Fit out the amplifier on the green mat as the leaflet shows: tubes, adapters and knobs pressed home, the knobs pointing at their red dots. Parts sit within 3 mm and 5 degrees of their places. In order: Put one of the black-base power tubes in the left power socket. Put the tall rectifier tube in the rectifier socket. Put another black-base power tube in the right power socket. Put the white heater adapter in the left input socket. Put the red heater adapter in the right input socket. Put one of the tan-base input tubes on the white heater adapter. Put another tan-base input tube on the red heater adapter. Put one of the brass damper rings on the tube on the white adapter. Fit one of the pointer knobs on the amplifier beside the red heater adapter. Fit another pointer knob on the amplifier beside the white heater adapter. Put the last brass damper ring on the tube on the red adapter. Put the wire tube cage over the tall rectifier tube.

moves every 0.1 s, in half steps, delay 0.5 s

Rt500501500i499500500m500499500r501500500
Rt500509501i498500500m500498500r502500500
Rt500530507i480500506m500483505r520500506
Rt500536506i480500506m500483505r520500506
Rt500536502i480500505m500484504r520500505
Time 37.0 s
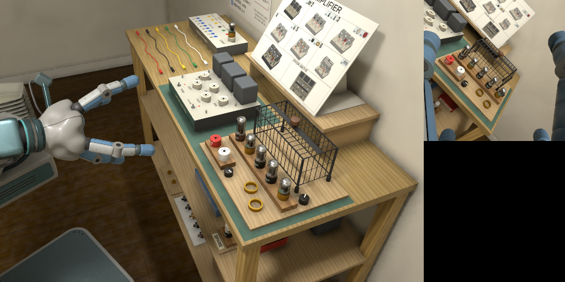C540 R455613397576529558558508419160t500407658i593500658m500593658r407500658e365559387

Rt500535497i482500503m500489502r518500503
Rt500534493i486500501m500492500r514500501
Rt500533489i489500500m500493500r511500500
Rt500531485i492500499m500494499r508500499
Rt500528483i493500499m500493500r507500499
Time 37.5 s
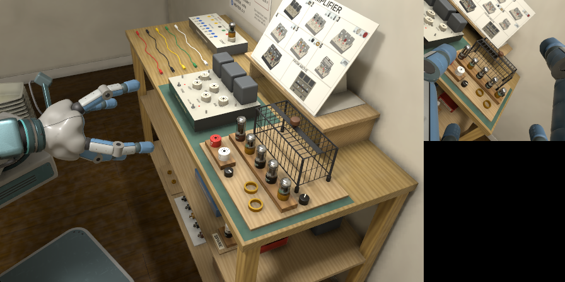C540 R455613397576529558558508419120t500439664i576500663m500579662r424500663e365559387

Rt500523484i493500499m500493499r507500499
Rt500520485i493500498m500493499r507500498
Rt500517486i494500498m500494498r506500498
Rt500516486i494500498m500494498r506500498
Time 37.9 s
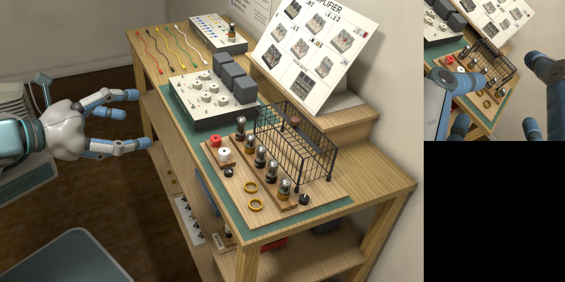C540 R455613397576529558558508419066t500483655i560500664m500568663r440500664e365559387

Rt500512489i493500498m500494498r507500498 B502500496
Ri493500497m500493498r507500497 B507500486
Ri494500497m500493498r506500497 B514500472
Ri494500497m500494498r506500497 B520499459
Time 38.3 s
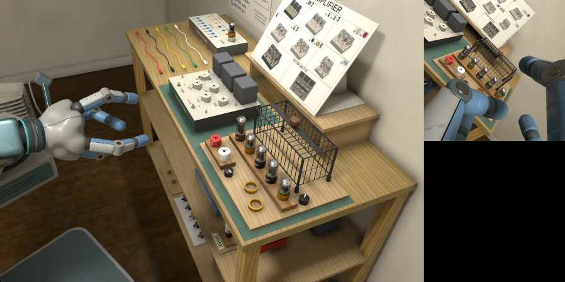C540 R455613397576529558558508419027t500514634i551500663m500560662r449500663e365559387

R500500500 B526499448
Ri498500499r502500499 B530498440
B534498434
R501500499 B536498430
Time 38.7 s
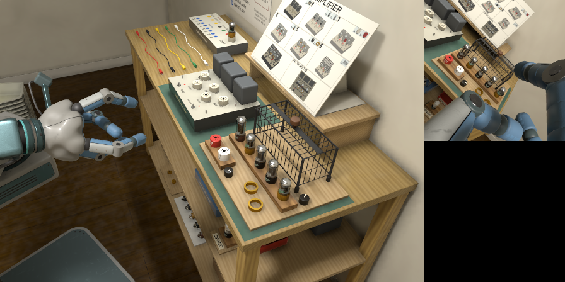C540 R456613395578529556556508417005t500528621i543500660m500552659r457500660e366559388

B537498428
B537497428
B535498432
B532498440
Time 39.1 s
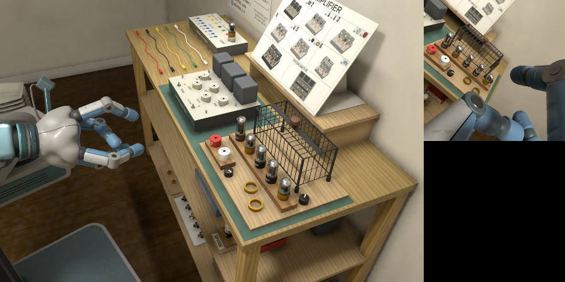C540 R458613385586529541541508409000t500529621i539500657m500548658r461500657e369559394

B528498447
B522499456
R499500501 B516499470
B510499482
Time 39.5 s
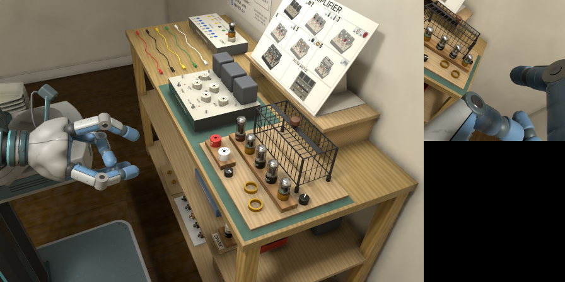C540 R460613372593529521520508402000t500529621i539500657m500547658r461500657e374559400

hold
R501500501
hold
hold
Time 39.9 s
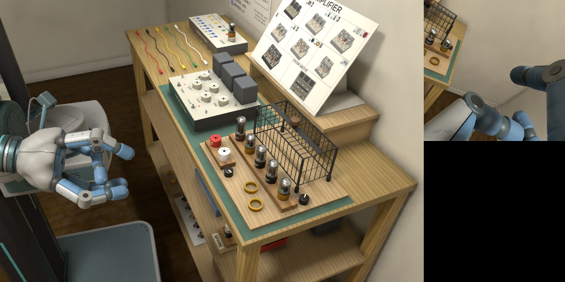C540 R459613362595529507504508400000t500529621i539500657m500547658r461500657e379559403

hold
hold
R513504513496500501500 B500500500
R529508527493500504500e498498530
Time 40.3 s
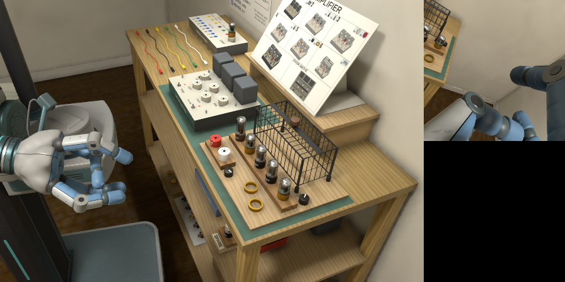C540 R459613361596529505502508400000t500529621i539500657m500547658r461500657e379559404

R548512546487498507500e495498547
R560516559480498508500e495498558
R571520567474498511500e495502566
R577522573472496514500e484506558
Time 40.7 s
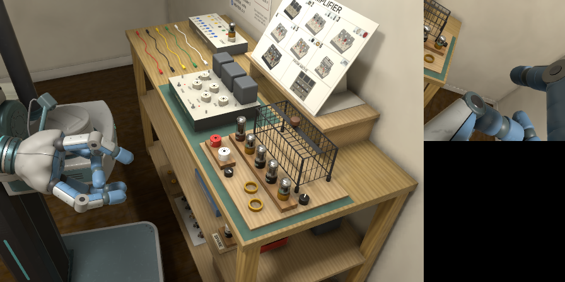C540 R459613362596529504502508400000t500529621i539500657m500547658r461500657e380559405

R576522574469494514500e467510532
R574520573467492512500e462510501
R573518571466492511500e475508471
R573516569466492511500e496500450
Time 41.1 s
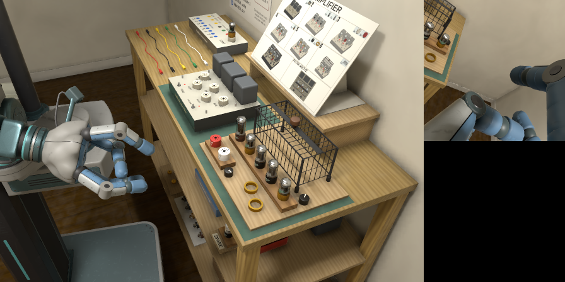C540 R469616370594533503504499400000t500529621i539500657m500547658r461500657e379559412

R571516567467490512500e527494445
R569516567467490512500e557490455
R567518566467488512500e574492472
R567518566467488512500
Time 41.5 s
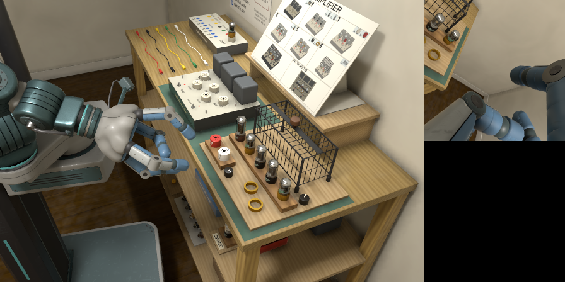C540 R487622387590543499511475404000t500529621i539500657m500547658r461500657e374561417

R569518564467488512500
R570518566467488512500
R569518567467486512500
R569520567469486514500
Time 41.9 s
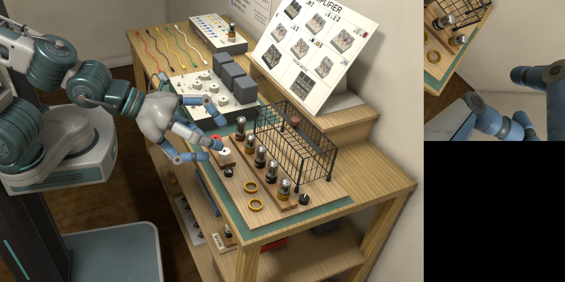C540 R502626402586550494521454414000t500529621i539500657m500547658r461500657e384559407

R570520566472486514500
R571520567472486514500
R574522570470486515500
R577524573470486515500
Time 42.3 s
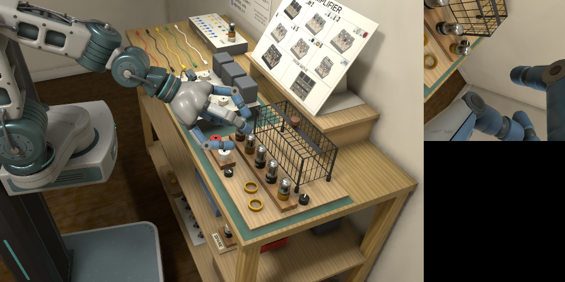C540 R516630415582557490534438430000t500529621i539500657m500547658r461500657e405559408

R578524574473486515500
R577526573476488515500
R570526566480490514500
R562526560483492511500
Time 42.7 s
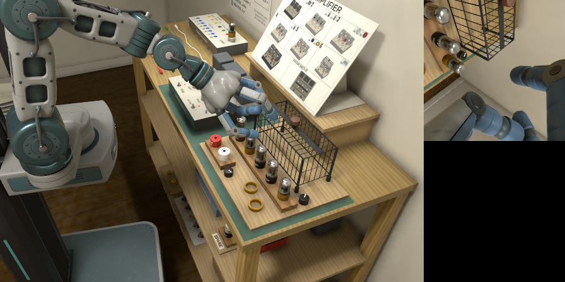C540 R531634429577563485548429449000t500529621i539500657m500547658r461500657e427562417

R545524543489494508500
R528520526491496506500
R513512510
R503504503
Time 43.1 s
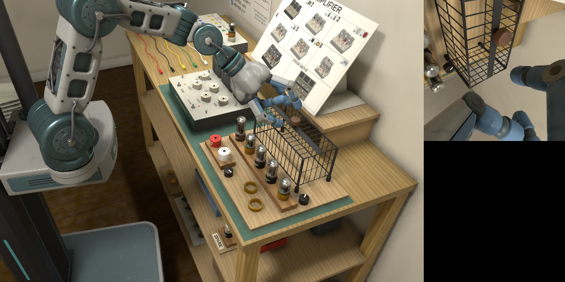C540 R548640445570568480561428468000t500529621i539500657m500547658r461500657e448568431

hold
hold
R500510500
R500522500
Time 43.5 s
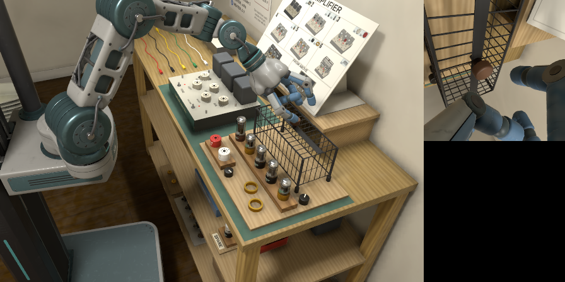C540 R557645453566571477567430477000t500529621i539500657m500547658r461500657e457572439

R500532500
R497534500
R499530501e504514504
R500522500e501514501
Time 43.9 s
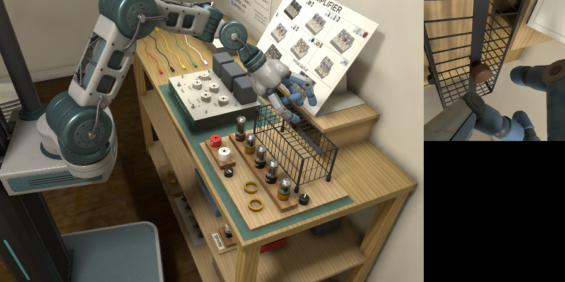C540 R557645453567571477567429477000t500529621i539500657m500547658r461500657e457572439

R500512500
hold
R500500500
hold
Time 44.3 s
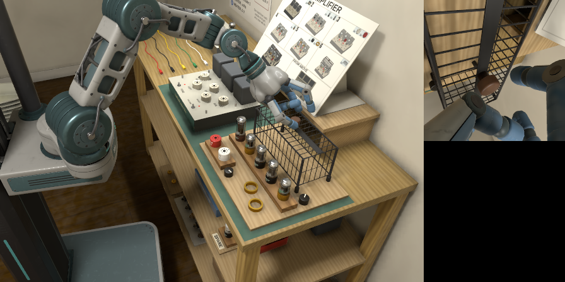C540 R556652453567571477567429477000t500529621i539500657m500547658r461500657e458575440

hold
hold
Ri493500502r507500502
hold
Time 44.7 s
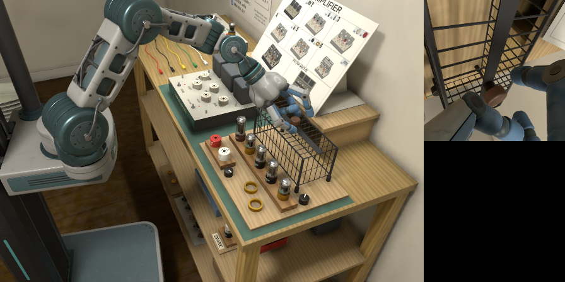C540 R556654453567571477567429477000t500529621i539500657m500547658r461500657e459576440

Ri492500502r508500502
Ri492500501r508500501
Ri490500500r510500500
Ri489500499r511500499
Ri488500498r512500498
Ri491500498r508500498
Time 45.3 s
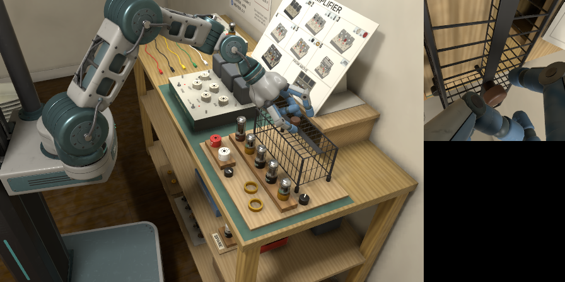C540 R556654453567571477567429477000t500529621i534500659m500547658r466500659e459576440

Ri486500496r507500498
Ri484500494r511500496
Ri482500492r515500494
Ri482500492r517500492
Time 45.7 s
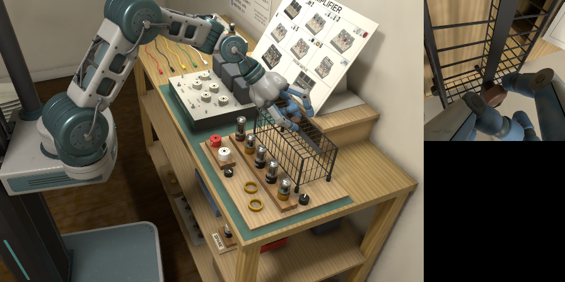C540 R556654453567571477567429477000t500529621i523500660m500547658r478500659e459576440

Rr518500492
hold
R500498500
R500490500
R500488503
R501490510
R500496520
R500498531500502500500
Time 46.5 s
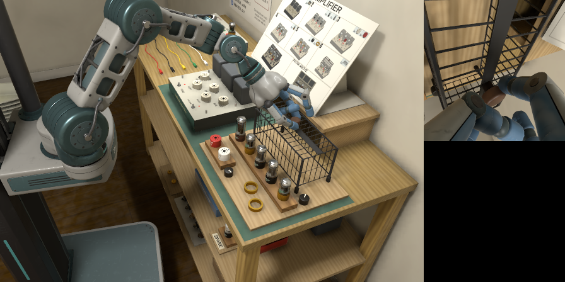C540 R556654453567571477567429477000t500529621i520500660m500547658r480500660e459576440

R498496538
R497496540500502500500
R498498533
R498498524
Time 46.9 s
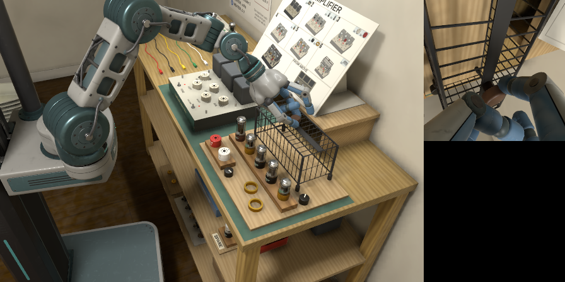C540 R557653455567571477567429477000t500529621i520500660m500547658r480500660e459575441

R498502516
R499508507
R500510500
hold
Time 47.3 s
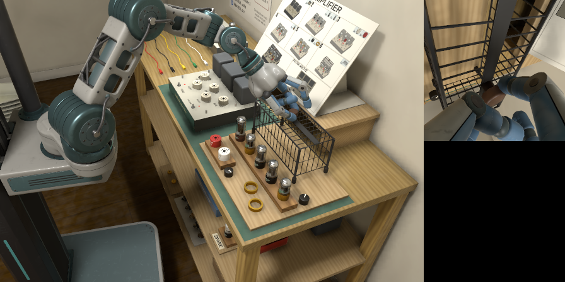C540 R556652462566571476567429476000t500529621i520500660m500547658r480500660e460577446

hold
hold
Ri509500500r491500500
Ri508500499r492500499
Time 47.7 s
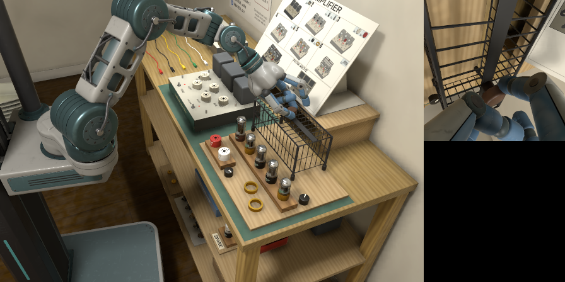C540 R556654464566571476567429476000t500529621i520500660m500547658r480500660e461577448

Ri508500499r492500499
R500502500i508500499r492500499
Ri508500499r491500499
Ri509500499r491500499
Ri508500499r493500500
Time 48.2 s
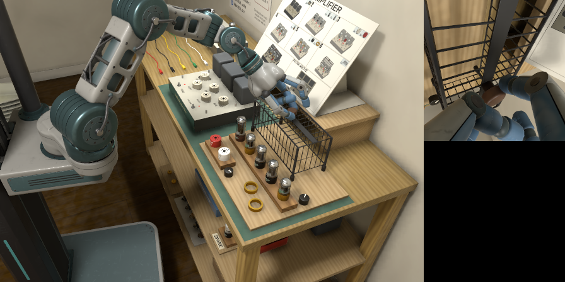C540 R556654464566571476567429476000t500529621i525500660m500547658r475500659e461577448

Ri505500499r496500500
hold
hold
R496490501
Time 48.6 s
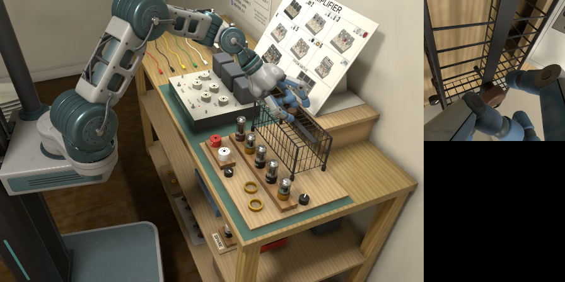C540 R556654464566571476567429476000t500529621i534500658m500547658r465500658e461577448

R494478503
R491466503
R491462503500502500500
R491468503
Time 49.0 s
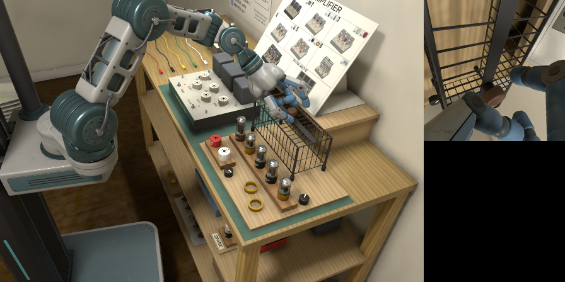C540 R556654464566571476567429476000t500529621i539500658m500547658r462500658e461577448

R494476503
hold
R500496500
hold
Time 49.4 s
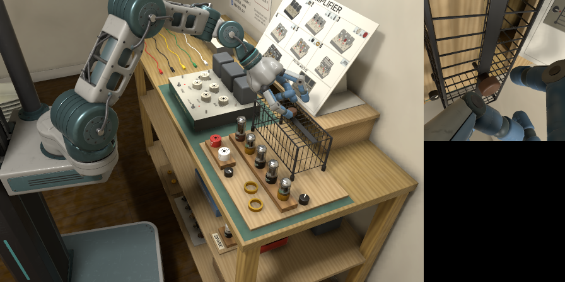C540 R555648465566571476566429475000t500529621i539500658m500547658r461500658e459575447

hold
R494500494499496504500t500486514i491500500m500482500r509500499
R492502489496492510500t500451534
R487504481494488517500t500446533
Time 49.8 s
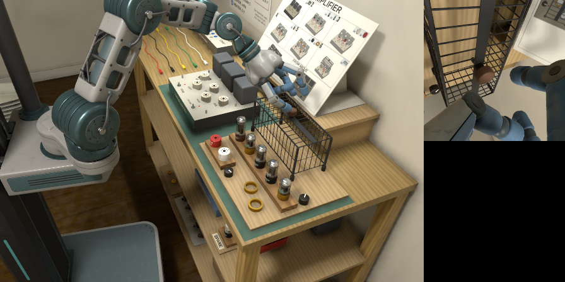C540 R554645465566571475566429475000t500529621i539500658m500547658r461500658e458574447

R485506479493482521500
R482506476490478524500t500483505
R483506477487476524500i499500500
R485506479488474523500
R483506480488472523500
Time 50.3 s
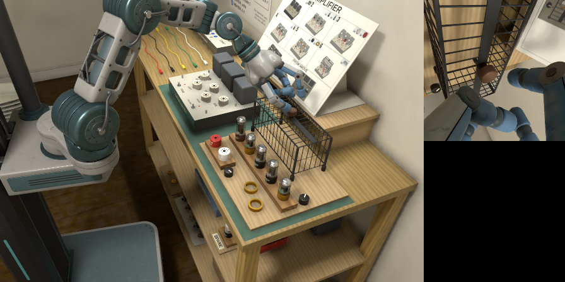C540 R552645464564573476571432480015t500499647i532500658m500533658r468500657e457572444

R485504479490472521500
R486506480490472521500
R487506481490472521500
R486504483491470520500
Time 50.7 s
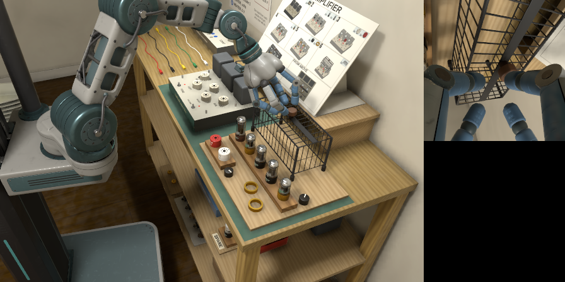C540 R549647459554582480583444497039t500471657i530500657m500530657r470500657e457570439

R486504483491470517500
R486506480491470517500
R487506481493468518500
R489506483494468520500
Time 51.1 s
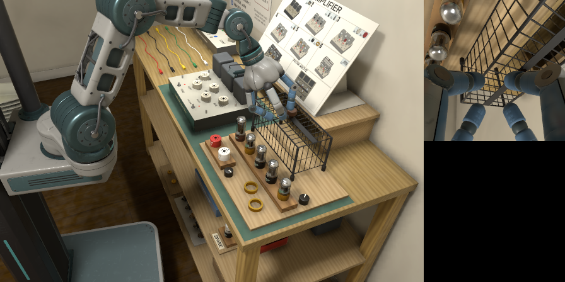C540 R545648455544588483589459520039t500471657i529500657m500530657r470500657e456569435

R487508481496468518500
R487510481496468516500
R487510481496470516500
R487510481497470517500e507512485
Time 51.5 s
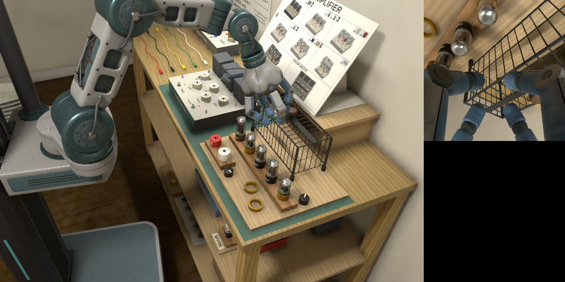C540 R542650451536592487586473542039t500471657i529500657m500530657r470500657e457568432

R489514483498468518500e510512485
R487516484500468520500
R489520486501468518500
R492524486503468517500
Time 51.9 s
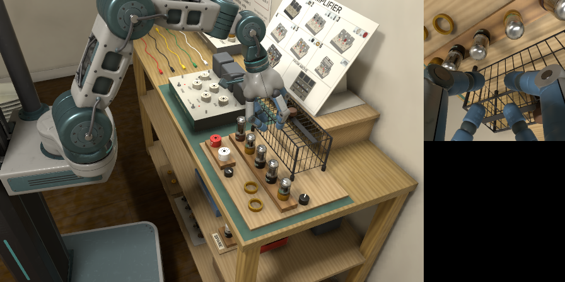C540 R539651447527596491576485563039t500471657i529500657m500530657r470500657e458568429

R493524484503472517500
R496526490505476517500
R499522496504482513500
R499516496503488509500
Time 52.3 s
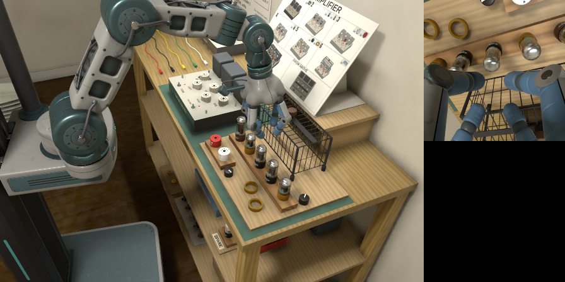C540 R536655444515599494560495580039t500471657i529500657m500530657r470500657e461571426

R500508500503494506500
hold
R500500500
hold
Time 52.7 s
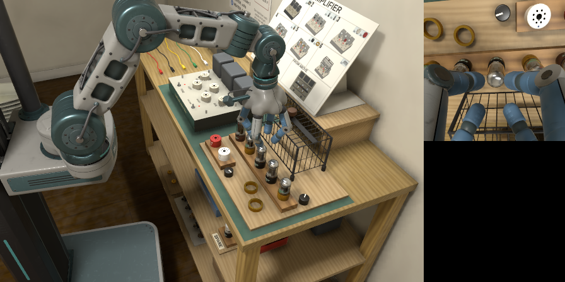C540 R534660441503600499543499590039t500471657i529500657m500530657r470500657e466573425

R500502500t500499500i501500500
R501514501
R501526501
R500530503
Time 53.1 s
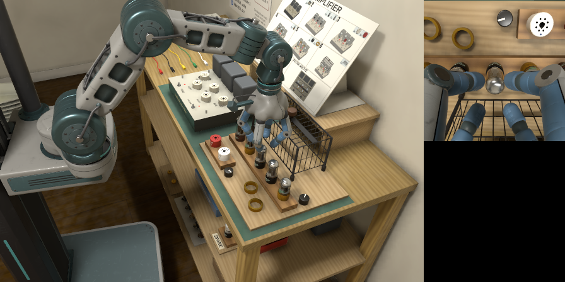C540 R534662441500600500540500592039t500471657i529500657m500530657r470500657e467574424

R501530501
R500530500
R500528500
R499516499
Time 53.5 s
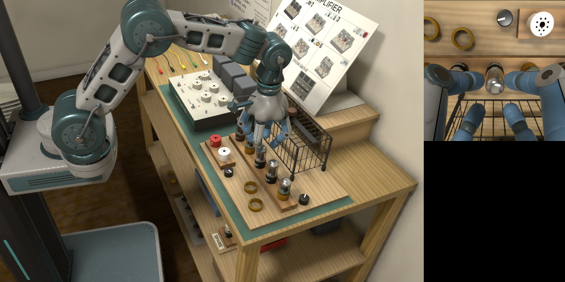C540 R534664441500600501540500592040t500470657i530500658m500530657r470500657e468575425

hold
hold
hold
Rt500505500i494500500m500494500r505500500
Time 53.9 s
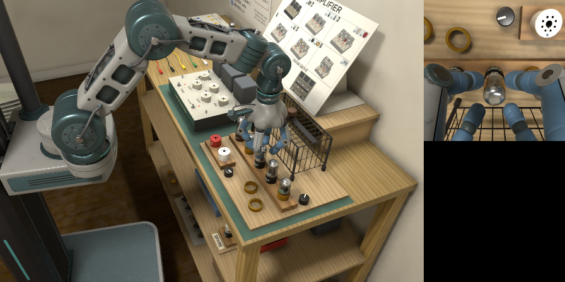C540 R534670442500600500540500592040t500470657i530500658m500530657r470500657e470577425

R500500500t500503499i496500498m500496498r503500499
Rt500512495i480500491m500481491r518500492
Rt500504500i496500500m500496500r504500500
Rt500498502i503500502m500503502r497500502
Rt500507497i488500495m500488495r512500495
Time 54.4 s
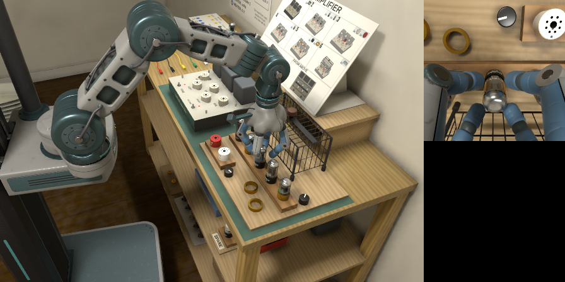C540 R534671441500600501540500592040t500470657i530500658m500529657r470500657e470577425

Rt500519489i470500482m500470482r530500482
Rt500526483i461500471m500461471r540500471
R500498500i463500472r538500472
R500484500
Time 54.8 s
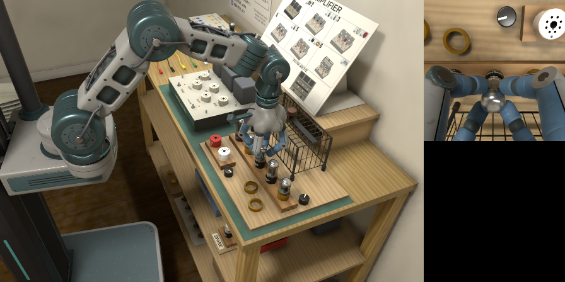C540 R534671441500600501540499592027t500476656i523500656m500522656r477500656e470577425

R500470500t500524486m500464473
R500460503t500523486i464500473
R499456504500498500500
R496444516500494500500
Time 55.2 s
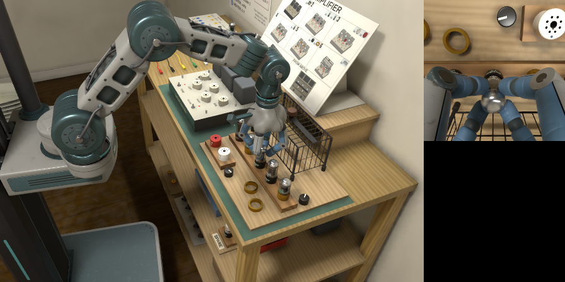C540 R534671441500600500540500592022t500478655i520500655m500520655r479500655e470577425

R488432531499492501500
R480432556499488501500
R472440578500484500500e480488525
R468454590500482500500
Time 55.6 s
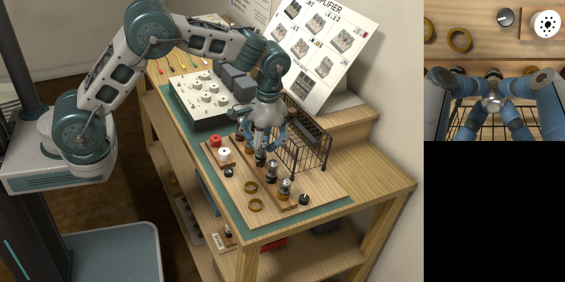C540 R534665442500600501540499592022t500479654i520500655m500519655r479500655e468575425

R464466594500482500500
R464476600500480500500
R462484601499478501500
R462488601501478501500
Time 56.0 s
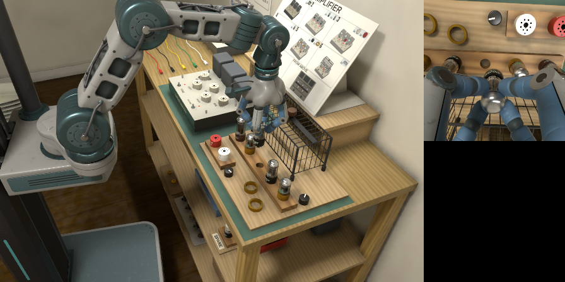C540 R531651450500600500533500594022t500479654i520500655m500519655r479500655e463571429

R464492603501478501500
R464494603500476500500
R464494603500476500500
R462494601500476500500e505514554
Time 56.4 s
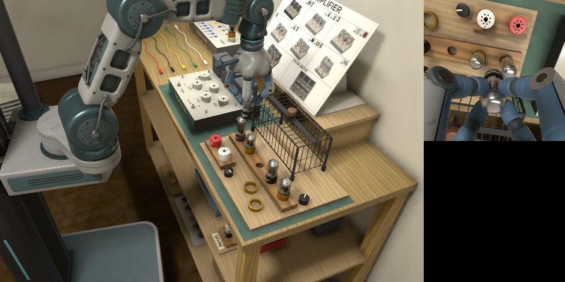C540 R523644471501600500519500598022t500479654i520500655m500519655r479500655e461569437

R462496601501476501500
R462496601501478501500
R464496603500478500500
R464498603501480499500
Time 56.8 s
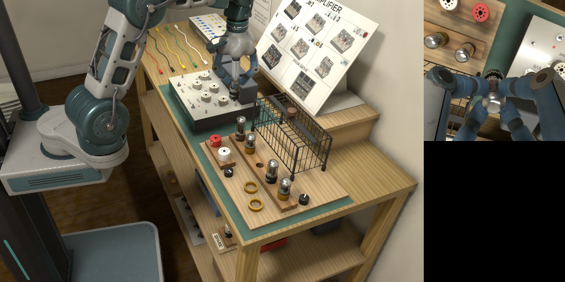C540 R515643493500600500502500600022t500479654i520500655m500519655r479500655e461569448

R462500601501482499500
R462504601500482500500
R464510600500482500500
R467520592501486499500
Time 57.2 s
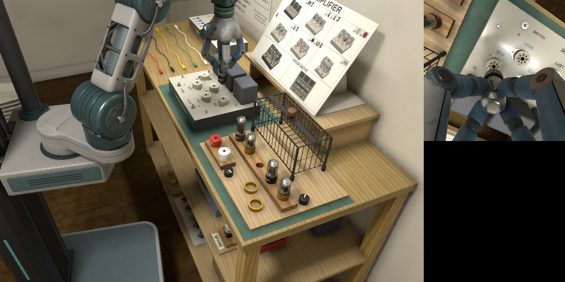C540 R507642515500600500485500599022t500479654i520500655m500519655r479500655e463572461

R472528575503490500500t500522487m500464472
R483532545503494500500
R494532520500496500500e501520516
R499518504500498500500
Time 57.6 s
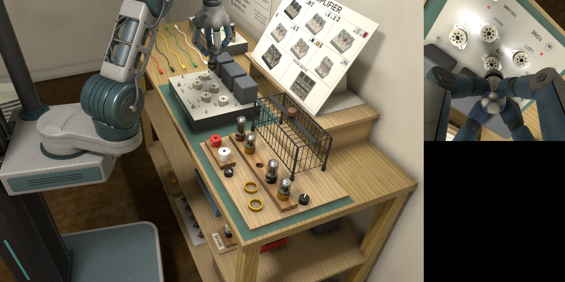C540 R499642537500600499471500596022t500479654i520500655m500519655r479500655e463576477

R500506500
hold
hold
R500500500500510500500
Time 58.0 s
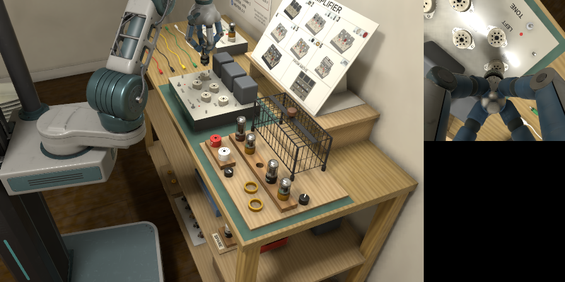C540 R494648551500600500464500593022t500478654i520500655m500519655r479500655e463581486

R500500503500518500500
R500508503500522500500
R500516503500520500500i464499473r538499471
R501520501500512500500
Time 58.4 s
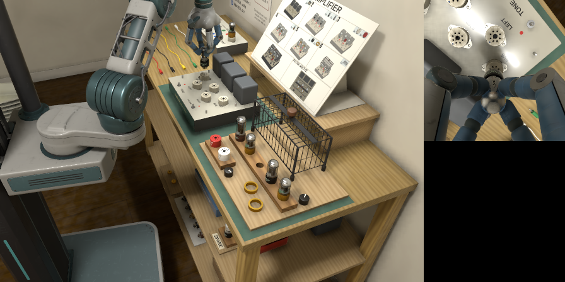C540 R494650551500600500464500593022t500478654i520500655m500519655r479500655e463581486

R500518500
R500514500
R500510500
hold
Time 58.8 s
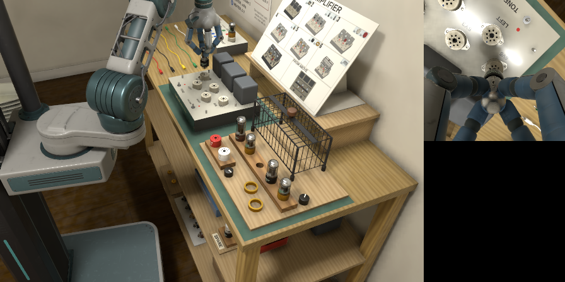C540 R494651552500600500476500597022t500478654i520500655m500519655r479500655e464581487

hold
hold
R500502500
R499502499500502500500
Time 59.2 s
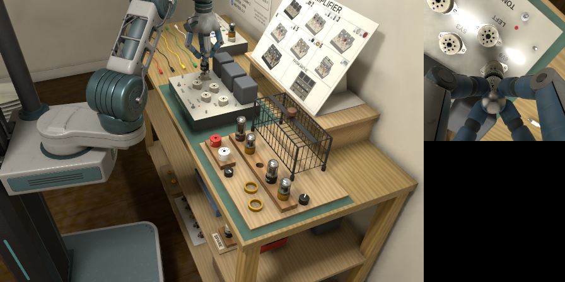C540 R494655552500600500479500598022t500478654i520500655m500519655r479500655e464582487

R499504499
R500506500
R500510500
R500510500
hold
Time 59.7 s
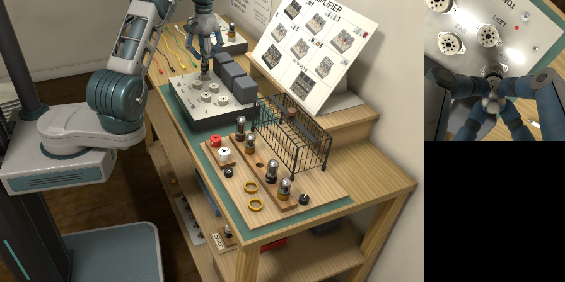C540 R494655552500600500479500598022t500478654i520500655m500519655r479500655e464582487

hold
R500500500
hold
hold
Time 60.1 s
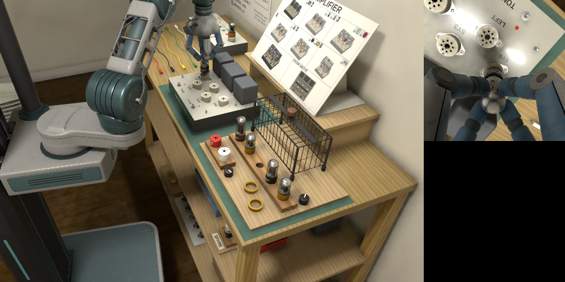C540 R494657552500600500480500598022t500478654i520500655m500519655r479500655e464583487

R500506500t500522488i464499473m499464472r538499471
R500514500
R500518500
R500516500
R500518500i464499473m499464473r538499471
R500522500i464499473m499464473r538499471
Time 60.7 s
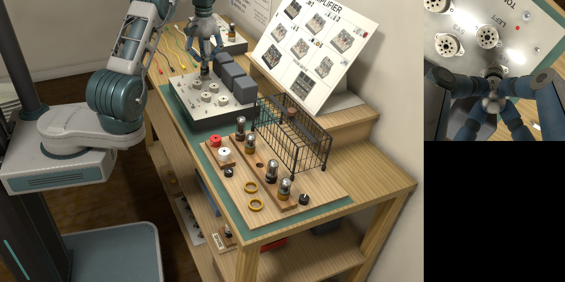C540 R494658552500600500480500598022t500478654i520500655m500519655r479500655e464583487

R500524500i464499473m499464473r538499471
Rt500524485r537500473
R500516500
R500510500
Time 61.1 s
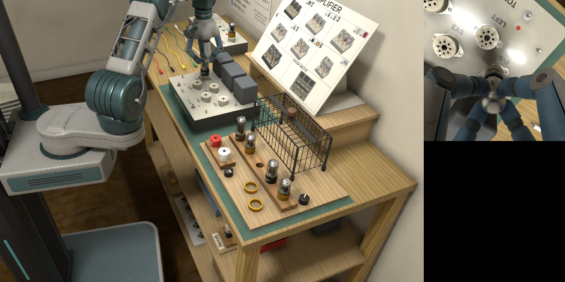C540 R494659552500600500480500598021t500478654i520500654m500519654r479500655e464583487

R501502499
R501494499
hold
R500494500
hold
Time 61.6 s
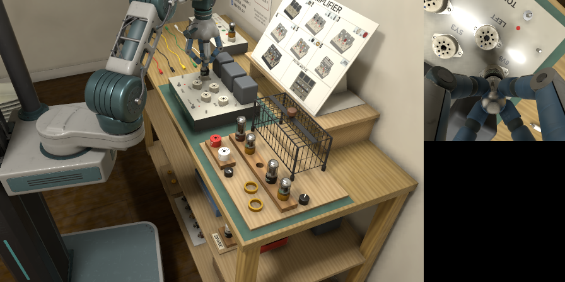C540 R494659552500600501480500598021t500479654i520500654m500519654r479500655e464583487

hold
Rt500512494i480500489m500480489r520500489
Rt500501500i499500500m500501500r499500500
R500484500t500499500i501500500
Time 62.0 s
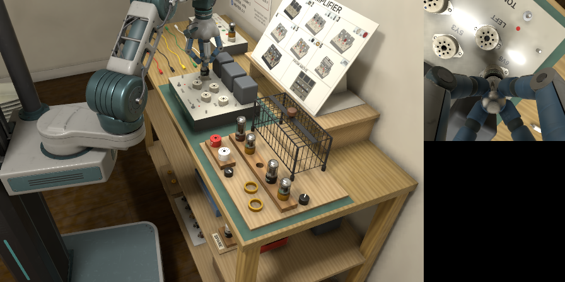C540 R494659552500600500480500598022t500478654i520500654m500519654r479500655e464583487

R500466500t500501499i499500499
R504456490506500497500i498500499m500498499r502500499
R509458472513502493500
R513468453523506489500t500498502i503500501m500504501r498500501
R515482444528506486500t500496503i505500502m500506502r496500502e471468394
R513494442531506483500t500496502i506500502m500506502r495500502
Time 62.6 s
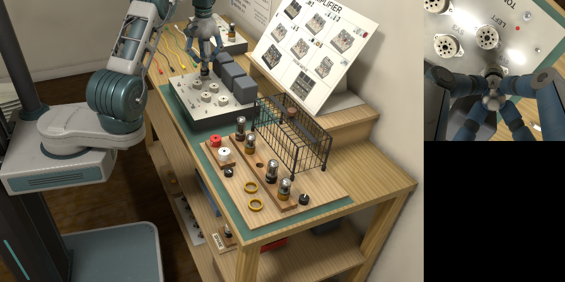C540 R494656552500600500480500598026t500476655i522500656m500521655r477500655e464582487

R513500445531508483500t500497502m500504502r496500502
R513502445531508483500t500498501i503500501m500503501r497500501
R513502445530508482500
R515502441530510482500t500499500
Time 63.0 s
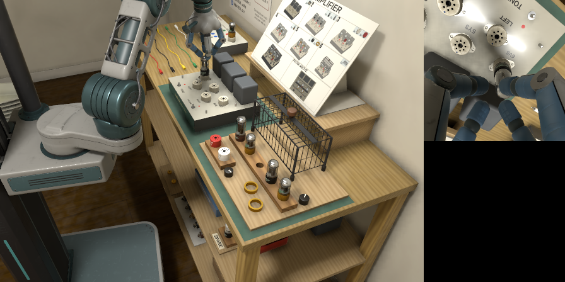C540 R497649544508599515483487598028t500476656i523500656m500523655r477500656e459575470

R516506437528512480500
R521508429526514480500
R523510418523518480500
R528512408514520486500
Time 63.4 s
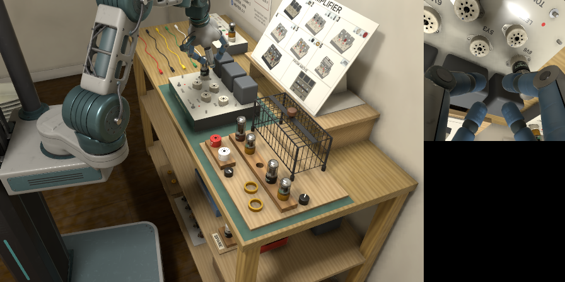C540 R501649533522591536485467593035t500473657i527500657m500527657r473500657e450569450

R532510401501522499500
R535508407491522511500
R533510420483518520500e507504485
R528508434479514524500
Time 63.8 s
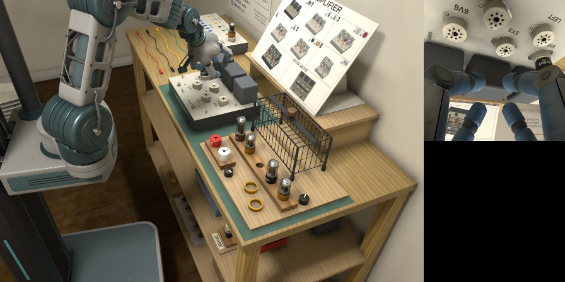C540 R505650518540578549489451587037t500472657i527500657m500528657r472500657e441565436

R525506442476512527500
R525506451474512528500
R523506455476510529500
R522506456477508528500
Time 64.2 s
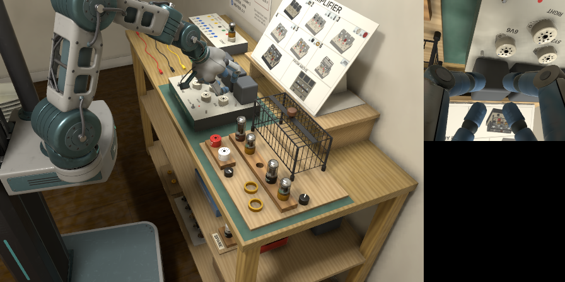C540 R512653498542581540504455589037t500472657i527500657m500528657r472500657e439564429

R523508455477508528500
R522510456477508528500
R520510461481506527500
R516512465484504521500
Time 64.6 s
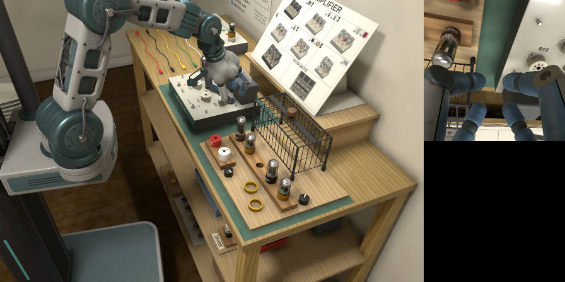C540 R516654486527594522519473594037t500472657i527500657m500528657r472500657e446566430

R513516470489504517500
R509514483493502510500
hold
hold
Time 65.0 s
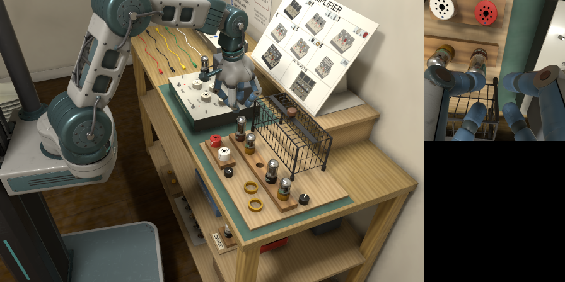C540 R520656476508600506528492596037t500472657i527500657m500528657r472500657e457570435

hold
R500512500t500498500i503500500m500502500r498500500
R501526501
R501534501
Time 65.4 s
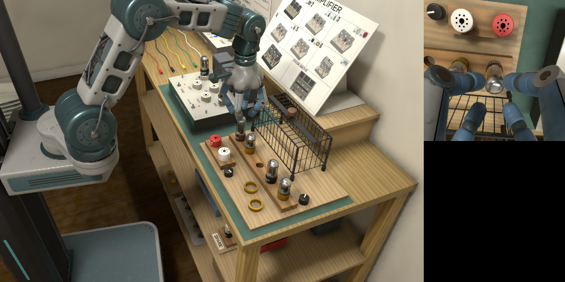C540 R522659471500600500530500595037t500472657i527500657m500528657r472500657e463572436

R500534500
R499532499
R500526500
R501514501
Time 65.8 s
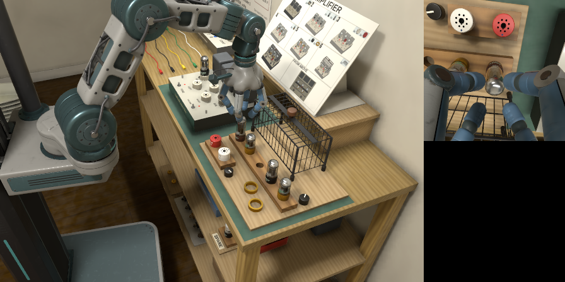C540 R522661472500600500530500595039t500471657i529500657m500529657r471500657e463573437

hold
hold
Rt500506500i495500500m500495500r506500500
Rt500503499i496500499m500496499r504500499
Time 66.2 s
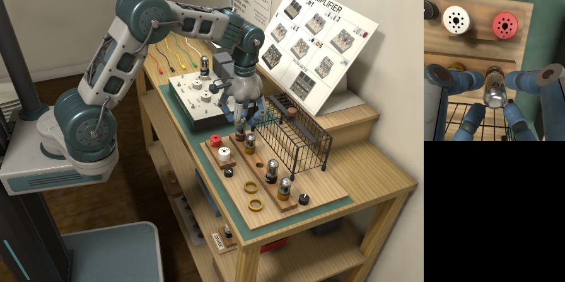C540 R522668472500600500530500595041t500470657i530500657m500530657r470500657e465574438

Rt500512495i481500492m500481492r519500492
Rt500504500i496500500m500496500r504500500
Rt500501502i503500502m500503502r498500502
Rt500506497i488500495m500489495r512500495
Rt500518489i471500482m500470481r530500481
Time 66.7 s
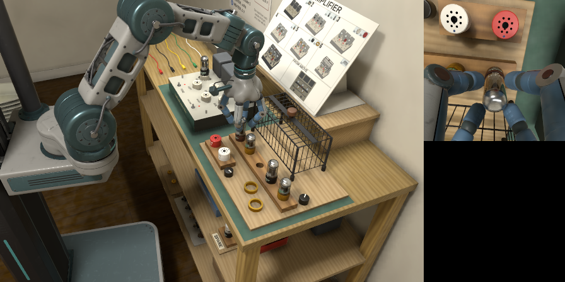C540 R522669472500600500530500595036t500473657i528500657m500528657r473500657e465575438

Rt500526482i460500470m500460470r540500469
R500498500t500524485i462500472m500462472r538500471
R500486500r537500472
R500472500t500523486
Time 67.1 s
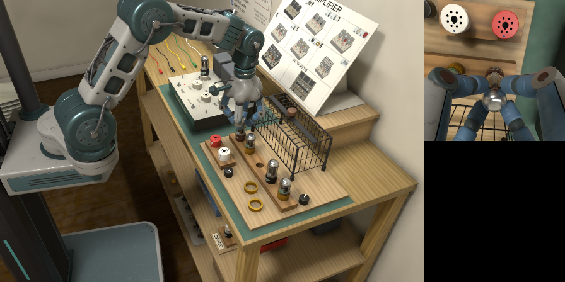C540 R522668472500600500530500595027t500477657i524500657m500524657r477500657e465575438

R499462504e489496494
R496460510
R490462527
R484464549
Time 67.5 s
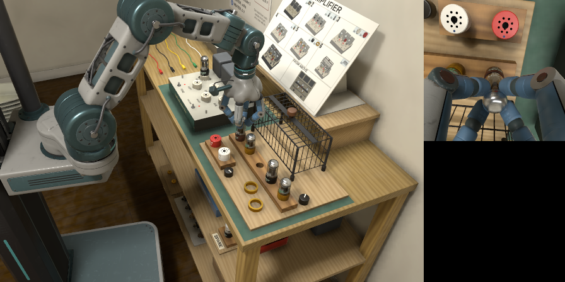C540 R522668472500600500530500595022t500480654i521500655m500521655r480500655e465574438

R477464573
R471466587
R468468596500502500500
R468472599
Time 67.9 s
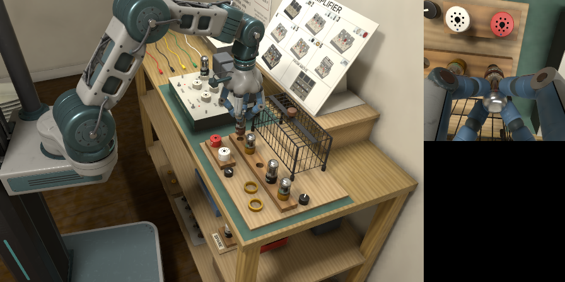C540 R522660473500600500530500595022t500480654i521500655m500521655r480500655e463573438

R468474599
R468476599
R468478599e505516557
R468480596
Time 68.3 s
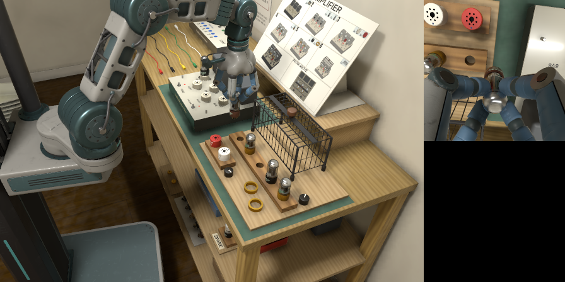C540 R516653489500600500530500595022t500480654i521500655m500521655r480500655e462571446

R469486589
R474494579
R482506554
R493516527
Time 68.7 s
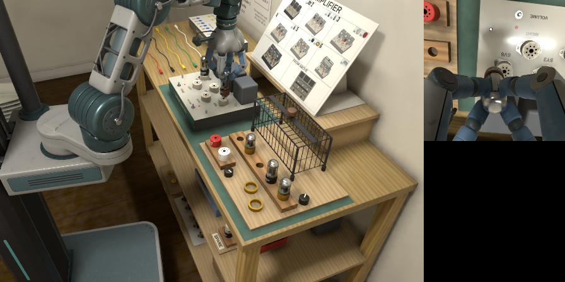C540 R509647511500600500531500595022t500480654i521500655m500521655r480500655e463573458

R497512508t500522487
hold
R500500500
hold
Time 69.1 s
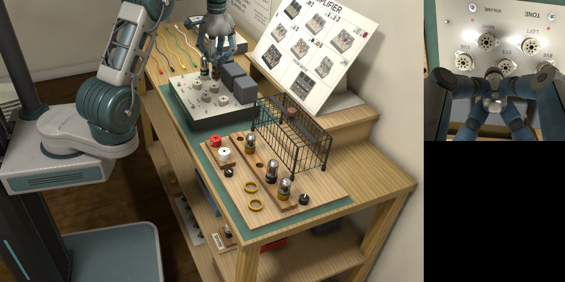C540 R503645529500600500531500595022t500480654i521500655m500521655r480500655e464576469

hold
hold
R501508501500494500500
R503518503500490500500
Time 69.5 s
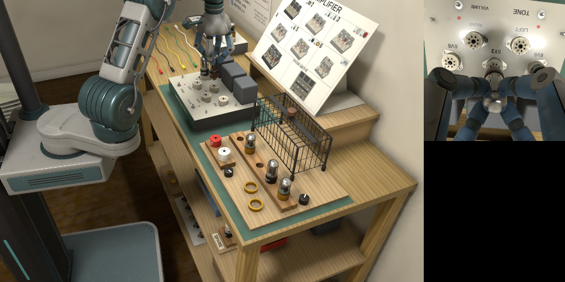C540 R503647531500600500531500595022t500480654i521500655m500521655r480500655e464576470

R501520501
R500516500500498500500
R500514500
R499512501
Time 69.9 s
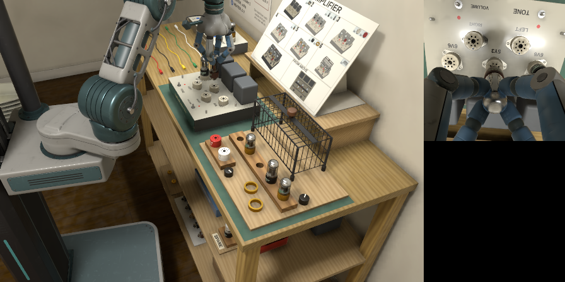C540 R503647531500600500530500595022t500480654i521500655m500521655r480500655e464576470

hold
hold
hold
hold
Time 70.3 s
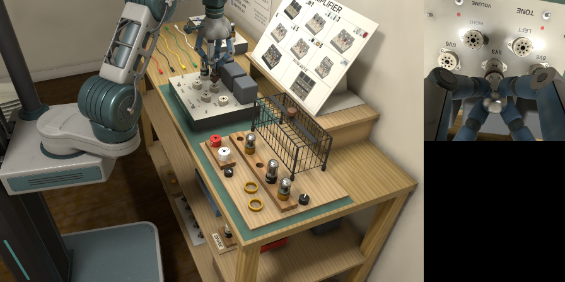C540 R503651531500600500526500596022t500480654i521500655m500521655r480500655e464577471

R500500500
R501502501
R501506501
R500508500
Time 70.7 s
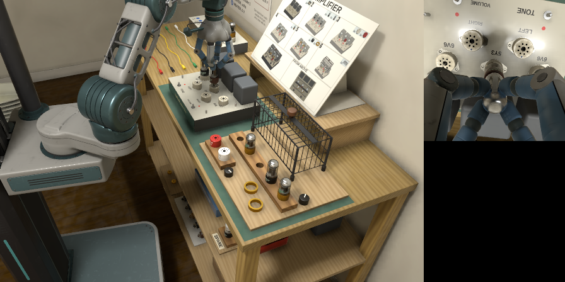C540 R503652531500600500526500597022t500480654i521500655m500521655r480500655e464577471

R499508499
R500512500
Rt500521488i462500472m500462472r538500472
hold
hold
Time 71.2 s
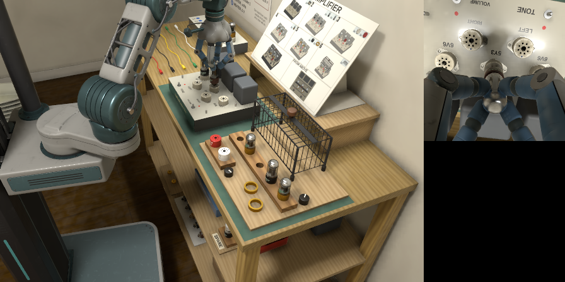C540 R503653532500600500526500597022t500480654i521500655m500521655r480500655e465578471

R500502500
R500492500
R500482500
R499472499
R501474499
R503480500
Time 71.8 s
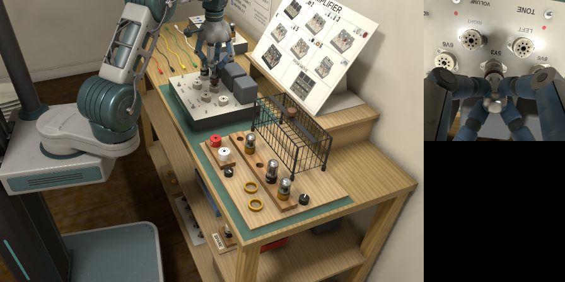C540 R503653532500600500526500597022t500480654i521500655m500521655r480500655e465578471

R500488500
hold
hold
hold
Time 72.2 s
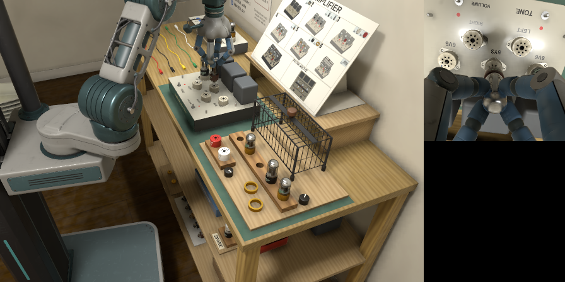C540 R503648532500600500526500597022t500480654i521500655m500521655r480500655e464576471

R499510499
R499518499
R500520497
R501518499i462499471m500462471r538499471
R500514500
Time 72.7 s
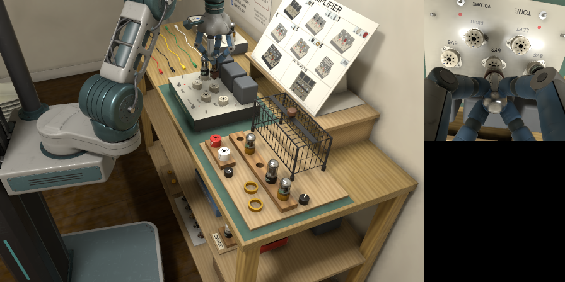C540 R503647532500600500526500597022t500480654i521500655m500521655r480500655e464576471

R500510500
R500506500
hold
hold
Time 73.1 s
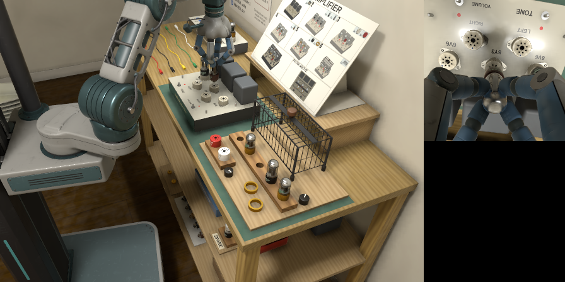C540 R503650531500600500526500597022t500480654i521500655m500521655r480500655e464577471

hold
hold
R500500497
R500504497
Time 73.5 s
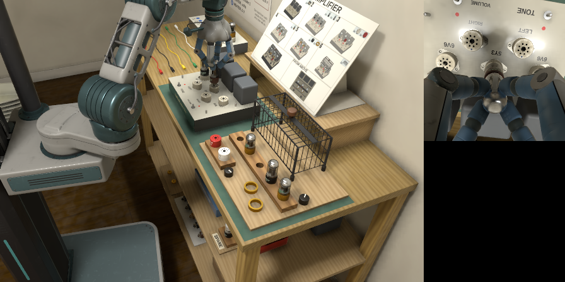C540 R503653531500600500526500597022t500480654i521500655m500520655r480500655e464577471

R500506500t500520489i461499471r538499471
R500508500
R500512500
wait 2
R500502500
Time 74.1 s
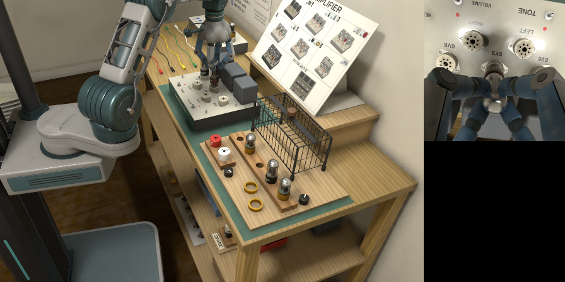C540 R503653531500600500526500597022t500480654i521500655m500520655r480500655e464577471

R500492500
R501480501
R500472500
R499474499e499502496
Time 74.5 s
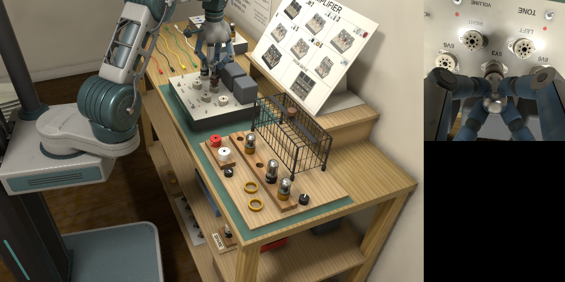C540 R503653531500600500526499597022t500480654i521500655m500520655r480500655e464577471

R500480500
R500488500i461499470r538499471
hold
hold
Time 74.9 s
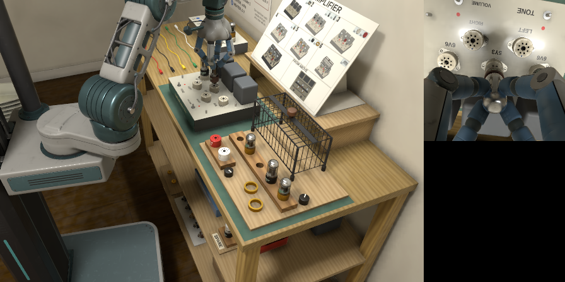C540 R503650531500600500526500597022t500480655i521500655m500520655r480500655e464576471

hold
R500510500
R500518500
R500520500
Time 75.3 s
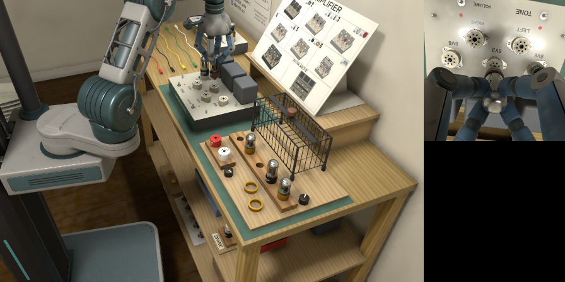C540 R503647531500600500526500597022t500480655i521500655m500520655r480500655e464577470

R500518500
R499516499
R500512500i461499470r538499471
R501506499i461499470r538499471
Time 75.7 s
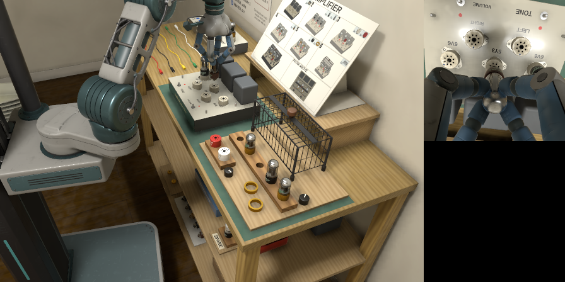C540 R503649531500600500526500597022t500480655i521500655m500520655r480500655e464577471

Ri461499470r538499471
Ri461499470r538499471
R500500500i461499470r538499471
Ri461499470r538499471
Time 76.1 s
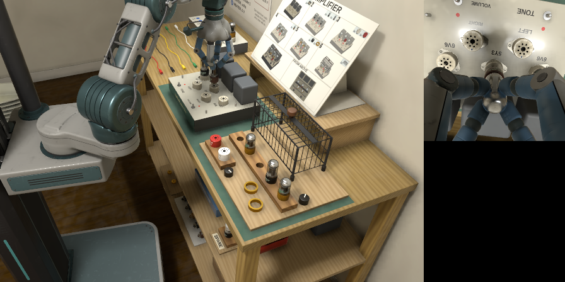C540 R503652531500600500526500597022t500480655i521500655m500520655r480500655e464578471

Ri461499470r538499471
R499500501t500519490i461499470r538499471
R499502501i461499470r538499471
Ri461499470r538498471
R500504500i461498470r538498471
R500504500i461498470r538498471
R500506500i461498470r538498471
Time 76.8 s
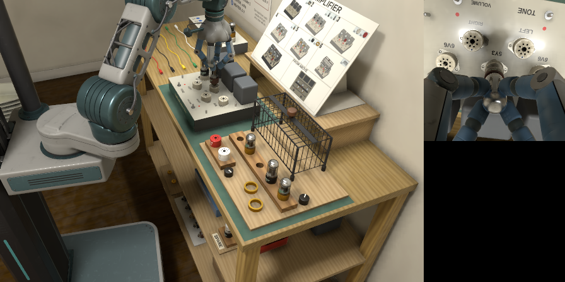C540 R503653531500600500526500597022t500480655i521500655m500520655r480500655e464578471

R500506500i461498470r538498471
Ri461498470r538498471
Ri461498470r538498471
Ri461498470r538498471
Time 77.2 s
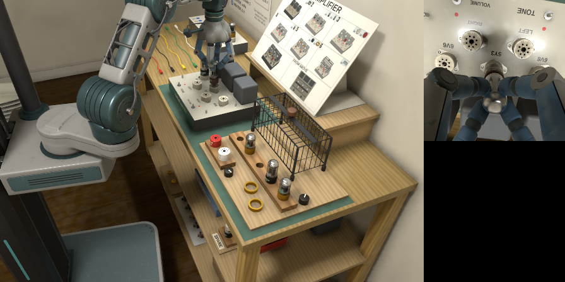C540 R503653531500600500526500597022t500480655i521500655m500520655r480500655e464578471

Ri461498470r538498471
R500502500i461498470r538498471
R500508500i461498470r538498471
R500516500i461498470r538498471
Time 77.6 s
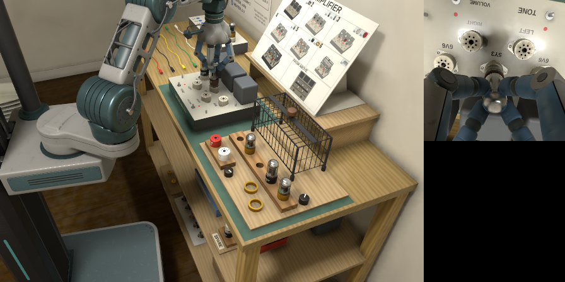C540 R503654531500600500526500597022t500480655i521500655m500520655r480500655e464578471

R500520500i461498470r538498471
R500518500i461498470r538498471
R500522500i461498470r538498471
R500524500i461498470r538498471
R500526500t500524485i463500473m500463473r537500472
hold
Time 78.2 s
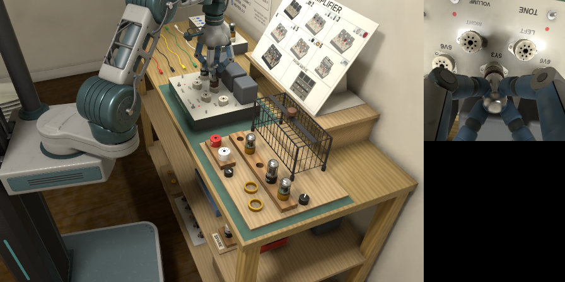C540 R503656531500600500526500596022t500480655i521500655m500520655r480500655e465579471

R500520503
R500512503
R500504503
R499496501
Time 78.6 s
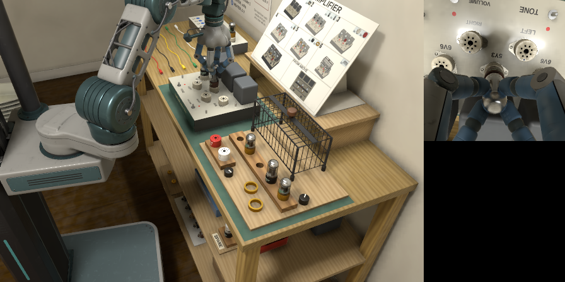C540 R503657531501600501526499596021t500480654i521500655m500520655r480500655e465579471

hold
hold
Rt500518490i470500481m500470481r530500481
Rt500506497i489500495m500489495r511500495
R499494501t500499500i501500500m500501500r499500500
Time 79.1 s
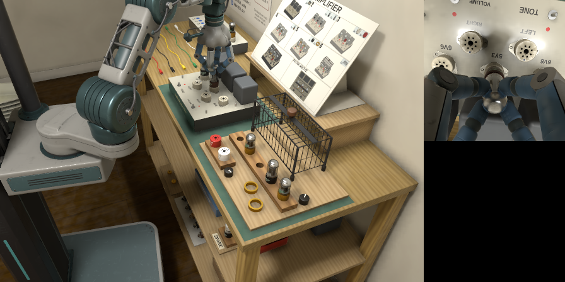C540 R503657531500600500526500596022t500480654i521500655m500520655r480500655e465579471

R501478501
R501462499
R506454477507498496500
R512458455516498490500r499500500
R518474435523498483500t500497501i502500501m500503501r496500501
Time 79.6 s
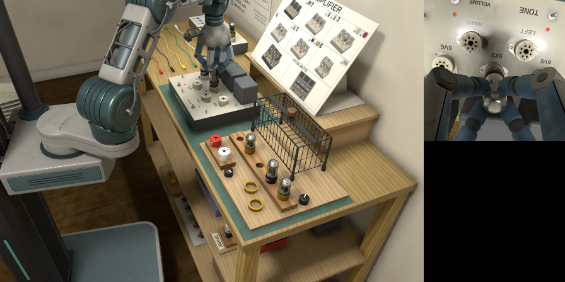C540 R503656531500600500526500596024t500478655i522500655m500522655r479500656e465578471

R521490429524498479500t500496502i504500502m500505502r495500502
R519500431524498476500t500495502i505500502m500505502
R518504432526498475500r497500501
R518506432524498473500t500498501m500502501
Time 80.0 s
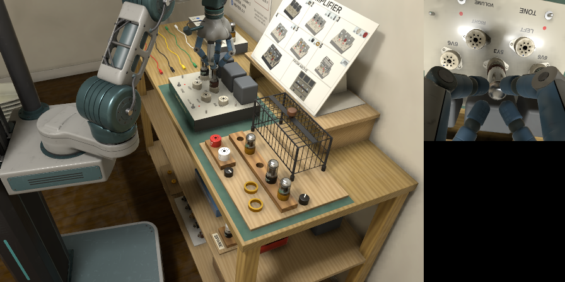C540 R504648527504600506525493597024t500478655i522500655m500522655r479500655e462574464

R519506431520500472500
R519508428516500470500
R521510424514500469500r499500500e447494443
R525512417510500468500m500501500
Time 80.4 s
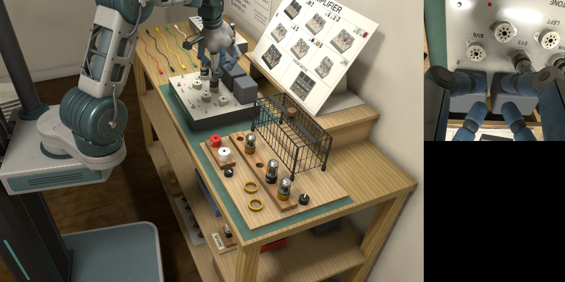C540 R509647513521595524520472594034t500474657i526500657m500526657r474500657e451567443

R526514410505500468500
R532514404496500473500
R534514400490502482500
R536512400483502494500
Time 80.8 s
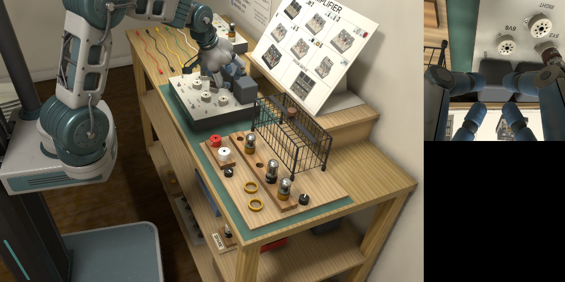C540 R514649498540584536512456589036t500473657i527500657m500527657r473500657e440564429

R536512403477502505500
R536512411474502514500
R533510417474500522500
R532508427476500527500
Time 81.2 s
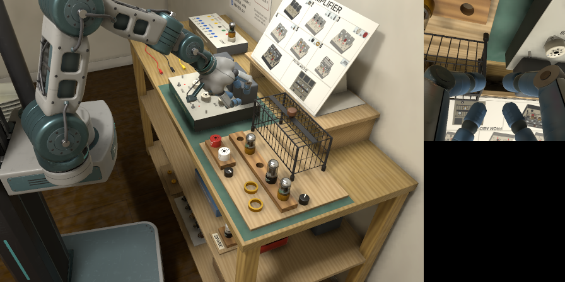C540 R521651477556575535503456590036t500473657i527500657m500528657r472500657e433563421

R530510434478500529500
R529508438480500531500
R527508439483498531500e561528502
R529510441484498532500
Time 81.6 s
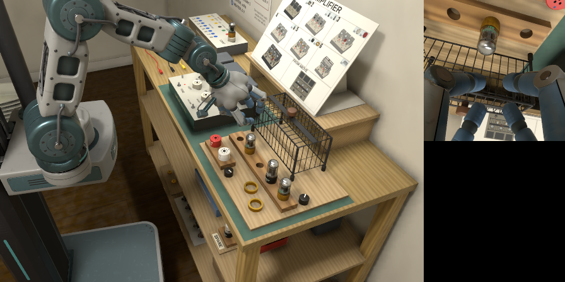C540 R528654457549585521506472596036t500473657i527500657m500528657r472500657e438564418

R527512439487500532500
R529516444491500531500
R526518447493498527500
R519518456494498520500
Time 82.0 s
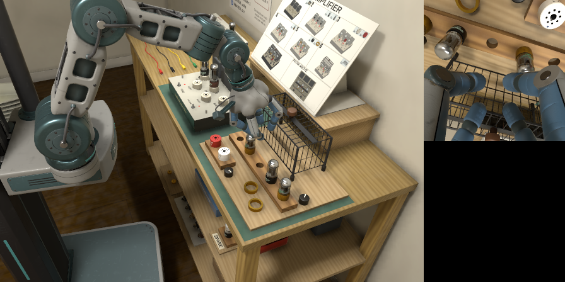C540 R533656443529595508510488599036t500473657i527500657m500528657r472500657e450568419

R512516472496500513500
R506510486
hold
R500500500500500500500
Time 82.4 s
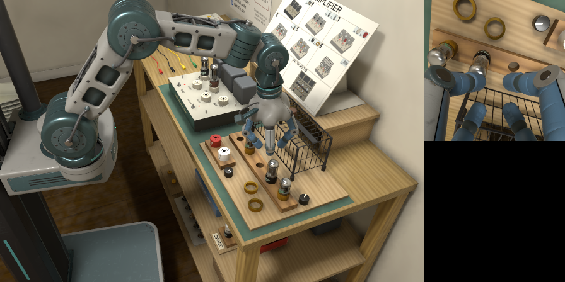C540 R539659430506600502510498599036t500473657i527500657m500528657r472500657e466575419

hold
R500500500
R500502500t500497500i503500500m500502500r498500500
R500510500
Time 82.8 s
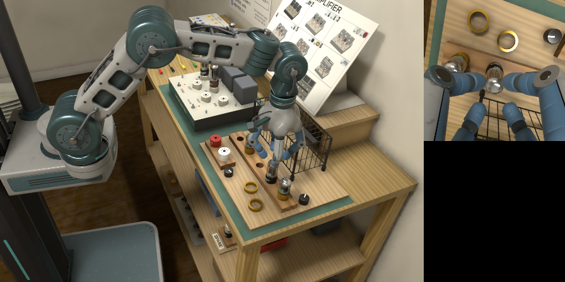C540 R540661426500600500510500600036t500473657i527500657m500528657r472500657e471577418

R501520501t500498500
R501524501
R500524500
R500524500
R500524500
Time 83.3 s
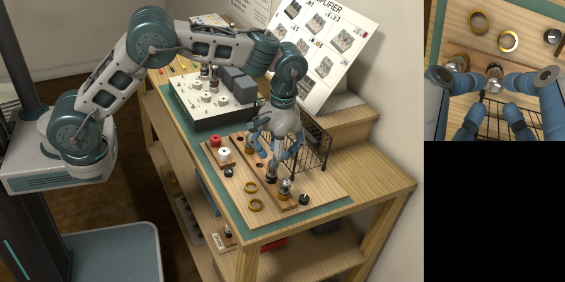C540 R540662426500600500510500600039t500471657i529500657m500529657r471500657e471578419

R500524500
R500520500
R500512500
hold
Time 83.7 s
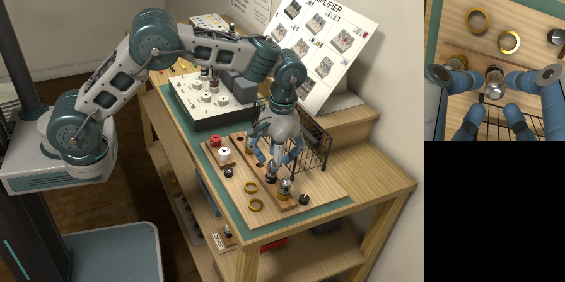C540 R540667426500600500510500600041t500470657i530500657m500530657r470500657e472579419

hold
hold
Rt500511500i489500500m500490500r510500500
Rt500507497i490500496m500489496r511500496
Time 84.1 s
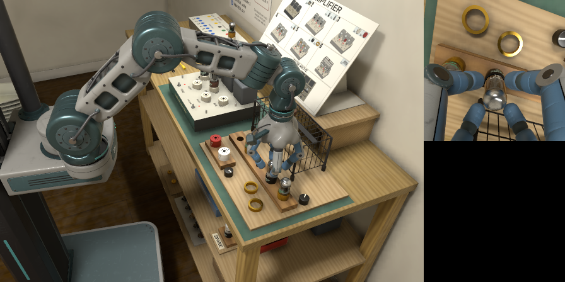C540 R540671426500600500510500600041t500470657i530500657m500530657r470500657e473580419

Rt500503500i497500500m500497500r503500500
Rt500501501i500500501m500500501r500500501
Rt500511496i484500493m500484493r516500493
Rt500522488i467500480m500467480r533500480
Rt500529481i458500469m500458468r542500469
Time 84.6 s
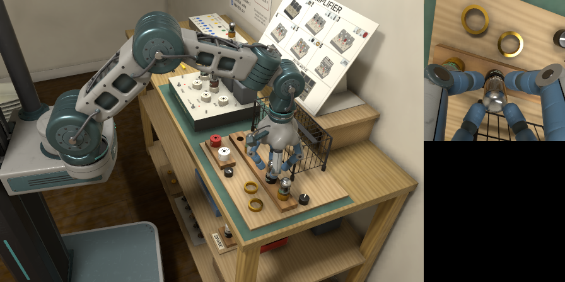C540 R540672426500600500510500600031t500475657i525500657m500526657r474500657e473580419

Rt500527483i460500470m500459469r540500470
R500492500
R500476500
R499464501
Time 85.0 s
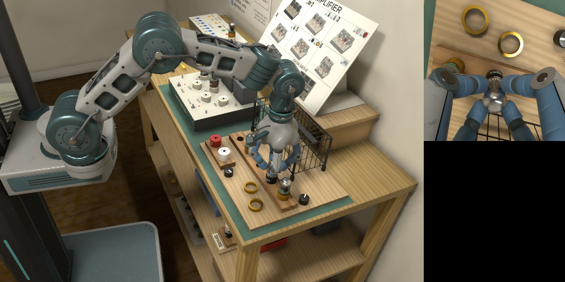C540 R540672426500600500510500600023t500479656i521500656m500522656r479500656e473580419

R497456506500502500500
R493452518500506500500
R487448541500510500500
R475450566500516500500
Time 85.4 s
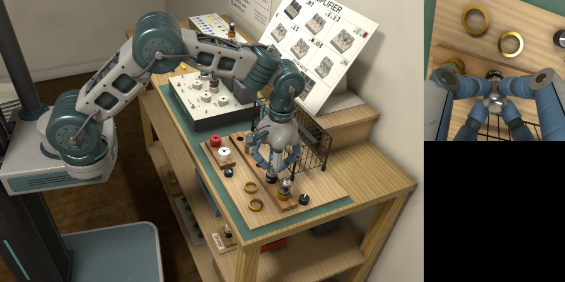C540 R540670426500600500510500600022t500480656i520500656m500521656r480500656e473580419

R469454586500520500500
R465460596500524503500e480488534
R465468601500528503500
R464474603501530501500
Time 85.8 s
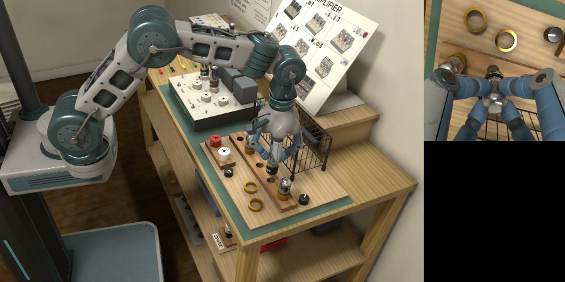C540 R539661429500600500513500599022t500480656i520500656m500521656r480500656e469576420

R462478604500532500500
R462480604500532500500
R464482603501532501500
R464484603501530501500
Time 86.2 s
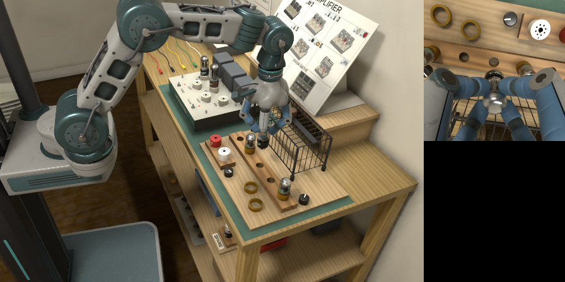C540 R533651448500600500529500596022t500480655i520500656m500521656r480500656e464572428

R462486604500530500500
R461488606500530500500
R464492606501526501500
R465502599501522501500e507514550
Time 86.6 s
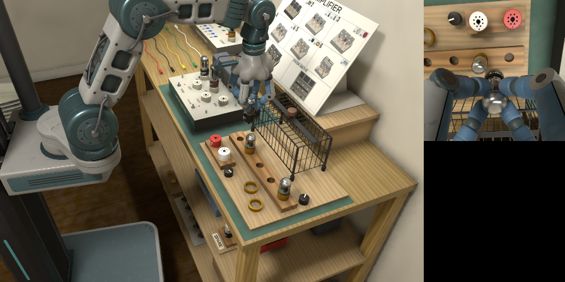C540 R525647470500600500551500586022t500480655i520500656m500521656r480500656e462569437

R468514590500518500500
R475524566501514499500
R487530538503508500500
R496526510
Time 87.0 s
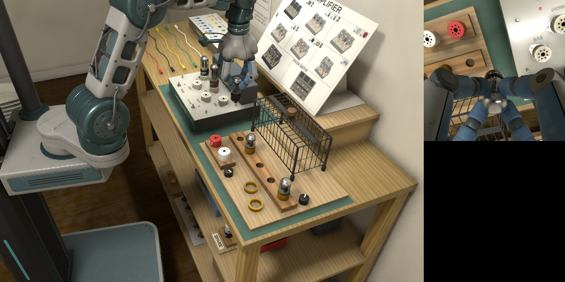C540 R516644493500600500569500573022t500480655i520500656m500521656r480500656e462569448

R500512500
R500504500500500500500
hold
hold
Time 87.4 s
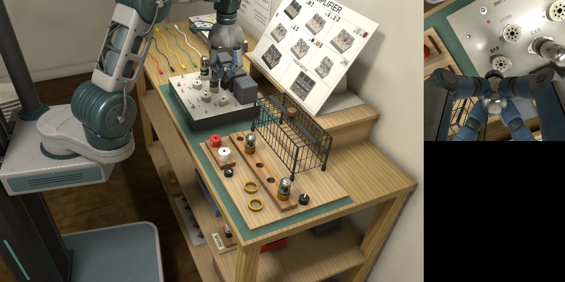C540 R510648510500600500577500564022t500480655i520500656m500521656r480500656e463572457

R501508499500506500500
R500516500500512500500
R501520501500510500500
R500518500
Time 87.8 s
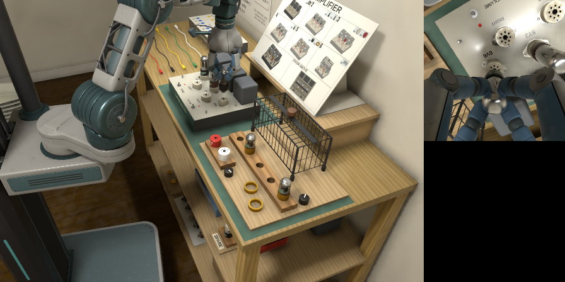C540 R510650510500600500578500563022t500480655i520500656m500521656r480500656e463572457

R500514500
R500510500
R500508500
R500506500
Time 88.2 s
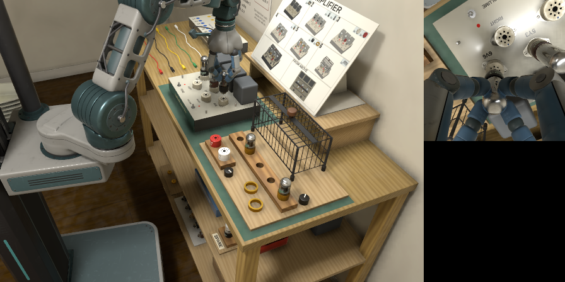C540 R510652510500600500581500559022t500480655i520500656m500521656r480500656e464573457

R500504500
R500504500
R500504500
R500504500
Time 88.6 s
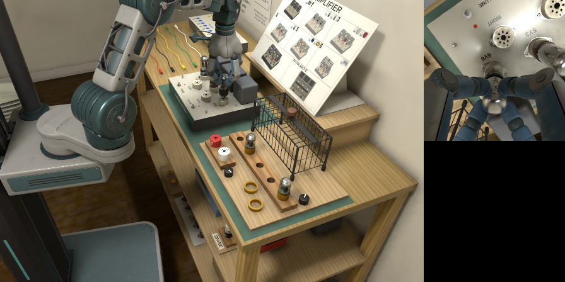C540 R510655510500600500581500558022t500480655i520500656m500521656r480500656e464573458

R500506500
R500506500t500525484m500459469r540500470
R499504499
hold
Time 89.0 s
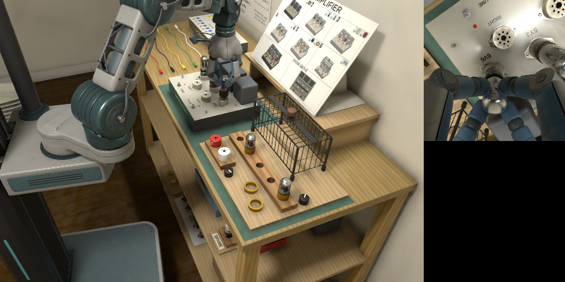C540 R510656510500600500581500558022t500480655i520500656m500521656r480500656e464574458

R500500500
hold
hold
R500506500
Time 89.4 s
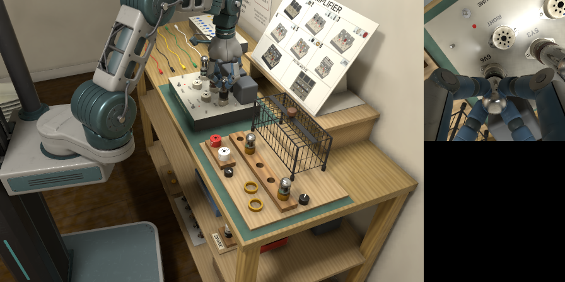C540 R511658510500600500581500558022t500480655i520500656m500521656r480500656e464574458

R500514500
R500518500
R500516500
R500522500
R500524500
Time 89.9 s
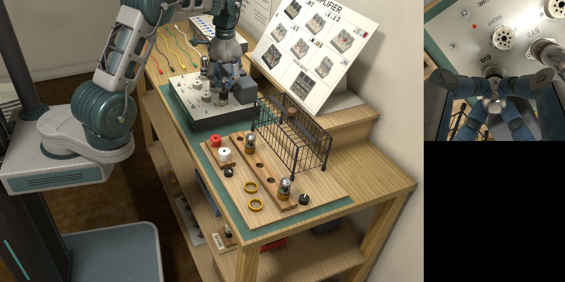C540 R510658510500600500581500558022t500480655i520500656m500521656r480500656e465574458

R500524500t500527484
hold
R500520500
R501512499
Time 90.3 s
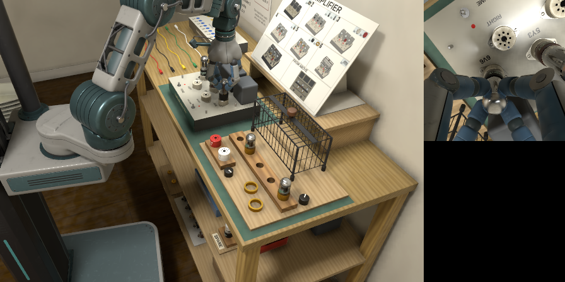C540 R510660510501600500581499558021t500480655i520500655m500520656r480500656e465574458

R501504499
R500496500
R500496500
hold
hold
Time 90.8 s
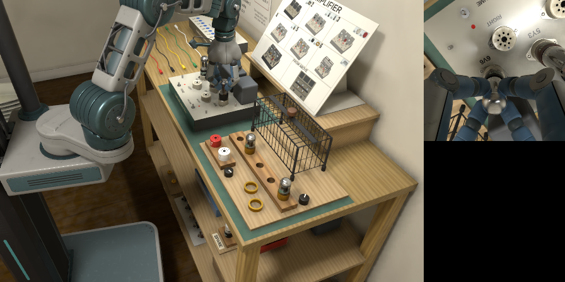C540 R510660510501600500581499558021t500480655i520500655m500520656r480500656e465574458

Rt500514493i478500488m500477488r522500488
Rt500501500i499500500m500501500r499500500
Rt500498500i502500500m500502500r498500500
Rt500498500i502500500m500502500r498500500
Ri501500499m500501499
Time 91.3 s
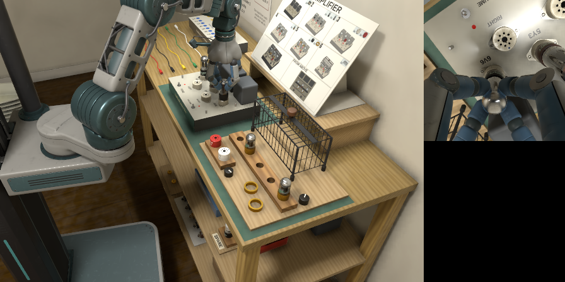C540 R510659510500600500581500558022t500480656i521500656m500521656r480500656e465574458

hold
R500490500t500500499
R500474500
R500462492504500496500
R499460479510500490500
R496470467516500485500t500498501i501500501m500502501r498500500
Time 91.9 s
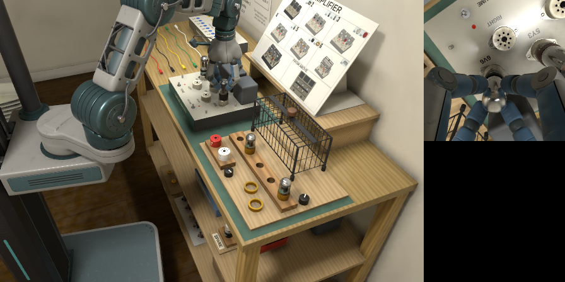C540 R510659510500600500581500558028t500477656i524500656m500524656r477500656e465574458

R495488460521500479500t500497501i503500501m500503501r497500500
R495502458524500476500t500497502i503500502r496500501
R495506458526500475500t500497501i503500501m500503501
R495508458524500473500i502500501
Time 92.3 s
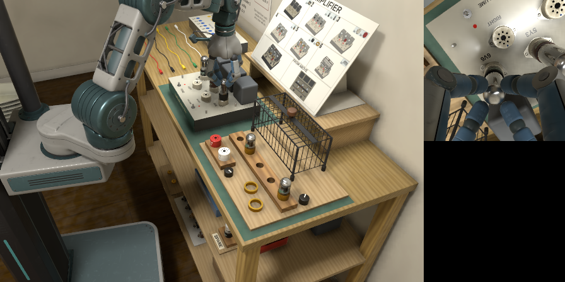C540 R511653509502600502581497558028t500477655i524500655m500524656r477500656e461571454

R493510459523500475500
R493512456521500473500
R495514455520500472500i501500500
R493516448516502470500
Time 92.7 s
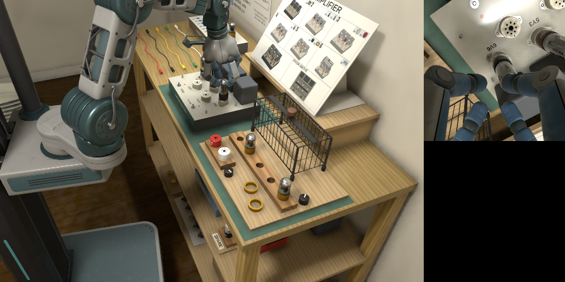C540 R510651501518597518579475556034t500474657i526500657m500526656r474500657e449565438

R494522436512504469500e449498466
R495526424503504475500
R495528415490504490500
R499526422482504507500
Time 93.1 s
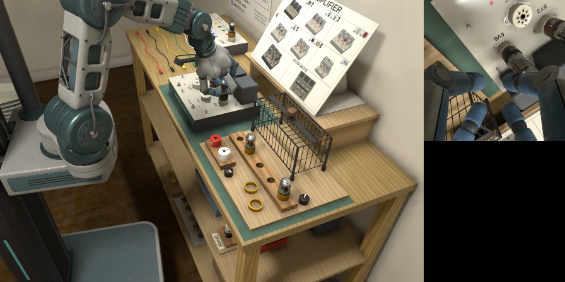C540 R509653493537587533571451550037t500472657i527500657m500528657r473500657e438562426

R502522436479502518500
R503516449479502527500
R505514459478502529500
R505514465480500531500
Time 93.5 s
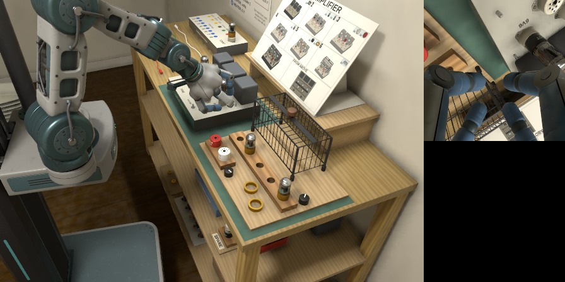C540 R508658478554576536561435546037t500472657i528500657m500528657r473500657e430562420

R503514466480500531500
R505512468481500530500
R505514470483500531500
R503516472484500530500
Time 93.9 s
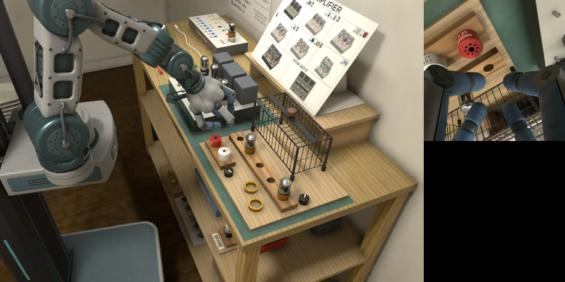C540 R508662465542588523570452553037t500472657i528500657m500528657r473500657e433562419

R503518472486500528500
R503516475488500523500
R503516483493502515500
R502514490496500510500
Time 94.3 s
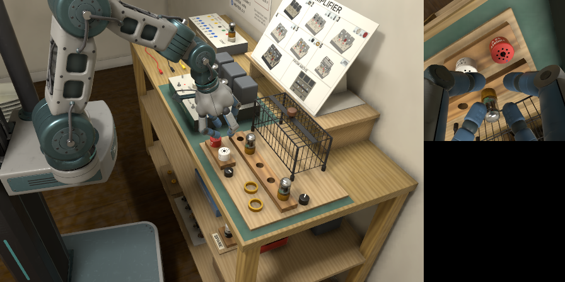C540 R509665457522597511578476558037t500472657i528500657m500528657r473500657e442564422

hold
hold
hold
R500514500t500495500i505500500m500505500r495500500
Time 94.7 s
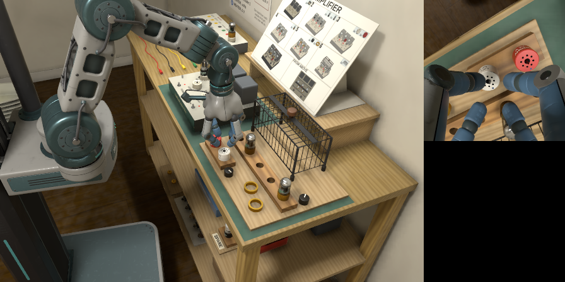C540 R509669451503600502580497560037t500472657i528500657m500528657r473500657e451567425

R501530501
R500534500
R500530500i501500500
R499528499
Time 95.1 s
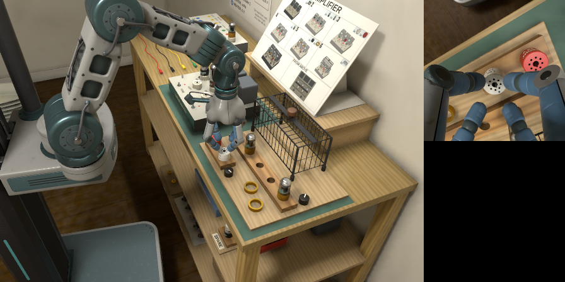C540 R509670450500600500580500560037t500472657i528500657m500528657r473500657e453567425

R500524500
R500514500
hold
hold
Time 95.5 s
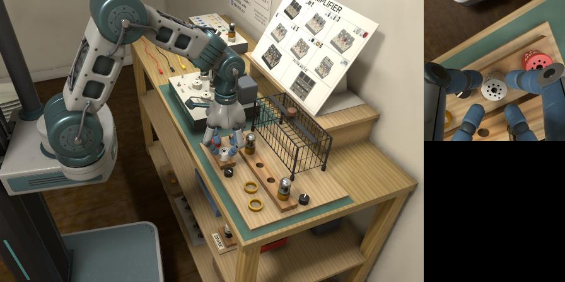C540 R509676450500600500580500560046t500467657i533500657m500532657r468500657e455569426

Rt500505500i495500500m500495500r504500500
Rt500510500m500490500
Rt500506500i495500500m500496500r504500500
Rt500504500i495500500m500496500r504500500
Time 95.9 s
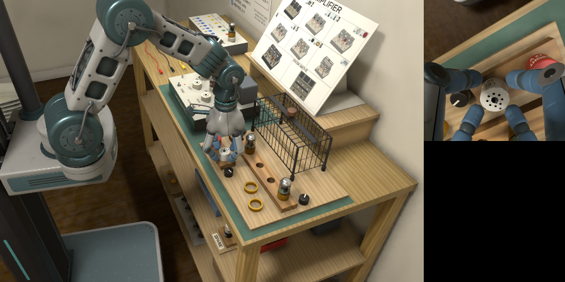C540 R509680450500600500580500560047t500467657i532500657m500533657r468500657e457570427

Rt500502500i495500500m500497500r504500500
Rr504500500
Rt500504498i493500497m500493497r506500498
Rt500513494i480500490m500480490r519500491
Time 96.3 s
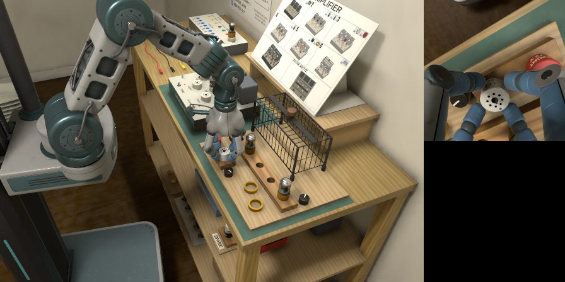C540 R509680450500600500580500560033t500475657i528500657m500526657r471500657e457570427

R500498500t500516492i475500487m500475487r523500488
R500486500t500514494i479500489m500478489r520500490
R501472501t500513494m500479489r519500490
R500464503t500512494i480500490m500480490r518500491e480492491
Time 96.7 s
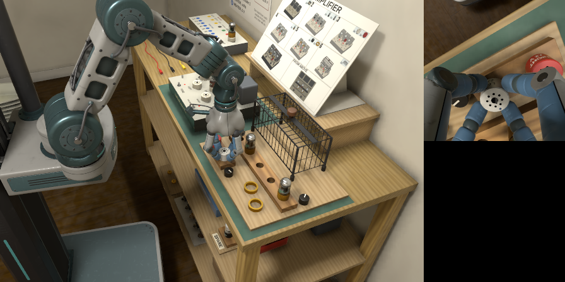C540 R509680450500600500580500560031t500476657i525500658m500525658r475500657e457570427

R497462511i481500490e482494496
R491462528
R488464551
R482464573t500513494i479500489m500479489r519500490
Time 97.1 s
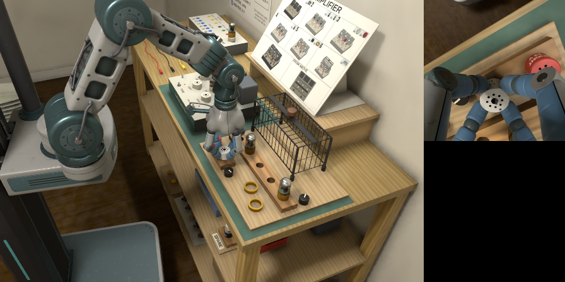C540 R509677450500600500580500560028t500477656i523500657m500524657r476500656e456569427

R479464587
R478466595t500514494i477500488m500477488r521500489
R476470599500502500500t500516492i474500485m500474485r524500486
R475470597t500518491i472500483m500471483r527500484
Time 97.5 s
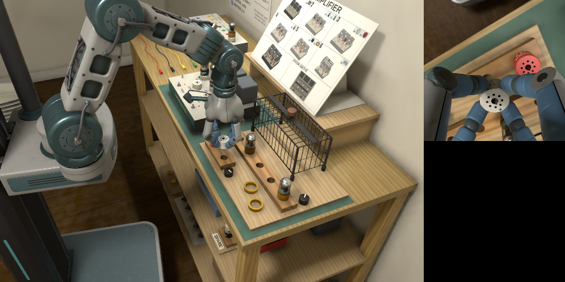C540 R507669456500600500580500560028t500477656i523500657m500524657r476500656e452567427

R475470597t500519490i470500482m500470482r528500483
R476472599
R476474599m500469482r529500483e512510550
R476476599e511512554
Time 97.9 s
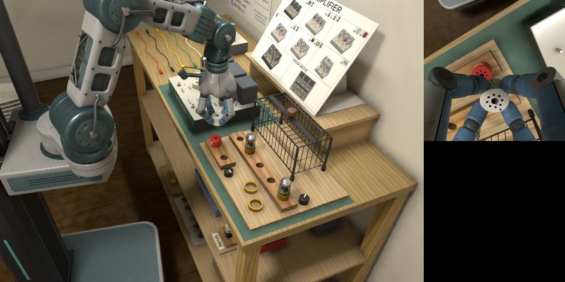C540 R502662476500600500581500559028t500477656i523500657m500524657r477500656e451566435

R475476597t500520490i469500481m500469481e514514557
R475478600
R475480600
R476486602
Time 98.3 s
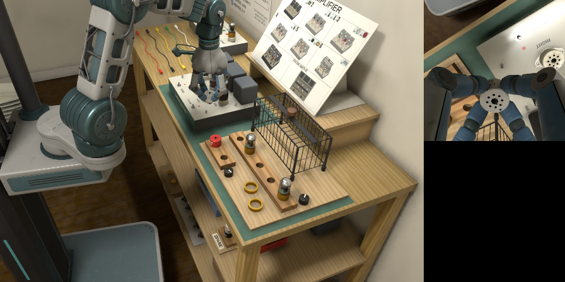C540 R497656497500600500581500559027t500477656i523500657m500524657r477500656e453567445

R478496597t500517491i472500484m500472484r526500485
R479518579t500513494i478500489m500478488r520500490
R485536556t500515493i475500486m500475486r523500488
R494542528t500518491i472500483m500471483r526500485
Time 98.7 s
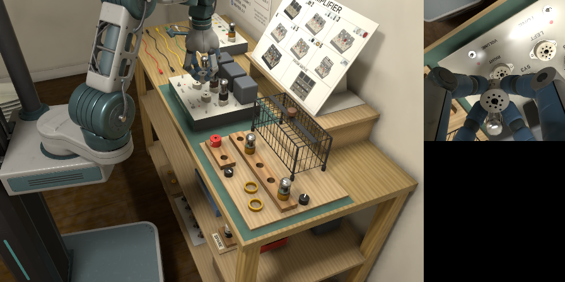C540 R492651519500600500581500559027t500477656i523500656m500524656r477500656e456569458

R500536508t500520490i469500481m500468481r529500483
R499520499
Rt500517491i472500484m500471483r526500485
Rt500513494i478500489m500478488r520500490
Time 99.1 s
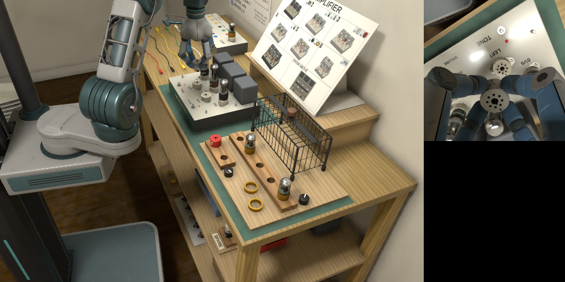C540 R488654536500600500581500559028t500477656i523500657m500524657r477500656e458574472

hold
Ri478500488m500477488
R500508500
R501516501
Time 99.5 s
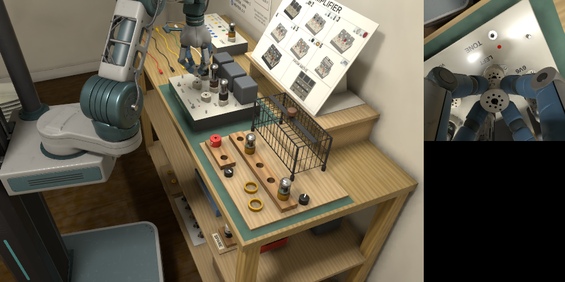C540 R487659537500600500581500559027t500477656i523500656m500524657r477500656e458575473

R501520501
R501516499
R500512497
R500510500
R500508500
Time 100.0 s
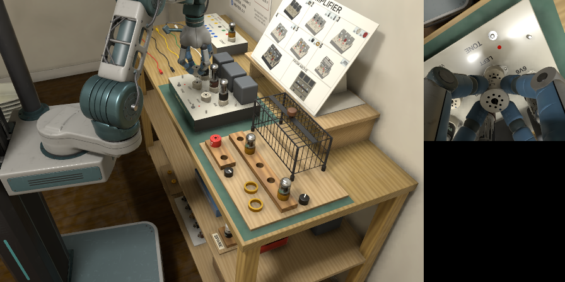C540 R488661537500600500581500559028t500477656i523500657m500524657r477500656e459575474

R500504500
R500502500
R500504500
R500504500
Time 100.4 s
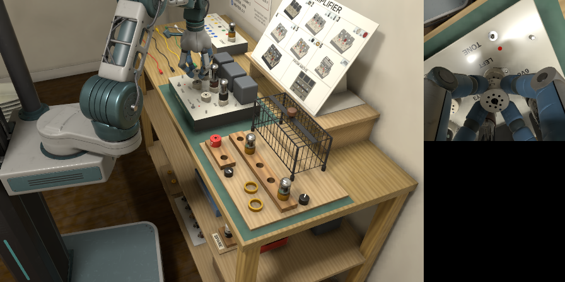C540 R488664537500600500581500559028t500477656i523500657m500524657r477500656e459576474

R500504500
R500506500
R500508500
hold
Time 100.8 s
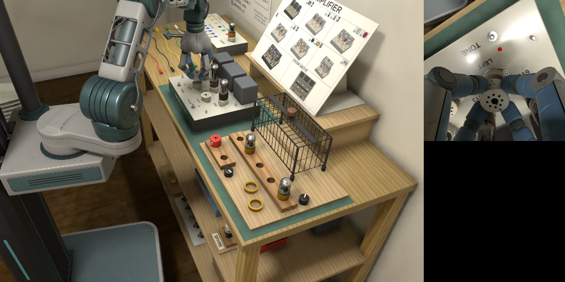C540 R488664537500600500581500559028t500477656i523500657m500524657r477500656e459576475

hold
hold
R500508500e501510501
R500514500
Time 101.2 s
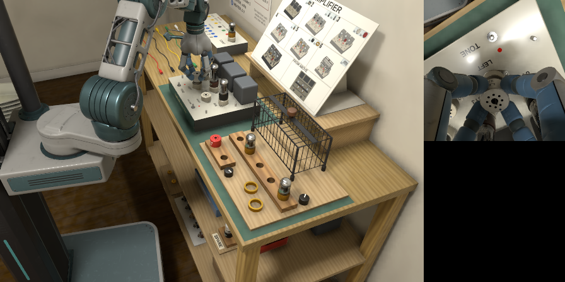C540 R488666537500600500581500559028t500477656i523500657m500524657r477500656e459577475

R500516500
R500516500
R500520500t500515493i475499486m500474485r523499487
R500524500t500518492i472499484m500471483r527499485
R500524500t500521488i468500480m500468480r531500481
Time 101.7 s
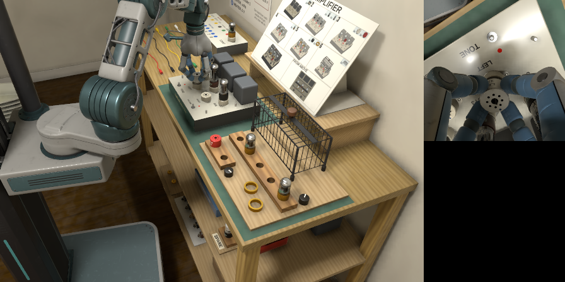C540 R488667537500600500581500559028t500477656i523500657m500524657r477500656e459578475

Rt500522488i467500479m500467479r532500480
R500516500
R500510500t500524487i464500477m500464477r534500478
R500502500t500524486i463500475m500463475r536500476
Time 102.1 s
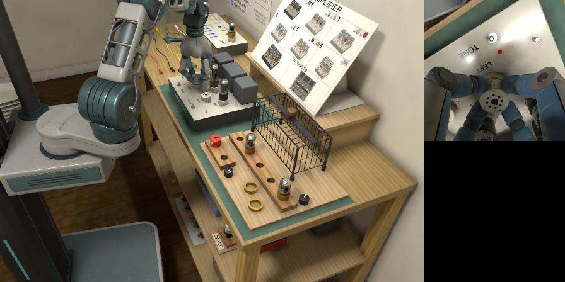C540 R488668537500600501581499559027t500477656i523500656m500523656r477500656e459578475

R500494500
R500494500
Rt500522488i467500479m500466479r532500480
R500494500t500524486i463500475m500463475r536500476
hold
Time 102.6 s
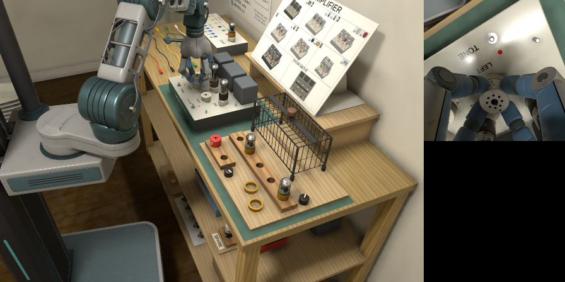C540 R488668537500600501581499559027t500477656i523500656m500523656r477500656e459578475

Rt500519491i471500483m500471483r528500484
Rt500507497i490500495m500490495r510500495
Rt500499500i501500500m500501500r499500500
Rt500497500i503500500m500503500r497500500
Rt500497500i503500500m500503500r497500500
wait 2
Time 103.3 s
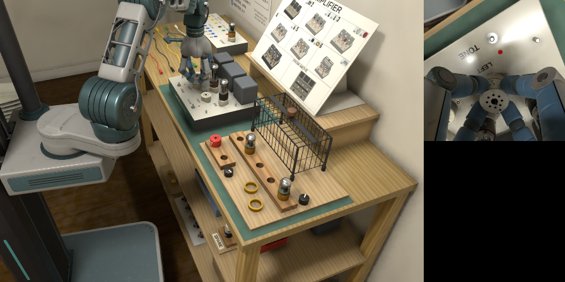C540 R488668537500600500581500559028t500477656i523500656m500524656r476500656e459578475

Rt500498500i502500500m500502500r498500500
R501498499t500497501i503500501m500503501r498500501
R501484499501500499500t500497501i503500501r497500501
R500466497506500497500
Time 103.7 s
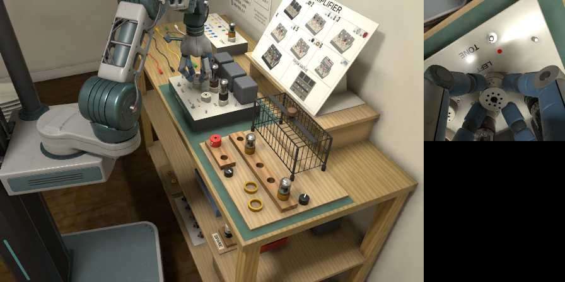C540 R488667537500600500581500559035t500473656i527500657m500527657r473500656e459578475

R499454490514500494500i502500500
R500450483523500489500t500499500m500501500
R502456473527500485500
R503464463528500483500
R505474456530502482500
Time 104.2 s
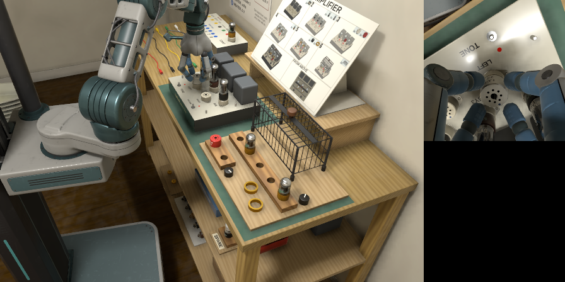C540 R488664537501600502581498559041t500470657i530500657m500530657r470500657e458576473

R506482452528502480500
R508490448527502479500
R508496445526502478500
R508502439524502476500
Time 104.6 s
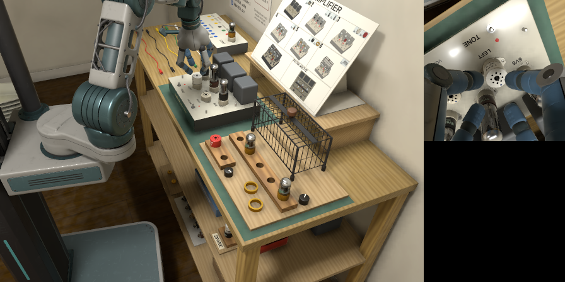C540 R488654532511597521580479557042t500469657i531500657m500531657r470500657e451569457

R508508434523502475500
R512516421517504475500
R516522411509506477500e458496454
R518526407496506487500
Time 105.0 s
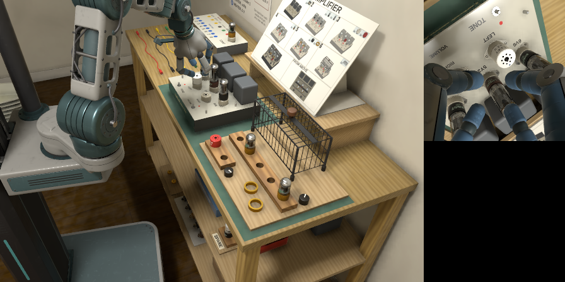C540 R490652522527588540575455549043t500469657i531500657m500531657r470500657e441563439

R519528408484506501500
R521526421477506511500
R519522431474504520500
R516518442473502524500
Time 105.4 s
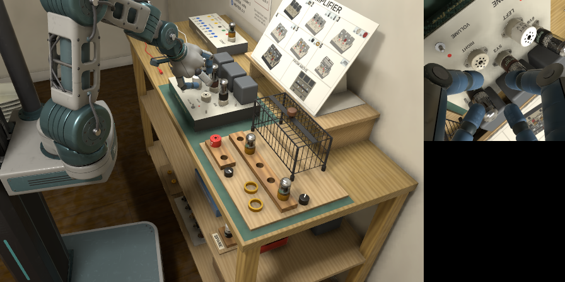C540 R493654508541577549567438541043t500469657i531500657m500531657r470500657e434561429

R515516452473502524500
R515516458474502525500
R515514461476502527500
R516516459476502527500
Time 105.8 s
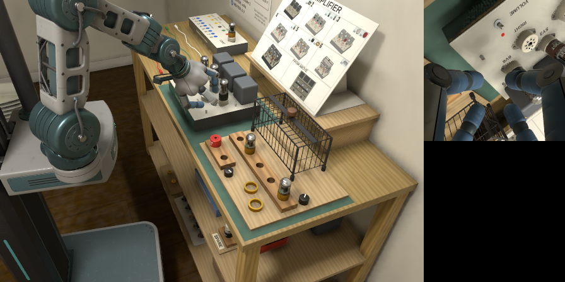C540 R497660487540584536571447546043t500469657i531500657m500531657r470500657e431561423

R515518461476502527500
R513518462480502525500
R512518463483500522500
R509520472486500517500
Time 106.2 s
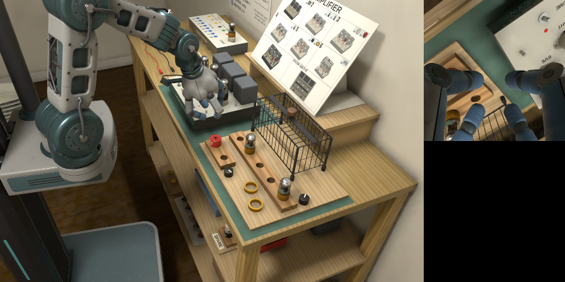C540 R500664477523595519579470553043t500469657i531500657m500531657r470500657e438562425

R506520480491500511500
R503512492
hold
R500500500
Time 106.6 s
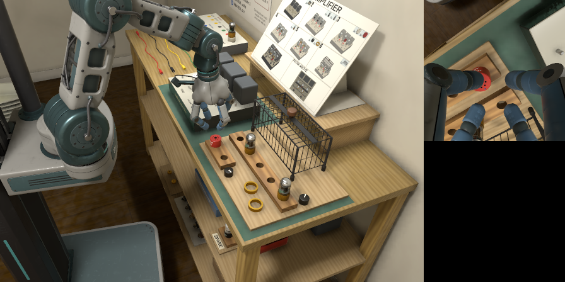C540 R502668468505600504583493555043t500469657i531500657m500531657r470500657e448565430

hold
R500502500t500498500i501500500m500502500r498500500
R500512500
R500524500i501500500
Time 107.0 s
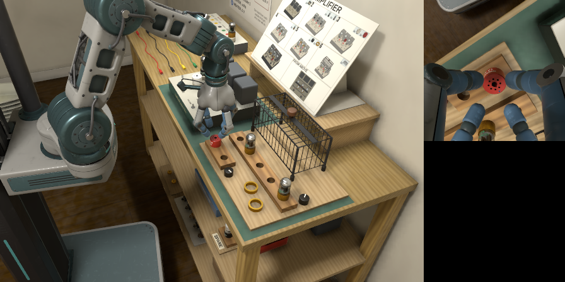C540 R503670465500600501583500555043t500469657i531500657m500531657r470500657e452567431

R500534500
R500538500
R500534500
R500526500e510516504
R500514500
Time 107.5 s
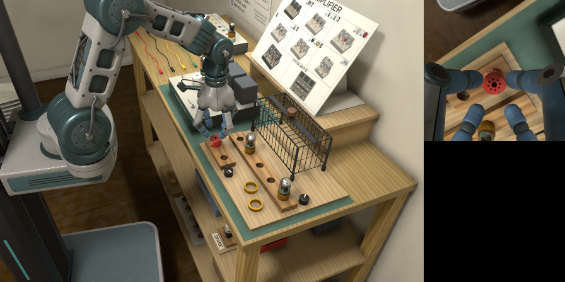C540 R503672465500600500583500555046t500467657i532500657m500532657r468500657e453567432

hold
hold
R500500500t500510500i495500500m500495500r504500500
hold
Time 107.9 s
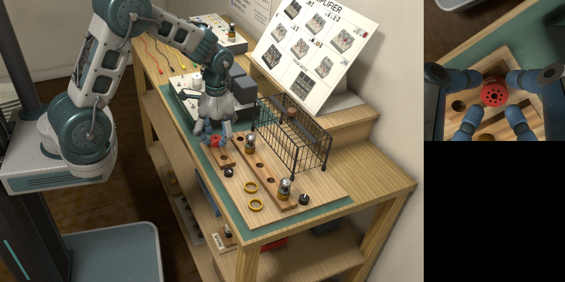C540 R503680465500600500583500555046t500467657i532500657m500533657r468500657e456570434

Rt500505500m500495500r504500500
Rt500502500i495500500m500495500r504500500
Rt500501500i495500500m500495500r504500500
Rr504500500
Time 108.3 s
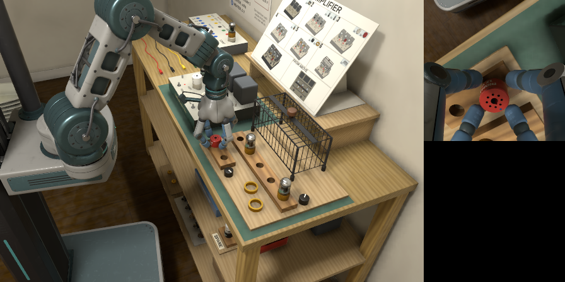C540 R503681465500600501583500555046t500468657i532500657m500533657r468500657e456570434

Rt500505498i493500497m500492497r506500498
Rt500514493i480500489m500479489r519500490
R500492500t500517491i475500486m500474486r524500487
R500476500t500511495i483500492m500481491r516500492
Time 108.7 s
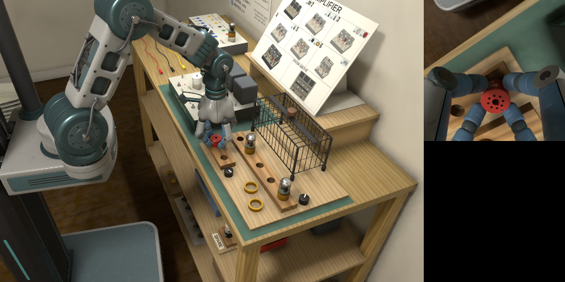C540 R503681465500600501583499555032t500476657i526500657m500527658r473500657e456570434

R500464500m500482491
R500456503499500501500t500511495r516500492
R498448516i483500491m500481490
R494440537t500512495i481500491m500480490r517500492
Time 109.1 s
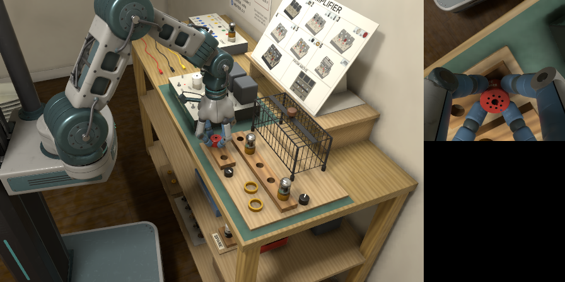C540 R503681465500600501583500555028t500477656i523500657m500525657r476500656e455570434

R491438562t500514493i479500489m500477488r520500490
R488442585t500516492i476500487m500474486r523500488
R486452600t500517492i475500486m500473485r524500487
R486462606
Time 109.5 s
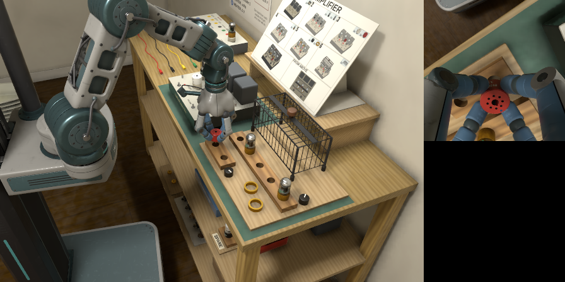C540 R503672466500600500583500555028t500477656i524500657m500525657r476500656e452567432

R485470607500502500500
R485476610
R483486606e519518565
R485504596e519522565
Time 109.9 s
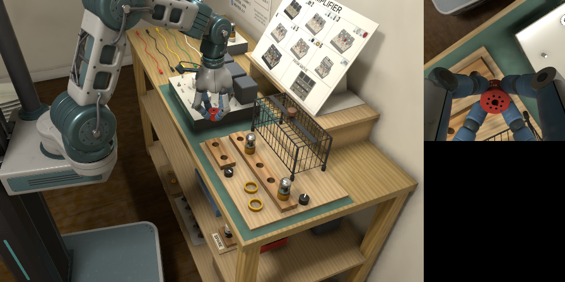C540 R501660481500600500583500555028t500478656i523500657m500524657r476500656e451565438

R489520569t500514493i478500488m500477487r520500489e515522550
R497532537t500512494i481500490m500479489r518500491
R500528511t500514494i479500489m500477488r520500490
R500514500t500516492i475500486m500473485r524500487
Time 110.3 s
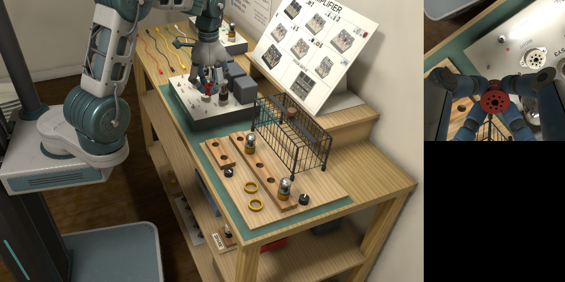C540 R497653504500600500584500554027t500478656i523500656m500524657r476500656e456568451

Ri476500487m500475486r522500488
Rt500512495i482500491m500480490r517500492
R500500500
R500506500500498500500
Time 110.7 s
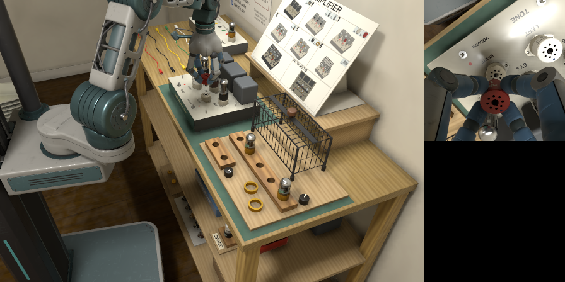C540 R496658516500600499584500554028t500478656i523500657m500524657r476500656e458571459

R500514500500496500500
R500518500
R500518500
R500516500t500512495m500481491r516499493
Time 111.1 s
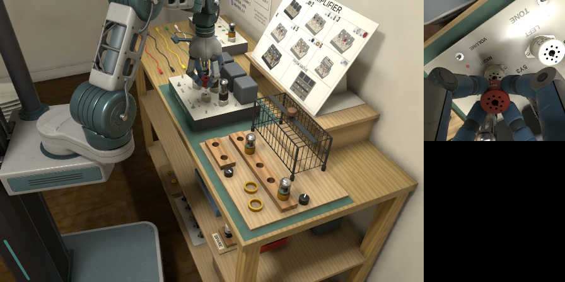C540 R496659516500600500584500554028t500477656i523500657m500524657r476500656e458571459

R500512500
R500508500
R500506500t500511495i483499492
R500504500
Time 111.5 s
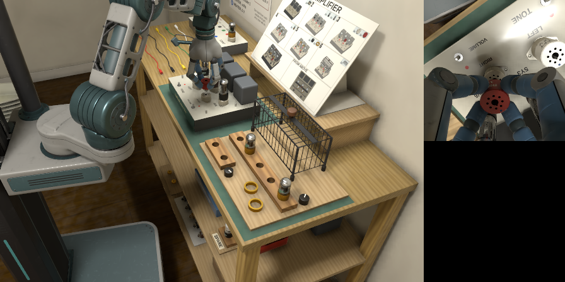C540 R496662516500600500583500556028t500477657i523500657m500524657r476500656e459572460

R500504500i484499492m500482491r515499493
R499504499i484499492r515499493
R499504499i484499492r515499493
R500506500i484499492r515499493
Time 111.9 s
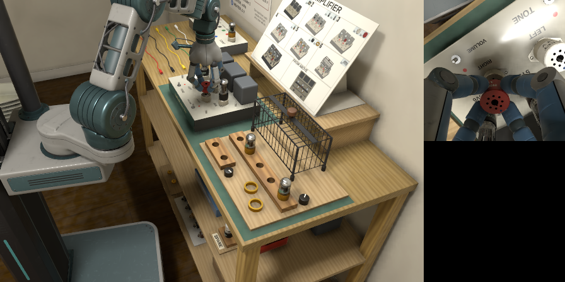C540 R496664516500600500583500556028t500477657i523500657m500524657r476500656e459573460

R500508500i484499492r515499493
R500506500i484499492r515499493
Ri484499492r515499493
hold
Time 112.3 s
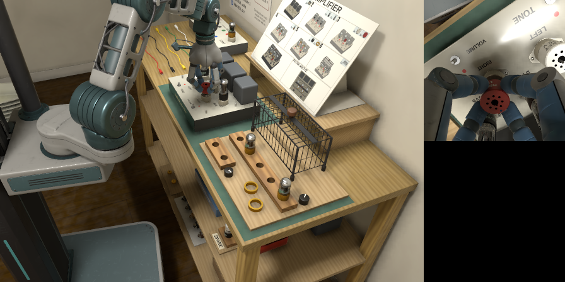C540 R495665516500600500583500556028t500477657i523500657m500524657r476500656e459573460

hold
R500508500
R500514500
R500518500
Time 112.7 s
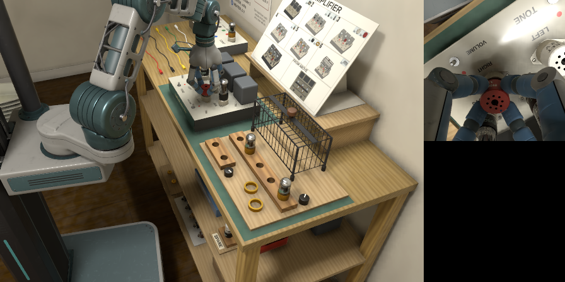C540 R495667516500600500583500556028t500477657i523500657m500524657r476500656e459573461

R500516500
R500520500t500513494i480499490m500479489r518499491
R500524500t500516492i476499487m500475486r522499488
Rt500519490i472500484m500471483r527500484
R500522500t500520489i470500482m500469482r529500483
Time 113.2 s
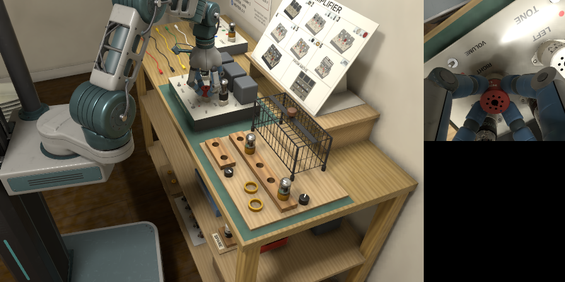C540 R495668516500600500583500556028t500477657i523500656m500524657r476500656e459574461

R500516500t500522488i468500480m500466480r532500481
R500510500t500523487i466500478m500465478r533500479
R500502500t500524487i465500477m500464477r534500478
R500494500
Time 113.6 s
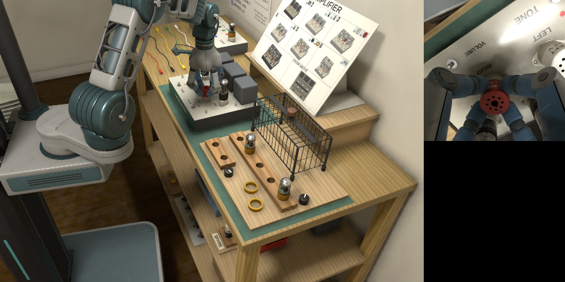C540 R495669516500600501583499556027t500478656i523500656m500524656r477500656e460574461

R500494500
R500494500t500521488i468500480m500467480r531500481
Rt500523487i465500478m500464477r534500479
hold
Rt500518491i473500485m500472484r526500485
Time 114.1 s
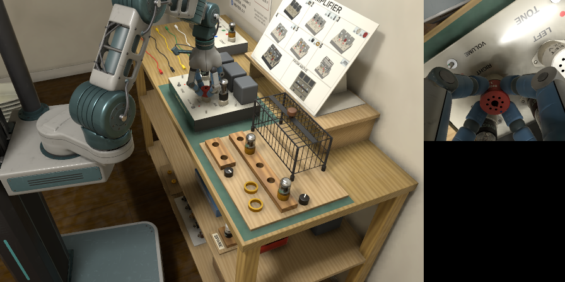C540 R495669516500600500583500556027t500478656i523500656m500524656r477500656e459574461

Rt500506498i490500496m500490496r509500496
Rt500499500i501500500m500501500r499500500
Rt500497500i503500500m500503500r497500500
Rt500497499i503500499m500503499r497500499
hold
Rm500501500r499500500
Rt500497501i502500501m500502501r499500501
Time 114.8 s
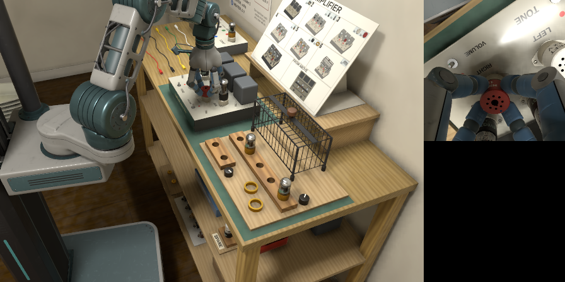C540 R495668516500600500583500556030t500476657i524500657m500525657r475500656e459574461

R500498500t500497501i503500501m500502501r498500501
R500482500t500497501m500502501r497500501
R501462499t500498501i503500501
R501442496504498496500t500498501r498500501
R503432492510496493500
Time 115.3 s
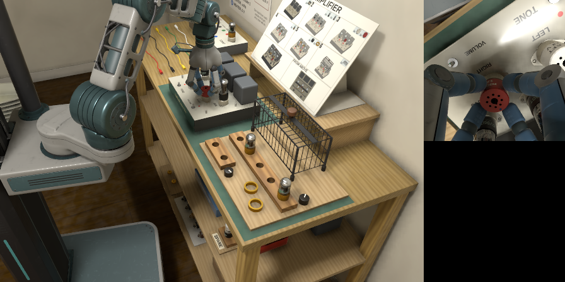C540 R495668516500600500583500556036t500473656i527500656m500528656r472500656e459573461

R506442480519494487500m500501500
R512462469524494482500
R515478461526492478500
R516488459524492476500
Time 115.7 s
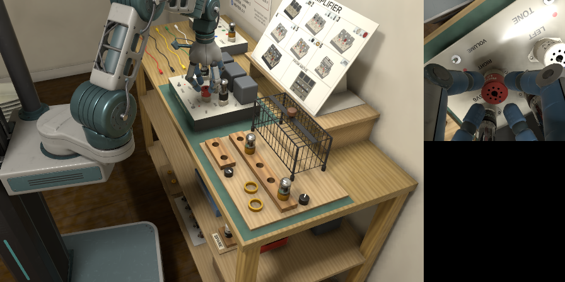C540 R496660516501600501583498556041t500470657i530500657m500530657r470500657e458571458

R517496458523492475500
R517500458521492473500
R516502456520492472500
R517504455519492470500
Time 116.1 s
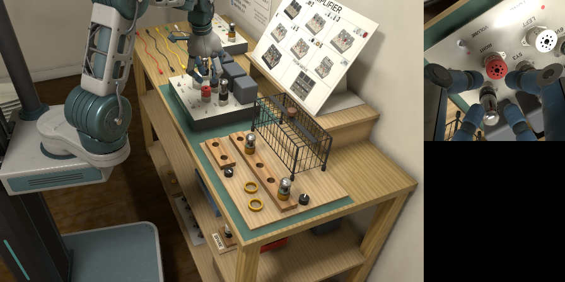C540 R498651511513598518578479558043t500469658i531500657m500531657r469500657e449565444

R520506452514492469500
R523508446509490466500
R527512439500488466500
R533514431492488472500
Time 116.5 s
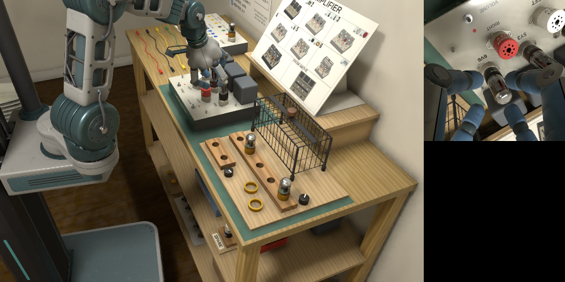C540 R502651502531589534568455558043t500469658i531500657m500531657r469500657e440562431

R539516431482488484500
R539516434472488497500
R536512442469490508500
R532510452470490515500e527512507
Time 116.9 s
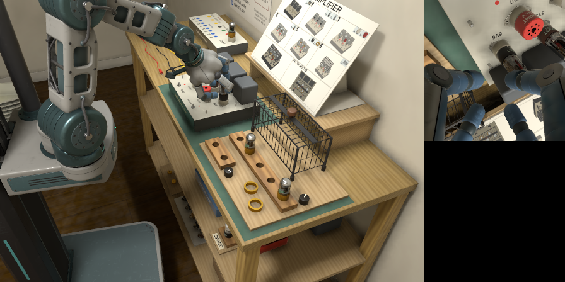C540 R508652491548577542550436559043t500469658i531500657m500531657r469500657e434561423

R529510458472490520500
R524508462471492522500
R526508466474492525500
R526510469476494527500
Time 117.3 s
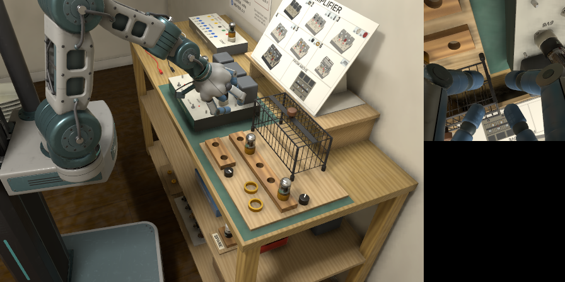C540 R516655477548581533541446573043t500469658i531500657m500531657r469500657e436561421

R526510466477494528500
R524512468480494528500
R523514469483494528500
R522514471486494525500
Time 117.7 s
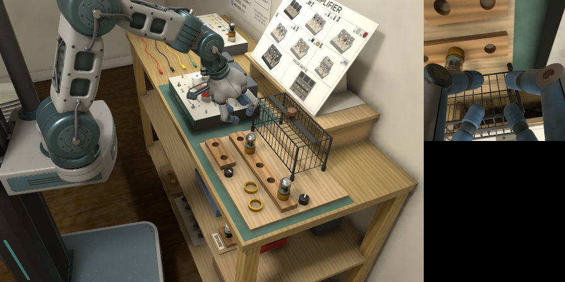C540 R521658468532593518542469585043t500469658i531500657m500531657r469500657e445564424

R519516476490496518500
R511516483494496511500
R506510492497498506500
hold
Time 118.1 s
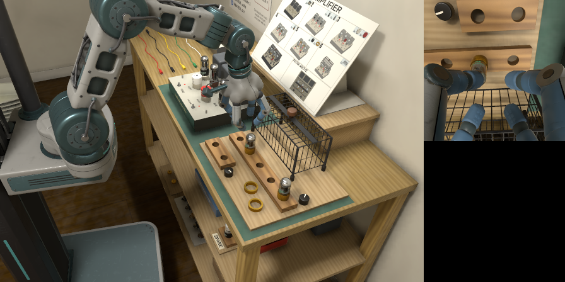C540 R526660460511599505542491590043t500469658i531500657m500531657r469500657e458568429

hold
hold
R500512500
R501526501
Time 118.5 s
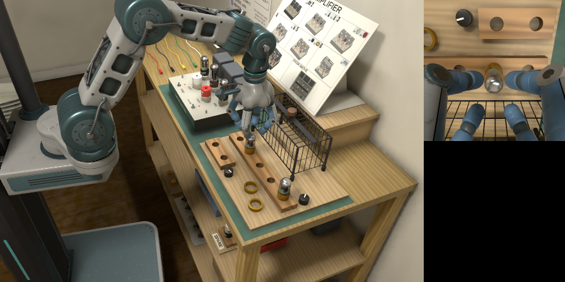C540 R528663456500600500540500592043t500469658i531500657m500531657r469500657e465572431

R500534500
R500536500
R500532500
R500526500
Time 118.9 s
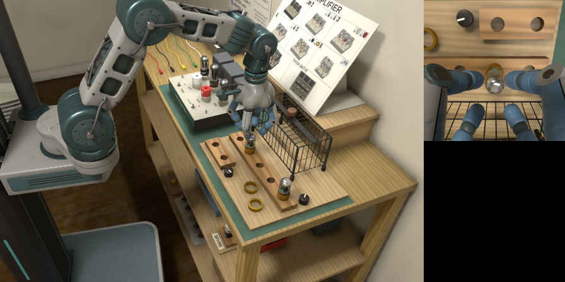C540 R528664456500600500540500592043t500469658i531500657m500531657r469500657e466572431

R500514500
hold
hold
Rt500506500i495500500m500495500r506500500
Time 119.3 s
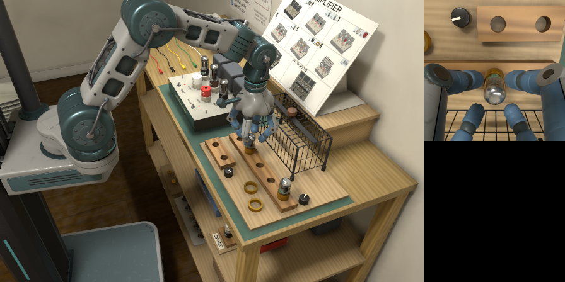C540 R528672456500600500540500592043t500469658i531500657m500531657r469500657e468574432

Rt500504499i496500499m500496499r504500499
Rt500513495i481500492m500481492r519500492
Rt500505500i496500500m500496500r504500500
Rt500501502
Rt500506497i489500495m500490495r511500495
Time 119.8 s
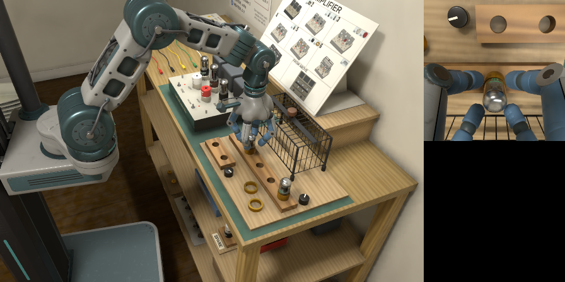C540 R528673457500600500540500592042t500469658i531500657m500531657r469500657e469575433

Rt500518489i471500482m500471482r529500482
Rt500526482i460500470m500460470r539500470
R500498500t500524484i462500472m500462472r538500472
R500486500t500523486m500463473r537500473
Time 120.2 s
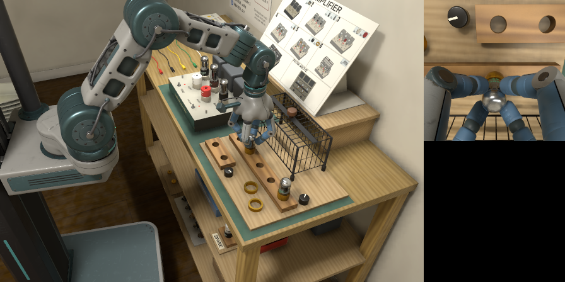C540 R528673457500600500540500592027t500477657i523500656m500523656r477500656e469575432

R500472500
R499462501
R500456503
R494446511
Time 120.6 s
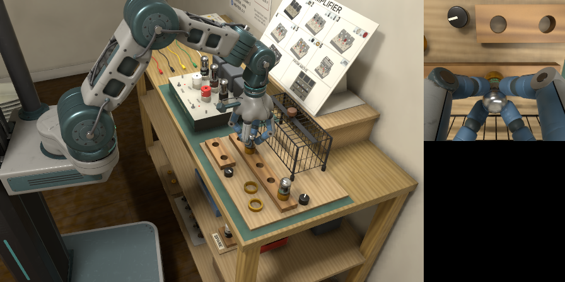C540 R528673456500600500540500592022t500480654i521500655m500521655r480500655e469575432

R487436524
R475432546
R468436565
R461448580
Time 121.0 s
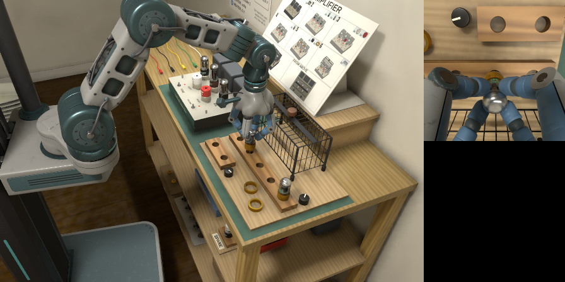C540 R528667457500600500540500592022t500480654i521500655m500521655r480500655e466572432

R457462587e484496530
R454472590
R452478591
R452484594
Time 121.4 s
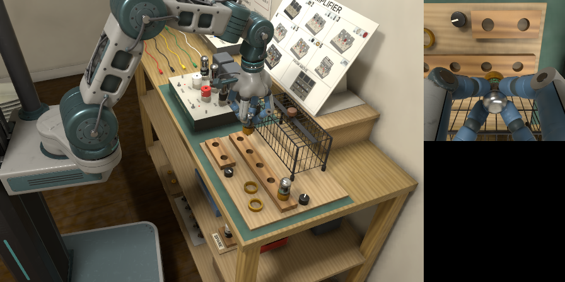C540 R524654464501600500540499592022t500480654i521500655m500521655r480500655e461568434

R452488594
R454490593
R454492593
R452494594
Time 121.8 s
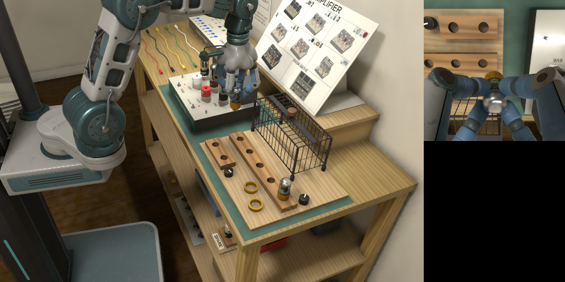C540 R515646482501600500540500592022t500480654i521500655m500521655r480500655e458566441

R452494594
R452494594t500522487m500462472
R452496591
R457500584e501520555
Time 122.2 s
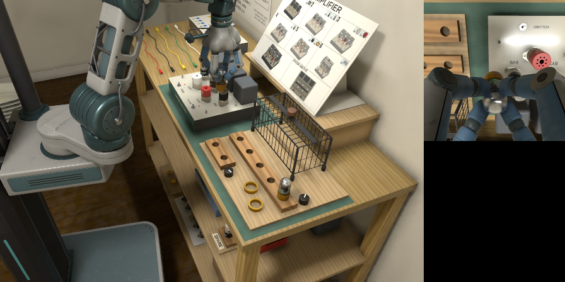C540 R505643503501600500540500592022t500480654i521500655m500521655r480500655e457566451

R464506572
R475514546
R487520527
R496514510
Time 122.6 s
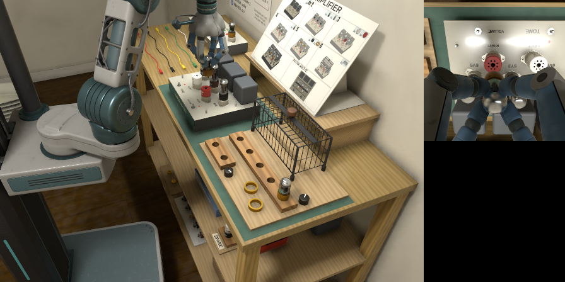C540 R495642523500600500540500592022t500480654i521500655m500521655r480500655e457568463

hold
hold
R500508500500504500500
R501518501500506500500
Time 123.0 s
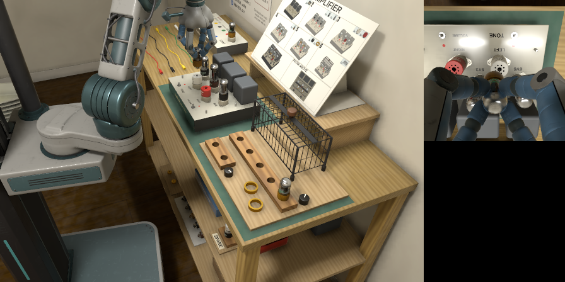C540 R488644536500600500540500592022t500480654i521500655m500521655r480500655e457571472

R501522501
R500520500
R500514500
R500510500t500521488i462500472
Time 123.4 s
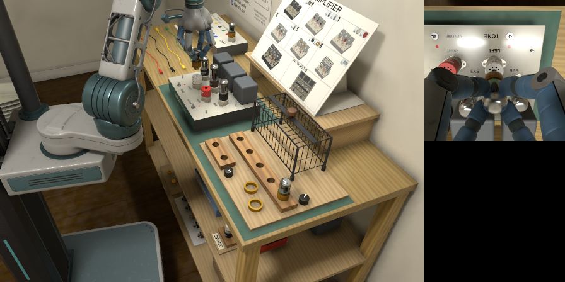C540 R488645537500600500540500592022t500480654i521500655m500521655r480500655e457571472

R500508500
hold
R500504500
hold
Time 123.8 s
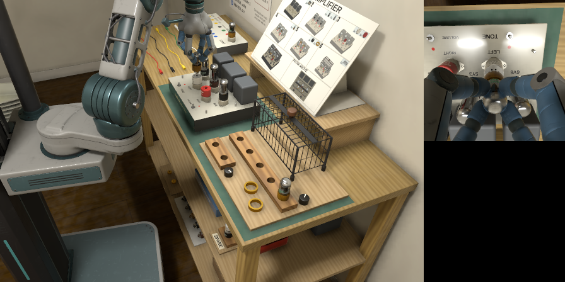C540 R488650537500600500543500590022t500480654i521500655m500521655r480500655e458572473

R501504499
R501504499
R499506499
R499508499
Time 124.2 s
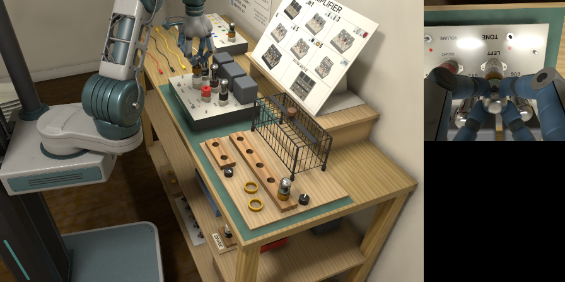C540 R488651537500600500542500591022t500480654i521500655m500521655r480500655e458573473

hold
hold
hold
R500508500
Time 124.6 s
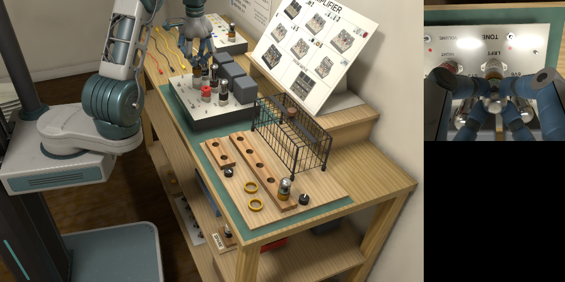C540 R488652537500600500542500591022t500480654i521500655m500521655r480500655e458573473

R500514500
R500516500
R500518500
R500522500
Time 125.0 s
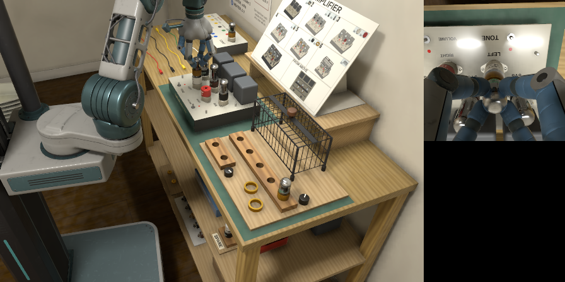C540 R488653537500600500542500591022t500480654i521500655m500521655r480500655e458573473

R500524500t500523486i463500473m500463473
R501524501
hold
R501520501
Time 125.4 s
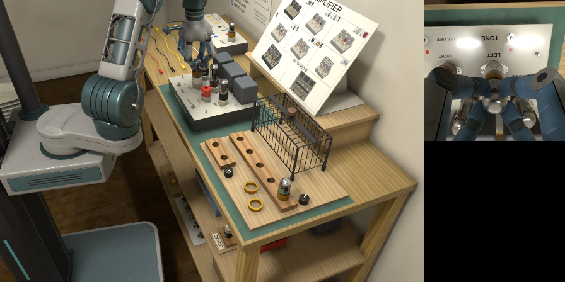C540 R488655537501600501543499590022t500480654i521500655m500521655r480500655e458573473

R501512501
R501504501
R501496501
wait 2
Rt500518489i470500481m500471481r529500481
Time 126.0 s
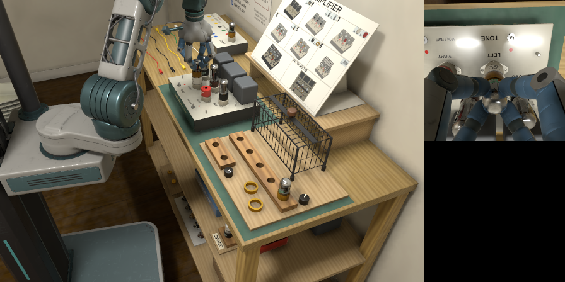C540 R488655537501600501543499590022t500480654i521500655m500521655r480500655e458573473

Rt500506497i489500495m500489495r511500495
R500492500t500499500i501500500m500501500r499500500
R500478500
R501462499
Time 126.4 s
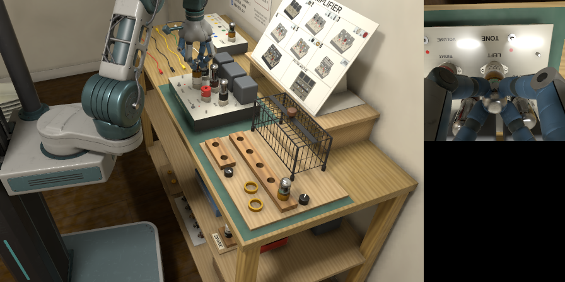C540 R488655537500600500542500591022t500480654i521500655m500521655r480500655e458573473

R510454479507502496500
R520460452513502493500r500500499
R528474428521500487500t500497501i502500501m500502501r497500501
R532492418527500485500t500496502i504500502m500504502r495500502
R531502417528500480500t500495502i505500502m500504502
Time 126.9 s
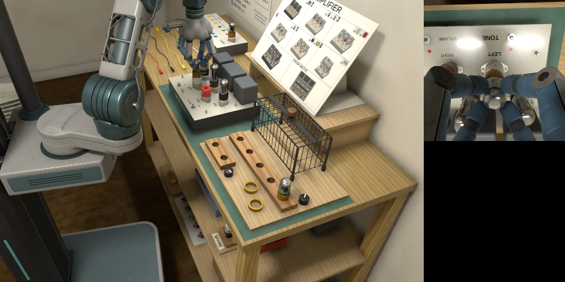C540 R488650537500600500542499591026t500478655i523500655m500523655r478500655e458572472

R531506420527500476500t500497502m500504502r497500502
R531508420523502475500t500498501r498500501
R531508420521502473500
R532510418520502472500t500499500
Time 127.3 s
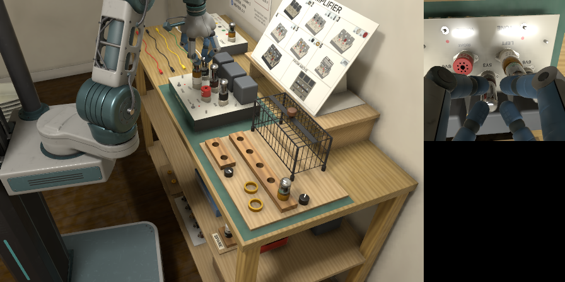C540 R493645526508599512543486589027t500477655i523500655m500523655r477500655e454567460

R533512414517502472500
R536514408513504470500r499500500
R539516406507506470500
R541516404502506473500
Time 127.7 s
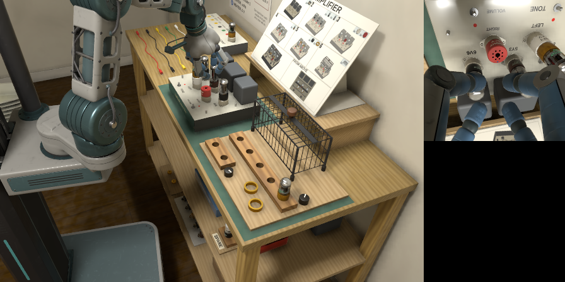C540 R501646507527591532538459583036t500473657i527500657m500527657r473500657e442561433

R543516404496506479500
R543514404489508486500
R543514404485508493500
R545512406480506503500
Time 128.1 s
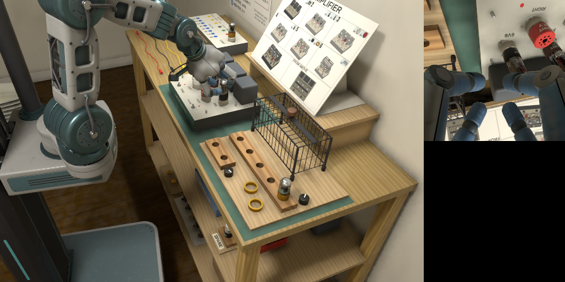C540 R509649488547579540529444578037t500472657i527500657m500528657r472500657e433560421

R548512406479506510500e520508492
R548512409477506517500e534514498
R545510411474506522500e542516500
R543508418476504527500e554514503
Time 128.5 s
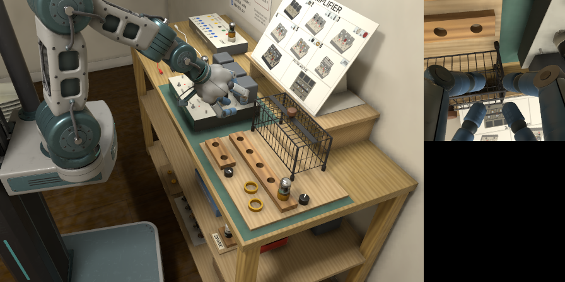C540 R517652470557575534526445579037t500472657i527500657m500528657r472500657e431560418

R540510424480504528500
R542510428484504530500
R540512430487502532500
R540512430488502534500
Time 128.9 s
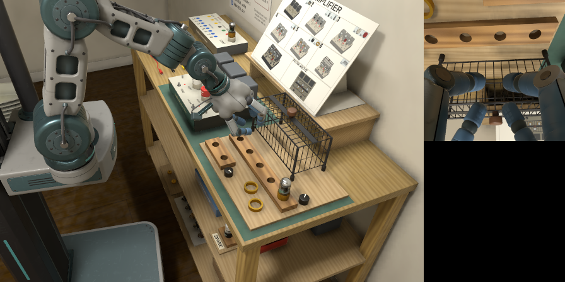C540 R528655447549586517534464587037t500472657i527500657m500528657r472500657e438562416

R542514428491502534500
R539518428494500531500
R535520432495500527500
R526520449498500518500
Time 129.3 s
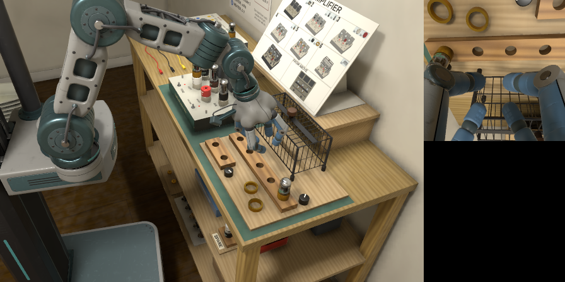C540 R536657431528596505542483589037t500472657i527500657m500528657r472500657e452566417

R517518469498502510500
R507510485499500504500
hold
hold
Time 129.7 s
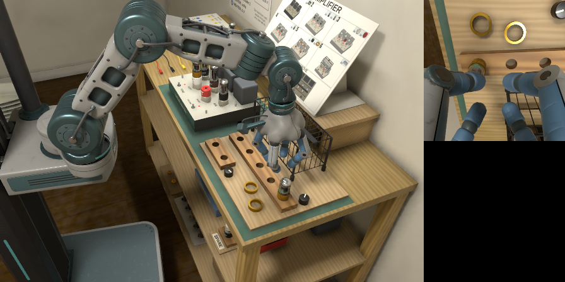C540 R544661415505600500544497590037t500472657i527500657m500528657r472500657e471575415

hold
R501512501t500498500i503500500m500502500r498500500
R503526503
R503534503m500502500
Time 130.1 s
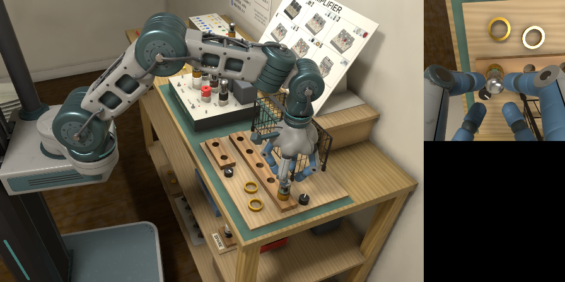C540 R546663411500600500544500590037t500472657i527500657m500528657r472500657e476579414

R500536503
R500534500
R500526500
R500514500
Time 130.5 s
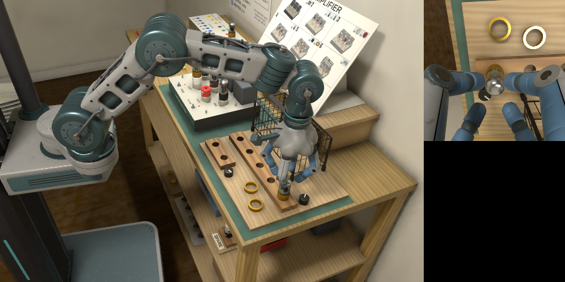C540 R546666411500600500544500590039t500471657i529500657m500529658r471500657e477580414

hold
hold
Rt500505500i495500500m500494500r505500500
Rt500503499i497500499m500495498r504500499
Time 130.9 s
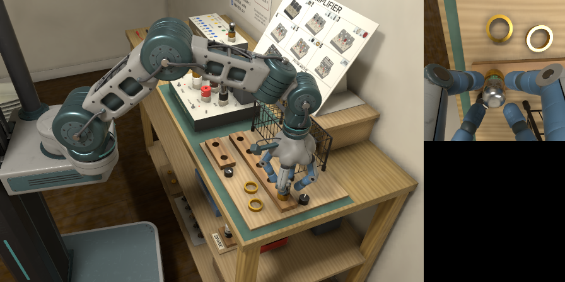C540 R546673411500600500544500590041t500470657i530500657m500530658r470500657e479582414

Rt500512495i482500492m500480491r519500492
Rt500504500i496500500m500496500r504500500
Rt500498502i503500502m500503502r497500502
Rt500507497i488500495m500488495r512500495
Rt500519489i470500482m500470481r530500481
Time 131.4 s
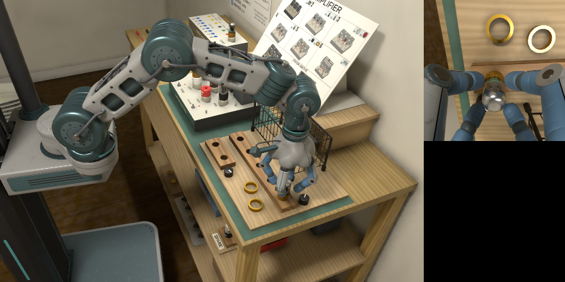C540 R546673411500600500544500590036t500472657i528500657m500527658r472500657e479582414

Rt500529482i459500470m500459469r542500469
R500498500t500527484i461500472m500461471r540500471
R500484500
R499470501
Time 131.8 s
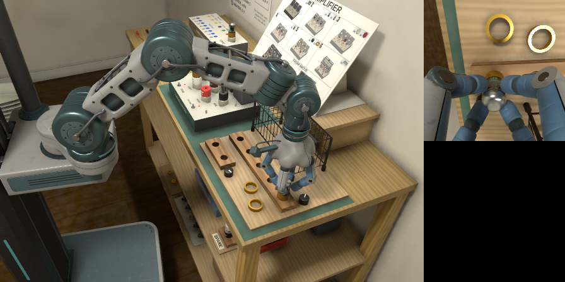C540 R546673411500600500544500590028t500475657i524500656m500523657r476500657e479582414

R497462506e486492500
R494460514
R483462534
R471466559
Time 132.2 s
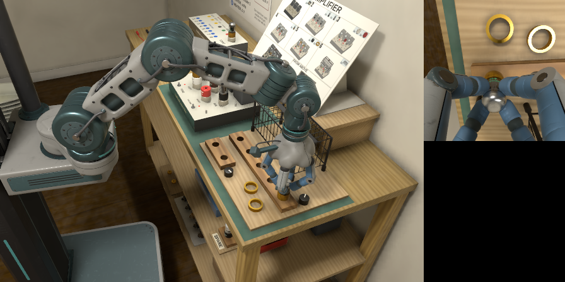C540 R546673411500600500544500590022t500479655i521500655m500519655r480500655e479582414

R461468580
R455470591
R454472596
R454474599
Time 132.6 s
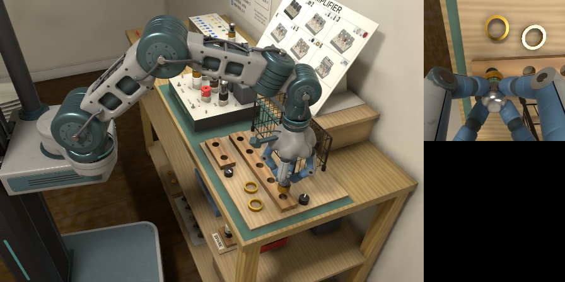C540 R545665413500600500544500590022t500479655i521500655m500519655r480500655e475579415

R452476600
R452478600
R451478601
R451480599
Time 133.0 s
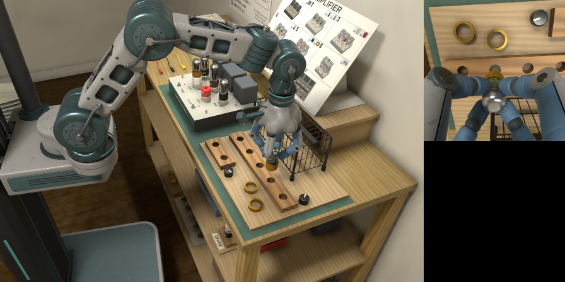C540 R537658431501600500544500590022t500479655i521500655m500519655r480500655e467571423

R451480599e481496530
R452480600501502501500
R452478600
R452480600
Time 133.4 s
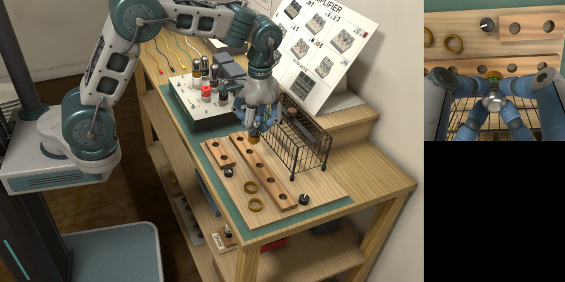C540 R527653452501600500544500590022t500479655i521500655m500519655r480500655e460567430

R451480599
R451480599
R452482600
R452486600
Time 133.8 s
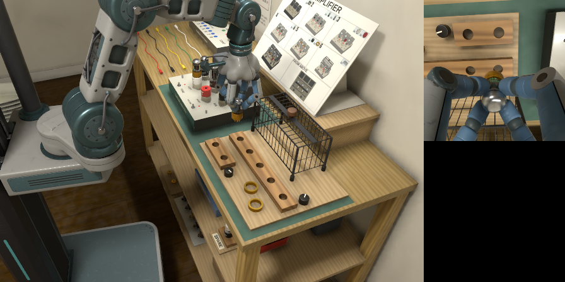C540 R516649474501600500545500589022t500479655i521500655m500519655r480500655e457565437

R455490591
R461494580
R474506556
R486516531
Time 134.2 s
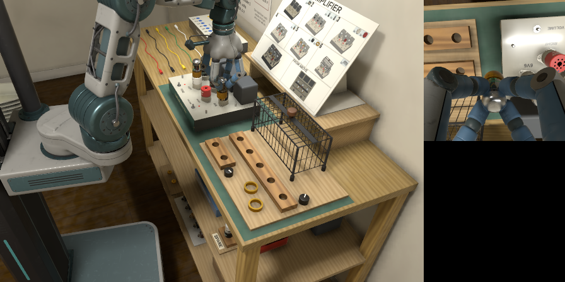C540 R506644495500600500545500589022t500479655i521500655m500519655r480500655e456565447

R494514511
hold
hold
hold
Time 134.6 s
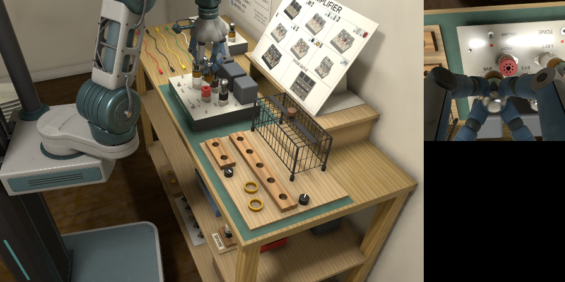C540 R497643514500600500545500589022t500479655i521500655m500519655r480500655e456566456

hold
R501508501500508500500
R501516501500514500500
R501520501500510500500t500525485i461500471
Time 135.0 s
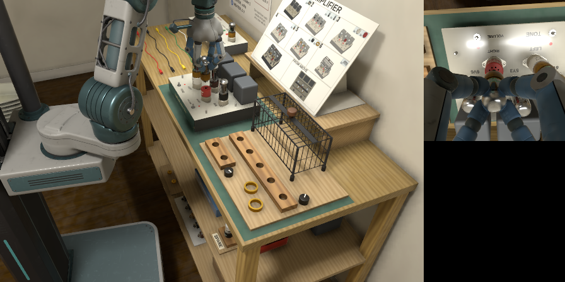C540 R495645517500600500545500589022t500479655i521500655m500519655r480500655e456566458

R500518500
R500514500
R500510500
R500508500
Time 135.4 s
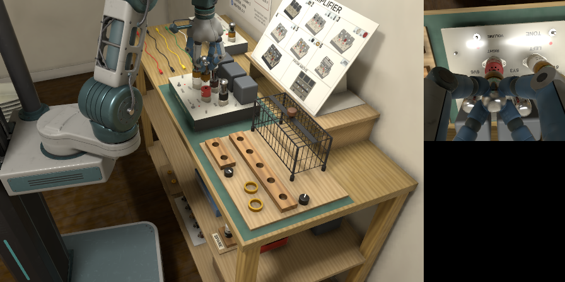C540 R496646517500600500549500587022t500479655i521500655m500519655r480500655e457566458

R500506500
R500504500
hold
R500502500
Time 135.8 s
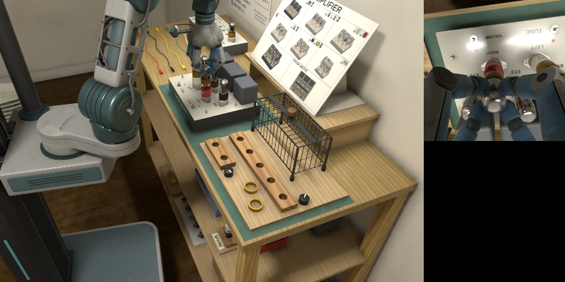C540 R496650517500600500551500586022t500479655i521500655m500519655r480500655e457567459

R500504500
R500508500
R500508500
Re501506499
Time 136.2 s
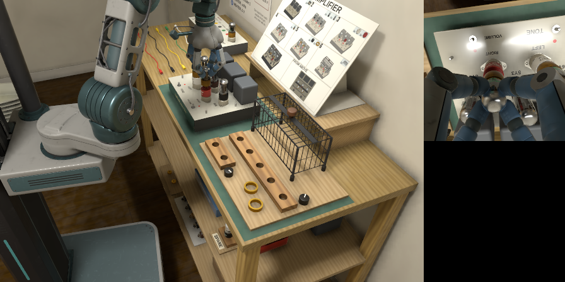C540 R496651517500600500551500586022t500479655i521500655m500519655r480500655e457567459

hold
hold
R500500500
R500502500
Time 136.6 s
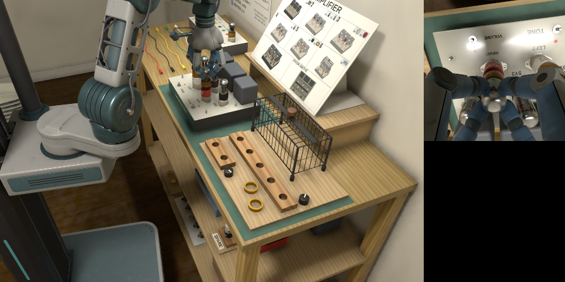C540 R496652517500600500551500586022t500479655i521500655m500519655r480500655e457567459

R500508500
R500514500
R500518500
R499516499
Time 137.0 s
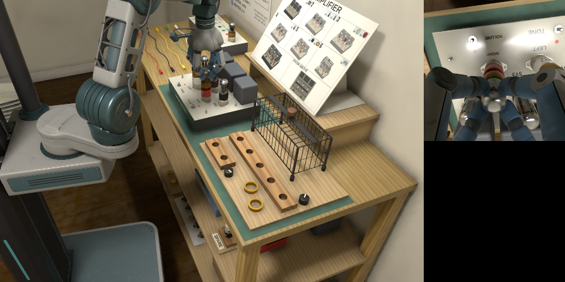C540 R496653517500600500551500586022t500479655i521500655m500519655r480500655e457568459

R500520500
R500524500
R500524500t500526484i461500472
hold
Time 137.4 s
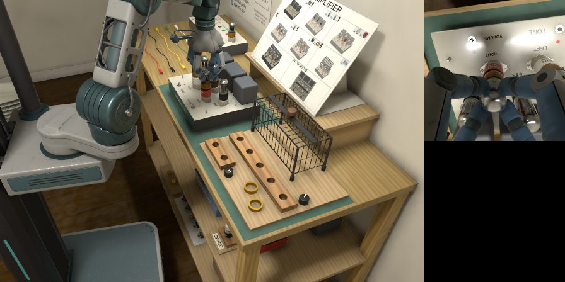C540 R496654517500600500551500586022t500479655i521500655m500519655r480500655e458568459

R500518500
R500512500
R500504500
R500496500
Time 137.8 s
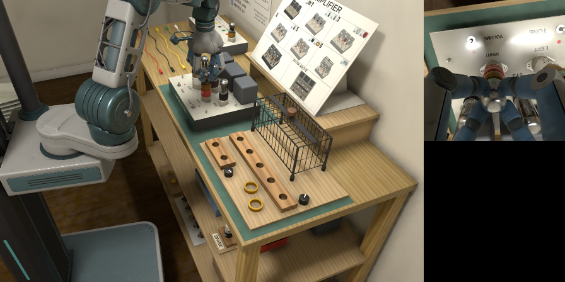C540 R496655517501600501551499586022t500479655i521500655m500519655r480500655e458568459

hold
R500496500
hold
hold
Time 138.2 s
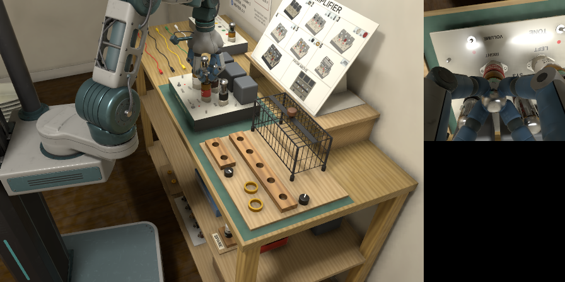C540 R496655517500600500551500586022t500479655i521500655m500519655r480500655e458568459

Rt500514493i478500488m500478488r522500488
Rt500501500i500500499m500501500r500500499
R500486500t500499500i501500500m500501500r499500500
R500470500
R502458487503502497500
R509460463511502492500
R515474438517502486500t500499501i502500501m500503501r497500501
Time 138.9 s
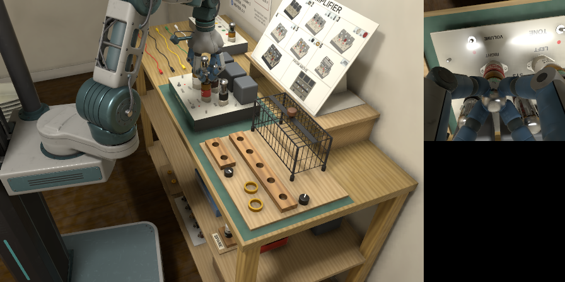C540 R496654517500600500551500586023t500478655i521500655m500520655r480500655e458568459

R516492425523502480500t500497501i503500501m500505501r496500501
R515506424526502478500t500496502i504500502m500506502r495500502
R513512425526502475500i504500501
R515514427523504472500t500498501i503500501r497500501
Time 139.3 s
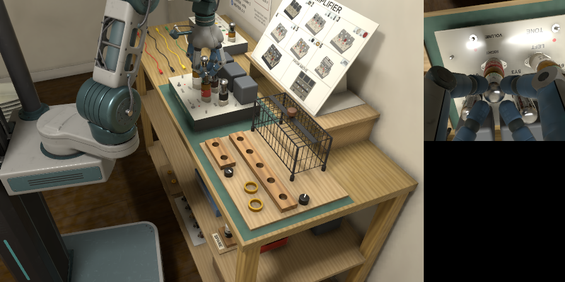C540 R496648515502600502552497586025t500477655i523500655m500521655r478500655e455565453

R515516427520504472500
R516518425519504470500m500501500
R519520420517506469500t500499500
R519522414512508469500
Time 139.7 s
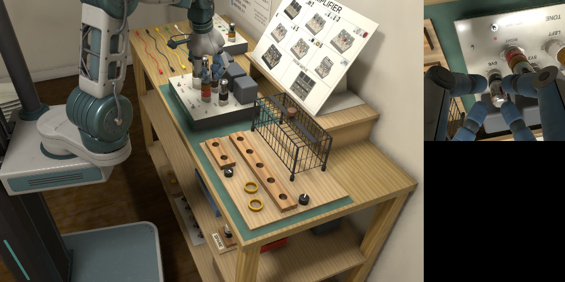C540 R500647500517597519551475582033t500474657i525500657m500526657r474500657e443561433

R522524405506510469500
R526526401500512472500e469504480
R528528400495512480500e482506490
R525526400487512493500
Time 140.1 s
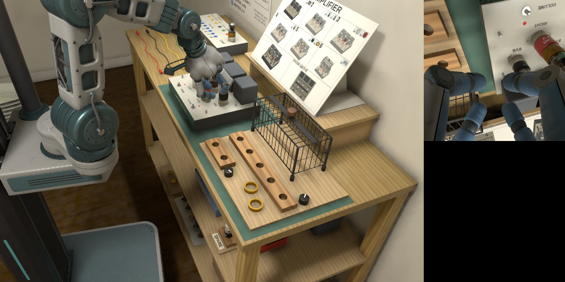C540 R504650487535588531546455576035t500473657i527500657m500527657r472500657e434559422

R529526401482512504500
R532526404479512513500
R531522408479510521500
R529520418480508528500
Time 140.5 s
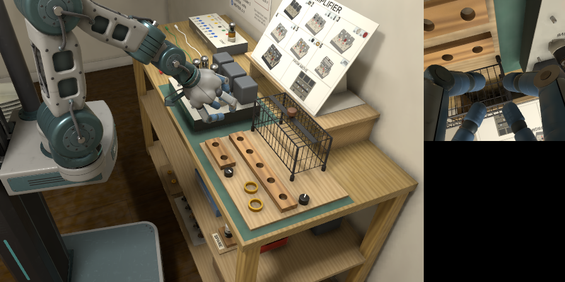C540 R510655464558576531539441571037t500472657i528500657m500528657r472500657e425560415

R528520425483508531500
R528520431484506532500
R525520434488504534500
R525524437493504535500
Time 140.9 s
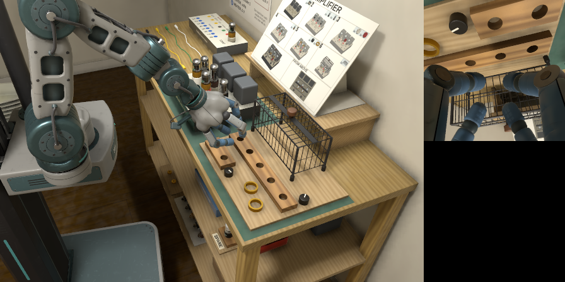C540 R516661442556581516547452574037t500472657i528500657m500528657r472500657e429561413

R525526437495504535500
R525530439497504534500
R522536442497504531500
R517538455498502524500
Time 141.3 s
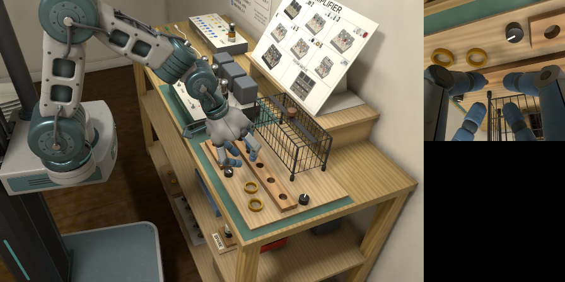C540 R521666426536593504559474577037t500472657i528500657m500528657r472500657e442563413

R512536472498500516500
R506526486500500508500
hold
R500502497
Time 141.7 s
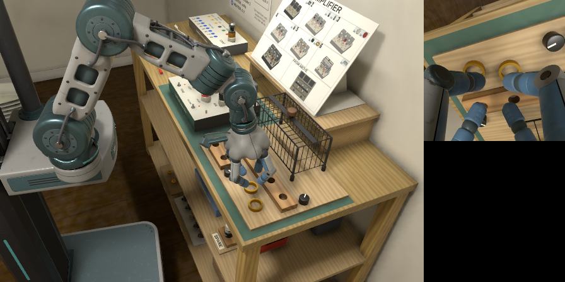C540 R526672413511599500565492575037t500472657i528500657m500528657r472500657e459570411

hold
R500500500
R501508501t500495500i506500500m500506500r494500500
R501520501
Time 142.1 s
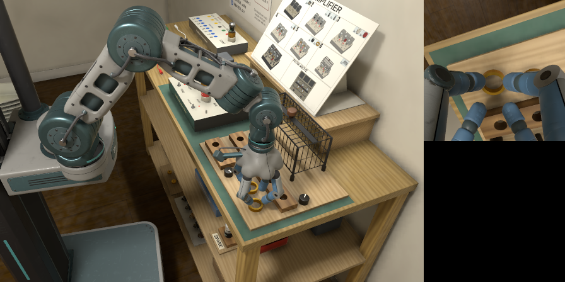C540 R527678407500600500566500575037t500472657i528500657m500528657r472500657e466575410

R501526501
R500528500
R500526500
R500524500
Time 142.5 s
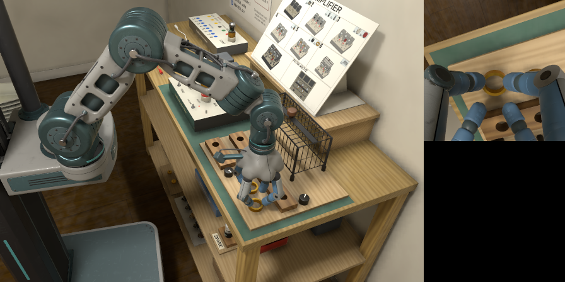C540 R527678407500600500566500575037t500472657i528500657m500528657r472500657e466575410

R500518500
hold
hold
Rt500504500i495500500m500495500r505500500
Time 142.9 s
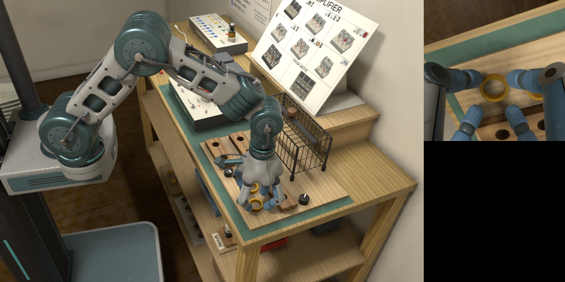C540 R528684407500600500566500575047t500467657i533500657m500534657r466500657e469577410

Ri491500500m500490500r509500500
Rt500504500i496500500m500496500r504500500
Rt500504500i496500500m500495500r505500500
R500504500t500504500i501500500m500496500r499500500
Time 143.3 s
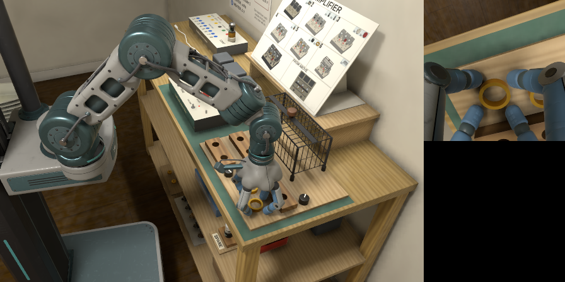C540 R528687407500600500566500575047t500467657i533500657m500534657r467500657e470578410

Rt500501500i499500500m500498500r502500500
Rt500503498i493500497m500494497r507500497
Rt500504498i492500497m500492497r509500497
R500502500
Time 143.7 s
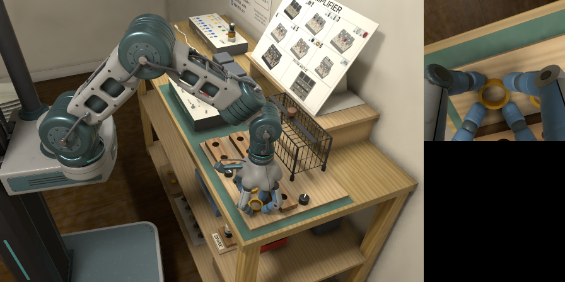C540 R528686407500600500566500575036t500472658i528500657m500527658r472500658e470578410

R500488500i494500498r507500498
R499472501
R497460506
R494458514
R488458537
R484458561
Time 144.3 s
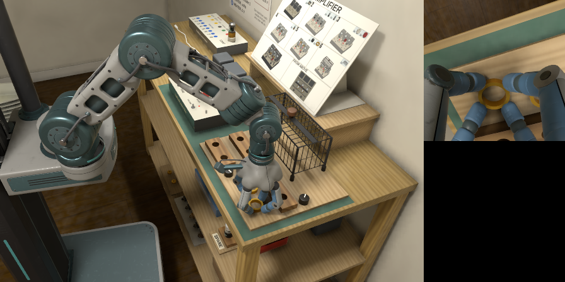C540 R528686407500600500566500575035t500472657i527500657m500526657r473500657e469578410

R475458583499502501500
R471460593e467478535
R469462600
R468462599
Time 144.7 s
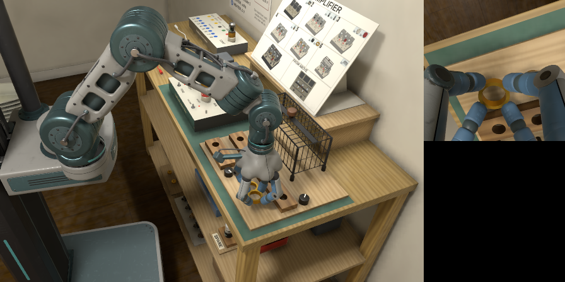C540 R526677411501600500566499575035t500472657i527500657m500526657r473500657e465573412

R469464603501500501500
R468466604
R466468603
R469468603501502501500
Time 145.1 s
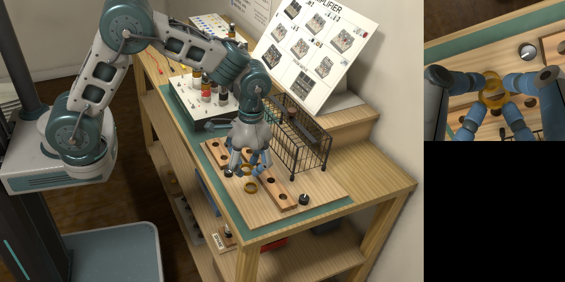C540 R521669430500600499567500574035t500472657i527500657m500526657r473500657e458568419

R469468603
R469468603
R468468602500500500500
R469468603
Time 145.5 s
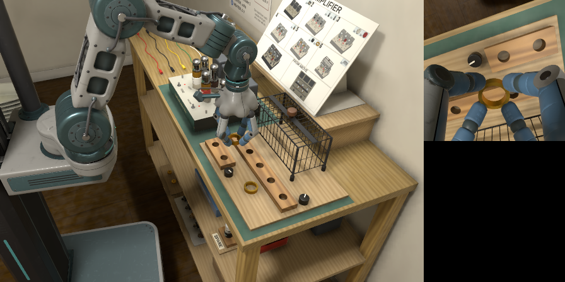C540 R514661452500600500567500574035t500472657i527500657m500526657r473500657e454564427

R468468602500502500500
R466468603
R468466604e507512544
R469468603501500501500e511514548
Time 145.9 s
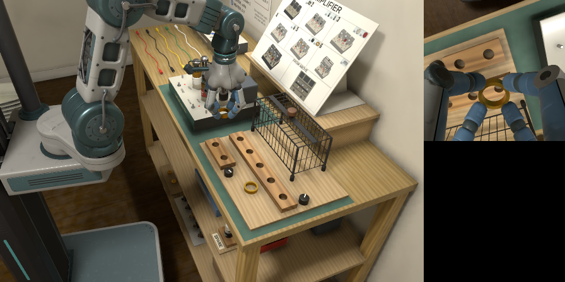C540 R507654474500600500568500573035t500472657i527500657m500526657r473500657e452563435

R468470602e511508557
R468472604
R468476604500502500500
R468482602
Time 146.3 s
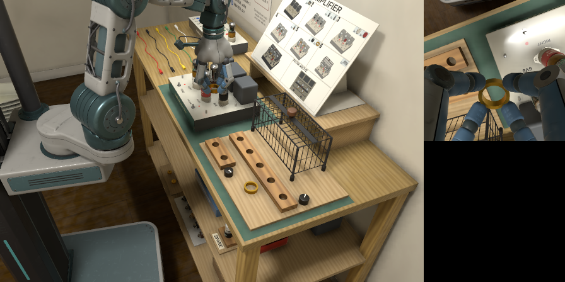C540 R500647497501600499569500573035t500472657i527500657m500526657r473500657e453564445

R469494597
R475506586
R482520554
R493528524
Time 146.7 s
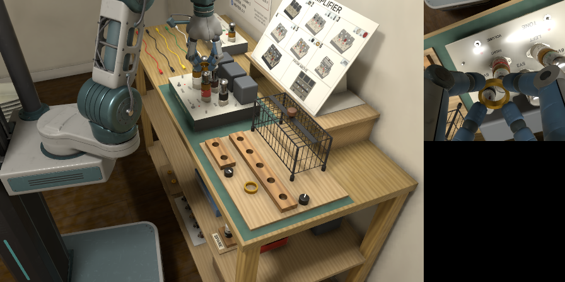C540 R493641519500600499569500572035t500472657i527500657m500526657r473500657e455565458

R497520506
hold
hold
hold
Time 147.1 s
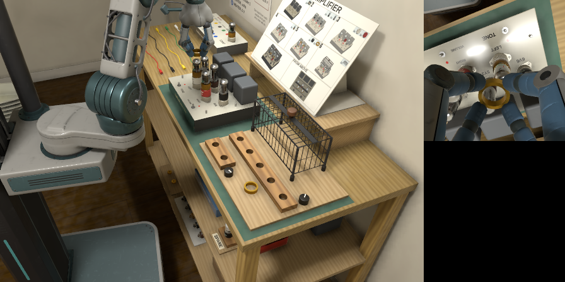C540 R488642536500600499570501572035t500472657i527500657m500526657r473500657e457568472

hold
R503506500
R503512500
R503516500
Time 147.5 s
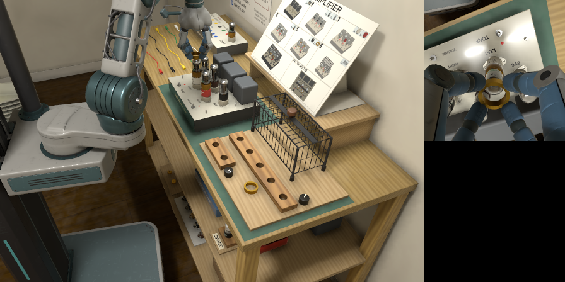C540 R487644537500600500569500572035t500472657i527500657m500526657r473500657e457569473

R501516499t500503499i495499499m499493497r507499497
R500516500
R500518500
R500520500
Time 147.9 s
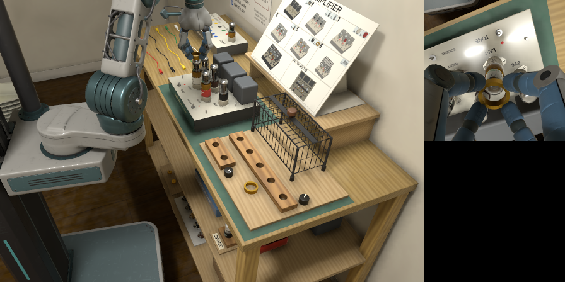C540 R488646537500600500569500572035t500472657i527500657m500526657r473500657e457569473

R501524499
R501526499t500502500i497499499m499496498r505499498
R500526500i497499499m499496498r505499498
R500522500t500502499i497499498m499496498r504499498
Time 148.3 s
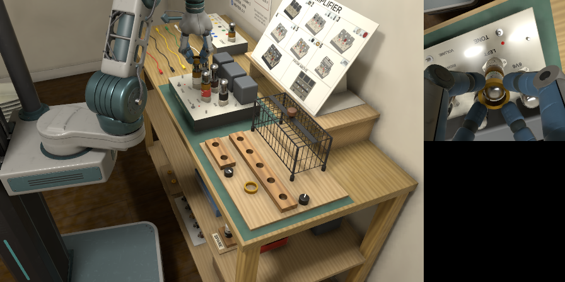C540 R488650537500600500569500572035t500472657i527500657m500526657r473500657e458570473

R500516500i496499498m499496498r504499498
R500510500
R500506500
hold
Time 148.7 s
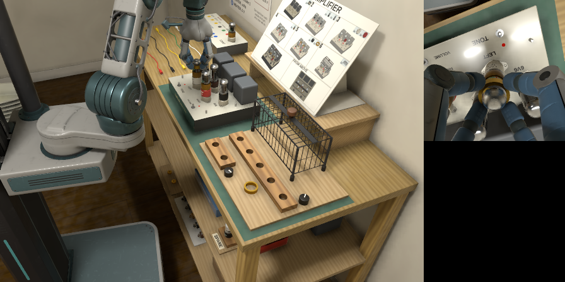C540 R488655537500600500569500572035t500472657i528500658m500526657r473500657e458571474

hold
R500500500
Rt500503499i496499499m499495498r505499498
Rt500502499i497499499m499496499r504499499
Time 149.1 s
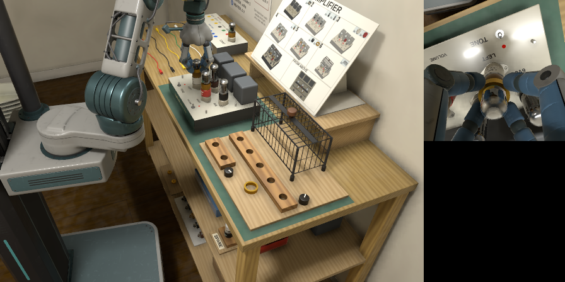C540 R488658537500600500569500572035t500472657i528500657m500526657r473500657e458572475

Rt500501500i499500500m500499500r501500500
Rt500499500i501500500m500501500r499500500
Rt500497500i503500500m500503500r497500500
Rt500497500i503500500m500503500
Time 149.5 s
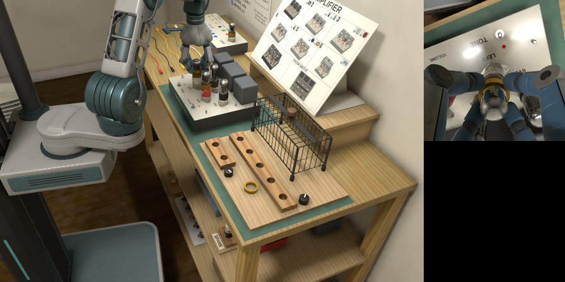C540 R488658537500600500569500572035t500472657i528500657m500526657r473500657e458572475

Rr498500500
Ri502500500m500503500r497500500
Rt500499500i502500500m500503500
R500498500
R500482500r499500500
R500462497i501500500
R504446490504500499500
R512440477509500494500m500501500
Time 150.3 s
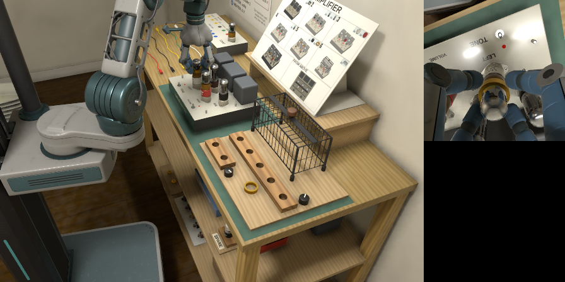C540 R488658537500600500569500572044t500468657i532500657m500531657r469500657e458572475

R527446448517498489500
R539460423524498485500
R548476409526498480500
R548488409526496478500
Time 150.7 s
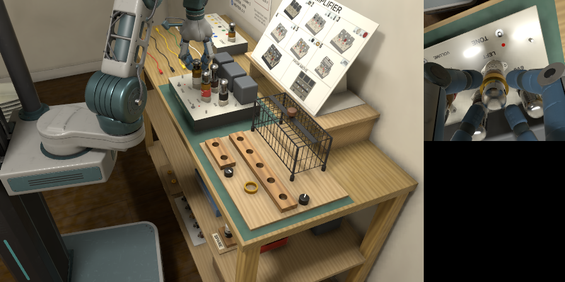C540 R488651537501600501569499572046t500468657i533500657m500532657r468500657e457569472

R545496411524496473500r499500500
R545500411523498472500
R548504409519500470500
R549506407516500470500
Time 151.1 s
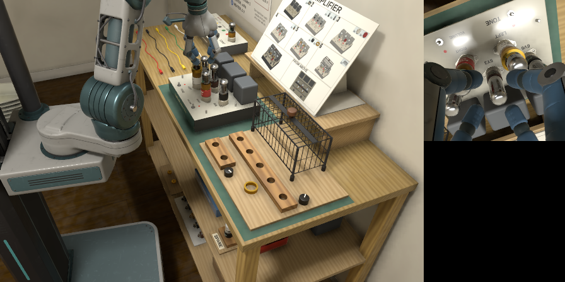C540 R496642522512598517567480571046t500468657i533500657m500533657r468500657e452563452

R549508407512498469500
R550508406506500469500
R552508404500502472500
R552508404497502475500
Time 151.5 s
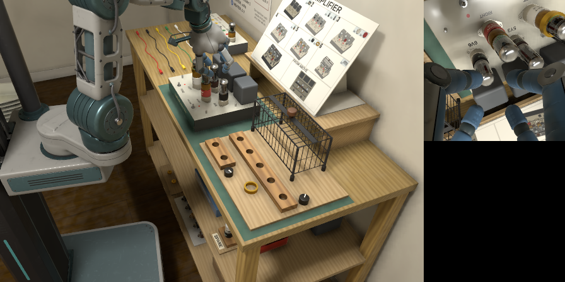C540 R507642504531589533559455567046t500468657i533500657m500533657r467500657e442560431

R555508404492502480500
R555508407486502486500
R556506409483502491500
R555506407480502497500e520510489
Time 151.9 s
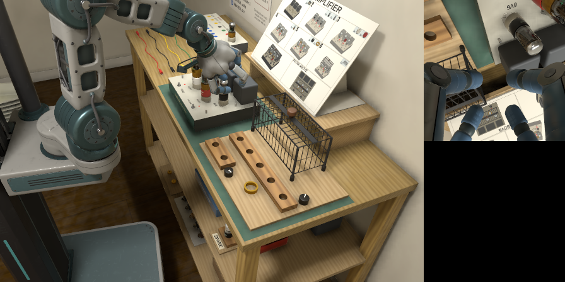C540 R518643484549578538547440565046t500468657i533500657m500533657r467500657e434559421

R556504409479502504500
R556506409476502510500
R560508410474502517500
R559512411476502521500
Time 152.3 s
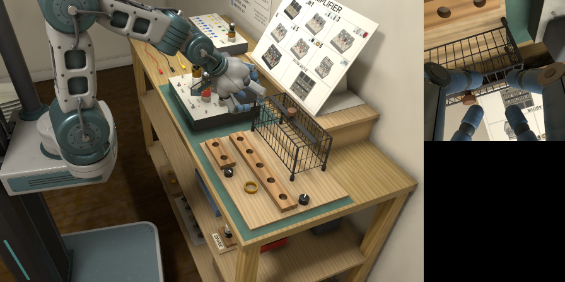C540 R530645463558575531540441570046t500468657i533500657m500533657r467500657e435560418

R556516414479500527500
R555524419481500530500
R553534426483500531500
R549544430487498532500
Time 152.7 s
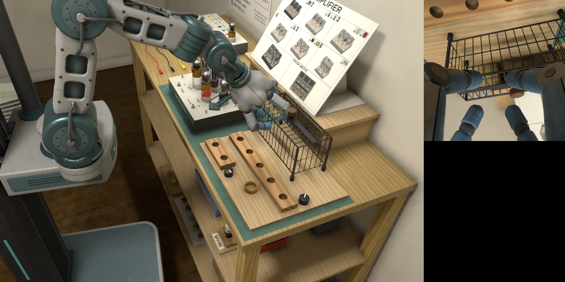C540 R542646443553583516544457578046t500468657i533500657m500533657r467500657e444562417

R544560437490498532500
R540572444493498532500
R529580461495498530500
R520580475500498525500
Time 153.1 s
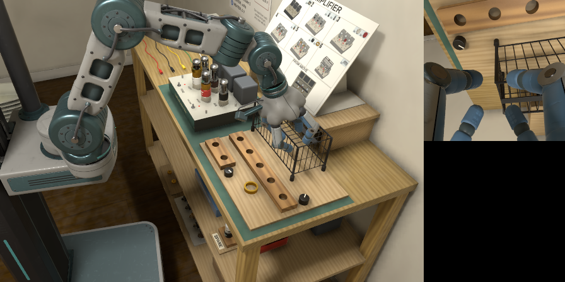C540 R553652425533594504551478583046t500468657i533500657m500533657r467500657e463569417

R511564489500500517500
R506544494498500510500
R500520500
R500506500
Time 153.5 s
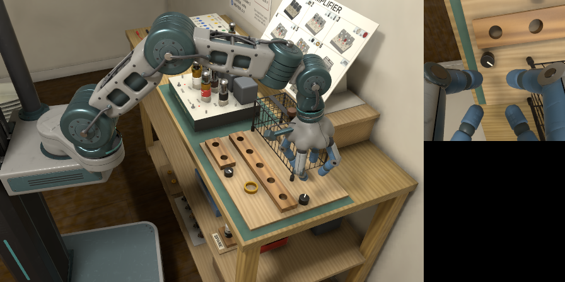C540 R561666413509600500552495585046t500468657i533500657m500533657r467500657e485584417

hold
hold
Rt500501500i496500499m500497499r503500499
Rt500508498i487500496m500487496r513500496
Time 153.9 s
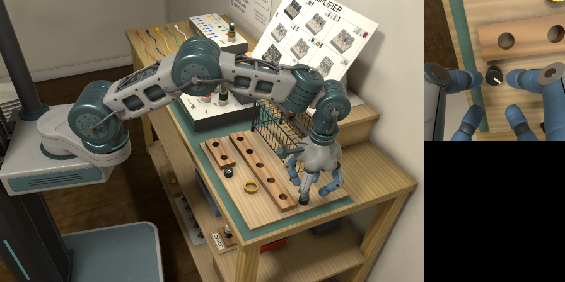C540 R562677411499600500552500585046t500468657i533500657m500533657r467500657e493593418

Rt500503500i495500499m500495499r505500499
Rt500509497i486500495m500486495r514500495
Rt500496501i506500502m500506502r495500502
Rm500507503r493500503
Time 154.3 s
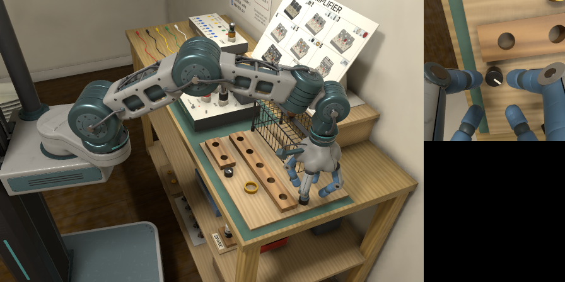C540 R562677411500600500552500585046t500468657i532500657m500533657r467500657e493593418

R500506500t500494502
R501516499e503514494
R503528500
R501536499
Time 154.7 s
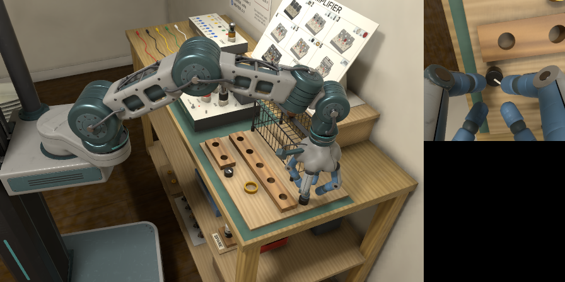C540 R562677411500600500552500585028t500475655i522500654m500522654r478500654e493593418

R501534501
R500528500
R500518500
hold
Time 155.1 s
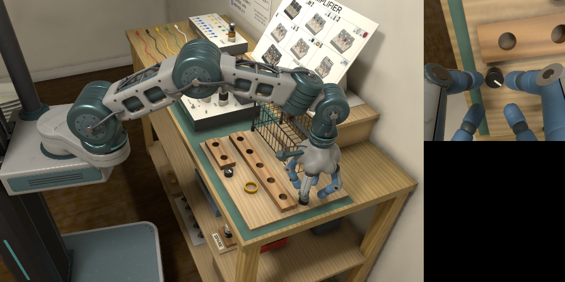C540 R562680411500600500552500585043t500469657i531500657m500531657r469500657e493596417

hold
hold
R500500500t500504500i496500500m500495500r505500500
hold
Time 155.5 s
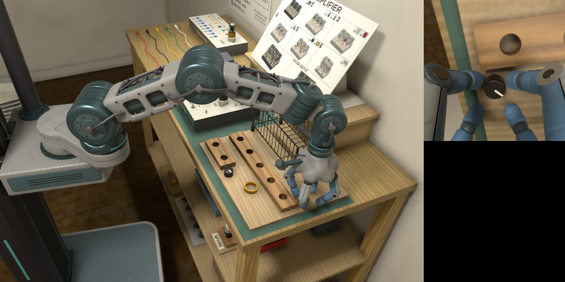C540 R562686411500600500552500585043t500469657i531500657m500531657r469500658e494598417

R501500501t500504500i496500500
Rt500503499i496500499m500495498r505500498
Rt500505498i492500497m500492497r508500497
Rt500502499i496500498m500496498r504500498
R501500499i497500499
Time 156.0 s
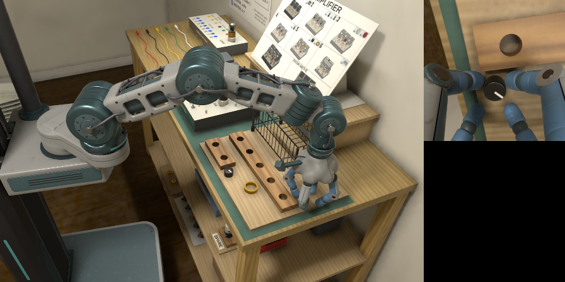C540 R562686411500600500552500585037t500472657i528500657m500528658r472500658e494598417

R503500500
R506500503
R508500503t500501500i499500500r501500500
R507500501i498500500m500499500r502500500
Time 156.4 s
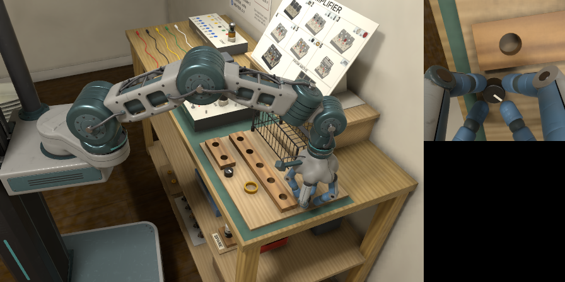C540 R563686411500600500552500585026t500476656i523500656m500521655r479500655e494598417

R507500501t500502499i497500499m500498499r503500499
R506500500t500500501i499500500m500500501r500500501
hold
Rr501500500
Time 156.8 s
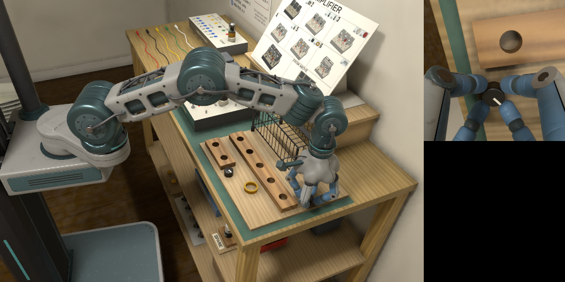C540 R564686411500600500552500585027t500475656i523500656m500521655r478500655e495599418

Rt500502500i498500500m500499500
Rt500502499m500498499r502500499
Ri499500500m500499500r501500500
Rt500498500i502500501m500503501r498500501
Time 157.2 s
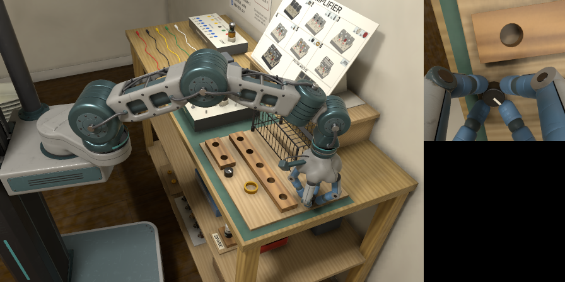C540 R565686412500600500552500585027t500476657i523500656m500521656r478500656e496600418

Rt500495501i506500501m500507501r494500501
Rt500495501i506500501m500508501r493500501
hold
hold
R497498500i501500500
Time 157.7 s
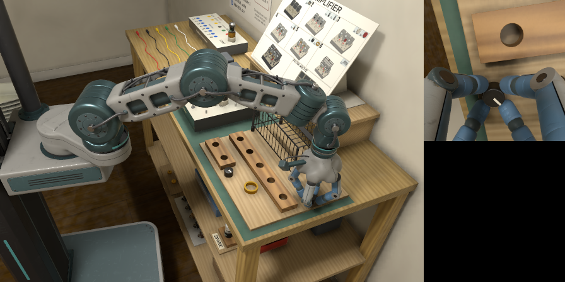C540 R565686412500600500552500585026t500476657i523500657m500521656r478500656e496600418

R490500498
R487500498500498500500
R490500498500494500500
R494500500500494500500
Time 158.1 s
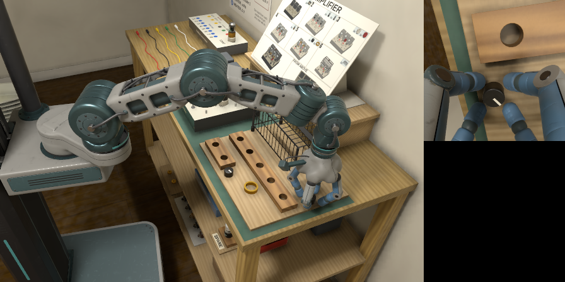C540 R565686412500600500552500585038t500472658i528500658m500529657r472500657e496600418

hold
hold
hold
Rt500505500i495500500m500490500r505500500
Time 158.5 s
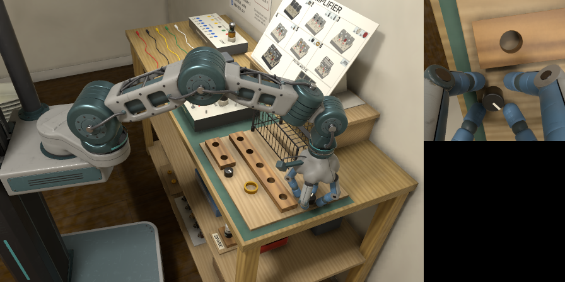C540 R563686411500600500550500586039t500471658i529500658m500529657r471500658e495598417

hold
Rt500505500i495500500m500495500r505500500
Rt500505500i495500500m500497500r505500500
Rt500501499i498500499r502500499
Rt500510495i485500493m500484493r515500493
Rt500517490i475500485m500472484r527500485
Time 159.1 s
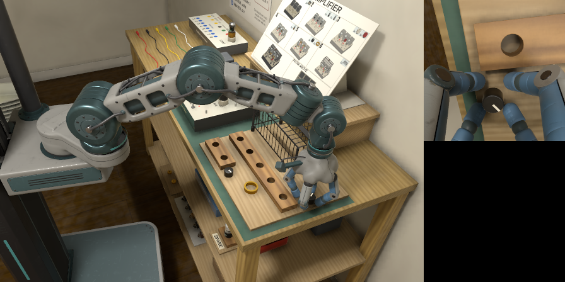C540 R563686411500600500549500587036t500472658i528500658m500528657r472500658e494598417

Rt500519489i473500483m500470481r530500482
R500490500t500515492i480500488m500476485r524500486
R500476500t500516492i479500488m500474485r526500485
R500464500t500517491i477500486m500473483r528500483
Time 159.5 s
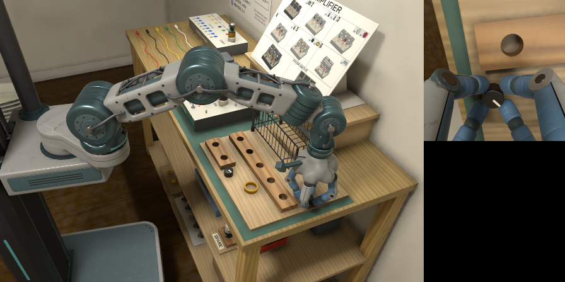C540 R563686411500600500549500587024t500478657i521500657m500521658r477500657e494598417

R500458500t500518491i476500486m500472483
R499446501
R496430504500504500500m500472482r529500483
R489416514500508500500
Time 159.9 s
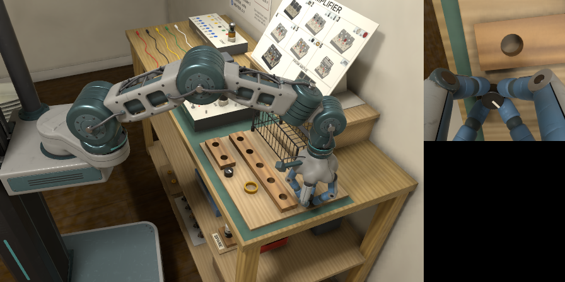C540 R563685411500600500549500587020t500479656i518500655m500518656r479500657e494597417

R479408527500512500500
R464412543501514501500t500520489i473500483m499469479r532500479
R448428559501514501500t500523487i470500480m499466476r535500476e449446516
R438450572500516503500t500525485i467500476m499463472r538500472e440448522
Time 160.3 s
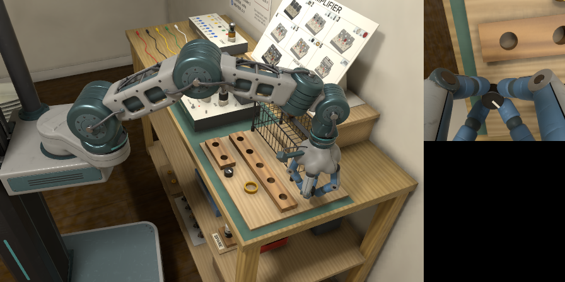C540 R562675411500600500550500587020t500479656i518500655m500518656r479500657e492592418

R431468579500518503500e440452525
R428484584501520501500i466499476m499463472r539500472e442456523
R428498584501520501500t500526484m499462471e443462522
R428506584501520501500i466499476m499462471r539499471e449468522
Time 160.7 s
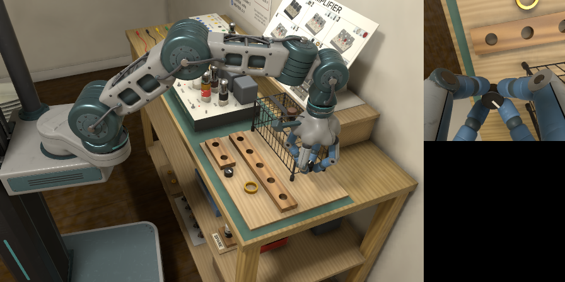C540 R557656419501600500557499582020t500479656i518500655m500518656r479500656e483580421

R428512587501522501500i466499476m499462471r539499471e455476522
R427514586500522503500i466499476m499462471r540499471
R428514584500522503500i466499475m499462470r540499470
R428514584501520501500
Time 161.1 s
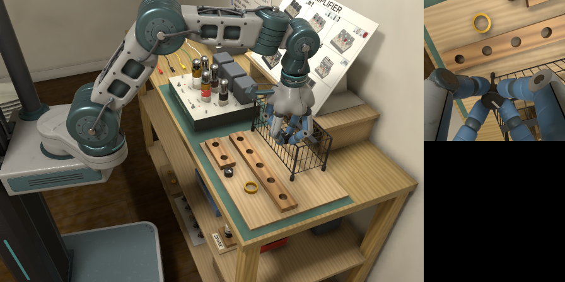C540 R542650435501600500568499573019t500479656i518500655m500518656r479500656e470570427

R428514584501520501500
R428514584501520501500
R430514583501520501500i466499475m499461470r540499470
R430514583500520500500
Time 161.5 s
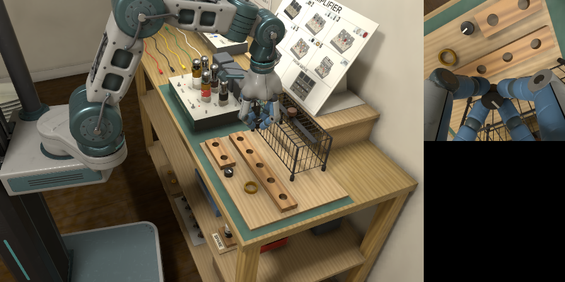C540 R527652454500600499579500561019t500479656i518500655m500518656r479500656e460566432

R430514583500518500500i466499475m499461470r540499470
R428516584501516501500i466499475m499461470r540499470
R430518583501516501500i466499475m499461470r540499470
R434520579501514501500i466499476m499461470r540499470
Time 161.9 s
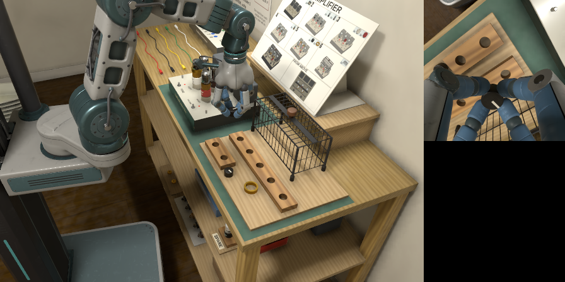C540 R512656472500600500588500548019t500479656i518500655m500518656r479500656e454563437

R440522573501510501500i466499476m499461470r540499470
R453524555501508501500i466498476m498461470r540499470
R471526531i466498476m498461470r540498470
R489522514i466498476m498461470r540498470
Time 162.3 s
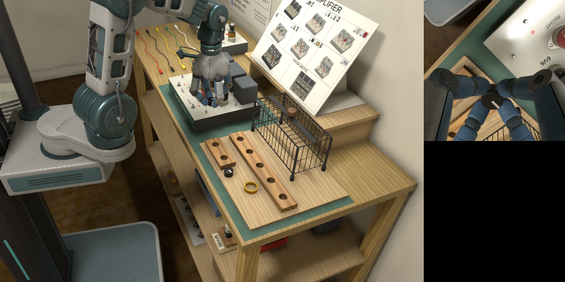C540 R496659490501600500593500536019t500479656i518500655m500518656r479500656e451562444

Rt500524486i469498479m498464473r538498473
R499502501500500500500t500519490i476498486m498471481r531498480
Ri477498487m498472482r530498482
Ri477498486m498472481r530498481
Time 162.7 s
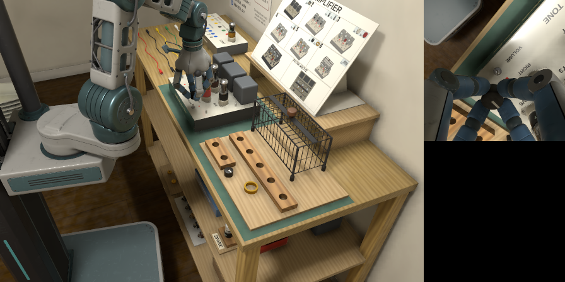C540 R485664503500600500596500529019t500479656i518500655m500518656r479500656e451563451

R503500500500496500500i477498486m498472481r530498481
R503500500500488500500t500518490i477498486m498472481r530498481
R503504500500482500500i477498486m498472481r530498481
R504510499500478500500i477498486m498472482r530498481
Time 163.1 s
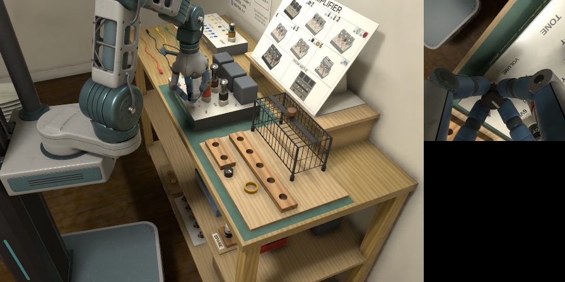C540 R484666505500600500596500529020t500479656i518500655m500518656r479500656e452563452

R504514499500484500500t500519490i476498486m498471482r530498481
R501514499500492500500t500521489i474498484m498469479r532498478
R500512500t500519490i476497486m498471481r531498480
R499510501i476497486m498471481r531498480
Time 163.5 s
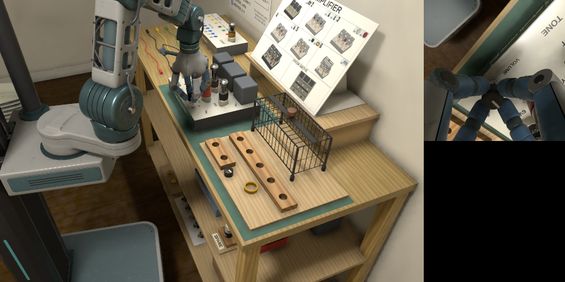C540 R484666505500600500595500532020t500479656i518500655m500518656r479500656e452563453

R499506501i476497486m498471481r530497480
R500504500t500522488i473497483m498468478r534498477
R500504500t500525486i469497479m498464474r538498473
R500504500t500527484i465498476m498461470r541498469
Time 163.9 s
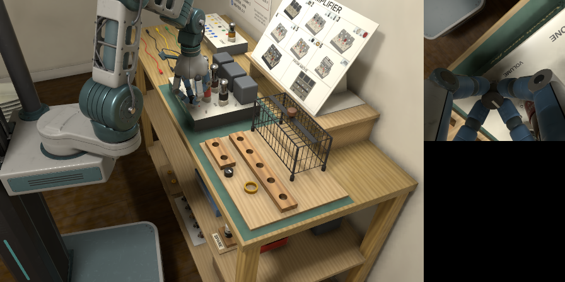C540 R485669504500600500590500543020t500479656i518500655m500518656r479500656e453564454

R500504500t499523487i472497482m498467477r535497476e503508500
R500506500t499519490i477497487m498472482r530497481
R500506500t499522488i474497483m498468478r534497477
R500508503t499521489i474497484m498469479r533497478
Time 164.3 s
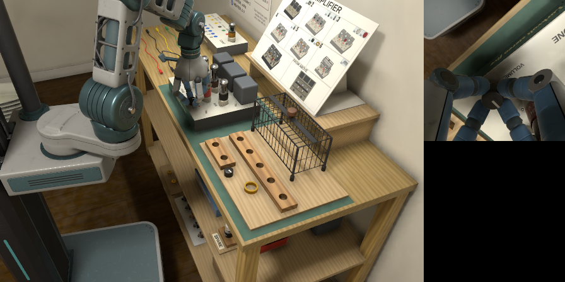C540 R485671504500600500590500543020t500479656i518500655m500518656r479500656e453564454

R499508501t499520489i475497485m498470480r532497479
R499504501t499523487i472497482m498467477r536497475
Rt499526485i468497478m498463473r539497471
Rt499527484i466497476m498462471r541497469
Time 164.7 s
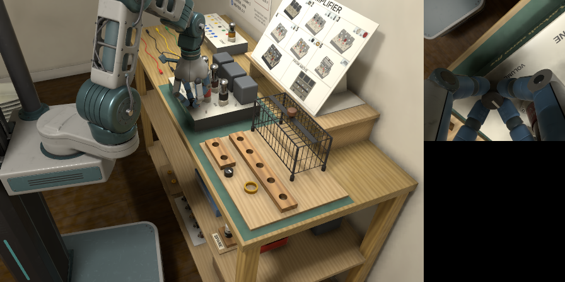C540 R485672504500600500590500543020t500479656i518500655m500518656r479500656e454565454

Ri466497476m498462471r540497469
R500504503i467497477m498462471r540497469
R499508501i467497477m498462471r540497469
R499514501i467497477m498462471r540497469
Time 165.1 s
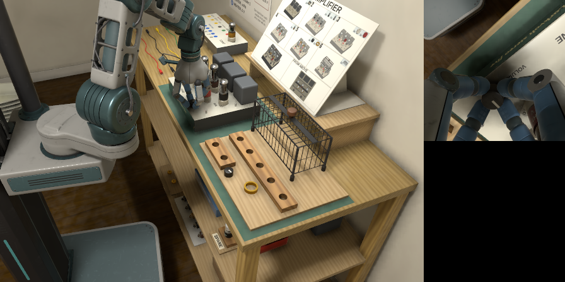C540 R485673504500600500590500543019t500479656i518500655m500518656r479500656e454565455

R499516501i467497477m498462471r540497469
R499518501i467497477m498462471r540497470
R499522501i466497476m498462471r540497470
R499524501t500527483i463500472m500461470r539500471
Rm500461469r540500470
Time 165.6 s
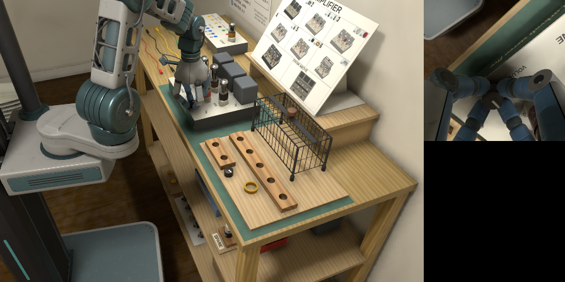C540 R485674504500600500590500543019t500479656i518500655m500518656r479500656e454565455

R500522500t500528483i463500472m500460469
R500514500i463500471r541500469
R500506500
R500498500
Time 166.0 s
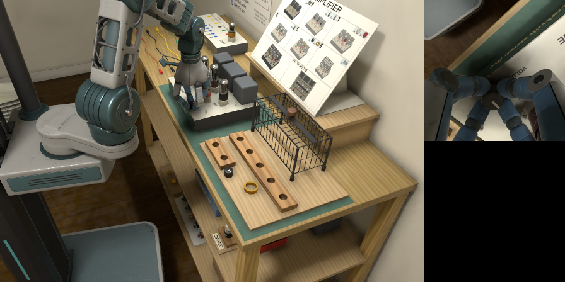C540 R485674504501600501591499542019t500479656i518500655m500517656r479500656e454565455

R499494501
hold
hold
Rt500521488i470500480m500468478r533500479
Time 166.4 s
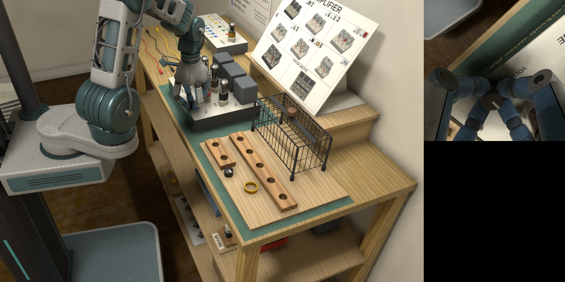C540 R485674504500600501591500543019t500480655i518500655m500517656r479500656e454565455

Rt500508496i489500494m500488494r512500494
Rt500499500i501500500m500501500r499500500
Rt500497500i503500500m500503500r497500500
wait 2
R500496503t500501500m500500499
R500480503
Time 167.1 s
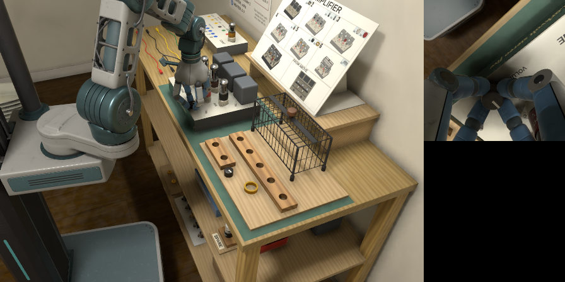C540 R485674504500600500591500542021t500479656i519500655m500519656r478500656e454565455

R500458503
R499432501
R500416497
R506412486504498496500
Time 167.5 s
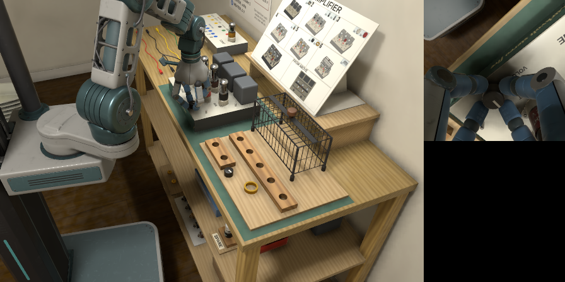C540 R485673504500600500591500543026t500476656i521500655m500521657r476500656e454565455

R512426466510496493500t500499500i501500500m500504500
R516460442516492487500t500498501i503500501m500505501r498500500
R521496429520490480500t500497502i504500502r498500501
R522514425521488476500t500497501i504500502m500503501r498500501
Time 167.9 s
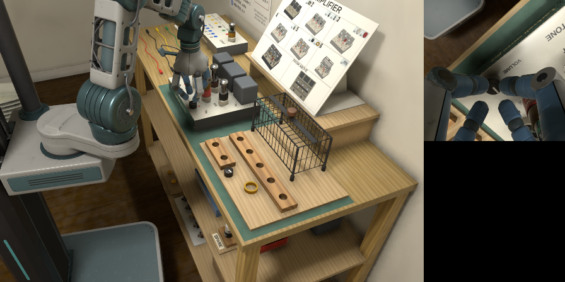C540 R485660504500600501590500543024t500477656i521500655m500521656r476500656e451562450

R522520425521488473500t500498501i503500501m500502501
R525524422516486470500
R526528418510486470500r499500500
R529532413502484473500
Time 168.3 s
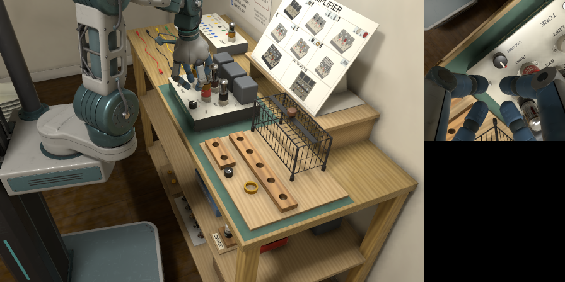C540 R488651494510599512587486547030t500475657i523500656m500525656r475500657e442559433

R531534406492482477500
R533534406482482487500
R535534410475482500500e521506502
R535532421472484511500
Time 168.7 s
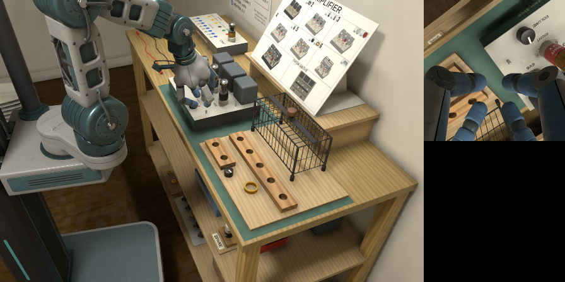C540 R494656478528593526576463552034t500473658i526500657m500526657r474500657e431559419

R529530427473486518500
R532528435477488522500i501500500
R530530437480488528500
R527528439484490527500
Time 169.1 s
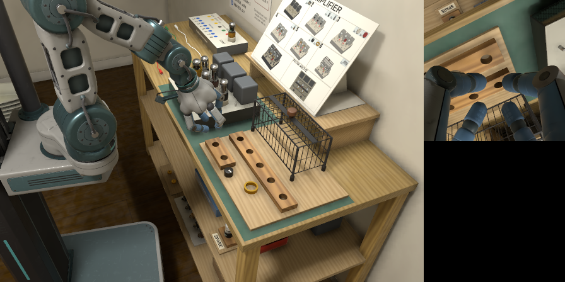C540 R501664458533592520564462567034t500473658i526500657m500526657r473500657e430559417

R526528449488492525500
R519528459491494520500
R512524472496496513500
R506514486
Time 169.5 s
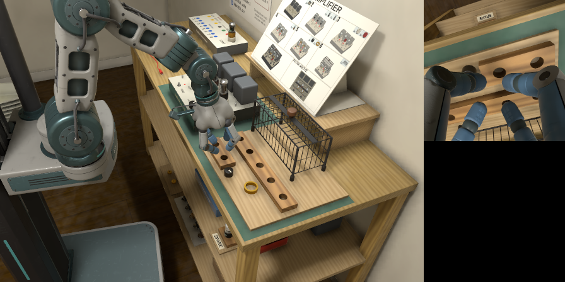C540 R507670443516599506561486578034t500473658i527500657m500526657r473500657e443562419

hold
hold
hold
Rt500490500i510500500m500510500r490500500
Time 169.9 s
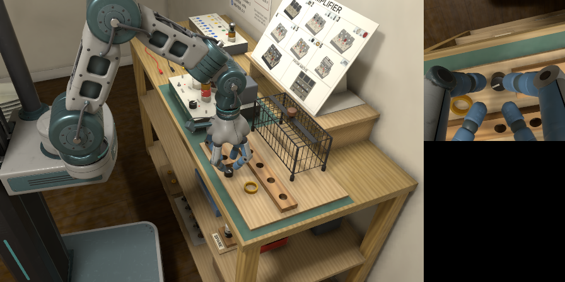C540 R511676434500600501558499581034t500473658i527500657m500526657r473500657e455566420

hold
hold
hold
hold
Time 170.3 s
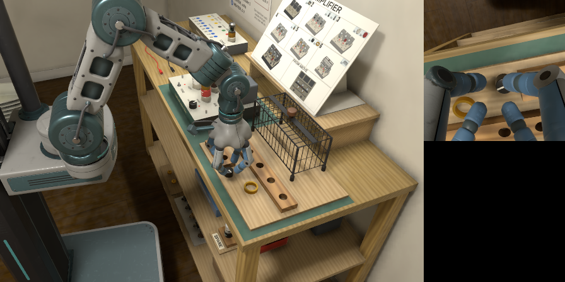C540 R511677433500600500558500581034t500473658i527500657m500526657r473500657e456567420

hold
R500508500
R503522500
R503530500
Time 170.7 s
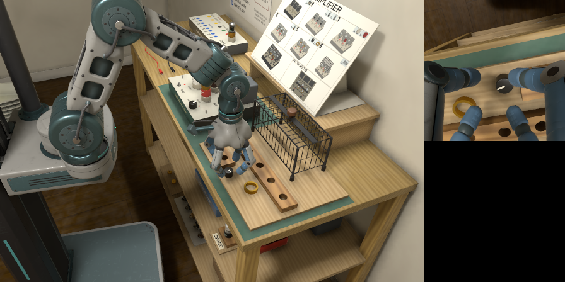C540 R511677433500600500558500581054t500464658i537500657m500536657r463500657e456567420

R501530501
R500528500
R500526500
R500520500
hold
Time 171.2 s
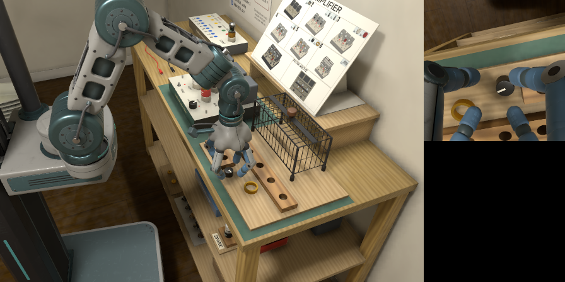C540 R511681433500600500558500581054t500464658i537500657m500536657r463500657e458568421

hold
hold
Rt500505500i496500500m500495500r505500500
R500500497
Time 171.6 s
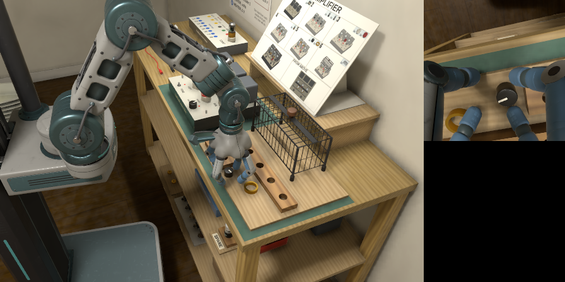C540 R512686433500600500558500581054t500464658i537500657m500536657r463500657e461570422

R500500494i496500500
R500500492t500502499i497500499m500497499r503500499
R499500490t500500499i498500500m500499500r501500500
R500500489t500499500
R500500489t500499501
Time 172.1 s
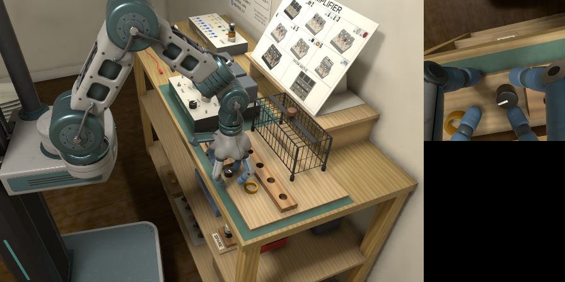C540 R511686433500600500558500581049t500466658i535500657m500534657r465500657e461570422

R500500489
hold
hold
hold
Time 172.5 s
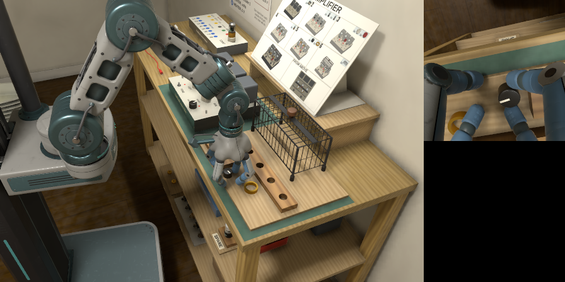C540 R511686431500600500558500581044t500469657i532500657m500531657r468500657e461570421

Rt500497499i503500500m500503500r497500500
hold
Rt500498500m500503500
hold
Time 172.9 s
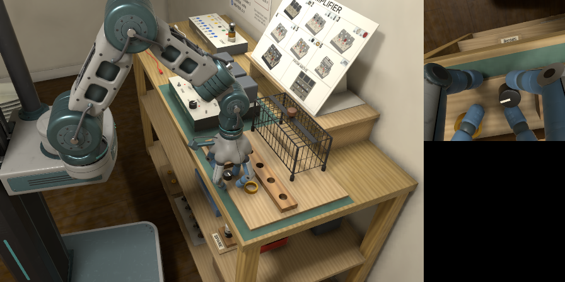C540 R511686429500600500558500581045t500468658i532500657m500531657r468500657e461570420

R500498500
R499486499
R499472499
R500460500500498500500
R500456503
R498460516499494501500
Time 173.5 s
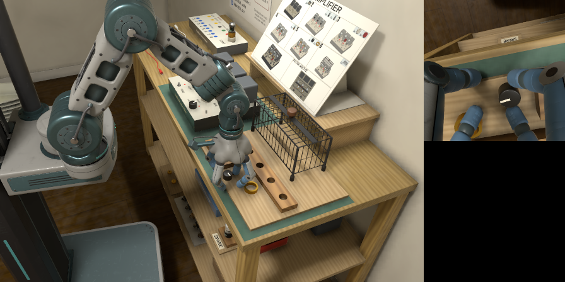C540 R511686430500600500558500581050t500465657i535500657m500535657r465500657e461570420

R495468527499492501500
R496492524500494500500
R497512511500496500500
R500514503
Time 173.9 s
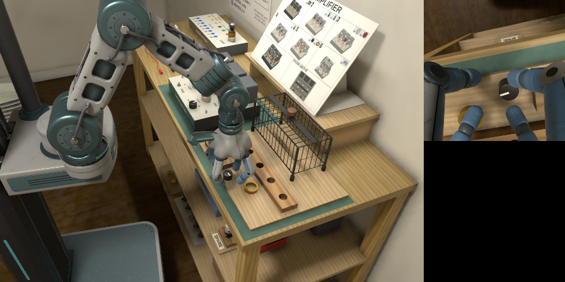C540 R511680429501600500558499582050t500465658i535500657m500535657r465500657e456567419

hold
hold
hold
R500500500t500505500i496500500m500495500r504500500
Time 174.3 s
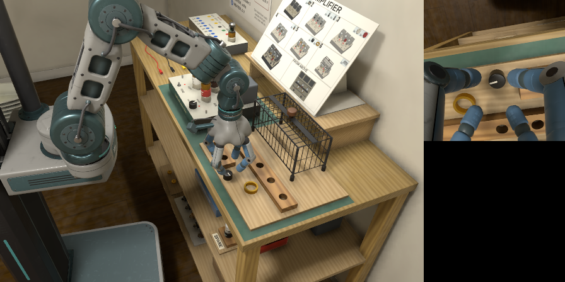C540 R510675434500600500554500584050t500465658i535500657m500535657r465500657e455566421

hold
Rt500505500i496500500m500495500r504500500
Rt500501500i499500500m500499500r501500500
Rt500506498i491500497m500491497r509500497
Rt500501500i498500500m500499500r502500500
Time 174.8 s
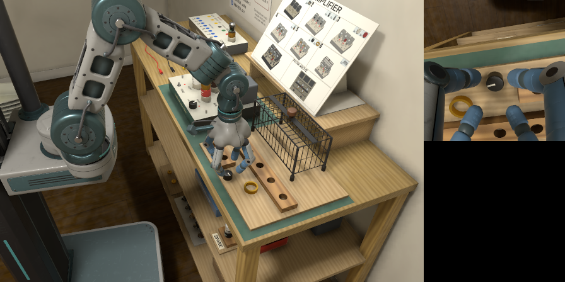C540 R511677434500600500554500584050t500465658i535500657m500535657r465500657e456566421

Rt500505499i493500498m500493498r507500498
Rt500498501i502500502m500503502r498500502
R500502500m500503501r498500501
R500516500
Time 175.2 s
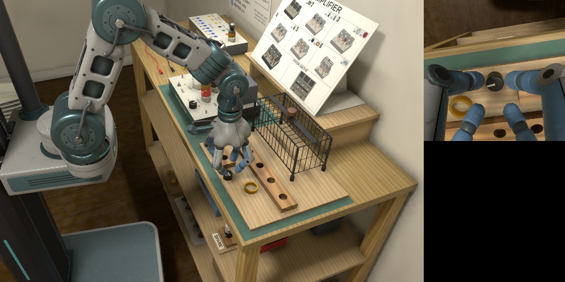C540 R511677434500600500554500584038t500472657i529500657m500528657r471500657e456566421

R501528501
R501532501
R500530500
R497528500
R500524500
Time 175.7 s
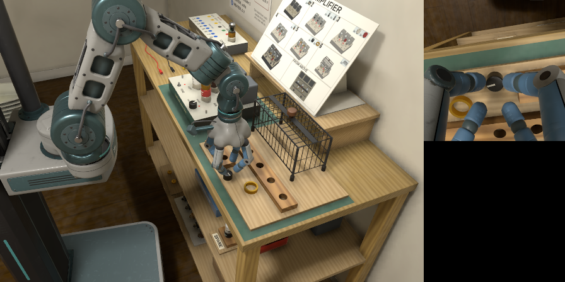C540 R511678434500600500554500584037t500472657i528500657m500528657r472500657e456567421

R500514500
R500504500
hold
hold
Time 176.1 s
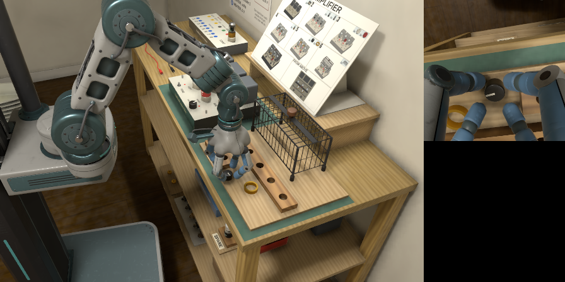C540 R511685434500600500554500584038t500472658i528500658m500529657r472500657e460569422

Rt500505500i494500500m500495500r504500500
hold
Rt500505500i494500500m500495500r504500500
Rt500505500i495500500m500495500r504500500
Rm500495500r504500500
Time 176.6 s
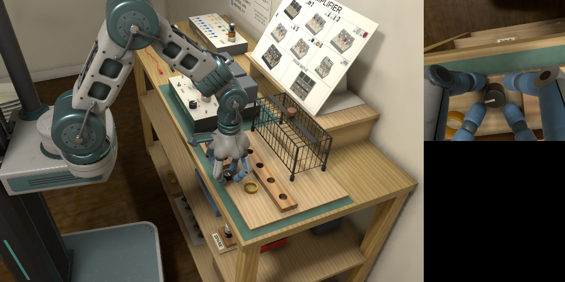C540 R511686434500600500554500584038t500472658i528500658m500529657r472500657e461570423

Rt500501500i499500500m500499500r502500500
Rt500506496i489500494m500490495r510500495
Rt500513493i480500489m500481490r519500490
R500492500t500513493i478500488m500479489r520500489
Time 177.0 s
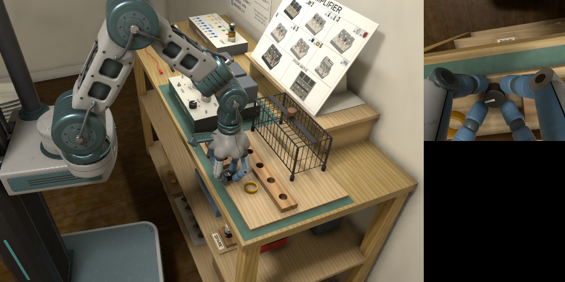C540 R511686434500600500554500584026t500478658i522500658m500523657r476500657e461570423

R500478500t500515492i475500486m500476486r524500487
R500466503t500517491i473500483m500473483r527500484
R499460507500498500500t500518490i472500482m500472482r528500483
R493460521500494500500i471500482m500472482
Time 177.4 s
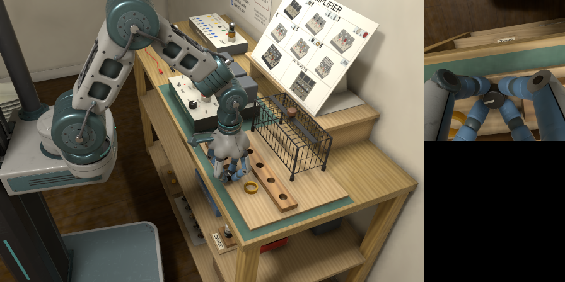C540 R511686434500600500554500584021t500481656i519500657m500520657r479500656e461570423

R483460542500488500500i471500481m500471482
R474458565500482500500t500518490i470500481r529500482e466486514
R469456580501476501500m500471481e469490517
R467456589500472503500
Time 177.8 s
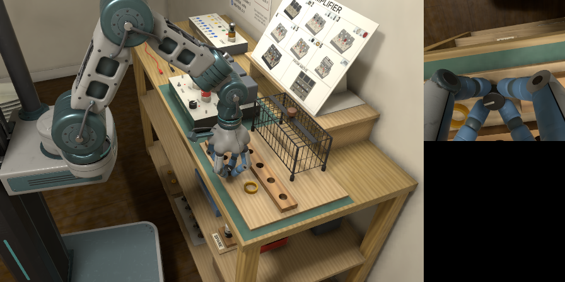C540 R510680435500600500553500585019t500481656i518500656m500519656r480500656e458567422

R464460594499468501500
R465464596500466500500
R464464592501464501500
R467466589501464501500
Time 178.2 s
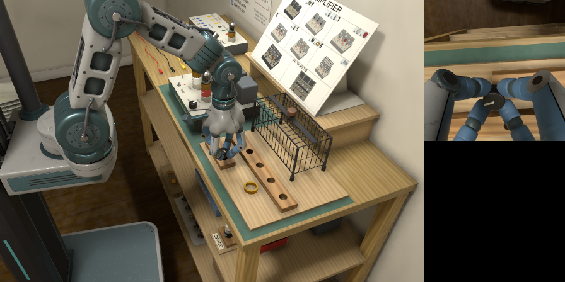C540 R506671447501600500542499591019t500481656i518500656m500519656r480500656e451564425

R468468587500464500500
R469470583500464500500
R468470582501464501500
R469470580501464501500
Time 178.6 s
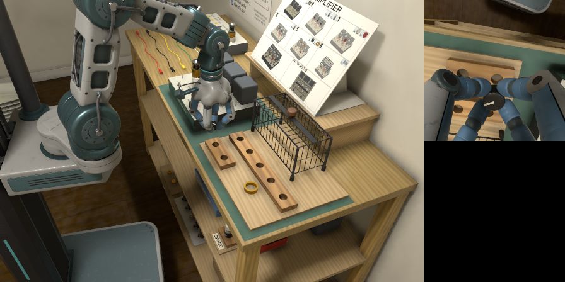C540 R498662467500600500518500598019t500481656i518500656m500519656r480500656e447562430

R471470582500464500500
R469470583500466500500
R468472585500466500500
R467474586500464500500
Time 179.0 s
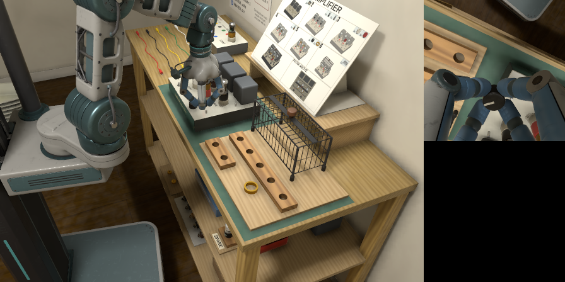C540 R492657483500600500495500600019t500481656i518500656m500519656r480500656e446561435

R467476589500464500500
R465484593501464501500
R464496597501466501500
R464518594500468500500
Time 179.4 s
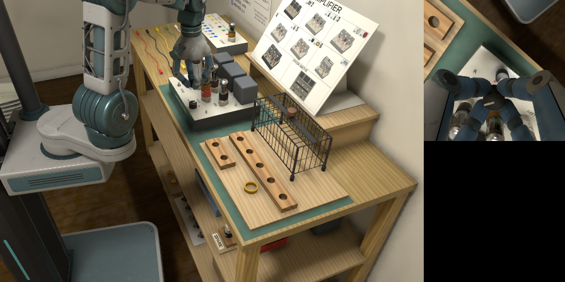C540 R484649503500600500466500594019t500481656i518500656m500519656r480500656e448561445

R467544586500468500500e509530575
R475564566500472500500
R485576539503478500500
R493570521503486500500
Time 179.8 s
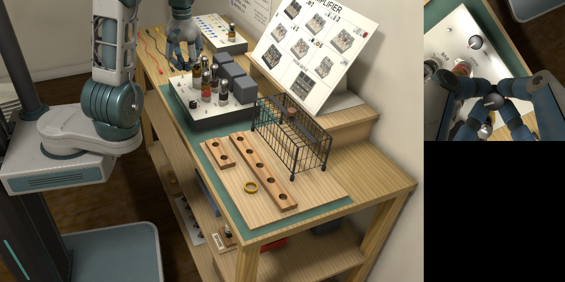C540 R478646520500600500445500583019t500481656i518500656m500519656r480500656e450563454

R497554506503492500500
R500534500
hold
R501502499500500500500
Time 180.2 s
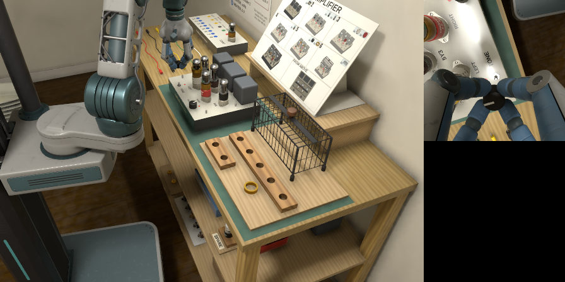C540 R471658538500600499426500568019t500481656i518500656m500519656r480500656e452569473

hold
Rm500470481r530500481
R500504500500502500500
R499510499500506500500
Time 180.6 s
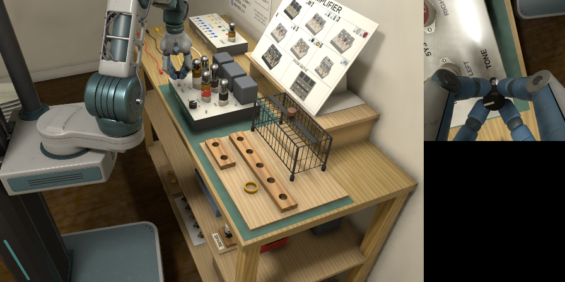C540 R471666539500600500424500565019t500481656i518500656m500519656r480500656e453571476

R499514499
R500516500
R500514500
R500510500
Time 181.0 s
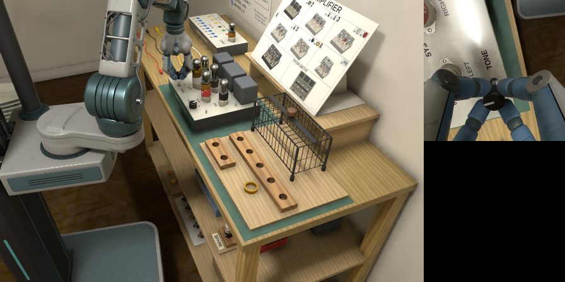C540 R471667539500600500424500565019t500481656i518500656m500519656r480500656e453571476

R500506500
R500504500
R500504500
R499504499
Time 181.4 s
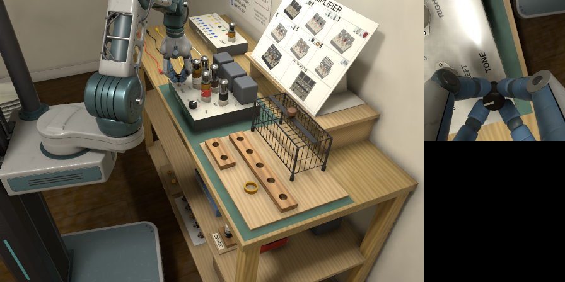C540 R471670539500600500426500567019t500481656i518500656m500519656r480500656e453572477

R499504499
R500504500
R500506500
R500506500
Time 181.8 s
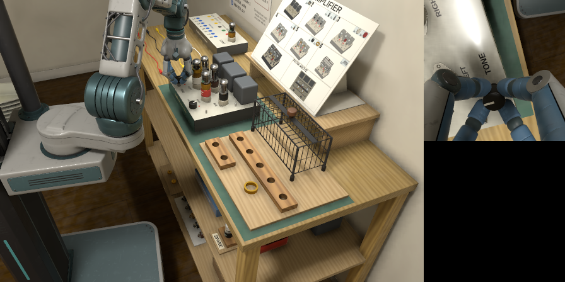C540 R471671539500600500426500567019t500481656i518500656m500519656r480500656e453573477

R500506500
hold
hold
hold
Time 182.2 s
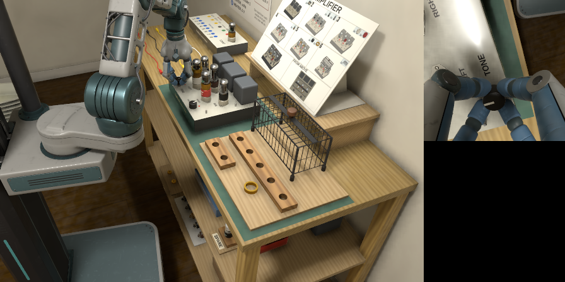C540 R471672539500600500426500567019t500481656i518500656m500519656r480500656e453573478

R500504500
R500510500
R500514500
R500516500
R500518500
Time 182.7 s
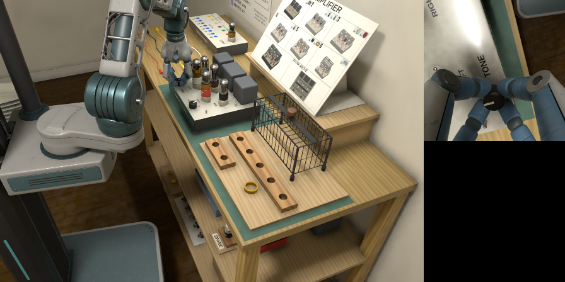C540 R471673539500600500426500567019t500481656i518500656m500519656r480500656e453573478

R500522500t500518491i469499480m500469480r530499481
R500522500t500520489i468500479
Rt500520488r531500480
R500516500
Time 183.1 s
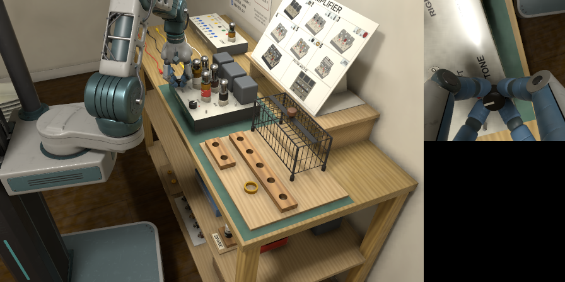C540 R471674539500600500426500567018t500482655i518500656m500519656r480500656e453574478

R500510500
R500500500t500521488i467500478m500468479r532500479
R500494500
R500492500
hold
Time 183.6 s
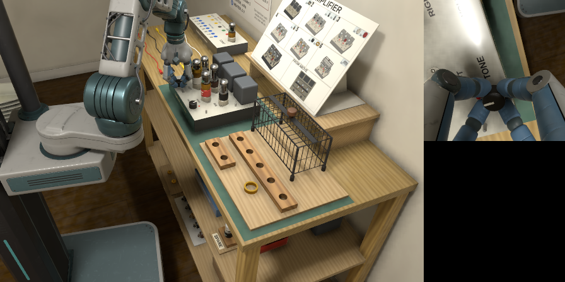C540 R471674539500600500426499567018t500482655i517500656m500519656r480500656e454574478

hold
Rt500511495i482500490m500483491r517500491
Rt500500499i499500500m500500499r499500500
Rt500498500i502500500m500502500r498500500
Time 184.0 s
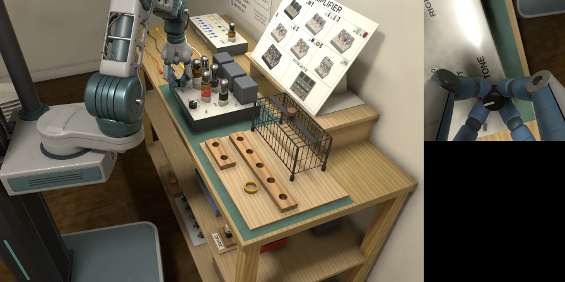C540 R471674539499600500426500567018t500482655i518500656m500519656r480500656e453574478

Rt500497500i503500500m500503500r497500500
Ri502500499
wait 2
Rr501500500
R499492499
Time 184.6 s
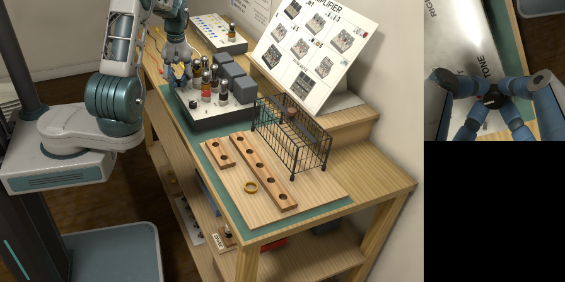C540 R471673539500600500426500567025t500478656i521500657m500522656r477500656e453573478

R499472499
R500446497501502499500
R503422494506506497500t500499500i503500500m500501500r499500500
R509416480514508494500t500497501i504500501m500502501r498500501
R516424459524512493500t500497501i504500501m500503501r497500501
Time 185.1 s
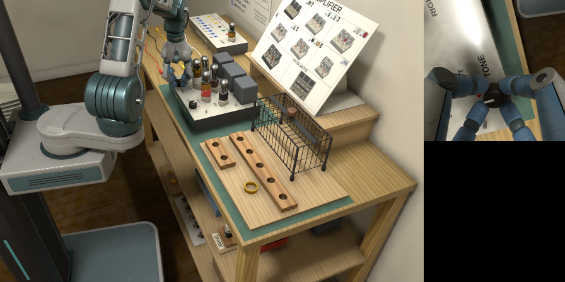C540 R471673539500600500426500567027t500477656i522500656m500523656r476500656e453573478

R522444439530516490500t500497501
R526466430530516488500
R526484427530516488500r499500500
R528494425528518486500m500501500r499500500
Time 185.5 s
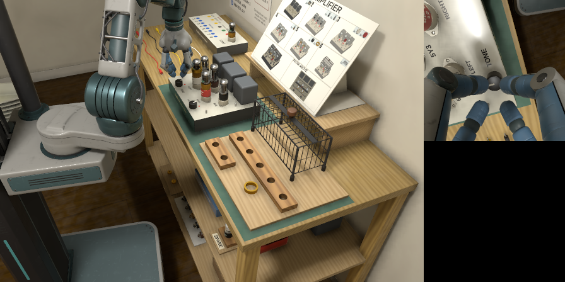C540 R472658537502600505428498569028t500476656i524500656m500524656r476500656e451567469

R528500425528520486500i501500500
R529506427527520485500
R530510425524520485500
R530514423523522486500
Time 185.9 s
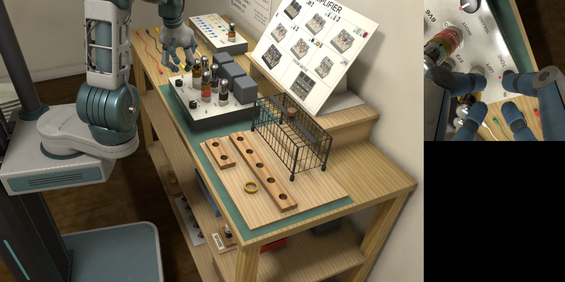C540 R477650524513596527436487576033t500474657i526500657m500526657r474500657e444561444

R533518417521526485500
R535520413520530486500e454502461
R538522407516532490500e455504477
R539522403511532494500e463504485
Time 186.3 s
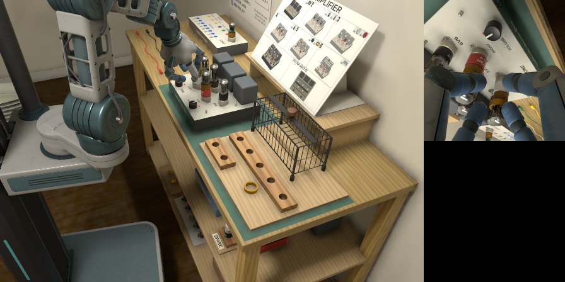C540 R484650508528586542446478581034t500474657i527500657m500527657r473500657e435559426

R545524403506532500500e479504490
R545524403501532507500
R545520406496532513500
R542518411493530518500
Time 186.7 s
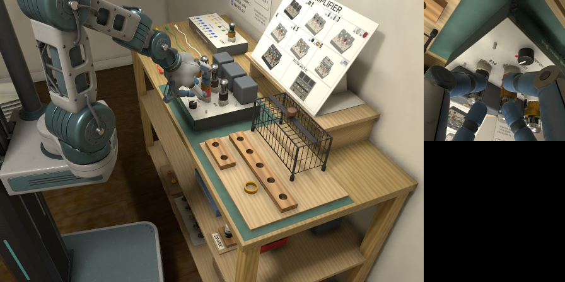C540 R492654489545576546461470587034t500474657i527500657m500527657r473500657e426559417

R542518417490528521500
R539516423487526524500
R537516430487524527500
R536516434487522527500
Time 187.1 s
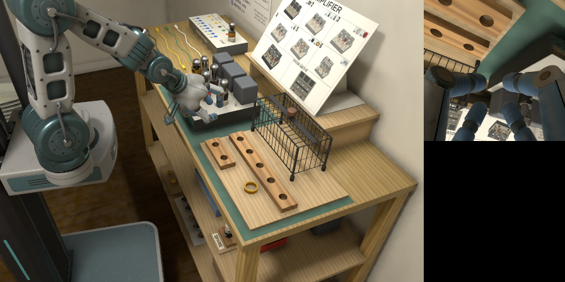C540 R501659468552577536484468593034t500474657i527500657m500527657r473500657e424560415

R535518435487522530500
R535520435487520530500
R536522437488518531500
R536524437491516531500
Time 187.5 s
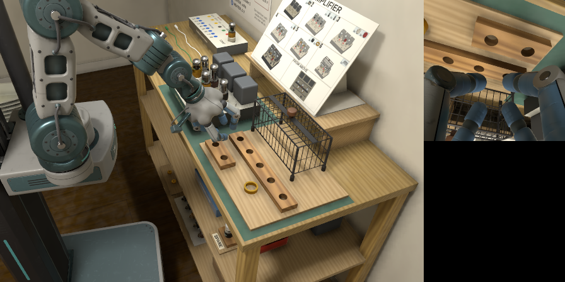C540 R510663451543588520508475596034t500474657i527500657m500527657r473500657e430561415

R536530437493516530500
R533536440493514527500
R527538451494512523500
R516536468496508516500
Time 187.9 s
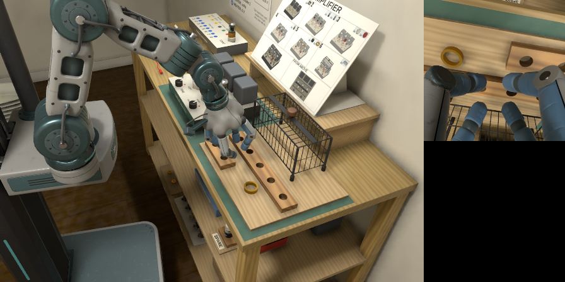C540 R516667437524597507526487596034t500473657i527500657m500527657r473500657e443564417

R507528485499504507500
R503512494500502503500
hold
hold
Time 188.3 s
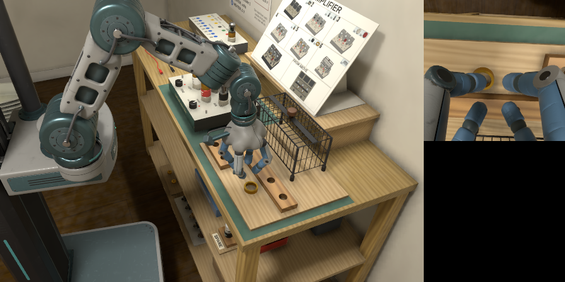C540 R523675424504600501538498593034t500474657i527500657m500527657r473500657e460571416

hold
Rt500489500i510500500m500511500r489500500
hold
hold
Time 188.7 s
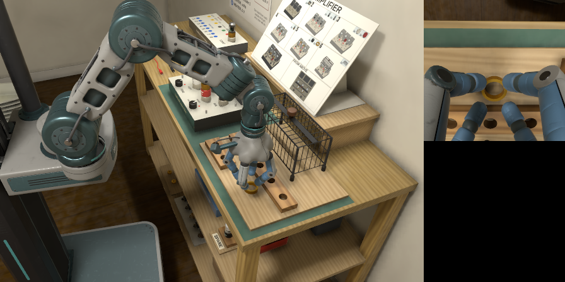C540 R524678422499600500540500592034t500474657i527500657m500527657r473500657e464573416

hold
Rm500501500
hold
R501506501
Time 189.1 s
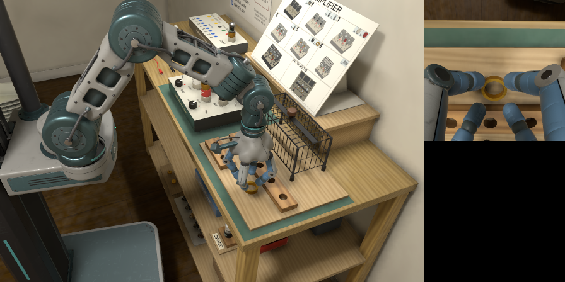C540 R524678422500600500540500592050t500465657i533500657m500534657r466500657e464573416

R501518501
R503526500
R500528500
R500524500
R500522500
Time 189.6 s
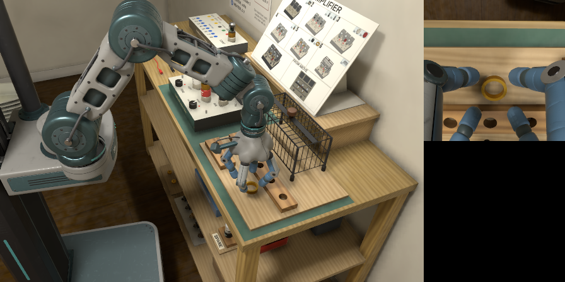C540 R524679422500600500540500592056t500463657i537500657m500537657r463500657e464573416

R500516500
R500508500
hold
hold
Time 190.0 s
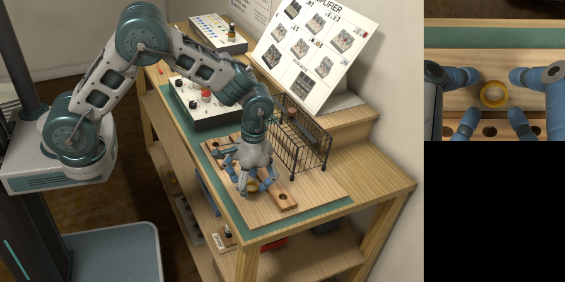C540 R524684422500600500539500592056t500463657i537500657m500537657r463500657e467575416

Rt500504500i496500500m500496500r504500500
R499500499
Rt500504500i496500500m500496500r504500500
Ri497500499m500497499r503500499
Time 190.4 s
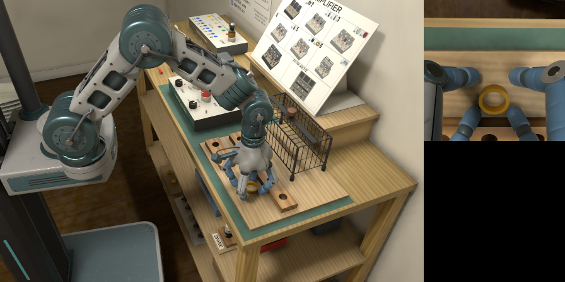C540 R524686422500600500540500592055t500463657i537500657m500537657r463500657e468576417

Rt500504499i493500498m500492498r507500498
Rt500505498i492500497m500491497r509500497
Rt500505499i492500498m500492498r508500498
R497500500t500498501i504500502m500504502r497500502
R496500499t500496502i506500503m500506503r494500503
R492500497i507500502m500507502
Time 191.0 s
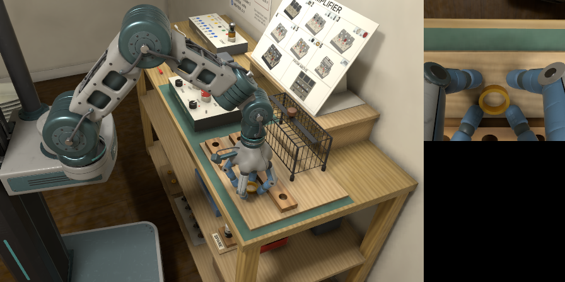C540 R524686422500600500540500592046t500467657i532500657m500533657r467500657e468576416

R492500497i503500501m500503501r498500501
R493500499m500501500
R494500497i499500500m500499500
hold
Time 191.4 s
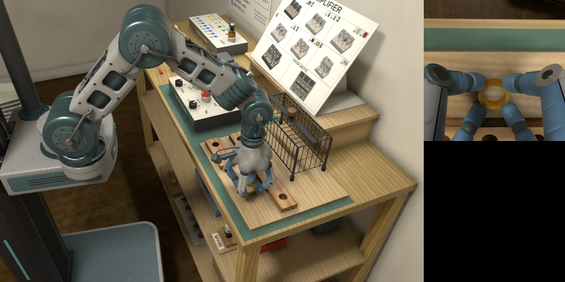C540 R524686422500600500540500592040t500470657i528500656m500529656r471500656e468576416

hold
Rr501500499
hold
Rt500497500i503500500m500503500r498500499
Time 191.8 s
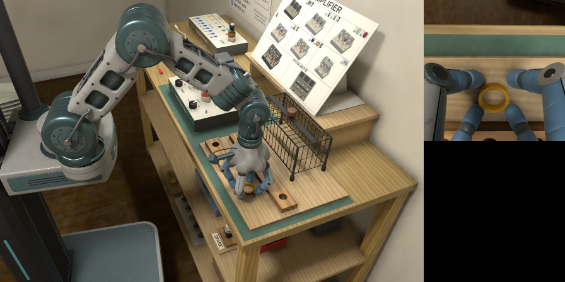C540 R522686421500600500540500592046t500468658i533500658m500533658r467500658e466575416

Rr497500500
hold
hold
R501500501
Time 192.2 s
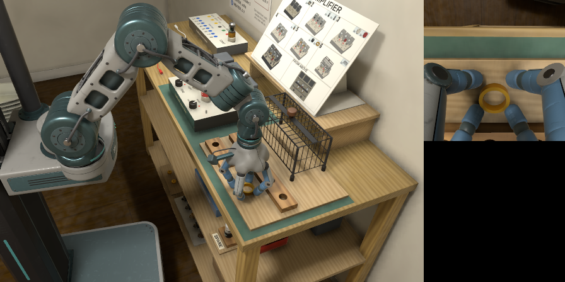C540 R522686421500600500540500592046t500468658i532500658m500533658r468500657e466575416

R506502503500494500500
R510506504500490500500
R510506504499492499500
hold
Rm500501500
hold
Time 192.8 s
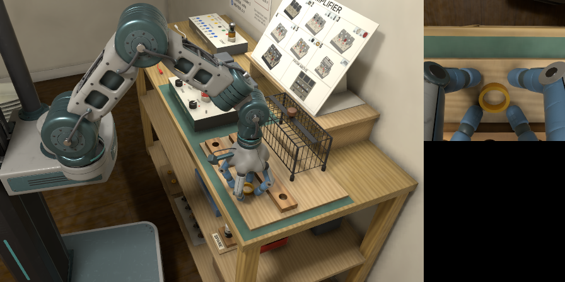C540 R522686421500600500538500592052t500465658i535500658m500535658r465500657e467576416

Rt500506500i494500500m500494500r506500500
Rt500502500i498500500m500498500r502500500
Rt500505498i492500498m500493498r507500498
Rt500506498i491500497m500492497r508500497
R501502499
R501488499e487498496
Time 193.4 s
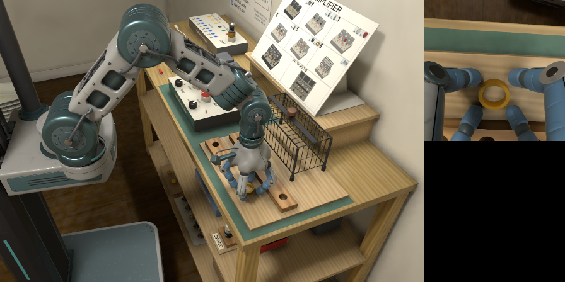C540 R523687421500600500535500594051t500465658i535500658m500535657r465500657e468576417

R500472500i496500499
R496462504
R497458514
R490456535501498501500
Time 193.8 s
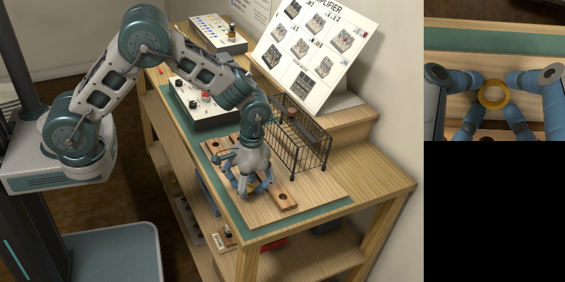C540 R523687422500600500535500594037t500471656i528500656m500527656r473500656e468576417

R482456556501496501500
R478454578500492500500
R475454592500492500500
R471456596500492500500
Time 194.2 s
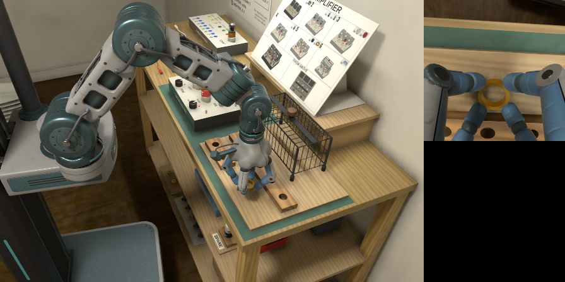C540 R523681422500600500535500594036t500472656i528500656m500527655r473500656e464573416

R469458597499490501500
R469460600500488503500
R471462602501488501500
R472462600501490501500
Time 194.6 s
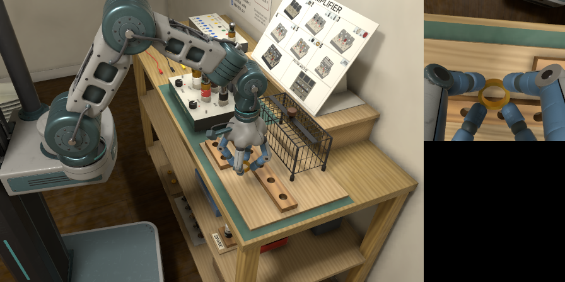C540 R519671436501600500531500595036t500472656i528500656m500527655r473500656e458568422

R471460599500490500500
R469462600500488500500
R471462602501488501500e501504535
R471462602501488501500
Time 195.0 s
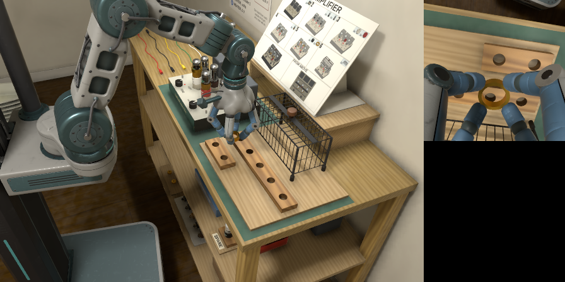C540 R513662457500600500524500597036t500472656i528500656m500527655r473500656e454565430

R471464599500490500500
R471466602500490500500
R471468602501492501500
R472472594501494501500
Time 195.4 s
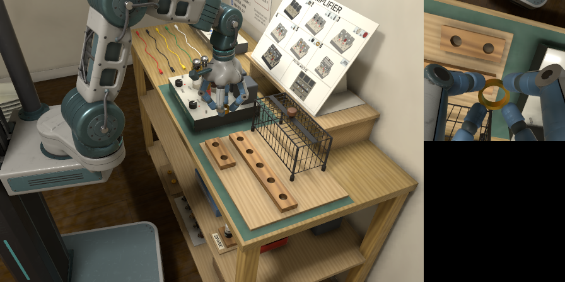C540 R507654478501600500516500599036t500472656i528500656m500527655r473500656e453564438

R475480583500494500500
R482496556
R491510531
R497510511
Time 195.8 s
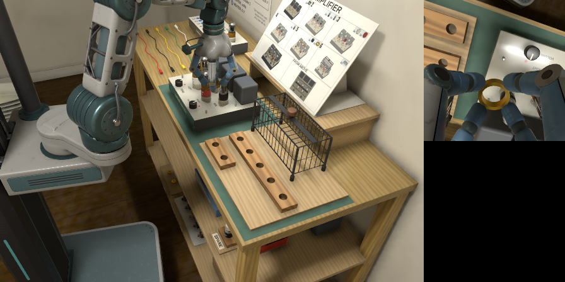C540 R500646500500600500509500600036t500472656i528500656m500527655r473500656e455565448

hold
hold
hold
R500506500
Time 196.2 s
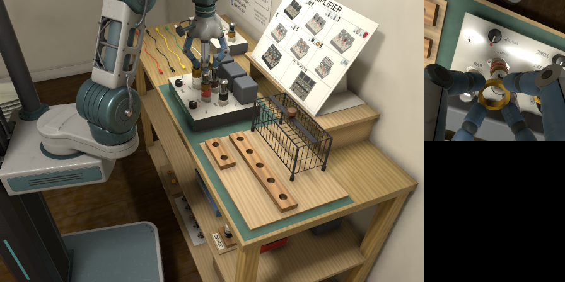C540 R496643515500600499505501600036t500472656i528500656m500527655r473500656e456566457

R501514501
R501516501
R500516500
R500516500
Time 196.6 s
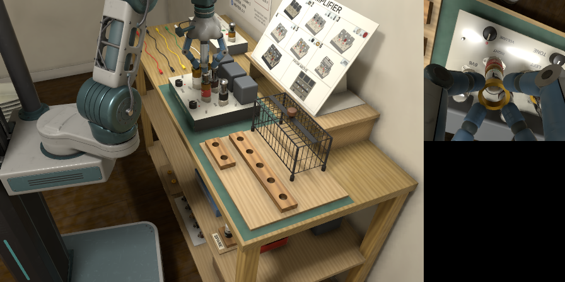C540 R495644516500600500505500600036t500472656i528500656m500527655r473500656e456566457

R500518500
R500522500
R500524500
R500526500t500502499m499497500
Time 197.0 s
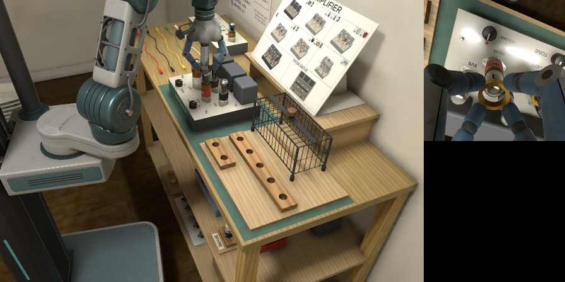C540 R496647517500600500505500600036t500472656i528500656m500527655r473500656e457567458

R500526500m499497500
R500522500m499497499
R500516500m499497499
R499510499m499497499
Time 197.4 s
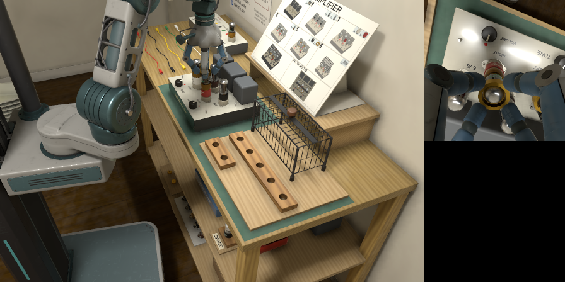C540 R496651517500600500505500600036t500472656i527500656m500527655r473500656e457568459

R499506499m499497499
Rm499497499
R500502500m499497499
Rm499497499
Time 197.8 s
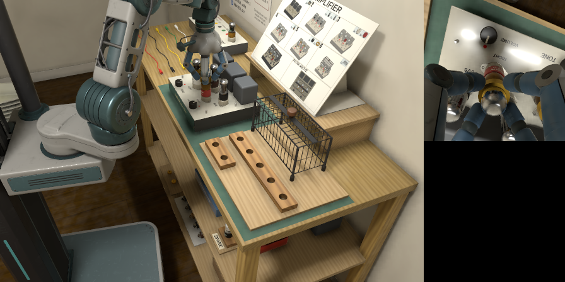C540 R496657517500600500505500600035t500472656i528500656m500526656r473500656e458569460

Rm499497499
Ri497500499m499498499r502500500
Rt500501500i499500500m500499500r501500500
R500496500t500499500i501500500m500501500r499500500
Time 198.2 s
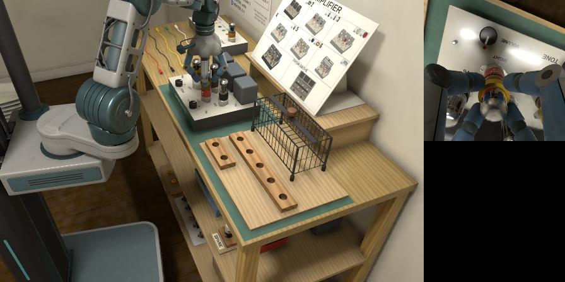C540 R495658517500600500505500600035t500472656i527500656m500527656r473500656e458569460

R500480500t500498500i502500500m500502500r499500500
R501462499m500501500
R506444492504502496500i502500500m500503500r498500500
R516436485507508490500t500498501i503500501m500504501r497500501
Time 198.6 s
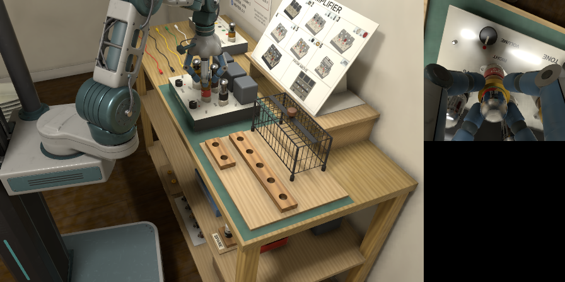C540 R495658517500600500505500600036t500472656i528500656m500527656r472500656e458569460

R536442465511516486500t500498501r497500501
R556456448516522482500t500498501i502500501m500503501r497500501
R566470438519526482500i502500501
R564480440517528483500
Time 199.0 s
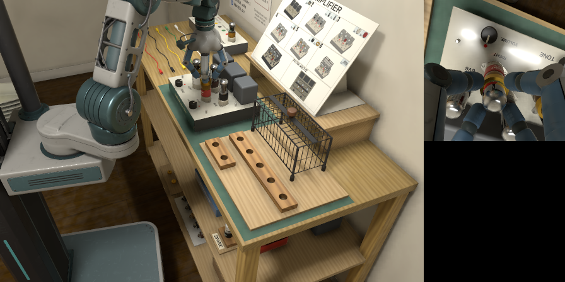C540 R496651516501600501506499600039t500470656i530500656m500529656r471500656e456567457

R561488443517528486500t500499500
R560492444519528487500
R560494444520528486500e488502456
R560496444521528487500e492508457
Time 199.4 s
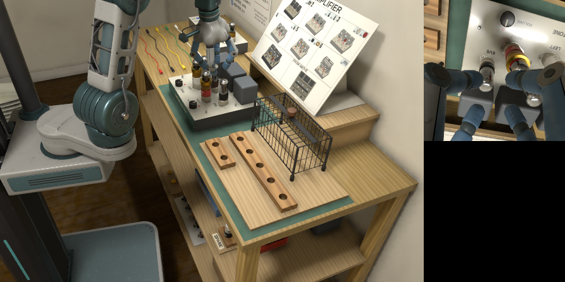C540 R507641506514598511520486597045t500468657i532500657m500532657r468500657e452563445

R559496445523528489500e493504462
R559498445523526489500
R561500445524526490500
R561500443524526490500
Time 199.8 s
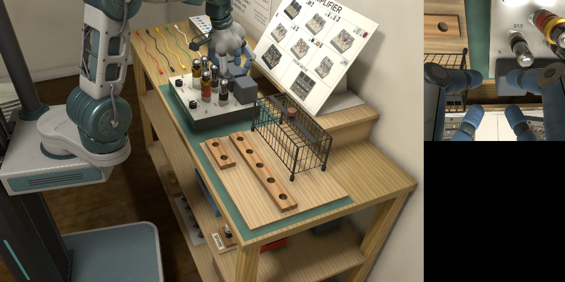C540 R520639495527594520538471588046t500467657i533500658m500533657r468500657e449562436

R563502441524524490500
R560504444524520490500
R554502450524518490500
R549504455520514492500
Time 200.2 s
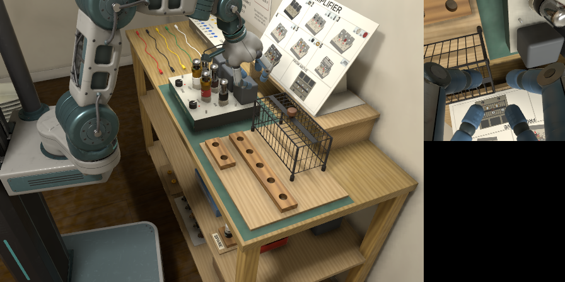C540 R534638483539588528551454573047t500467657i533500658m500533657r468500657e449563428

R541506462517510492500
R536508468514508492500
R529512472511506494500
R523518480509504494500
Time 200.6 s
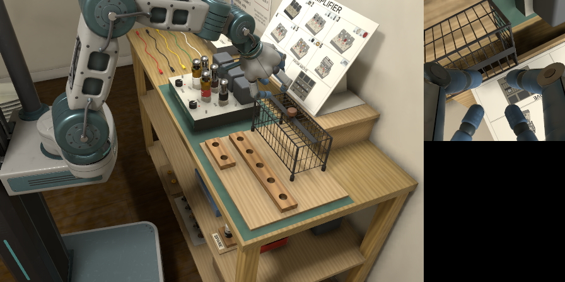C540 R547638471550579536558439554047t500467657i533500658m500533657r468500657e451565422

R513526490
R503526494
R499516499
hold
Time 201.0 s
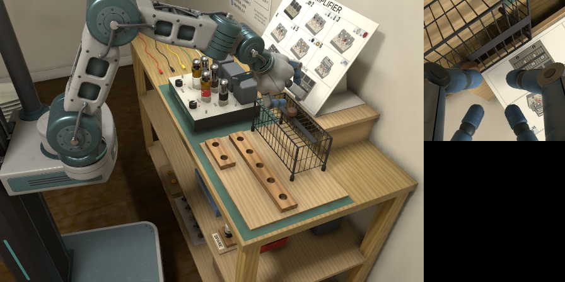C540 R555640464556572541558431544047t500467657i533500658m500533657r468500657e454567419

hold
hold
Rt500511503i506500500m500512500r493500500
Rt500517499
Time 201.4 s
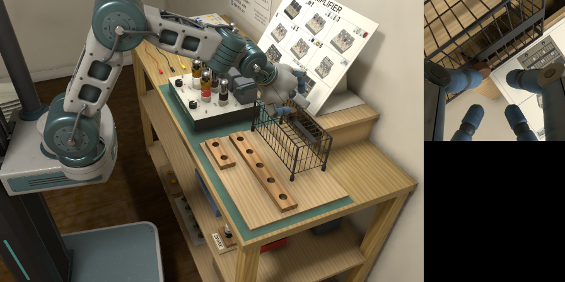C540 R556645463557571541557429542047t500467657i533500658m500533657r468500657e457568418

Rt500526490m500512500
Rt500529483
Rt500527480
Rt500522483
Rt500518485
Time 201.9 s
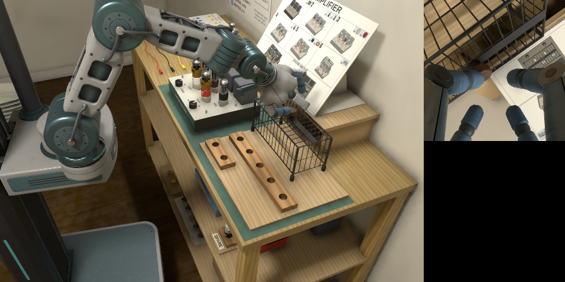C540 R556645463557571541557429542045t500476659i537500658m500541658r463500657e456568418

Rt500516486
Rt500512488
hold
hold
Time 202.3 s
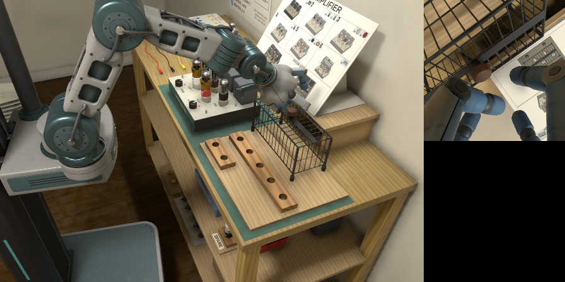C540 R556645463557571541557429542017t500511637i539500658m500547658r461500657e456568418

hold
R501510501
R501522501
R501534501
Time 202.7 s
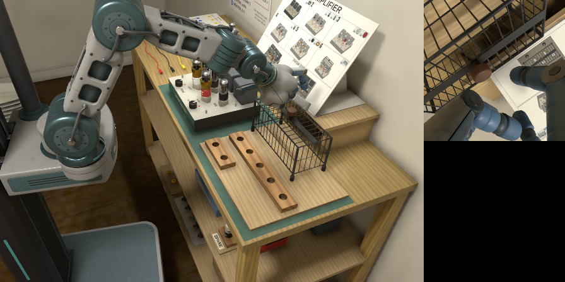C540 R556645463557571541557429542000t500528622i539500658m500547658r461500657e456568418

R500538500
R500532500
R500522500
R500512500
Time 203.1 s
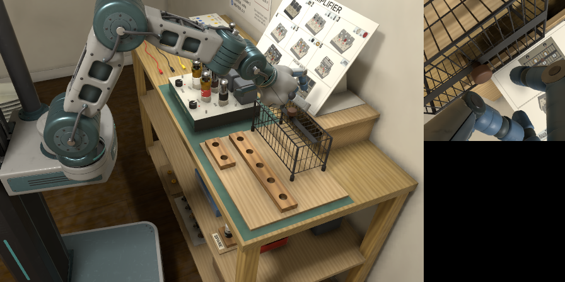C540 R557647463557571541557429542000t500528621i539500658m500547658r461500657e457569419

hold
hold
hold
Ri492500502r507500502
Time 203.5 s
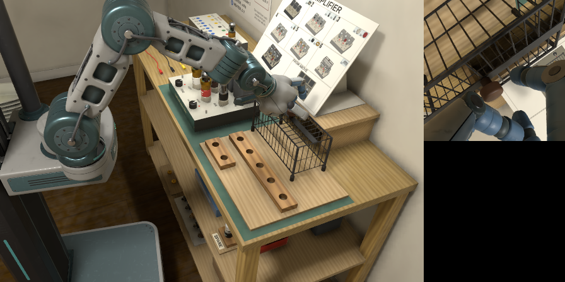C540 R557653463557571541557429542000t500528621i539500658m500547658r461500657e460571419

hold
Ri492500502r508500502
Ri491500500r508500501
Ri489500499r509500500
Ri488500498r510500499
Ri490500498r512500498
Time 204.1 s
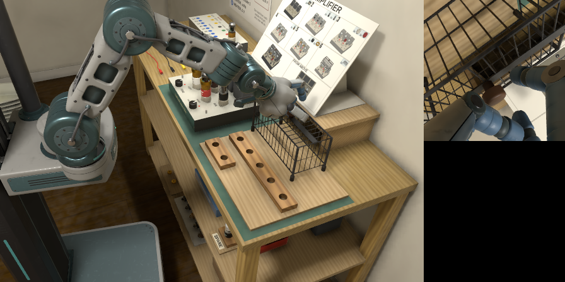C540 R557654463557571541557429542000t500528621i535500659m500547658r464500658e460571419

Ri491500498
Ri487500496r509500498
Ri486500495r513500496
Ri484500493r515500494
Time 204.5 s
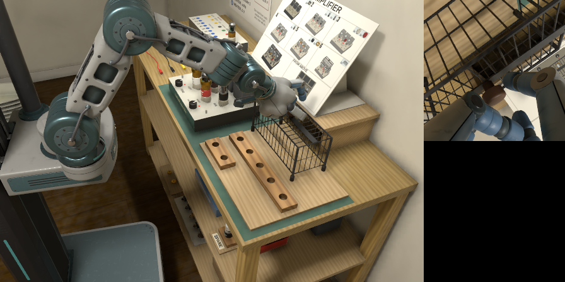C540 R557654463557571541557429542000t500528621i524500659m500547658r474500659e460571419

Ri482500491r517500492
R500498500r518500491
R500486500
R500470500
R500454500
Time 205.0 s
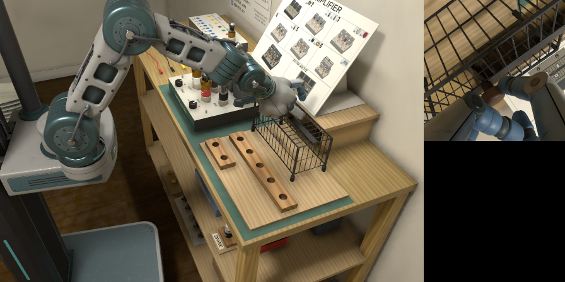C540 R557654463557571541557429542000t500528621i520500660m500547658r480500660e460571419

R497446500
R494434506
R489420511
R479414524
R469414534
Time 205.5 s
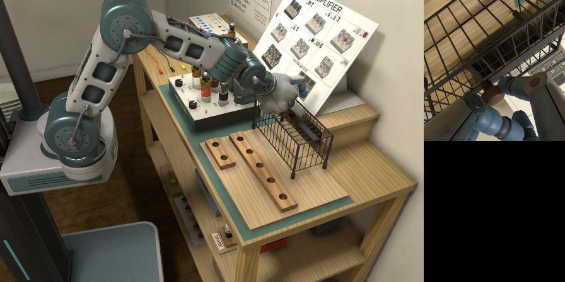C540 R556649463557571541557429542000t500528621i520500660m500547658r480500660e458569419

R459422546
R450432555
R443444562
R437456564
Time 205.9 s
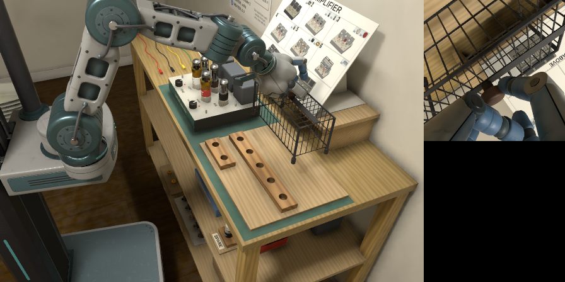C540 R554633466557571541557429542000t500528621i520500660m500547658r480500660e451565419

R433466569
R431474573
R431480573
R433484571
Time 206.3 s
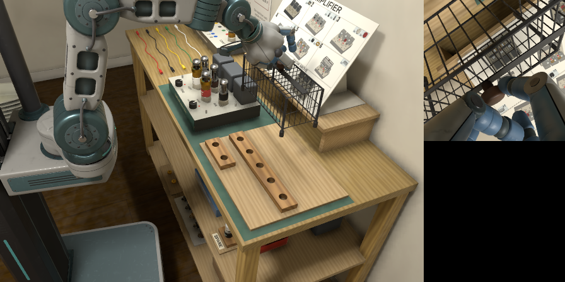C540 R544618477557571541557429542000t500528621i520500660m500547658r480500660e442561421

R431488573
R430490574
R430490574
R430492571e507500524
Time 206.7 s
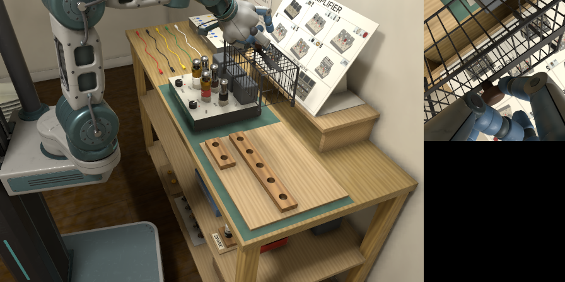C540 R529613492557571541557429542000t500528621i520500660m500547658r480500660e435559421

R430498571
R429504570
R436514571
R446528562
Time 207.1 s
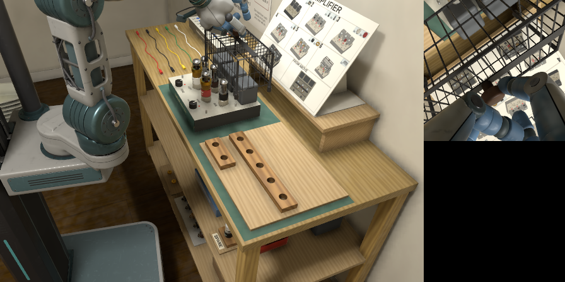C540 R514610508557571541557429542000t500528621i520500660m500547658r480500660e435559423

R463546536
R484562515
R497562503
R500556497501500501500
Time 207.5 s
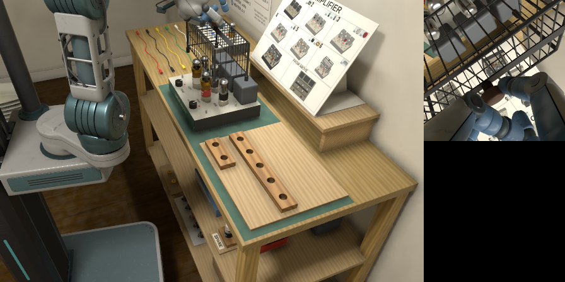C540 R500612523557571541557429542000t500528621i520500660m500547658r480500660e437559431

R500548497
R499540499
R499532499
R499524499
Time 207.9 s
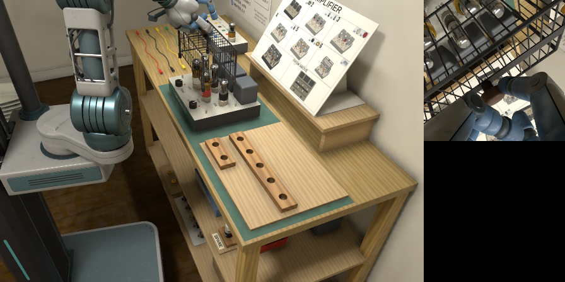C540 R495623528558571541557429542000t500528621i520500660m500547658r480500660e438560437

R500512497
hold
hold
hold
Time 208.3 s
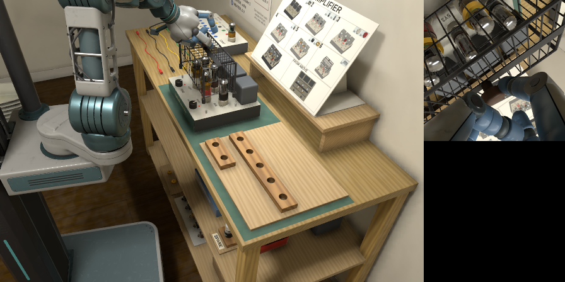C540 R495633528557571541557429541000t500528621i520500660m500547658r480500660e438560439

R503504503499498499500
R506508506
R504510504
R501510501501498499500
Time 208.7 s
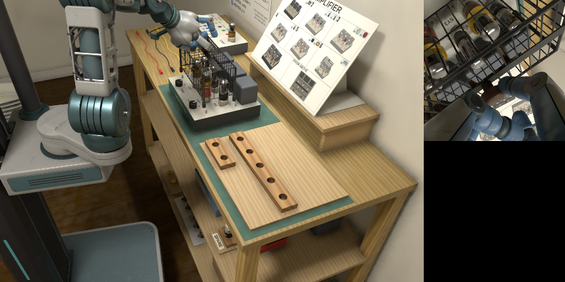C540 R495635528557571541557429541000t500528621i520500660m500547658r480500660e438560440

R499508499
R499508499
R500508500
R500506500
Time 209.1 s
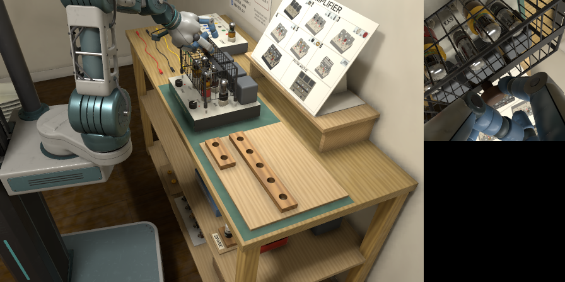C540 R496636529557571541557429542000t500528621i520500660m500547658r480500660e438561441

R500506500
R500510500
R500510500
R499508499
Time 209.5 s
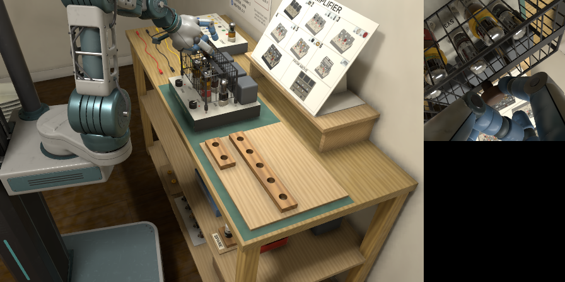C540 R496638529557570542556429543000t500528621i520500660m500547658r480500660e438561442

R499506499
R499504499
hold
hold
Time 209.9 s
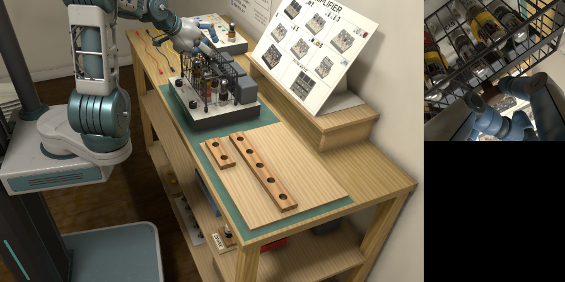C540 R496641529557570542556429543000t500528621i520500660m500547658r480500660e439561443

R500502500i508500499r492500499
hold
Ri508500499r492500499
R500502500i508500499r492500499
Ri509500500r491500500
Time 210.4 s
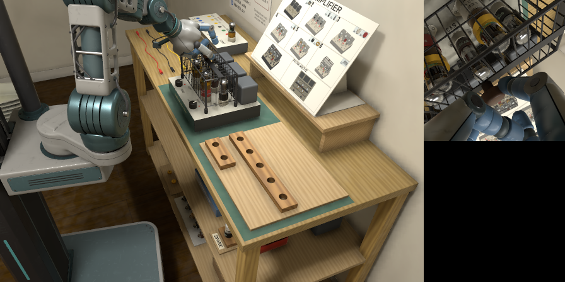C540 R496641529557570543556429542000t500528621i520500660m500547658r480500660e439561443

R500500500i510500500r490500500
Ri508500500
hold
hold
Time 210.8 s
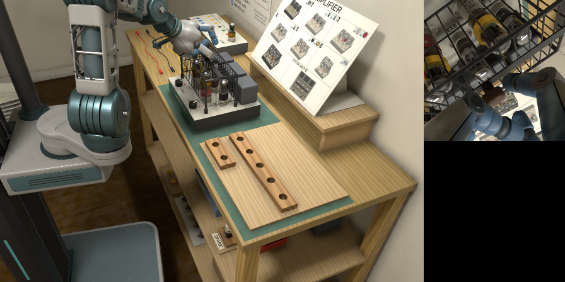C540 R496642529557570542556429543000t500528621i528500658m500547658r471500658e439562443

Rr499500499
hold
hold
R499490499
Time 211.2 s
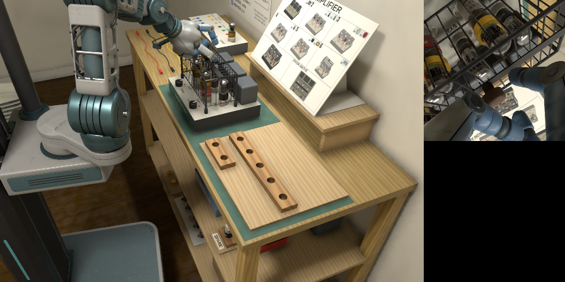C540 R496642529557570542556429543000t500528621i538500658m500547658r462500658e439562443

R496478496
R492466494
R492462494
R493466496
R496476496
R499488499
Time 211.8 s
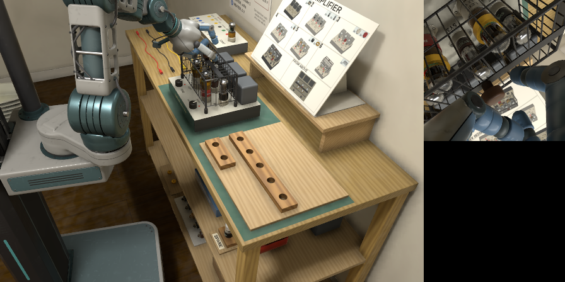C540 R496640528557570542556429542000t500528621i539500658m500547658r461500657e438561442

hold
hold
hold
R487488490t500487514i494500499m500485500r507500500
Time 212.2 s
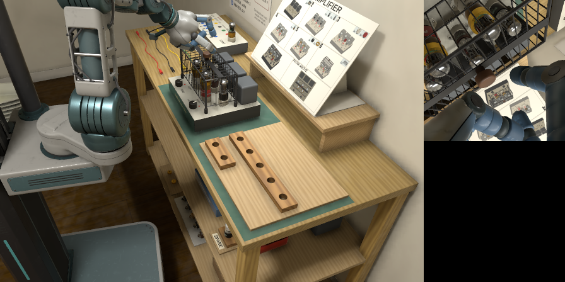C540 R494633527557570542556429542000t500528621i539500658m500547658r461500657e437560438

R471476478t500454532i505500499m500497500r495500500
R452462466t500427534i514500500m500508500r486500501
R440452456i515500500r485500500
R431444450t500466506e518498438
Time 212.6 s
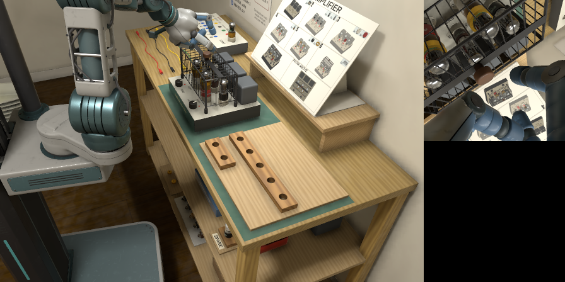C540 R494632527557570542556429543000t500528621i539500658m500547658r461500657e437560438

R431444447t500486500e536502448
R452460463e529504472
R469476477e523504495
R478482486e542506512
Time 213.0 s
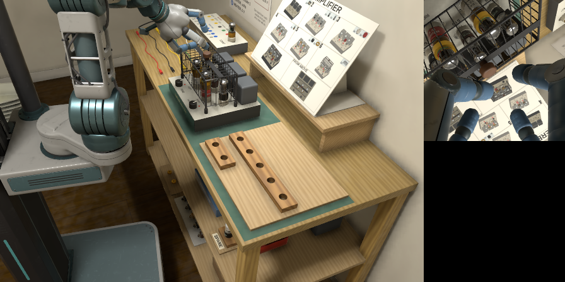C540 R485625520557570543556428542067t500462657i548500658m500548658r452500658e435559428

R482482487497502500500t500499500e580514539
R486488491e603520568
Re569516559
R497500503497502500500
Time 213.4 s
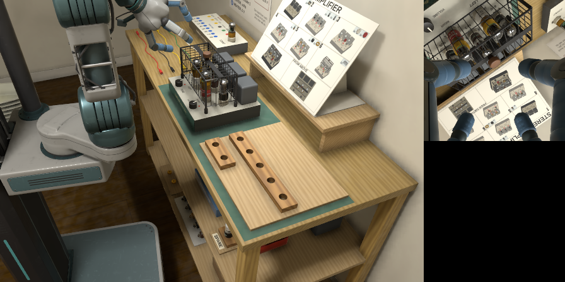C540 R474616512557570543556428542084t500449658i552500658m500552658r448500657e441559419

hold
hold
hold
hold
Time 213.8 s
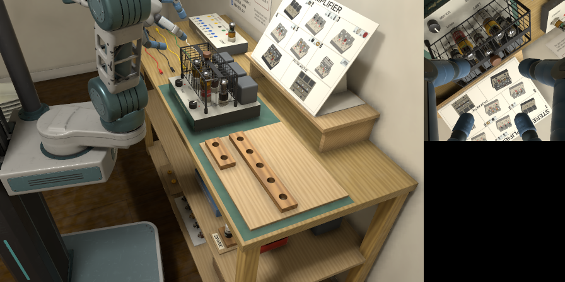C540 R471613510557570543556429543085t500448658i552500658m500552658r448500657e458563428

hold
hold
hold
hold
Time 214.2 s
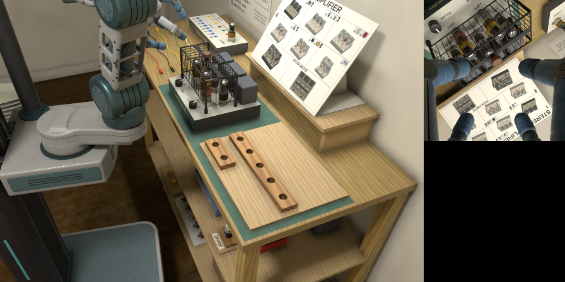C540 R471613510557571542556429543085t500448658i552500658m500552658r448500657e458563429

hold
hold
hold
hold
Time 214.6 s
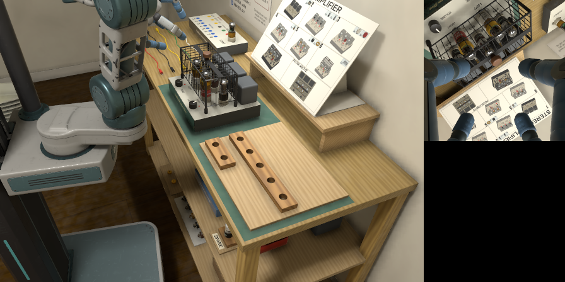C540 R471613510557571542556429543085t500448658i552500658m500552658r448500657e458563430

hold
hold
hold
hold
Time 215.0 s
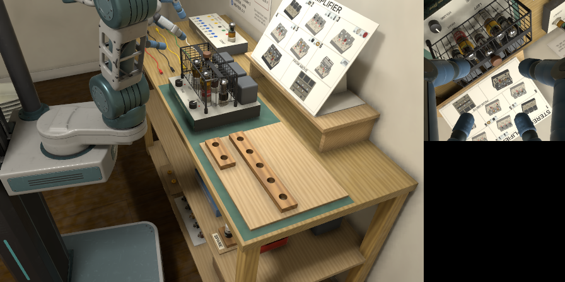C540 R471613510557571542556429543085t500448658i552500658m500552658r448500657e458563430

done
